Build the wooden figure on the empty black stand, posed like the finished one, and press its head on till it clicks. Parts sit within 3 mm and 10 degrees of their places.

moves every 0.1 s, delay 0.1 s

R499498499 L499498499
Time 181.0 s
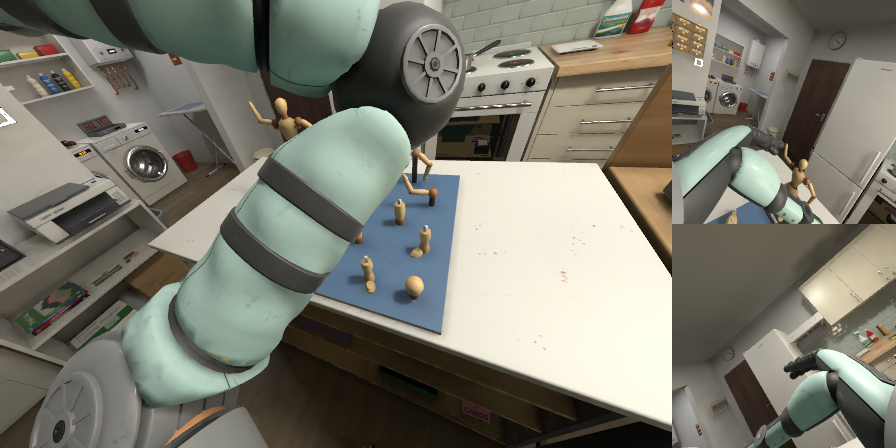C540 R533492293429492570568467565080t513490603i518589604m503590605e594561242 L459489338562540568572505431080t513510603i518411604m503411605e511508300 E543529

R499495498e497502500 L499496498
R498489496e491500501 L498489496e500495498
R496481495501500499500e487495498 L497482495501500499500e499489496
R496476496e486490495 L496476496e499486495
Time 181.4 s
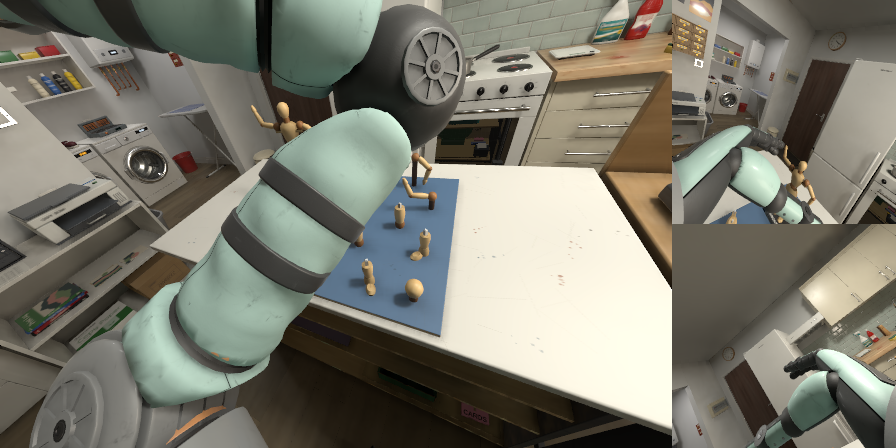C540 R534492294429492570568467565080t513490603i518589604m503590605e592563244 L460489339562540567572505431080t513510603i518411604m503411605e511509301 E543529

R498472497e486486495 L497472497e498484494
R500474499e488487495 L500474499e499486495
R501478500e490488493 L501478500e500489496
R501480500e491487492 L501479500e499488496
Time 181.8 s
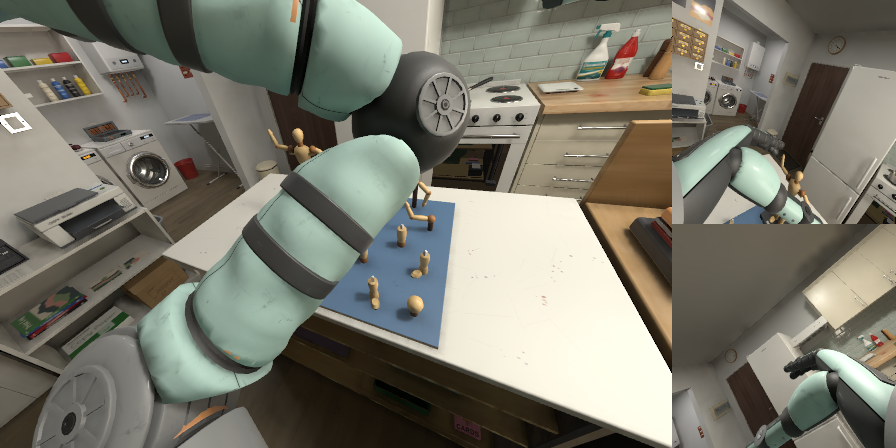C537 R538493298430492571568466564080t513490603i518589604m503590605e592568247 L465490344563539567572505430080t513510603i518411604m503411605e515513304 E543529

R500480500e491487492 L501480500e499488496
R500480499e491487492 L500480499e499489496
R500479499e491486493 L500478499e499488496
R500480500e491487494 L500479500e499489496
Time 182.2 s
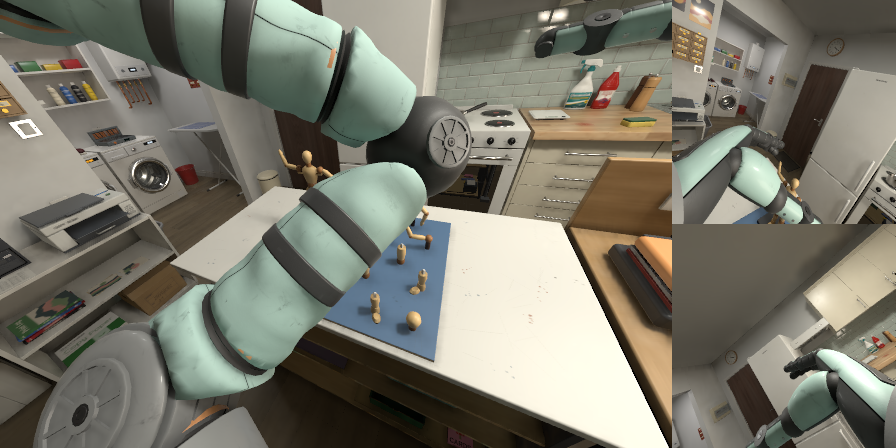C535 R543495303430492571569466564080t513490603i518589604m503590605e592573248 L470492349563539567571505430080t513510603i518411604m503411605e519518306 E543529

R501482500e490489494 L501482501e499490497
R502486501499500501500e489492493 L502486501500500501500e500493497
R502492501e490498495 L502492500e501498498
R501498500 L501497500
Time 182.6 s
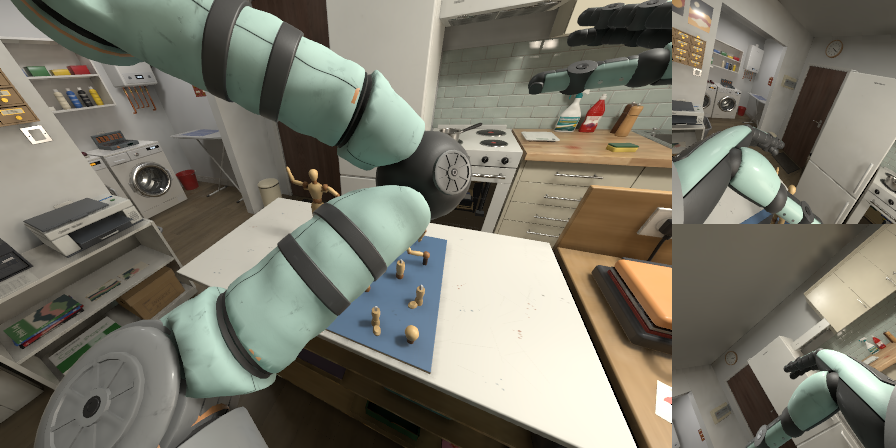C534 R548499308430492571569467564080t513490603i518589604m503590605e591578250 L475496354563540567571505430080t513510603i518411604m503411605e522523308 E543529

L500499500
hold
hold
hold
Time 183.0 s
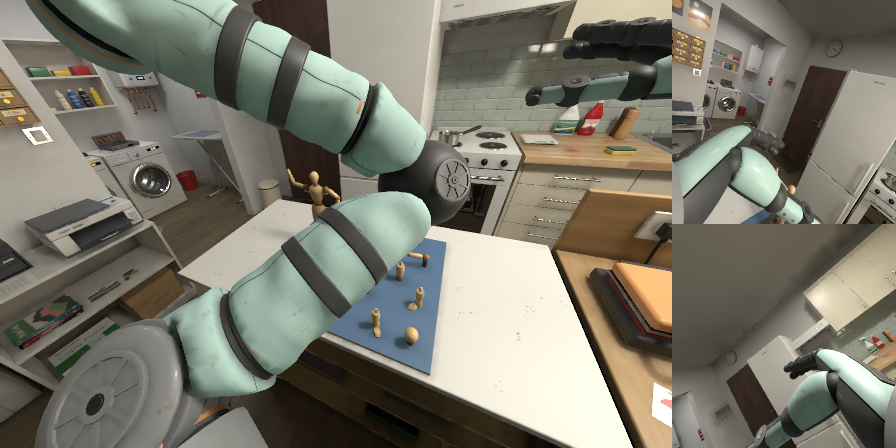C534 R548500309430492571569467564080t513490603i518589604m503590605e589579249 L476497355563540567571505430080t513510603i518411604m503411605e523524308 E543529

Le497505508
Le493510518
Le489513522
Le488513522
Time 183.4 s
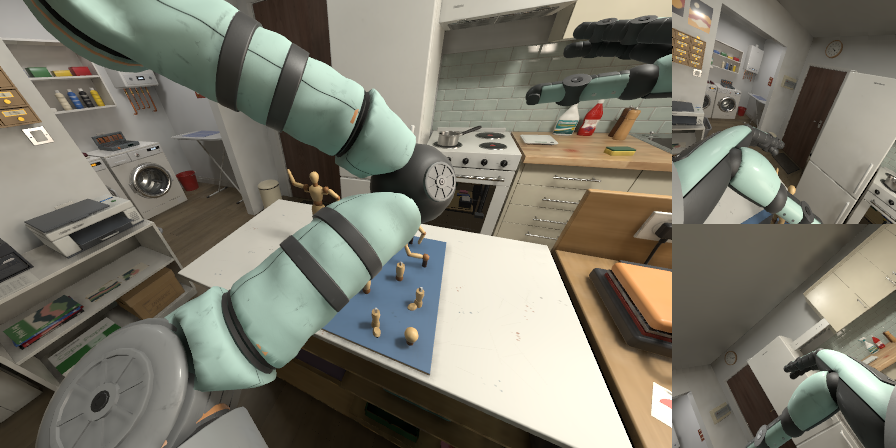C533 R548500308430492571569467564080t513490603i518589604m503590605e590579250 L475496355563540567571505430080t513510603i518411604m503411605e521525313 E543529

Le489510518
R500499498499501500500t500504501i500496501m500496500 L502500498499501500500t500496501i500504501m500504500e493508511
R505503497497503500500t500510501i500490501m500490500e508497497 L509504498499504501500t500490501i500510501m500510500e502509502
R509505495495504499500t500511501i500488501m500488500e516493491 L518507499500507501500t500489501i500512501m500512500e509511493
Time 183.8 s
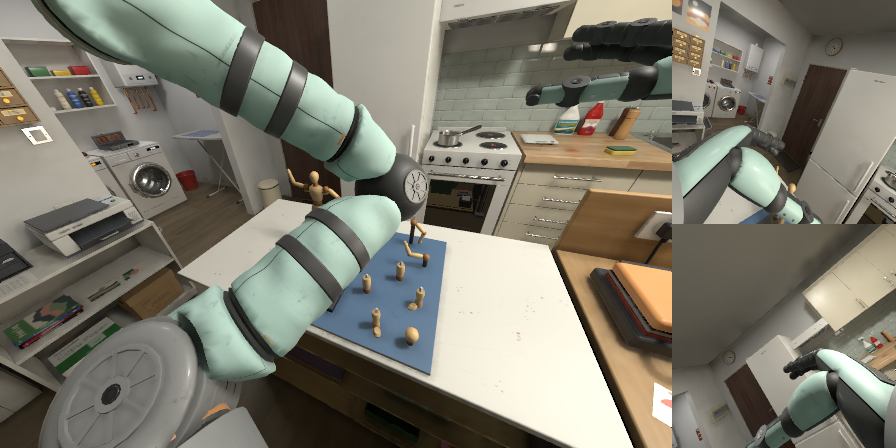C534 R549500308431493572570468564080t513492604i518586605m503587605e590579249 L477497355563541566570505429080t513508604i518414605m503413605e517530320 E543529

R514510495493504499500t500513500i500488500m500488500e519495487 L527514500499508501500t500487500i500512500m500512500
R518513495493504499500t500504500i500501500m500499500e516500485 L534519499499508501500t500496500i500499500m500501500
R521518494493505499500t500511500i500494500m500496500e514507483 L539523499499507501500t500489500i500506500m500504500
R523521493493505499500t500503500i500497500m500496500 L542525498499507502500t500497500i500503500m500504500
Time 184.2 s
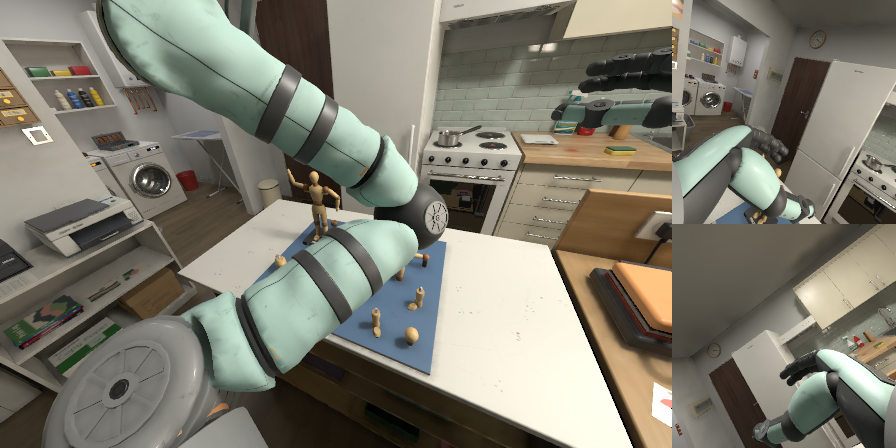C534 R556506307436501577574473562060t513504605i518577606m503577605e596577244 L490505355570543557562505421060t513496605i518423606m503423605e523538315 E543529

R524523492493504499500t500503500i500497500 L542527497499507502500t500497500i500503500e511547483
R525524491493504499500t500501500m500499500 L541527495498508501500t500499500m500501500e505549488
R525524491493505500500t500513499i500493500m500497500 L541528493498508501500t500487499i500507500m500503500e498550491
R524524490493505499500t500500499i500498500m500498500 L540529492499508501500t499500500i500502500m500502500e494551491
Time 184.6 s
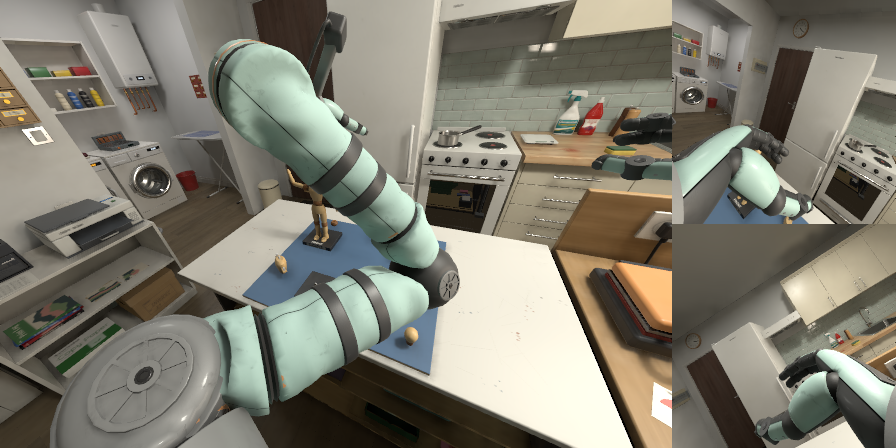C534 R567518304442510581578479559051t513509605i518573606m503573605e602583235 L509518354574546549553505415051t513491605i518427606m504427605e527558309 E543529

R524525490493504499500t500497500 L539529491499508501500t500503500e489550492
R523525489493504499500 L539529490499508501500e484548495
R522525488493505499500 L538530487499508501500e479546497
R522526487493505499500 L536531485499508501500e475543501
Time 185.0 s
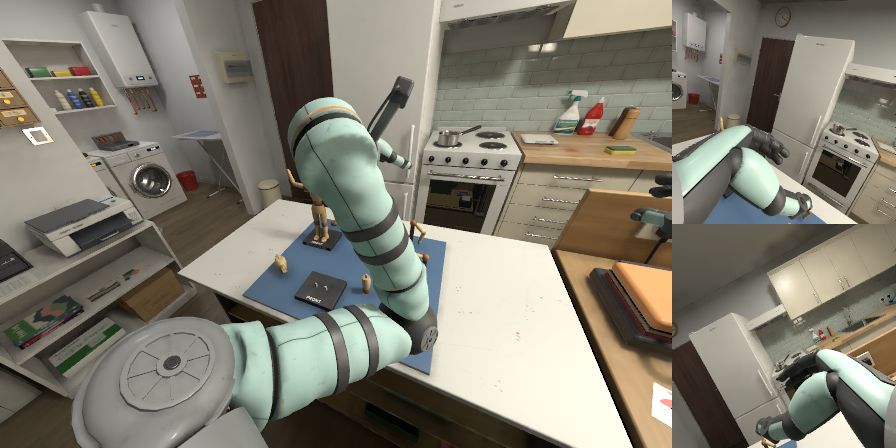C534 R578530300448520583582484555049t513509605i518571606m504571605e606589224 L527532349578548540543505410049t513491605i518429606m504429605e523580305 E543529

R521525486493504499500 L535530483499508502500e471538505
R521526486493504499500 L534531482498508502500e469533507
R520526485493505499500 L533532480498509501500
R519526484493505499500 L531533477499509501500
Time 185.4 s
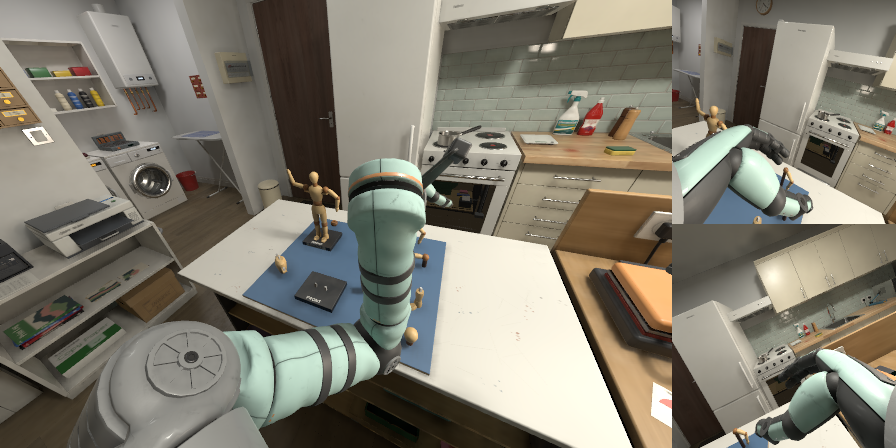C534 R589543294454529584585489551050t513508605i518571606m504571605e607595211 L543547342581551530533504406050t513492605i518429606m504429605e511598306 E543529

R518526483493505499500 L529532475499508501500
R517526482493505499500 L528532474499508502500e478518501
R517526482493504499500 L526532472499508502500e479514502
R516526481493504499500 L524532470499508501500e482512500
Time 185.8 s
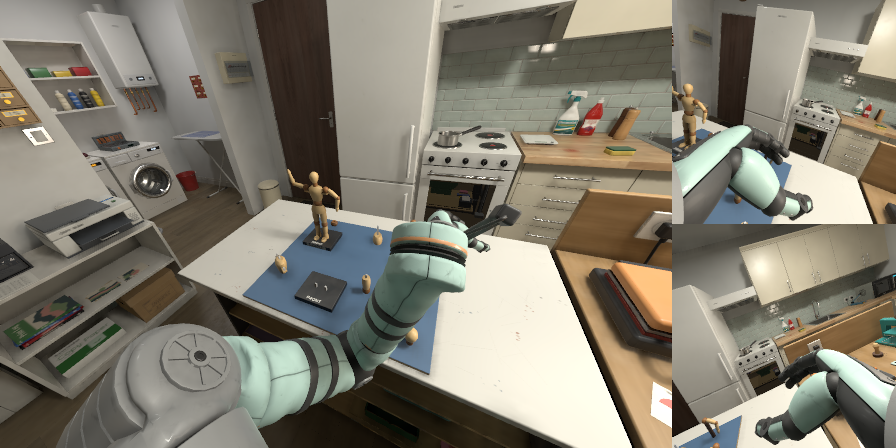C533 R598555286460538583589493545050t513508605i518571606m504571605e607600198 L557562330583553520521503402050t513492605i518429606m504429605e500608306 E543529

R515525480493505500500 L522531469499508501500e484511499
R514524481493505500500 L520531467498508502500e487509498
R512522482493504499500 L518531466498508502500e489507498
R509519483493504499500 L515528467499508502500e490506499
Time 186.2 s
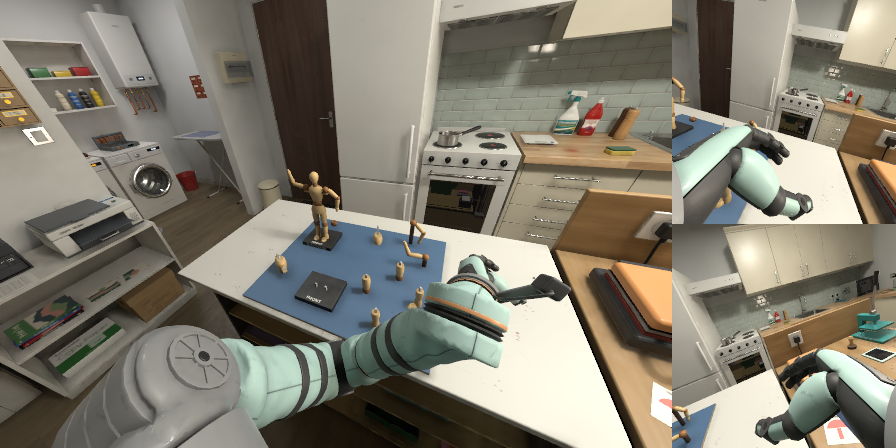C533 R605567278466547582592497540050t513508605i518571606m504571605e604604185 L567577315583555509510501401050t513492605i518429606m504429605e493613304 E543529

R507516486493505499500 L512524471499508502500
R505512489493505499500 L509519476499507501500
R504509492494503499500 L505515482499506501500
R502506494497502499500 L503509489
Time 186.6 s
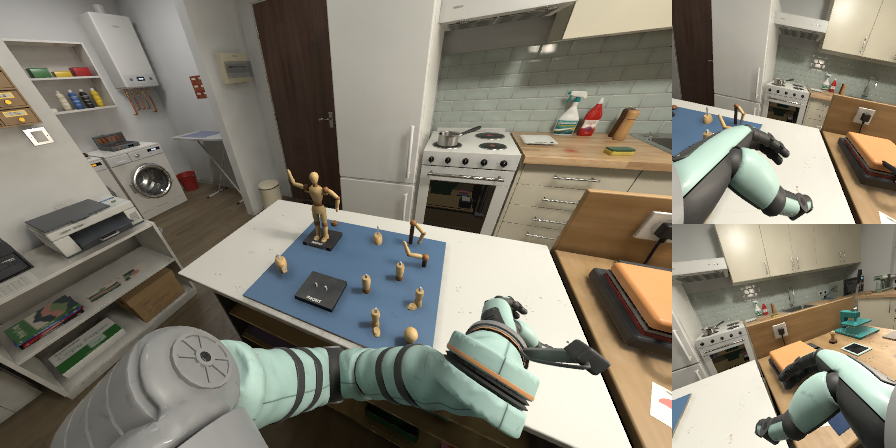C533 R609575272472555578594499534050t513508605i518571606m504571605e602604177 L573588303582557500500500400050t513492605i518429606m504429605e490616303 E543529

R500502497499501500500 L501503495500502500500
L499499498500501500500
L498498500
hold
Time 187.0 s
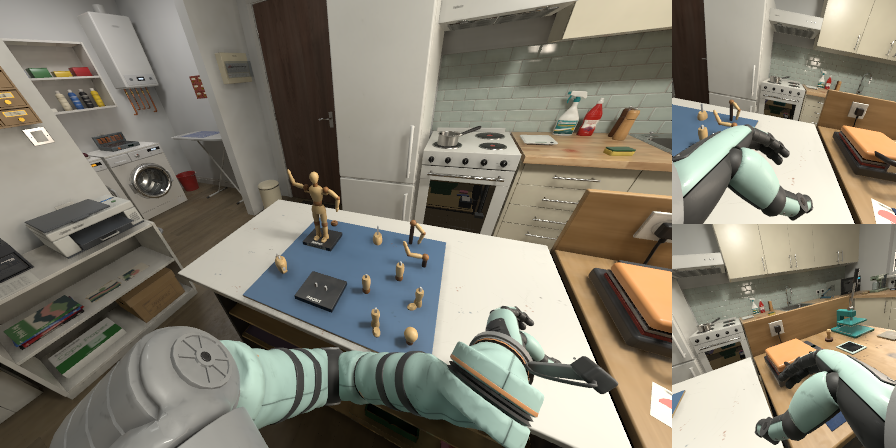C533 R610577271473557578594500533050t513508605i518571606m504571605e602604175 L573590300582557497497500400050t513492605i518429606m504429605e489616303 E543529

hold
hold
R498497500 L498497500
R497497500 L497497500
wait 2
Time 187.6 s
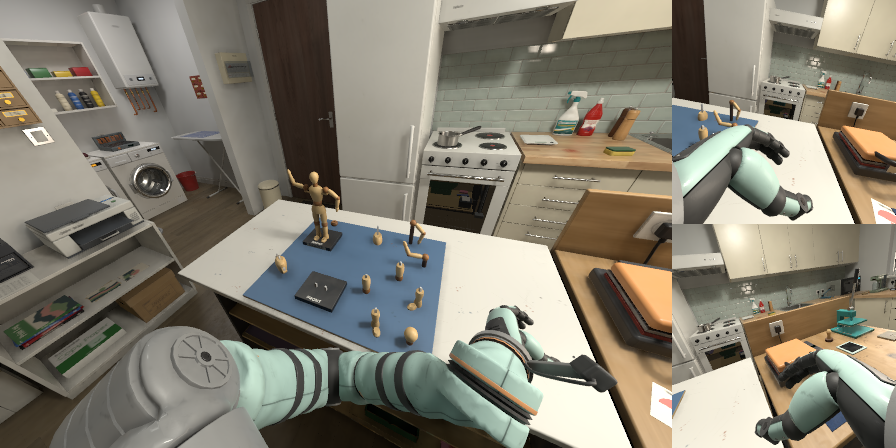C533 R609576271473557578594500533050t513508605i518571606m504571605e602604176 L573589301582557497497500400050t513492605i518429606m504429605e489617302 E543529

hold
L499498500 E491502
E468506
E436513
E403520
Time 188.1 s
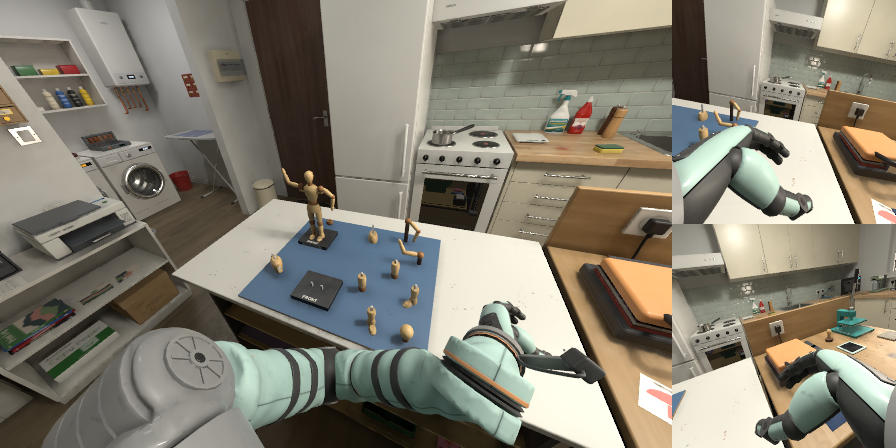C534 R607576275470557576593500537050t513508605i518571606m504571605e604603180 L570589304582557501501500400050t513492605i518429606m504429605e486616302 E540529

E378525
E364527
R499498499 E363527
E376525
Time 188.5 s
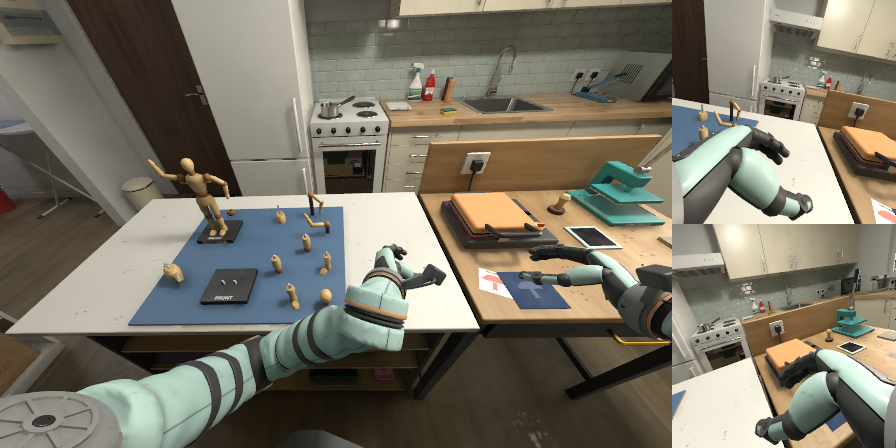C541 R575574320438557554565500576050t513508605i518571606m504571605e616601234 L529587328572557539547500412050t513492605i518429606m504429605e455614288 E513535

E401520
E436513
hold
hold
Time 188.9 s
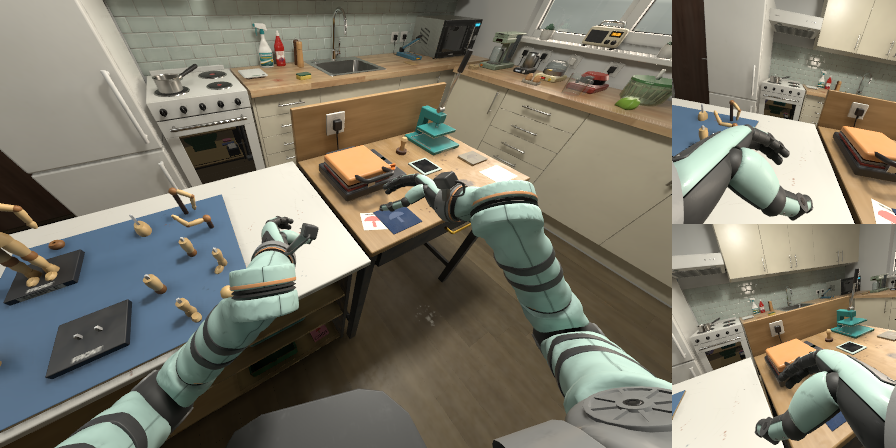C547 R527572344420557520524500597050t513508605i518571606m504571605e603599286 L482585331547557567582500443050t513492605i518429606m504429605e435612261 E486540

hold
hold
hold
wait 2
B500503502
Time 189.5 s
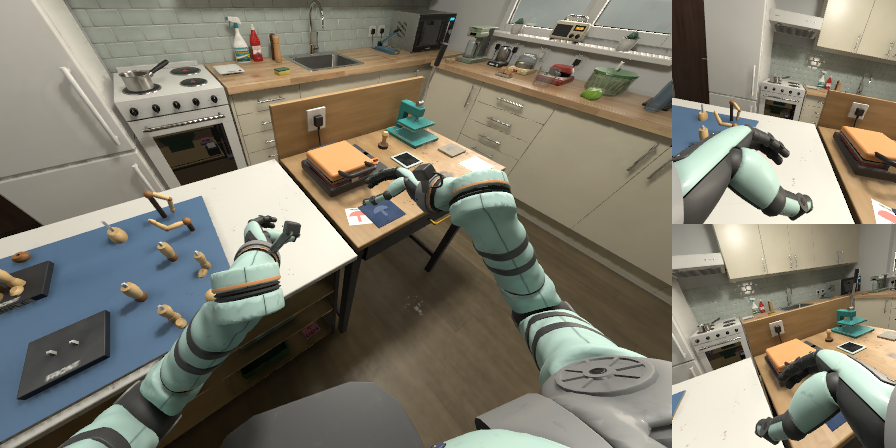C547 R522572346419557516520500598050t513508605i518571606m504571605e600599291 L478585330544557569585500447050t513492605i518429606m504429605e434612259 E483541

B499511505
B498521510
B497531514
B497541519
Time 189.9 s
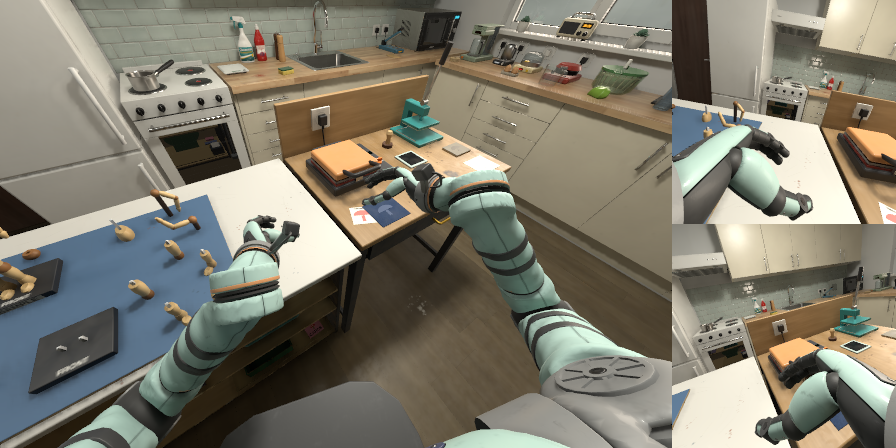C547 R521572345419556516520500598050t513508605i518571606m504571605e598599290 L477585329544558569585500447050t513492605i518429606m504429605e431612257 E483541

B496549522
B495554525
B494559528
B493563530
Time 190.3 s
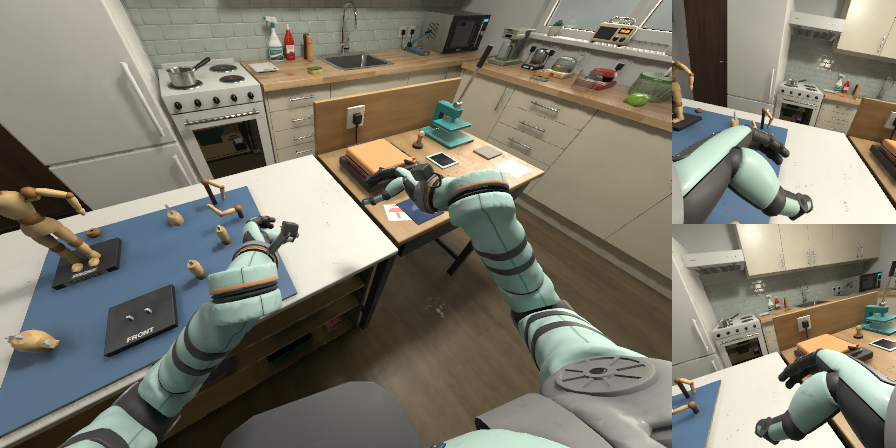C547 R522572345419557516520500598050t513508605i518571606m504571605e600599291 L477585329544557569585500447050t513492605i518429606m504429605e433612258 E483541

B493566531
B494566531
B494565530
B494563529
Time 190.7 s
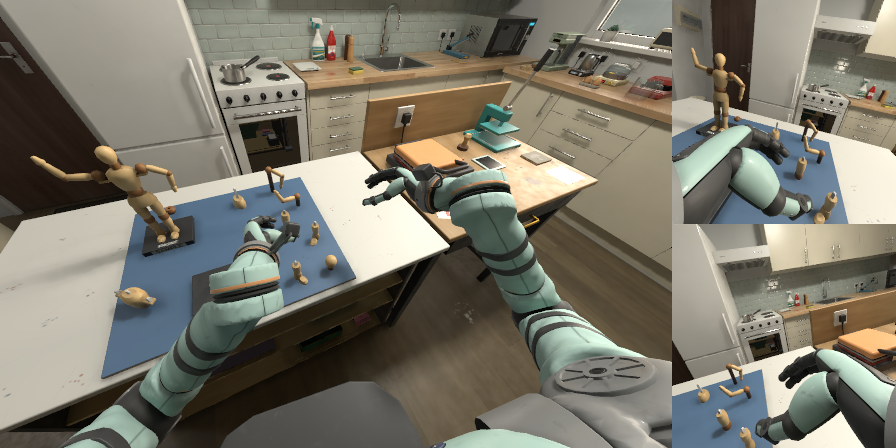C547 R522572345419557516520500598050t513508605i518571606m504571605e600599291 L478585330544557569585500447050t513492605i518429606m504429605e434612259 E483541

B494558527
B495552525
B496546522
R503499500500500500500 B496538518
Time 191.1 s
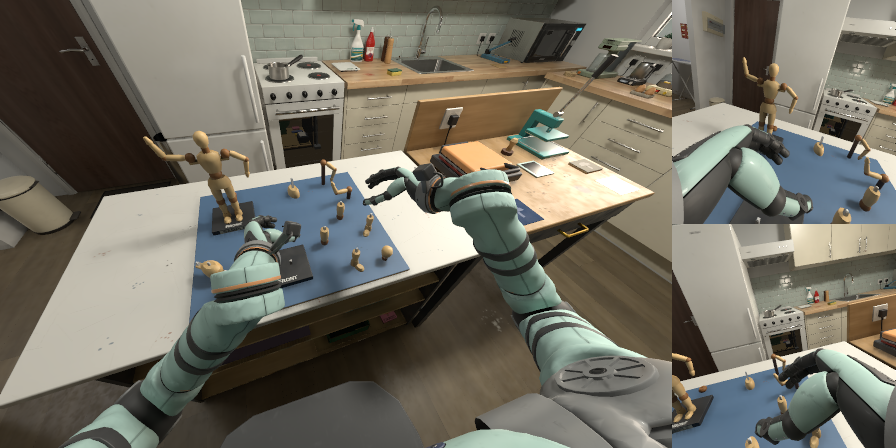C547 R522572345420557516520500598050t513508605i518571606m504571605e602599291 L478585330544557569584499446050t513492605i518429606m504429605e435612259 E483541

R502499500 B497529513
B499519509
B500509504
hold
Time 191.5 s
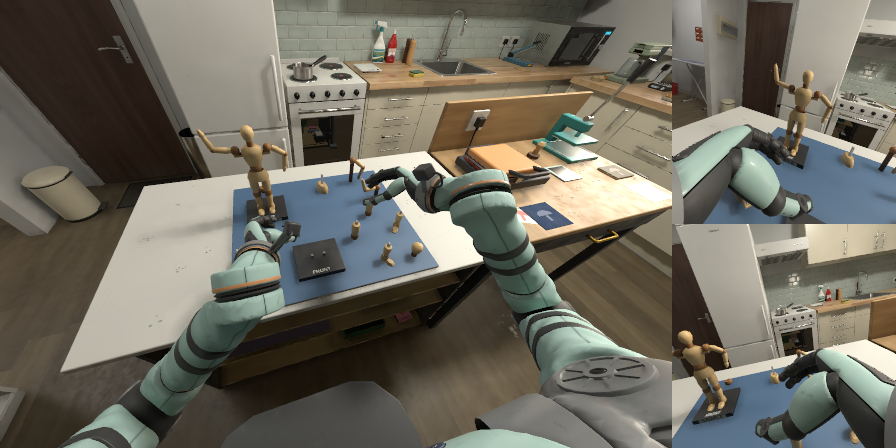C547 R523571346420557516520500598050t513508605i518571606m504571605e602599292 L479585330544557569584499446050t513492605i518429606m504429605e435612259 E483541

hold
hold
hold
hold
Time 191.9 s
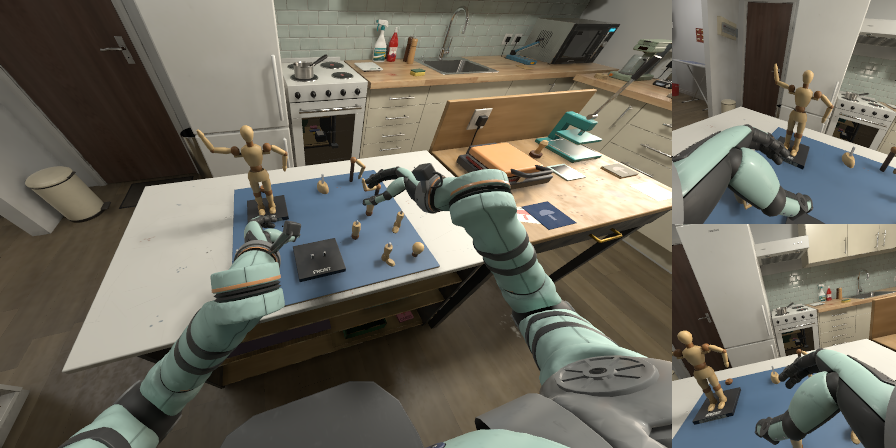C547 R522572345419557516520500598050t513508605i518571606m504571605e600599291 L478585330544557569584500447050t513492605i518429606m504429605e433612258 E483541

hold
hold
hold
R504504500500492499500t500503500i500498500m500497500
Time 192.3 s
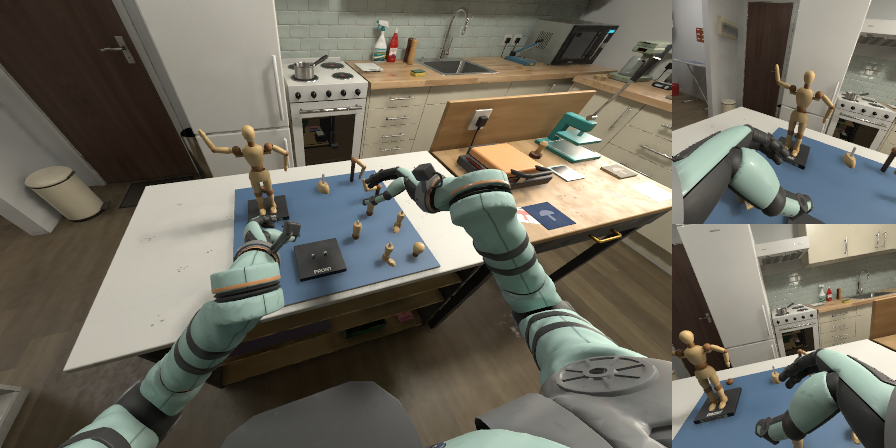C547 R522572345420557516520500598050t513508605i518571606m504571605e601599291 L478585330544557569584500447050t513492605i518429606m504429605e434612259 E483541

R508509501500484498500i500499500m500499500
R514514502501482498500t501513499i500493499m500496499
R519519503501482498500t500501500i500498500m500498500e509506480
R525523504501482498500t500508499i500495499m500496499e507506481
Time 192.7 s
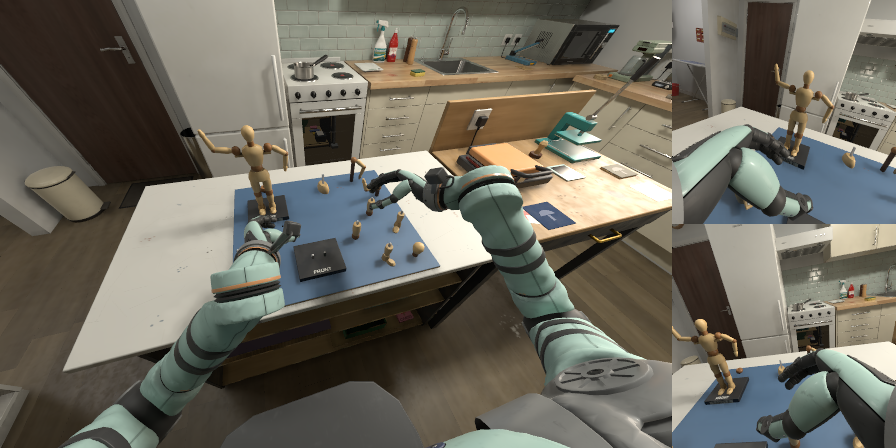C547 R526576346419559501501499600043t513512605i518568606m504569605e605600286 L478585330544557569584500446050t513492605i518429606m504429605e434612259 E483541

R529526505501482498500t499495500i500502500m500500501e506504484
R531528505501482498500m500501500e505502490
R530529505501482498500t500495500i500502500e503500496
R527530504501482498500e501498501
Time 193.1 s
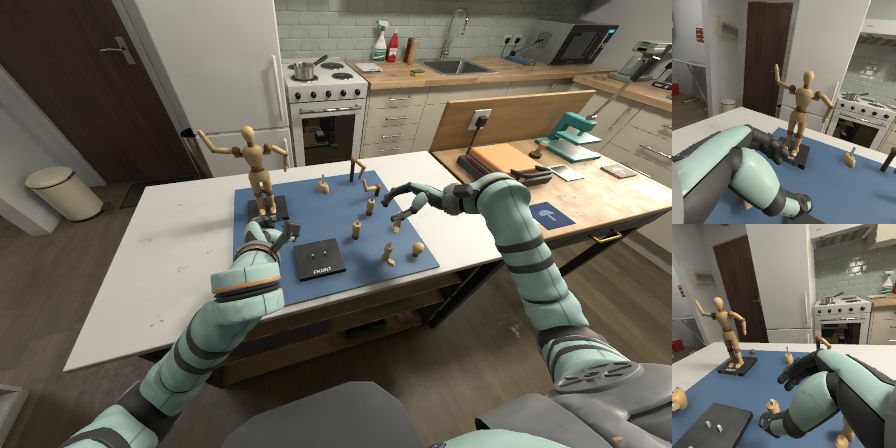C547 R539588348423561480473499596041t512513604i518567605m504567605e607602279 L478585330544557569584500447050t513492605i518429606m504429605e434612259 E483541

R522529502501482498500e500497505
R513527498501482497500e498497509
R505523495500483497500e496497511
R498516493500486497500e495498509
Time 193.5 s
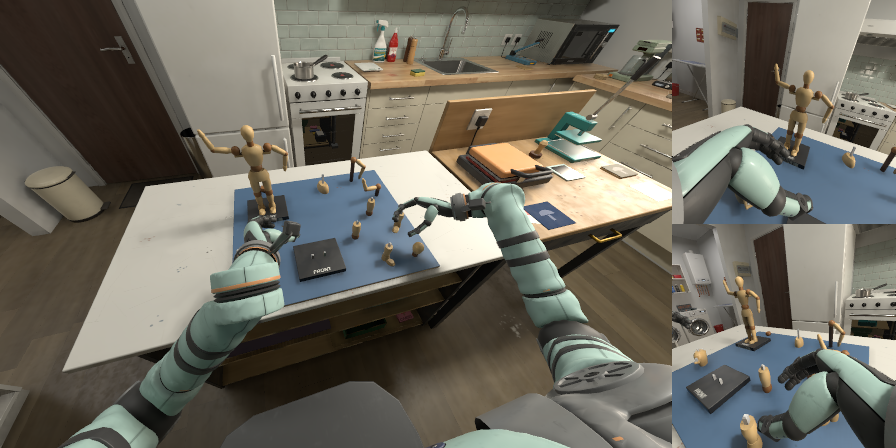C547 R548602348433563460448499585043t513511604i518567605m504568605e607601280 L478585330544557569584500447050t513492605i518429606m504429605e434612259 E483541

R495510493501490498500
R496504495
hold
hold
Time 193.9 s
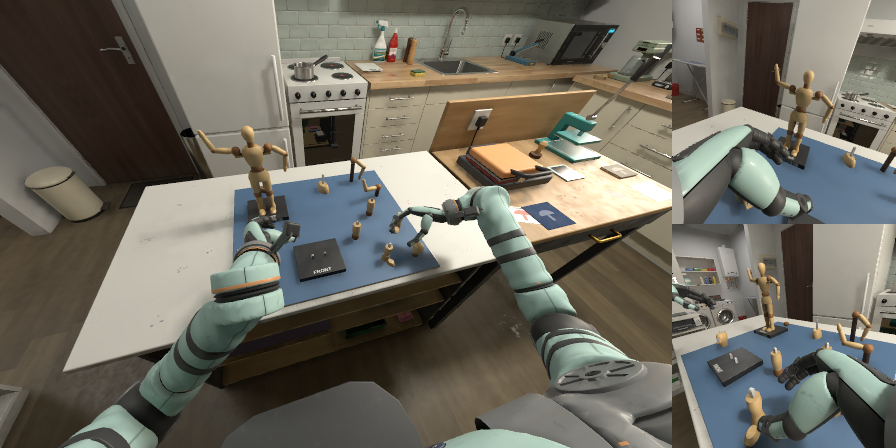C547 R548608346441564451435500576043t513511604i518567605m504568605e606601282 L478585330544557569585500447050t513492605i518429606m504429605e434612258 E483541

hold
R494503496t500506500i500495500m500495500
R488508492
R485511490500499500500i500495500m500495500
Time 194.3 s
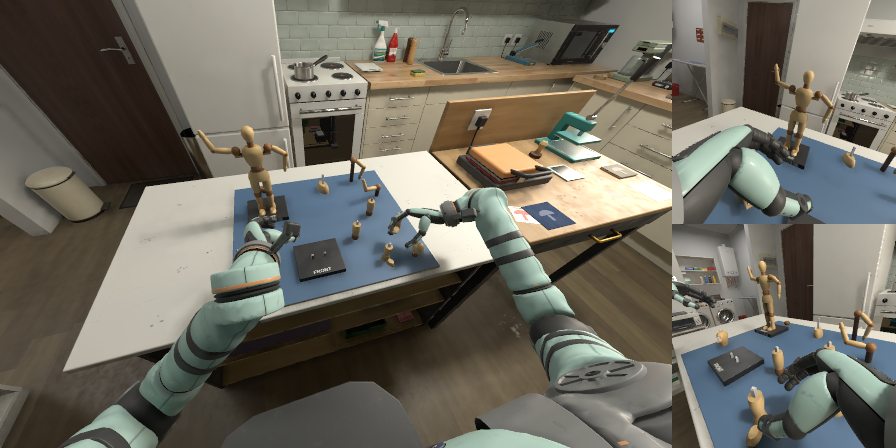C547 R546609345441564451436500576039t513514604i518565605m504566605e605602282 L478585330544557569585500447050t513492605i518429606m504429605e433612258 E483541

R486511489t500504500i500495500m500495500
R490508491t500504500i500496500m500495500
R494504494i500496500m500495500
Rt500504500i500496500m500495500
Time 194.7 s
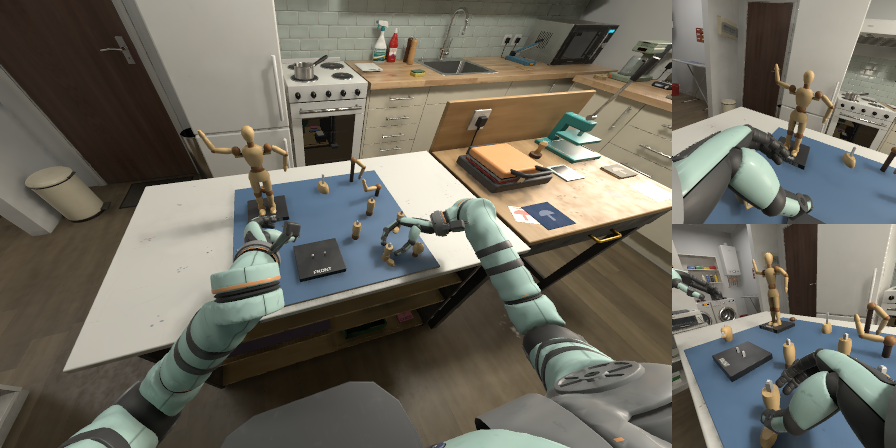C547 R541614342442564450435500576028t513519604i518559605m504559605e603605279 L478585330544557569585500447050t513492605i518429606m504429605e434612259 E483541

R499499498t500504500i500496500m500495500
Rt500504500i500496500m500495500
Rt500504500i500496500m500495500
Rt500504500i500495500m500495500
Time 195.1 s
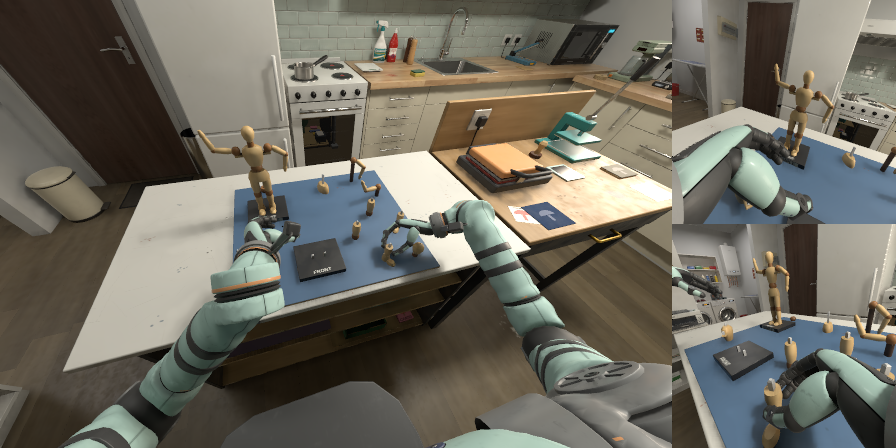C547 R541615341442564450435500576018t513523604i518555605m504553605e602606278 L478585330544557569584500447050t513492605i518429606m504429605e434612259 E483541

Rt500504500i500501500m500495500
Rt500499500i500501500m500495500
Rt500502499i500497499m500500499
Rt500507498i500493499m500499499
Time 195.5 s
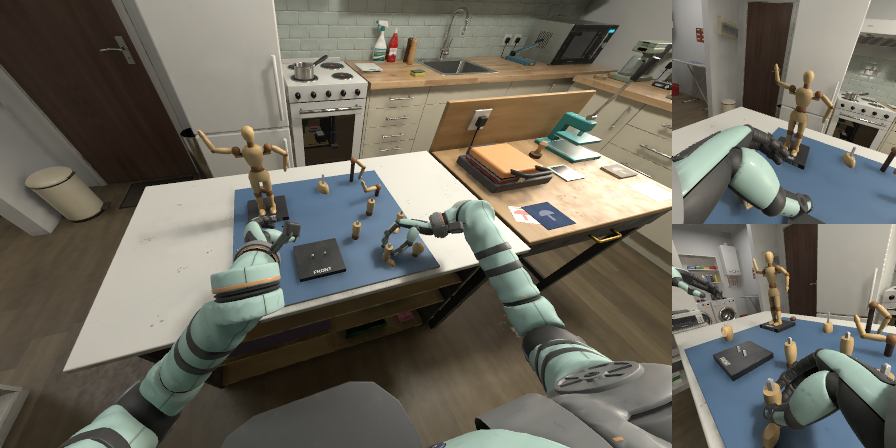C547 R541615341442564450435500576015t513524605i518555606m504549606e602606278 L478585330544557569585500447050t513492605i518429606m504429605e434612259 E483541

hold
Rt500506499i500496499
Rt501505499
Ri499496499
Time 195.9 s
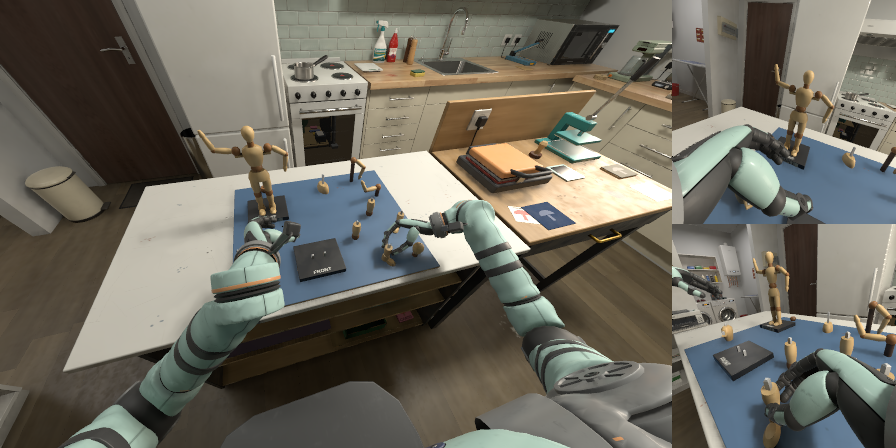C547 R541615341442564450435500576013t513525604i518553606m504549605e602606278 L478585330544557569584500447050t513492605i518429606m504429605e434612259 E483541

hold
R499495499
R499491499
R500487499
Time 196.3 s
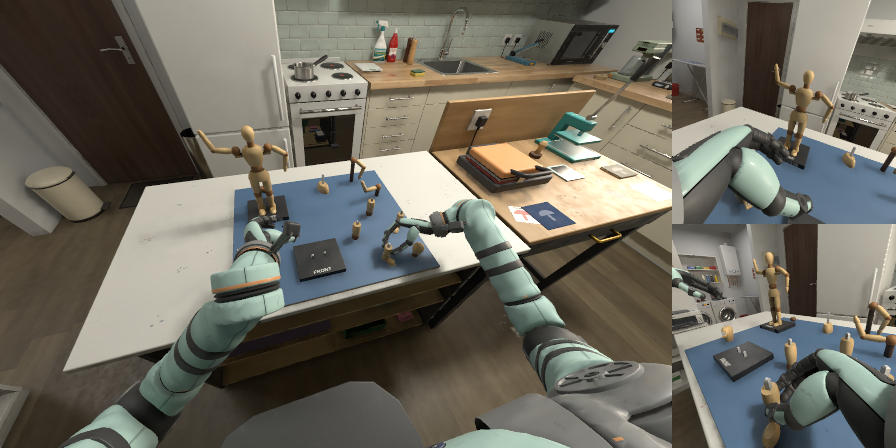C547 R541613341442564450435500576013t513525604i517553606m504549605e603606278 L478585330544557569585500447050t513492605i518429606m504429605e434612259 E483541

R499484498
R493482498500504500500
R485480497500508500500e497503499
R475480496500509500500i500495498e493507500
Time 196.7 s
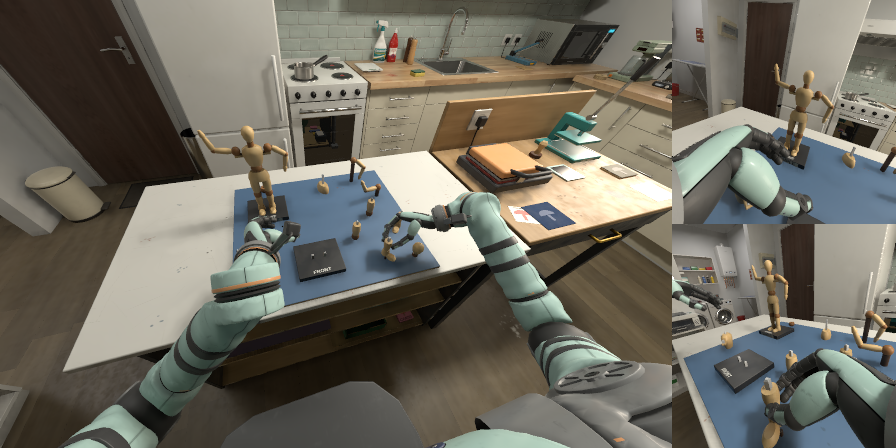C547 R539607341440564453438500579013t513525604i517553606m504549605e604604279 L478585330544557569585500447050t513492605i518429606m504429605e433612258 E483541

R466482495500509501500t501506499i500494498e489507504
R460484495500509501500t501507498i500493498m500499499e486508506
R456486494500510500500t501509498e482509508
R455489494501510500500t501510497i500492498m500498499e478510509
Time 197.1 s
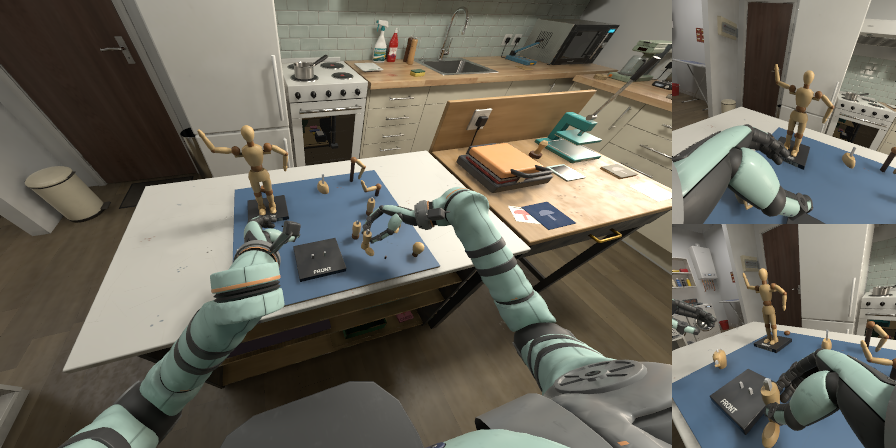C547 R523600340434564461450500586012t513526604i518553605m504548604e600606281 L478585330544557569585500447050t513492605i518429606m504429605e434612259 E483541

R455492494501509501500t502511497i500492497e474511509
R456496494500509501500e470512507
R458500494500510500500i499491497m500497499e468513504
R464505494501510500500e469514498
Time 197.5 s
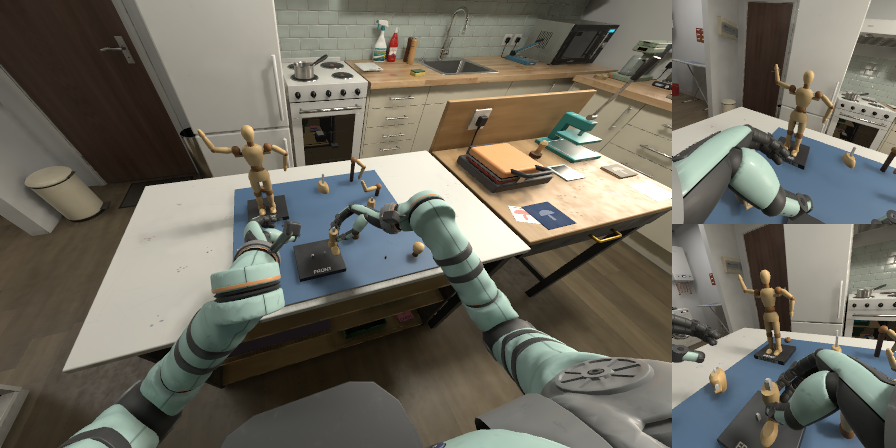C547 R504598338429564472463500593011t513526604i518552605m504548604e589611285 L478585330544557569585500447050t513492605i518429606m504429605e434612259 E483541

R472509495501509500500e473514492
R483512497500507500500
R492512498500505500500t501507498i500493498m500500501
R497508498
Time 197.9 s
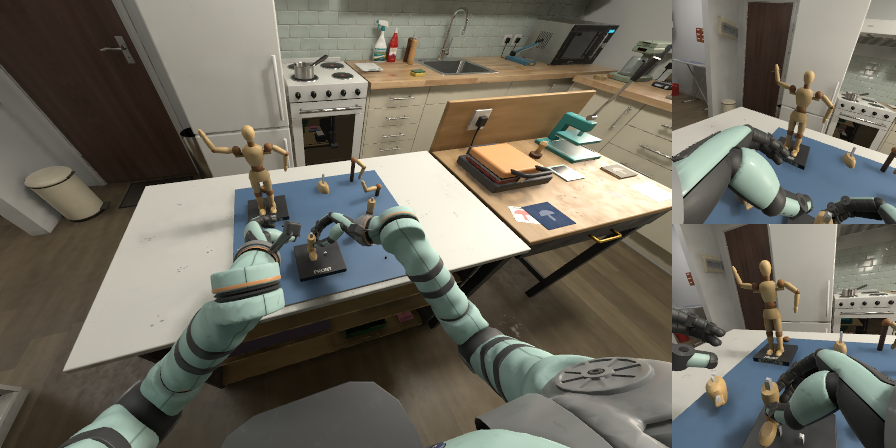C547 R493603337426564481474500597010t513526604i518552605m503547604e578616282 L478585330544557569585500447050t513492605i518429606m504429605e434612259 E483541

R499504499
hold
hold
hold
R501500499499501497500
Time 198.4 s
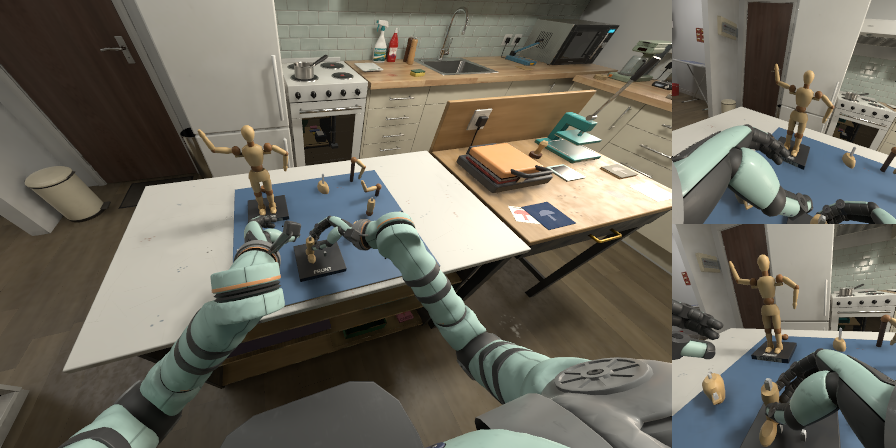C547 R493605337425564482476499597011t512526604i518552605m503547605e577618280 L478585330544557569585500447050t513492605i518429606m504429605e434612259 E483541

R503502499498501494500
R502503499498500495500
R500504499
R500503499
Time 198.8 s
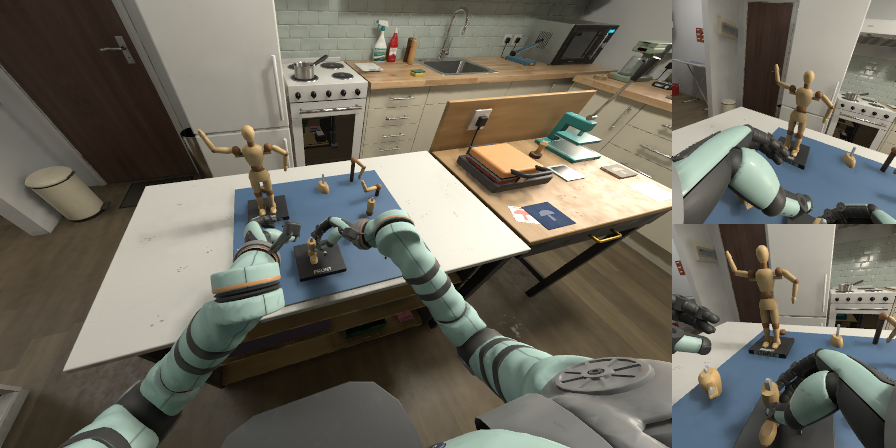C547 R494606337429568481476503597011t512526604i518552605m503547605e577617282 L478585330544557569584500447050t513492605i518429606m504429605e434612259 E483541

R500501499
R500500499
hold
hold
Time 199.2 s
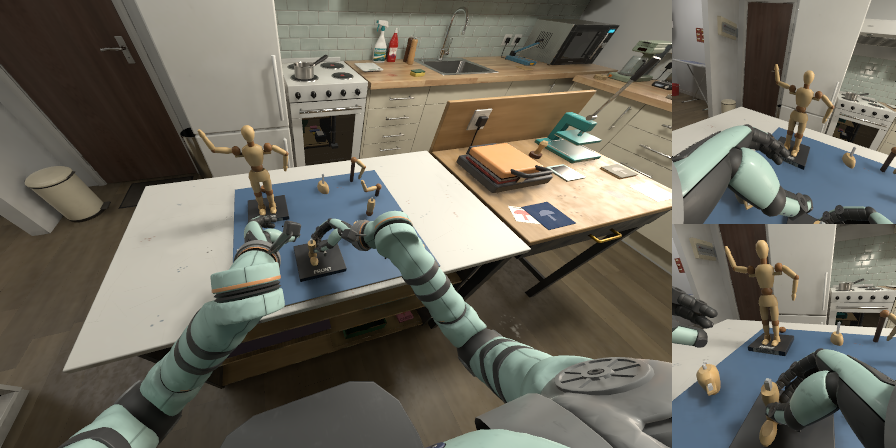C547 R494608337429568480476503597011t512526604i518552605m503547605e578617281 L478585330544557569585500447050t513492605i518429606m504429605e434612259 E483541

Rt503507498m500499499
hold
R500501499
R500503499
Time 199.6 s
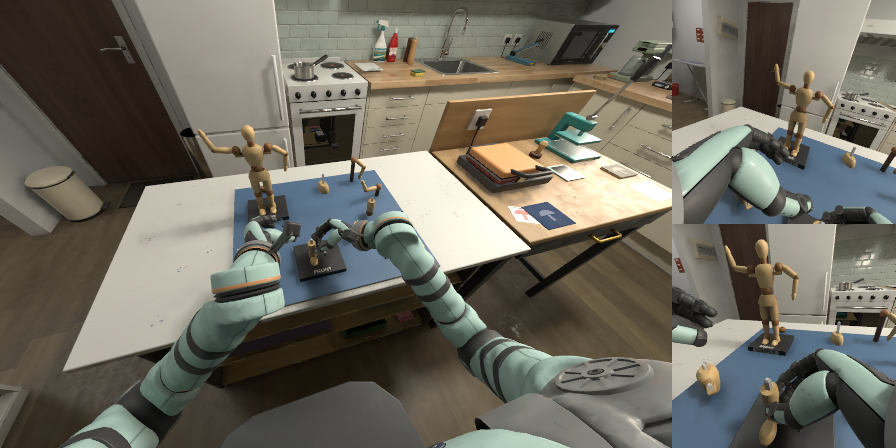C547 R494608337429568480476503597011t513526604i518552605m503547604e578617281 L478585330544557569585500447050t513492605i518429606m504429605e434612259 E483541

R499504499
R499504499
R500502499
R500500499
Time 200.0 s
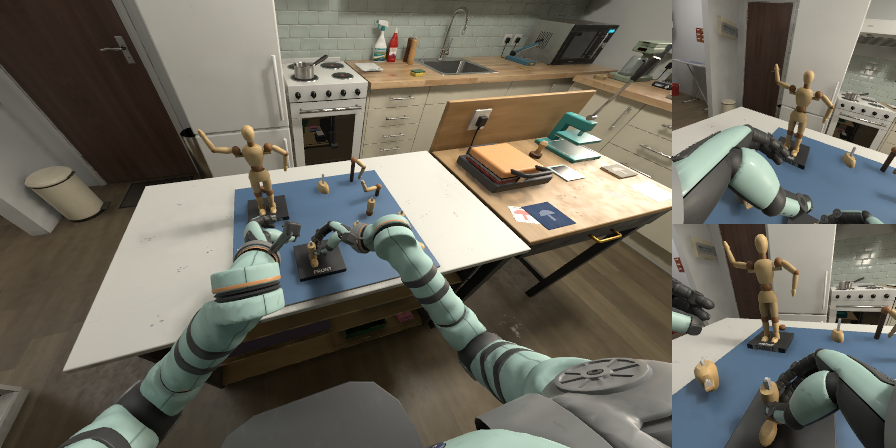C547 R494610337429568480476503597011t514526604i518552605m503547604e578618280 L478585330544557569585500447050t513492605i518429606m504429605e434612259 E483541

hold
Rt501505499i499494498m500501500
Rt501504499
hold
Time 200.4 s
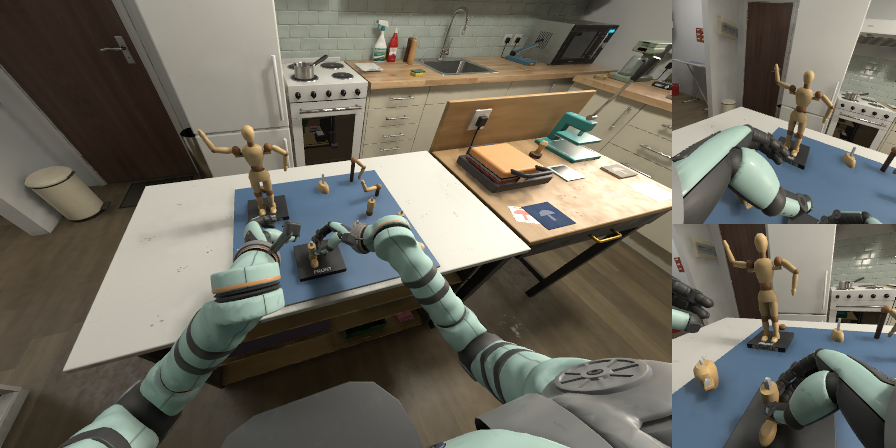C547 R494610337429568480476503597011t514526604i518552605m503547604e578618279 L478585330544557569585500447050t513492605i518429606m504429605e434612259 E483541

Rt501503499i500496499
Rt500502500i500499500
Rt500501500i500501500
Rt500499500i500502500m500501500
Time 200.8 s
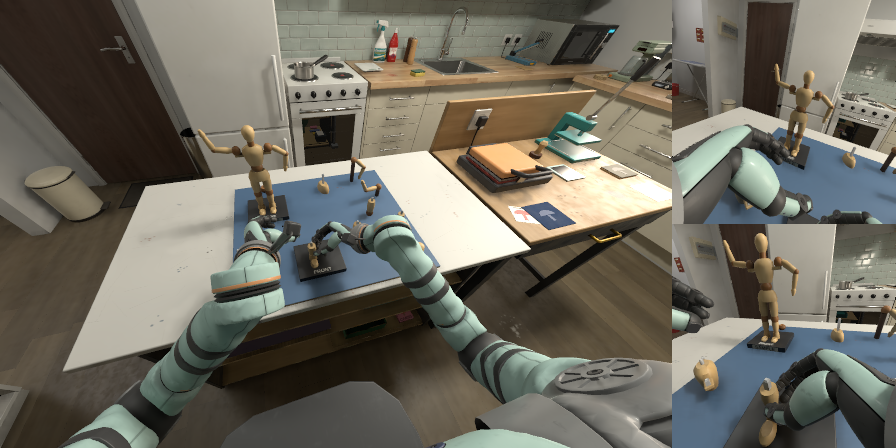C547 R494610337429568480476503597012t513525605i518553605m503548604e578618279 L478585330544557569585500447050t513492605i518429606m504429605e434612259 E483541

Rt500498500i500502500m500502500
Rt500497500i500502500m500503500
Rt500496500i500504500m500507500
Rt500497500m500508501
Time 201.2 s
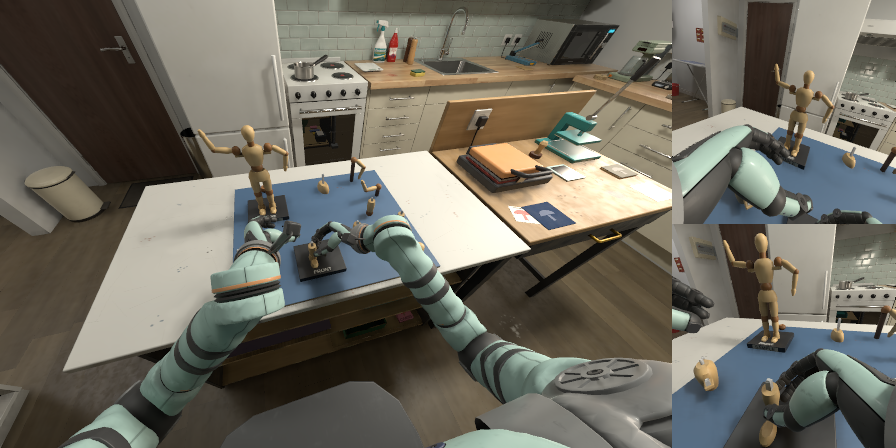C547 R494610337429568480476503597017t513523605i518555605m503550604e578618279 L478585330544557569585500447050t513492605i518429606m504429605e434612259 E483541

hold
hold
Rm500502500
hold
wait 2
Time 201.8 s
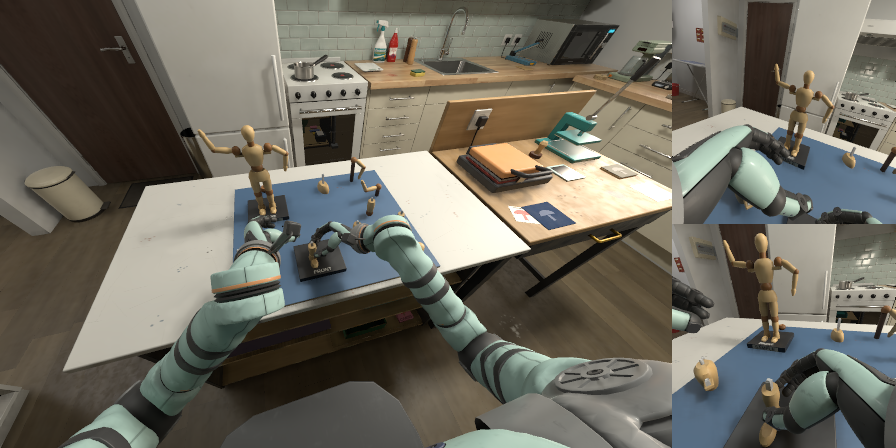C547 R494610337429568480476503597025t513520605i518558605m503558605e578618279 L478585330544557569585500447050t513492605i518429606m504429605e434612259 E483541

R503496499t500495500i500505500m500505500 L499501498
R506492500t500491500i500509500m500509500 L499504497501499499500
R510488502 L499506495
R514486503500501500500m500505500 L499508495501499500500
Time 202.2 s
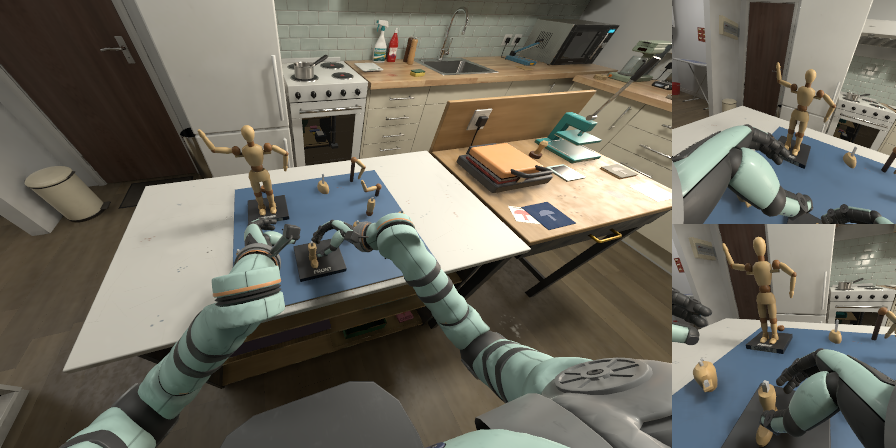C547 R496608337429568480476503597037t513515605i518564606m503564605e579617280 L478586329544556570585499447050t513492605i518429606m504429605e433613258 E483541

R520487504500505501500 L498510495501499500500
R526488506501509502500i500501500e511500491 L497512494501499499500
R535491509501510502500t500499500e514501486 L498514492501500499500
R542493511501511502500 L497516492502500499500
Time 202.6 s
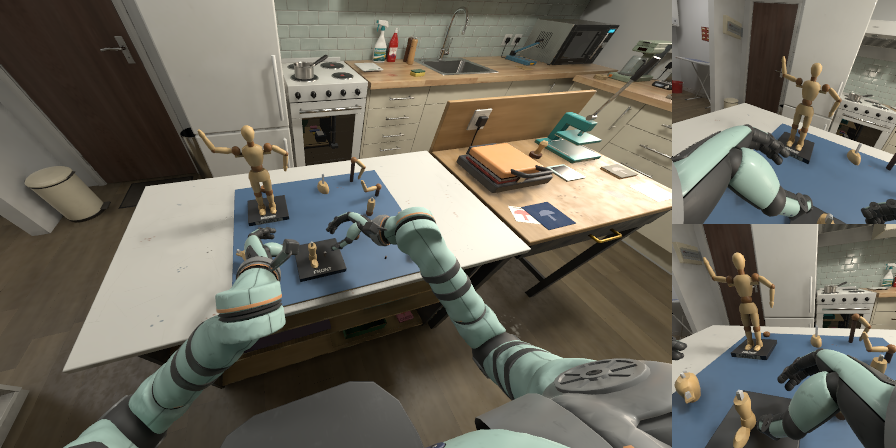C547 R506603341426567488485502599043t513512605i518567605m503567605e584616279 L477592327543555571586500448050t513492605i518429606m504429605e430614254 E483541

R547495513501512502500 L497518492501499499500e494508481
R549497514501511502500 L498519491501499500500e501511477
R549498515501511502500 L498519491501499500500e500510477
R549499515501512502500 L497518492501499499500e499509478
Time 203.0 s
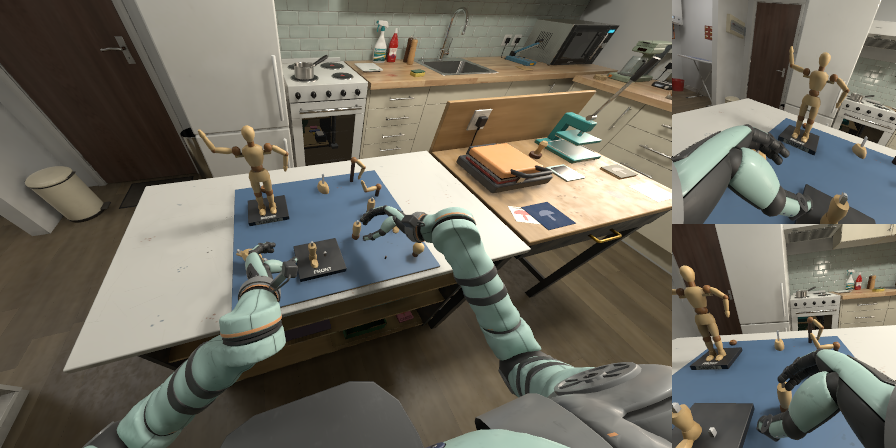C547 R527602348423564501502501600043t513511605i518567605m503567605e593614272 L476600324543553573586500449050t513492605i518429606m504429605e427618246 E483541

R548500516501512502500 L497516493501499499500e501508479
R547501517501511502500 L497515493501499500500e502507480
R546503517501511502500 L497513494501499500500e501505482
R544505518501512502500 L497511494501499499500e500504485
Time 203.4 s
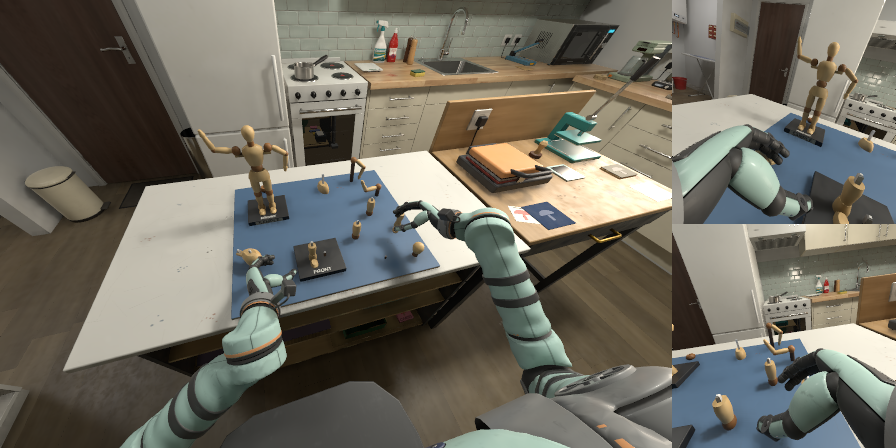C547 R549602356422561515519500598043t513511605i518567605m503567605e600613266 L475608321542552574587500451050t513492605i518429606m504429605e427621236 E483541

R536507517501512502500 L498509495501499499500e500503487
R526508516501511502500 L499508496e501503489
R513509513501509502500 L499506496501500500500e502503490
R501509509501506501500 L498504497e503503491
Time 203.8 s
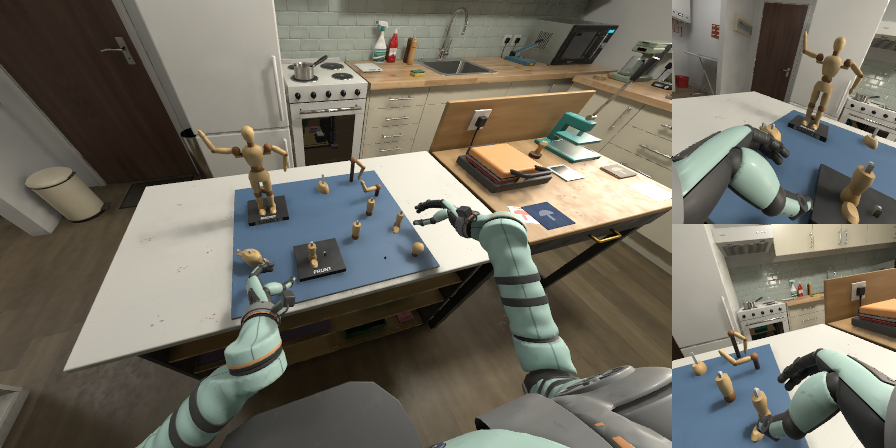C547 R563606364424558529535500594043t513511605i518568605m503567605e599613264 L474613320542551575587500451050t513492605i518429606m504429605e427623230 E483541

R497504504500504500500 L498501498501499499500e502501496
Le501500499
R499499499 L500499498500500500500
hold
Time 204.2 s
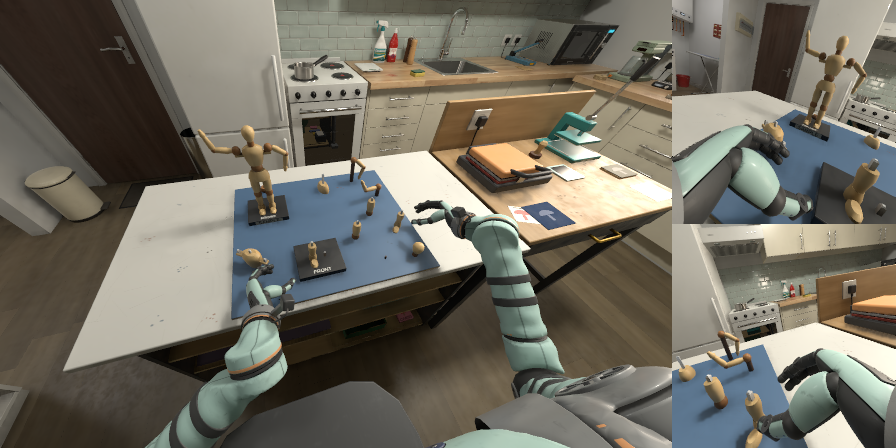C547 R563608366425557532540500592043t513511605i518568605m503567605e596615264 L474614319542550576588500452050t513492605i518429606m504429605e428623228 E483541

R498499499t500503500i500497500m500497500
R493502501t500505500i500495500m500495500
R488506504t500505500i500495500
R484509505t500505500i500495500m500495500
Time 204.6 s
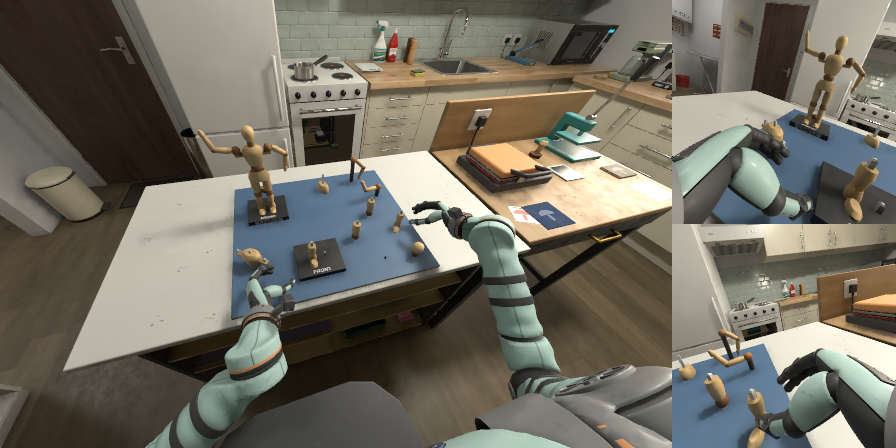C547 R561610367425557532540501592037t513514605i518564605m503564605e595616264 L474614319542550576588500452050t513492605i518429606m504429605e428623228 E483541

R483510505501500500500t500504500i500494500m500495500
R487508504t500504500i500494500m500495500
R493504502t500504500i500494500m500495500
R497500500t500505500i500494500m500495500
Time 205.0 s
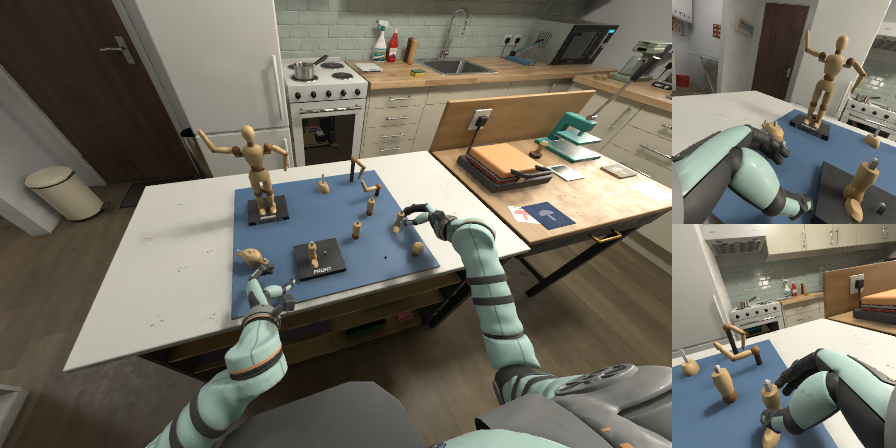C547 R555614369425557533540500592026t513519605i518557606m503558605e590618266 L474614319542550576588500452050t513492605i518429606m504429605e428623228 E483541

R499498499t500505500i500494500m500495500
Rt500505500i500494500m500495500
Rt500505500i500499500m500495500
Rt500500499m500495500
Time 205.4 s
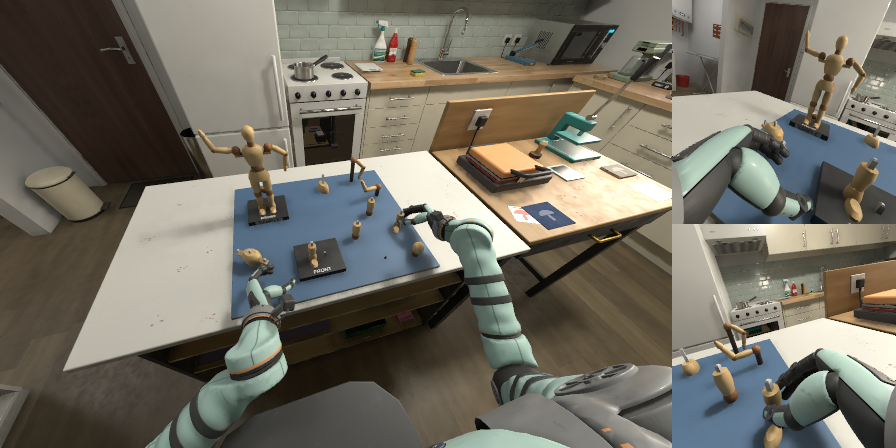C547 R555615370425557533540500592017t513523605i518553606m503552605e589618266 L474614319542550576588500452050t513492605i518429606m504429605e428623228 E483541

Rm500495500
Rt500502499i500497499m500499500
Rt500508499i500494498
Rt501512498i499492498m500499499
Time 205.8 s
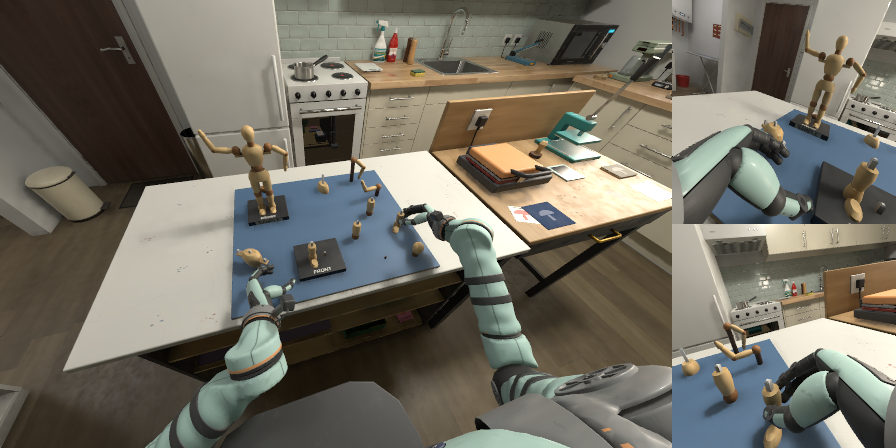C547 R555615370425557533540500592015t513523604i518553606m503549606e589618266 L474614319542550576588500452050t513492605i518429606m504429605e428623228 E483541

Rt501514496i499490497m500497498
hold
hold
R500495499t501512497
R500491499
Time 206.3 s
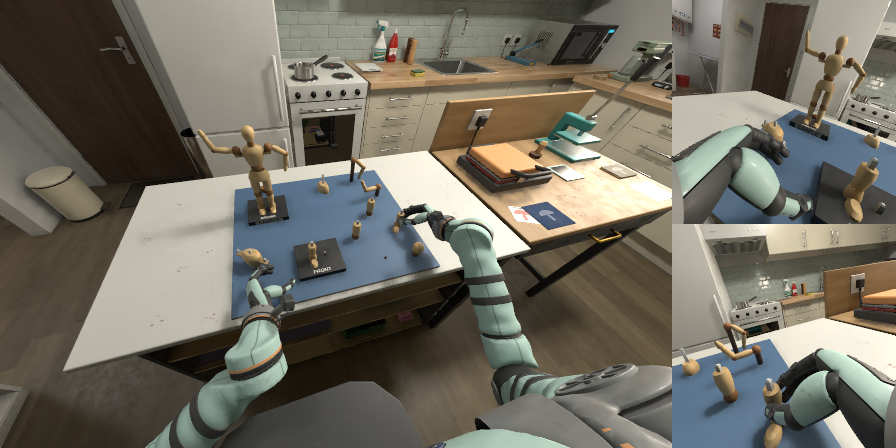C547 R555615370425557533540500592013t513525604i518553606m503549605e589618266 L474614319542550576588500452050t513492605i518429606m504429605e428623228 E483541

R499487499
R498483498500499500500
R494480496500495500500
R488477493500490500500
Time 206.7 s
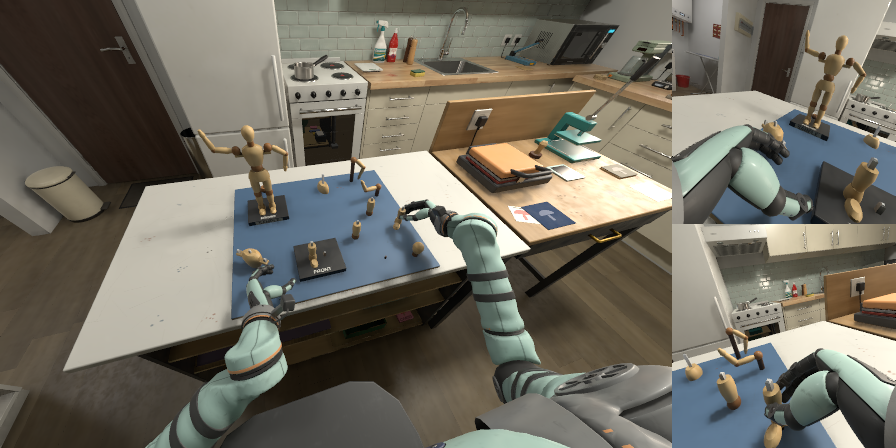C547 R555610369425557532539500592013t512525604i518553606m503549605e591617268 L474614319542550576588500452050t513492605i518429606m504429605e428623228 E483541

R478476488500488500500
R469477483500488500500e502495510
R462481479500488500500e497498509
R458484477500487500500e496499509
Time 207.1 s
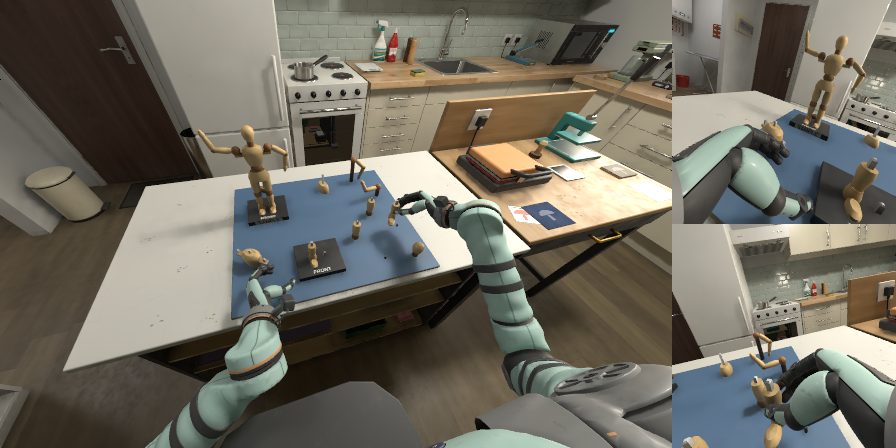C547 R546600364421557520524500597013t512525604i518553606m503549605e594614272 L474614319542550576588500452050t513492605i518429606m504429605e428623228 E483541

R457487476500487500500
R457490477500488501500
R457493477500488501500
R457496476500487500500e486503509
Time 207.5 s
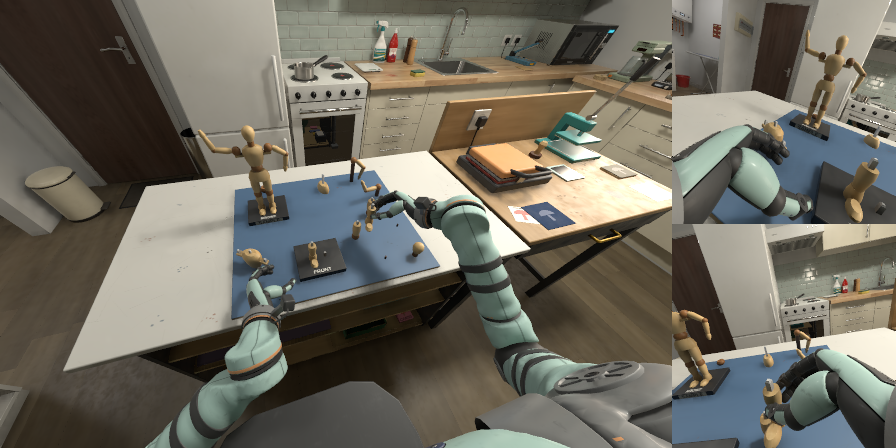C547 R527595354418557505506500600013t512525604i518553606m503549605e592614276 L474614319542550576588500452050t513492605i518429606m504429605e428623228 E483541

R457501476500487500500e483505507
R459506478500488500500e483506504
R466511482500488500500e486505501
R475515486500488501500e490504499
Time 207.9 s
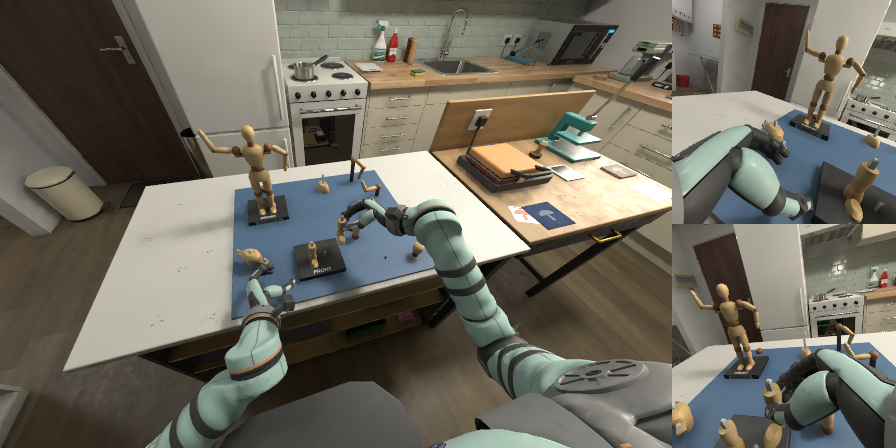C547 R508596344419558489487500599013t512525604i518553606m503549605e585616279 L474614319542550576588500452050t513492605i518429606m504429605e428623228 E483541

R485515491500490501500e494503497
R493514496500494500500t503512497
R497510498500497500500
R500504499
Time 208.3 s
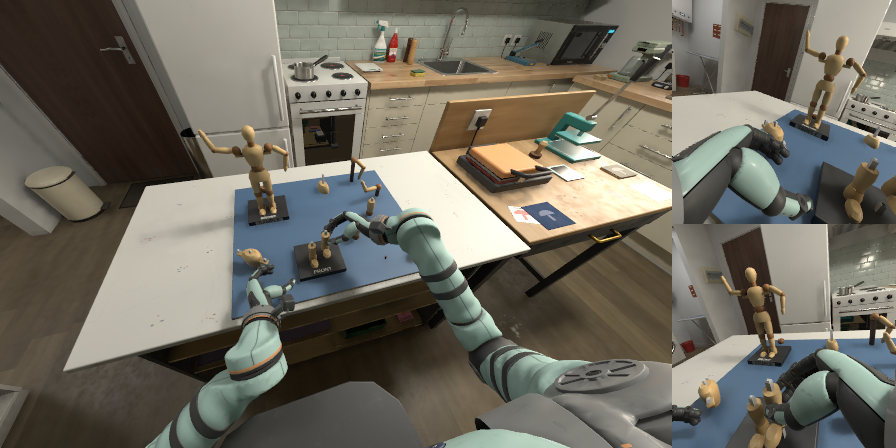C547 R501604339421557478473500596013t512525605i518553606m503549605e582617278 L474614319542550576588500452050t513492605i518429606m504429605e428623228 E483541

hold
R500499499
hold
hold
R500500499500499499500
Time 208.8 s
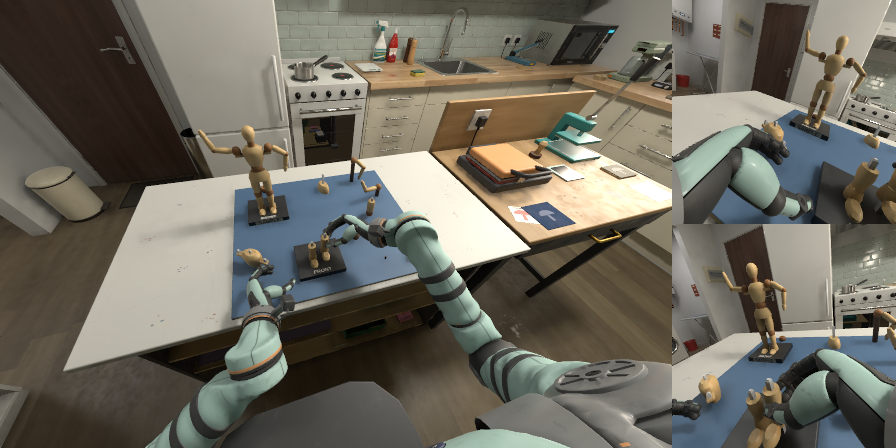C547 R501605339421557477472500596013t513525605i518553606m503549605e582618277 L474614319542550576588500452050t513492605i518429606m504429605e428623228 E483541

R500503500501499498500
R500504500501499498500
R500504499
R500503498
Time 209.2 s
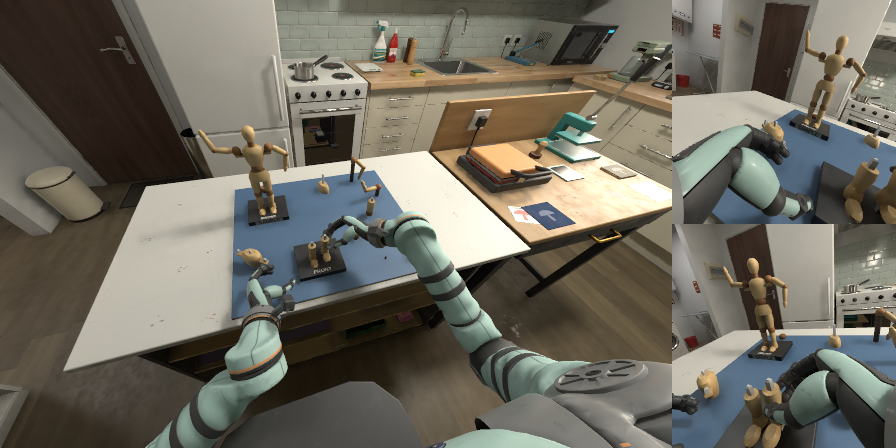C547 R501607340423559476471500596013t513525605i518553606m503549605e582617277 L474614319542550576588500452050t513492605i518429606m504429605e428623228 E483541

R500501498t501512496
R499500499
hold
hold
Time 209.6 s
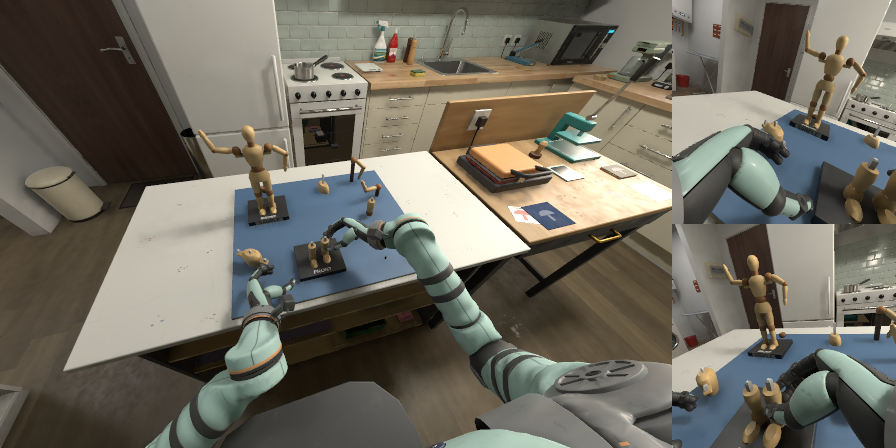C547 R501608339423559476471500596013t513525604i518553606m503549605e582618276 L474614319542550576588500452050t513492605i518429606m504429605e428623228 E483541

R500498499
hold
R500501499
R500503499
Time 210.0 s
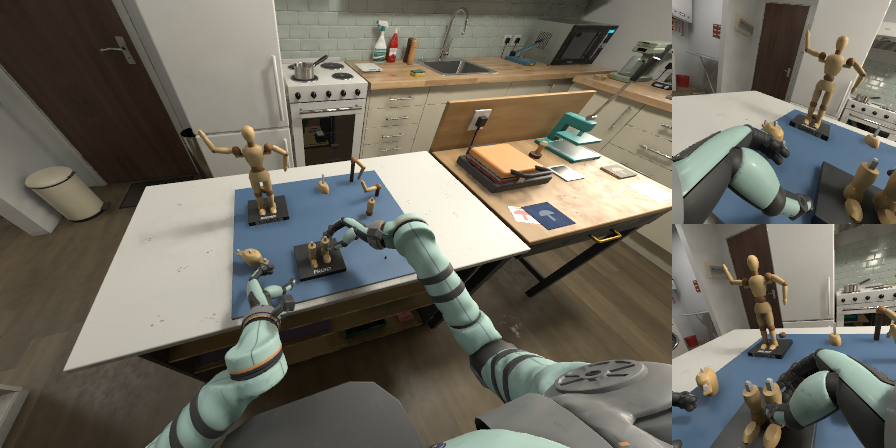C547 R501608340423559476470500596013t513525604i518553606m503549605e582618276 L474614319542550576588500452050t513492605i518429606m504429605e428623228 E483541

R500504499
R500504499
R500502499
R499500498
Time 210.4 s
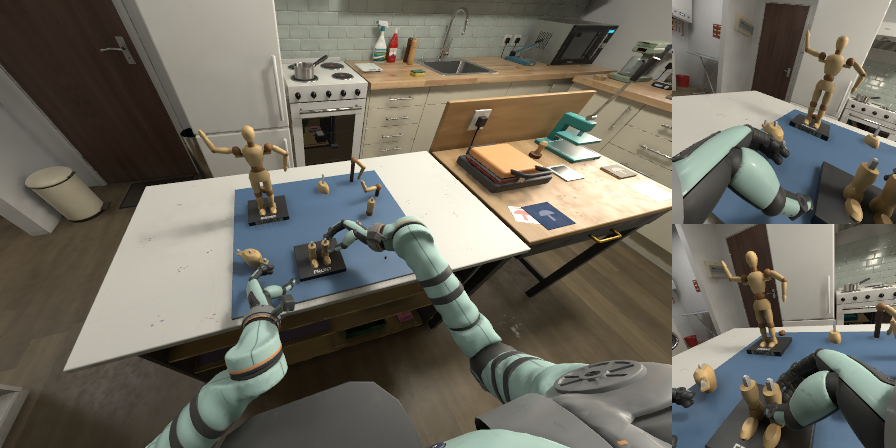C547 R501611340423559476471500596013t513525604i518553606m503549605e582618275 L474614319542550576588500452050t513492605i518429606m504429605e428623228 E483541

hold
R500499499
hold
hold
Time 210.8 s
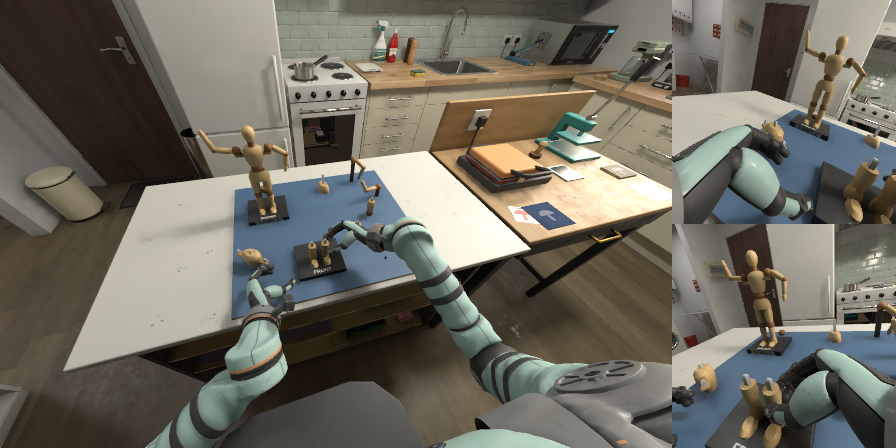C547 R501611340423559476471500596013t513525604i518553606m503549605e582618275 L474614319542550576588500452050t513492605i518429606m504429605e428623228 E483541

Rt500509498i500492498
Rt500503500i500497500m500499500
Rt500499500i500501500m500501500
Rt500499500m500502500
Rt500498499i500502499m500503500
Rt500498500i500502500m500503500
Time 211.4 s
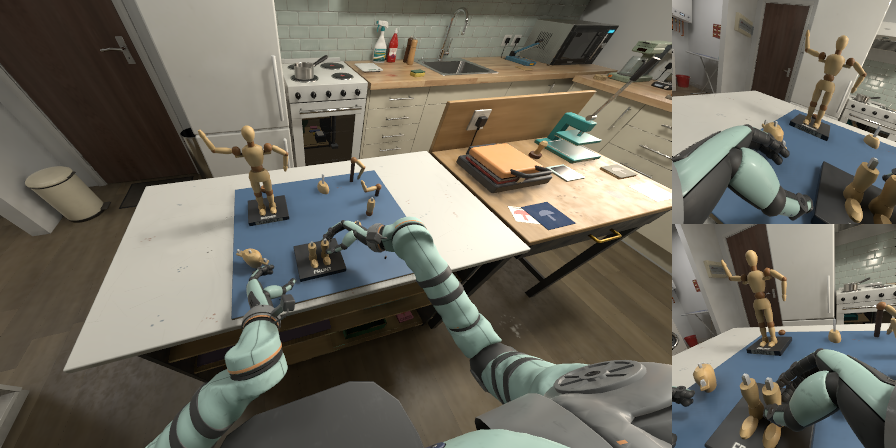C547 R501611340423559476471500596016t513523605i518554606m503550605e582618275 L474614319542550576588500452050t513492605i518429606m504429605e428623228 E483541

Rt500495500i500505500m500506500
Rt500497500m500506500
Rt500499500i500502499
hold
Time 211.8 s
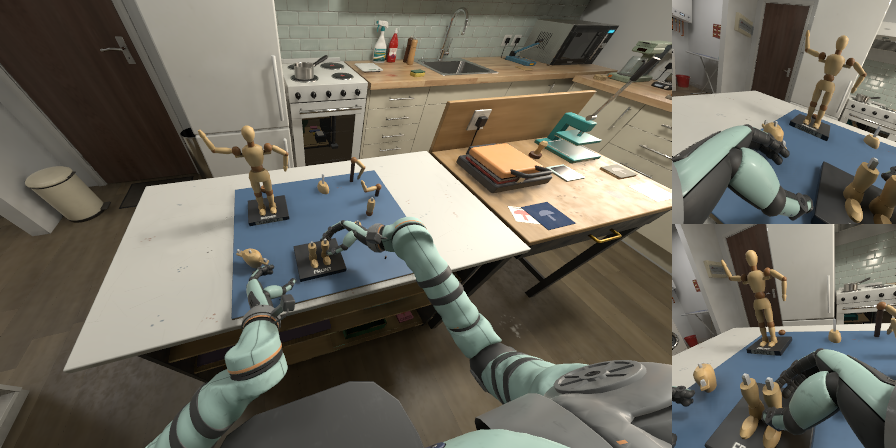C547 R501611340423559476471500596025t513520604i518559606m503556605e582618275 L474614319542550576588500452050t513492605i518429606m504429605e428623228 E483541

hold
hold
R503496500t500495500i500505500m501506500
R507493501t500489500i500511500m501512500
R512490502
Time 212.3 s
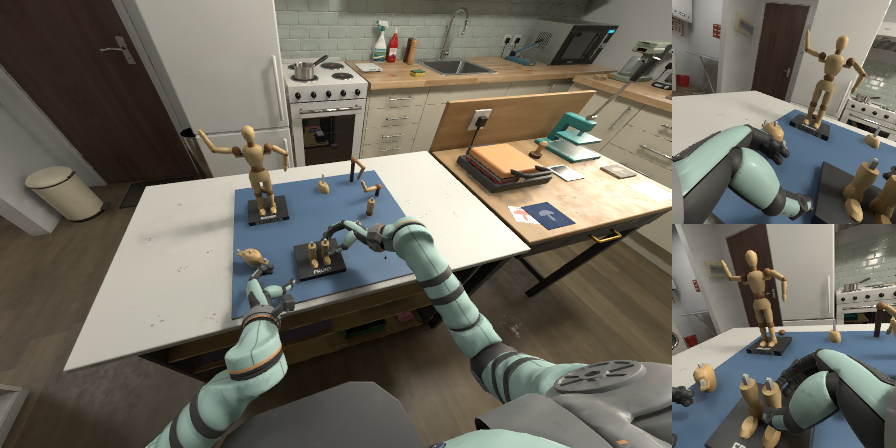C547 R501611340423559476471500596027t513520604i518559605m503559605e583618275 L474614319542550576588500452050t513492605i518429606m504429605e428623228 E483541

R515487504
R514483506500497500500e511491512
R514479508500495500500e511487518
R519478514500494500500e515483521
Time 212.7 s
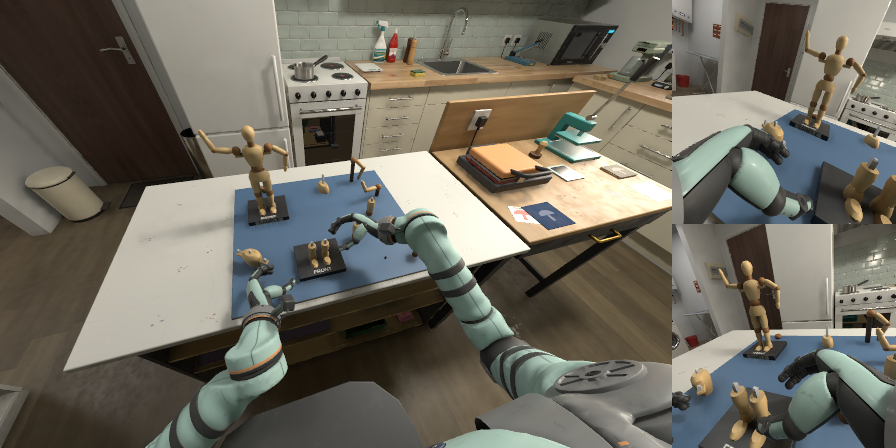C547 R507605342423559475469500595046t513510604i518569605m504569605e587615278 L474614319542550576588500452050t513492605i518429606m504429605e428623228 E483541

R526480522500493501500e516480522
R531487528500493501500e512480521
R532494530500494500500e508482519
R530503530500494500500e502486517
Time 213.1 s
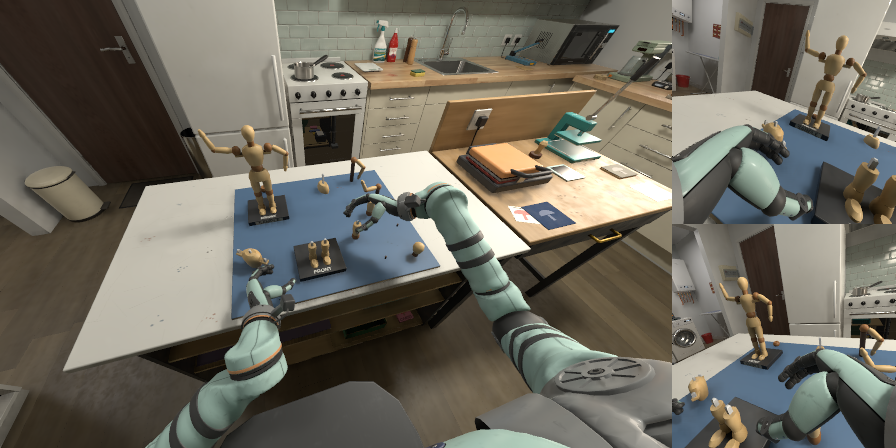C547 R518598351426558467459500591047t513510604i518569605m504569605e594607288 L474614319542550576588500452050t513492605i518429606m504429605e428623228 E483541

R526511528500494500500e497490516
R515518519500494500500
R505522510500495500500
R499519503500496500500 L499498499
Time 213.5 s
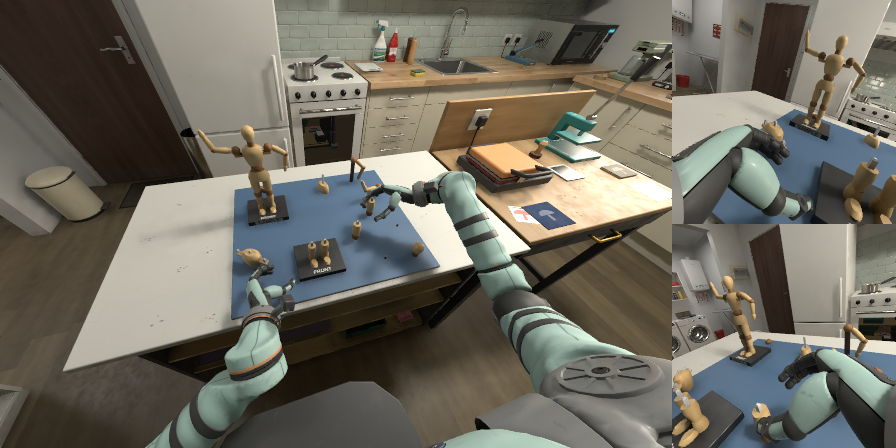C547 R529603363429557459450500587047t513510604i518569605m504569605e593602294 L474614319542550576588500452050t513492605i518429606m504429605e428623228 E483541

R496514498500497499500
R496506497
hold
hold
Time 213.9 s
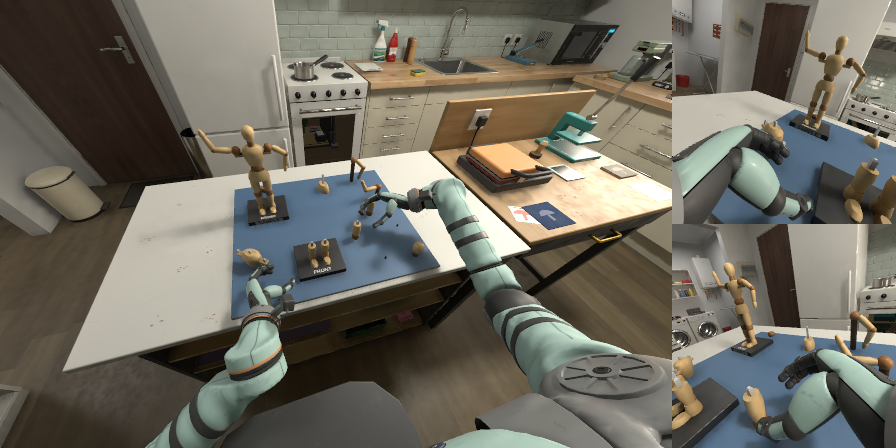C547 R529610363431557456446500584047t513510604i518569605m504569605e591603295 L474613319542550576588500452050t513492605i518429606m504429605e428623228 E483541

R494503496500499500500t500504500i500497500m500498500
R489508492t500506500i500495500m500495500
R486510490501499500500i500495500
R485509489t500505500i500495500m500496500
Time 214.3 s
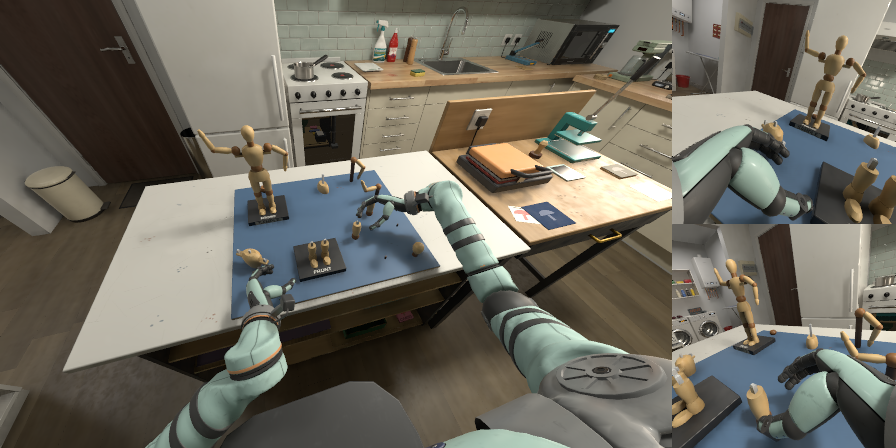C547 R526612362431557455446500584042t513512604i518567605m504568605e589604294 L474613319542550576588500452050t513492605i518429606m504429605e428623228 E483541

R488507492500499500500t500504500i500496500m500496500
R493504495t500504500i500496500m500496500
Rt500504500i500496500m500496500
Rt500504500i500496500m500496500
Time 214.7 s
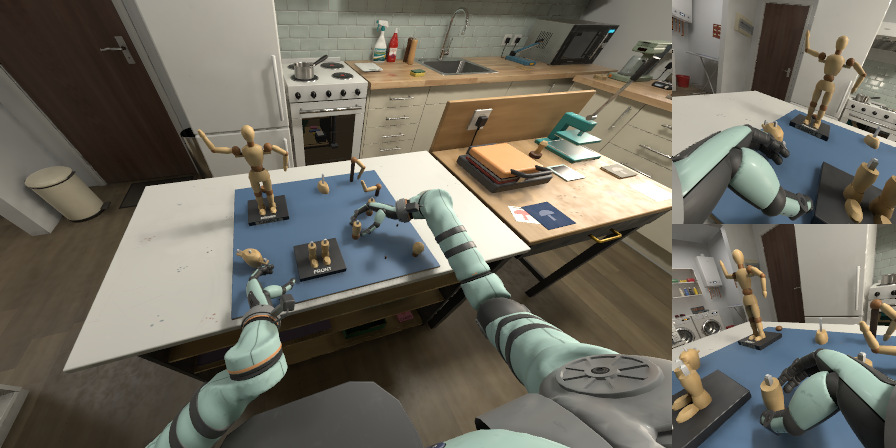C547 R522616359432557455444500583031t513517604i518561605m504562605e587607292 L474613319542550576588500452050t513492605i518429606m504429605e428623228 E483541

R499498499t500504500i500496500m500496500
Rt500504500i500496500m499496500
Rt500504500i500496500m499496500
Rt500502500i500496500m500496500
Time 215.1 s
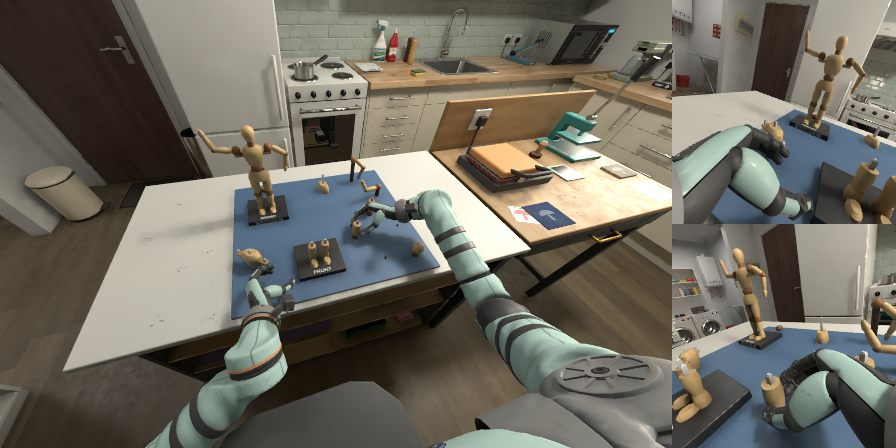C547 R521616359432557455444500583022t513522605i518557605m504557605e587607292 L474613319542550576588500452050t513492605i518429606m504429605e428623228 E483541

Rt500499500i500501500m500496500
Rm500496501
Rm500496501
Rt500503500i500498500m500500499
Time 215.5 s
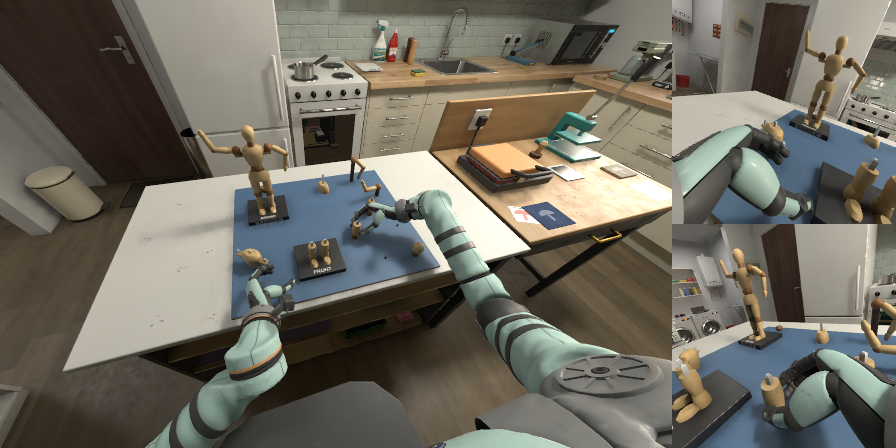C547 R521616359432557455444500583021t513521605i518556605m503553605e587607292 L474613319542550576588500452050t513492605i518429606m504429605e428623228 E483541

Rt500508498i499495499m500500498
Rm500500499
hold
Rt501507499i500495499m500498500
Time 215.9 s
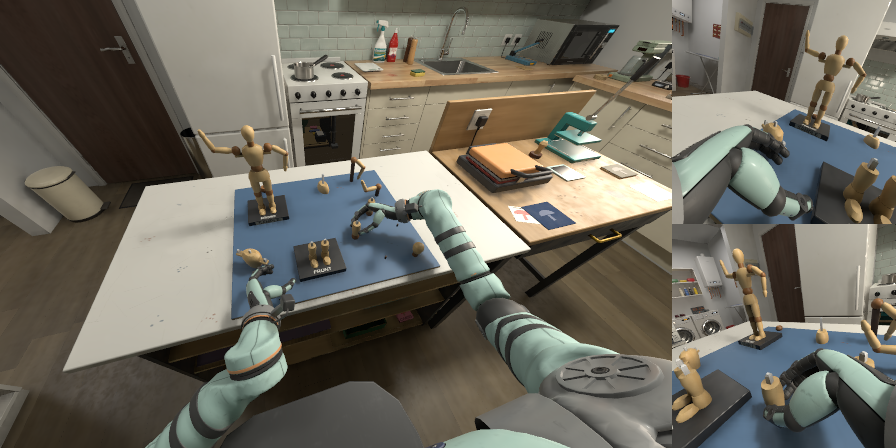C547 R521616359432557455444500583018t513523604i518556605m503553605e587607292 L474613319542550576588500452050t513492605i518429606m504429605e428623228 E483541

R500495499i500494499m500497499
R500491499t501508498
R499487499t501509498i500493498m500496499
R498483498
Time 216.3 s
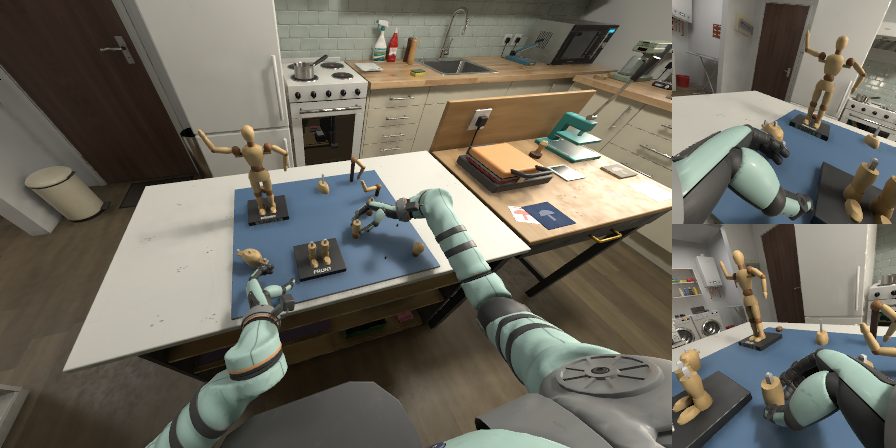C547 R522614359432557455445500583018t513524605i518555606m503553605e588607292 L474613319542550576588500452050t513492605i518429606m504429605e428623228 E483541

R495479495500503500500e502500499
R491476491500506500500
R484473485500507500500t501511497i499493498
R477471480501507500500t501512497i499492498
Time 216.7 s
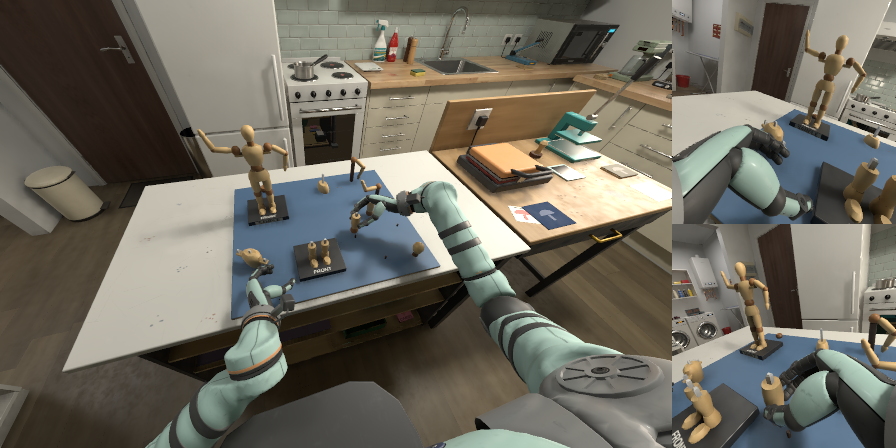C547 R520606357430558458449500586017t513523605i518555605m503552605e589606292 L474613319542550576588500452050t513492605i518429606m504429605e428623228 E483541

R472471477501507500500e497503497
R469472475500507501500e493503500
R467475474500508501500m501497499e490504502
R467480473500507500500e487505503
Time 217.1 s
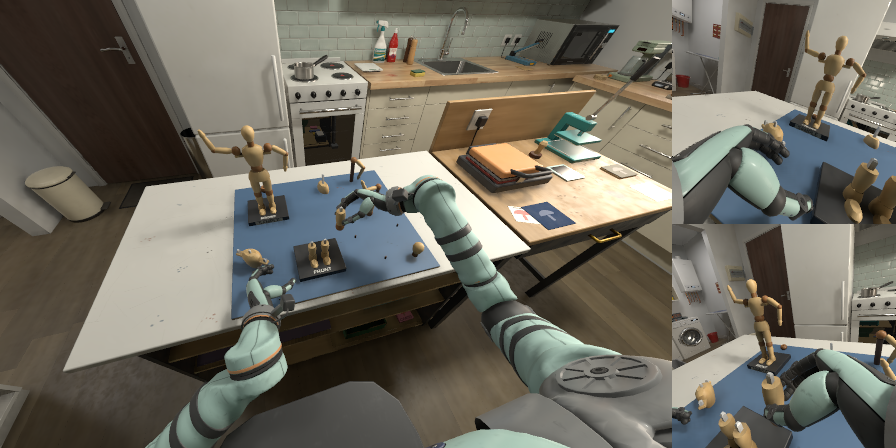C547 R508594348426558467459499591017t513524605i517555605m503552605e589607291 L474613319542550576588500452050t513492605i518429606m504429605e428623228 E483541

R471488476500507500500e484507500
R476496480500507501500
R484505486500505501500
R491510492500503500500
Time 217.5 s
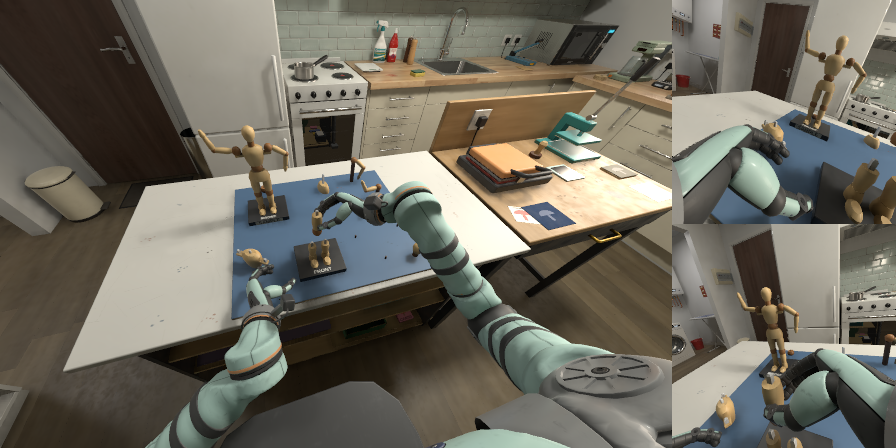C547 R495589339422558476469499595017t513524605i517555605m504552605e583610291 L474614319542550576588500452050t513492605i518429606m504429605e428623228 E483541

R497508496
R499504498
hold
hold
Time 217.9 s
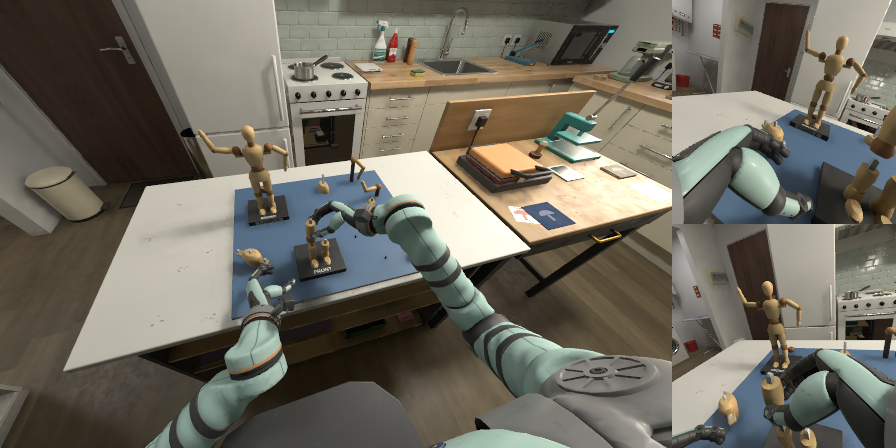C547 R493593337422558478472499596017t513524605i517555605m504552605e581613288 L474614319542550576588500452050t513492605i518429606m504429605e428623228 E483541

hold
R501500499501501499500
R501502499503501497500
R500504499
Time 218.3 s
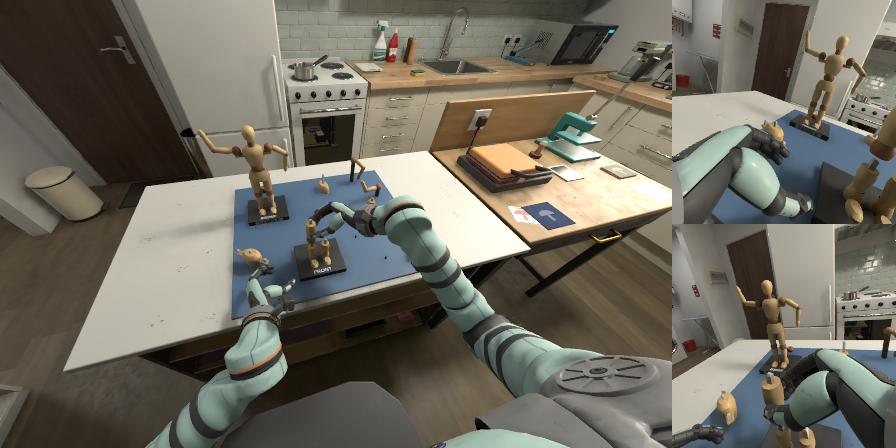C547 R493593337422559479473498596017t513524605i517555605m504552605e581613287 L474614319542550576588500452050t513492605i518429606m504429605e428623228 E483541

R499505499
R499504499
hold
R500499498
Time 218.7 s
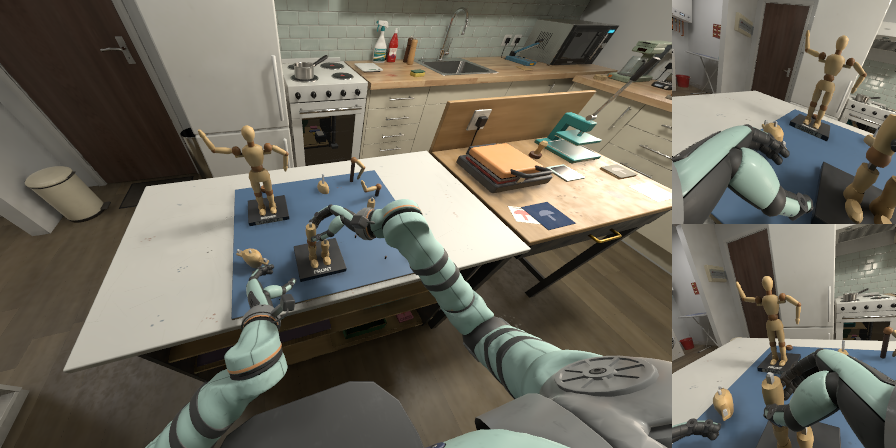C547 R493596337423560480473497596017t513524605i517555605m504552605e581614286 L474614319542550576588500452050t513492605i518429606m504429605e428623228 E483541

R500499498
hold
hold
hold
R500502499
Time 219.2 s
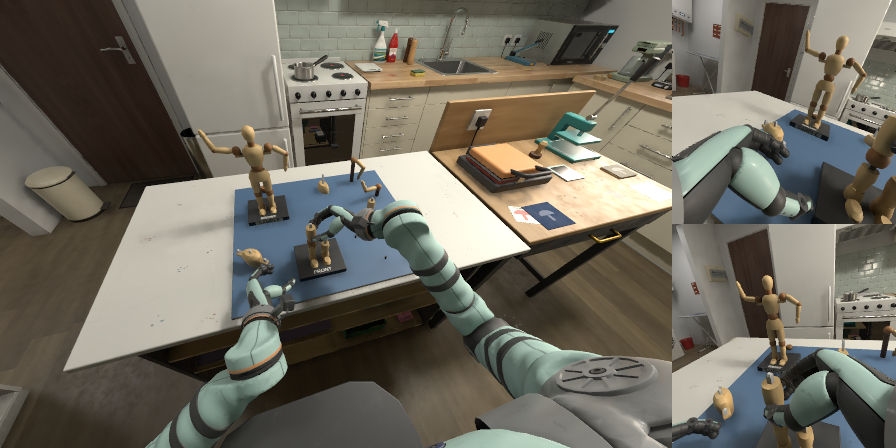C547 R493596337423560480473497596017t513524605i517555605m504552605e581614286 L474614319542550576588500452050t513492605i518429606m504429605e428623228 E483541

R500505499
R500505499
hold
R500500499
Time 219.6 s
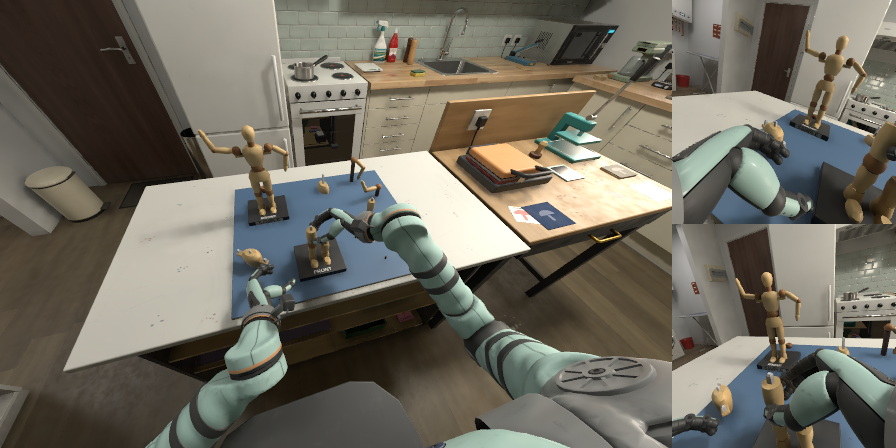C547 R493598337423560480473497596017t513524605i517555605m504552605e581614285 L474614319542550576588500452050t513492605i518429606m504429605e428623228 E483541

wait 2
Rt500509498i500493498m500498499
Rt500503500i500498500m500499500
Rt500499500i500501500m500501500
Rt500499500i500501500
Rt500498500i500502500m500502500
Rt500498500i500502500m500503500
Rt500496500i500504500m500504500
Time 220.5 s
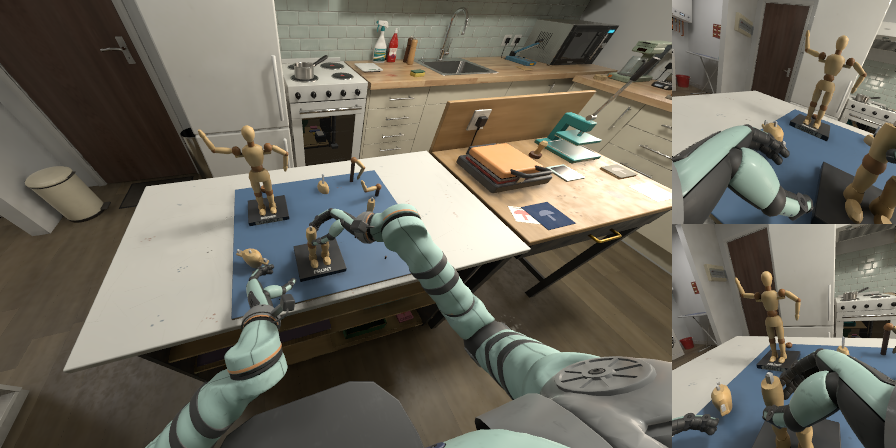C547 R493598337423560480473497596021t513522605i518557606m504554605e581614284 L474614319542550576588500452050t513492605i518429606m504429605e428623228 E483541

Rt500497500i500502500m500505500
hold
hold
hold
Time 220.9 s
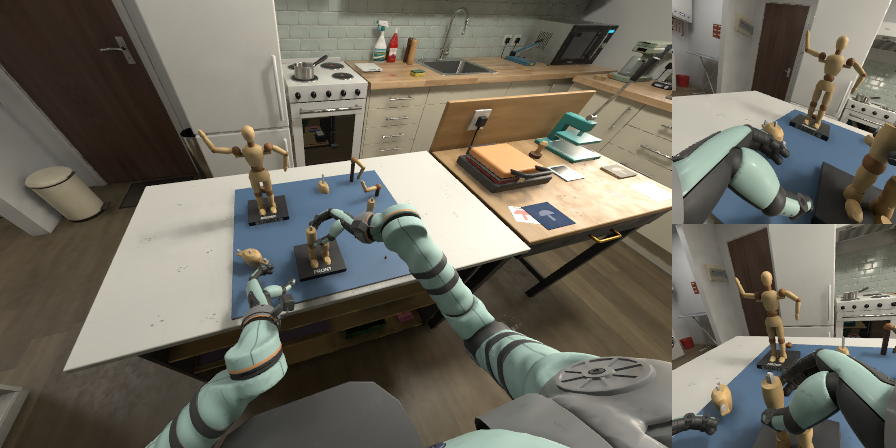C547 R493598337423560480473497596028t513519605i518560606m504559605e581614284 L474614319542550576588500452050t513492605i518429606m504429605e428623228 E483541

hold
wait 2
R503496500t500496500i500504500m500504500
R507493501t500491500i500509500m500510500
R512489501
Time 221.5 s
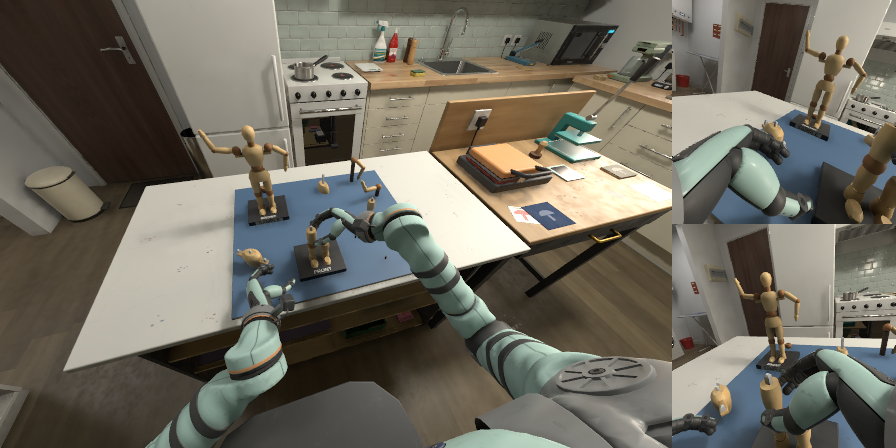C547 R494598337423561480473497596032t512517605i518562606m504561605e582614285 L474614319542550576588500452050t513492605i518429606m504429605e428623228 E483541

R516487503
R518486507500501500500e511493505
R521487512
R528491519499501501500
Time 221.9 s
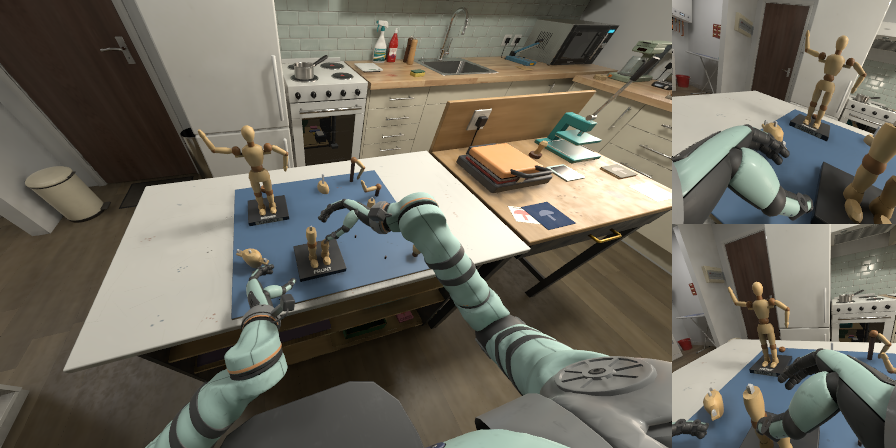C547 R501593340423560481474497596046t512510605i518568606m503569605e586611287 L474614319542550576588500452050t513492605i518429606m504429605e428623228 E483541

R534495526499502501500
R537499530500502501500e514491501
R538502532500502501500e509493502
R537505533e507493504
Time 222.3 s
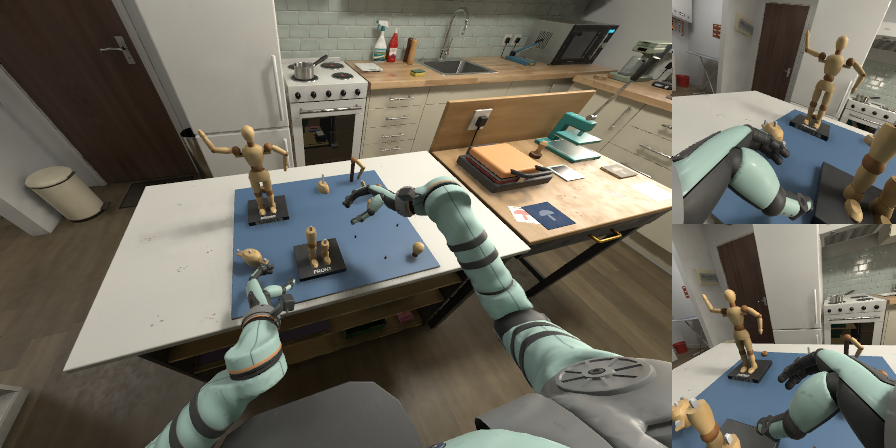C547 R517592352421559482476498597046t512510605i518568606m503569605e594606288 L474613319542550576588500452050t513492605i518429606m504429605e428623228 E483541

R536507534500502500500e505493506
R534509534500503500500e502493507
R533512534e499493509
R531515533500502500500e495494512
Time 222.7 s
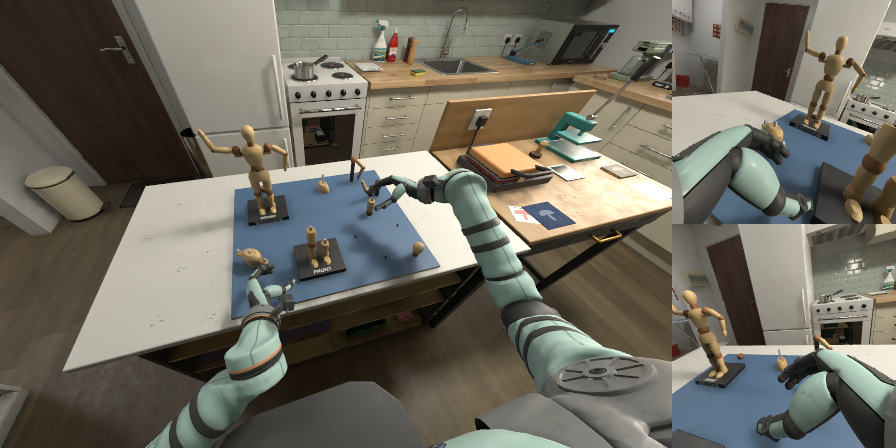C547 R533596368420558483478499598046t512510605i518568606m503569605e596603290 L474613319542550576588500452050t513492605i518429606m504429605e428623228 E483541

R528518532499503500500e492495513
R520519527
R511520520500502500500
R501518511500502500500
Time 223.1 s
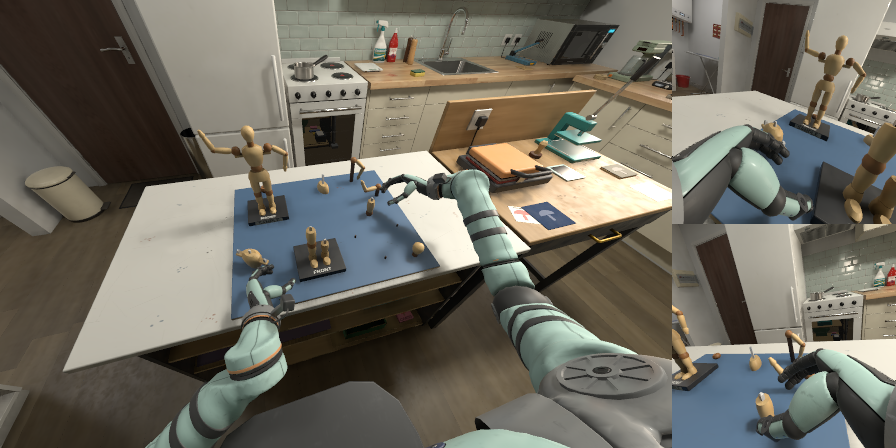C547 R544604382419557484481500598046t512510605i518568606m503569605e593601295 L474614319542550576588500452050t513492605i518429606m504429605e428623228 E483541

R495513504
R495506500
R497501499
hold
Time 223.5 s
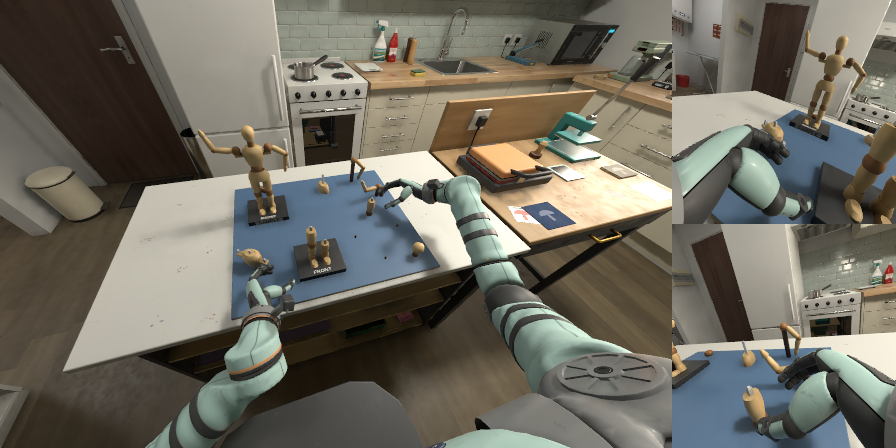C547 R543610384419557485482500598046t512510605i518568606m503569605e590602296 L474614319542550576588500452050t513492605i518429606m504429605e428623228 E483541

hold
R493502499500498500500t500505500i500497500m500497500
R486507498500495500500t500507500i500495500m500495500
R483509497501494500500m500495500
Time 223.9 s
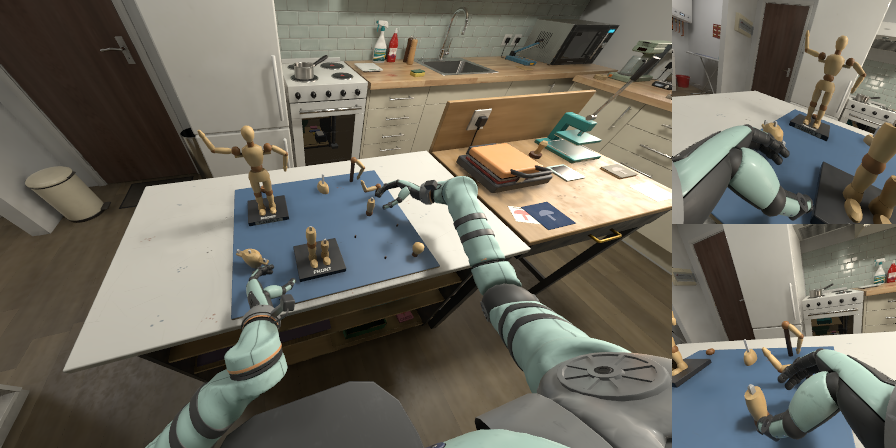C547 R541611384419557483480500598043t512512605i518567606m504568605e589602297 L474614319542550576588500452050t513492605i518429606m504429605e428623228 E483541

R482510496500495500500t500505500i500494500m500495500
R487507496500497500500t500505500i500493500m500495500
R492503497t500505500i500493500m500495500
Rt500505500i500493500m500495500
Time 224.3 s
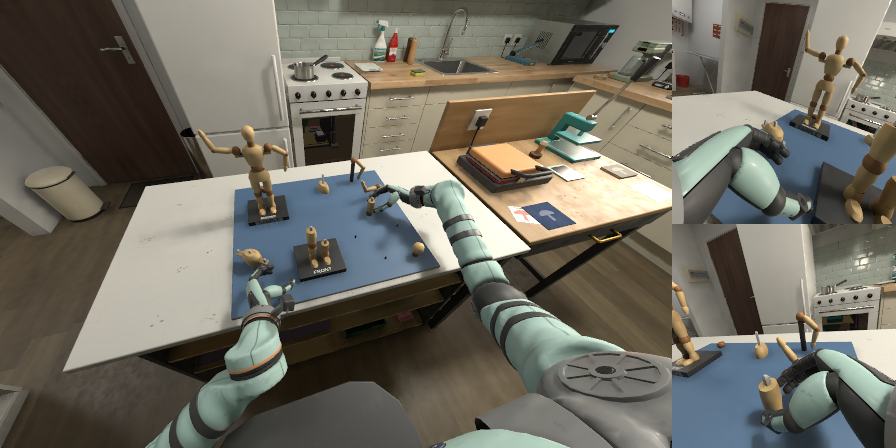C547 R535616383421557479474499596029t513518605i518559606m504562605e586603298 L474614319542550576588500452050t513492605i518429606m504429605e428623228 E483541

Rt500506500i500493500m500494500
Rt500506500i500493500m500494500
Rt500500499i500498499m500494499
Rt500500499m500494500
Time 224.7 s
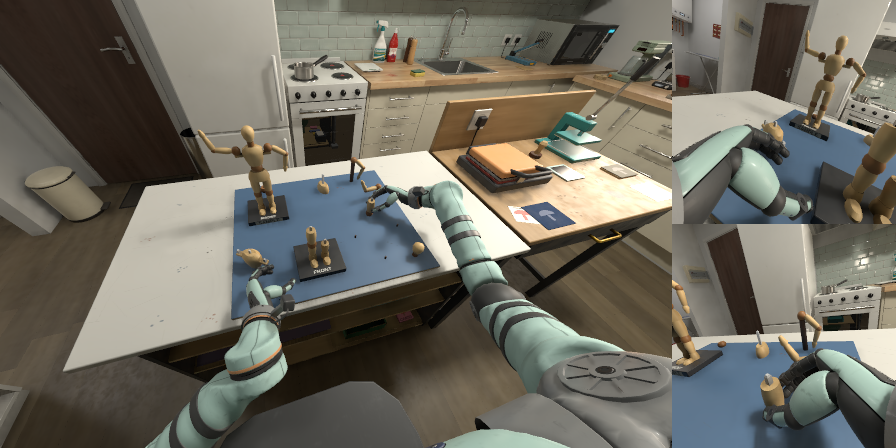C547 R534616383421557479474499596020t513522605i518554607m504555606e585603298 L474614319542550576588500452050t513492605i518429606m504429605e428623228 E483541

Rm500495500
Rt500503499i500498499m500501500
Rt501508499i500495499m500500499
Rt501512497i499493498m500498498
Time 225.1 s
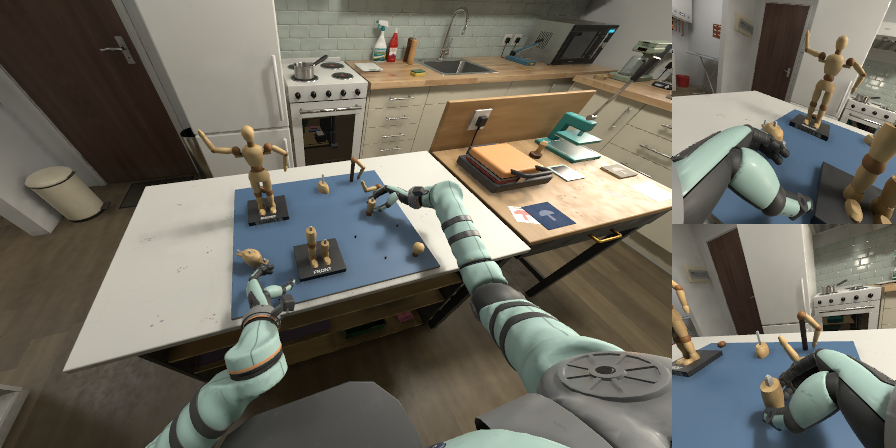C547 R534616383421557479474499596019t512521605i518554605m504552606e585603298 L474614319542550576588500452050t513492605i518429606m504429605e428623228 E483541

Rt501513497i499491498m500496498
hold
hold
R500495499i500491497
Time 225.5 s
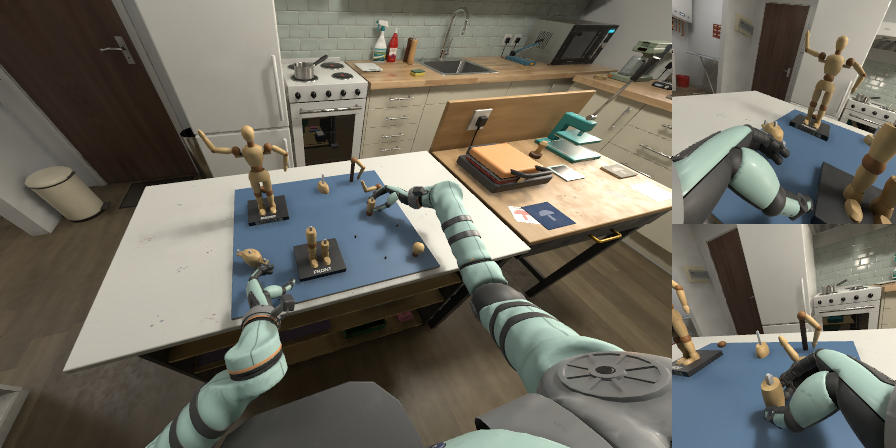C547 R534616383421557479474499596017t512523604i518554606m503552605e585603298 L474614319542550576588500452050t513492605i518429606m504429605e428623228 E483541

R500491499
R500487498
R499483497
R494479493500498500500
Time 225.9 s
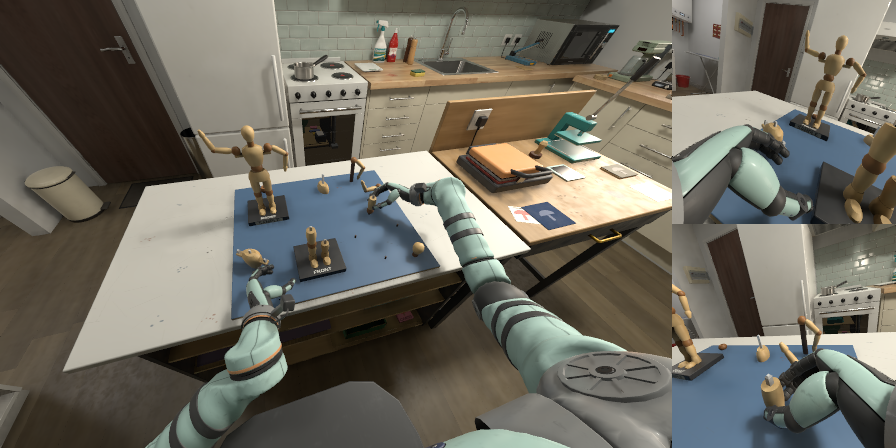C547 R535612383421557479474499596017t512522604i518553605m503551605e586602298 L474614319542550576588500452050t513492605i518429606m504429605e428623228 E483541

R489476487500496499500
R482474478500496499500
R477473470500496500500e505503494
R473474465500495500500e503504494
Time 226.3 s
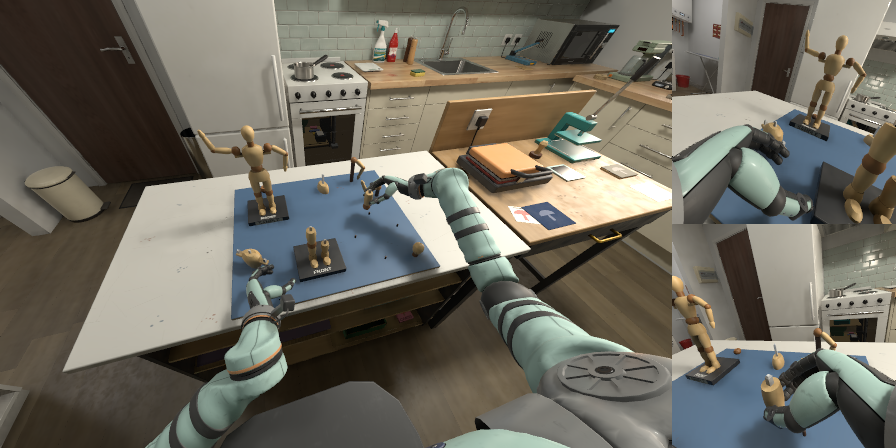C547 R529602376422558475469500595017t512522604i518553605m503551605e589601298 L474614319542550576588500452050t513492605i518429606m504429605e428623227 E483541

R470476463500495500500e503502495
R470478462500495500500e503501497
R469480461499495500500e501502498
R469483461499495499500e498502500
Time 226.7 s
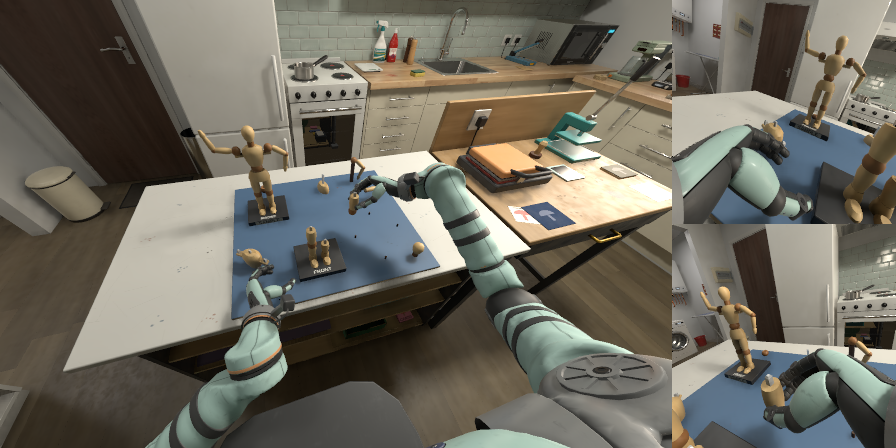C547 R516592359425559470463500593017t512522604i518553605m503551605e591602295 L474614319542550576588500452050t513492605i518429606m504429605e428623228 E483541

R469486462500495499500
R472493465500495500500
R477500471500495500500
R484506480500496500500
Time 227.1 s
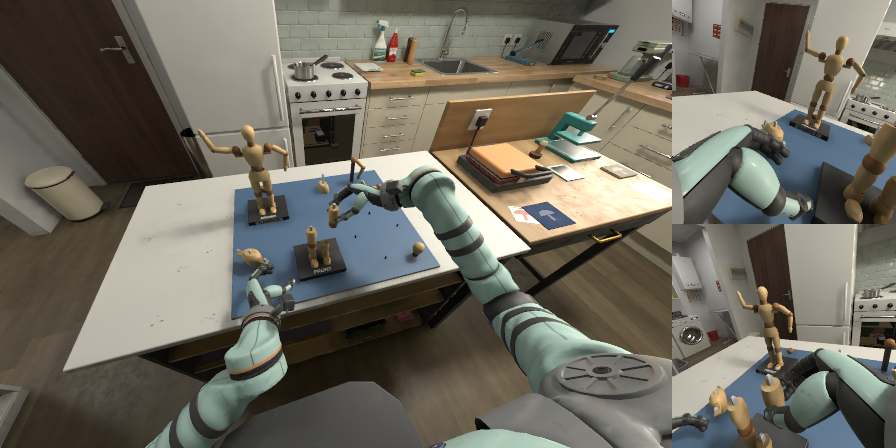C547 R504589344428559465456500590017t512522604i518553605m503551605e590603295 L474613319542550576588500452050t513492605i518429606m504429605e428623228 E483541

R491510488500497500500
R496508495
R499503498
R500500499
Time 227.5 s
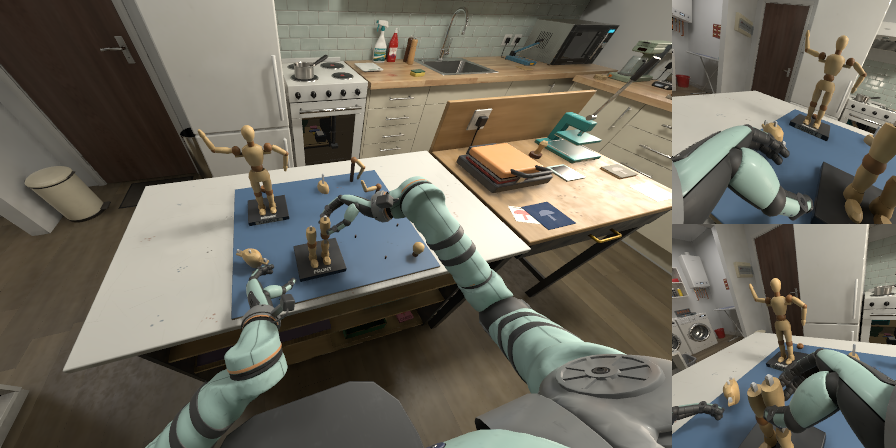C547 R500592340429559462453501588017t512522604i518553605m503551605e588606293 L474613319542550576588500452050t513492605i518429606m504429605e428623228 E483541

R500499499
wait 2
R499501499499500500500
R499503500e496503498
R500504500t503512497e496504497
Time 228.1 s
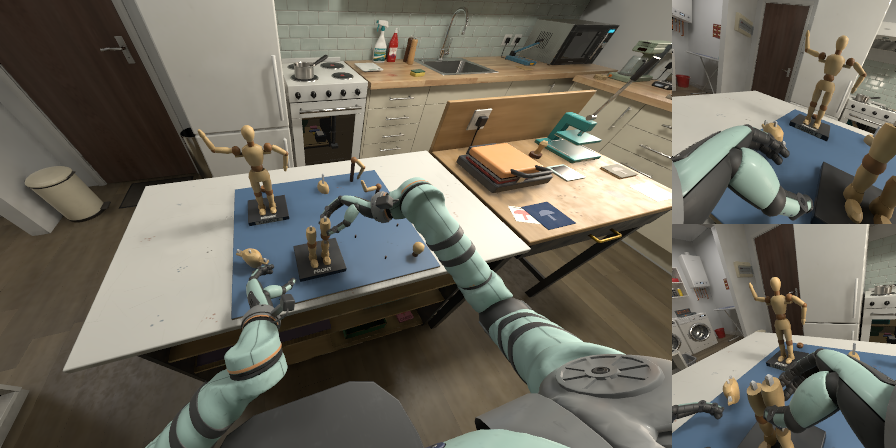C547 R500593340429559462453501588017t512522604i518553605m503551605e588606293 L474613319542550576588500452050t513492605i518429606m504429605e428623228 E483541

R500504499e498504497
R499503498
R499502498
hold
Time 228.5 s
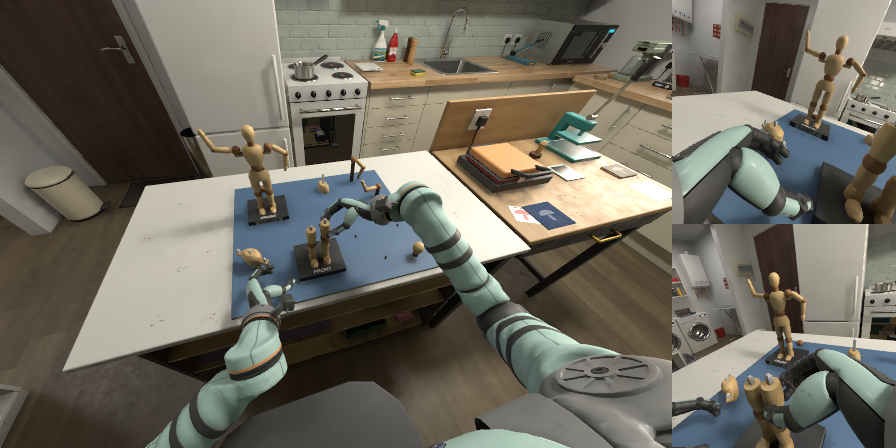C547 R500595340429559462453501588017t513522605i518553605m503551604e587608291 L474613319542550576588500452050t513492605i518429606m504429605e428623228 E483541

hold
R500498499
hold
R500499499
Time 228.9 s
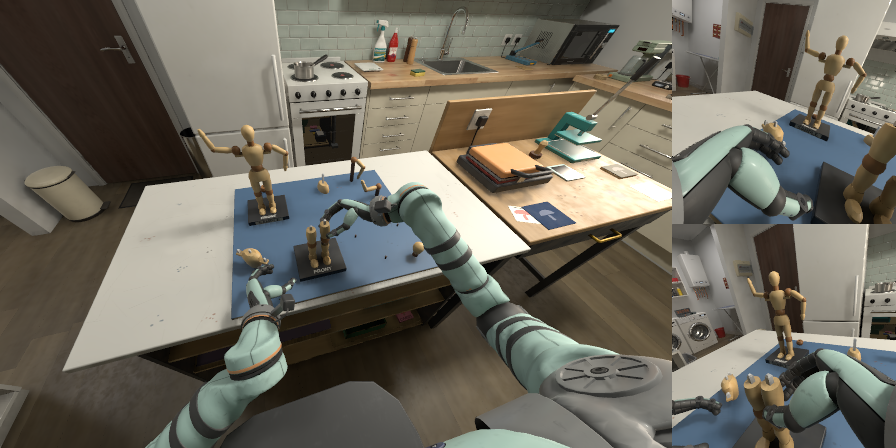C547 R500596340429559462453501588017t513522605i518553605m503551604e587608291 L474613319542550576588500452050t513492605i518429606m504429605e428623228 E483541

R500502499
R500505499
R499505498t501512497m500498500
R499503499
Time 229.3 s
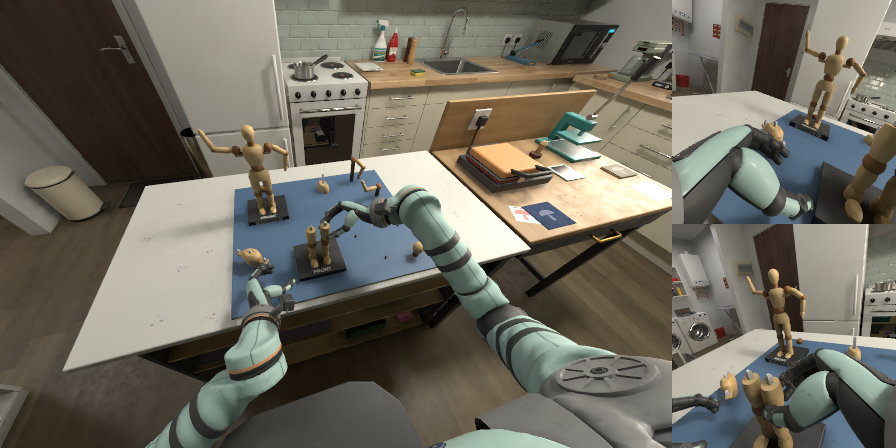C547 R500598340429559461453502588017t513522605i518553605m503551604e587608290 L474613319542550576588500452050t513492605i518429606m504429605e428623228 E483541

R500500499
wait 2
Rt501509498i499493498
Rt500503500i500498500m500499500
Rt500499500i500501500m500501500
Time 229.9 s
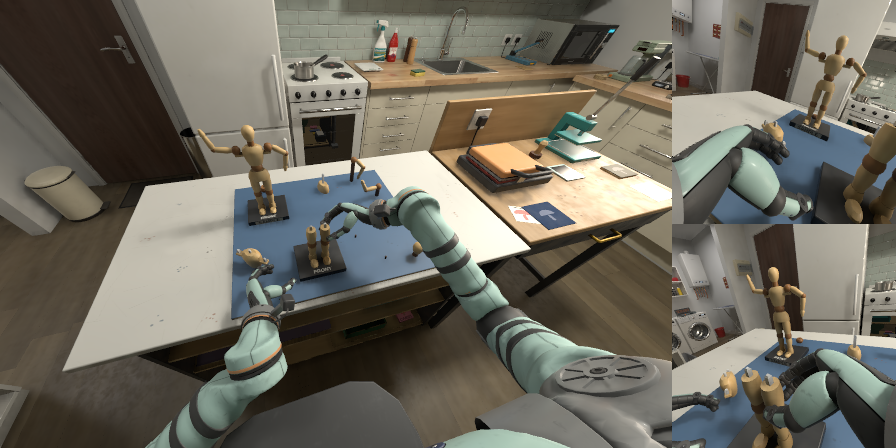C547 R500598340429559462453501588018t513522605i518554606m503551605e587609289 L474613319542550576588500452050t513492605i518429606m504429605e428623228 E483541

Rt500499500i500501500m500502500
Rt500498500i500502500m500502500
Rt500498500i500502500m500503500
Rt500496500i500504500m500504500
Rt500498500i500504500m500506500
Rt500500499
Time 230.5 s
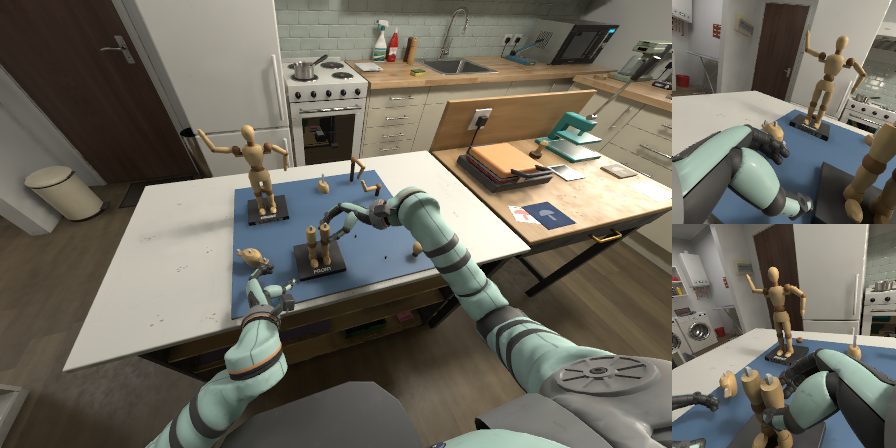C547 R500598340429559462453502588024t512519605i518557606m503555605e587609289 L474613319542550576588500452050t513492605i518429606m504429605e428623228 E483541

Rt500501500
hold
Ri499500499
hold
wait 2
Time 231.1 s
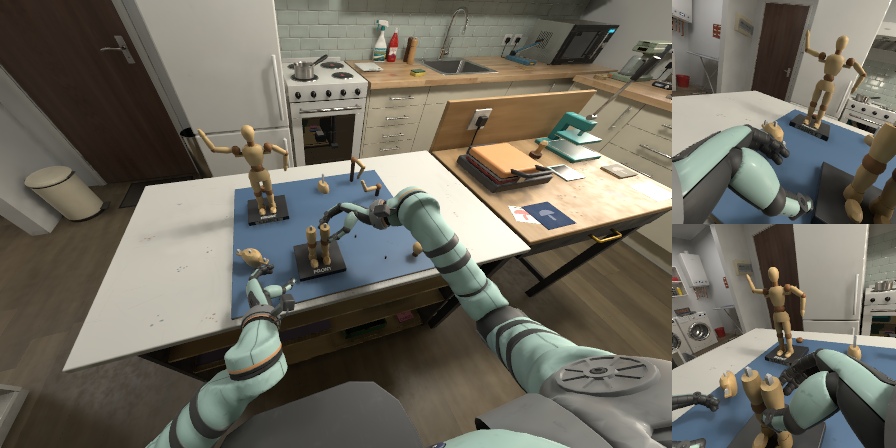C547 R500598340429559462453502588028t512519605i518560605m503560605e587609289 L474613319542550576588500452050t513492605i518429606m504429605e428623228 E483541

R503496501t500495500i500505501m500505500 L499498500500503500500
R506493503t500489500i500511501m500511500 L499496501500506500500
R510490504t500486500i500513500m500513500 L498496501500507500500
R512487506500501500500m500510500 L498496501500507500500
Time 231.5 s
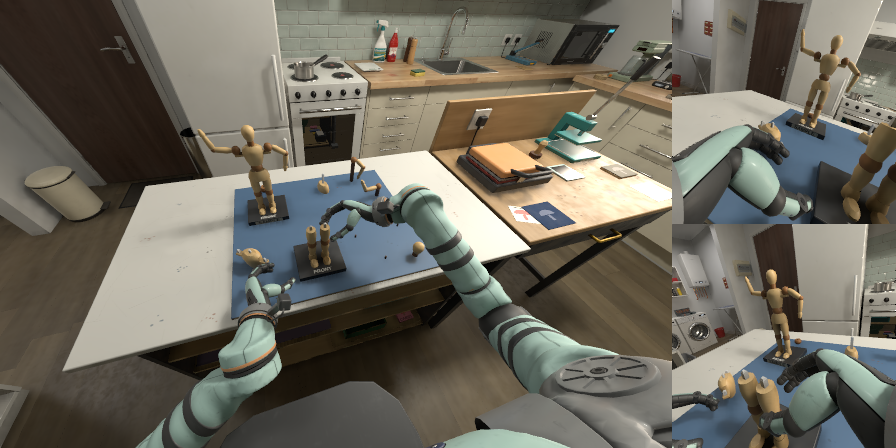C547 R502597341429559462453502588042t512512605i518567606m503567605e588608290 L474613320546550573585500447050t513492605i518429606m504429605e426623228 E483541

R510486508500507501500 L498495502500507500500
R505487510500514501500i500502500e498502497 L498494503500507500500
R500488513500517501500 L498494503500507500500
R497489518500517502500 L498494503500507500500
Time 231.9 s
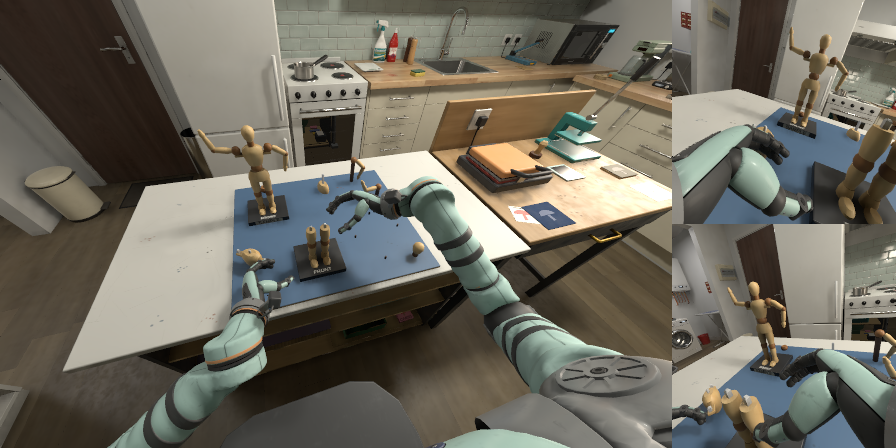C547 R506592346424558472466501594057t512504605i518574605m503574605e590607291 L474611321554550568578500438050t513492605i518429606m504429605e419620230 E483541

R495492523501517502500 L497494503500507500500e482491509
R494495528501518502500 L497493504501507500500e482490510
R493497533500518501500 L498492504500507500500e484490509
R492499536500517501500 L498491504500507500500e485489509
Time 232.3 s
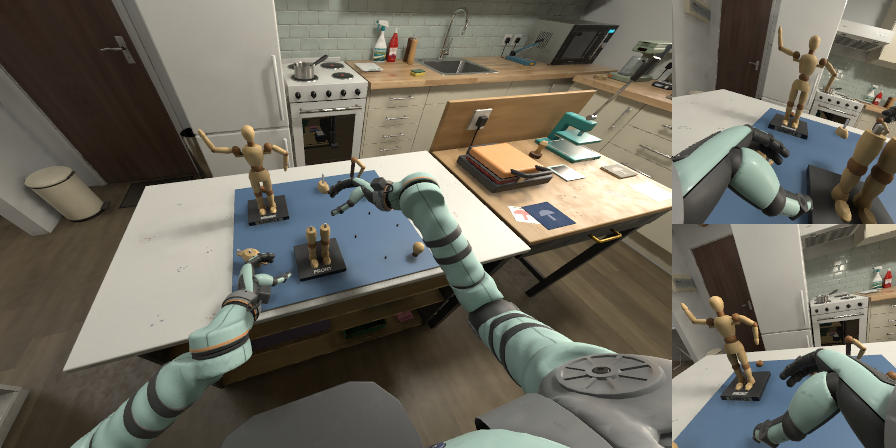C547 R504589358417556493492501600057t512504605i518574605m503574605e584608293 L473609323560550562571500430050t513492605i518429606m504429605e412616234 E483541

R492502539501517501500 L498492504500507500500e485488508
R494505542501518501500 L498493504500507500500e485488508
R495508543501518501500 L498493504500507500500e485488508
R496512543501518501500 L498493504500507500500e485488508
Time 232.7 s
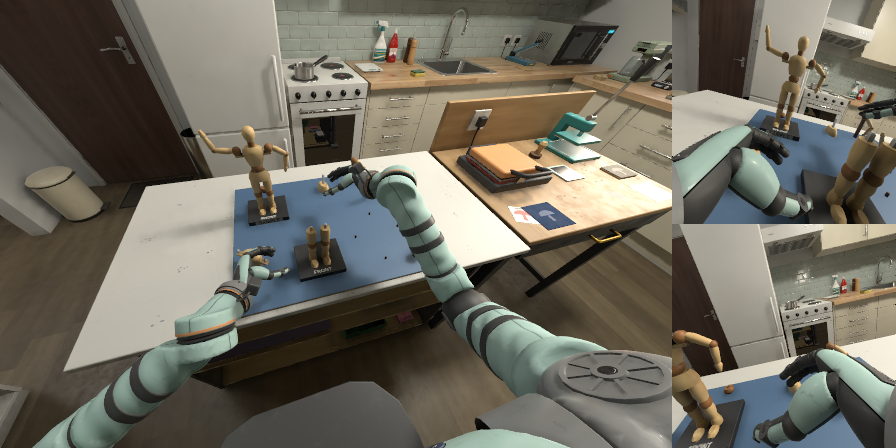C547 R501591377417554515518501598057t512504605i518574605m503574605e572608297 L473606325567550555563500423050t513492605i518429606m504429605e406612238 E483541

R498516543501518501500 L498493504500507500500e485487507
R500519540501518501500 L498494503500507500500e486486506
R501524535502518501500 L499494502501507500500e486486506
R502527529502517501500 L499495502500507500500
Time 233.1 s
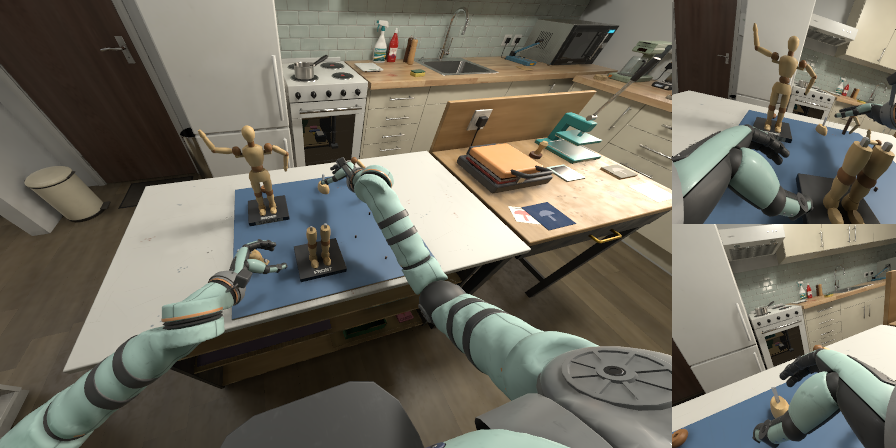C547 R500599397423552537543500590057t512504605i518574605m503574605e560607301 L472604326572550547555500416050t513492605i518429606m504429605e400606240 E483541

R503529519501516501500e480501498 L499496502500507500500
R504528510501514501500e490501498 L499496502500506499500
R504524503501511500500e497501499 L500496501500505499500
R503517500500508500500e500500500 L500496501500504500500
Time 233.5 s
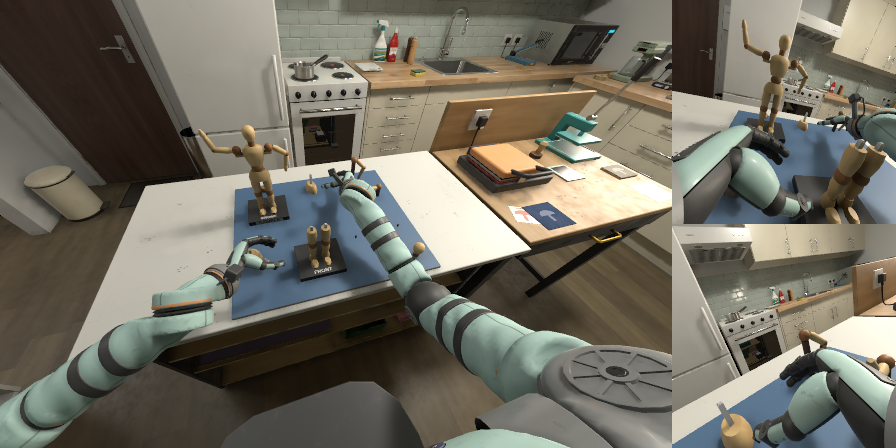C547 R502611405432550553562500579057t512504605i518574605m503574605e553607300 L472603327577550540546499411050t513492605i518429606m504429605e395600242 E483541

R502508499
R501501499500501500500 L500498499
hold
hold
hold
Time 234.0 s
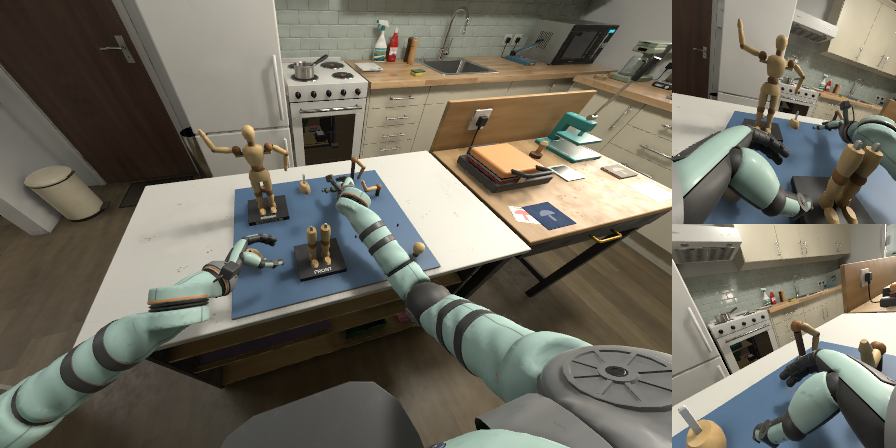C547 R503615405435550557566500575057t512504605i518574605m503574605e553607300 L472602328578550538544500410050t513492605i518429606m504429605e393598243 E483541

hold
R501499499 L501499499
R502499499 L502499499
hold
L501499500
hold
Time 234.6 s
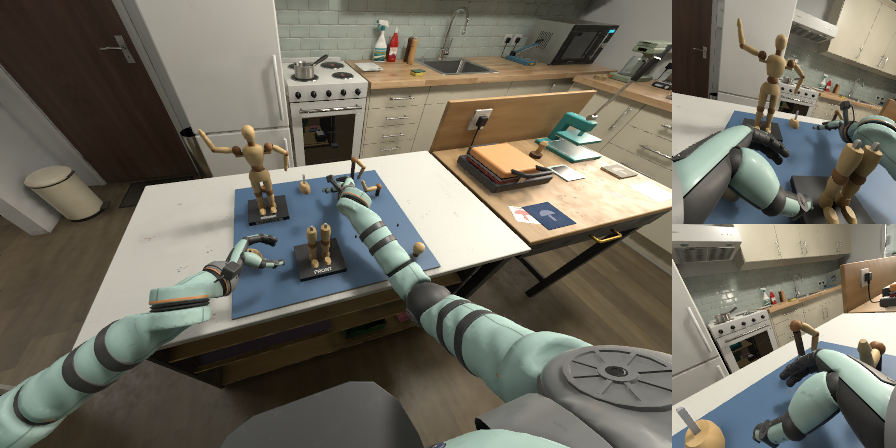C547 R503615405435550557566500575057t512504605i518574605m503574605e554608300 L472602328578550538544500410050t513492605i518429606m504429605e393598243 E483541

hold
R501496499 L494495498
R501493499 L486491498
R501490499 L478486499
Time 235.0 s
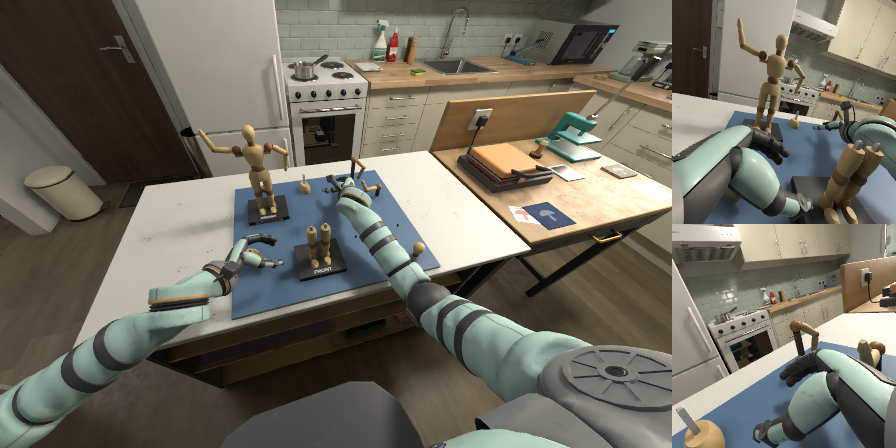C547 R503615405435550557566500575057t512504605i518574605m503574605e554607300 L471602328578550538544500410050t513492605i518429606m504429605e392598243 E483541

R500488499 L470482499
R500486499 L463479498e472465487
R501485499 L459476498e471458483
R501484499 L457475498e474455481
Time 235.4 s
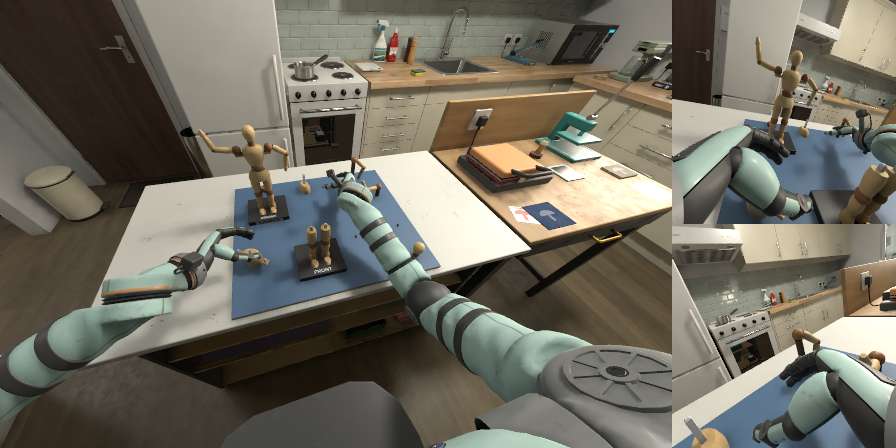C547 R503610405435550557566500575057t512504605i518574605m503574605e553607301 L458595327578550538544500410050t513492605i518429606m504429605e382587238 E483541

R501483499 L457475498
R501484499 L458476498
R500485499 L460476499
R501488499 L465479499
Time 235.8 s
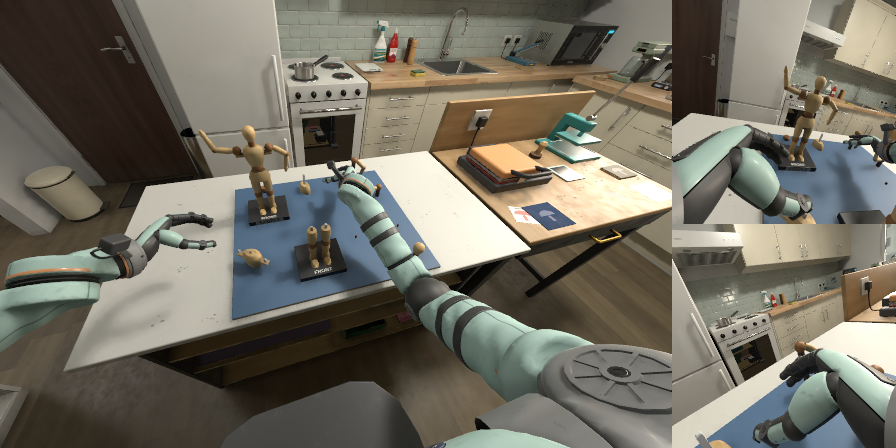C547 R504604406435551557566500575057t512504605i518574605m503574605e553606302 L439585327578550538544500410050t513492605i518429606m504429605e372566229 E483541

R501490499 L472483499
R501491500 L479487499
R501493500 L485490499
R501495499 L493494499
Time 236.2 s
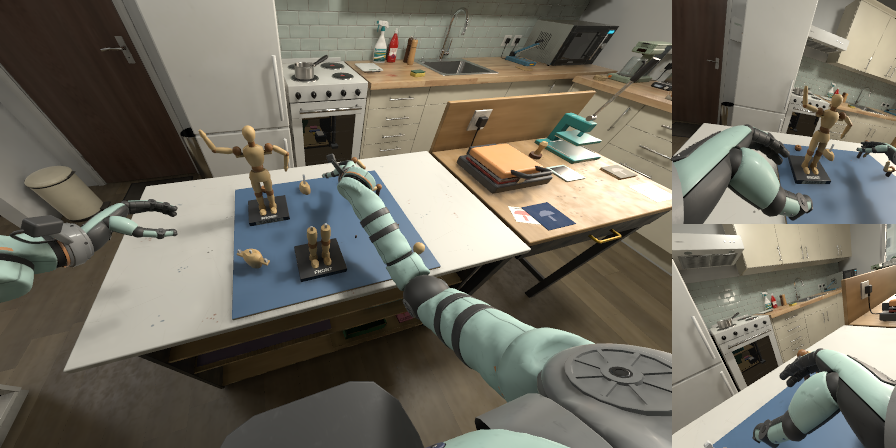C547 R503600406435550557566500575057t512504605i518574605m503574605e552605303 L425577327578550538544500410050t513492605i518429606m504429605e370551223 E483541

hold
hold
hold
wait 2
L503498498
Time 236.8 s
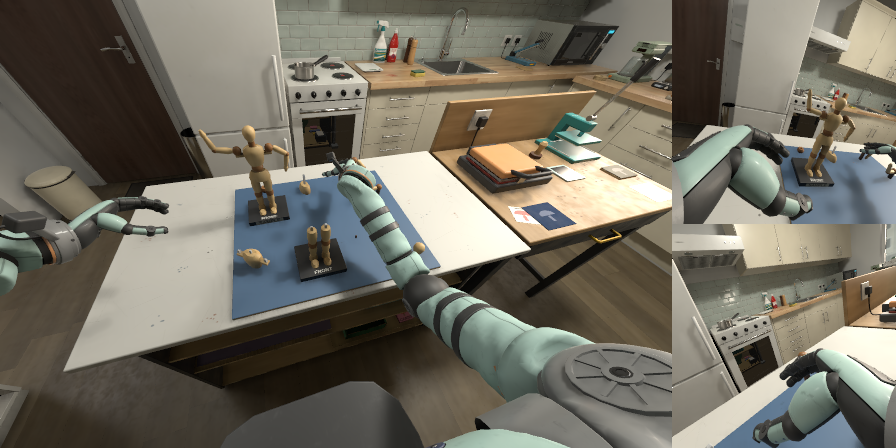C547 R503599405435550557566500575057t512504605i518574605m503574605e552605303 L423576327578550538544500410050t513492605i518429606m504429605e369548222 E483541

hold
L502499499
hold
hold
E502500
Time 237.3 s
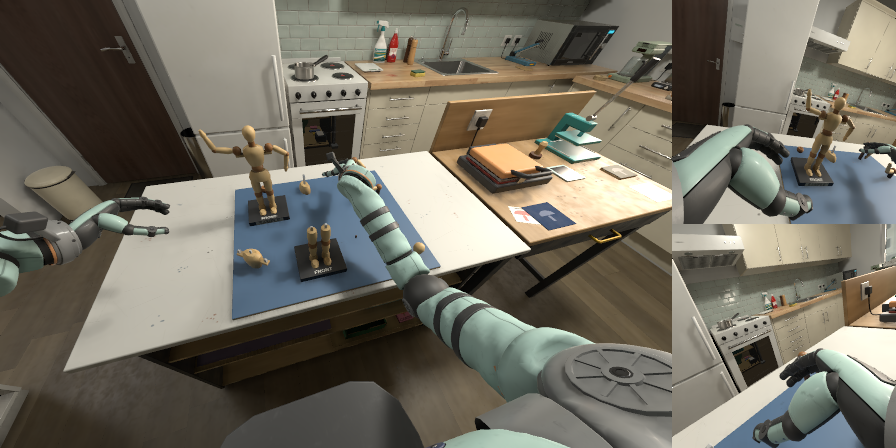C547 R503599406435550557566500575057t512504605i518574605m503574605e552605303 L423576327578550538544500410050t513492605i518429606m504429605e369549222 E483541

E516499
E543497
E576495
E607492
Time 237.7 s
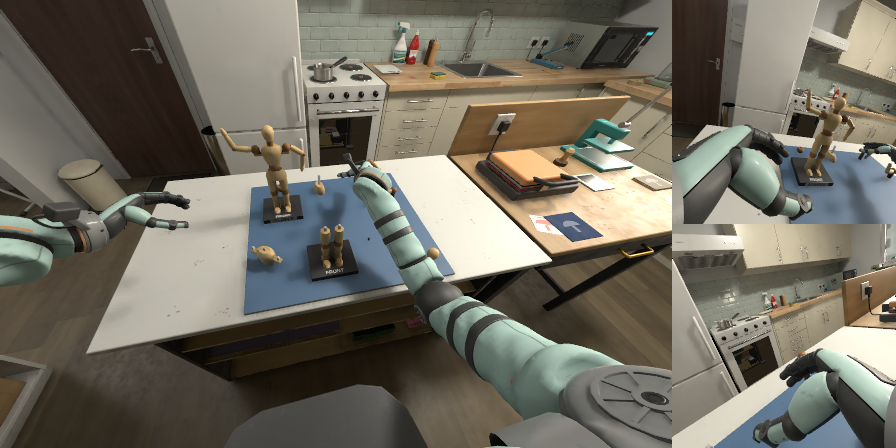C547 R521599404441550563573500568057t512504605i518574605m503574605e559605297 L434576334581550530534500406050t513492605i518429606m504429605e369549236 E489540

E629491
E641490
E640490
E627491
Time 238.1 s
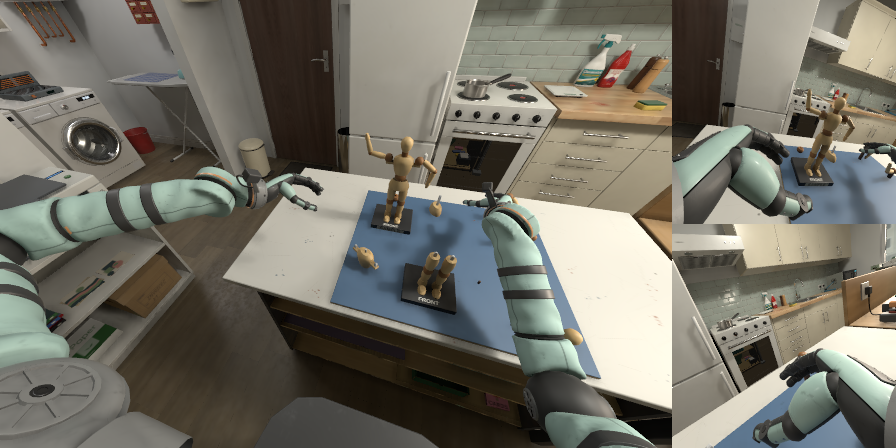C544 R609600368484550585598500519057t512504605i518574605m503574605e585606257 L498577355585550482480500402050t513492605i518429606m504429605e391550305 E521538

E603493
E569495
hold
hold
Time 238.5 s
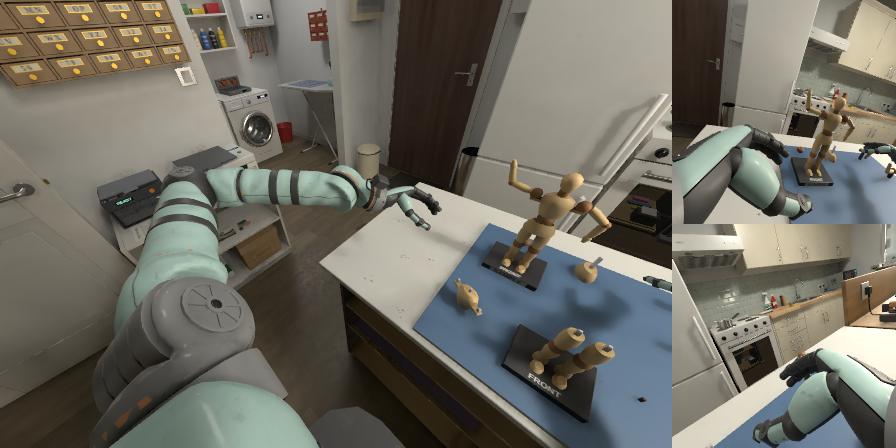C541 R656601311520550584597500476057t512504605i518574605m503574605e588607220 L549578345570550449441500419050t513492605i518429606m504429605e431551344 E546536

hold
hold
hold
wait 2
B501497497
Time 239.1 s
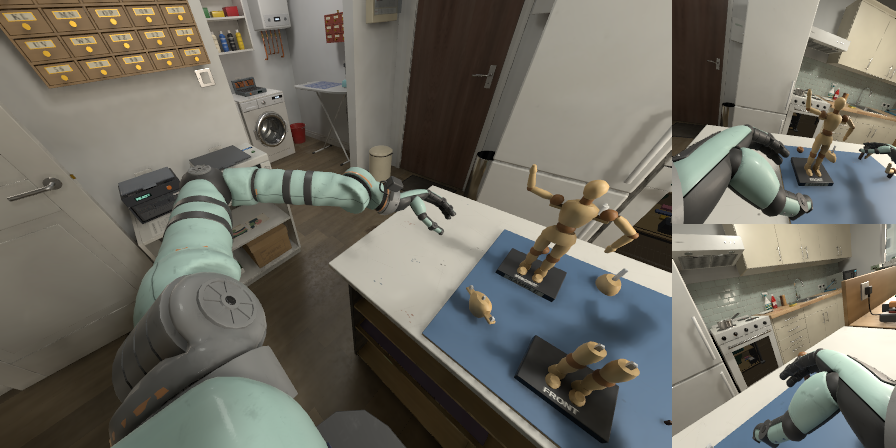C540 R658601306523550583596500474057t512504605i518574605m503574605e587607218 L552578344568550446438500421050t513492605i518429606m504429605e434551346 E548536

B505490486
B509479471
B513468457
B516459446
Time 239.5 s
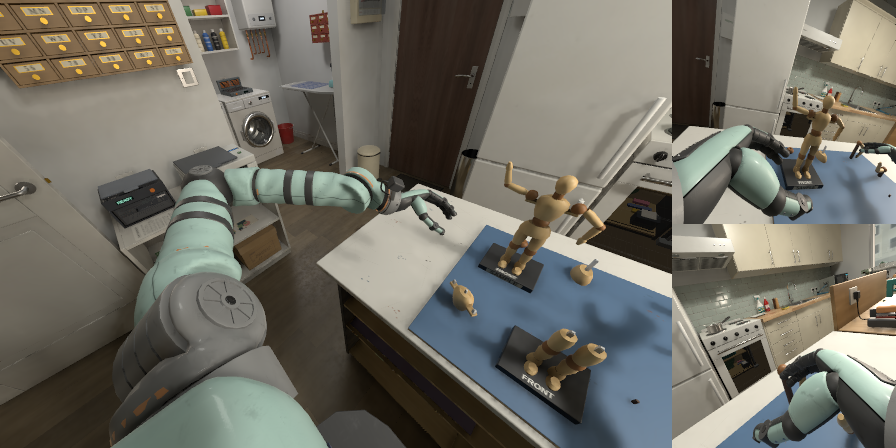C541 R660601306523551583596499473057t512504605i518574605m503574605e588607219 L554578343568549446438500421050t513492605i518429606m504429605e434551345 E548536

B519453438
B520449432
B520447430
B519449432
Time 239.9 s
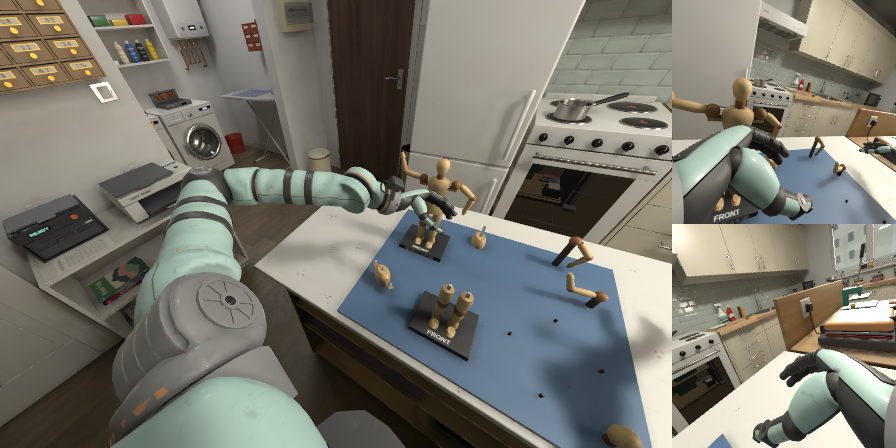C541 R658602306523551583596500474057t512504605i518574605m503574605e584607221 L552579343568550446438499421050t513492605i518429606m504429605e428551345 E548536

B518453438
B516460446
B513468457
B509478471
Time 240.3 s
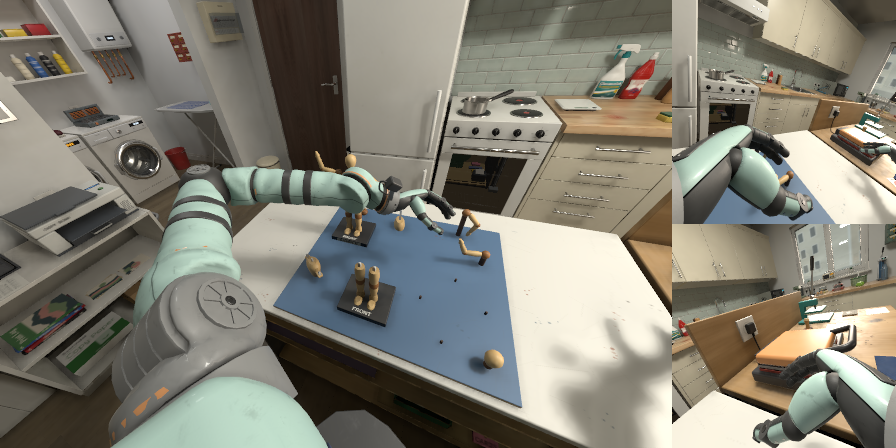C540 R657602306523550583596500474057t512504605i518574605m503574605e584607220 L552578344568550447438499421050t513492605i518429606m504429605e428551347 E548536

B505490486
hold
hold
hold
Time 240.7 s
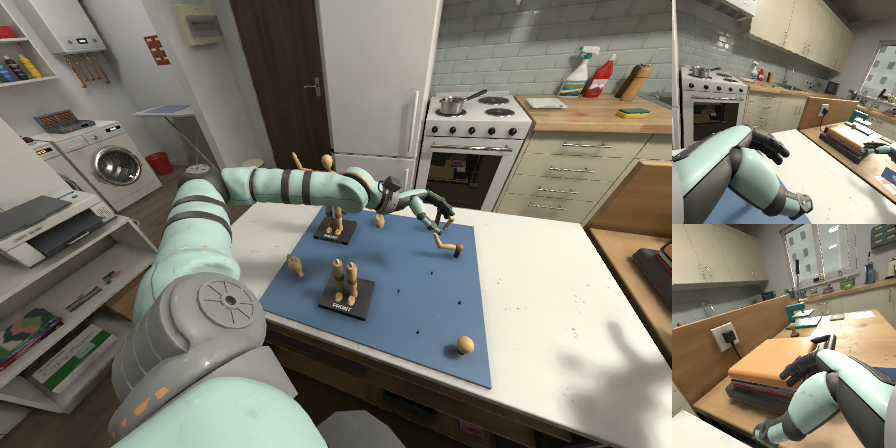C540 R657601306523550583596500474057t512504605i518574605m503574605e586607218 L552578344568550447438500421050t513492605i518429606m504429605e433550346 E548536

hold
hold
hold
hold
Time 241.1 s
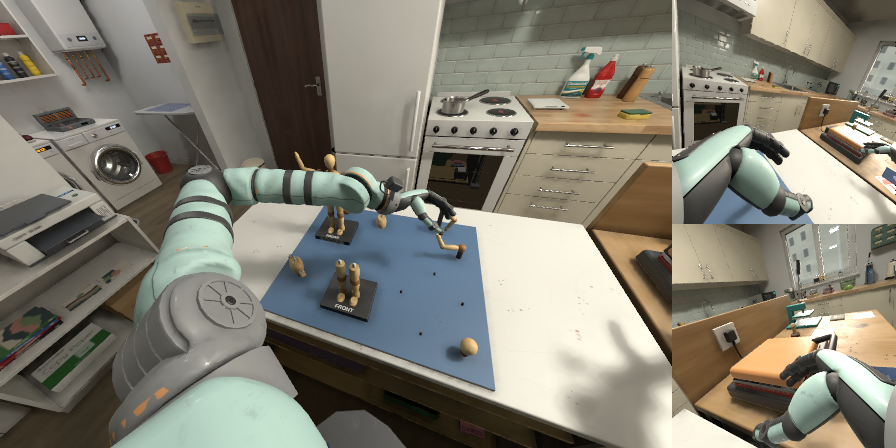C540 R658601306523550583596500474057t512504605i518574605m503574605e587607218 L552579344568550446438499421050t513492605i518429606m504429605e434551347 E548536

hold
R499500499e498501503 L499500499
R500507499e488511513 L500506499e502512502
R501516499e480523522 L501515499e502523503
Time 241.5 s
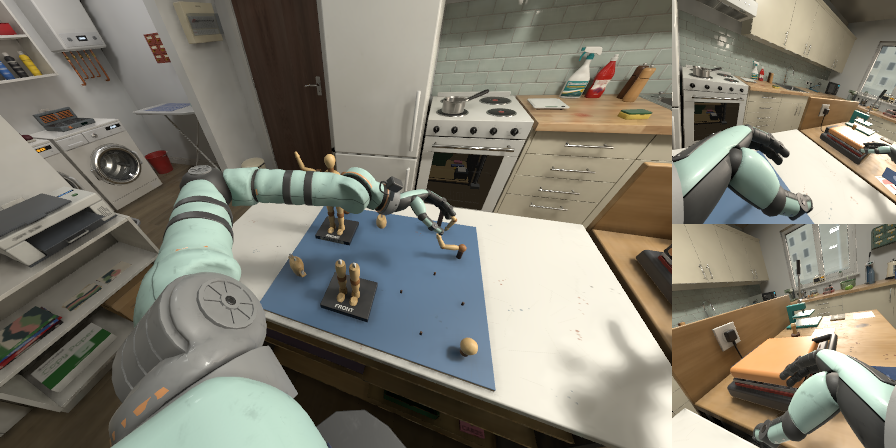C541 R658601306523550583596500474057t512504605i518574605m503574605e587607218 L552579344568550447438500421050t513492605i518429606m504429605e435551346 E548536

R501524499e478529524 L501523499499500501500e502529503
R501527500500500500500e478528524 L501526499e502530503
R500523499e482525522 L500522499e501527503
R499518498500501500500e486523519 L499518498e501524503
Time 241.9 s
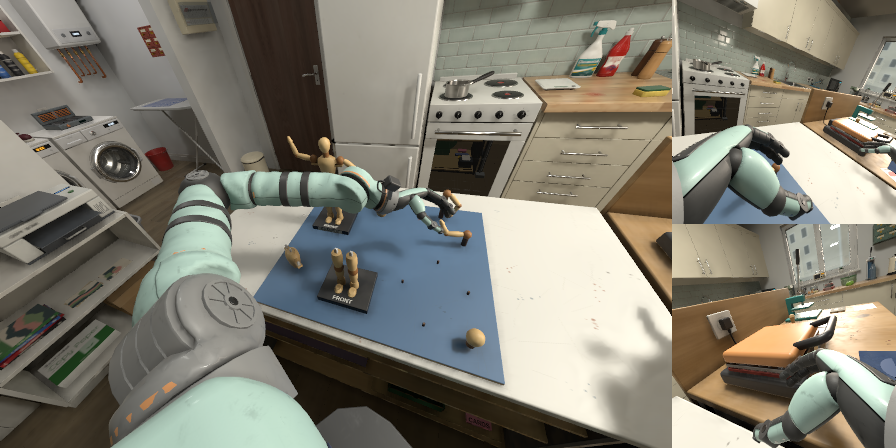C542 R654604303522551583597500475057t512504605i518574605m503574605e573608224 L549580341568550446439498421050t513492605i518429606m504429605e431552343 E548536

R499514497e487521520 L499515497e501521503
R499511498e487519522 L500510497501500499500e501518503
R500507499500500500500m498499500e488512521 L500503498e500512502
R502504499e492502514
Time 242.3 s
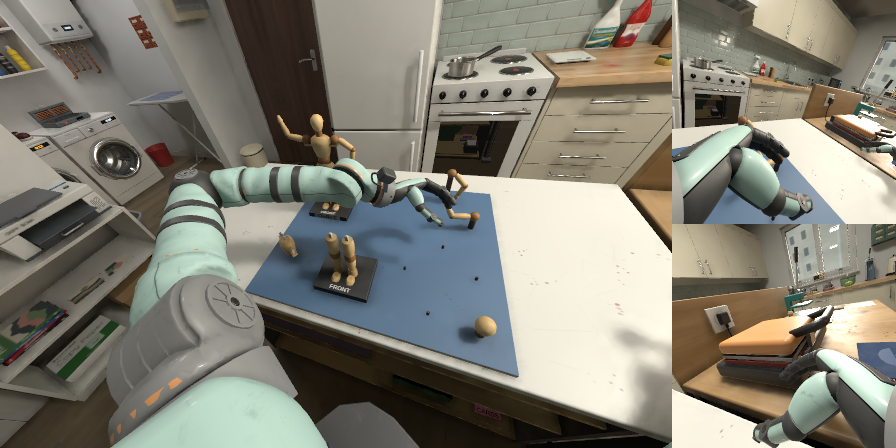C544 R650599300522551583597499475056t512504605i518574605m506572605e564608229 L544577337569550447439499421050t513492605i518429606m504429605e427551341 E548536

Rm497504500
hold
Rm498508500
Rm499508500
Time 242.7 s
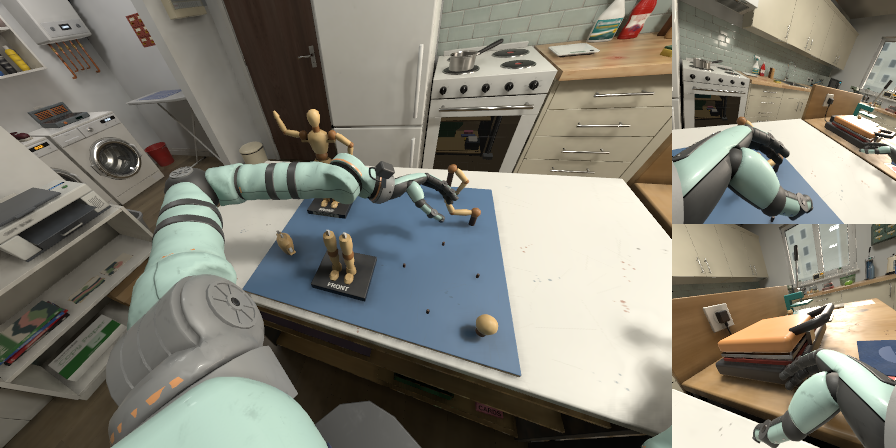C544 R649598299522551583597499474055t512504605i518574605m503569605e560608232 L543575336569550447439499421050t513492605i518429606m504429605e425551340 E548536

Rm500509500 L499499503
Rm500509500 L496499508
Rm500510500 L493499513
Rm500510500 L490499519
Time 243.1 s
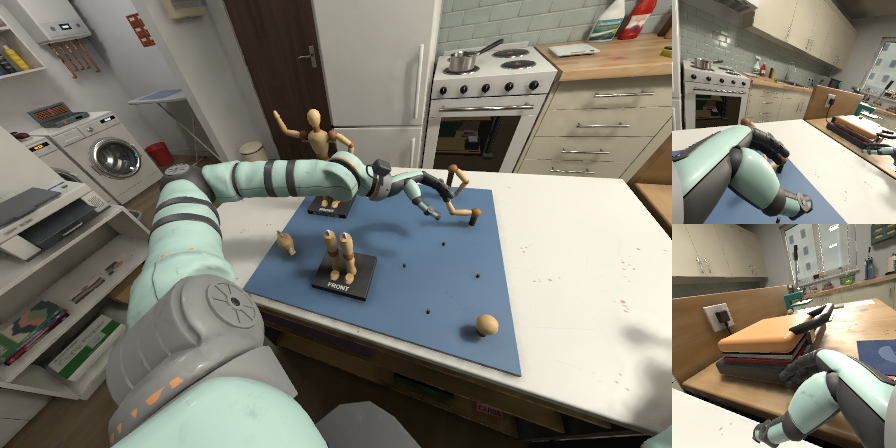C544 R649598299522551583597500474055t512504605i518574605m503571605e560608232 L542575339569550447439499421050t513492605i518429606m504429605e425549340 E548536

Rm500511500 L490499522
Rm501511500 L490499522
Rm501512500 L492499518
R503499498m501512499 L494498513
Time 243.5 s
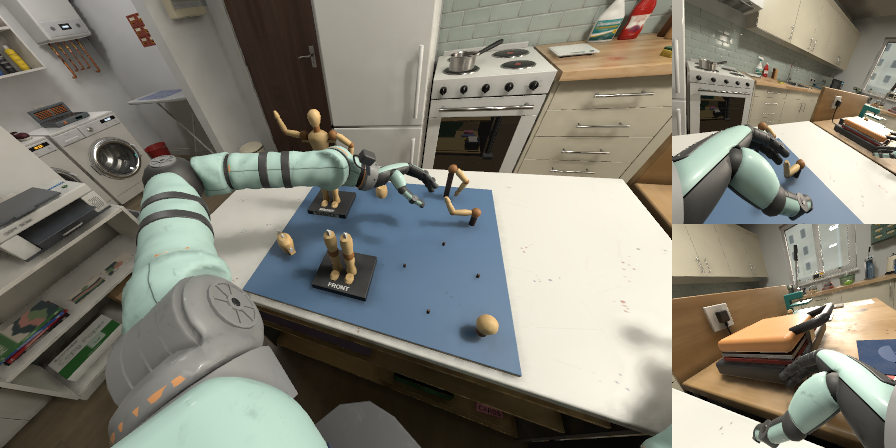C544 R649598300522551583597500474056t512504605i518574605m503572606e560608232 L537575349569550447439499421050t513492605i518429606m504429605e422544338 E548536

L497498507
Rm501512499
hold
Rm501513499
hold
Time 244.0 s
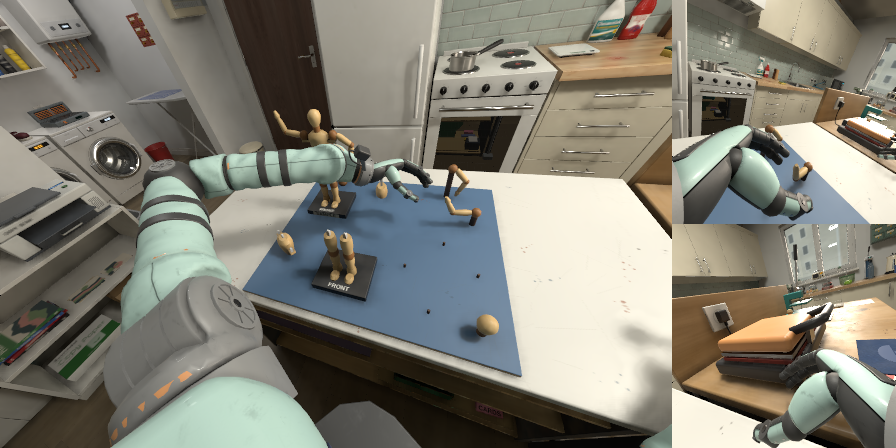C544 R649598300522551583597500474056t512504605i518574605m503572606e560608232 L536575352569550447439499421050t513492605i518429606m504429605e421545337 E548536

Rm502514499
L501499498
Rm502514498 L502499498
Rm502514498
hold
Rm502515499
hold
Rm502515499
Rm502515498 B501498500
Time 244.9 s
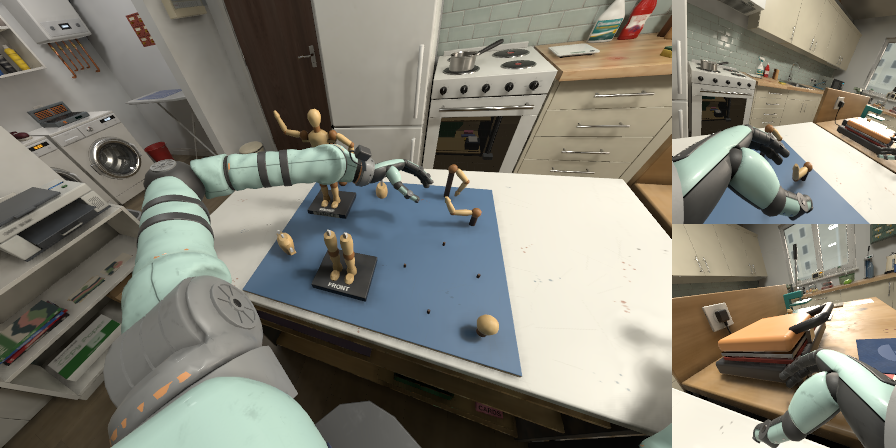C544 R649598300522551583597500474057t512504605i518574605m503573605e560608232 L536575352569550447439499421050t513492605i518429606m504429605e422545337 E548536

B502495499
Rm502516498 B503493499
B504493499
Rm502523499 B503494499
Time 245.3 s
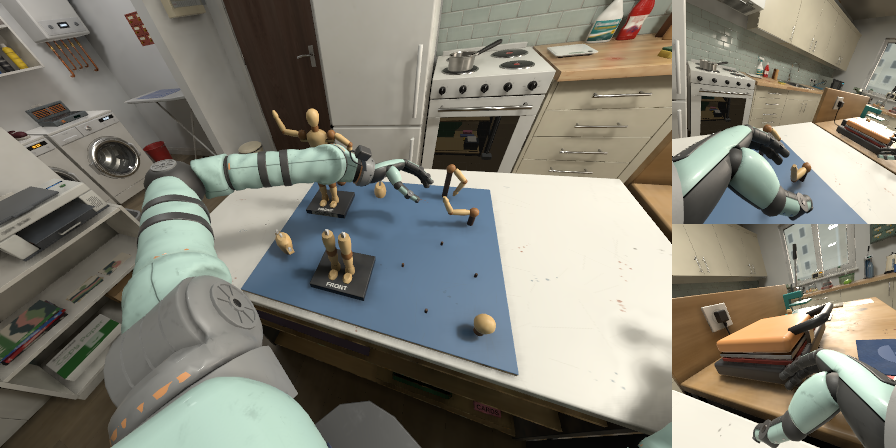C544 R649598300522551583597500474054t512504605i518574605m503567605e560608232 L537575352569550447439499421050t513492605i518429606m504429605e423545337 E548536

Rm502528499
Rm502533499
Rm501537498
Rm501539497
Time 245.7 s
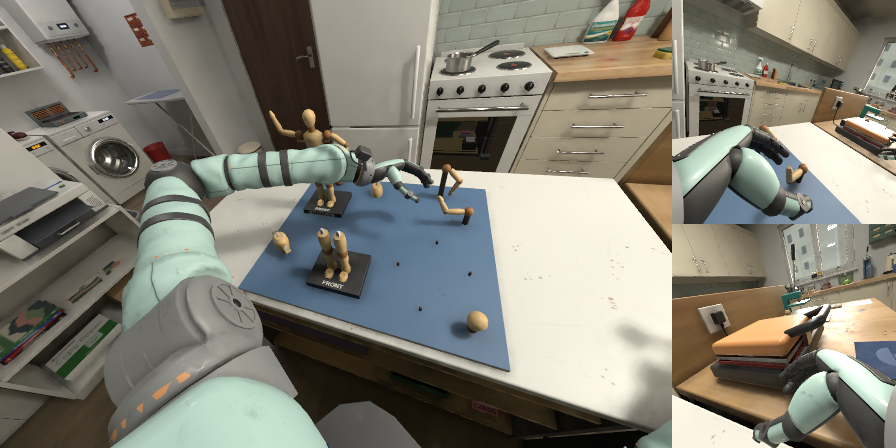C544 R649598300523551583596500474050t512504605i518573605m504561604e560608233 L537575352569550447439499421050t513492605i518429606m504429605e423546338 E548536

Rm501540495
Rm502542494
hold
hold
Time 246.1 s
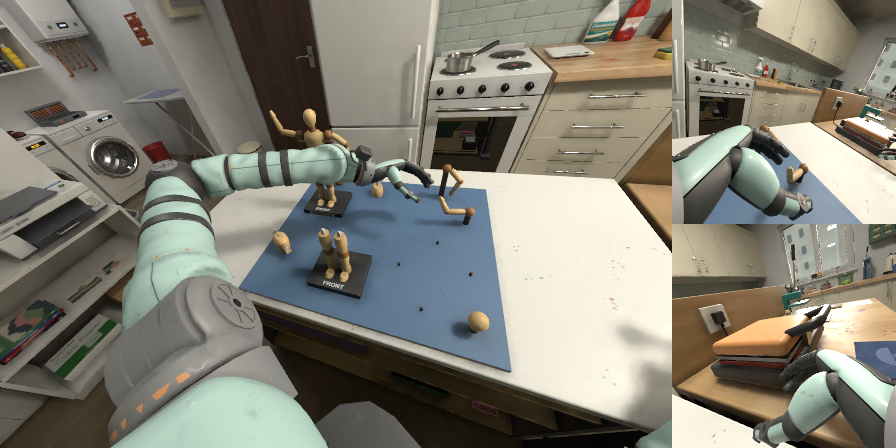C544 R649598300523551583596500474052t512504605i518574605m504563605e560608232 L537575352569550447439499421050t513492605i518429606m504429605e423546338 E548536

Rm502541494
hold
R502500498500500500500m502542493
hold
R507500497
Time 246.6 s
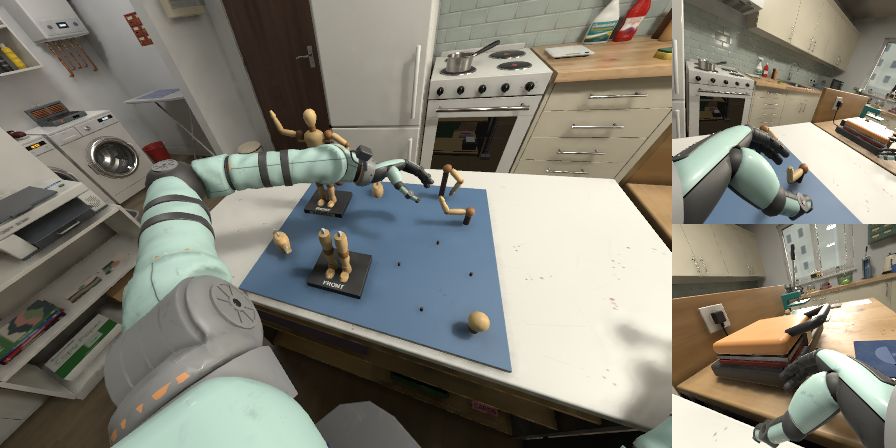C544 R647598300523551583596501473055t512504605i518574605m504570606e559608233 L537575352569550447439499421050t513492605i518429606m504429605e423546338 E548536

Rm501534492
hold
Rm500533492
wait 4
R502500498500500500500
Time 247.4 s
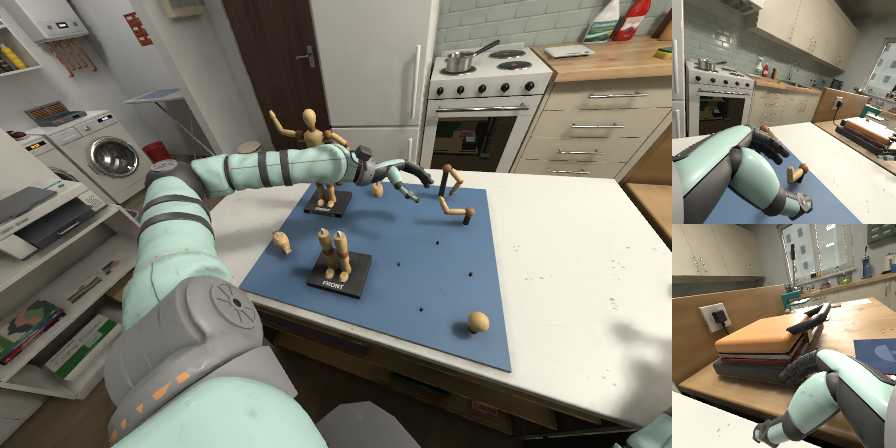C544 R647598300523551583596501473056t512504605i518574605m504572606e559608233 L537575352569550447439499421050t513492605i518429606m504429605e423546337 E548536

hold
Rm500529493
Rm499526494
Rm499525494
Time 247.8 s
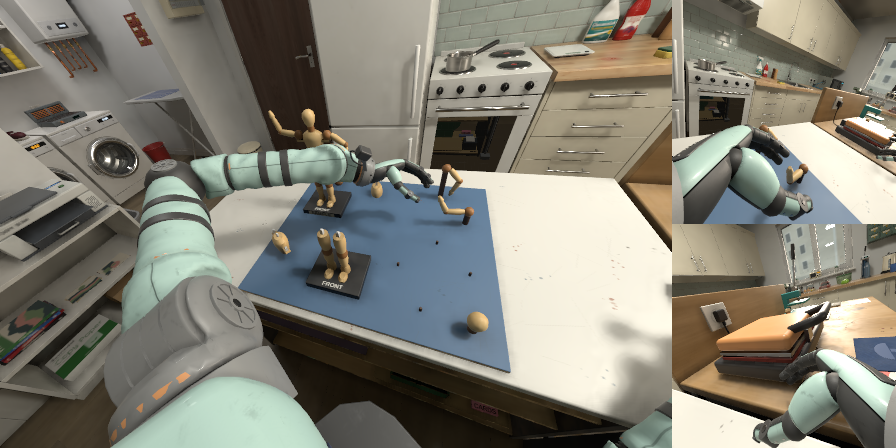C544 R645598301523551583596501473059t512504605i518574605m504578606e557607233 L537575352569550447439499421050t513492605i518429606m504429605e422545337 E548536

Rm499524494
Rm499523494e512504491
R507499496m499522495e524509479
Rm500521495e533510471
Re537507468
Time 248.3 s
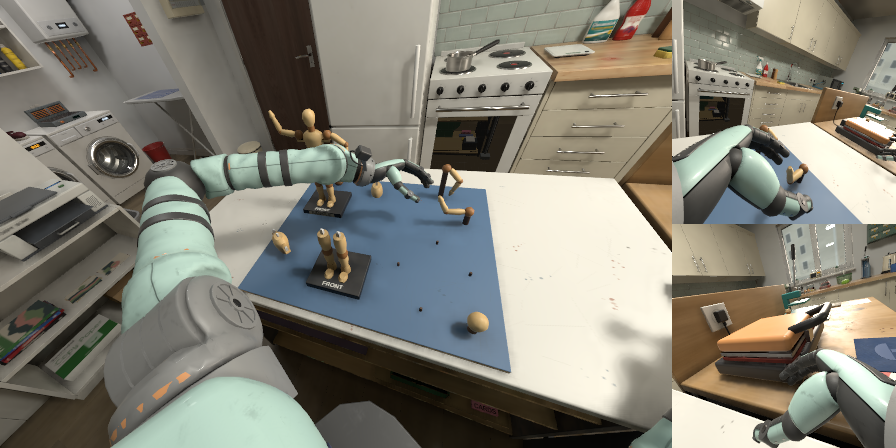C544 R645598301523551583596501473059t512504605i518574605m503578606e561609229 L537575352569550447439499421050t513492605i518429606m504429605e422545337 E548536

R506500495m501520496e539502467
Rm501520496e540497468
R502499497m501519496e531496476 L503498495
R495498499m502518496e518497486 L504497492501499501500
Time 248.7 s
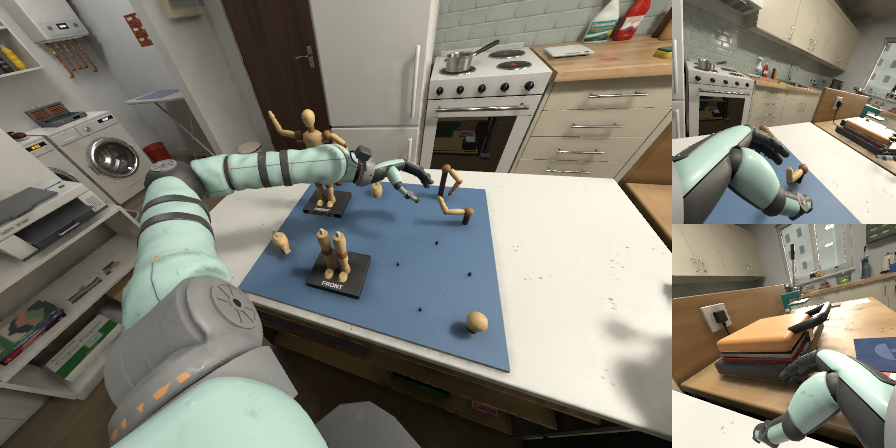C544 R645598301523551583596501472059t512504605i518574605m503577605e575611217 L537575352569550447439499421050t513492605i518429606m504429605e422545337 E548536

R488493501m502516497e509497494 L505496489
R481488503m502510498e505497499 L505495485501499501500
R476488501499500500500m501497501e503498499 L505495482501499502500
R475489495499501500500m499485503e500501497 L507495480
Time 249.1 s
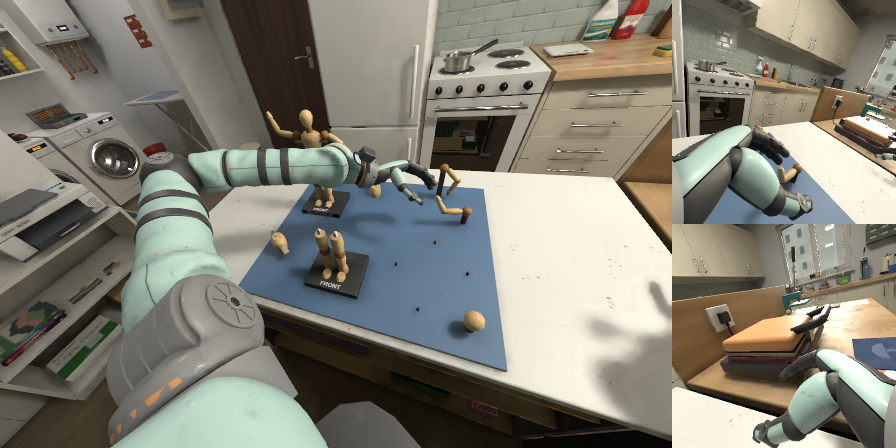C544 R639595303523551583596501472067t512504605i518574605m504593603e578610214 L538574348569551448440499420050t513492605i518429606m504429605e422541338 E548536

R476489483499502501500m499483502e502504489 L509494478501500501500
R476490470498503501500m499487501e498508484 L510494475502499501500
R476491462498503500500e489513484 L511493473502499501500
R476490458498503501500e490512481 L510492474501499501500
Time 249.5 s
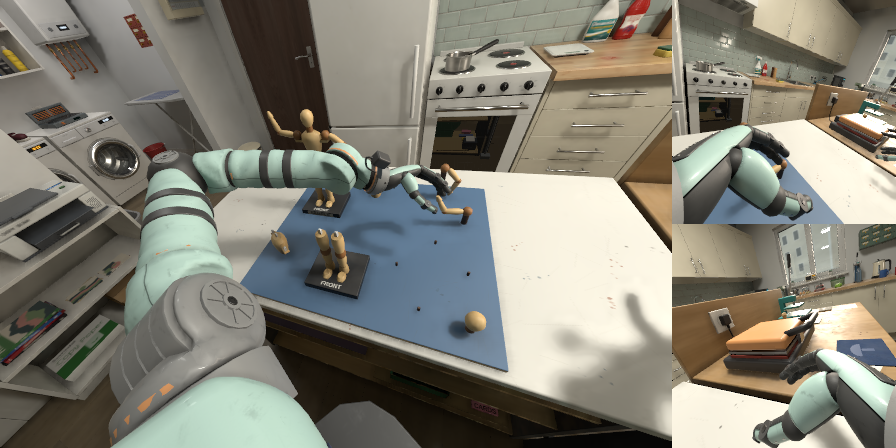C544 R628591296526553581595501469059t512504605i518574605m504577605e578612209 L542573339568554450441499419050t513492605i518429606m504429605e424543339 E548536

R477491457498503501500e492510480 L509493477501499501500
R478491458498503500500e487511484 L508494480501499501500
R481493463498503501500e489509487 L507495483501499501500
R484494469498503501500e494505489 L505496485501500501500
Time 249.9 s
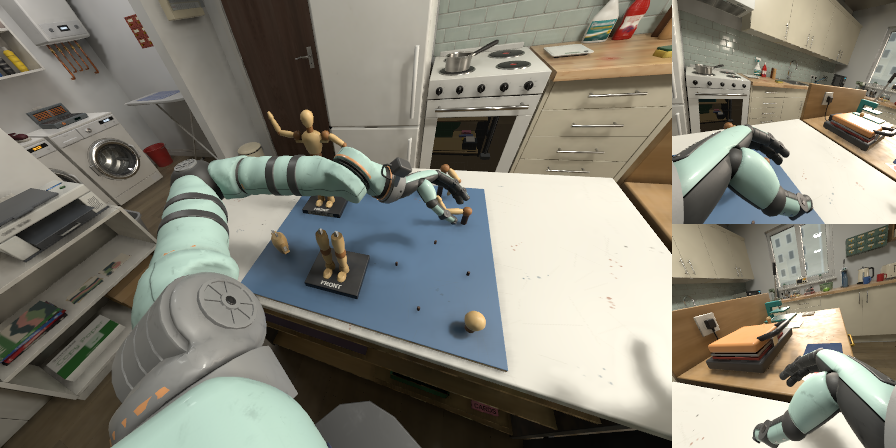C544 R618587278529555578594500465057t512504605i518574605m503575605e572618201 L546570330568556452442500418050t513492605i518429606m504429605e429549342 E548536

R487494476498502500500e493504494 L504497488501500501500
R490495483498501500500e492503499 L503497490
R494497490499501501500e495502501 L502497494
hold
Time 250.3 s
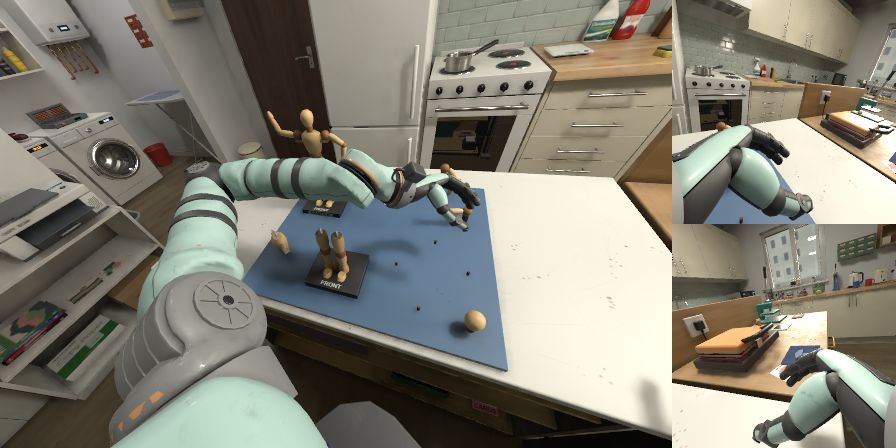C544 R612585267531557576593500462057t512504605i518574605m503575605e569620198 L548569325567557453443500418050t513492605i518429606m504429605e433552344 E548536

hold
R500499499
hold
hold
R500499498 L498499499
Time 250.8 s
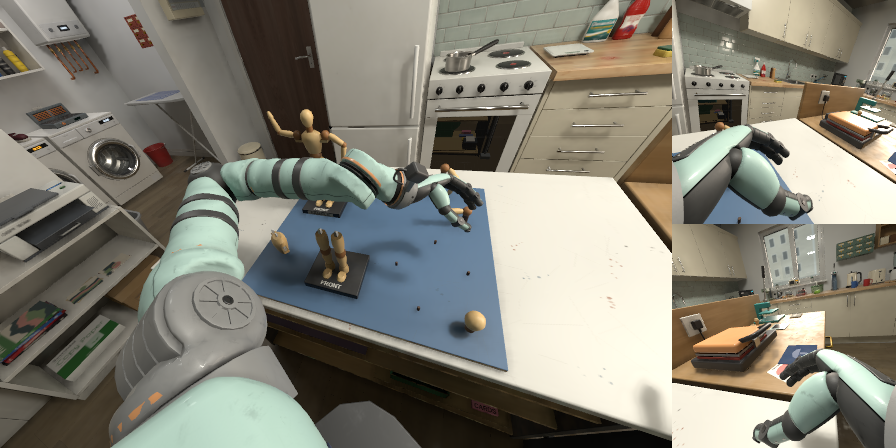C544 R612585266531557576592500462057t512504605i518574605m503575605e568620198 L548569324567557453443500418050t513492605i518429606m504429605e434552344 E548536

hold
hold
hold
R499495499e501496499 L499494498e501498500
R499486498e500487498 L499486498e501495498
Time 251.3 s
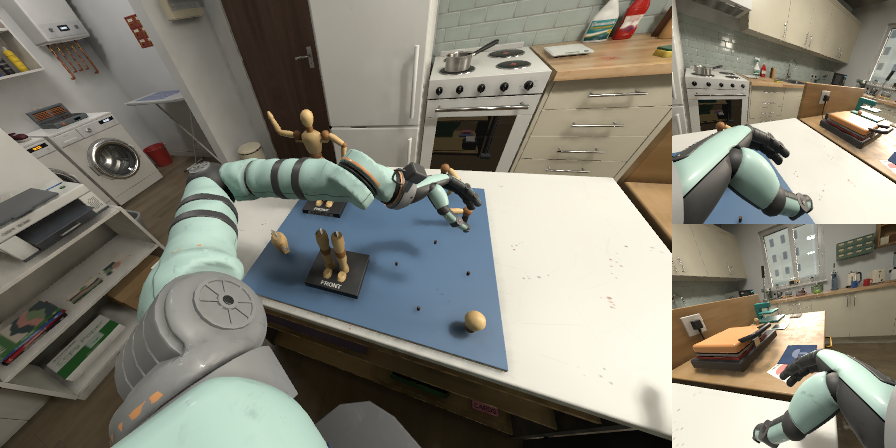C544 R612585266531557576592500462057t512504605i518574605m503575605e568620198 L548569324567557453443500418050t513492605i518429606m504429605e433552344 E548536

R499478498501500499500e500477495 L499478498501500500500e501490497
R499473498e499473496 L498473497e501487496
R499473498e499473498 L499473498e501485496
R500477499e500474496 L500476499e502486497
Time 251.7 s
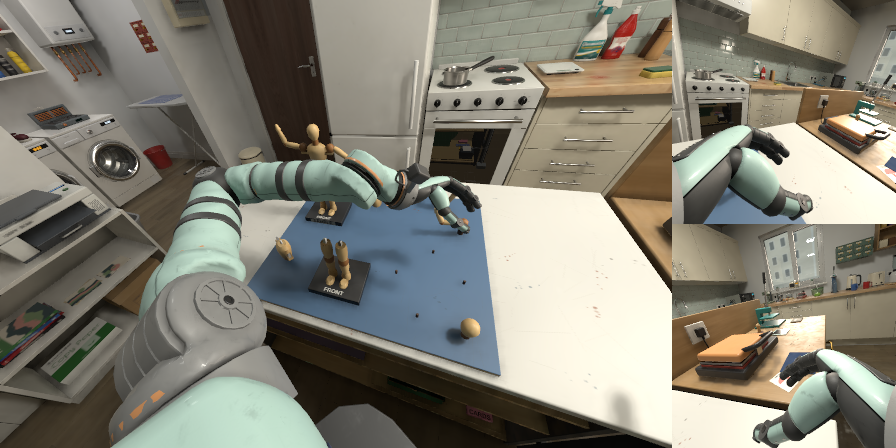C542 R615584269532556576592500461057t512504605i518574605m503575605e571620200 L551568327567557453442501418050t513492605i518429606m504429605e436554346 E548536

R501480499e500475495 L501479500e502487497
R501481499e500476494 L501481500e501487497
R500483499e500477493 L500483499e501488496
R500488499499500501500e500478489 L500488499e501491496
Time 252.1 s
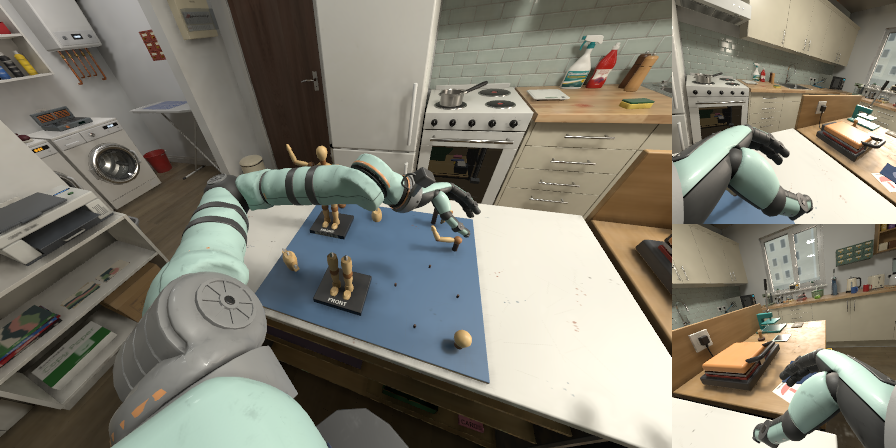C541 R619586272532556576592500461057t512504605i518574605m503575605e575619202 L556569331567557453442501418050t513492605i518429606m504429605e441558348 E548536

R500496499e501486491 Le502498497
Re501496496 L500499499499499501500
hold
L501498500500500500500
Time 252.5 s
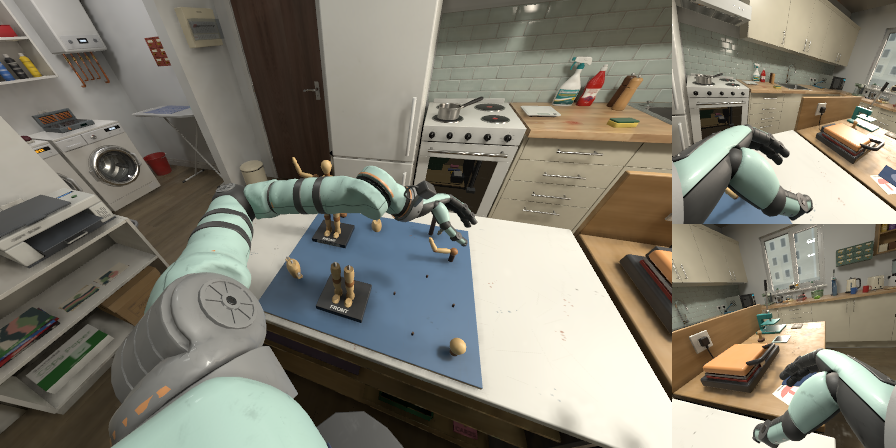C540 R622590274532558575592500461057t512504605i518574605m503575605e577620201 L558573333567558453442500418050t513492605i518429606m504429605e444562350 E548536

hold
E499500
E484502
E457505
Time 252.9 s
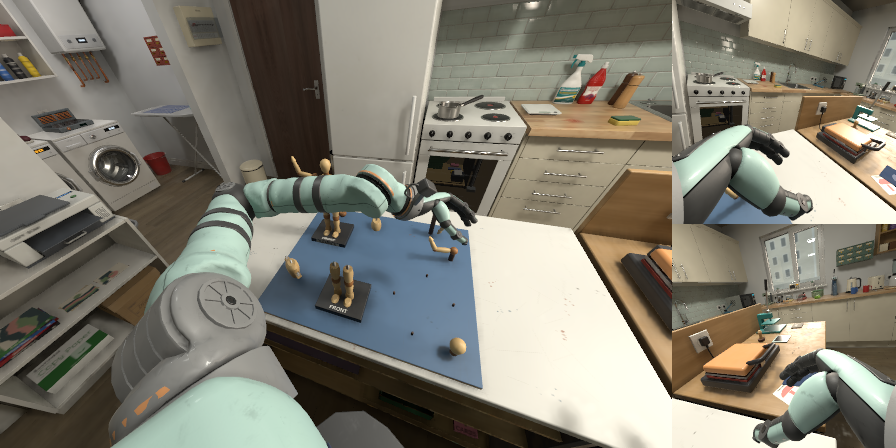C540 R621589274532558575592500461057t512504605i518574605m503575605e577620201 L558573333567558453443499418050t513492605i518429606m504429605e444562349 E548536

E424509
E393513
E370516
E358517
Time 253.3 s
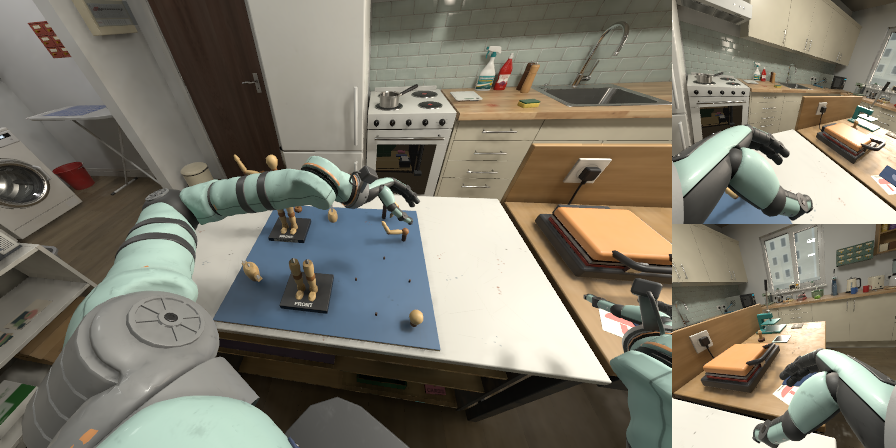C543 R606588305510558581599500487057t512504605i518574605m503575605e582619223 L529572345577558473467500406050t513492605i518429606m504429605e414561329 E532538

E360517
E374515
E399512
E433508
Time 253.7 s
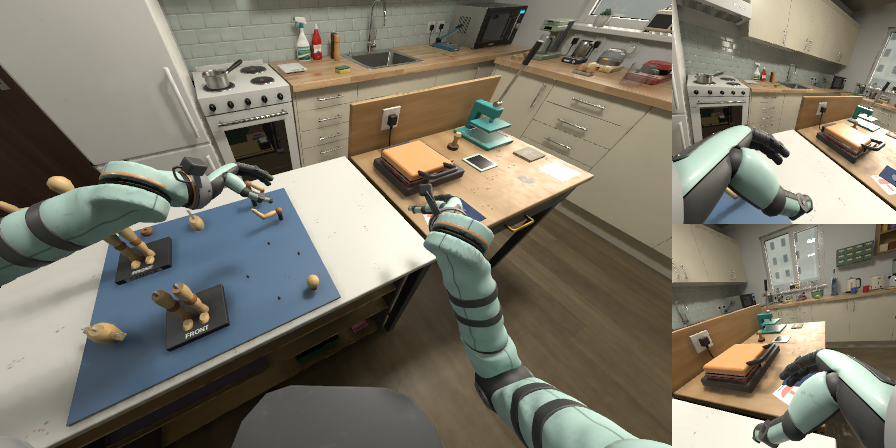C548 R546587352462558573589500546057t512504605i518574605m503575605e573617271 L460570341579558521526500404050t513492605i518429606m504429605e374559263 E497542

hold
hold
hold
hold
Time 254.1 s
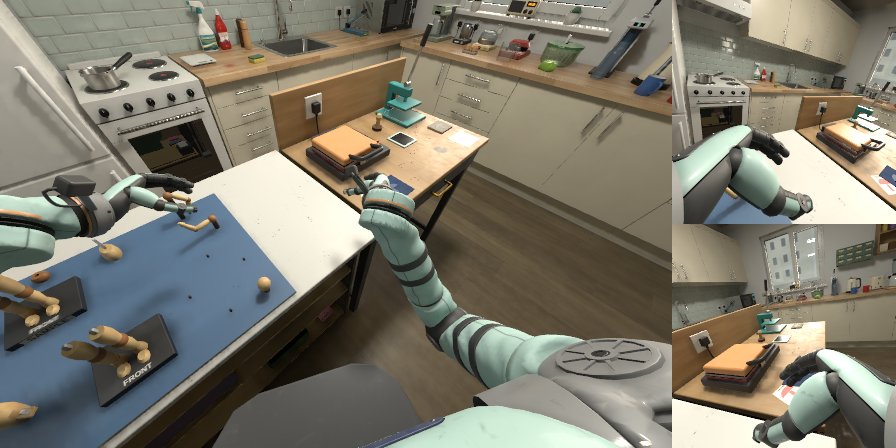C550 R518586359447558562576500565057t512504605i518574605m503575605e563617286 L437570329572558539548500412050t513492605i518429606m504429605e371559234 E484544

hold
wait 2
B499502504
B497508515
B495516529
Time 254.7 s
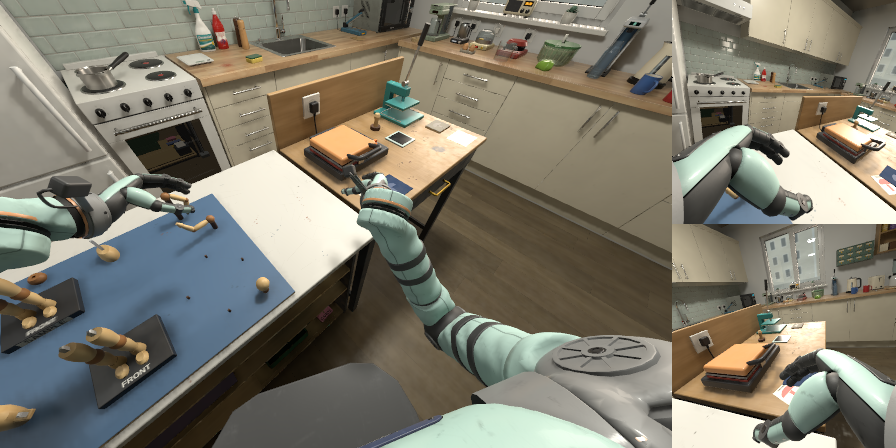C550 R517586359446558562576500565057t512504605i518574605m503575605e562617286 L436570328572558539548500412050t513492605i518429606m504429605e371559233 E484544

L497498496 B492523542
B489529553
B487533562
B486536568
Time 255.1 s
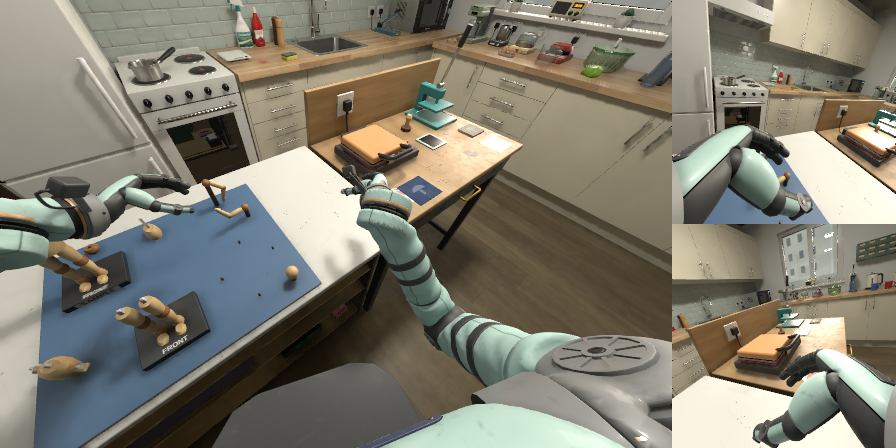C550 R517586359446558562576500565057t512504605i518574605m503575605e562617286 L436570328572558539548499412050t513492605i518429606m504429605e370559232 E484544

B485538571
B485538570
B486536567
B488533562
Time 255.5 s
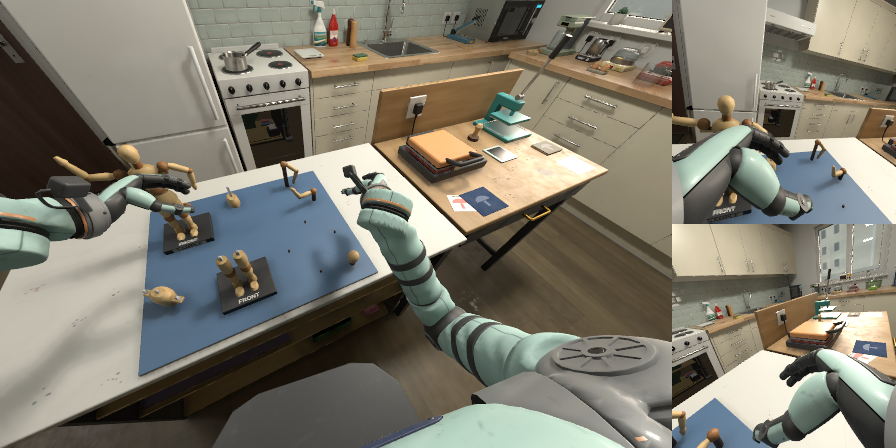C550 R517586359447558562576500565057t512504605i518574605m503575605e563617286 L436570328572557539548500412050t513492605i518429606m504429605e371559233 E484544

B489528553
B491522542
B495516529
B498508515
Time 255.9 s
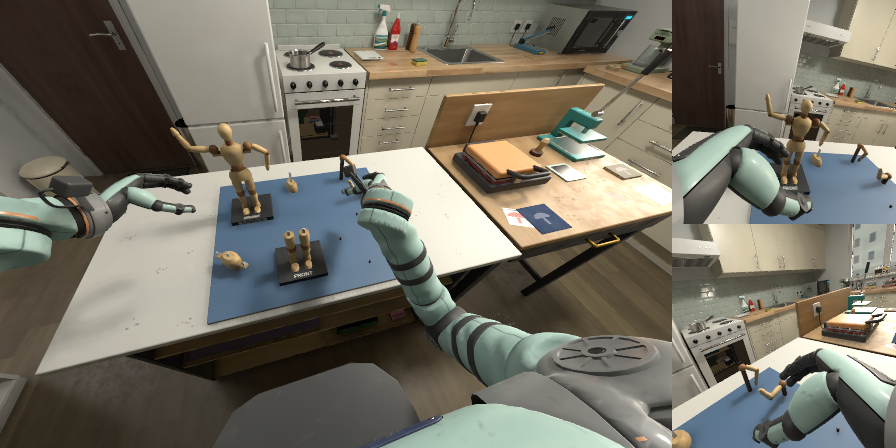C550 R518586359447558562576500565057t512504605i518574605m503575605e564617287 L437570329572557539548500412050t513492605i518429606m504429605e372559234 E484544

hold
hold
hold
hold
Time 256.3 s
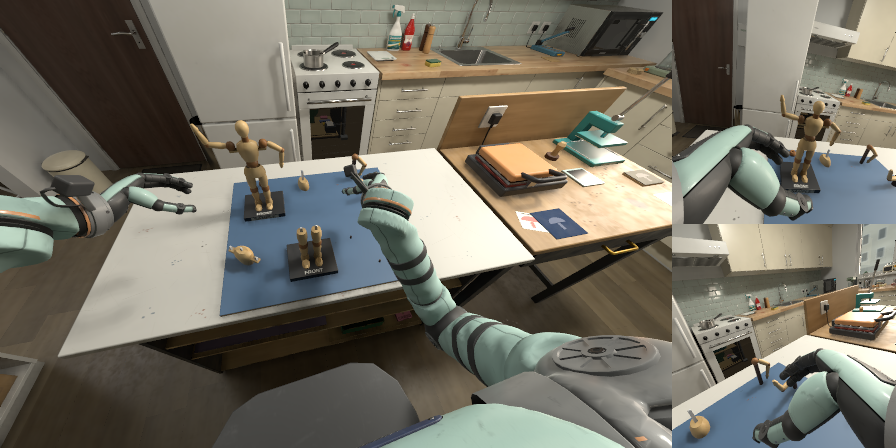C550 R517586360447558562576500565057t512504605i518574605m503575605e563617287 L437570329572558539548499412050t513492605i518429606m504429605e371559234 E484544

hold
hold
hold
hold
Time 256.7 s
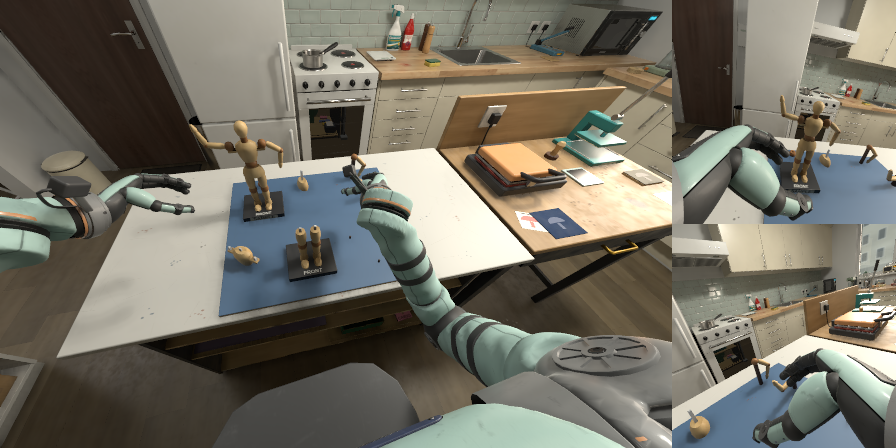C550 R517586359447558562576500565057t512504605i518574605m503575605e563617287 L436570328572557539548500412050t513492605i518429606m504429605e371559233 E484544

hold
R501499500 L502499499
R496503504501499501500 L505503498501501499500
R491508510501498501500 L509508497501502499500
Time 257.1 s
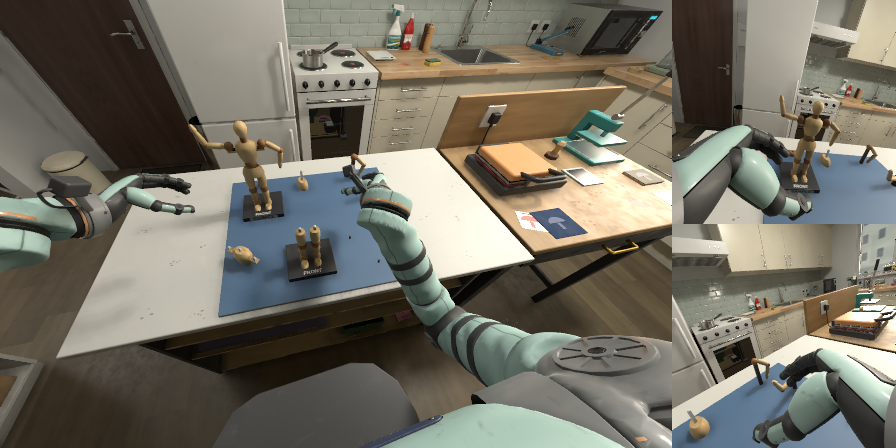C550 R517586359446558562576500565057t512504605i518574605m503575605e563617287 L436570328572558539548500412050t513492605i518429606m504429605e371559233 E484544

R487514518501497501500 L514514497501502499500
R483518524501497501500e509492513 L518520496501502498500
R478522529501497502500e506490516 L522524495501502498500
R475525533502497502500e501488518 L526528494501502499500
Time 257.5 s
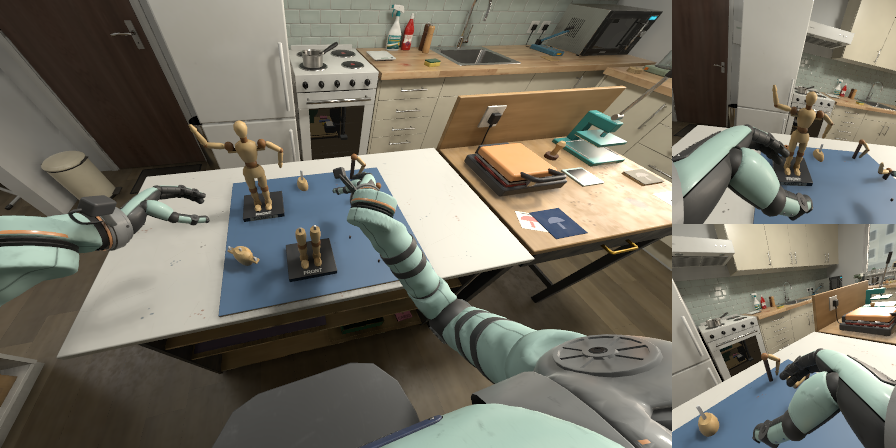C550 R511592367443556561573500568057t512504605i518574605m503575605e566614290 L442577327574555538545500411050t513492605i518429606m504429605e373567234 E484544

R474526534502497502500e496488519 L528531494501502499500
R474526534502497501500e491487519 L528531494500502499500
R474525533501497501500e487486519 L527529494500502498500
R475524531501497502500e484485519 L525527494501502498500
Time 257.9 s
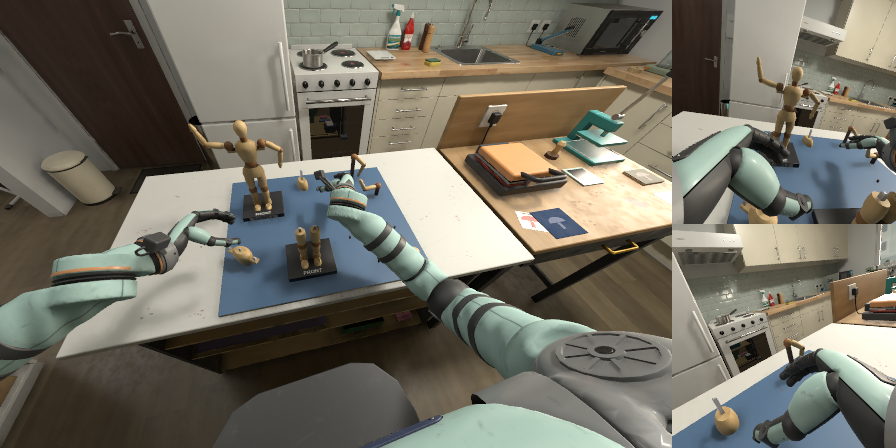C550 R499604382440553560570500571057t512504605i518574605m503575605e564609298 L454590325577553536543500410050t513492605i518429606m504429605e379582236 E484544

R477521527501497502500e483486516 L521524494501502499500
R480517522501497501500e483487514 L517519495501502499500
R484512516501498501500e485489510 L513514496501502499500
R489508510501498501500 L510509498
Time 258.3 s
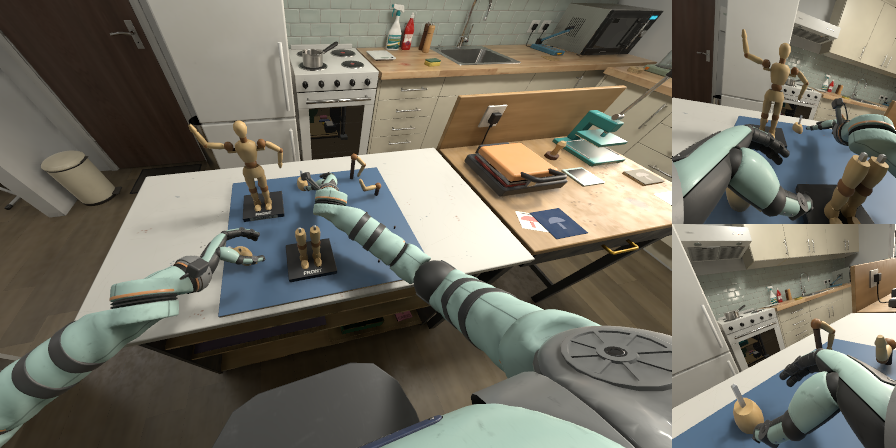C550 R488615395437551558567500574057t512504605i518574605m503575605e557603305 L463602323579551534540500408050t513492605i518429606m504429605e386594235 E484544

R495504504 L505504498
hold
R501498499 L501498499
hold
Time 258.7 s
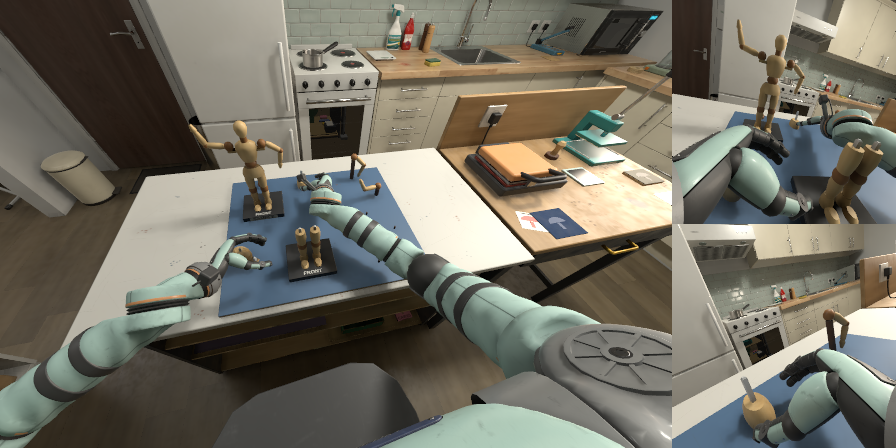C550 R485617398435550557566500575057t512504605i518574605m503575605e554601307 L465605322579550534539500408050t513492605i518429606m504429605e388597234 E484544

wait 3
L500498500
hold
L500499499500500499500
hold
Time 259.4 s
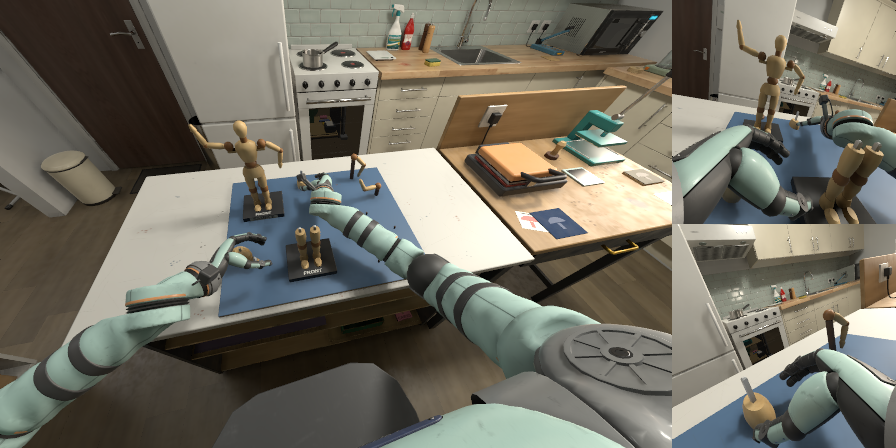C550 R485617398435550557566500575057t512504605i518574605m503575605e554601307 L465604323579551534539500408050t513492605i518429606m504429605e388597235 E484544

hold
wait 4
L501498499
R498500501t500503500i500495500m500495500
R493503505
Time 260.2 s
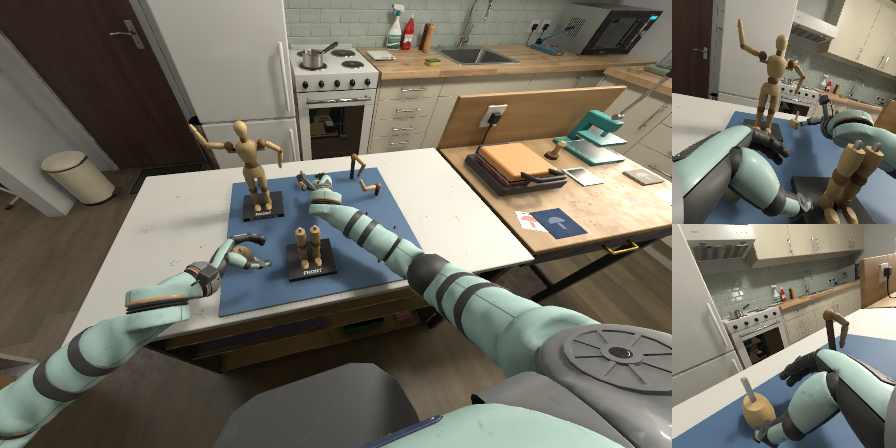C550 R485617398435550557566500575057t512504605i518574605m503574605e554601307 L465604322580550534539500408050t513492605i518429606m504429605e388597234 E484544

R489507509t500503500m500495500
R486509511t500503500i500495500m500495500
R488508510t500503500i500495500m500495500
R492504506t500504500i500495500m500495500
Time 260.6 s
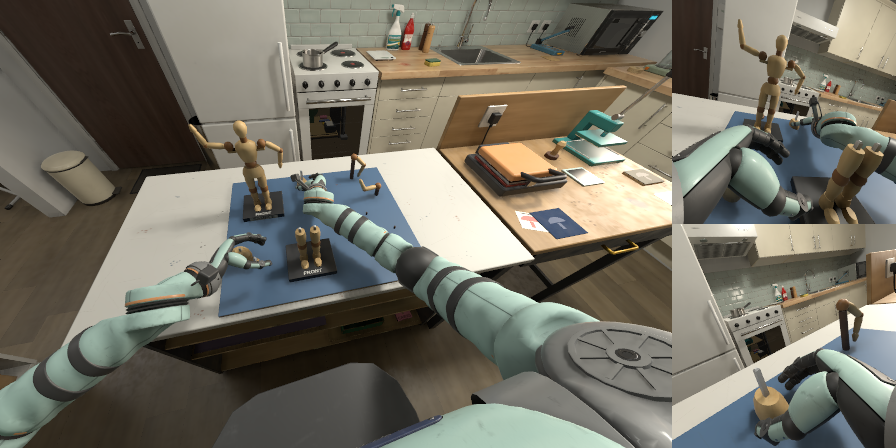C550 R479621403435550557566500575047t512508605i518567605m503568605e547598309 L465604322580550534539500408050t513492605i518429606m504429605e388597234 E484544

R497501502i500495500m500495500
Rt500504500i500495500m500495500
R501498499t500504500i500495500m500495500
Rt500504500i500494500m500495500
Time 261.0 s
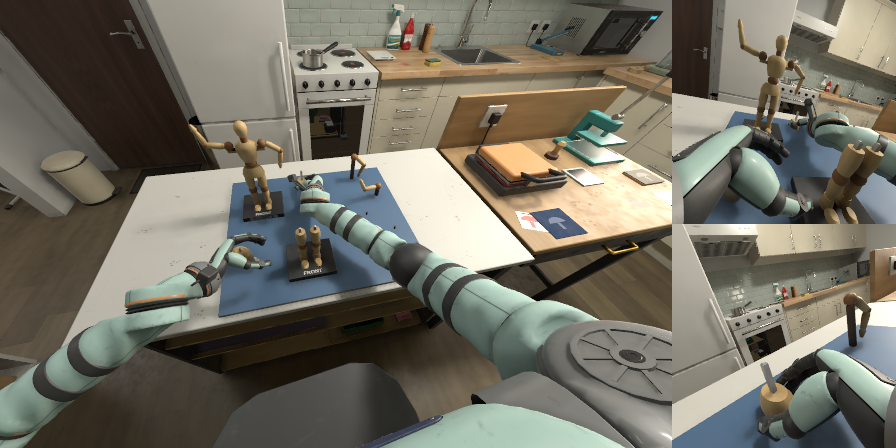C550 R478623404435550557566500575037t512512605i518561605m503562605e544596310 L465604322580550534539500408050t513492605i518429606m504429605e388597234 E484544

Rt500505500i500494500m500495500
Rt500505500i500494500m500495500
Rt500501500i500498500m500499500
Rt501506499i500497499m500499499
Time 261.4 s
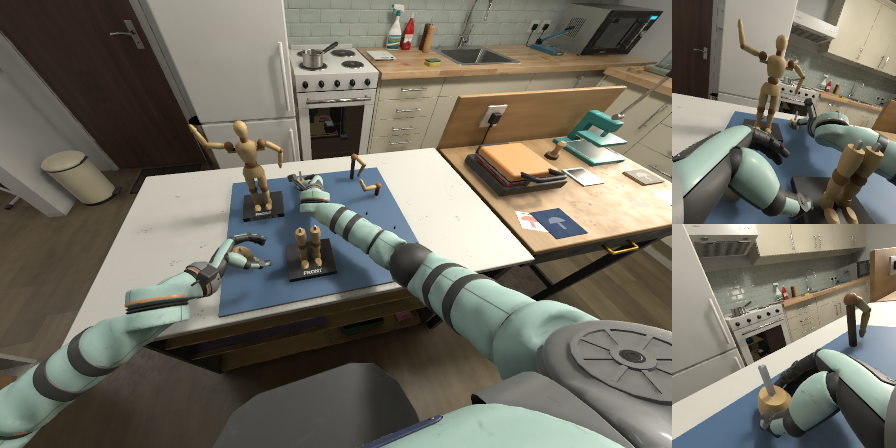C550 R478622404435550557566500575030t512514605i518556606m503557606e544596310 L465604322580550534539500408050t513492605i518429606m504429605e388597234 E484544

Rt501511498i500494498m500498499
Rt501514497i500493497m500497498
Rt501512498i500492498m500496499
Rt501513498i499491498m500494499
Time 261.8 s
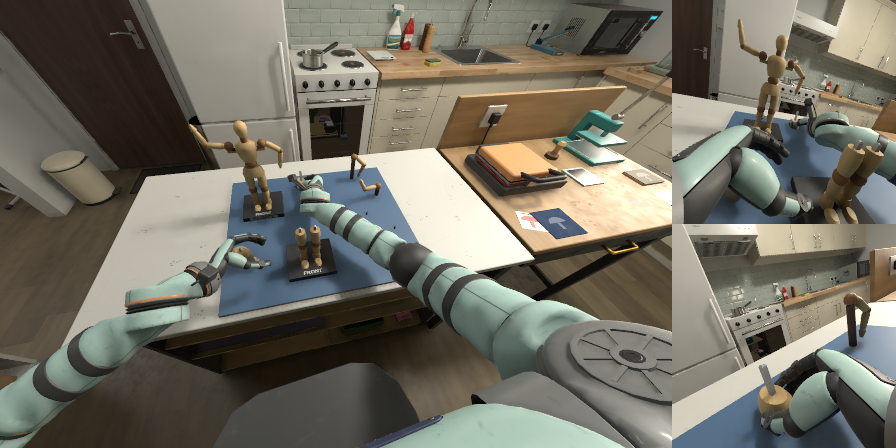C550 R478623404435550557566500575028t513516604i518556605m503558605e544596310 L465604322580550534539500408050t513492605i518429606m504429605e388597234 E484544

hold
hold
R501494499
R501490499500499500500
R502484494500493500500
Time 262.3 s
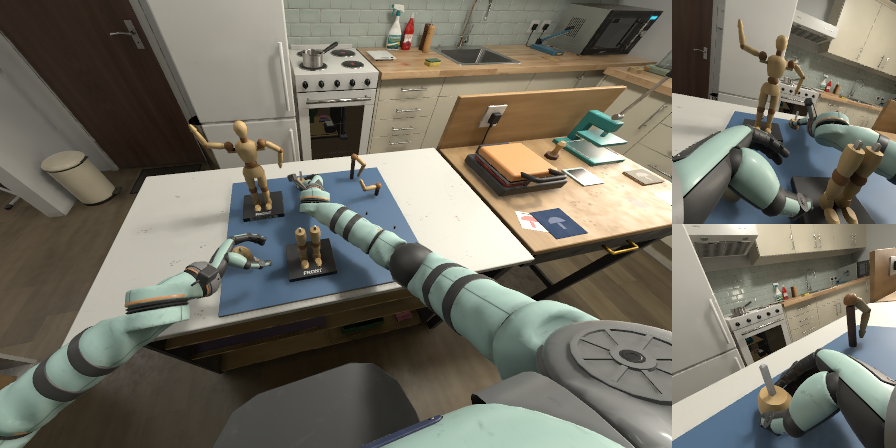C550 R478622404435550557566500575028t513515605i517556606m503557606e544596310 L465604322580550534539500408050t513492605i518429606m504429605e388597234 E484544

R504479488500486500500e531501505
R506476479500483500500e540500505
R507474471500482500500e542499502
R508473466500482501500e542497501
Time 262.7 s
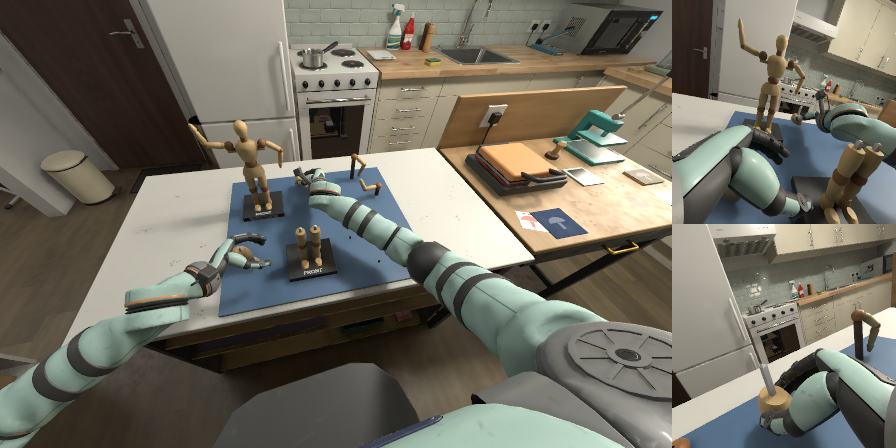C550 R479614398427551545552500585028t513515605i517556606m503557606e556597311 L465604322580550534539500408050t513492605i518429606m504429605e388597234 E484544

R508473463500482501500e542493501
R507474461500482500500e540488502
R507475461500482500500e538484502
R507475461500482500500e536481502
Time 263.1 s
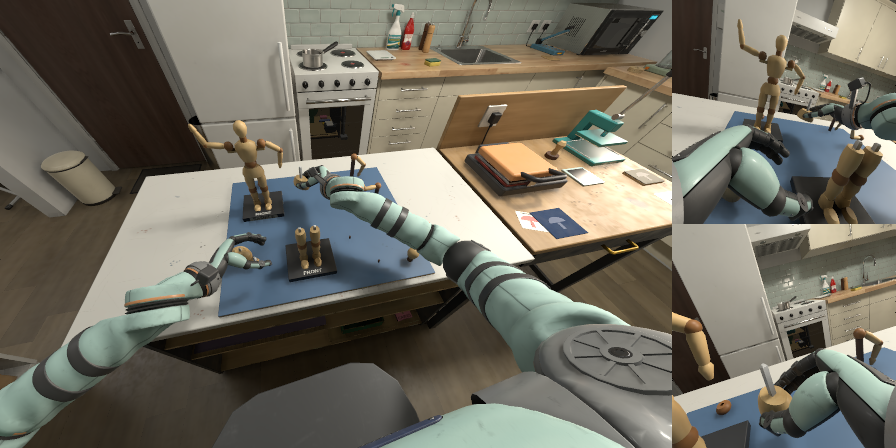C550 R481603382417550525528500596028t513515605i517556606m503557606e574594311 L465604322580550534539500408050t513492605i518429606m504429605e388597234 E484544

R508476460500482500500e534477502
R508477460499482500500
R507478460499481500500
R507479459500481500500
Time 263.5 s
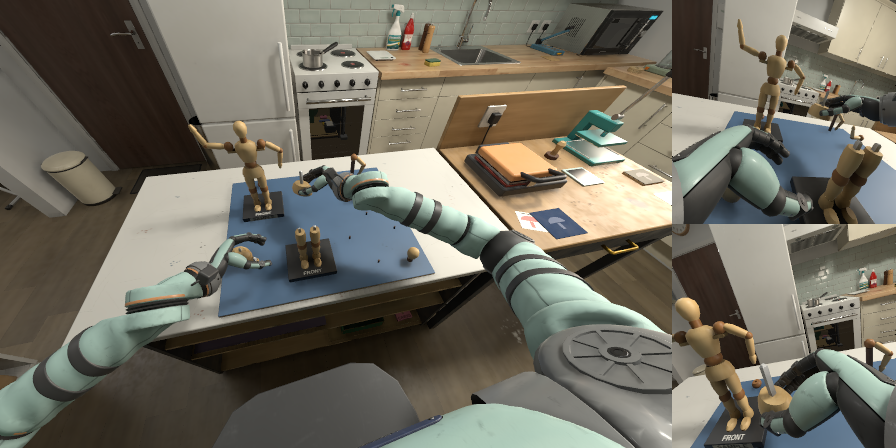C550 R484593365414550503503500600028t513515605i517556606m503557606e589585312 L465604323580550534539500408050t513492605i518429606m504429605e388597234 E484544

R507480459500482500500t500513498m500495498
R506482459499482500500
R506485461499482500500
R506490465500482500500
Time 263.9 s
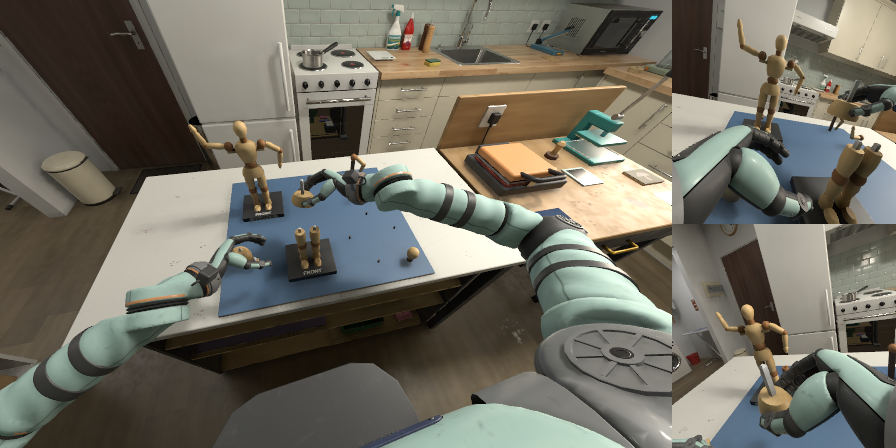C550 R487585346416551479476500597028t512515605i517555606m503557606e600574311 L465604323580550534539500408050t513492605i518429606m504429605e388597234 E484544

R504496470500482500500
R503502480499486500500
R502506488499491501500
R501506494500495500500
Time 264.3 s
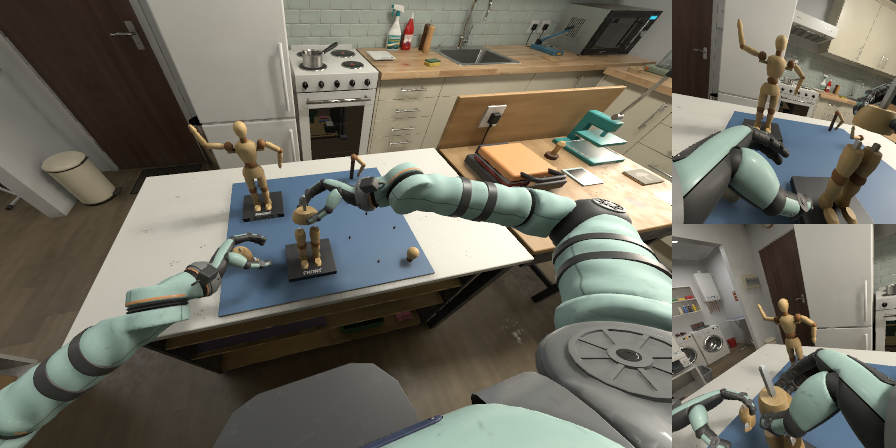C550 R489583333424551460453500588028t512515605i517555606m503557606e605564311 L465604323580550534539500408050t513492605i518429606m504429605e388597235 E484544

R500503497
hold
R500499499
hold
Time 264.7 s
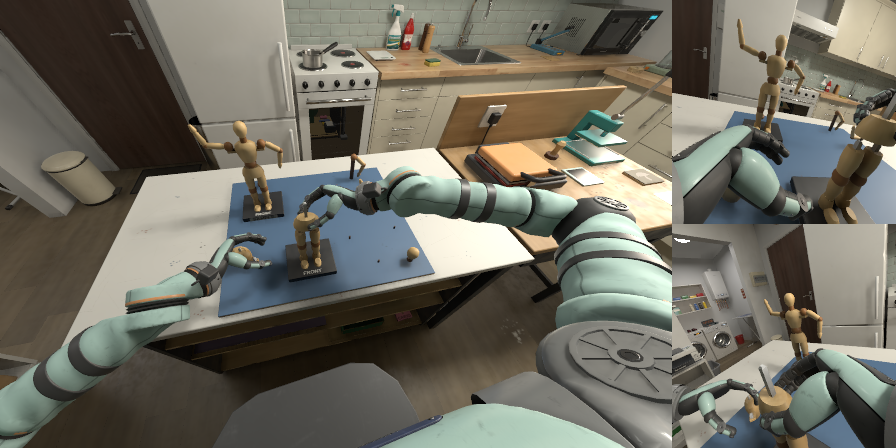C550 R490585332426551456449500586028t512515605i517555606m503557606e605564310 L465604323580550534539500408050t513492605i518429606m504429605e388597234 E484544

hold
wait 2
R499498498
hold
hold
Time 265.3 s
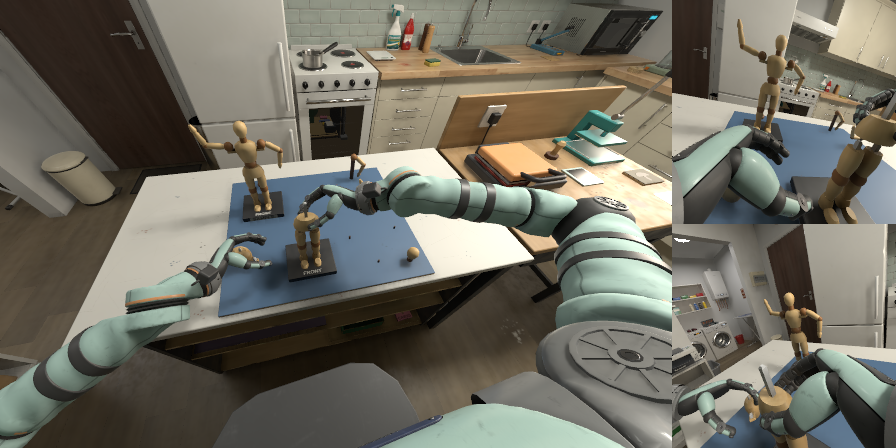C550 R490586332426551456449500586028t512515605i517555606m503557606e605564311 L465604323580550534539500408050t513492605i518429606m504429605e388597234 E484544

hold
R499500499
R499502500499499500500
R499504500
R500505499
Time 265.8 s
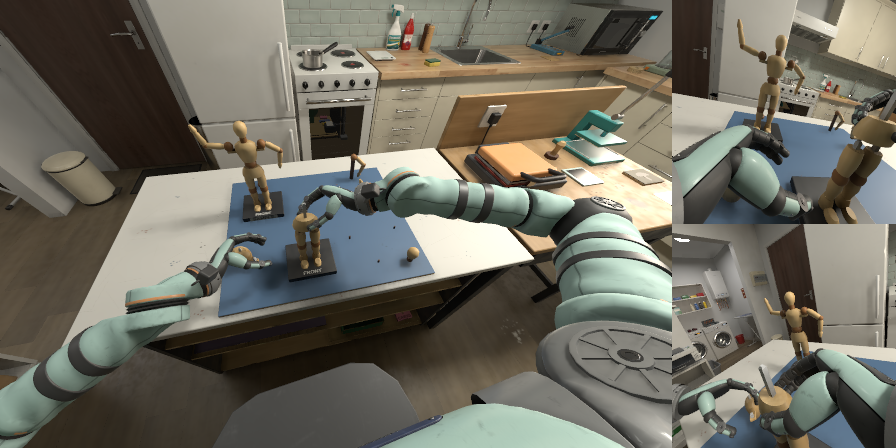C550 R489586332426550455449501586028t512515605i517555606m503557606e605564311 L465604323580550534539500408050t513492605i518429606m504429605e388597234 E484544

R500504498
hold
R500500499
hold
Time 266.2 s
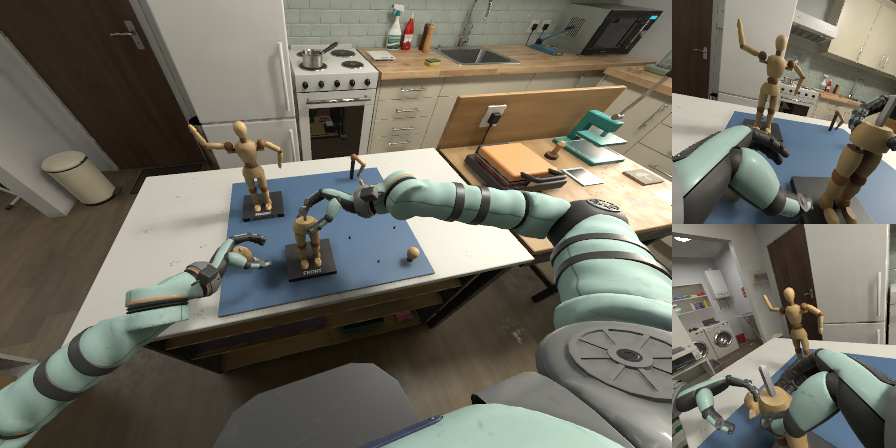C550 R489588332426550455449501586028t512515605i517555606m503557606e604565311 L465604323580550534539500408050t513492605i518429606m504429605e388597234 E484544

hold
hold
R500501499
R500504499
R500503499
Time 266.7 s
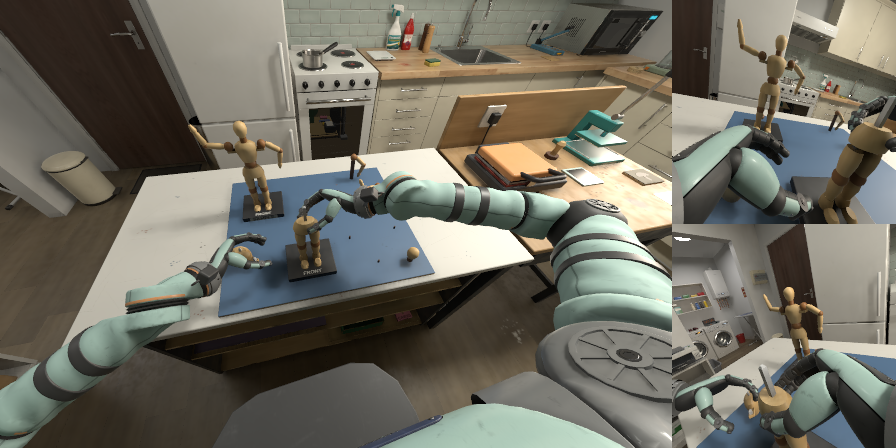C550 R489589332426550455449501586028t512515605i517555606m503557606e604566311 L465604323580550534539500408050t513492605i518429606m504429605e388597234 E484544

R500501499
hold
R500499498
hold
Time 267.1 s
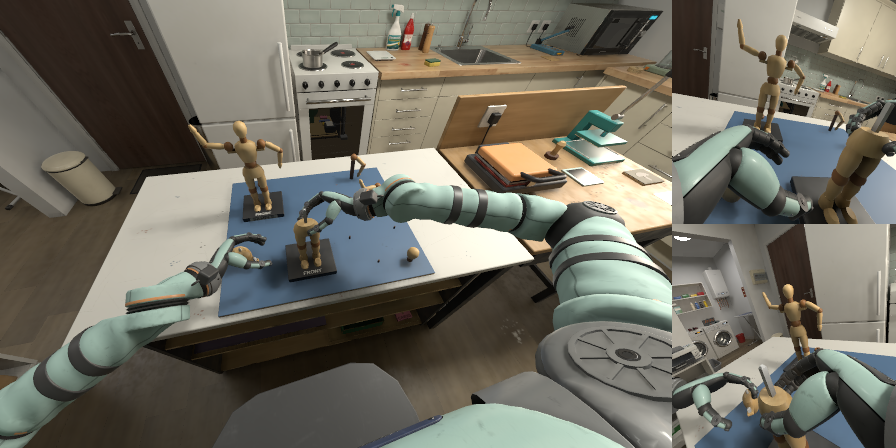C550 R489590332426550455449501586028t512515605i517555606m503557606e604566311 L465604323580550534539500408050t513492605i518429606m504429605e388597234 E484544

hold
Rt501510498i500494498m501496498
Rt500503500i500498500m500499500
Rt500499500i500501500m500501500
Rt500499500i500501500
Rt500498500i500502500m500502500
Rt500498500i500503500m500503500
Rt500496500i500506500m500507500
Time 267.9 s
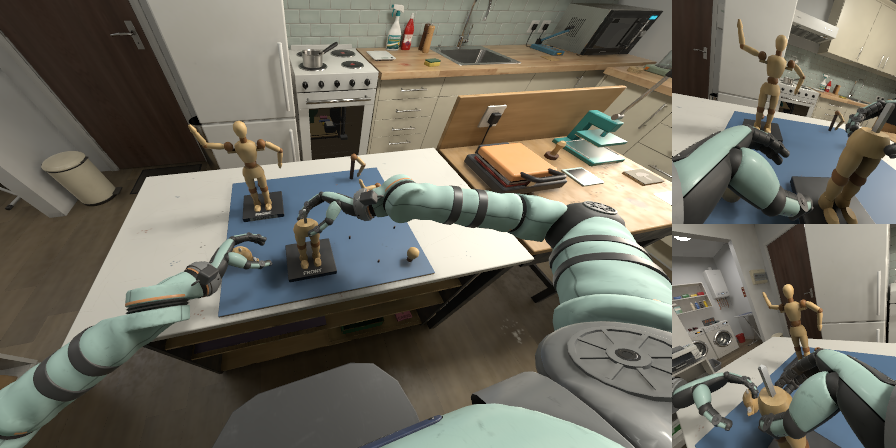C550 R489590332426550455449501586033t512513605i517558606m503559606e604566310 L465604323580550534539500408050t513492605i518429606m504429605e388597234 E484544

Rt501498500i500507500
Rt501501500
Rt501503500m500501500
hold
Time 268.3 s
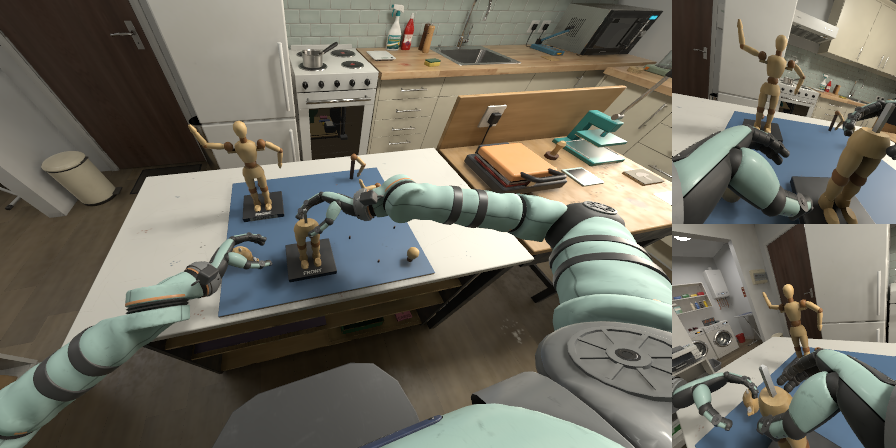C550 R489591332426550455449501586040t512512605i517565606m503565606e604566310 L465604323580550534539500408050t513492605i518429606m504429605e388597234 E484544

Rt500502500
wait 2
R503496501t500495500i500505500m500505500 L493497498499501504500t500502500i500498500m500498500
R506493503i500506500m500506500 L484495496498501507500
R510491505 L474494494497501508500
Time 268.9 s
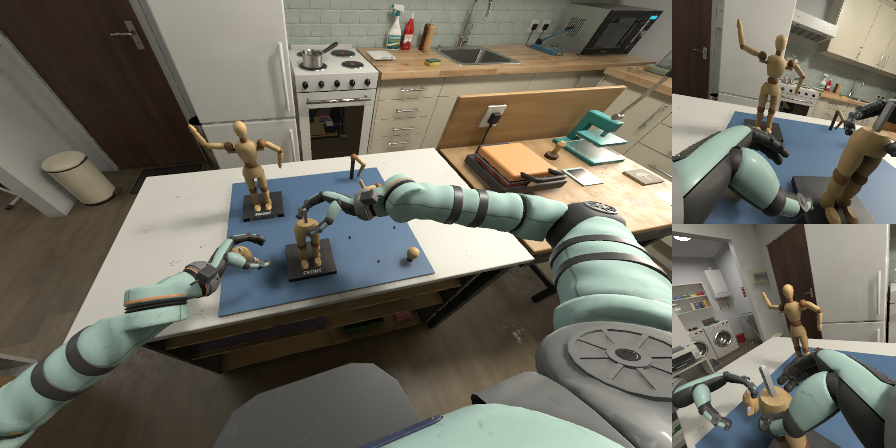C550 R490590332426550455449501586040t513513605i517566606m503566606e605566310 L464604322579552533538500408050t513492605i518429606m504429605e386595235 E484544

R513489507 L466494492497502509500
R511491505 L459493491497502509500
R508494502501501499500 L454492490497502508500
R507495501 L451492490497502508500
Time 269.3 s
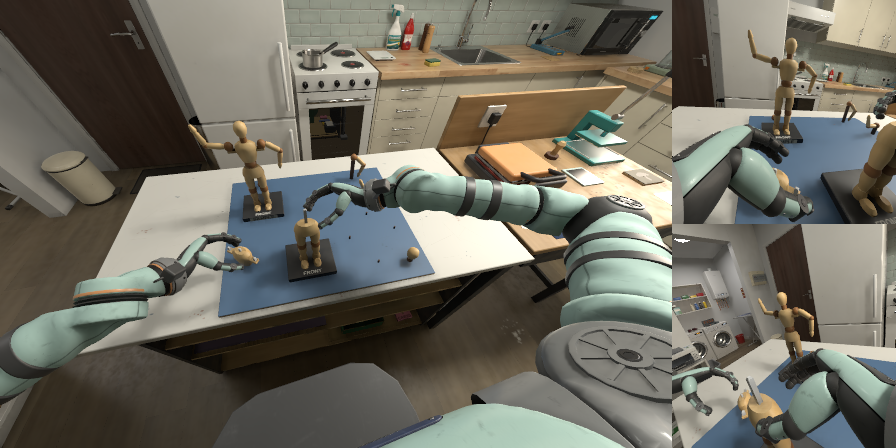C550 R494587335426550455449501586049t512509605i517571606m503571606e608561309 L449603319572563529536501407053t513493605i518427606m504427605e376580230 E484544

R507495501501501499500 L451492490497502509500
R508495501501502499500 L452493490497502509500
R509495501 L452493489497502508500
R510495501500501499500 L451492489497501508500
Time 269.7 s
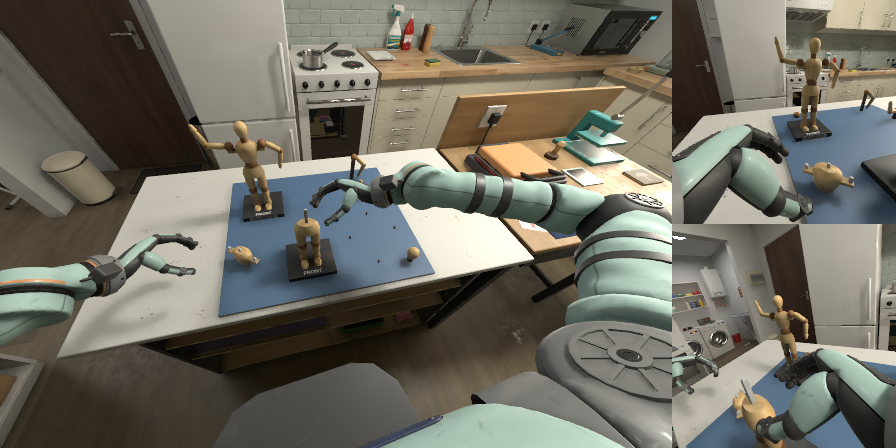C550 R498585336426552458451501587049t512509605i517571606m503571606e610559307 L427600315564573523533501406053t513494605i518427606m504427605e369556220 E484544

R510495501501501499500 L451492490497501509500
R508495500501501499500 L452492490497502509500
R507496501 L452492490497502509500
R507496501501501499500 L452493490497502509500
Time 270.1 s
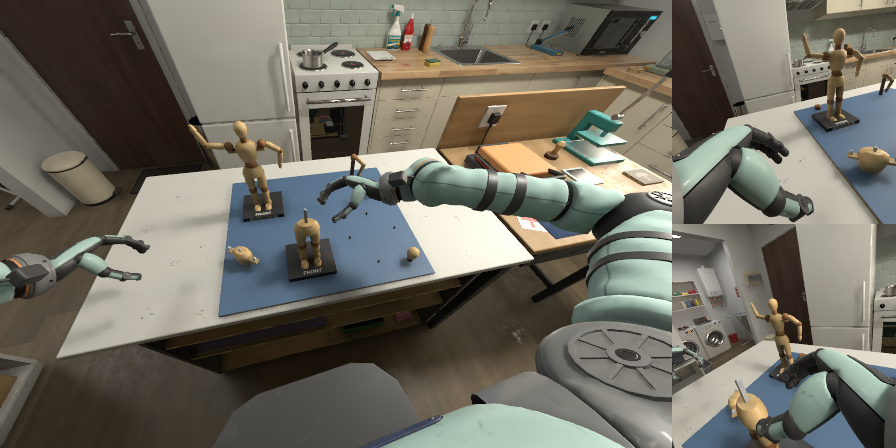C550 R502583337426554460452500588049t512509605i517571606m503571606e613556305 L405597311555582519531501405053t513494605i518427606m504427605e370538213 E484544

R507496500501502499500 L455493490497502508500
R505496500 L461493491497502508500
R505497500501501499500 L468494492497502509500
R505498500 L476496494498501507500
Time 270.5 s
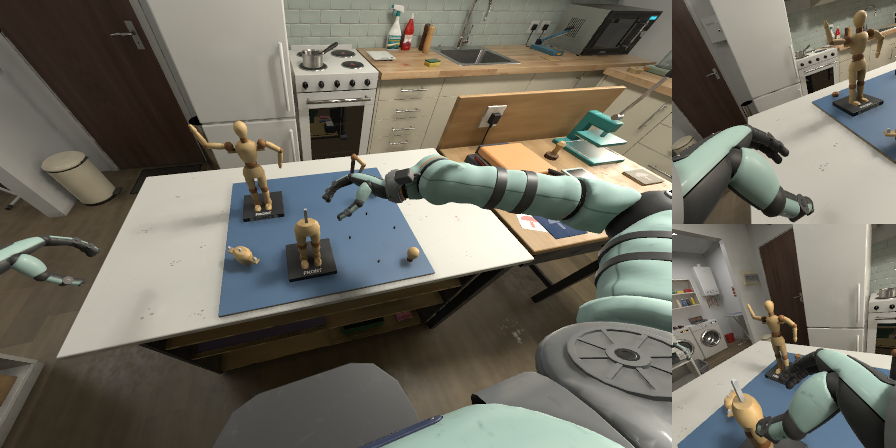C550 R504582338426555461454500589049t512509605i517571606m503571606e615554304 L384595307544589514528501404053t513494605i518427606m504427605e372532209 E484544

R503498500500501500500 L483497495498501505500
R502498499 L492498497
L498498499
hold
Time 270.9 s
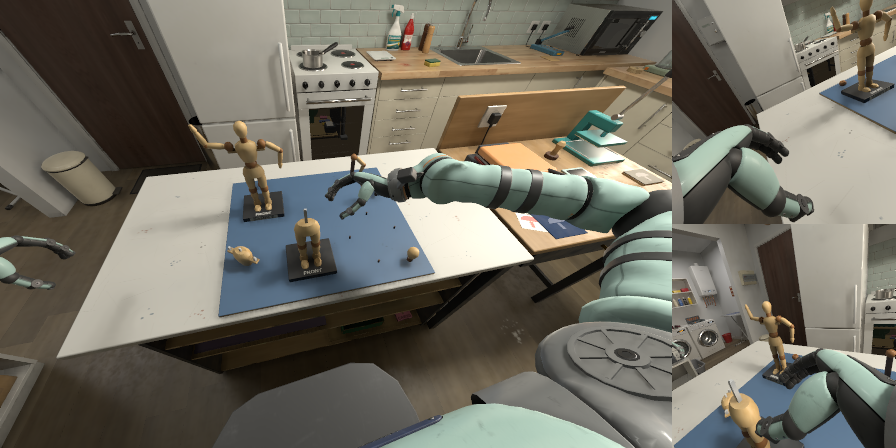C550 R506582338426556463455500589049t512509605i517571606m503571606e616552303 L376594305538592510527500404053t513494605i518427606m504427605e372531208 E484544

hold
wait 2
B500501497
B500505489
B499511478
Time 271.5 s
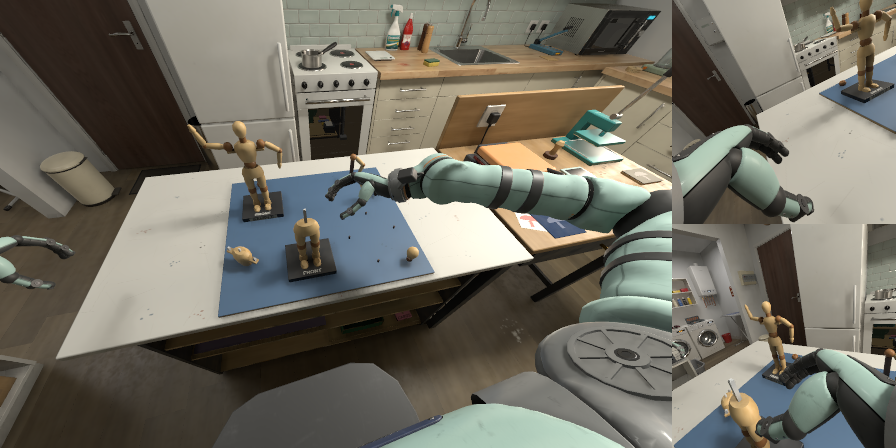C550 R506582338426556463455500589049t512509605i517571606m503571606e615552303 L376594305538592510527500404053t513494605i518427606m504427605e372531208 E484544

B498516467
B498521456
B499525446
B499529438
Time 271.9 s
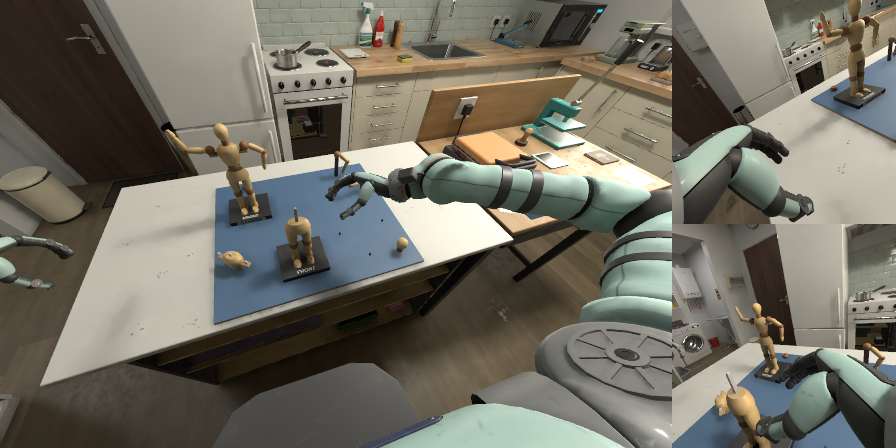C550 R506582338426556463455500589049t512509605i517571606m503571606e615552306 L376594305537592510527500404053t513494605i518427606m504427605e373531206 E484544

B499532433
B499534428
B499535425
B498536424
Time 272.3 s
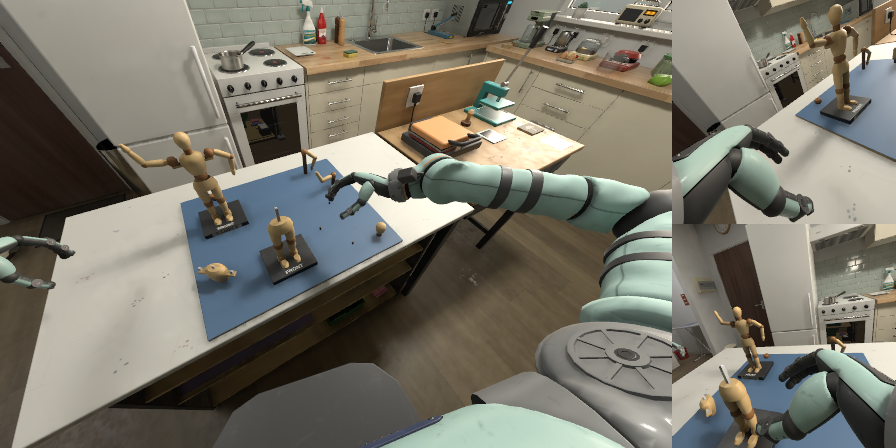C550 R506582338426556463455500589049t512509605i517571606m503571606e615553307 L376594305538592510527500404053t513494605i518427606m504427605e374532205 E484544

B498535425
B499534428
B499532433
B499528440
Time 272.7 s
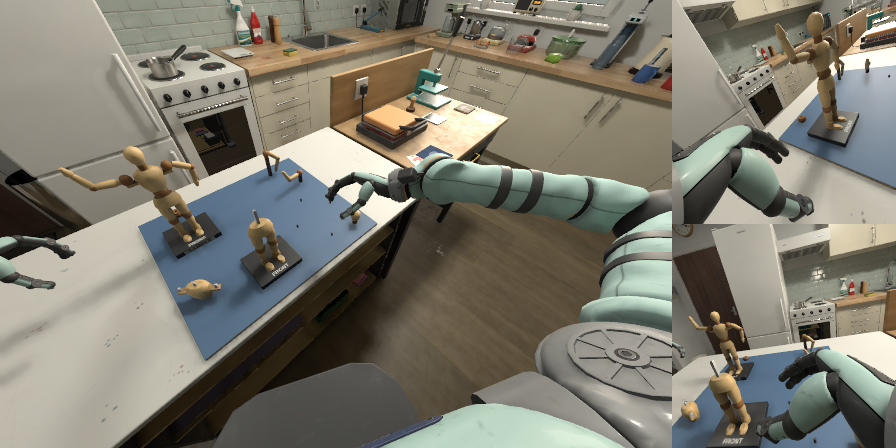C550 R506582339426556463455500589049t512509605i517571606m503571606e615553307 L376594305538592510527500404053t513494605i518427606m504427605e374532206 E484544

B499524448
B499520457
B499515467
B499510479
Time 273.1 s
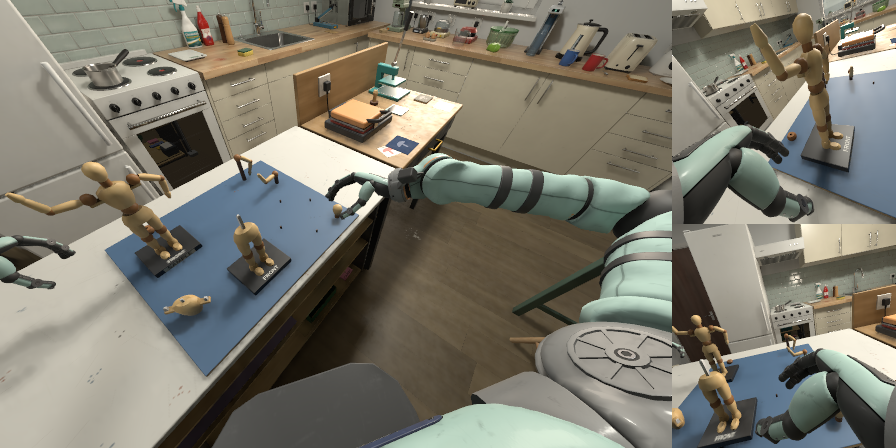C550 R506582338426556463455500589049t512509605i517571606m503571606e616553305 L376594305538592510527500404053t513494605i518427606m504427605e373532207 E484544

B499505491
hold
hold
hold
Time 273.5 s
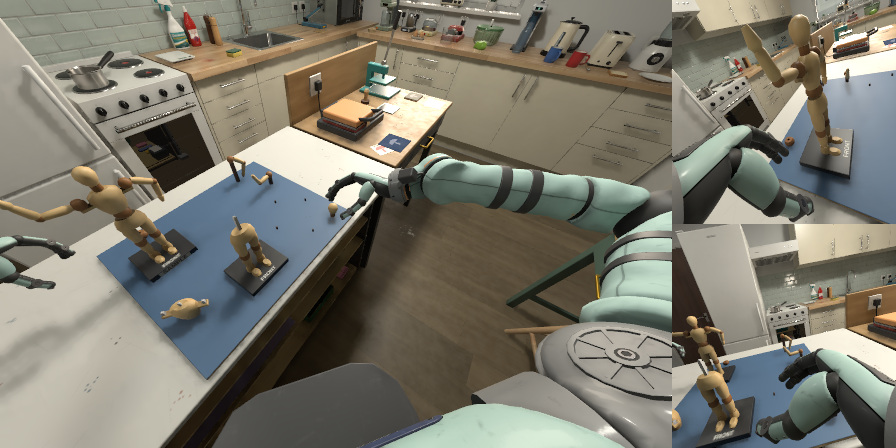C550 R506582338426556463455500589049t512509605i517571606m503571606e616552303 L376594305538592510527500404053t513494605i518427606m504427605e372531208 E484544

hold
hold
R495500500500497500500 L496501505
R490501501499494501500 L492502513500501501500
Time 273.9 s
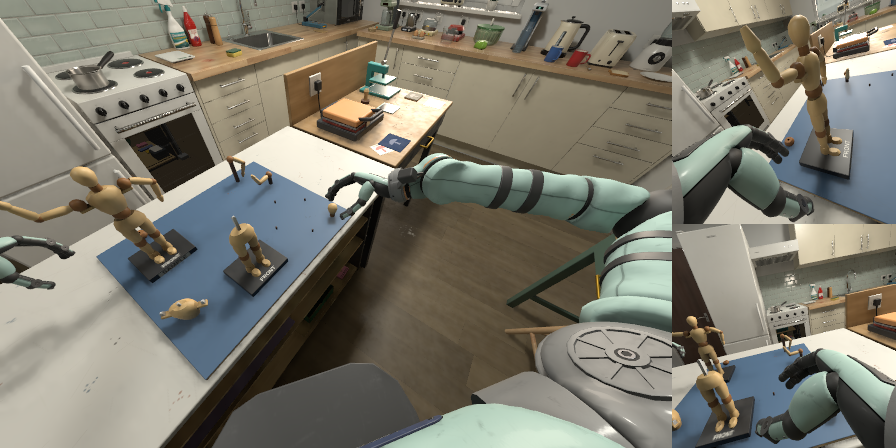C550 R505582338426556462454500589049t512509605i517571606m503571606e616552303 L376594305538592510527500404053t513494605i518427606m504427605e372531208 E484544

R485503503499494502500 L488504523500502501500
R481504504499494501500 L485506530500502501500
R476505505500494501500 L482507537500501502500
R472506505500494501500 L480507542500501502500
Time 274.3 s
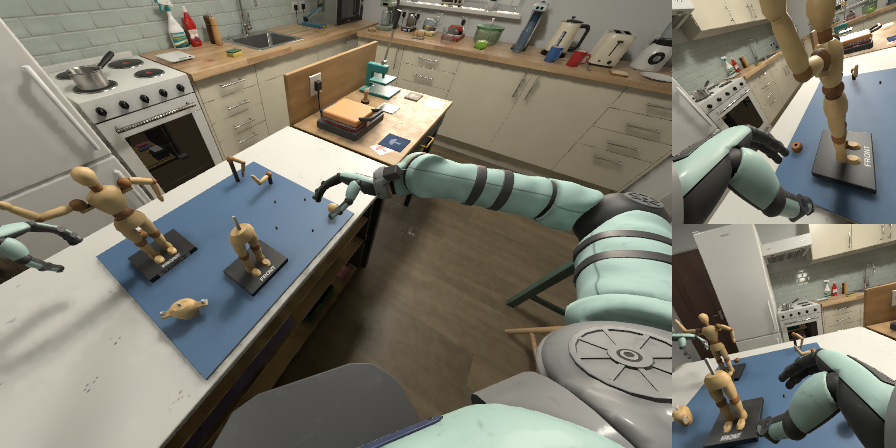C550 R498584340429554454446501584049t512509605i517571606m503571606e610559308 L369597317537593509524500403053t513494605i518427606m504427605e369542217 E484544

R470507505499494501500 L481508545
R468507505499494501500 L485510546501501502500
R470507505500494501500 L491513545
R474505504500494502500 L498516540500501502500
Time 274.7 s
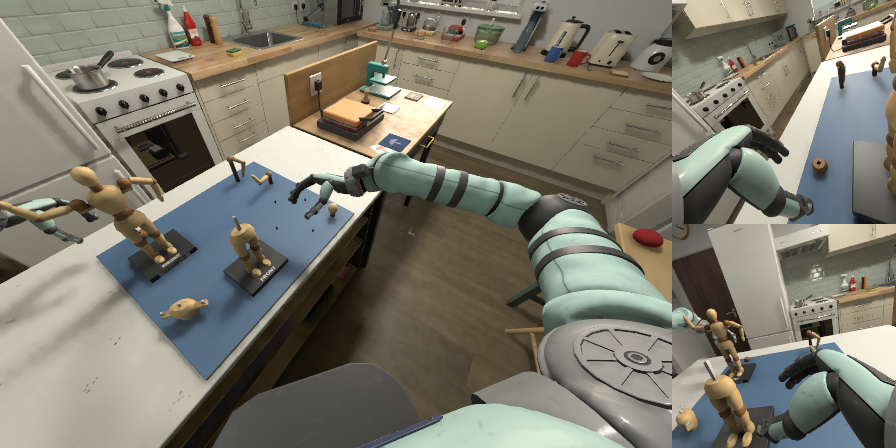C550 R484588342434552446438501578049t512509605i517571606m503571606e597567316 L362602337536593508522500402053t513494605i518427606m504427605e372556237 E484544

R478504503500494502500 L509519527500501502500
R482503502500494501500 L517520513500501502500
R487502501500495501500 L517516502501501502500
R491501500500497501500 L514510497
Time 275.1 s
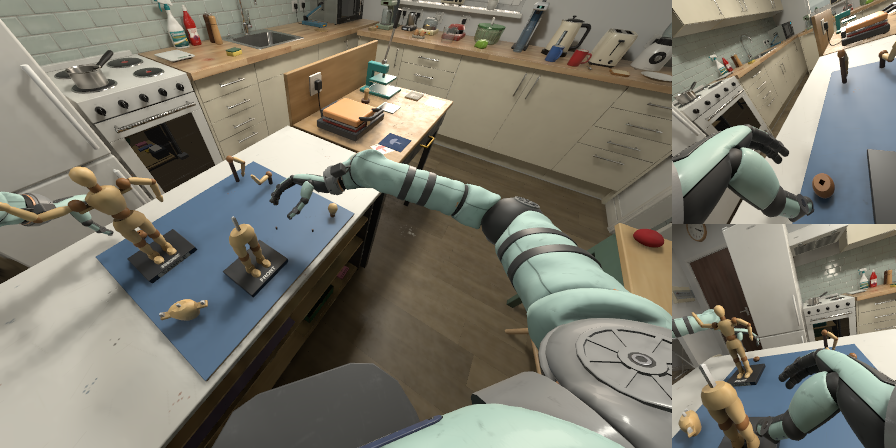C550 R474590343438551440430500572049t512509605i517571606m503571606e585573319 L366611347535594506520499402053t513494605i518427606m504427605e378563251 E484544

R495499500 L507504497500500501500
R499498500500500500500 L503500499
hold
hold
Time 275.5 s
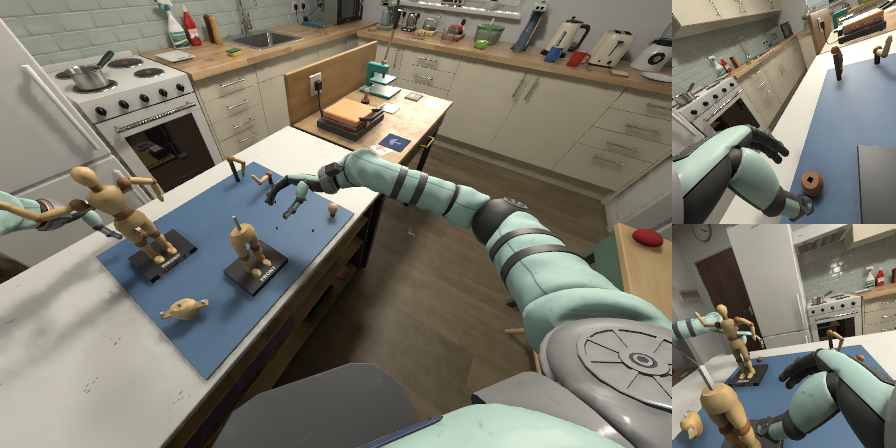C550 R472591344439550438429500570049t512509605i517571606m503571606e581575320 L368614346534594507520500402053t513494605i518427606m504427605e378564251 E484544

hold
hold
R502499499 L501497498
R503499499 L502497498
hold
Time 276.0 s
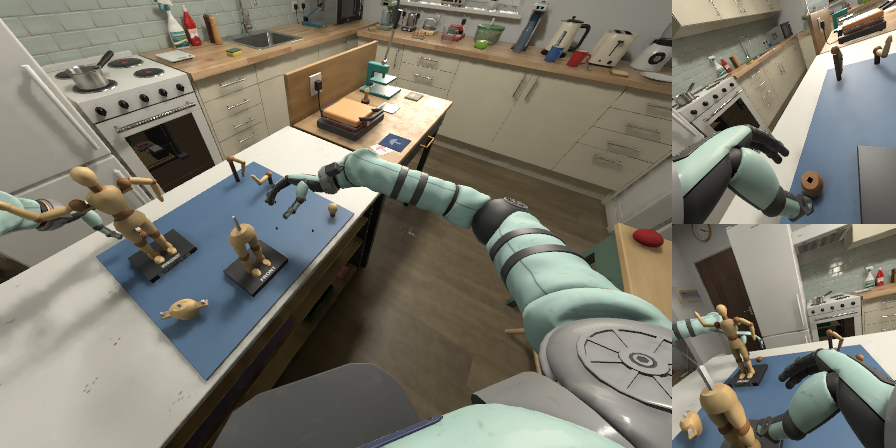C550 R472591344439550439429500570049t512509605i517571606m503571606e581575320 L368614346534594507520500402053t513494605i518427606m504427605e377564250 E484544

hold
hold
L504506500t500496500i500503500m500505500e502501504
L506513501
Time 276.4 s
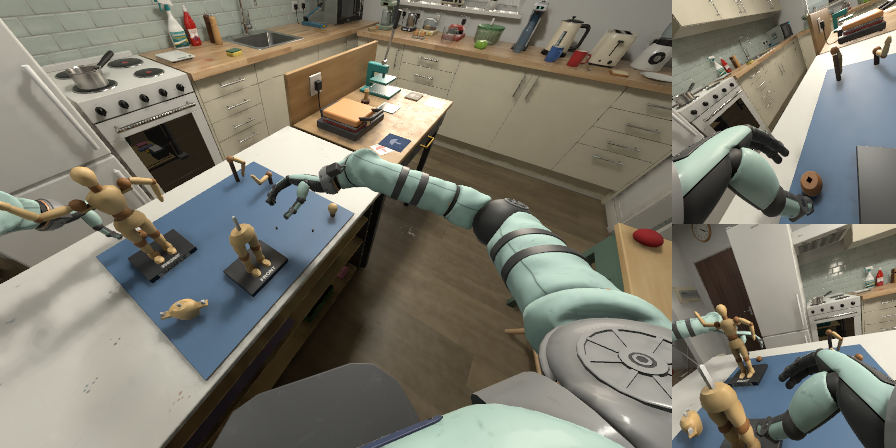C550 R473591344439550439429500570049t512509605i517571606m503571606e581575320 L368614346534594507520500402053t513493605i518427606m504427605e377564250 E484544

L508516501t500496500m500505500
L509518500500501500500t500496500i500503500m500505500
R501498499 L506513500t500496500i500504500m500505500
L504507500t500496500m500505500
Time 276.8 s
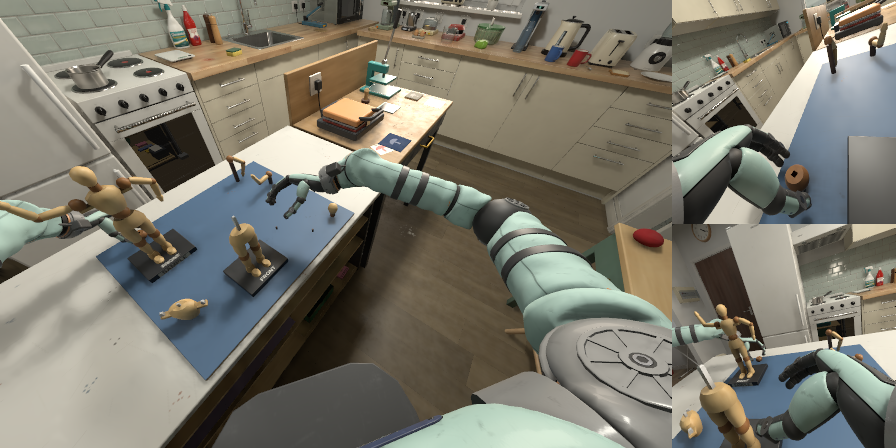C550 R473591344439550439429500570049t512509605i517571606m503571606e581575320 L371622347534594506519500402043t513489605i518431606m504434605e379567251 E484544

Lt500496500i500505500m500505500
Lt500496500i500506500m500505500
Lt500496500i500506500m500505500
Lt500496500i500507500m500506500
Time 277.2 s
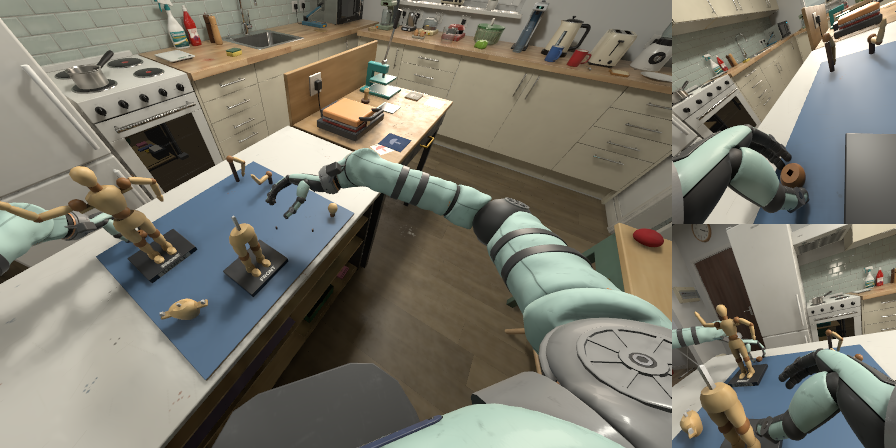C550 R473591344439550439429500570049t512509605i517571606m503571606e581575320 L372623347534594506519500402033t513484605i518437606m504439605e379568252 E484544

Lt500495500i500507500m500506500
Lt500495500i500507500m500506500
L501500498t500500499i500503499m500506499
Lm500506499
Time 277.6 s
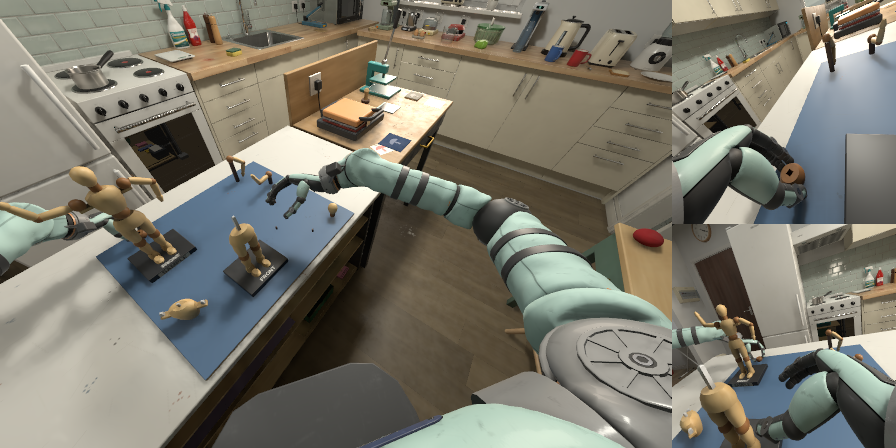C550 R473591344439550439429500570049t512509605i517571606m503571606e581575320 L372623347533594506519500402025t513481605i518443606m504442606e379568252 E484544

L501500498500500500500m500507499
Lt500499500
Lt500495499i500503499m500501499
Lt500490499i500505499m500502499
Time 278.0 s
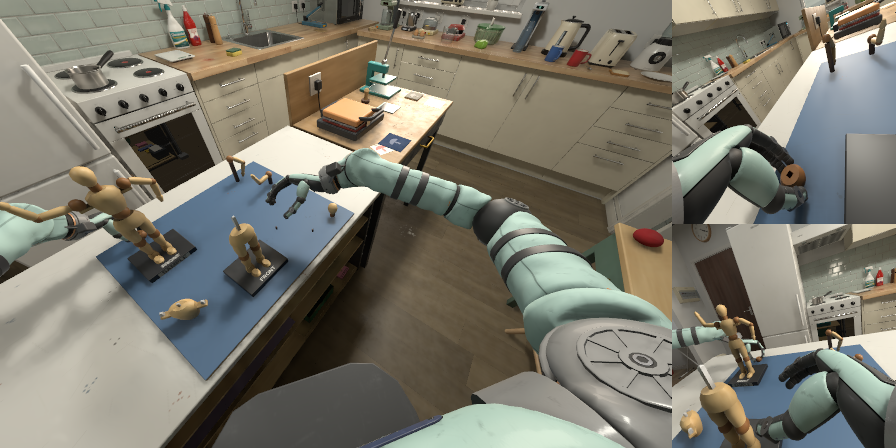C550 R473591344439550439429500570049t512509605i517571606m503571606e581575320 L372623347533594507519501402026t513483604i518445605m504445606e379568252 E484544

Lt501486497i500507498m500503498
L501498498t501488498
L501495499i499508498m500505499
L500489500
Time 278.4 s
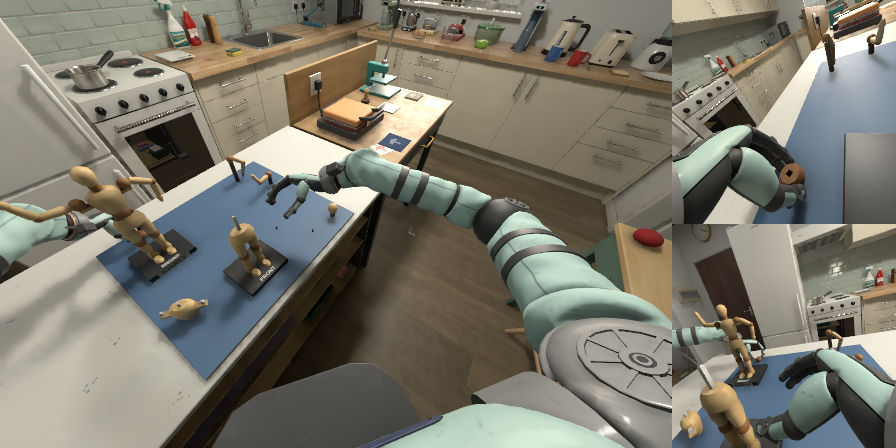C550 R473591344439550439429500570049t512509605i517571606m503571606e581575320 L372623347533594506519500402023t513481604i518445605m504444605e379568251 E484544

L497480502500499500500t501491498i499507499m500504499
L495472504499498500500t500492499i500505499m500503499
L495463506498497500500
L496456508498497500500
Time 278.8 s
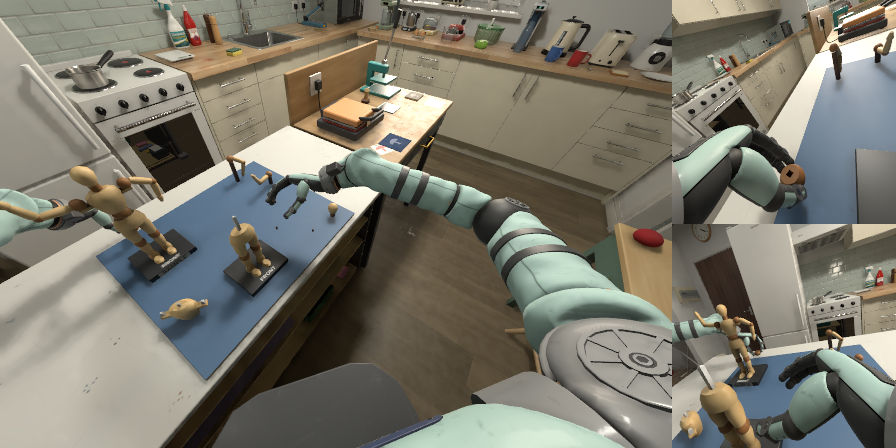C550 R473591344439550439429500570049t512509605i517571606m503571606e581575320 L370614349534594506521499402024t513481604i518445605m504445606e379564252 E484544

L500452509498496500500
L506450508498496500500
L513451507498496500500
L518452505498496500500e502473507
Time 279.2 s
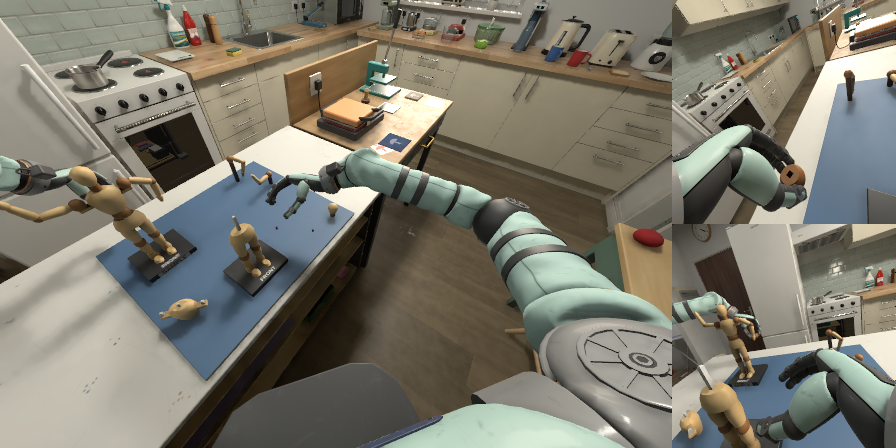C550 R473591344439550438429500570049t512509605i517571606m503571606e581575320 L371593353533594505526496404024t512482605i518446605m504445605e379554256 E484544

L525454502498497500500t501491498
L531458499499497499500t501489498i499506499
L535463496499496499500t501488497i499507498m500504498
L538467493499496500500
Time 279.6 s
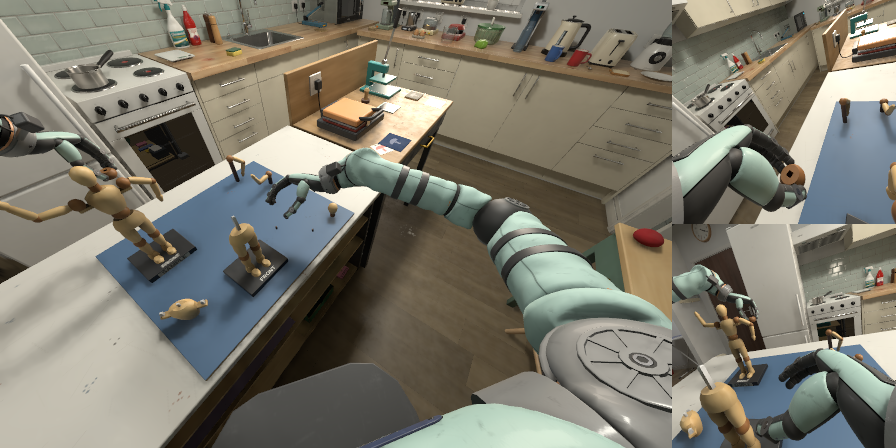C550 R473590344439550438429500570049t512509605i517571606m503571606e581574320 L382574354534594505532493405023t513481605i518445606m504445606e378543256 E484544

L542471491500497500500
L545475489500497500500m500504499
L546480487500497500500
L546484485500497500500
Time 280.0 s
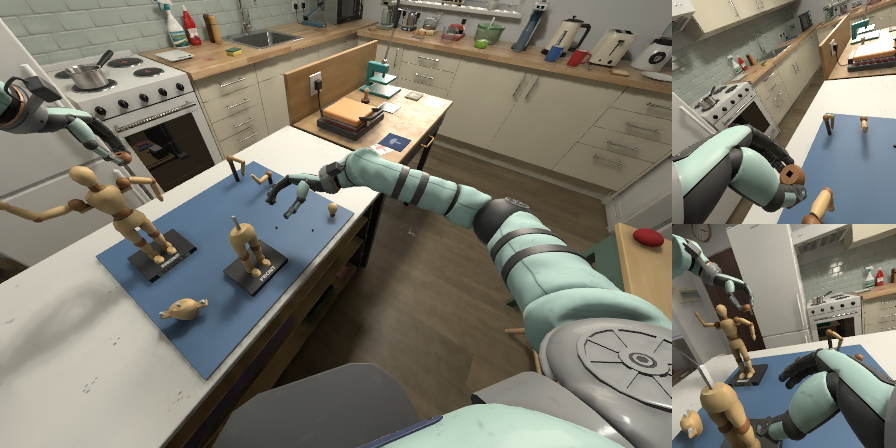C550 R473590344439550438429500570049t512509605i517571606m503571606e581574320 L401563350532594507537494407023t513481604i517446605m503445605e378535254 E484544

L547487483500498499500
L547490482500498499500
L547494481500498500500
L547497480501498500500
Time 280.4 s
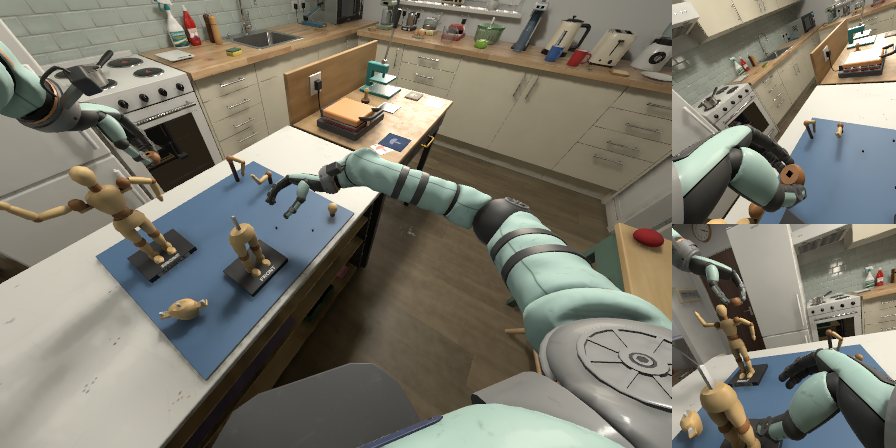C550 R473590344439550438429500570049t512509605i517571606m503571606e581574320 L421558343532594509541494409023t513481604i517446605m503445605e379530253 E484544

L547502478501497500500
L546505477501497500500
L543510478502498500500
L539514479502498500500
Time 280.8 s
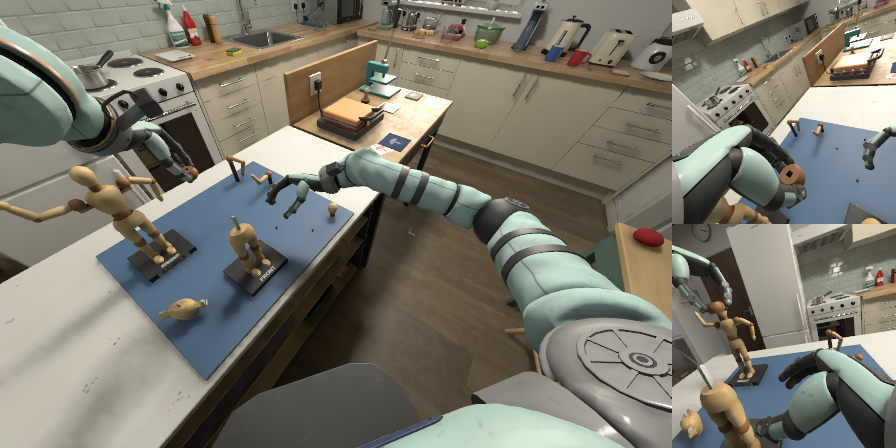C550 R473590344439550438429500570049t512509605i517571606m503571606e581575320 L441560334530594512545497411023t513481604i517446605m503445605e382526257 E484544

L531517481502497499500t501490498i500506498
L524518484502498499500t501492498i500505498m500503499
L516517488501498500500
L509514492501499500500i500505499
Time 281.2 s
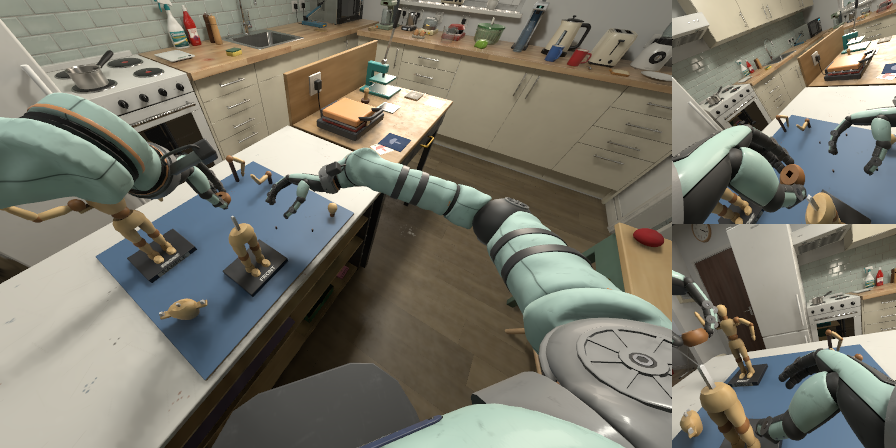C550 R473590344439550438429500570049t512509605i517571606m503571606e581574320 L454569326530594517548500412023t513481604i518445605m503445605e385526263 E484544

L504508496501500500500
L502503498
L500501498
hold
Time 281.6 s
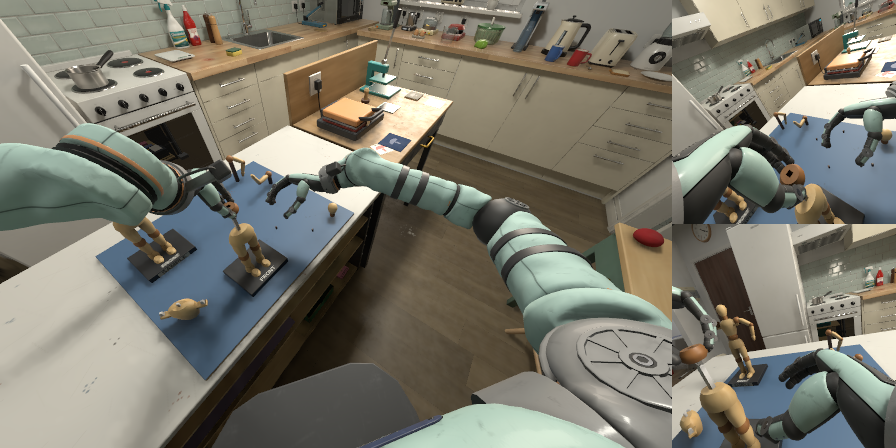C550 R473590344439550439429500570049t512509605i517571606m503571606e581574320 L456572325530594518549501413023t513481604i518445605m503445605e386527265 E484544

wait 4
L500499499
hold
hold
L500500499500499501500
L501502499499499501500
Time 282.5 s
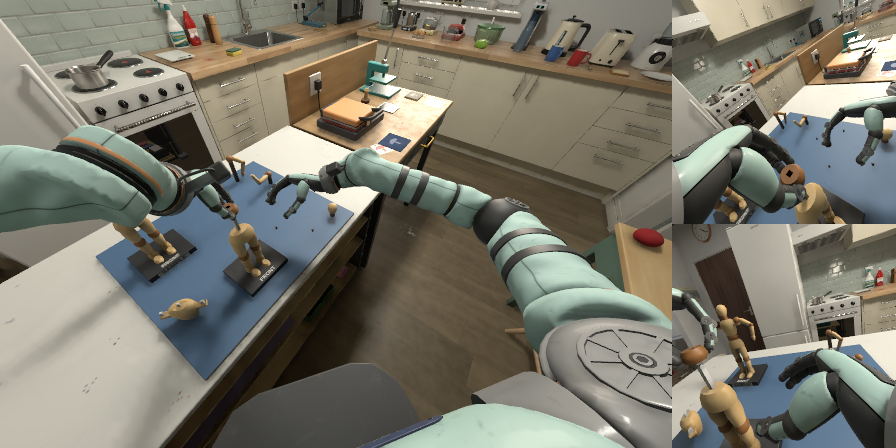C550 R473591344439550439429500570049t512509605i517571606m503571606e581574320 L455573325530594518549501413023t513481604i518445605m503445605e386528265 E484544

L501504498
L500504498
L500503499
L500501499
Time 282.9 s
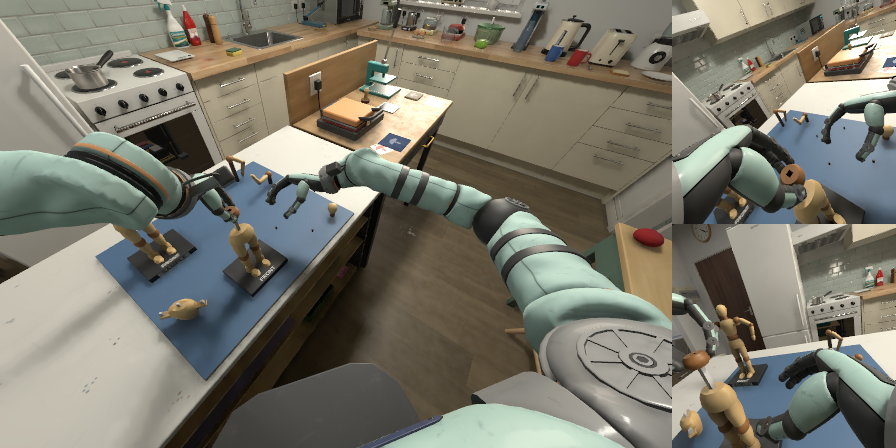C550 R473591344439550438429500570049t512509605i517571606m503571606e581574320 L455575325529594517549500413023t513481604i518445605m503445605e386528266 E484544

L500500499
hold
hold
hold
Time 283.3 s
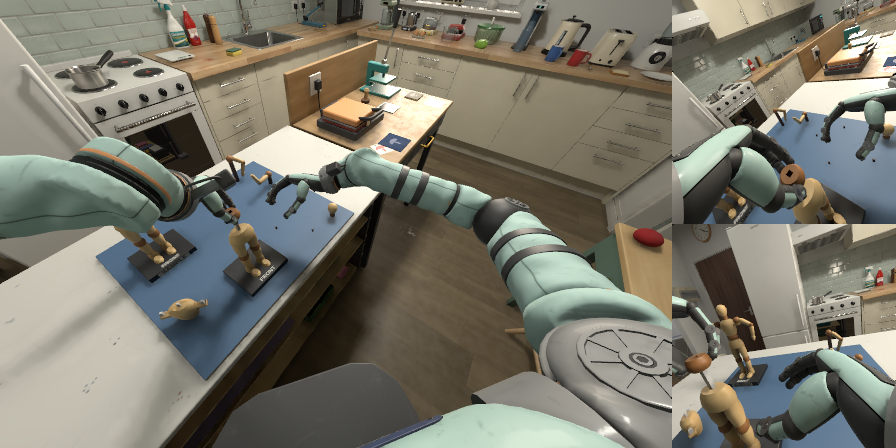C550 R473590344439550439429500570049t512509605i517571606m503571606e581574320 L455576325529594517549500413023t513481604i518445605m503445605e386529266 E484544

L500502499
L500506499
L500508499
L500508499
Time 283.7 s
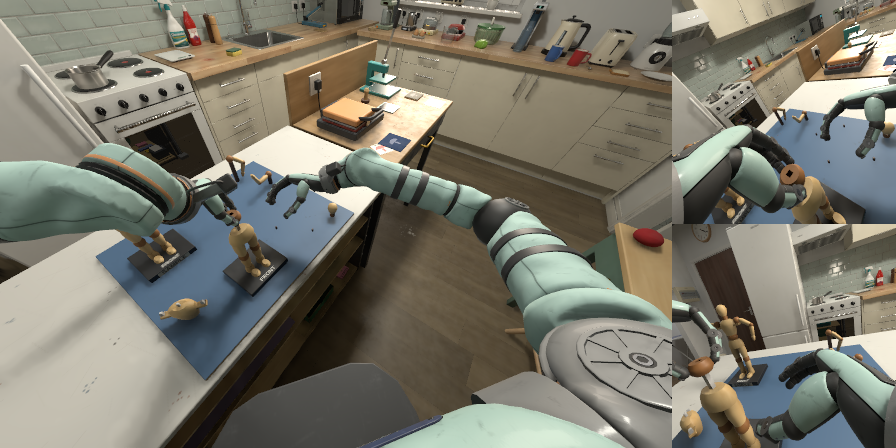C550 R473591344439550439429500570049t512509605i517571606m503571606e581574320 L455578325529594517549500413023t513481604i518445605m503445605e386530266 E484544

L501508498
L501508498
L500508499
L500507499
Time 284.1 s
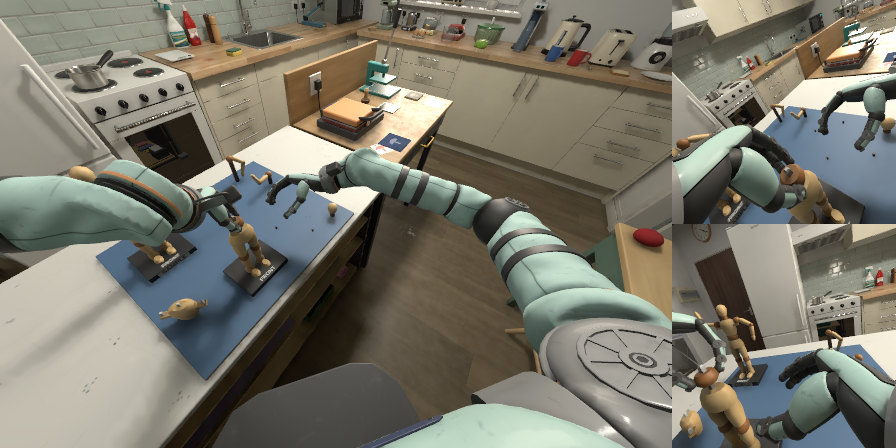C550 R473590344439550439429500570049t512509605i517571606m503571606e581574320 L455582325529594517549500413023t513481604i518445605m503445605e386533267 E484544

L501504499
L501502499
hold
hold
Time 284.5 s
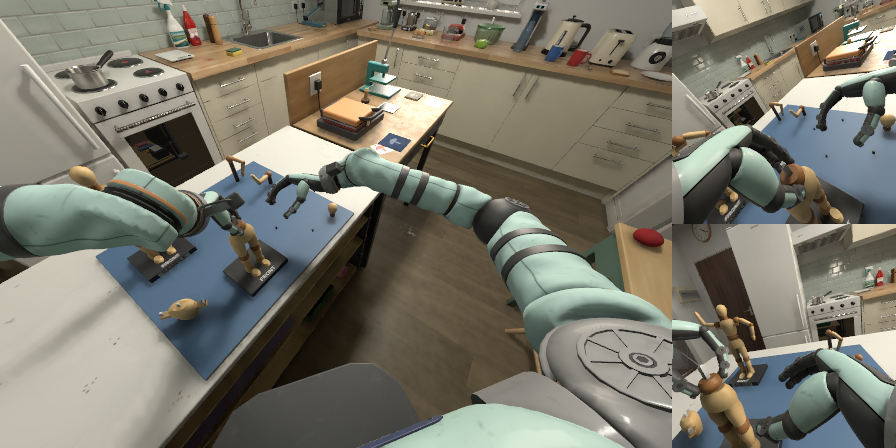C550 R473590344439550439429500570049t512509605i517571606m503571606e581574320 L456584325529594517549500413023t513481604i518445605m503445605e386535267 E484544

Lt500494499i499504499m501502499
Lt500498500i500501500m500501500
L500499499t500501500i500499500m500499500
Lt500501500i500499500
Lt500502500i500498500m500498500
Lt500502500i500497500m500497500
Lt500504500i500494500m500494500
Lt500503500i500494500m500494500
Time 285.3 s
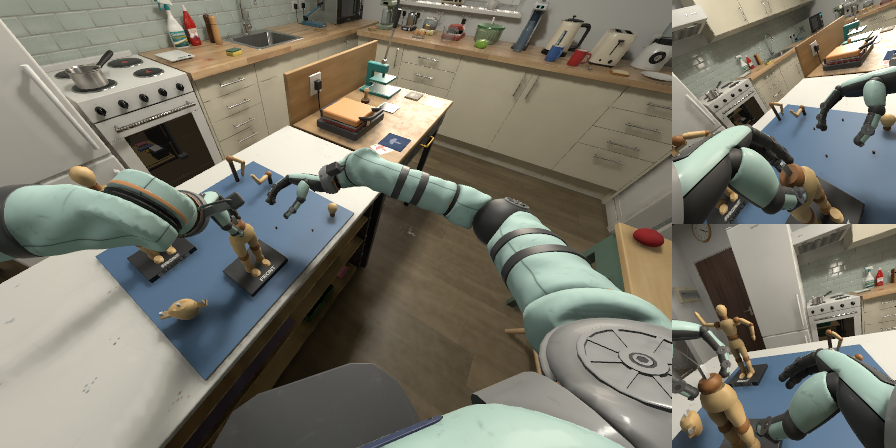C550 R473591344439550438429500570049t512509605i517571606m503571606e581574320 L455584325529594517549500413030t513484604i518442606m503442606e386535267 E484544

Lt500501500
Lt500499500
hold
hold
L499495498t500505501i500495500m500495500
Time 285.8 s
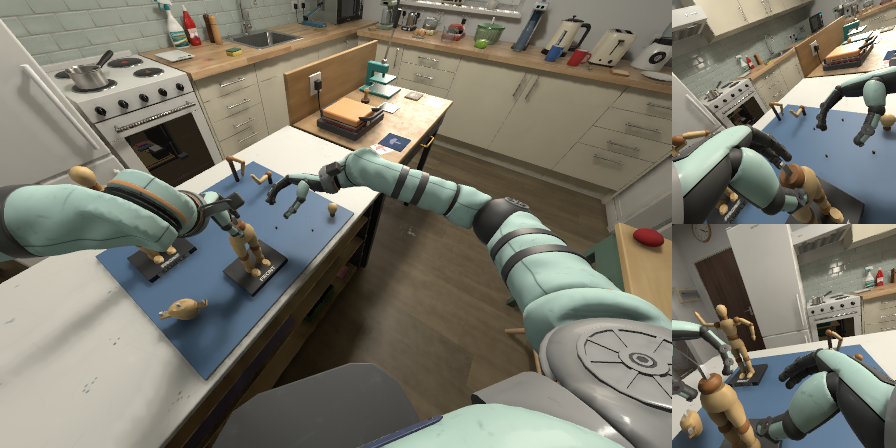C550 R473590344439550439429500570049t512509605i517571606m503571606e581574320 L456584325529594517549500413036t513485604i518437606m503436606e386535267 E484544

L497490497t500510501i500489500m500489500
L496485496t500510500i500489500
L494481495
L488483492501501498500
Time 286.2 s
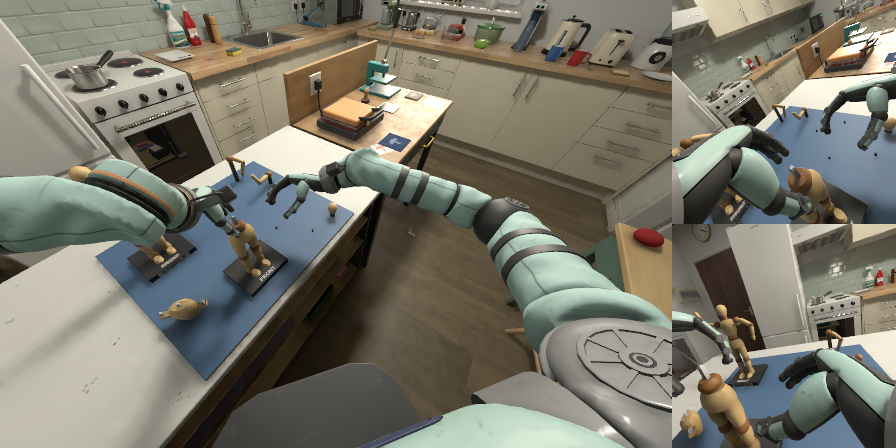C550 R473590344439550438429500570049t512509605i517571606m503571606e581574320 L454580324529594517549501413055t512494605i518426606m503427606e385532265 E484544

L481490489502503495500m500499500
L472499486503503494500
L465506482503503494500e477505450
L462511481503503494500
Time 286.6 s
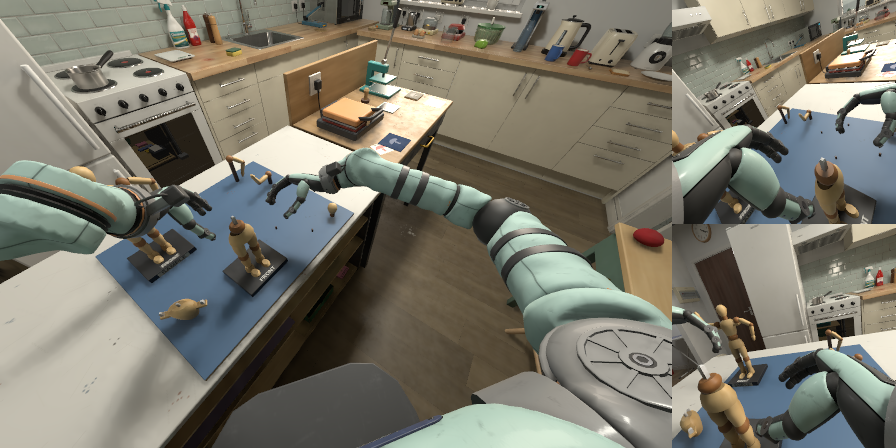C550 R473591344439550438429500570049t512509605i517571606m503571606e581575320 L444577319536591519546500411058t513496605i518425606m503425606e378532252 E484544

L463513481503503495500
L469511483502503495500
L475508487502503495500
L481505491502502496500
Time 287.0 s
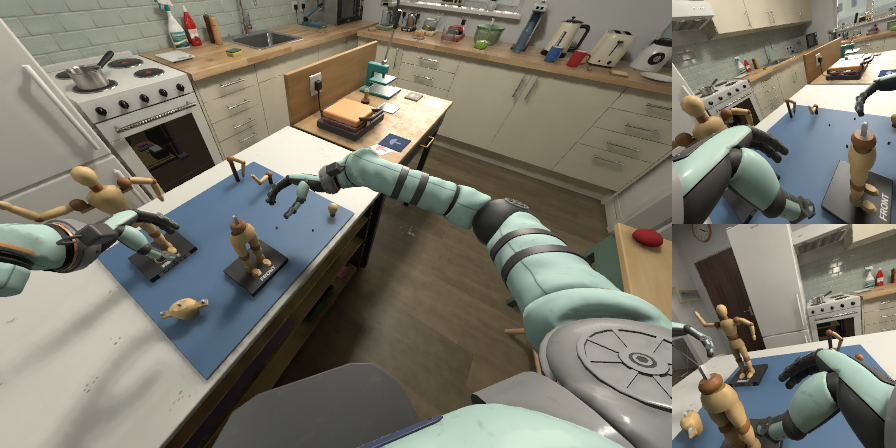C550 R473591344439550439429500570049t512509605i517571606m503571606e581575321 L429583312545587521542500409058t513496605i518425606m503425606e371533229 E484544

L487503493501502497500
L493501496501501498500
hold
hold
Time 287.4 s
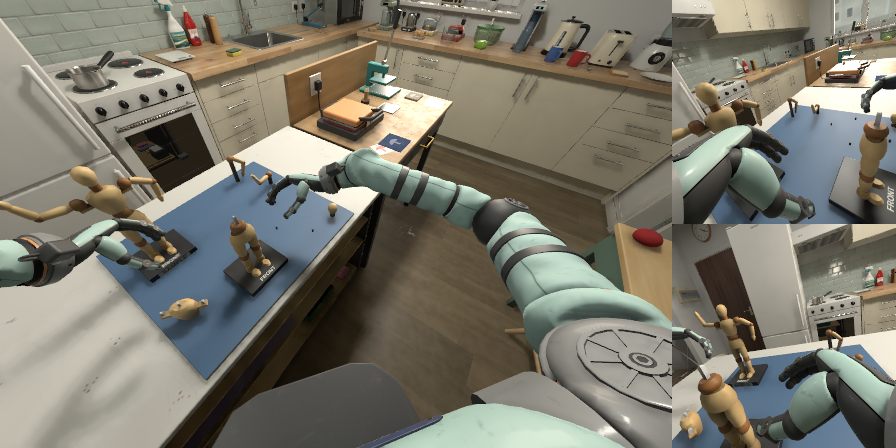C550 R473591344439550439429500570049t512509605i517571606m503571606e581575320 L424584310549585522540501408058t513496605i518425606m503425606e371531219 E484544

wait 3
L502499499
hold
hold
L501498499
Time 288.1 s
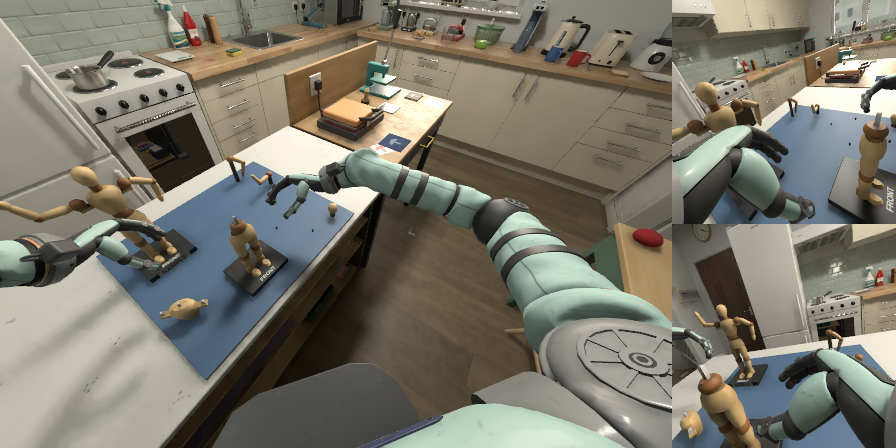C550 R473591344439550439429500570049t512509605i517571606m503571606e581575320 L424585310549585521540500408058t513496605i518425606m503425606e371531219 E484544

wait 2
B501495505
B502487514
B504478525
B506469535
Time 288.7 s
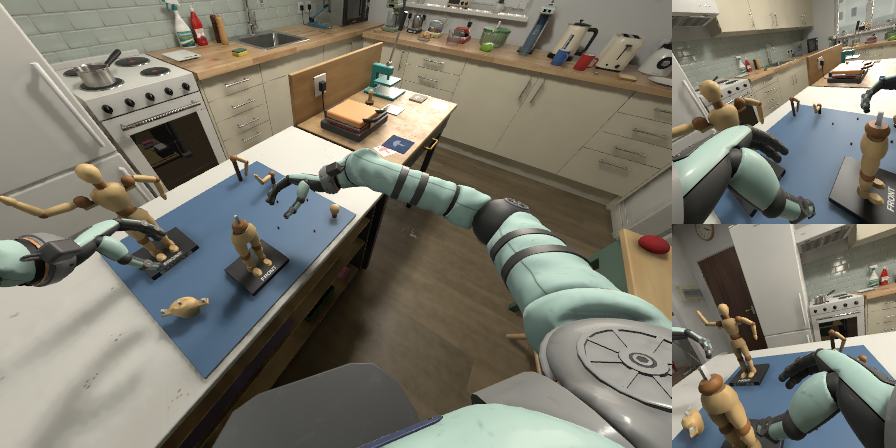C550 R473591344439550439429500570049t512509605i517571606m503571606e583575320 L425585310549584522540500408058t513496605i518425606m503425606e371531221 E484544

B508461543
B509454551
B511448558
B512443564
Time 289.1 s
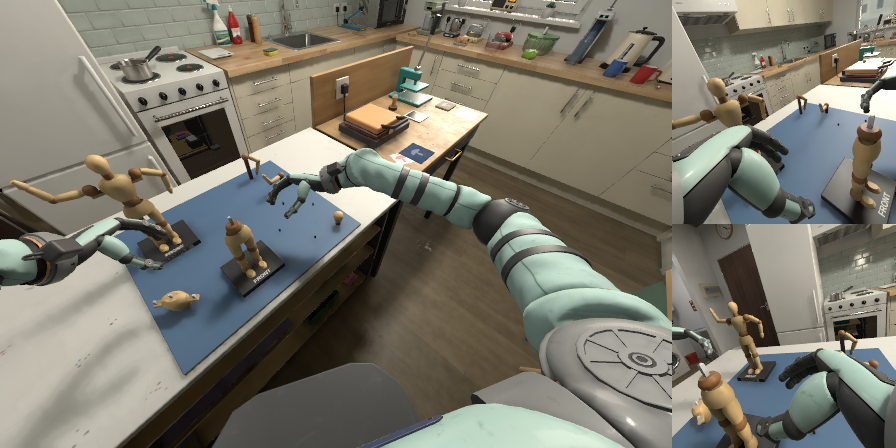C550 R473591344439550439429500570049t512509605i517571606m503571606e581575318 L425584310549585522540500408058t513496605i518425606m503425606e368531222 E484544

B514439569
B515436572
B515434574
B515434575
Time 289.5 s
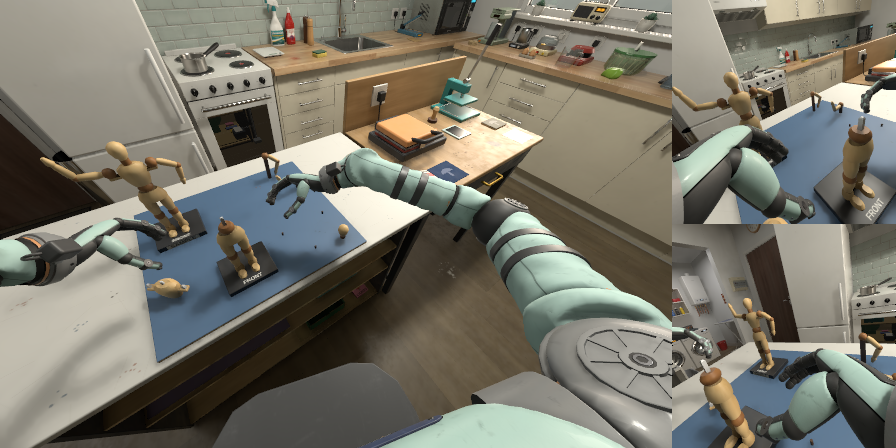C550 R473591345439550439429500570049t512509605i517571606m503571606e580575317 L424585310549585522540501408058t513496605i518425606m503425606e367531222 E484544

B515435573
B514438570
B513441566
B512446561
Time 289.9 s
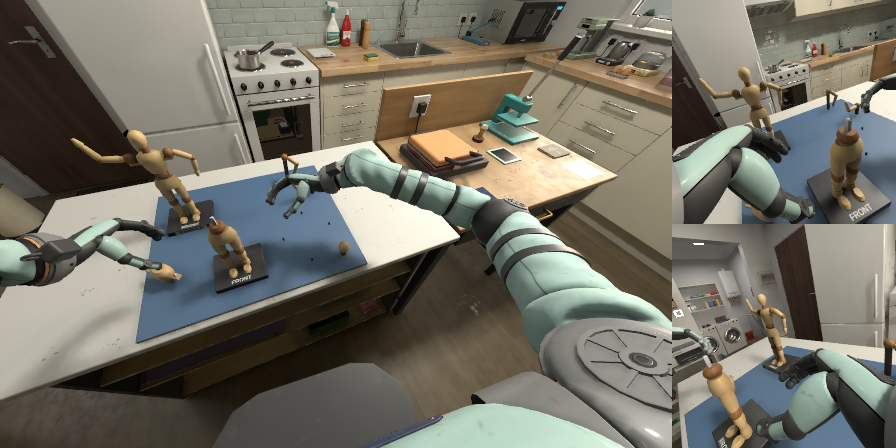C550 R472591344439550438429500570049t512509605i517571606m503571606e579575317 L424584310548585522540500408058t513496605i518425606m503425606e367531222 E484544

B510451555
B508458547
B507466539
R498498498 B505474529
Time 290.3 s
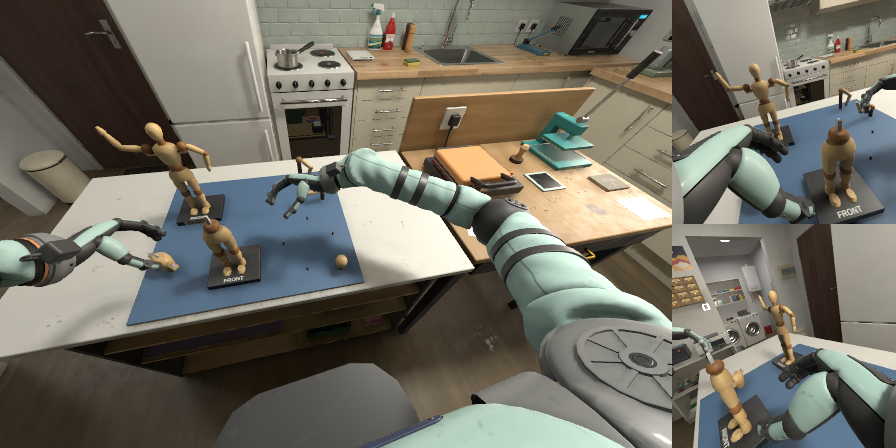C550 R472591344439550438429500570049t512509605i517571606m503571606e580575318 L424584310548585521540500408058t513496605i518425606m503425606e368531220 E484544

B503482519
B501492509
hold
hold
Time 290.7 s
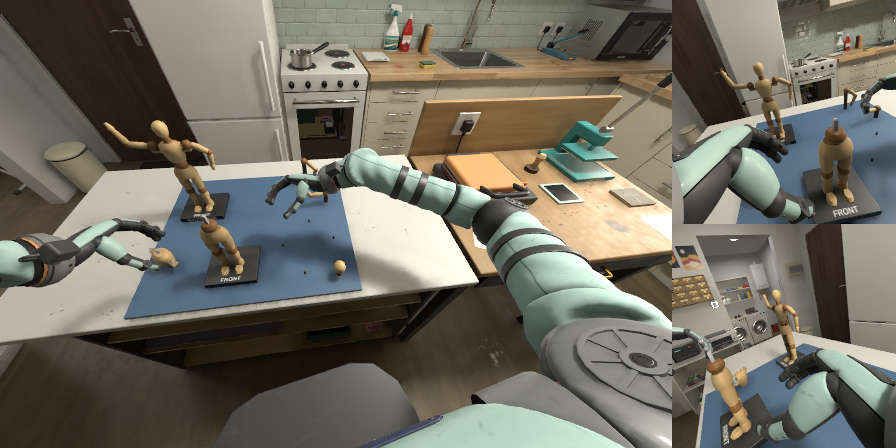C550 R472591344439550438429500570049t512509605i517571606m503571606e580575320 L424584310548585521540500408058t513496605i518425606m503425606e370531218 E484544

hold
hold
hold
hold
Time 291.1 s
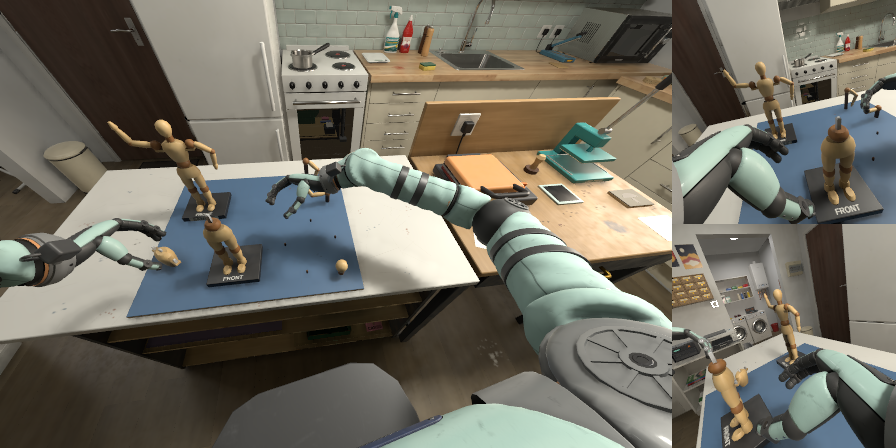C550 R473591344439550439429500570049t512509605i517571606m503571606e581575321 L424585310549585522540500408058t513496605i518425606m503425606e371531219 E484544

hold
hold
L495503502500506497500
L489507506500511495500
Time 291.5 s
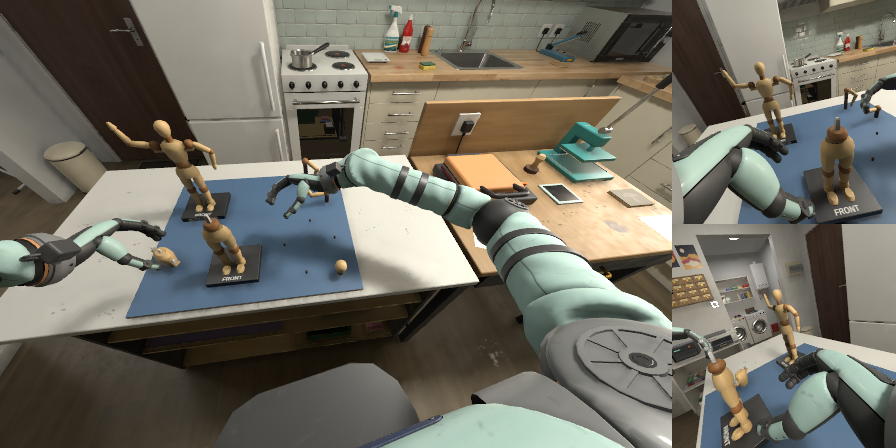C550 R473591344439550439429500570049t512509605i517571606m503571606e581575320 L424585310550584521538500408058t513496605i518425606m503425606e371531219 E484544

L482510509500512494500
L476513513501513494500
L469515517501513494500
L465516519501512494500
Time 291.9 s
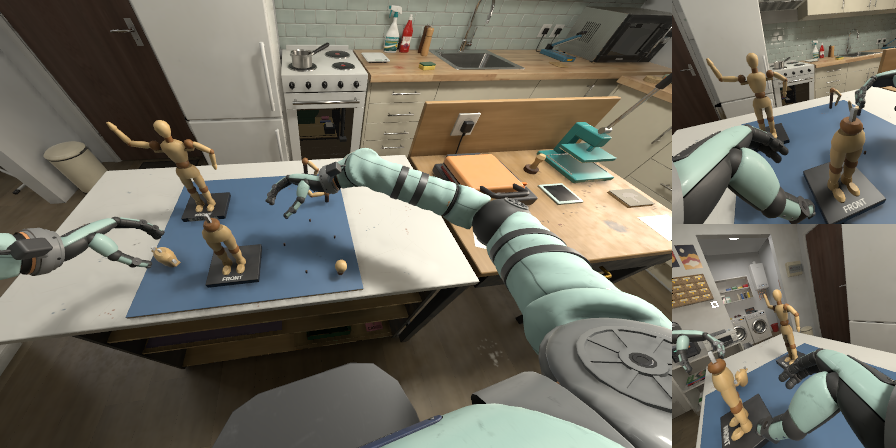C550 R473591344439550439429500570049t512509605i517571606m503571606e581575320 L415590315560579510520497402058t513496605i518425606m503425606e370533220 E484544

L464517520501512494500
L464517520502513494500
L466518519502513494500e504547528
L470520518501512494500e509550534
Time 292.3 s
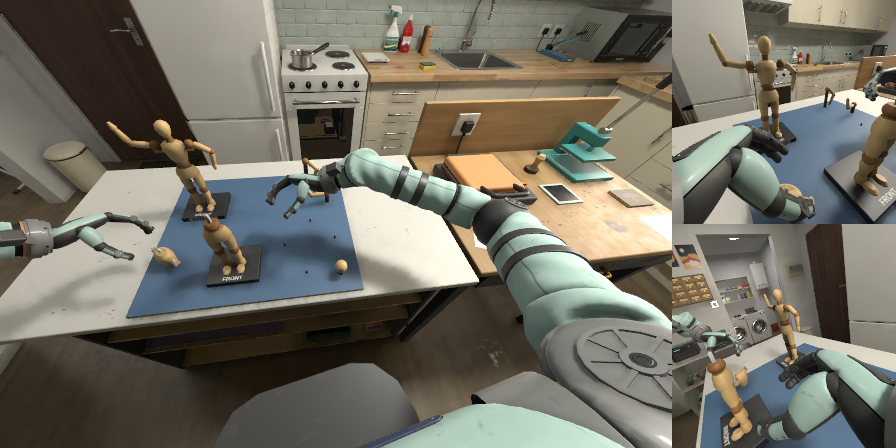C550 R473591344439550439429500570049t512509605i517571606m503571606e581575320 L399599324569573498500498400058t513496605i518425606m503425606e370546229 E484544

L479522514500512494500e514544537
L489522510501512494500e517536537
L500516505501509496500e515524526
L507510500500506498500e510515515
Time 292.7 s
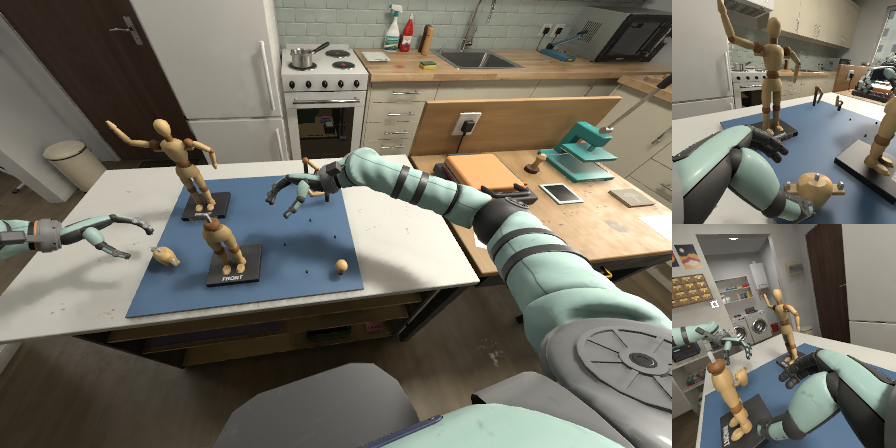C550 R473590344439550439429500570049t512509605i517571606m503571606e581574320 L391608329575565486482500402058t513496605i518425606m503425606e375565243 E484544

L506505498
L503501498500501500500
L501498499
hold
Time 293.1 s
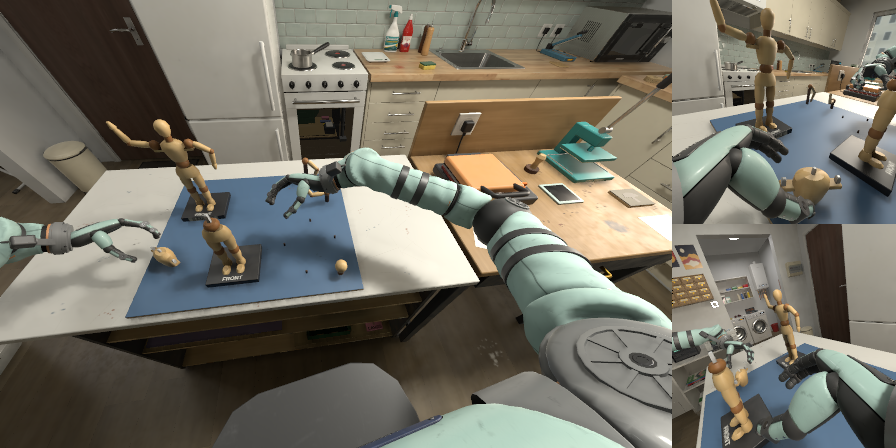C550 R473590344439550439429500570049t512509605i517571606m503571606e581574320 L392611329575564483477500403058t513496605i518425606m503425606e377570247 E484544

hold
hold
L508503498t500495500i500503500m500505500
L514508497e503512496
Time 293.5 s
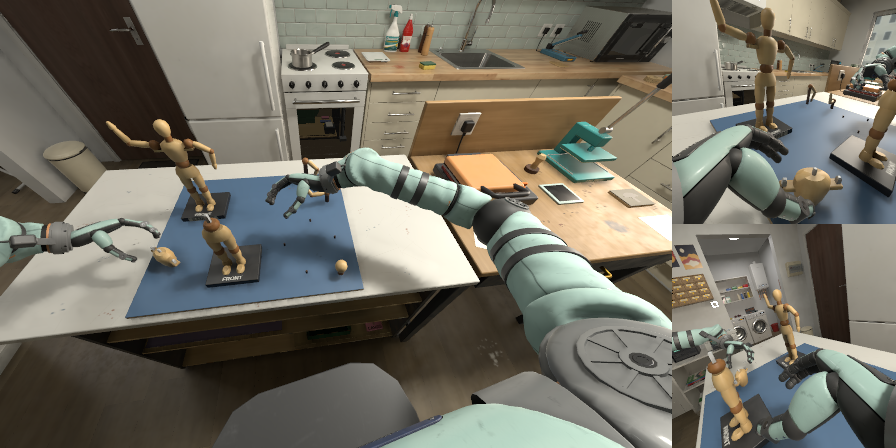C550 R473590344439550438429500570049t512509605i517571606m503571606e581574320 L393611329575564483477500403058t513496605i518425606m503425606e377569247 E484544

L517510496t500495500i500503500m500505500e504517494
L517511496t500496500i500504500m500505500e505517494
L513508496t500496500m500506500e504513497
L508504497t500496500i500504500m500506500e503509499
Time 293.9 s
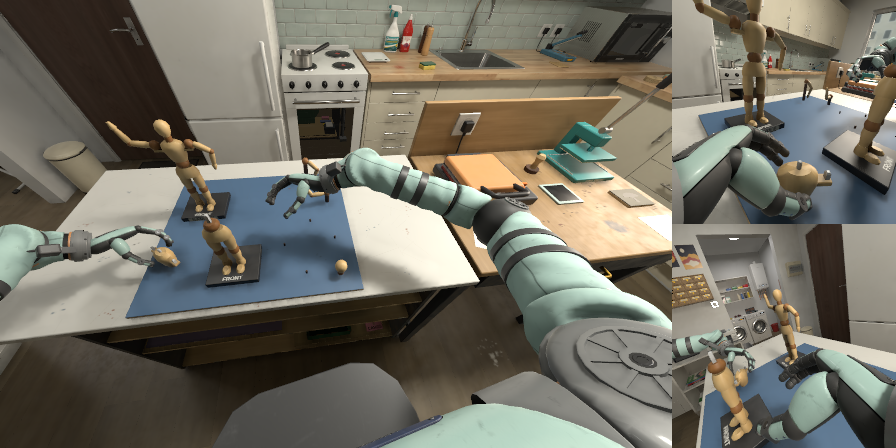C550 R473591344439550439429500570049t512509605i517571606m503571606e581575320 L399616328575564483478500403047t513490605i518429606m503432606e378575244 E484544

L504501498t500496500i500504500m500506500
Lt500496500i500505500m500506500
L501498500t500496500i500505500m500506500
Lt500496500i500506500m500506500
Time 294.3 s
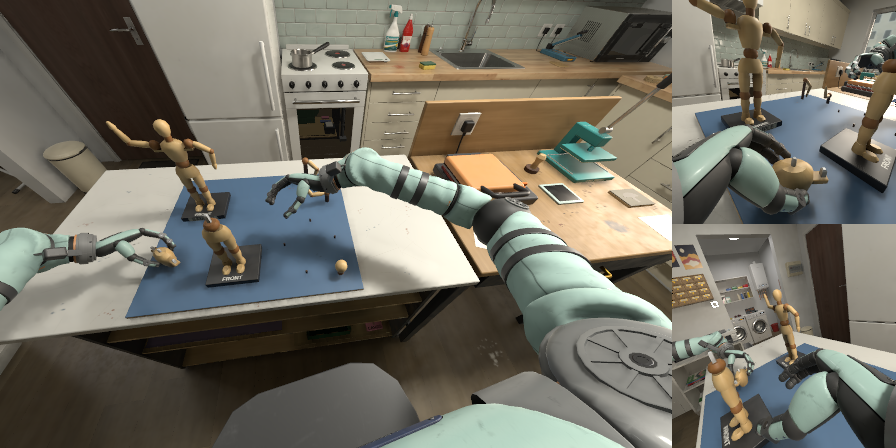C550 R473590344439550439429500570049t512509605i517571606m503571606e581574320 L401617327575564483478500403036t513486605i518435606m503440606e379578243 E484544

L501498499t500501500i500506500m500501500
Li500506500
Li500507500
Li500507500
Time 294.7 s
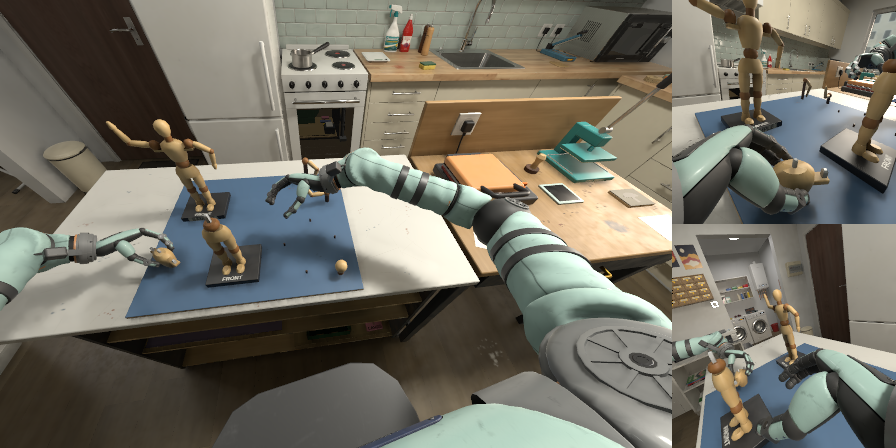C550 R473590344439550439429500570049t512509605i517571606m503571606e581574320 L401617327575564483477500403033t513487605i518441606m503441606e379578243 E484544

Lt500496499i500502499m500502499
Lt500490499i500503499m500504499
Lt501486498i499506498m500505499
Lt501487498i499508498
Lt501487498i499509498m501506499
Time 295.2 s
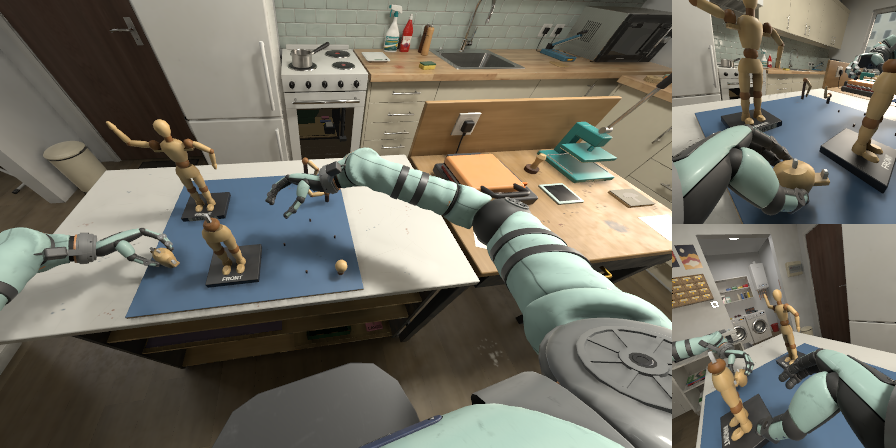C550 R473590344439550439429500570049t512509605i517571606m503571606e581574320 L401617327575564483477500403030t513485604i518443606m503443606e379578243 E484544

L501498499m501506498
L501495499
L502490499500499500500m500505498e500500500
L505482499500495500500e498500491
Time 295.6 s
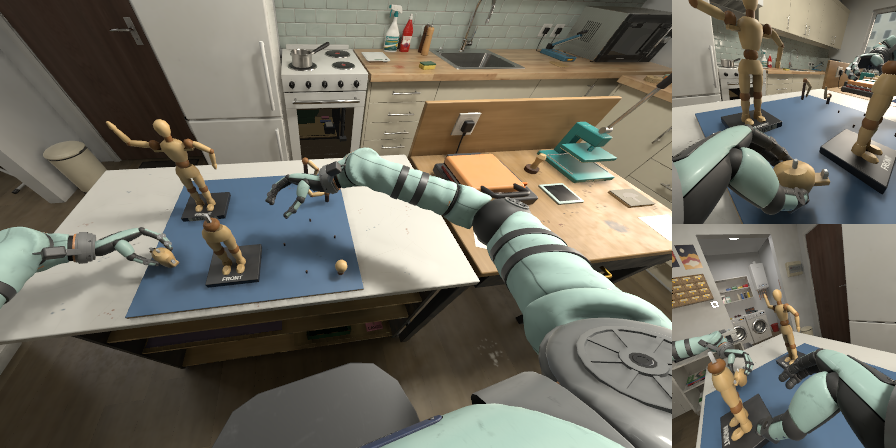C550 R473590344439550439429500570049t512509605i517571606m503571606e581574320 L401616327575564483478500403029t513485605i517444606m504443606e379577243 E484544

L509475498500492500500e493495483
L516468497500490500500
L521463497500489500500
L525459497501490499500
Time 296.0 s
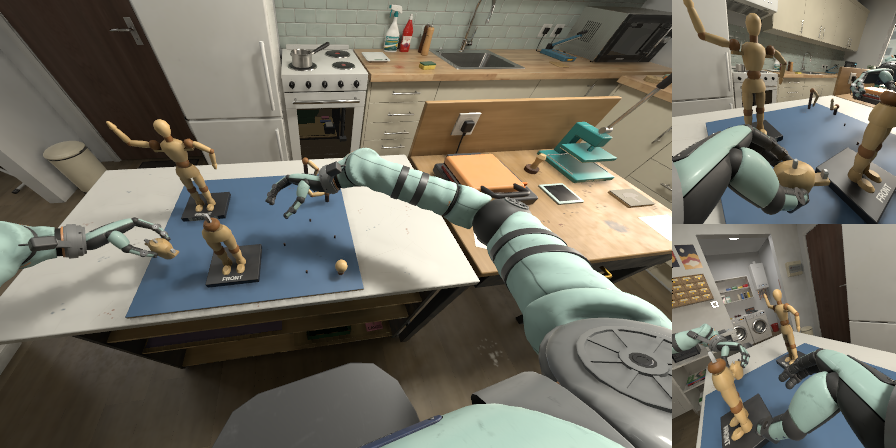C550 R473590344439550438429500570049t512509605i517571606m503571606e581575320 L406605327576565493491500400029t513485605i517444606m503443605e376574236 E484544

L528459497501490499500
L529459497500489500500
L529460497500490500500
L530460497500490499500
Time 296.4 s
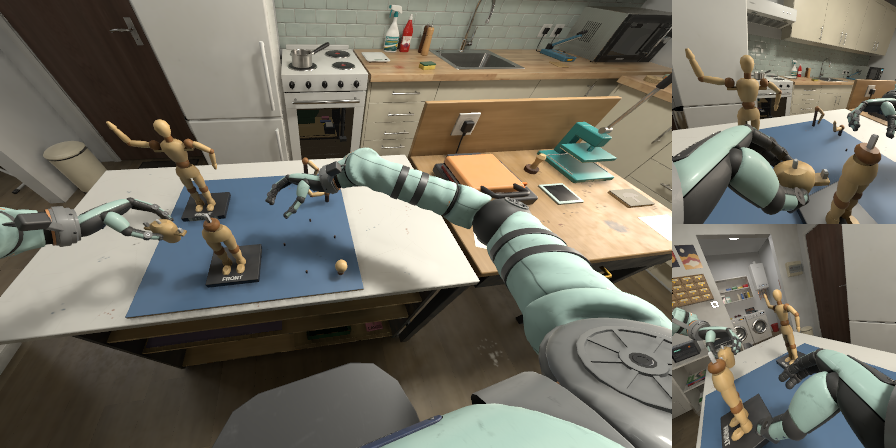C550 R473590344439550438429500570049t512509605i517571606m503571606e581575320 L418587327576565506507500400029t513485605i517444606m503443605e371562229 E484544

L531461497500490499500
L532463497500490499500
L532466497500489499500
L530472497500489500500
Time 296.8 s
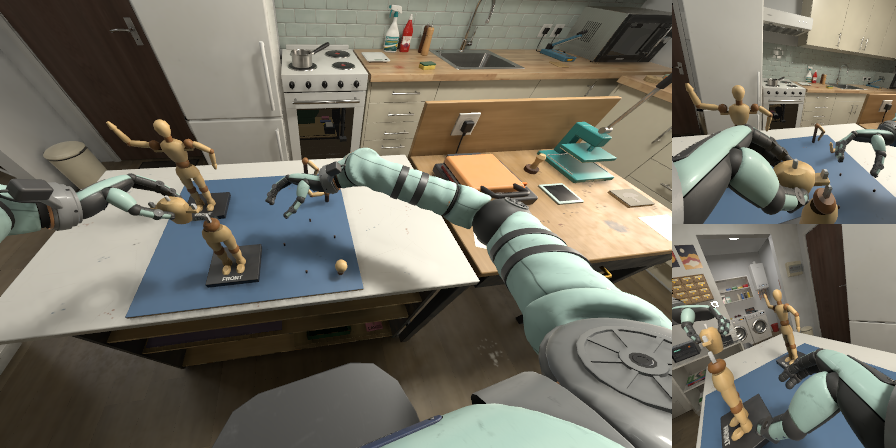C550 R473591344439550438429500570049t512509605i517571606m503571606e581575320 L431571326575564517522500403029t513485605i517444606m503443605e370548229 E484544

L527479497500490500500
L520492498500492499500
L512502499500494499500
L506504499
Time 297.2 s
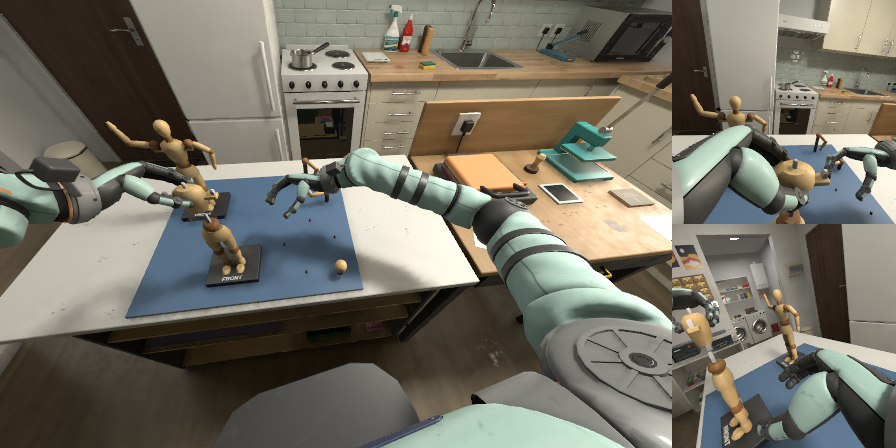C550 R473591344439550438429500570049t512509605i517571606m503571606e581575320 L441565326572564528536501407029t513485605i517444606m503443605e370544234 E484544

L502502498
L501501498
hold
hold
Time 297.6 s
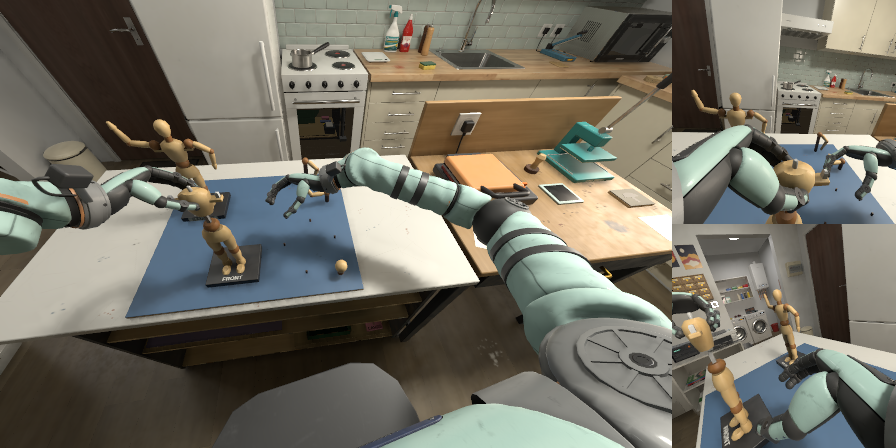C550 R473590344439550439429500570049t512509605i517571606m503571606e581574320 L442567326571564529537500407029t513485605i517444606m503443605e371546235 E484544

hold
L500500499
L500502499501500500500
L501504499
L501504499
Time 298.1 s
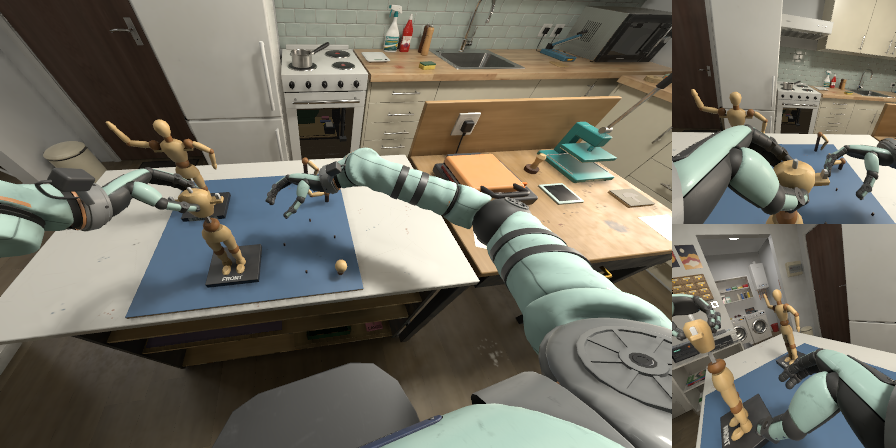C550 R473591344439550439429500570049t512509605i517571606m503571606e581574320 L442568326571564529537501407029t513485605i517444606m503443605e371546235 E484544

L501503499
L501502499
hold
hold
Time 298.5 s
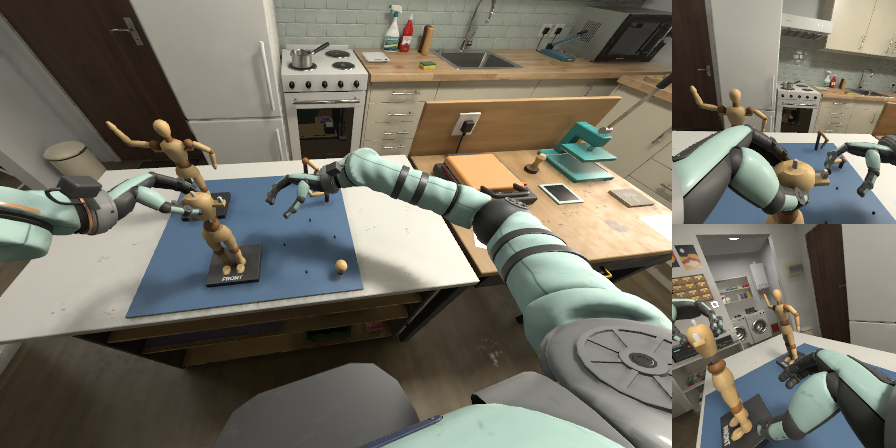C550 R473590344439550439429500570049t512509605i517571606m503571606e581574320 L442570326571564529537501407029t513485605i517444606m503443605e371548235 E484544

hold
L500502499
L500505499
L501507499
L501507499
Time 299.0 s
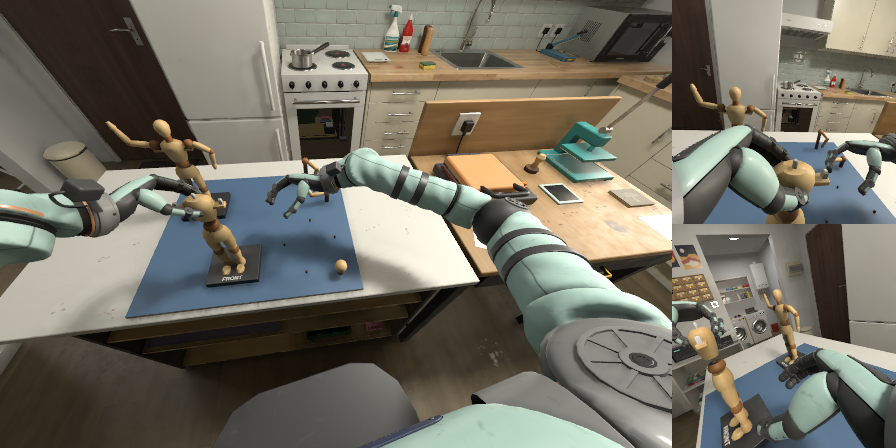C550 R473590344439550439429500570049t512509605i517571606m503571606e581574320 L442571326571564529537501407029t513485605i517444606m503443605e371549235 E484544

L501504499
L501502499
hold
hold
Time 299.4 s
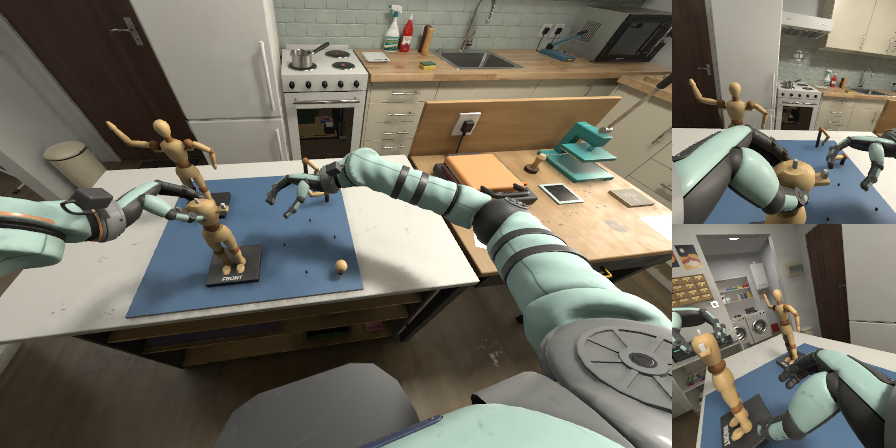C550 R473590344439550439429500570049t512509605i517571606m503571606e581574320 L442574326571564529537501407029t513485605i517444606m503443605e371550235 E484544

Lt500490499i500506499m500503499
Lt500497500i500502500m500501500
Lt500501500i500499500m500499500
Lt500501500i500499500m500499500
Lt500502500i500498500m500498500
Lt500502500i500498500m500497500
Lt500505500i500493500m500493500
Lt500502500i500492500m500493500
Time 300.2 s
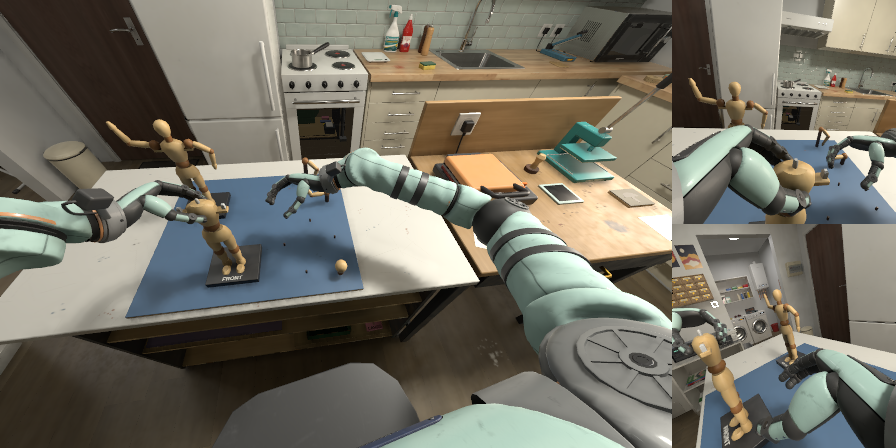C550 R473591344439550439429500570049t512509605i517571606m503571606e581575320 L442574326571564529537501407035t513489605i518441606m503440606e371550235 E484544

Lt500499499i500495499
Lt500497499
Lt500497500
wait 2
R505500504501504499500t500501500i500501500 L498496498t500504500i500495500m500495499
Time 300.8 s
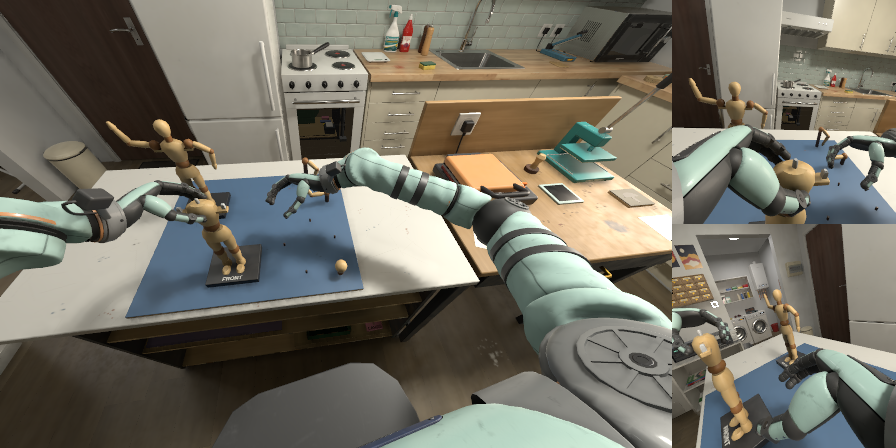C550 R473590344439550439429500570049t512509605i517571606m503571606e581574320 L442574326571564529537501407040t513488604i518435605m503434606e371550235 E484544

R511502510502507497500t500505500i500499500m500498500 L494492497
R516504516503508496500t500502500 L491488495
R521506522503509496500t500502500i500500499 L488488493t500502500
R526507527502509497500t500506499i500497499m500497499 L485493492501497499500
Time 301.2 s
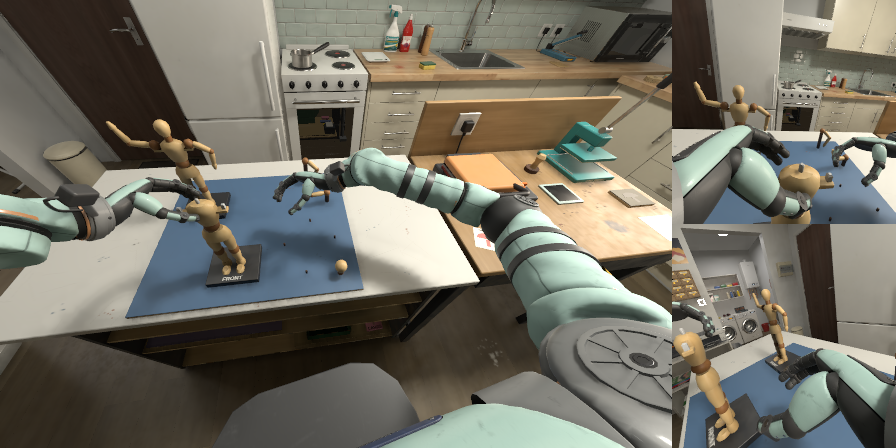C550 R477592349436554445435500576046t513511605i517570606m503570606e585572320 L439571325571564529537501407048t513491604i518430605m503429605e370547232 E484544

R530507531502509497500t500499500i501500500m500499500 L484501493502495497500
R531508534503508496500i500499500 L483511494502494496500
R531508534503508496500i500499500 L482519494502494496500
R531508534503509496500 L482525494502494497500
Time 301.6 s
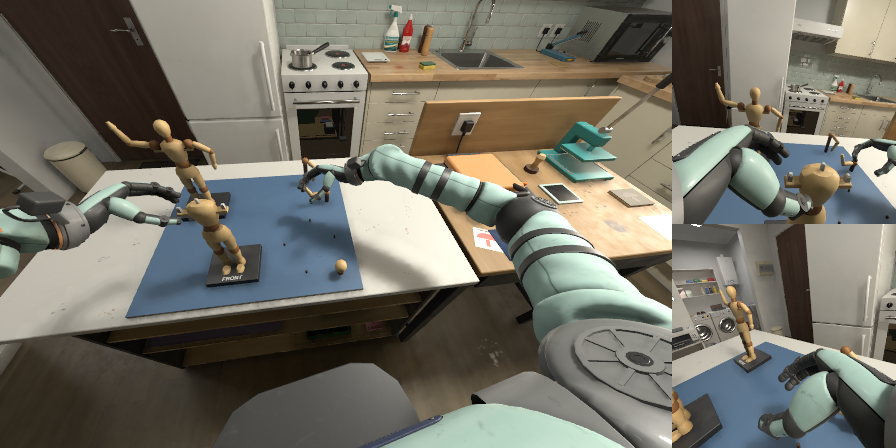C550 R489596363432559456446501584044t513512605i518569605m503568605e590571318 L432572323572560535543501410049t513492604i518430605m503429605e369545224 E484544

R531508534503509496500 L483528494501494497500
R529509533503509496500 L484527494501494497500
R526511531502509497500 L486525495502494497500
R519514525503509497500 L488520495502494496500
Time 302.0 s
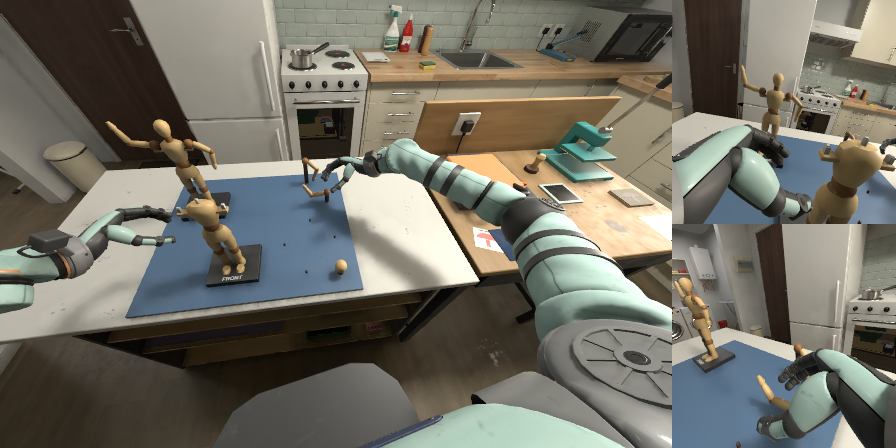C550 R502601379431565468458500591045t512511605i518568605m503568606e591571317 L424584321571556543551501414049t513492604i518430605m503429605e369551217 E484544

R511515519503509496500 L490516496502494496500
R502513511502507497500 L492512496501495498500
R496510503502504498500 L494508497501497499500
R496505499501502499500 L497504498500498499500
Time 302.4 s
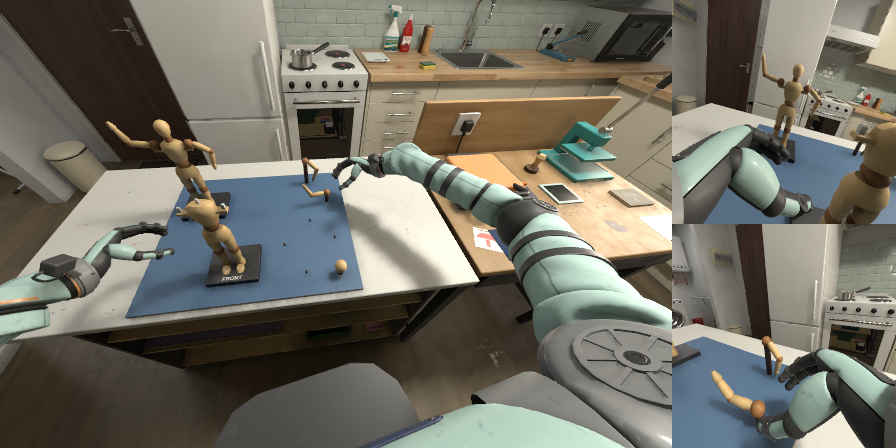C550 R507607389431569478469499595045t512511605i518568605m503568606e590572318 L419592319570551550558500418050t513492604i518430605m503429605e370560212 E484544

hold
L501498499500500500500
R501499499
R500500499t500503500i500497501m500497500
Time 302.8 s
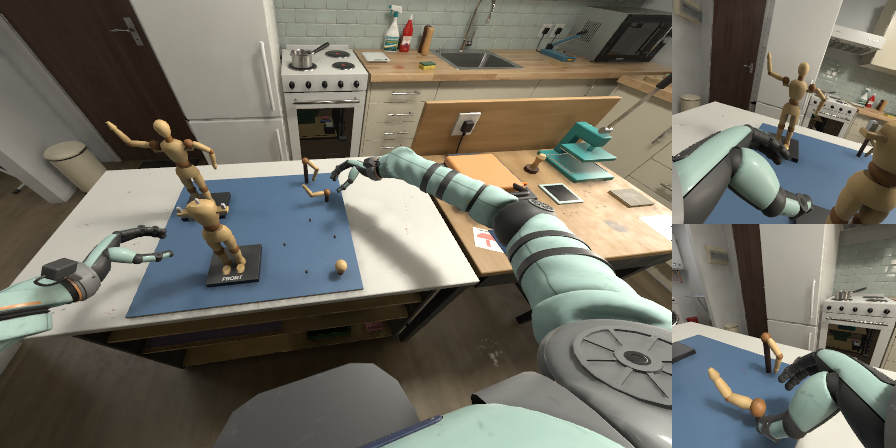C550 R506609389431569480470498595045t512511605i518568605m503568606e589573318 L418593319570550551559500419050t513492604i518430605m503429605e370562211 E484544

R495504498t500505500i500495501m500494500
R490509496i500495500
R487512495t500505500i500494500m500494500e490504502
R486513495501499500500t500505500i500493500m500494500
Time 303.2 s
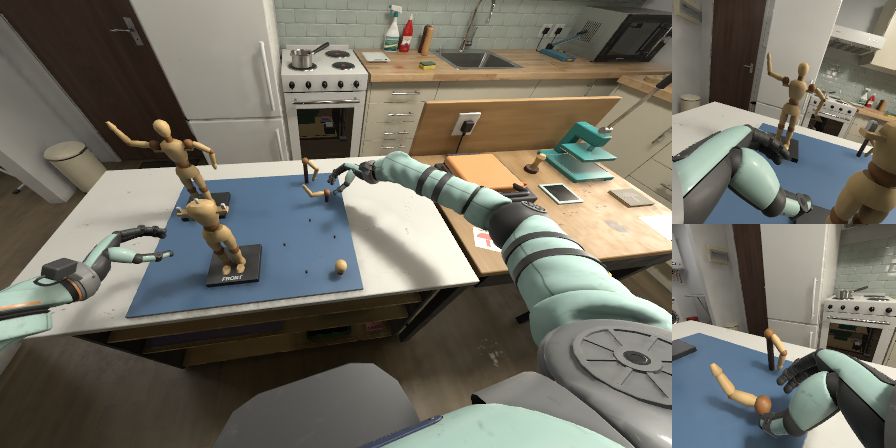C550 R503613388431569480470498595035t513515605i518563606m503563606e588574318 L418593319570550551559500419050t513492604i518430605m503429605e370562212 E484544

R490509496t500505500i500494500m500494500
R495505497t500505500i500493500m500494500
R498501498t500505500i500493500m500494500
R500499498t500506500i500493500m500494500
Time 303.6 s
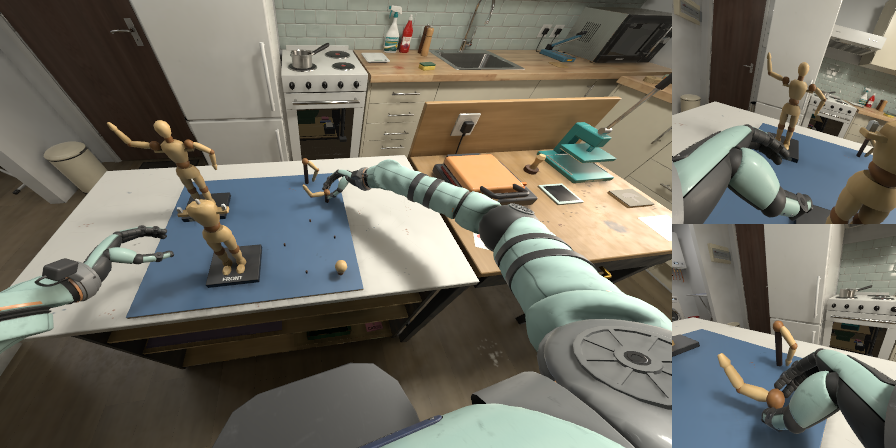C550 R499617387431570480470498595022t513520605i518555606m503555606e584576318 L418594319570550551559500419050t513492604i518430605m503429605e370562212 E484544

Rt500506500i500493500m500494500
Rt500501499i500498499m500494499
Rt500500499m500494499
Rt500507498i500493498m500498499
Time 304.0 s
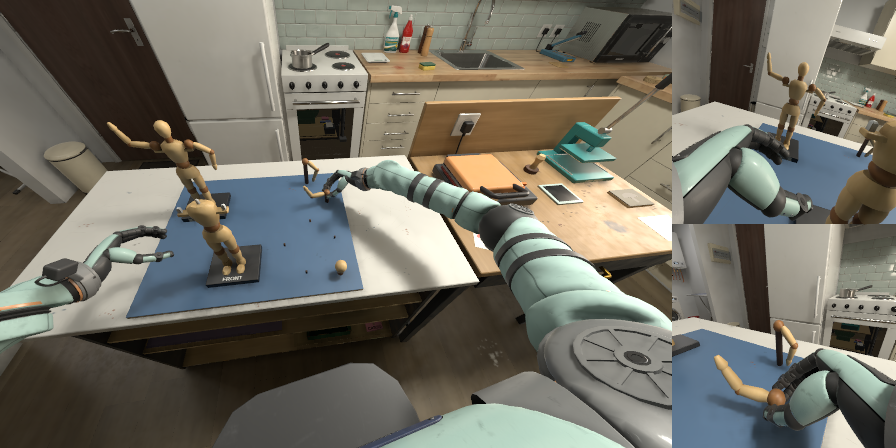C550 R499617387431570480470498595015t513522605i518552606m503550606e584576318 L418594319570550551559500419050t513492604i518430605m503429605e370562212 E484544

Rt501512498i500490498
Rt501515497i499490497m501498498
Ri499490497m501497498
Rm501496498
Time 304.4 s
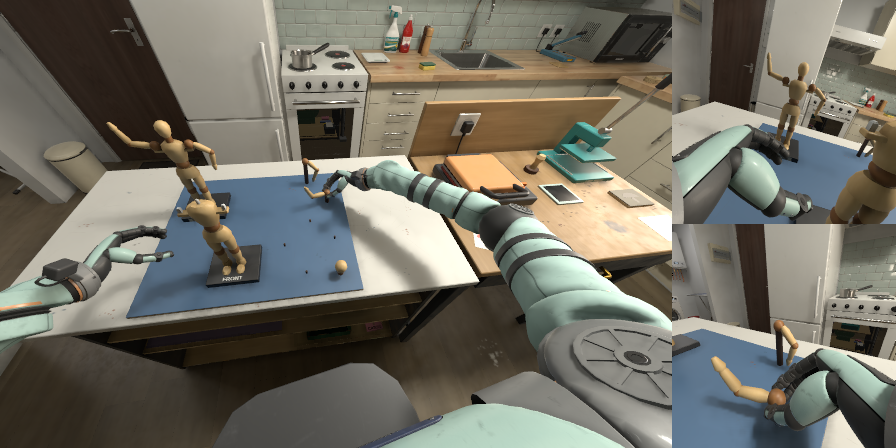C550 R499617387431570480469498595013t512524605i518551606m503550605e584576318 L418594319570550551559500419050t513492604i518430605m503429605e370562212 E484544

L501499499
hold
hold
R501495499i499489496
R501491499t502514496
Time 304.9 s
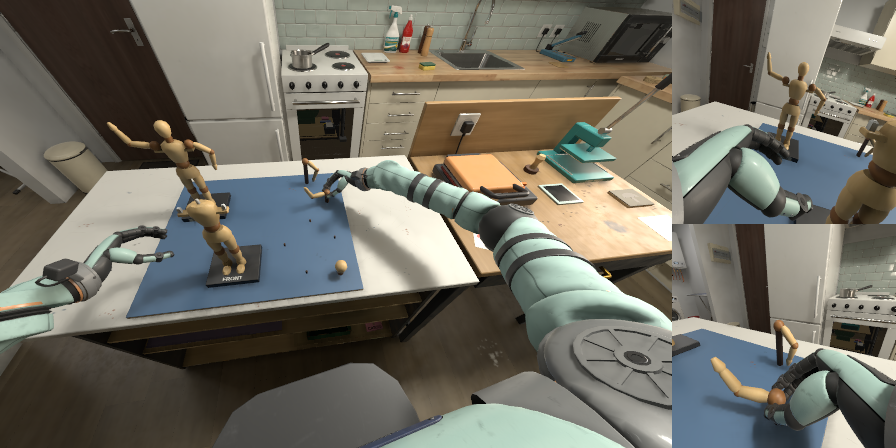C550 R499617387431570480470498595013t512524605i518551606m504550605e584576318 L418594319570550551559500419050t513492604i518430605m503429605e370562212 E484544

R501487499
R500484499
R497479495499501501500
R492475490499503501500
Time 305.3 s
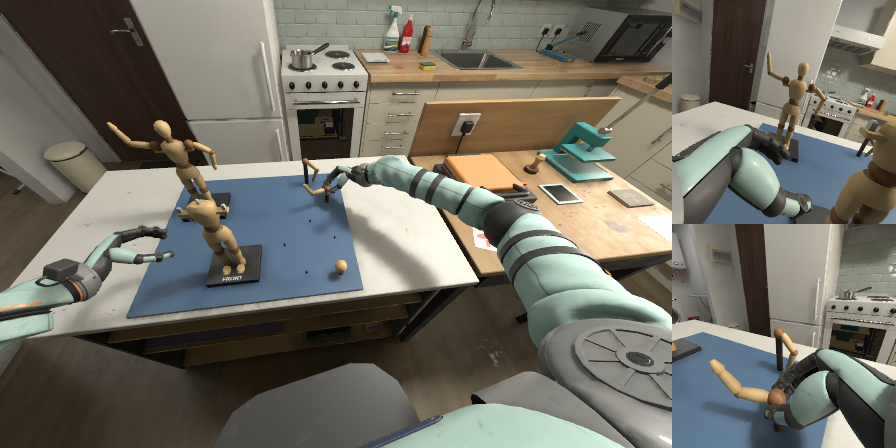C550 R499612387431570480470498595013t512524605i518550606m504550605e585574319 L418594319570550551559500419050t513492604i518430605m503429605e370562212 E484544

R484471483499504501500
R478469477498503502500
R474468472498503502500
R472469470498503502500
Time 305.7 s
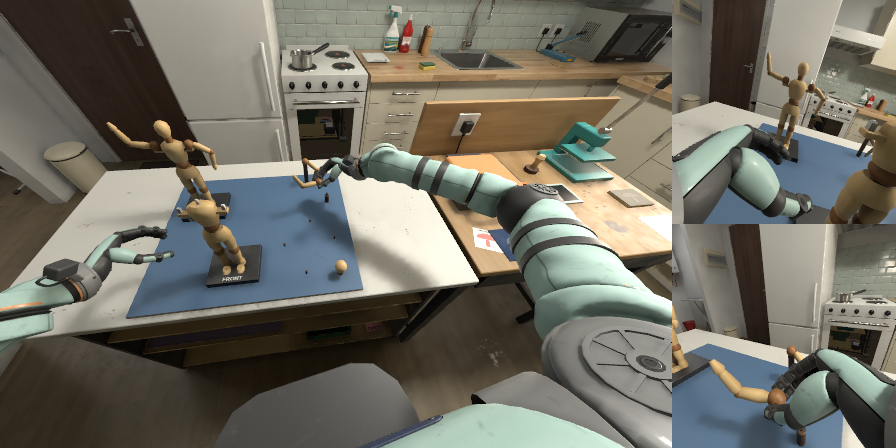C550 R492601380429568482474499597013t512524605i518550606m504550605e588565321 L418594319570550551559500419050t513492604i518430605m503429605e370562212 E484544

R470470470498503502500
R470471470498504502500
R470472469499504502500t503514496
R469473468499503502500
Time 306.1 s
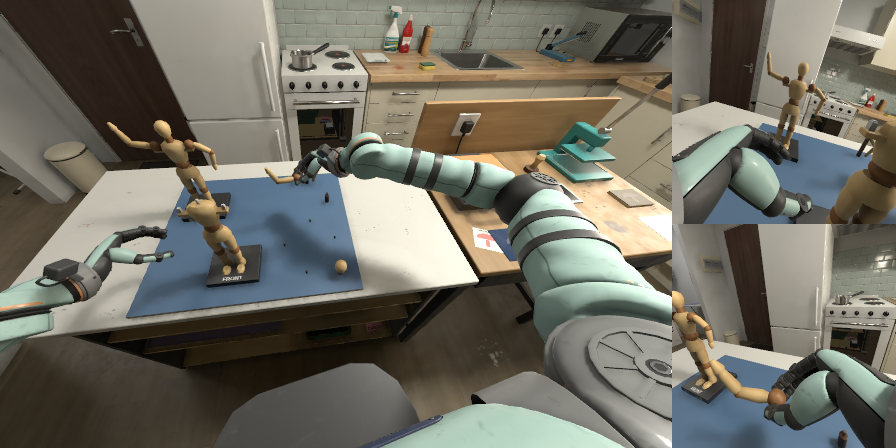C550 R479588368426566484480501598013t512524605i518550606m504550605e585562323 L418594319570550551559500419050t513492604i518430605m503429605e370562212 E484544

R469474468498503502500
R469476468498503502500
R468476468498503502500
R468477468498503502500
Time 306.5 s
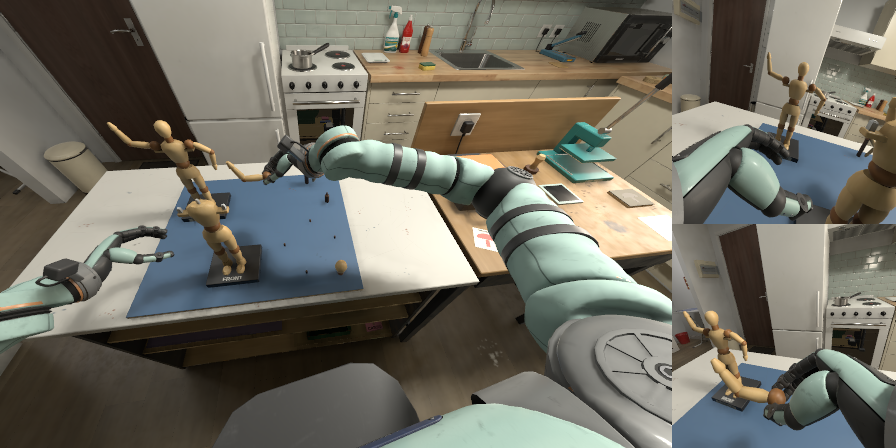C550 R465577354424564487485502599013t513524605i518550606m504549605e575561326 L418594319570550551559500419050t513492604i518430605m503429605e370562212 E484544

R468479467499503502500
R468480466499503502500
R468482466498504502500e459489502
R468486467498504502500
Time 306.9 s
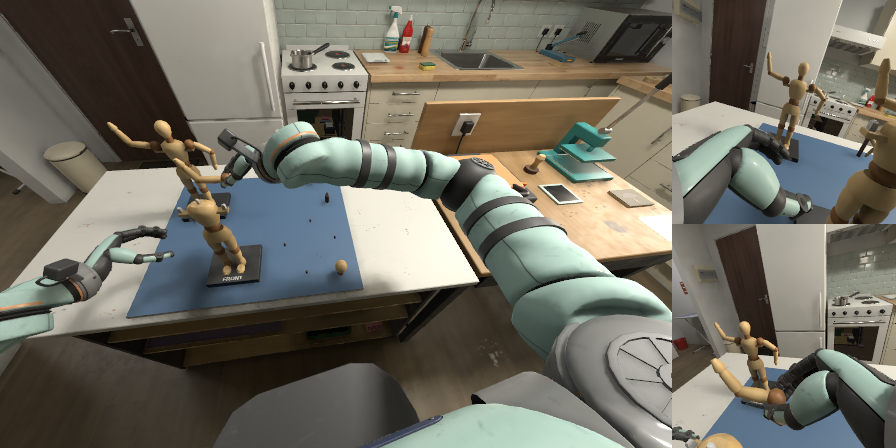C550 R450568340422561489489504599013t513524605i518550606m504549605e558559329 L418594319570550551559500419050t513492604i518430605m503429605e371562212 E484544

R472492471499503502500
R477498475499503501500
R485506483499502501500
R493510491499502501500e488514495
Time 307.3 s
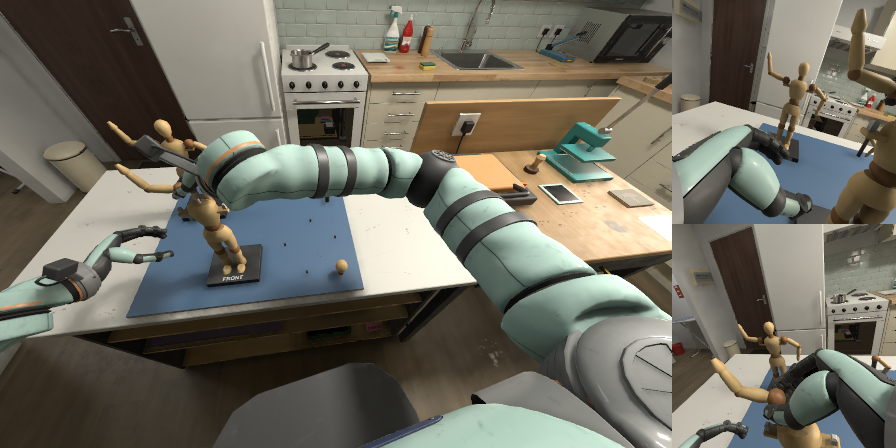C550 R437565327420559492495506600013t513524605i518550606m504549605e542556327 L418594319570550551559500419050t513492604i518430605m503429605e371562212 E484544

R499508496e494517495
R501503499e497514496
R501500499
hold
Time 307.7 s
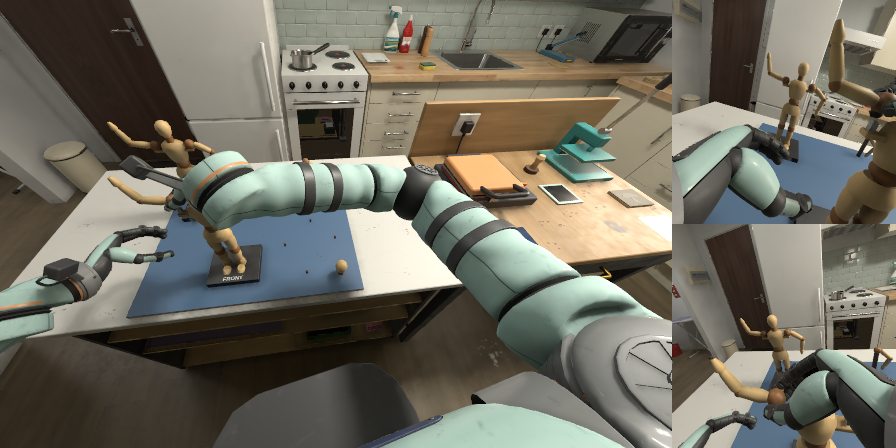C550 R434568325419559493497507600013t513524605i518550606m504549605e538562325 L418594319570550551559500419050t513492604i518430605m503429605e371562212 E484544

hold
R502501500500499503500
R503503500500498505500e506518497
R503504500
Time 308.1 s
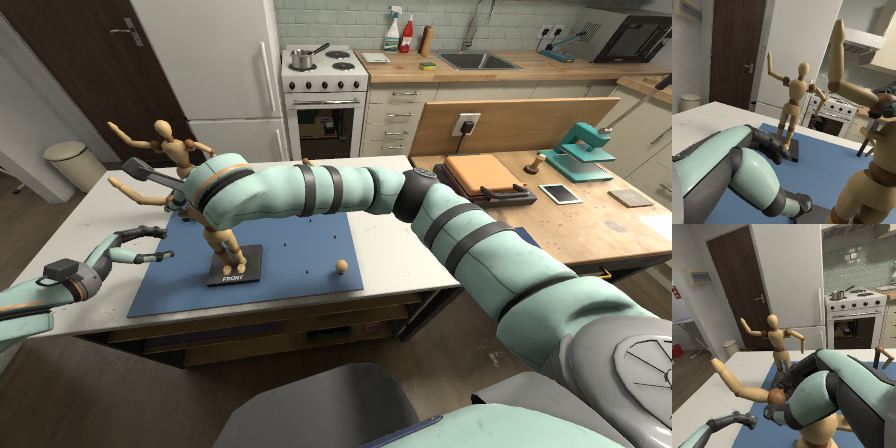C550 R434569325418557493496507600013t513524605i518550606m504549605e539564325 L418594319570550551559500419050t513492604i518430605m503429605e371562212 E484544

R501504499e500515496
R501503499500500501500
R501502499
hold
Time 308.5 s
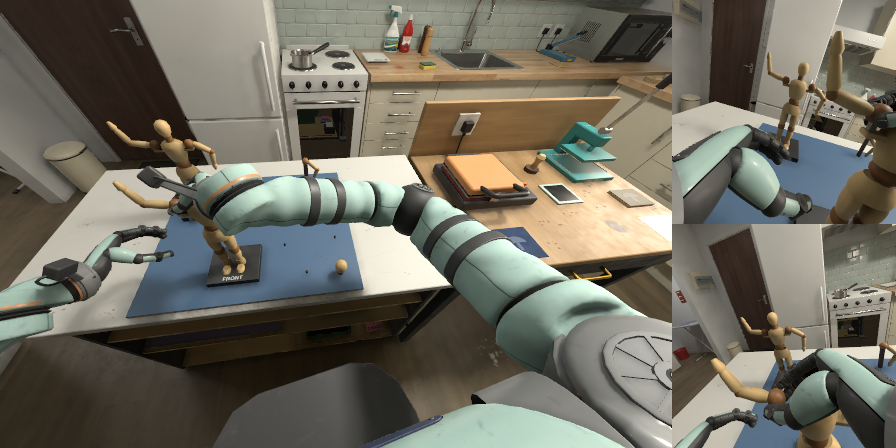C550 R434571325417555492495507600013t513524605i518550606m504549605e540570323 L418594319570550551559500419050t513492604i518430605m503429605e371562212 E484544

hold
Rt503515496
hold
hold
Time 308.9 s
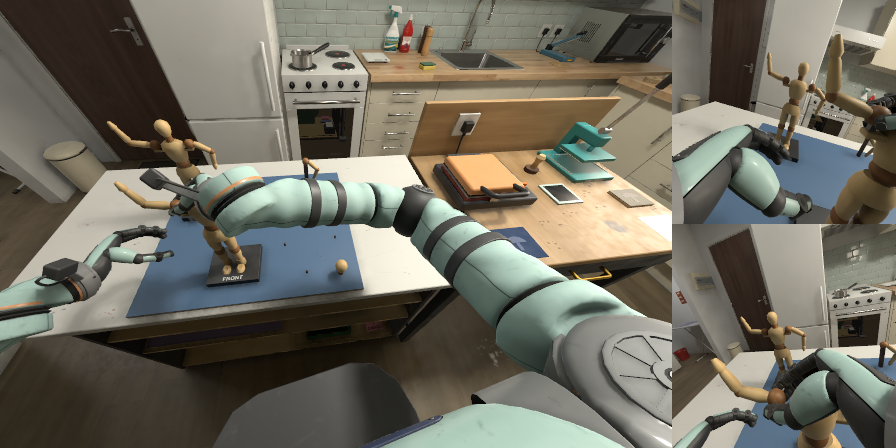C550 R434572325417555492495507600013t513524605i518550606m504549605e540571323 L418594319570550551559500419050t513492604i518430605m503429605e371562212 E484544

R501501499
R501503499
R502503499
R502502499
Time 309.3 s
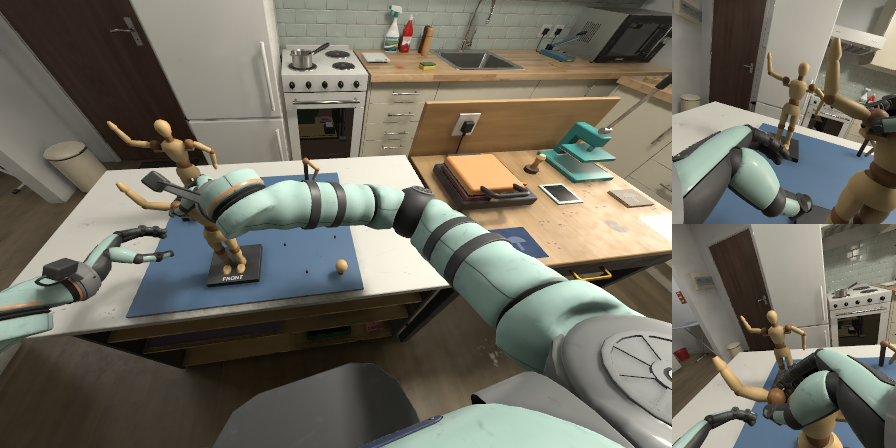C550 R434573325417555492495507600013t514524605i518550606m504549605e540571323 L418594319570550551559500419050t513492604i518430605m503429605e371562212 E484544

hold
hold
hold
Rt501508498i499495498m500499499
Rt501500500i500499500m500499500
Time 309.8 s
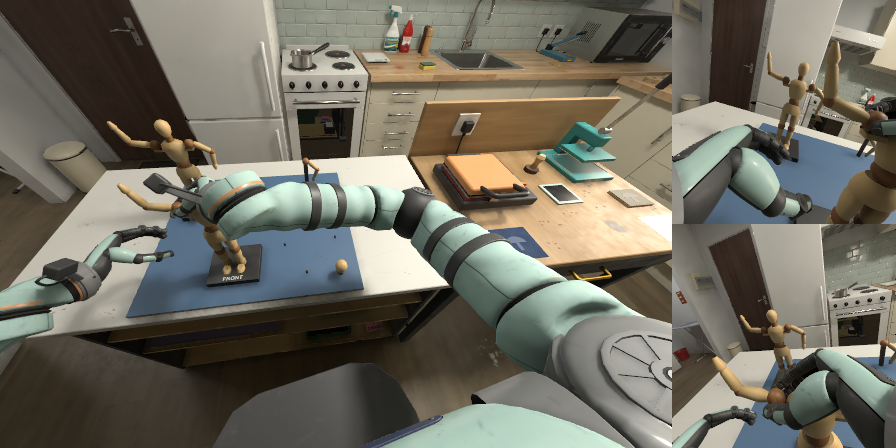C550 R434573325417555492495507600013t514524605i518550606m504549605e540572323 L418594319570550551559500419050t513492604i518430605m503429605e371562212 E484544

Rt500499500i500501500m500501500
Rt500498500i500501500m500501500
Rt500498500i500502500m500502500
Rt500498500i500503500m500503500
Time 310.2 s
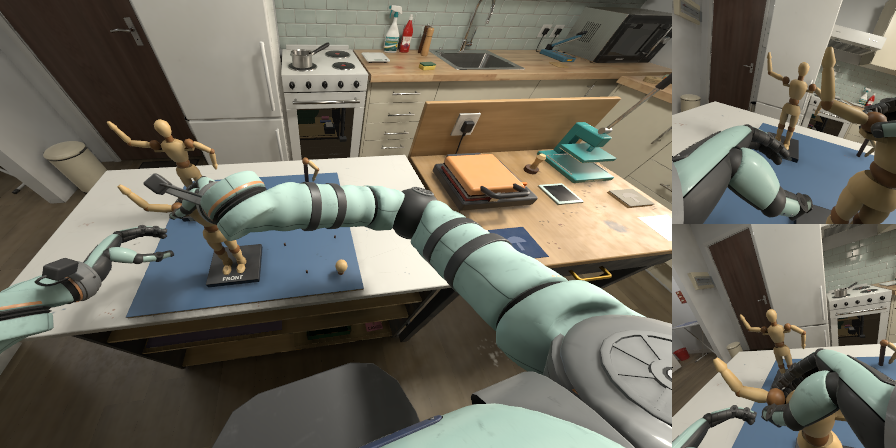C550 R434573325417555492495507600017t514522605i518552606m504551605e540572323 L418594319570550551559500419050t513492604i518430605m503429605e371562212 E484544

Rt500495499i500508499m500507500
Rt499498499i500506499
Rt499500499
Ri500501500
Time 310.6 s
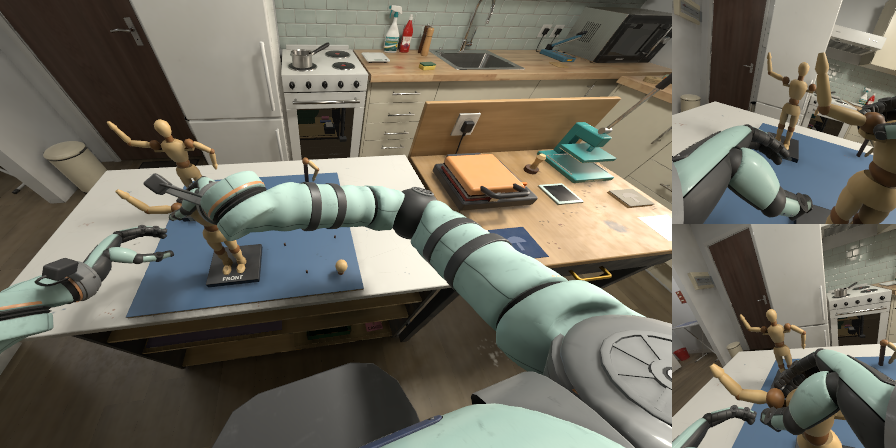C550 R434573325417555492495507600026t513518605i518558606m504557605e540572323 L418594319570550551559500419050t513492604i518430605m503429605e371562212 E484544

hold
hold
R504495500t500495500i500505500m499506500 L501497499500501500500
R507491500t500491501i500509500m499510500 L500496498500503500500
R510487500 L500495497500503500500
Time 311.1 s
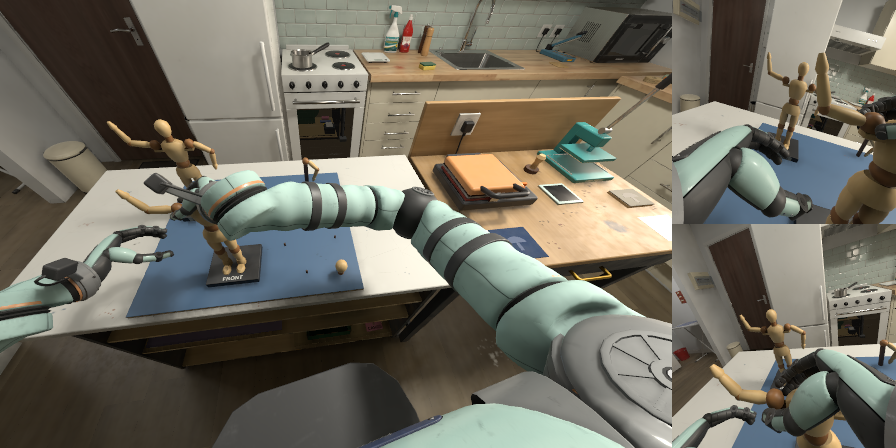C550 R435573325417555492495507600028t513519604i518560606m504559605e541571323 L418593319570550551559500419050t513492604i518430605m503429605e371561212 E484544

R513484501t500495500m500505500 L500494497500503500500
R517482506500503501500 L499493497500504500500
R519482512501505502500 L499493497500504500500
R525488522501506502500e522495505 L499493496500503500500
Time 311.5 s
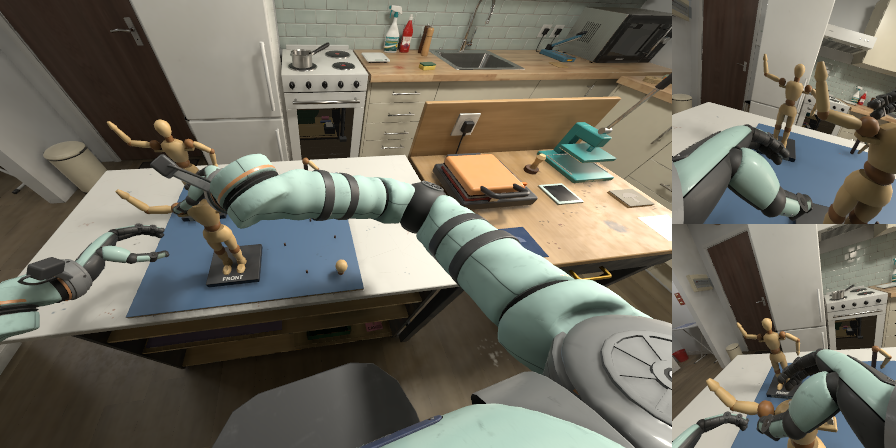C550 R440567326416554493496507600044t513511605i518568606m503568605e544569325 L417591318573550547554500416050t513492604i518430605m503429605e370556212 E484544

R531495530500506501500 L499492496501503500500
R534501536500505501500 L500491496500503501500
R534505538501505502500 L499490495500503500500
R533508539501506502500 L498490494500504500500
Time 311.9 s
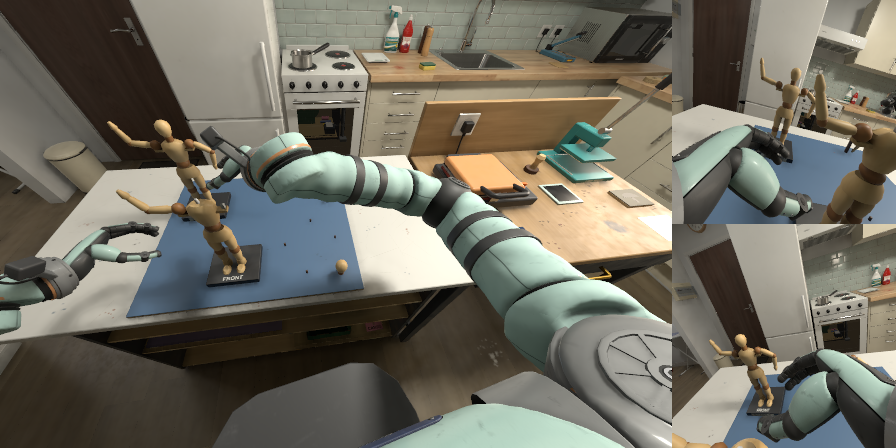C550 R452564340415552500505507600044t513511604i518568606m503568605e557569326 L417589317575550543550500413050t513492604i518430605m503429605e370549211 E484544

R532510538501506502500e531505496 L498489494500504500500
R531513538501506501500e529504495 L498489494500504500500
R530514539501506501500e525505494 L498489494500503500500
R530515539501506502500e521506493 L499490494500503501500
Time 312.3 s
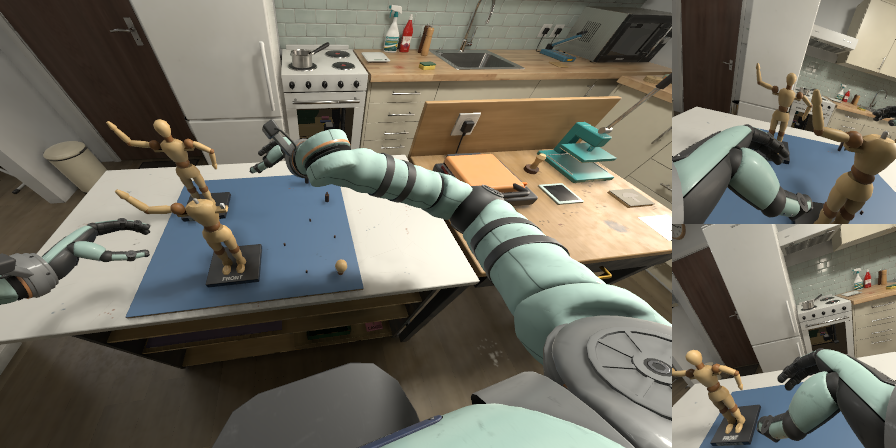C550 R466569357414550508513505599044t513511604i518568606m503568605e571571324 L415585315577550539545500411050t513492604i518430605m503429605e370538211 E484544

R529516538501506502500e518506493 L499491494500503501500
R528518539501506502500e514506494 L499490495500503500500
R527519539501507502500e510506495 L499492495500503500500
R526520538501507502500 L499493495500504500500
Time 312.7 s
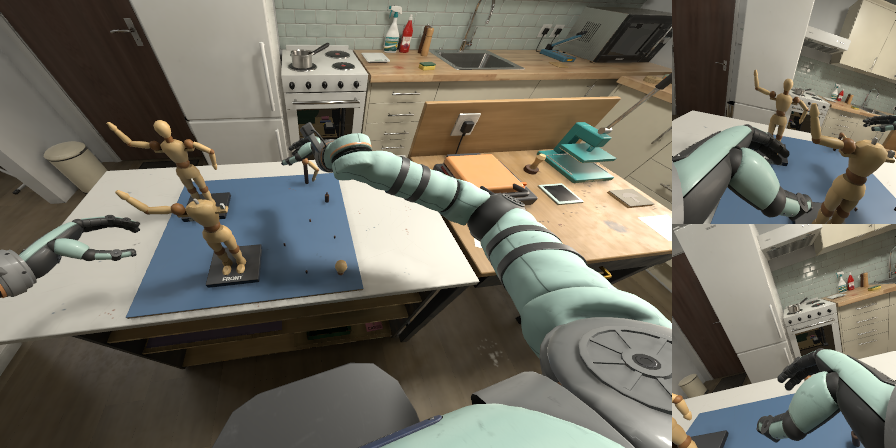C550 R478577375414548516521505598044t513511604i518568606m503568605e579574321 L413580313579550536541500409050t513492604i518430605m503429605e372529211 E484544

R524522538501506502500 L499493495500504500500
R521523538500506502500 L499494496500503500500
R517525536500506501500 L499494497500503500500
R511525530501506501500 L499495497500503500500
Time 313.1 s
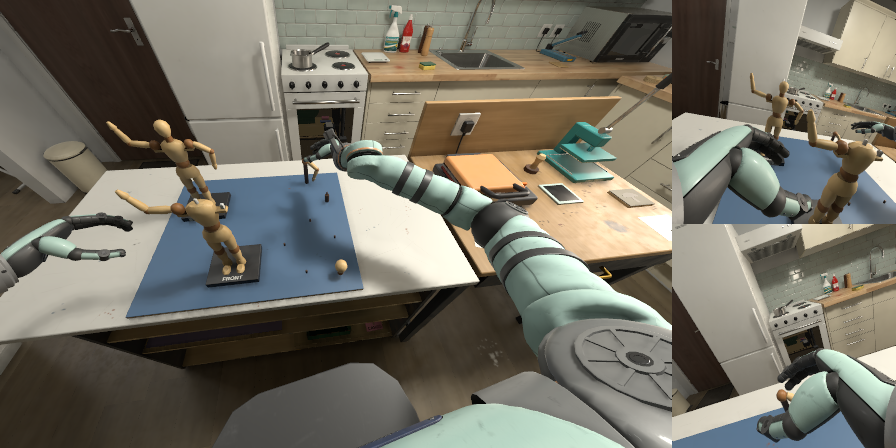C550 R489588393414545525530505595045t513511604i518568606m503568605e581577320 L413578311581550532536500407050t513492604i518430605m503429605e373527209 E484544

R505523523501506502500 L500495497500503500500
R499518514501505502500 L500496497500503500500
R495513507501504501500 L500496498
R497506502 L500497499500501500500
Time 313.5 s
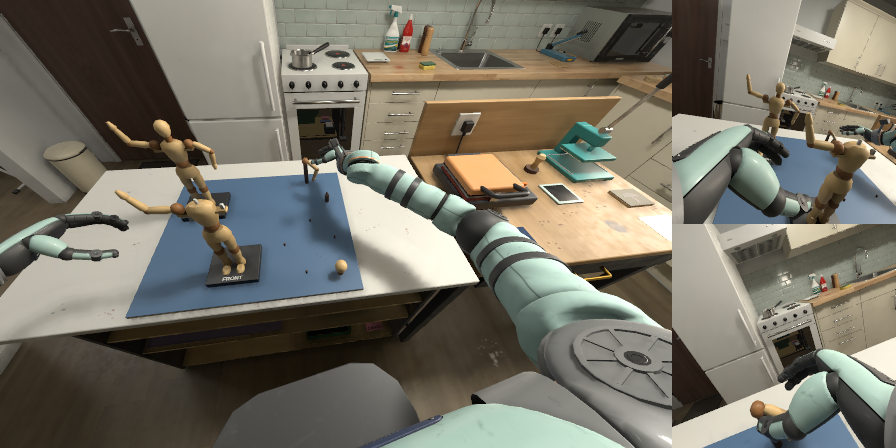C550 R491598404415543532537505593045t513511604i518568606m503568605e575582319 L412576310582550528532500405050t513492604i518430605m503429605e373526209 E484544

R499500500 L501498499
hold
R501498499
R500499499t500503500i499497500m500497500
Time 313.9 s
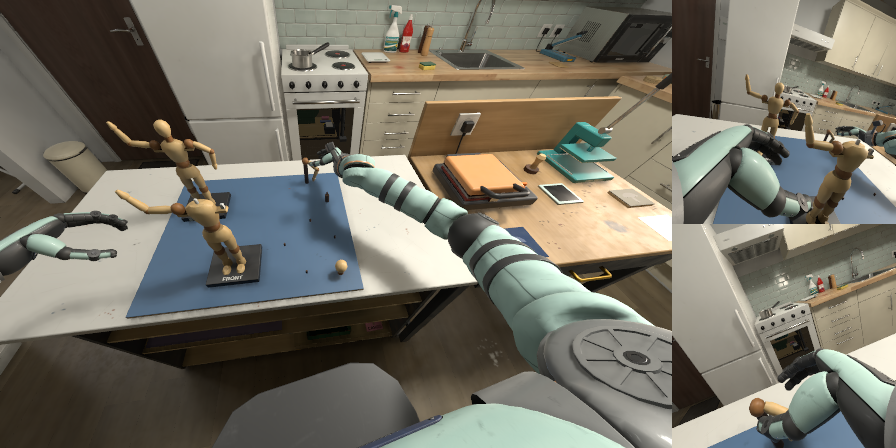C550 R490600406416543534539504592045t513511604i518568606m503568605e572583319 L412576310582550527531500405050t513492604i518430605m503429605e373526209 E484544

R495502502500499500500t500505500i499495500m500495500
R488505505500498500500t500505500i500495500m500495500
R485507506499497500500t500505500i500494500m500495500
R483507505499497500500t500504500i500494500m500495500
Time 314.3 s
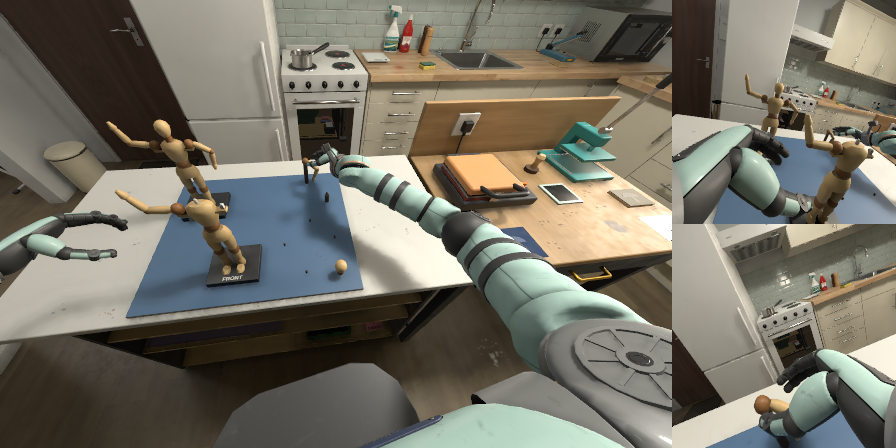C550 R486602407415543531537505593036t513515604i518563606m503563605e569583320 L412576310582550527531500405050t513492604i518430605m503429605e373526209 E484544

R488504504t500504500i500494500m500495500e484494504
R494502502t500504500i500494500m500495500
Rt500504500i500494500m500495500
Rt500504500i500494500m500495500
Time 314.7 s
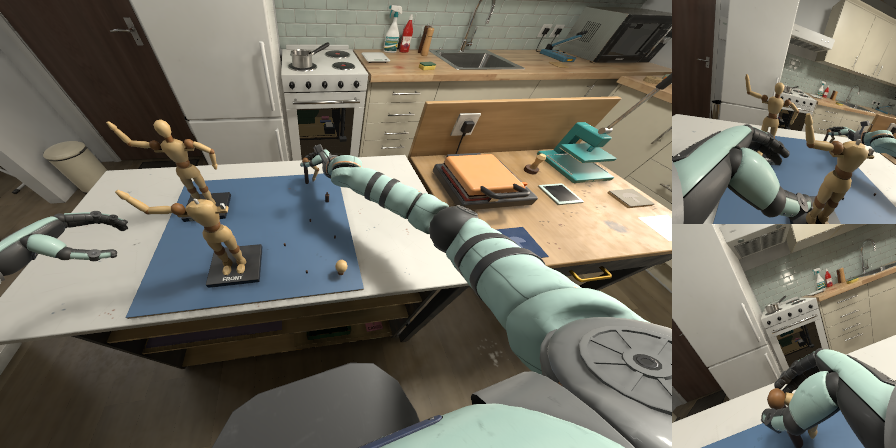C550 R481605409415543529535505594024t513519604i518556606m503557605e563581321 L412576310582550527531500405050t513492604i518430605m503429605e373526209 E484544

R501498499t500504500i500494500m500495500
Rt500505500m500495500
Rt499500500i500499499m500495500
Rt500499500m500494500
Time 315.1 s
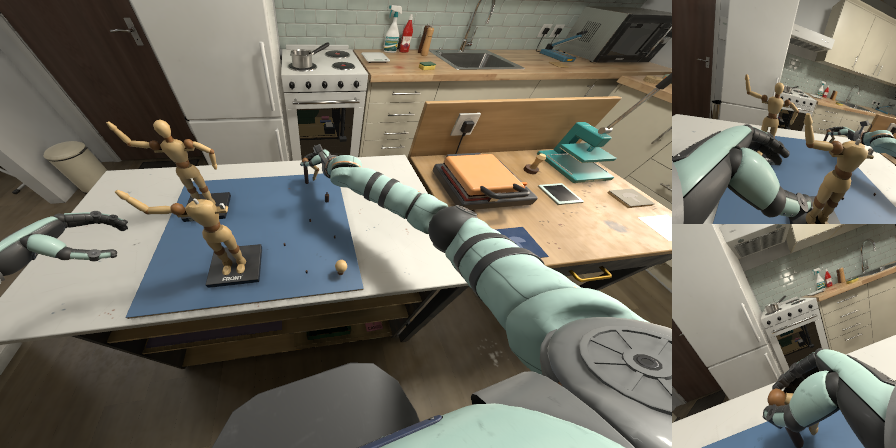C550 R481605409415543530535505593016t513523605i518552606m503551606e562581321 L412576310582550527531500405050t513492604i518430605m503429605e373526209 E484544

Rt500504499i500495499m500499499 L501498499
Rt501509498i500492498m500499498
Rt501513497i499490498m500497498
Rt501513497i499490497m500496498
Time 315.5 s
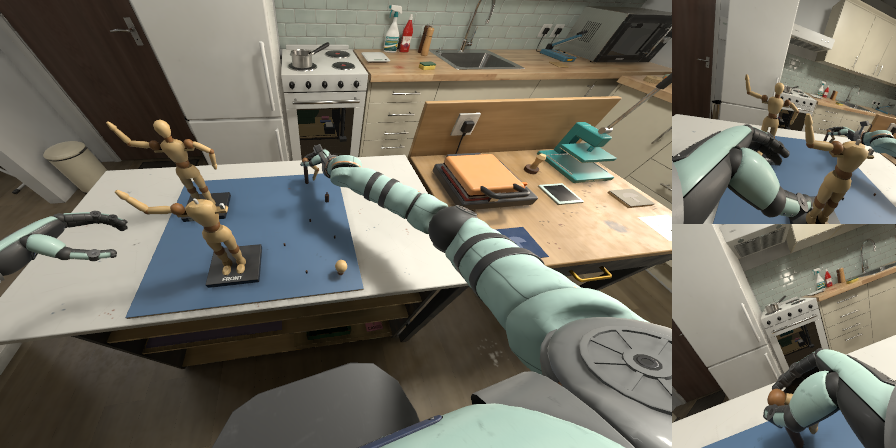C550 R481605409415543530535505593014t513523604i518551606m503551605e562581321 L412576309582550527531500405050t513492604i518430605m503429605e373526209 E484544

hold
hold
R502495499
R502491499
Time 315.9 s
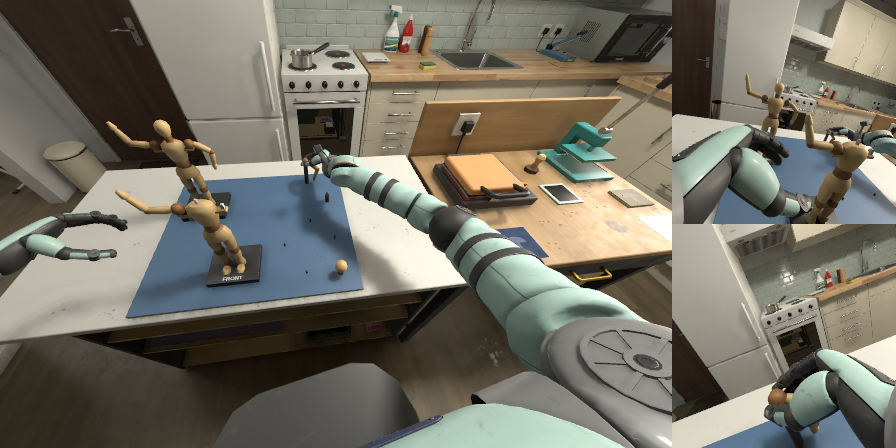C550 R481605409415543530535505593013t512524605i518550606m503550605e562581321 L412576309582550527531500405050t513492604i518430605m503429605e373526209 E484544

R502487499
R502484498
R499480491500499499500
R496477483500499498500
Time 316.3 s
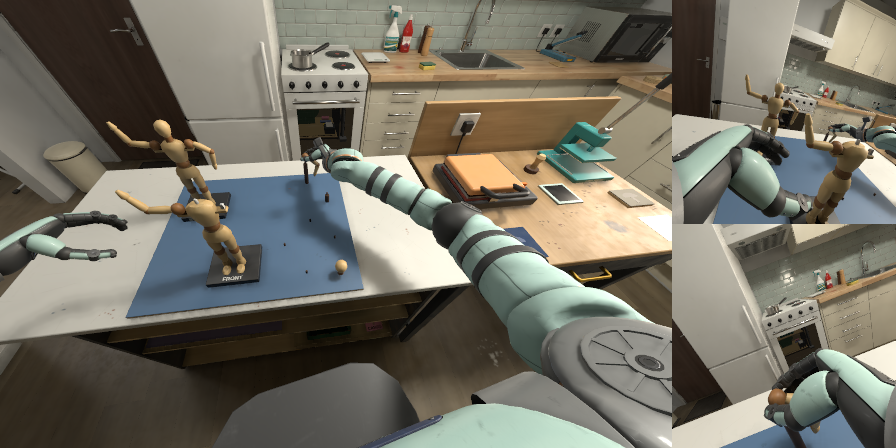C550 R481599408415543529535505593013t512524605i518550606m503550605e564579322 L412576310582550527531500405050t513492604i518430605m503429605e373526209 E484544

R493475473500498498500e511495501
R490474465500498498500e511496500
R487474459500498498500
R486475457500498498500
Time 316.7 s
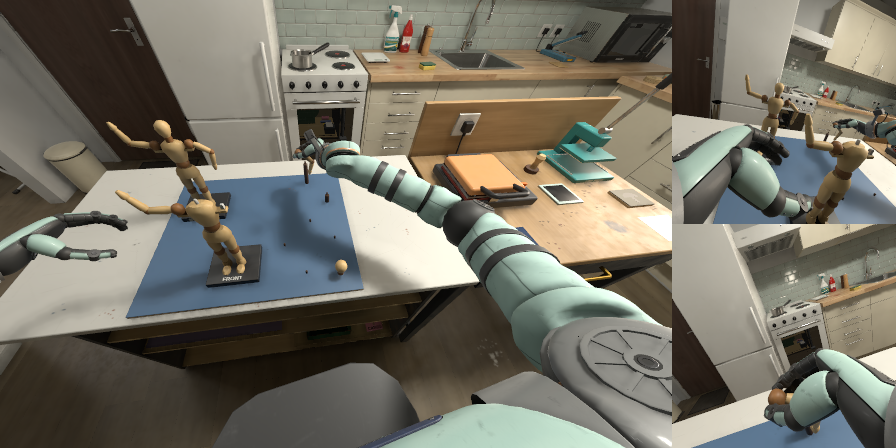C550 R477589396416546528533504594013t512524605i518550606m503550605e568578322 L412576310582550527531500405050t513492604i518430605m503429605e373526209 E484544

R485476456500498498500
R485477455500497498500e496498502
R484478454499497497500i499489496m501498500e493496503
R484478455499498497500e487498503
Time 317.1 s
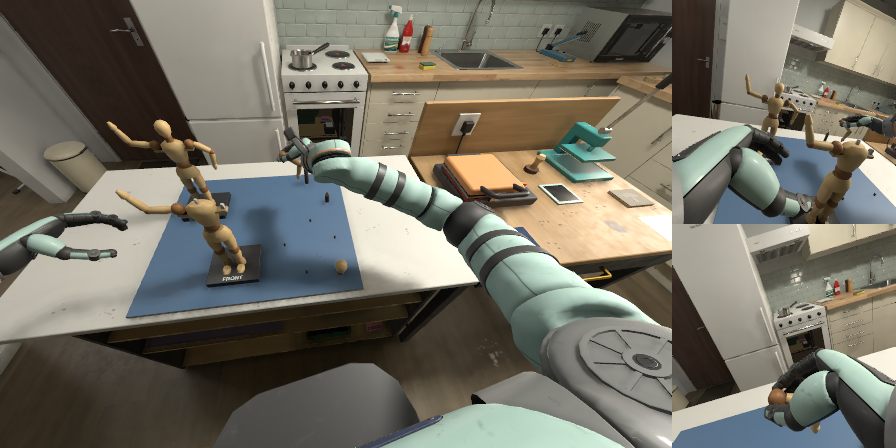C550 R471579376417549525530503595013t512524605i518550606m503550605e569578322 L412576310582550527531500405050t513492604i518430605m503429605e373526209 E484544

R484479454500498498500e483499502
R484480454500498498500e479502500
R484481453500497498500e469513494
R484482453500497498500e459526486
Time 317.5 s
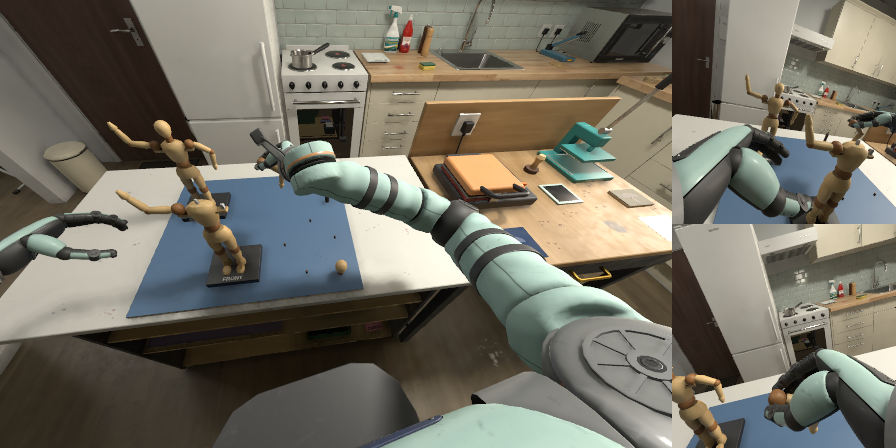C550 R463570356418553523528502596013t512524605i517550606m504550606e562578323 L412576310582550527531500405050t513492604i518430605m503429605e373527209 E484544

R484484454500498498500e450532478
R484487455500498497500e451526475
R486492459e461514480
R488497465500499498500e473507485
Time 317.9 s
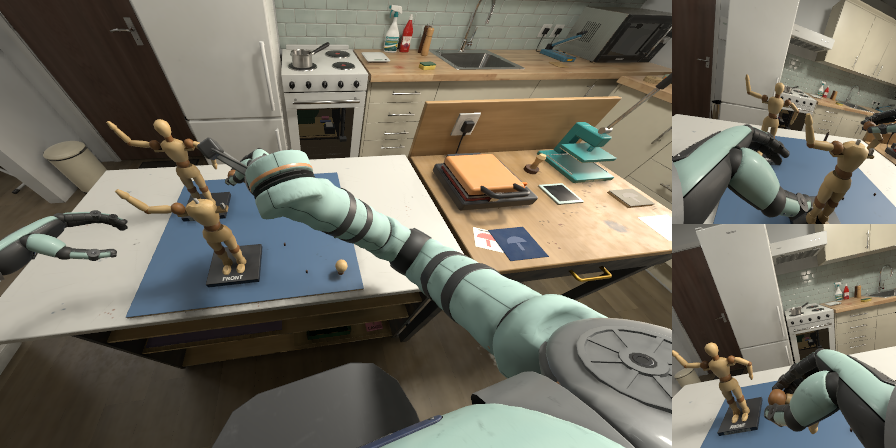C550 R456565336419556520525501597013t512524605i517550606m504550606e542590314 L412576310582550527531500405050t513492604i518430605m503429605e373526209 E484544

R493503475499498498500e485505490
R497507485
R499507493
R500503498
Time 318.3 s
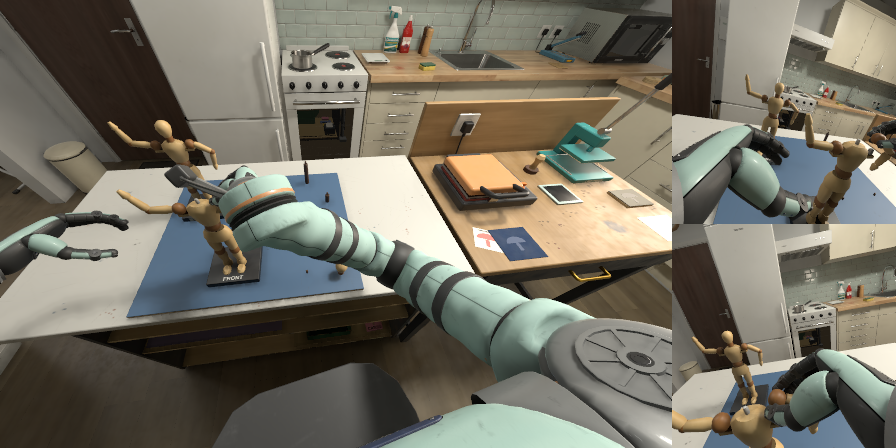C550 R453567327420558518523501597013t512524605i517550606m504550606e535593309 L412576310582550527531500405050t513492604i518430605m503429605e373526209 E484544

hold
hold
hold
hold
R502499500498496500500
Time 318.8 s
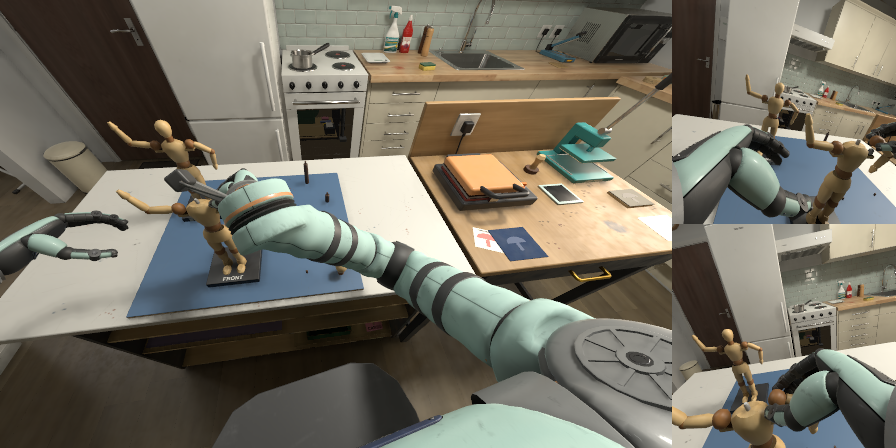C550 R453568327420558518523501597013t512524605i517550606m504550606e535594309 L412576310582550527531500405050t513492604i518430605m503429605e373526209 E484544

R502500501495493500500
R502501501494492501500t503512497
R502501501495492501500
R502502500497495500500
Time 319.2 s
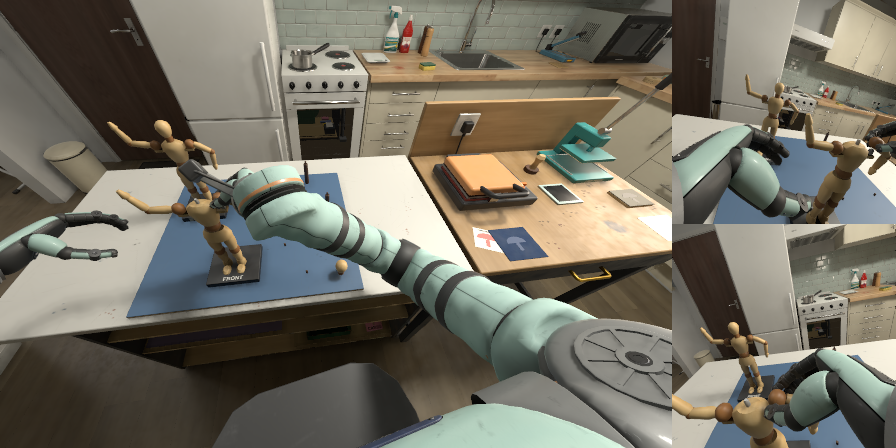C550 R453569327419558506513508599013t513524605i517550606m504550606e538593310 L412576310582550527531500405050t513492604i518430605m503429605e373526209 E484544

R501504499
R501503499
R501501499
hold
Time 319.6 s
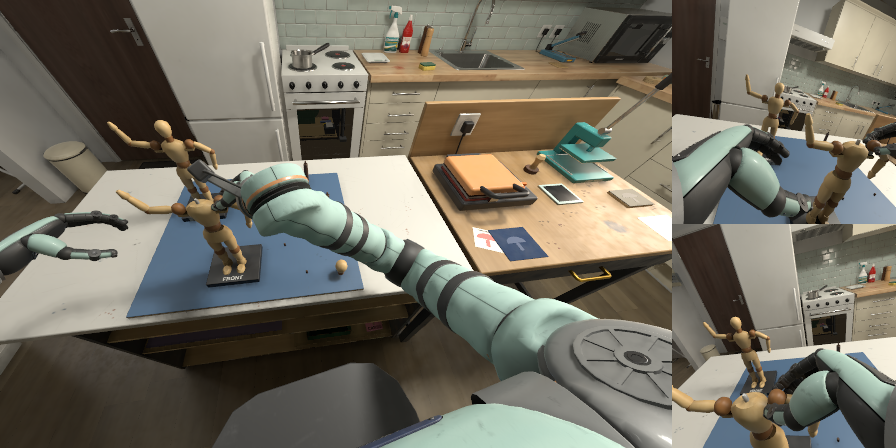C550 R453571327419558503510510599013t513524605i517550606m504550606e540594310 L412576310582550527531500405050t513492604i518430605m503429605e373526209 E484544

hold
hold
hold
R502502499
R502504499
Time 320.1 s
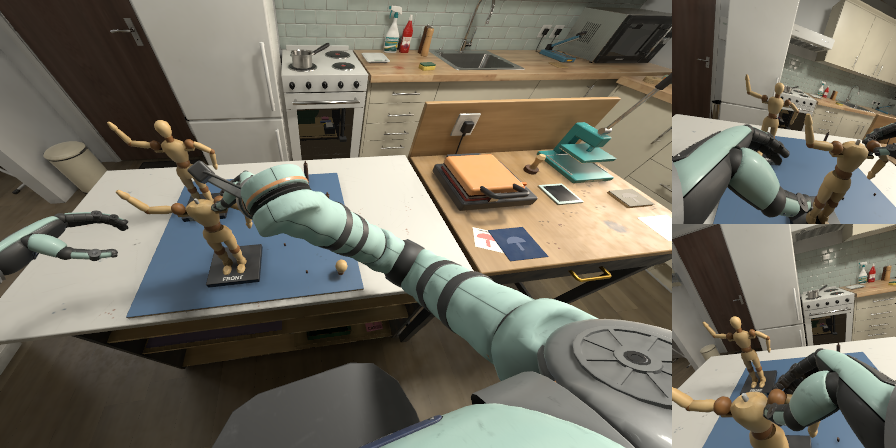C550 R453571327419558503510510599013t513524605i517550606m504550606e540594310 L412576310582550527531500405050t513492604i518430605m503429605e373526209 E484544

R501502499t501512497m500499500
R501501499
hold
Rt500509498i500492497m500498499
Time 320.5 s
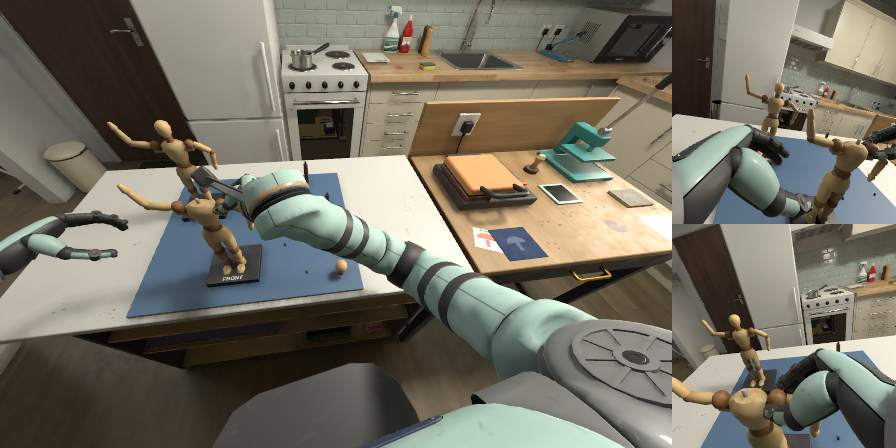C550 R453572327419558503510510599014t513524605i517550606m504550606e541595310 L412576310582550527531500405050t513492604i518430605m503429605e373526209 E484544

hold
hold
Rt501505499i500496499m500499500
Rt501500500i500501500m500500501
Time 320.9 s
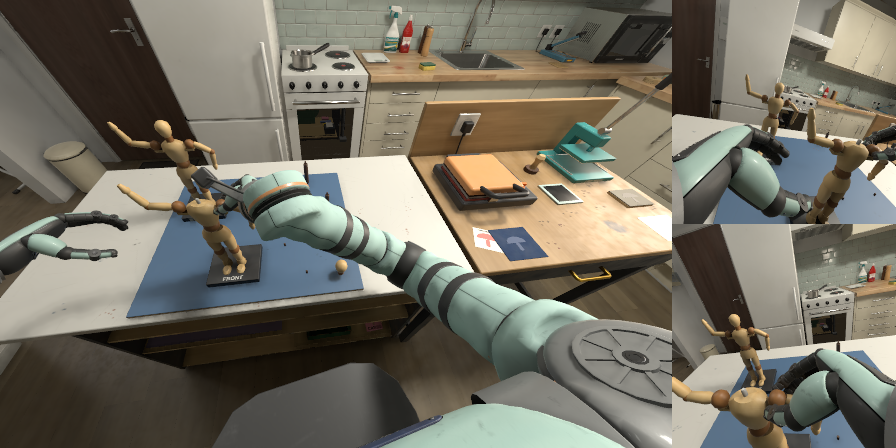C550 R453573327419558503510510599014t512523605i518549605m504550606e541595310 L412576310582550527531500405050t513492604i518430605m503429605e373526209 E484544

Rt500499500m500501500
Rt500499500i499502500m500502500
Rt500498500i499502500m500503500
Rt500497500i500503500m500504500
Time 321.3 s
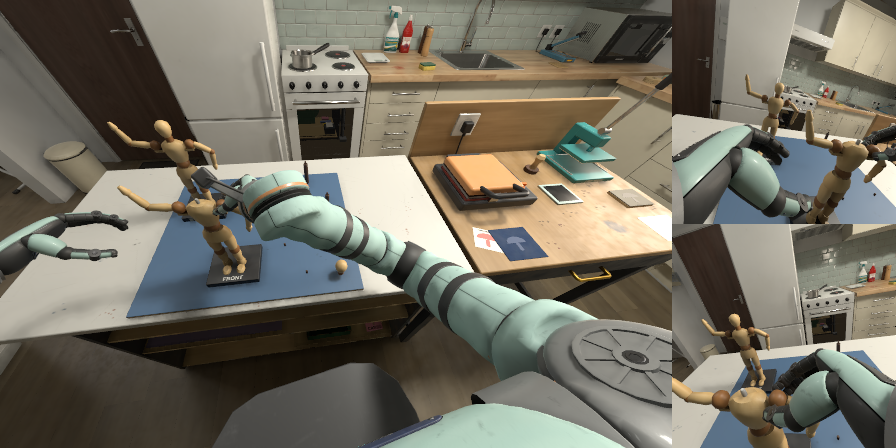C550 R453573327419558503510510599017t512522605i518551606m504551606e541595310 L412576310582550527531500405050t513492604i518430605m503429605e373526209 E484544

Rt500495500i500507500m500507500
Rt500498500m500506499
Rt500501499m500503499
hold
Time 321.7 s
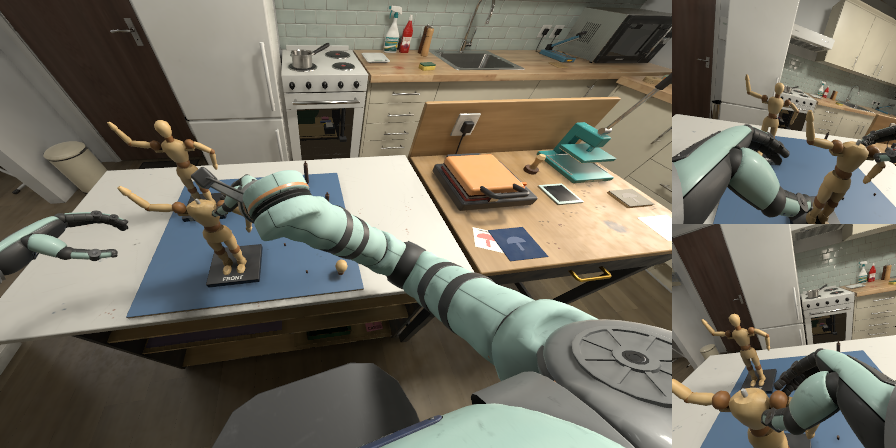C550 R453573327419558503510510599027t512518605i517557606m504558606e541595310 L412576310582550527531500405050t513492604i518430605m503429605e373526209 E484544

hold
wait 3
R505496499t500494501i500505500m500506500
R509493499t500489501i500511500m500511500
R513490499t500487500i500512499m500512500e505498504
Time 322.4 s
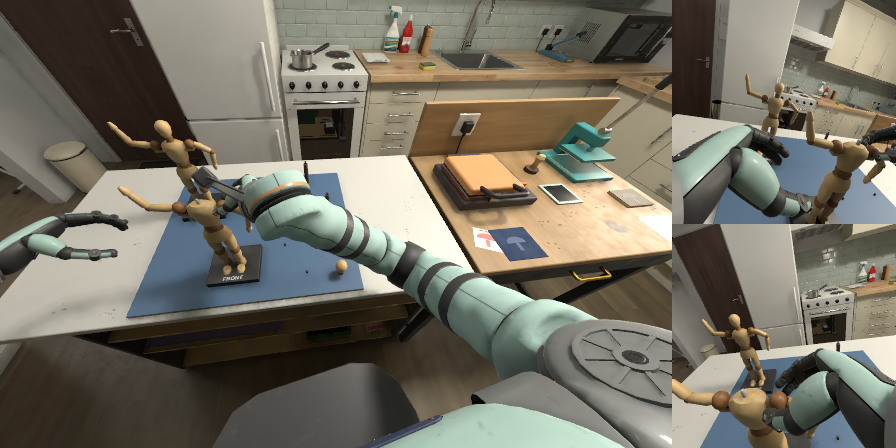C550 R453572327419558503510510599028t512519604i517560606m504560605e541595310 L412576310582550527531500405050t513492604i518430605m503429605e373526209 E484544

R517488499
R522492500501496500500i500504500m500504500
R527499501502492499500
R534506501502491499500
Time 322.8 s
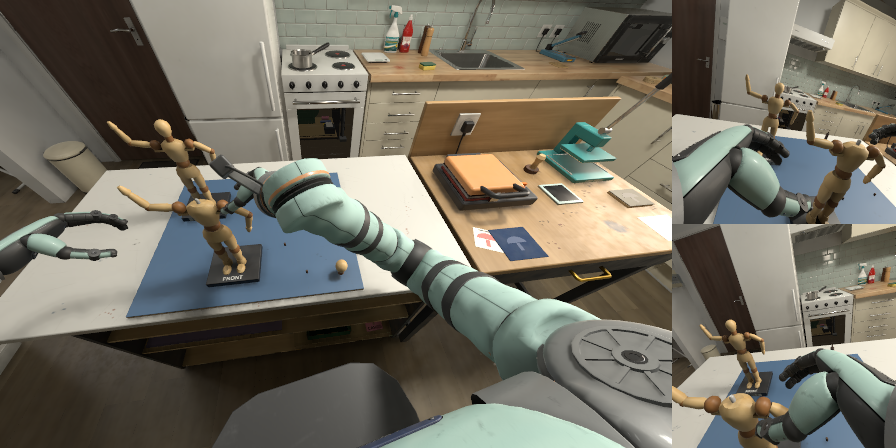C550 R460569327419558501508509599051t512507604i517571605m504571605e545595311 L412576310582550527531500405050t513492604i518430605m503429605e373526209 E484544

R539512502502491499500
R541517502501491499500
R542520502501491499500
R542522502502491499500
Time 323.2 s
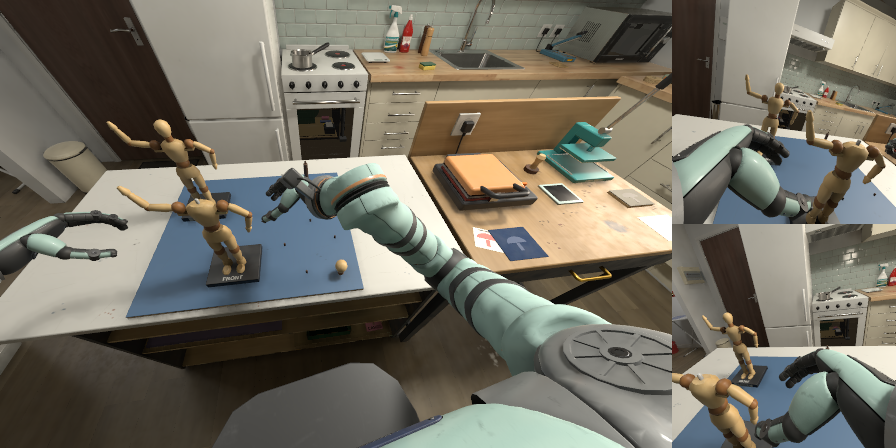C550 R476574328420560491494507600053t512506604i517572606m504572605e565600308 L412576310582550527531500405050t513492604i518430605m503429605e373526209 E484544

R541523502502491499500
R540525501502491499500
R540526502502491499500
R539527501501491499500e538503463
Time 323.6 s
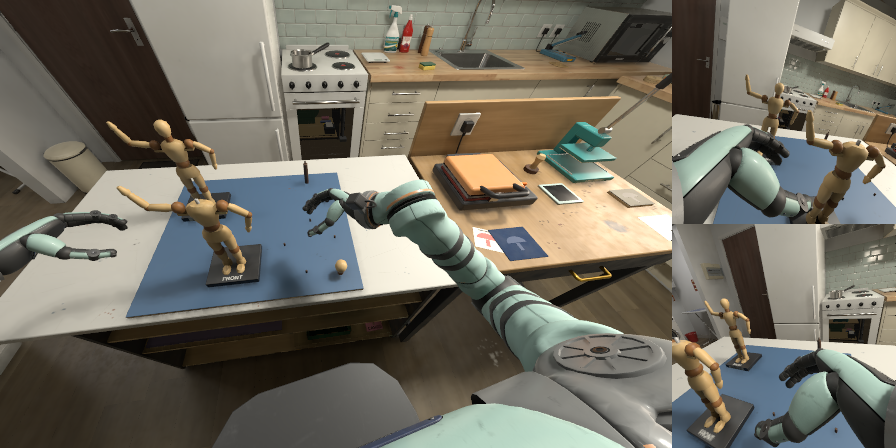C550 R494585329423561482480504598053t512506604i517572606m504572605e588604295 L412576310582550527531500405050t513492604i518430605m503429605e373526209 E484544

R537528500501490499500e532502463
R534530500502490499500
R530530499502491499500
R523527498502491498500
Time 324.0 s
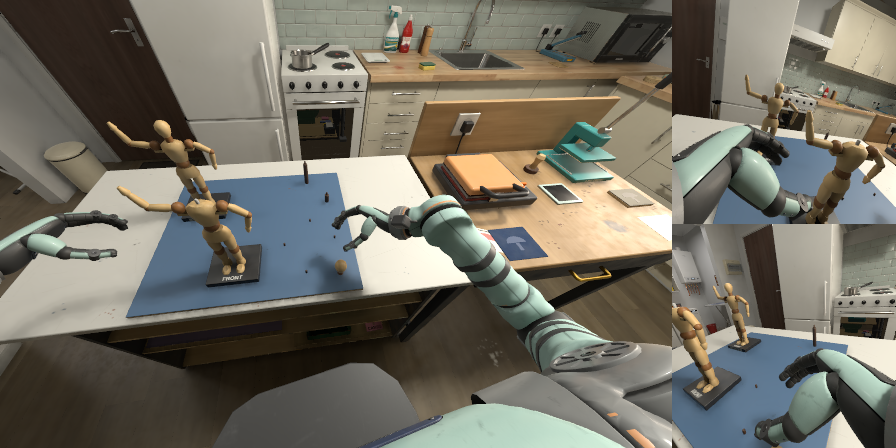C550 R510598329427562473466502594053t512506604i517572606m504572605e603605279 L412576310582550527531500405050t513492604i518430605m503429605e373526209 E484544

R515524497502491498500
R506519496502493499500
R499513495501495500500
R498506496
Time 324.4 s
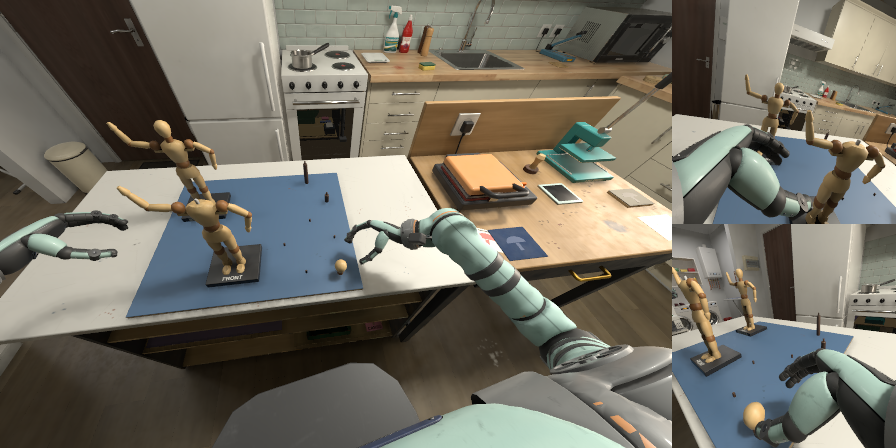C550 R517609328431564465455500589053t512506604i517572606m504572605e608605272 L412576310582550527531500405050t513492604i518430605m503429605e373527209 E484544

hold
hold
R495503497t500504500i500498500m500497500e493506498
R490509494t500506500i500496500m500495500e489511496
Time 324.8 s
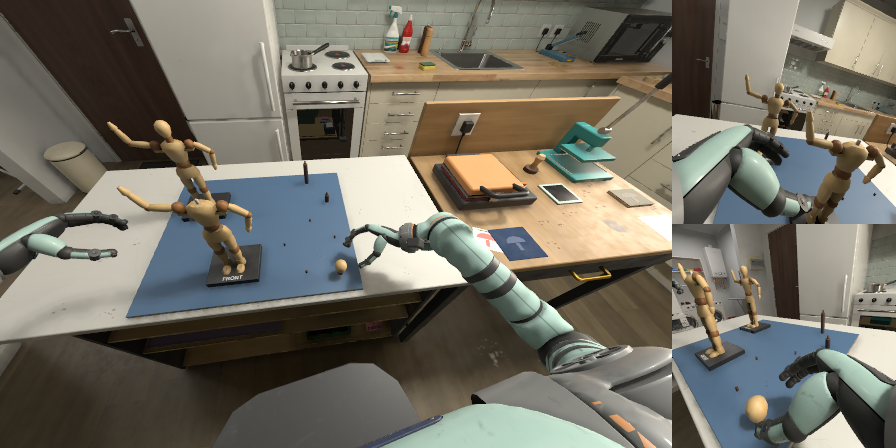C550 R517611327432564464453500588053t512506604i517572606m504572605e607605272 L412576310582550527531500405050t513492604i518430605m503429605e373527209 E484544

R487512492t500506500m500495500e488511495
R486512492501500499500t500505500i500496500m500495500e488510495
R490508494t500504500i500495500m500495500
R495504496t500504500i500495500m500495500
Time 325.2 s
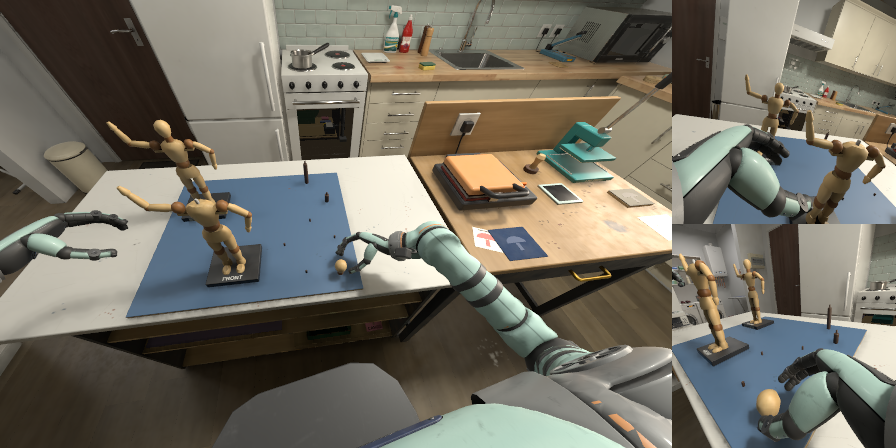C550 R511617324433565464453500588042t512512604i517568606m504566605e602610269 L412576310582550527531500405050t513492604i518430605m503429605e373527209 E484544

R498501498t500504500i500495500m500495500
Rt500504500i500494500m500495500
Rt500504500i500494500m500495500
Rt500504500i500494500m500495500
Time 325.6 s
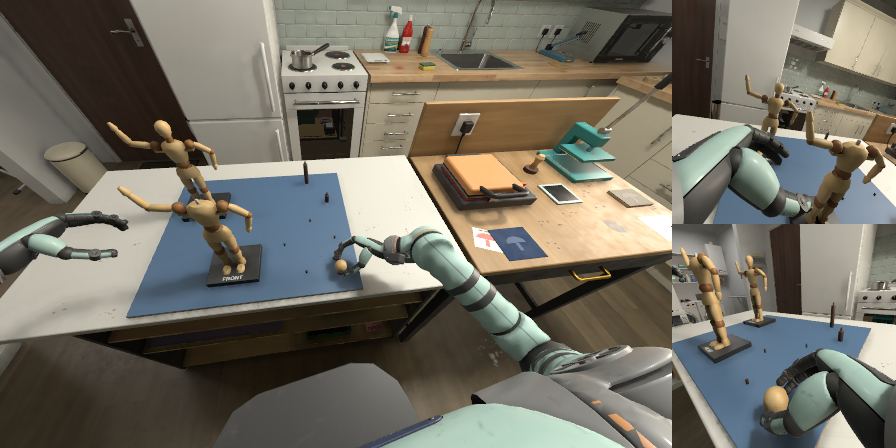C550 R510618323433565465453500588031t513517604i517562606m504560605e601611269 L412576310582550527531500405050t513492604i518430605m503429605e373527210 E484544

Rt500504500i500494500m500495500
Rt500499500m500495500
Rt500503499i500497499m500499499
Rt501508498i500496498m500499499
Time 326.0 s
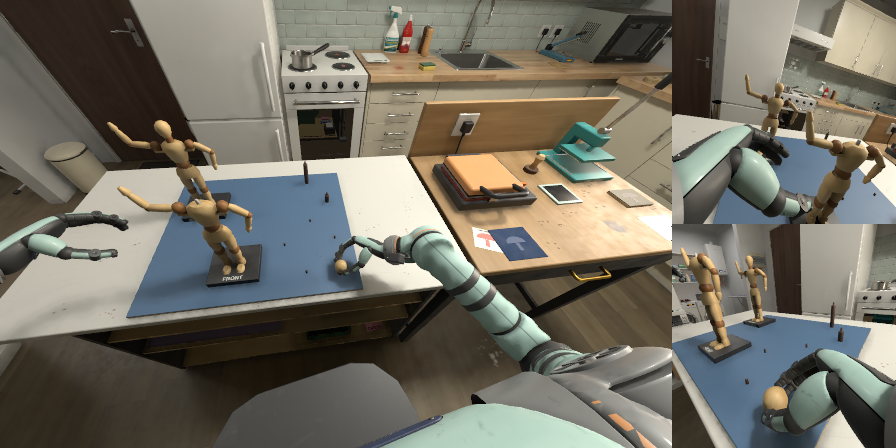C550 R510618323433565465453500588025t512518605i517556606m504555606e601611269 L412576310582550527531500405050t513492604i518430605m503429605e373527210 E484544

Rt501514497i500494498m500498499
Ri500493498m500497499
Ri500492498m500496499
hold
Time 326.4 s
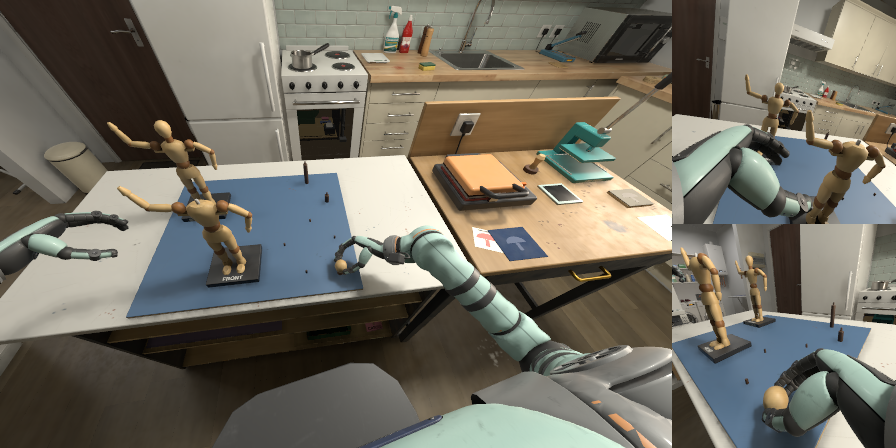C550 R510618323433565465453500588023t512520604i518556605m504556605e601611269 L412576310582550527531500405050t513492604i518430605m503429605e373527210 E484544

hold
R501495499
R501491499
R501488499
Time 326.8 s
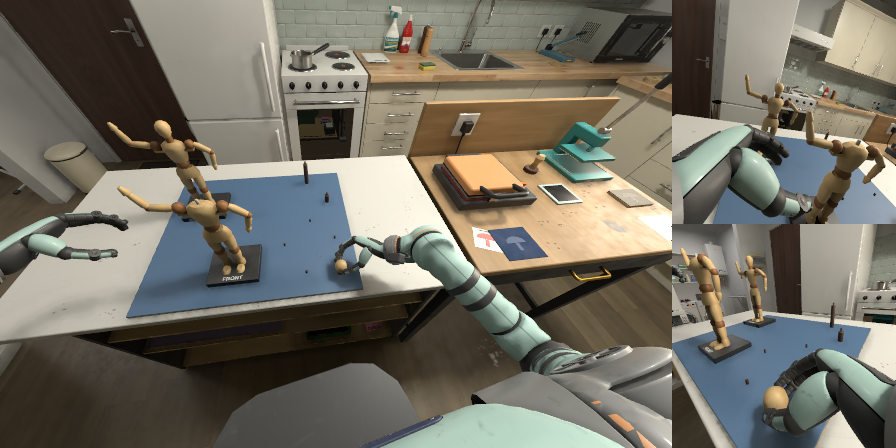C550 R510617323433565465453500588023t512520604i518556605m504555605e601611269 L412576310582550527531500405050t513492604i518430605m503429605e373527210 E484544

R500484500
R496478500
R491474500
R484468500e490495527
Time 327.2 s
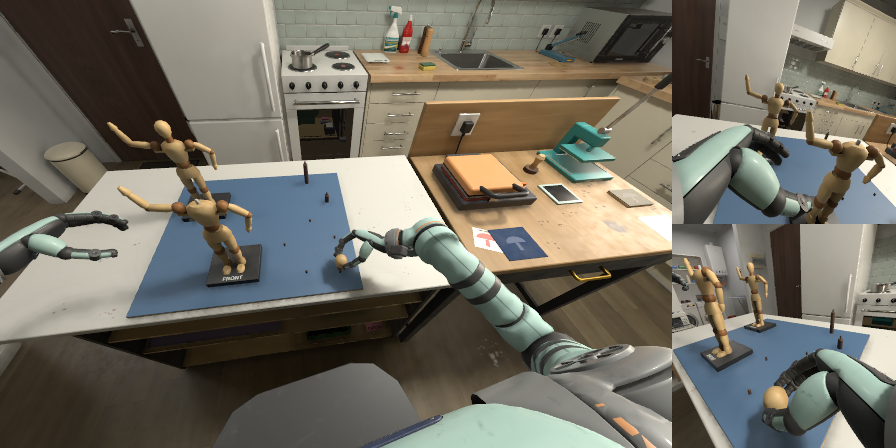C550 R509611324433565465453500588023t512520604i518556605m504555605e602609273 L412576310582550527531500405050t513492604i518430605m503429605e373527210 E484544

R477464500e484494535
R472462500500500500500e479490541
R469461500e475487543
R467462501e471485543
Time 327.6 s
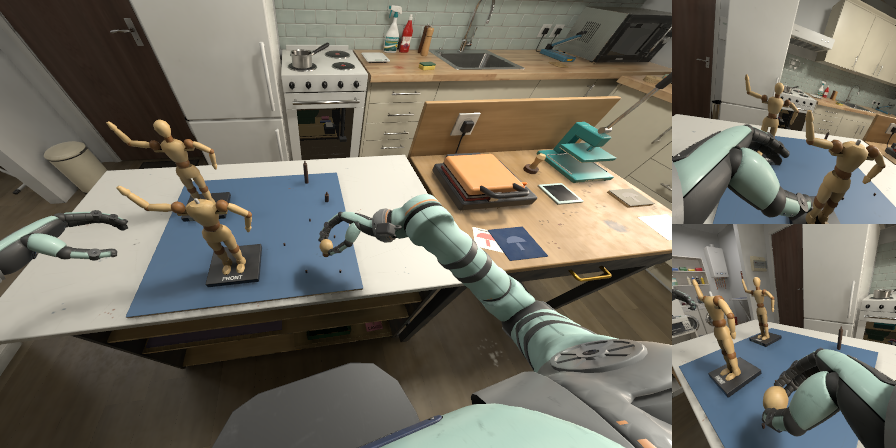C550 R499596324433565464453500588023t512520604i518556605m504555605e596605288 L412576310582550527531500405050t513492604i518430605m503429605e373526209 E484544

R467463501e467482541
R466463500e465480538
R465464500e462477535
R465465501e461475531
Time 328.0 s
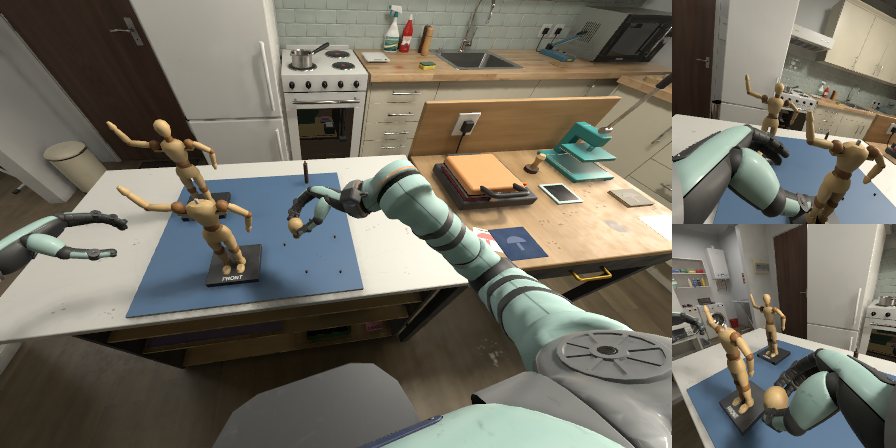C550 R484580324433565464453500588023t512520604i518556605m504555605e582597307 L412576310582550527531500405050t513492604i518430605m503429605e373526209 E484544

R464466501e460474527
R463467500t502512498m500496498e459473523
R463468500501500500500e458473518
R462470501e458474513
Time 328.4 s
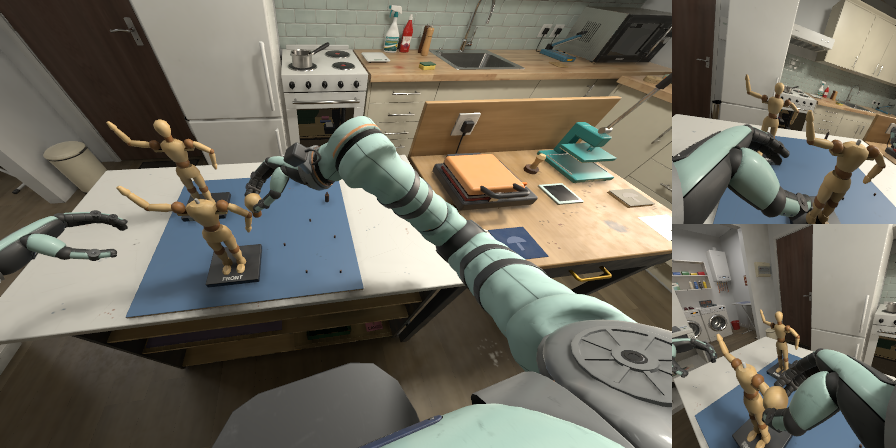C550 R467565325434566464453500588023t512520604i518556605m504555605e564585319 L412576310582550527531500405050t513492604i518430605m503429605e373526209 E484544

R462474501e460476508
R465481501e465482504
R471489501e471489500
R481501501500501501500e482500497
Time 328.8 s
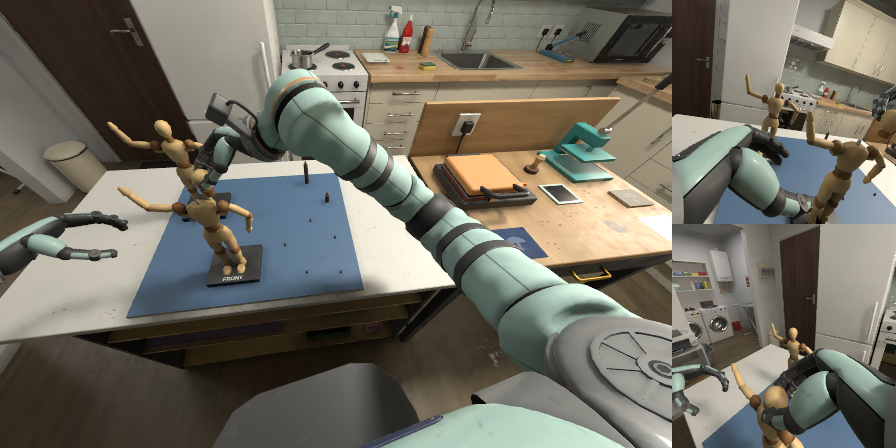C550 R450555326434566464453500588023t513520605i518556605m503555605e547574324 L412576310582550527531500405050t513492604i518430605m503429605e373526209 E484544

R491509500e492507495
R497507500e497507496
R501503500e499504498
R502501499e499503499
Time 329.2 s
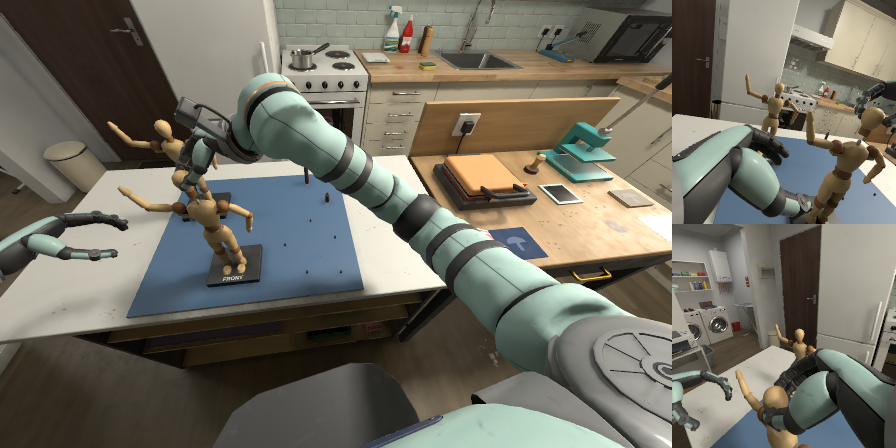C550 R444557326434566465453500588023t513520605i518556605m503555605e542575322 L412576310582550527531500405050t513492604i518430605m503429605e373526209 E484544

hold
hold
R502500499
R502502499
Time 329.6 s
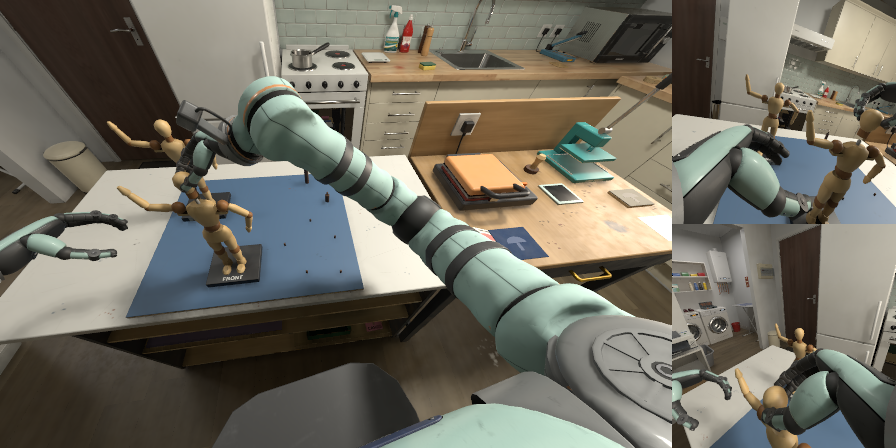C550 R444557326433566465453500588023t513520605i518556605m503555605e542575322 L412576310582550527531500405050t513492604i518430605m503429605e373526209 E484544

R502503500499500500500
R502502500
R502502499
hold
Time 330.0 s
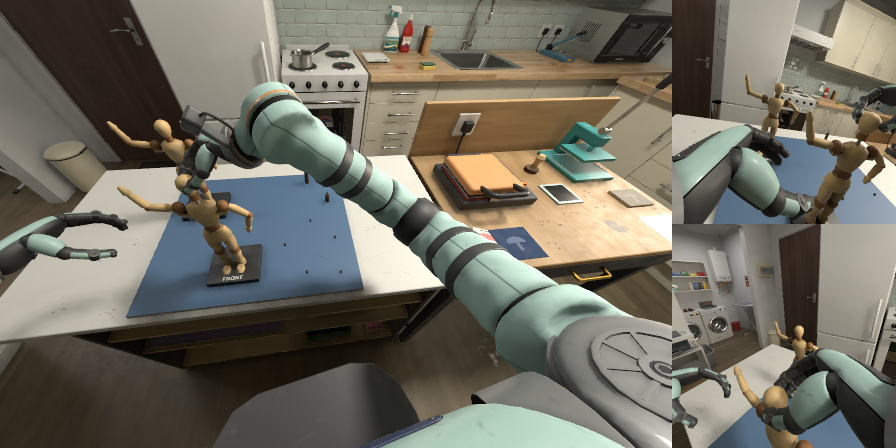C550 R444559326433566464453501588023t513520605i518556605m503555605e543576322 L412576310582550527531500405050t513492604i518430605m503429605e373526209 E484544

R501500499
hold
hold
hold
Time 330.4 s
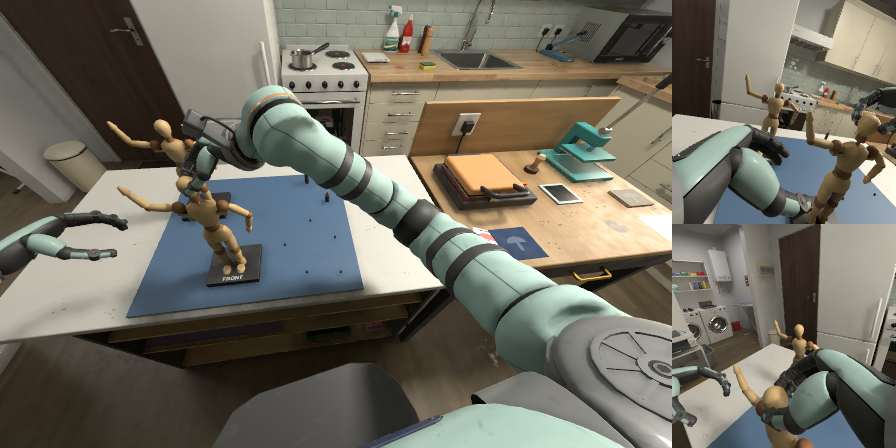C550 R444560326433566464453501588023t513520605i518556605m503555605e543577322 L412576310582550527531500405050t513492604i518430605m503429605e373526209 E484544

Rt501520494i499487496m500494498
R502500499t503530488i499481493m501491497
R501502499t503531487i499479492m501490496
R501504499t503532487i499478492m501489496
R501505499i498478491
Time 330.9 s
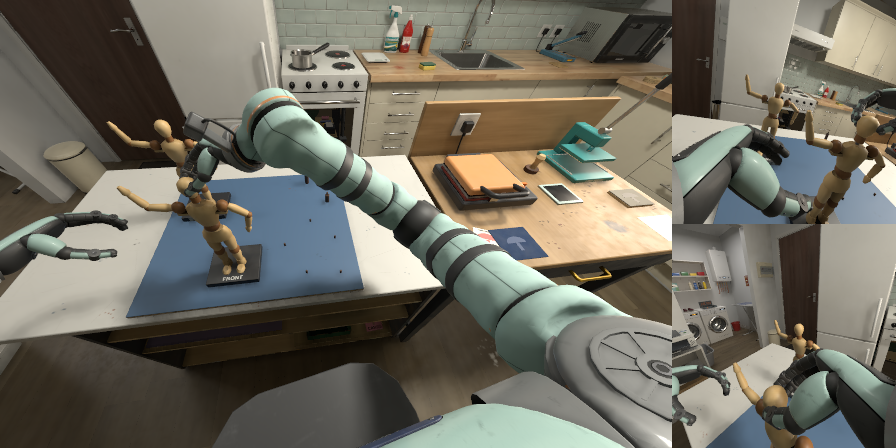C550 R444560326433566464453501588021t513521604i519555605m504555605e543578321 L412576310582550527531500405050t513492604i518430605m503429605e373526209 E484544

R501506499
R500506499i496478491
R500506499
hold
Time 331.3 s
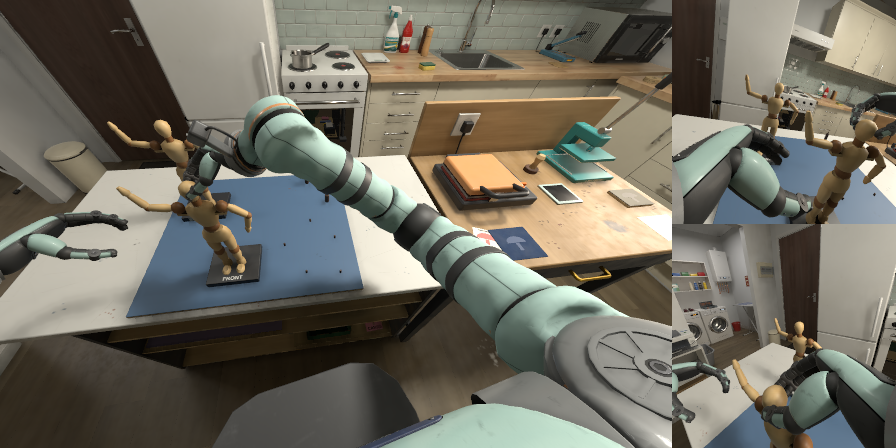C550 R444562326433565464453500588021t514521604i516556605m504554605e543579321 L412576310582550527531500405050t513492604i518430605m503429605e373526209 E484544

hold
hold
R500502499
R501499499500499499500
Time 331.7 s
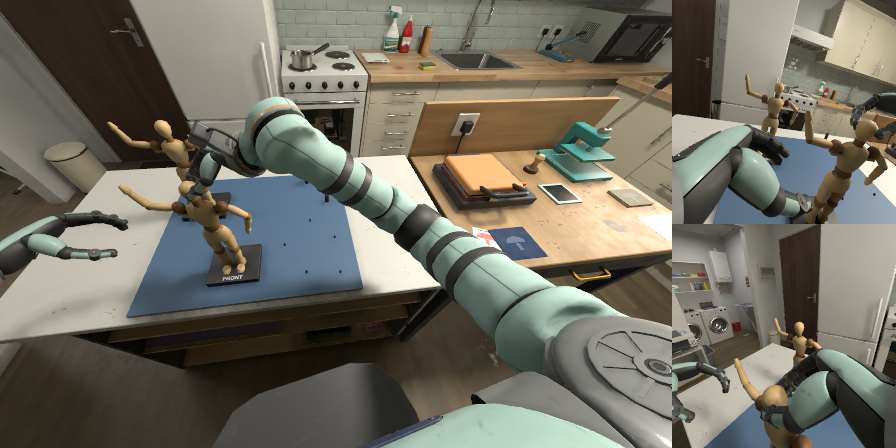C550 R444562326433565465453500588021t515520605i514555605m504554604e543579321 L412576310582550527531500405050t513492604i518430605m503429605e373527210 E484544

R501499499500495500500t500532486i502478492m500491497
R500499500500492500500
R501499499500494500500
hold
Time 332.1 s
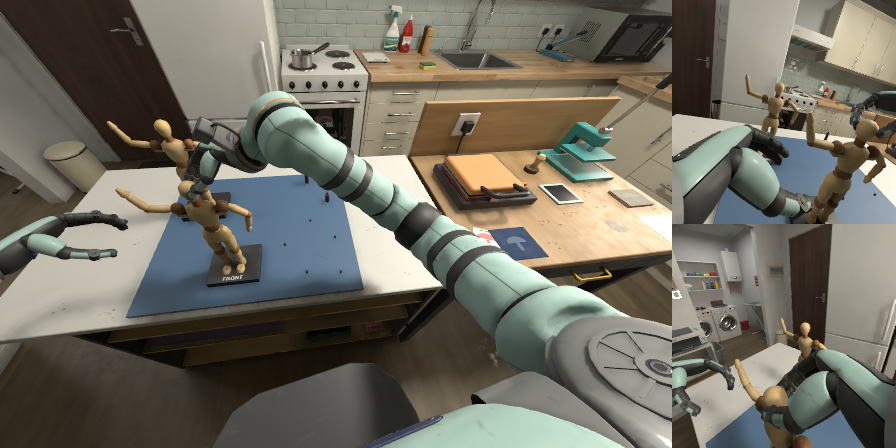C550 R444562326436566460446500584021t514521604i514556605m504554605e544579321 L412576310582550527531500405050t513492604i518430605m503429605e373526209 E484544

R501500499
hold
Rt500531487i502477491
Rt499524492i502481494m500493498
R501500500t500509498i502494499m500497499
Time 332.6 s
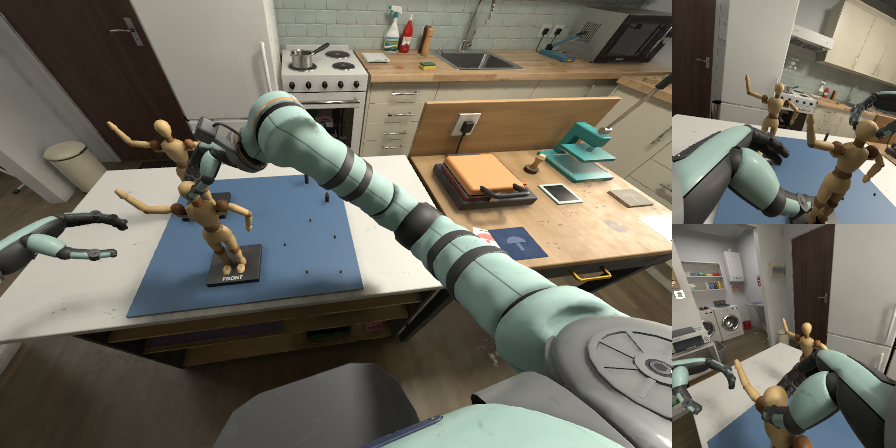C550 R444562326436566459446500584021t514521604i513556605m503554605e544579321 L412576310582550527531500405050t513492604i518430605m503429605e373526209 E484544

R501500501t501500500i501501500m501500500
Rt500499500i499501500m501501500
Rt500499500i499502500m500502500
Rt500499500i499502500m500503500
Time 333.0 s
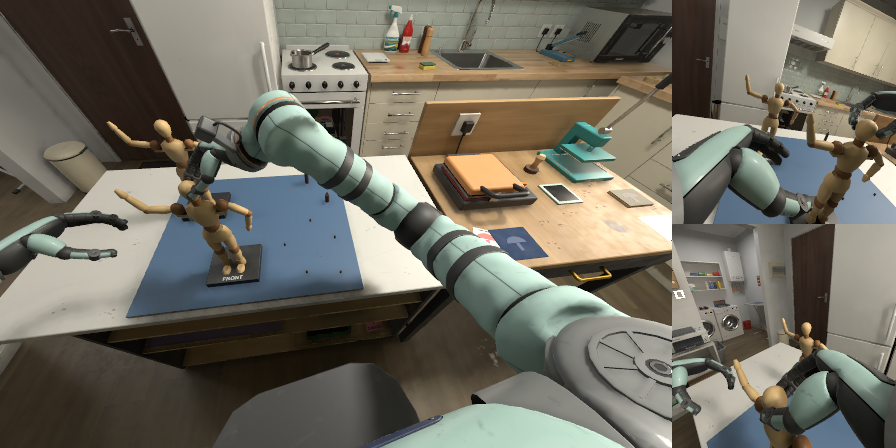C550 R444562326436566459446500584025t514518605i514558606m504555605e544579321 L412576310582550527531500405050t513492604i518430605m503429605e373526209 E484544

R502499499t499496500i500505500m500507500
Ri501506499
Rt499498500i501503500
Rt499500500i501501500
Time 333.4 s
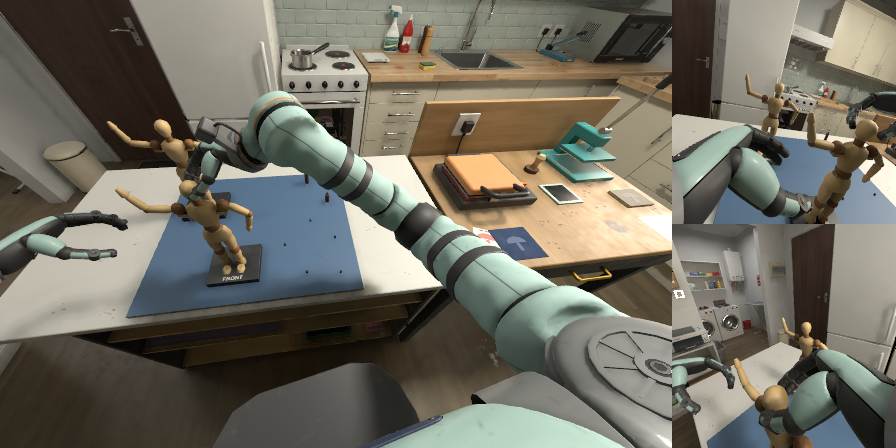C550 R444562326437566459446500584033t514515605i514562606m503561605e544579321 L412576310582550527531500405050t513492604i518430605m503429605e373526209 E484544

R503497500t499497500i503504500m500505500 L500498499t500505500i500495500m500495500
R505494502t499491500i503509500m500510500 L498498499
R508491504t500488500i502512500m500512500 L497499500
R512487506 L496499500i500498500
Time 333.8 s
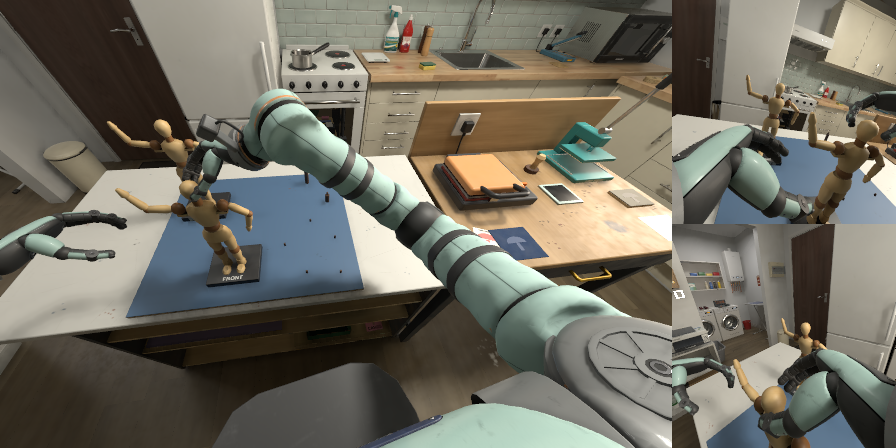C550 R444561327437566459446500584042t513512605i517567605m503567605e545578321 L411576310582550527531500405056t513495605i518426605m503426605e373526209 E484544

R516486507 L494498500t500501500
R520488507 L492498501
R526491507 L491498501
R534495507e525503501 L490498501
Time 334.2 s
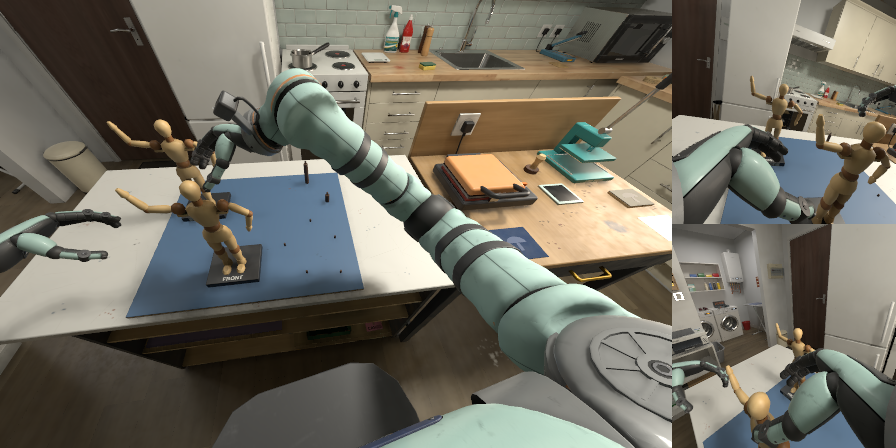C550 R451556330436565459446500584060t513503605i518576606m503575605e549575323 L408576310582550527531500405060t513497604i518424605m503424605e373526209 E484544

R540499506e530506498 L490498500
R543502506e535507496 L490498500
R544503505e536507494 L491498501
R542504504e534507493 L492499501
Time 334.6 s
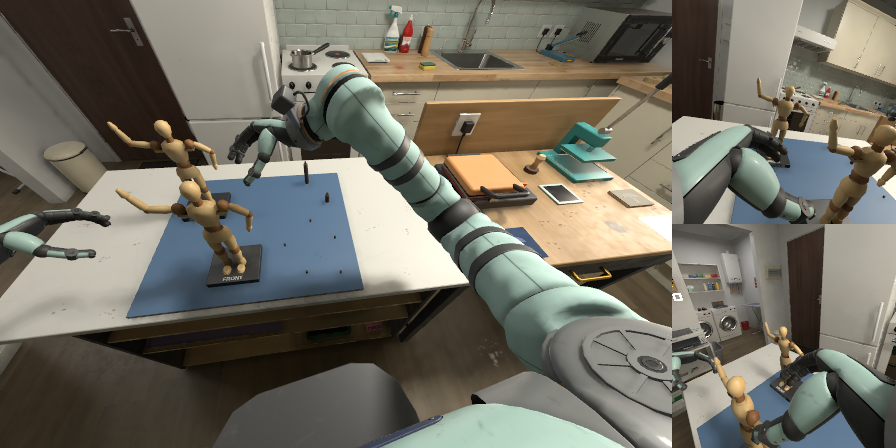C550 R467556333436565459446500584060t513503605i518576606m503575605e563577323 L403576311582550527531500405060t513497604i518424605m503424605e373527209 E484544

R537504504e530506492 L493499500
R531502504e525504492 L494498500
R525501503e519502493 L495498500
R519500501e513502495 L497499500
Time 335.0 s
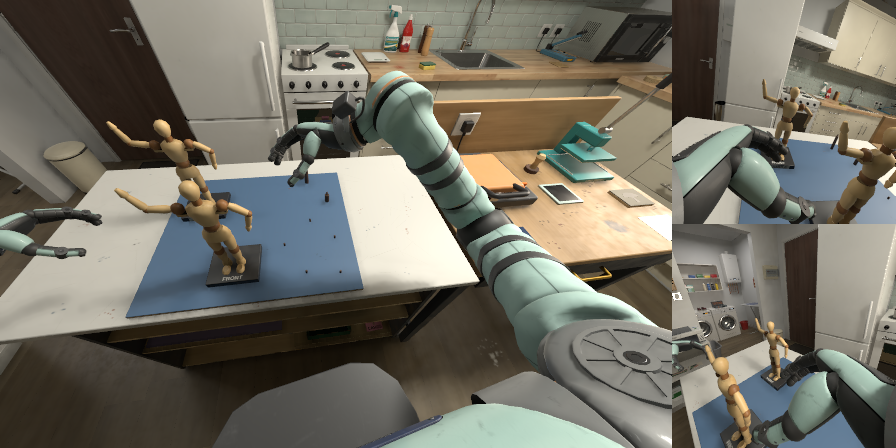C550 R483558336436565459446500584060t513503605i518576606m503575605e577580319 L399576311582550527531500405060t513497604i518424605m503424605e373527210 E484544

R512500501 L498499500
R505499500
L501498499
hold
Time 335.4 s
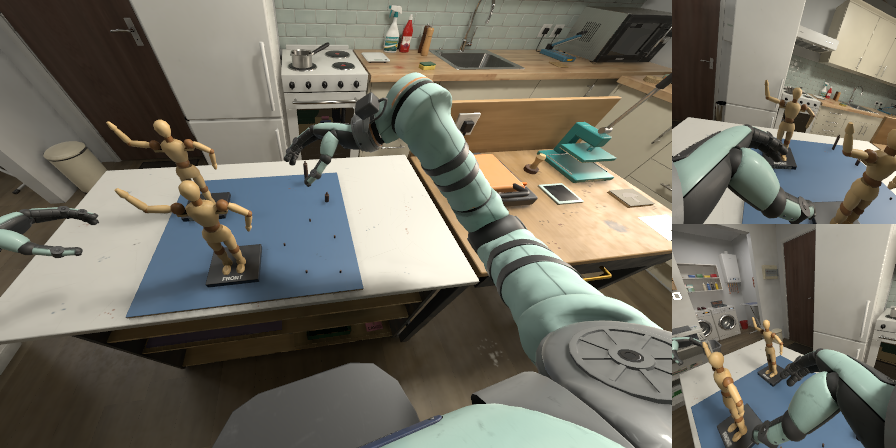C550 R488558336436565459446500584060t513503605i518576606m503575605e581581318 L398576311582550527531500405060t513497604i518424605m503424605e373527210 E484544

hold
hold
hold
hold
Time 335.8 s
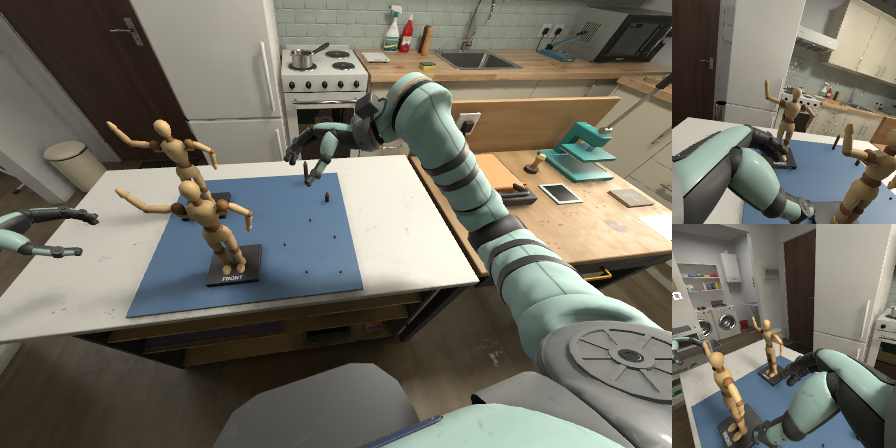C550 R488558336436565459446500584060t513503605i518576606m503575605e581580318 L398576311582550527531500405060t513497604i518424605m503424605e373527210 E484544

hold
hold
hold
hold
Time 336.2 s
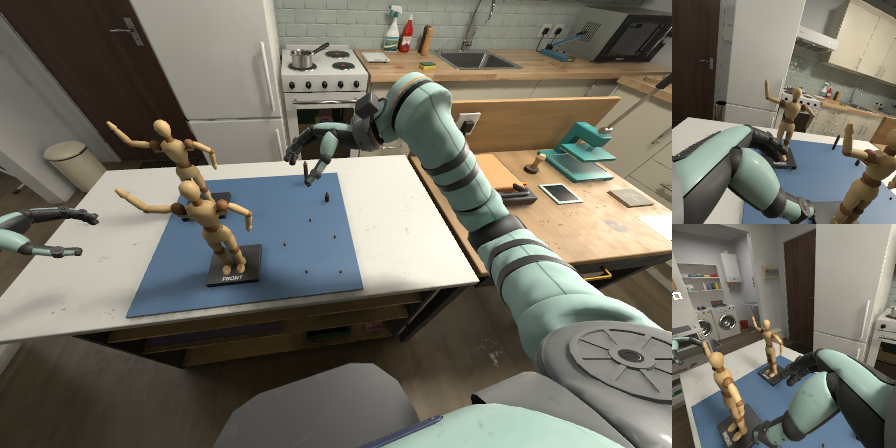C550 R488558336437565459446500584060t513503605i518576606m503575605e581580318 L398576311582550527531500405060t513497604i518424605m503424605e373527210 E484544

done
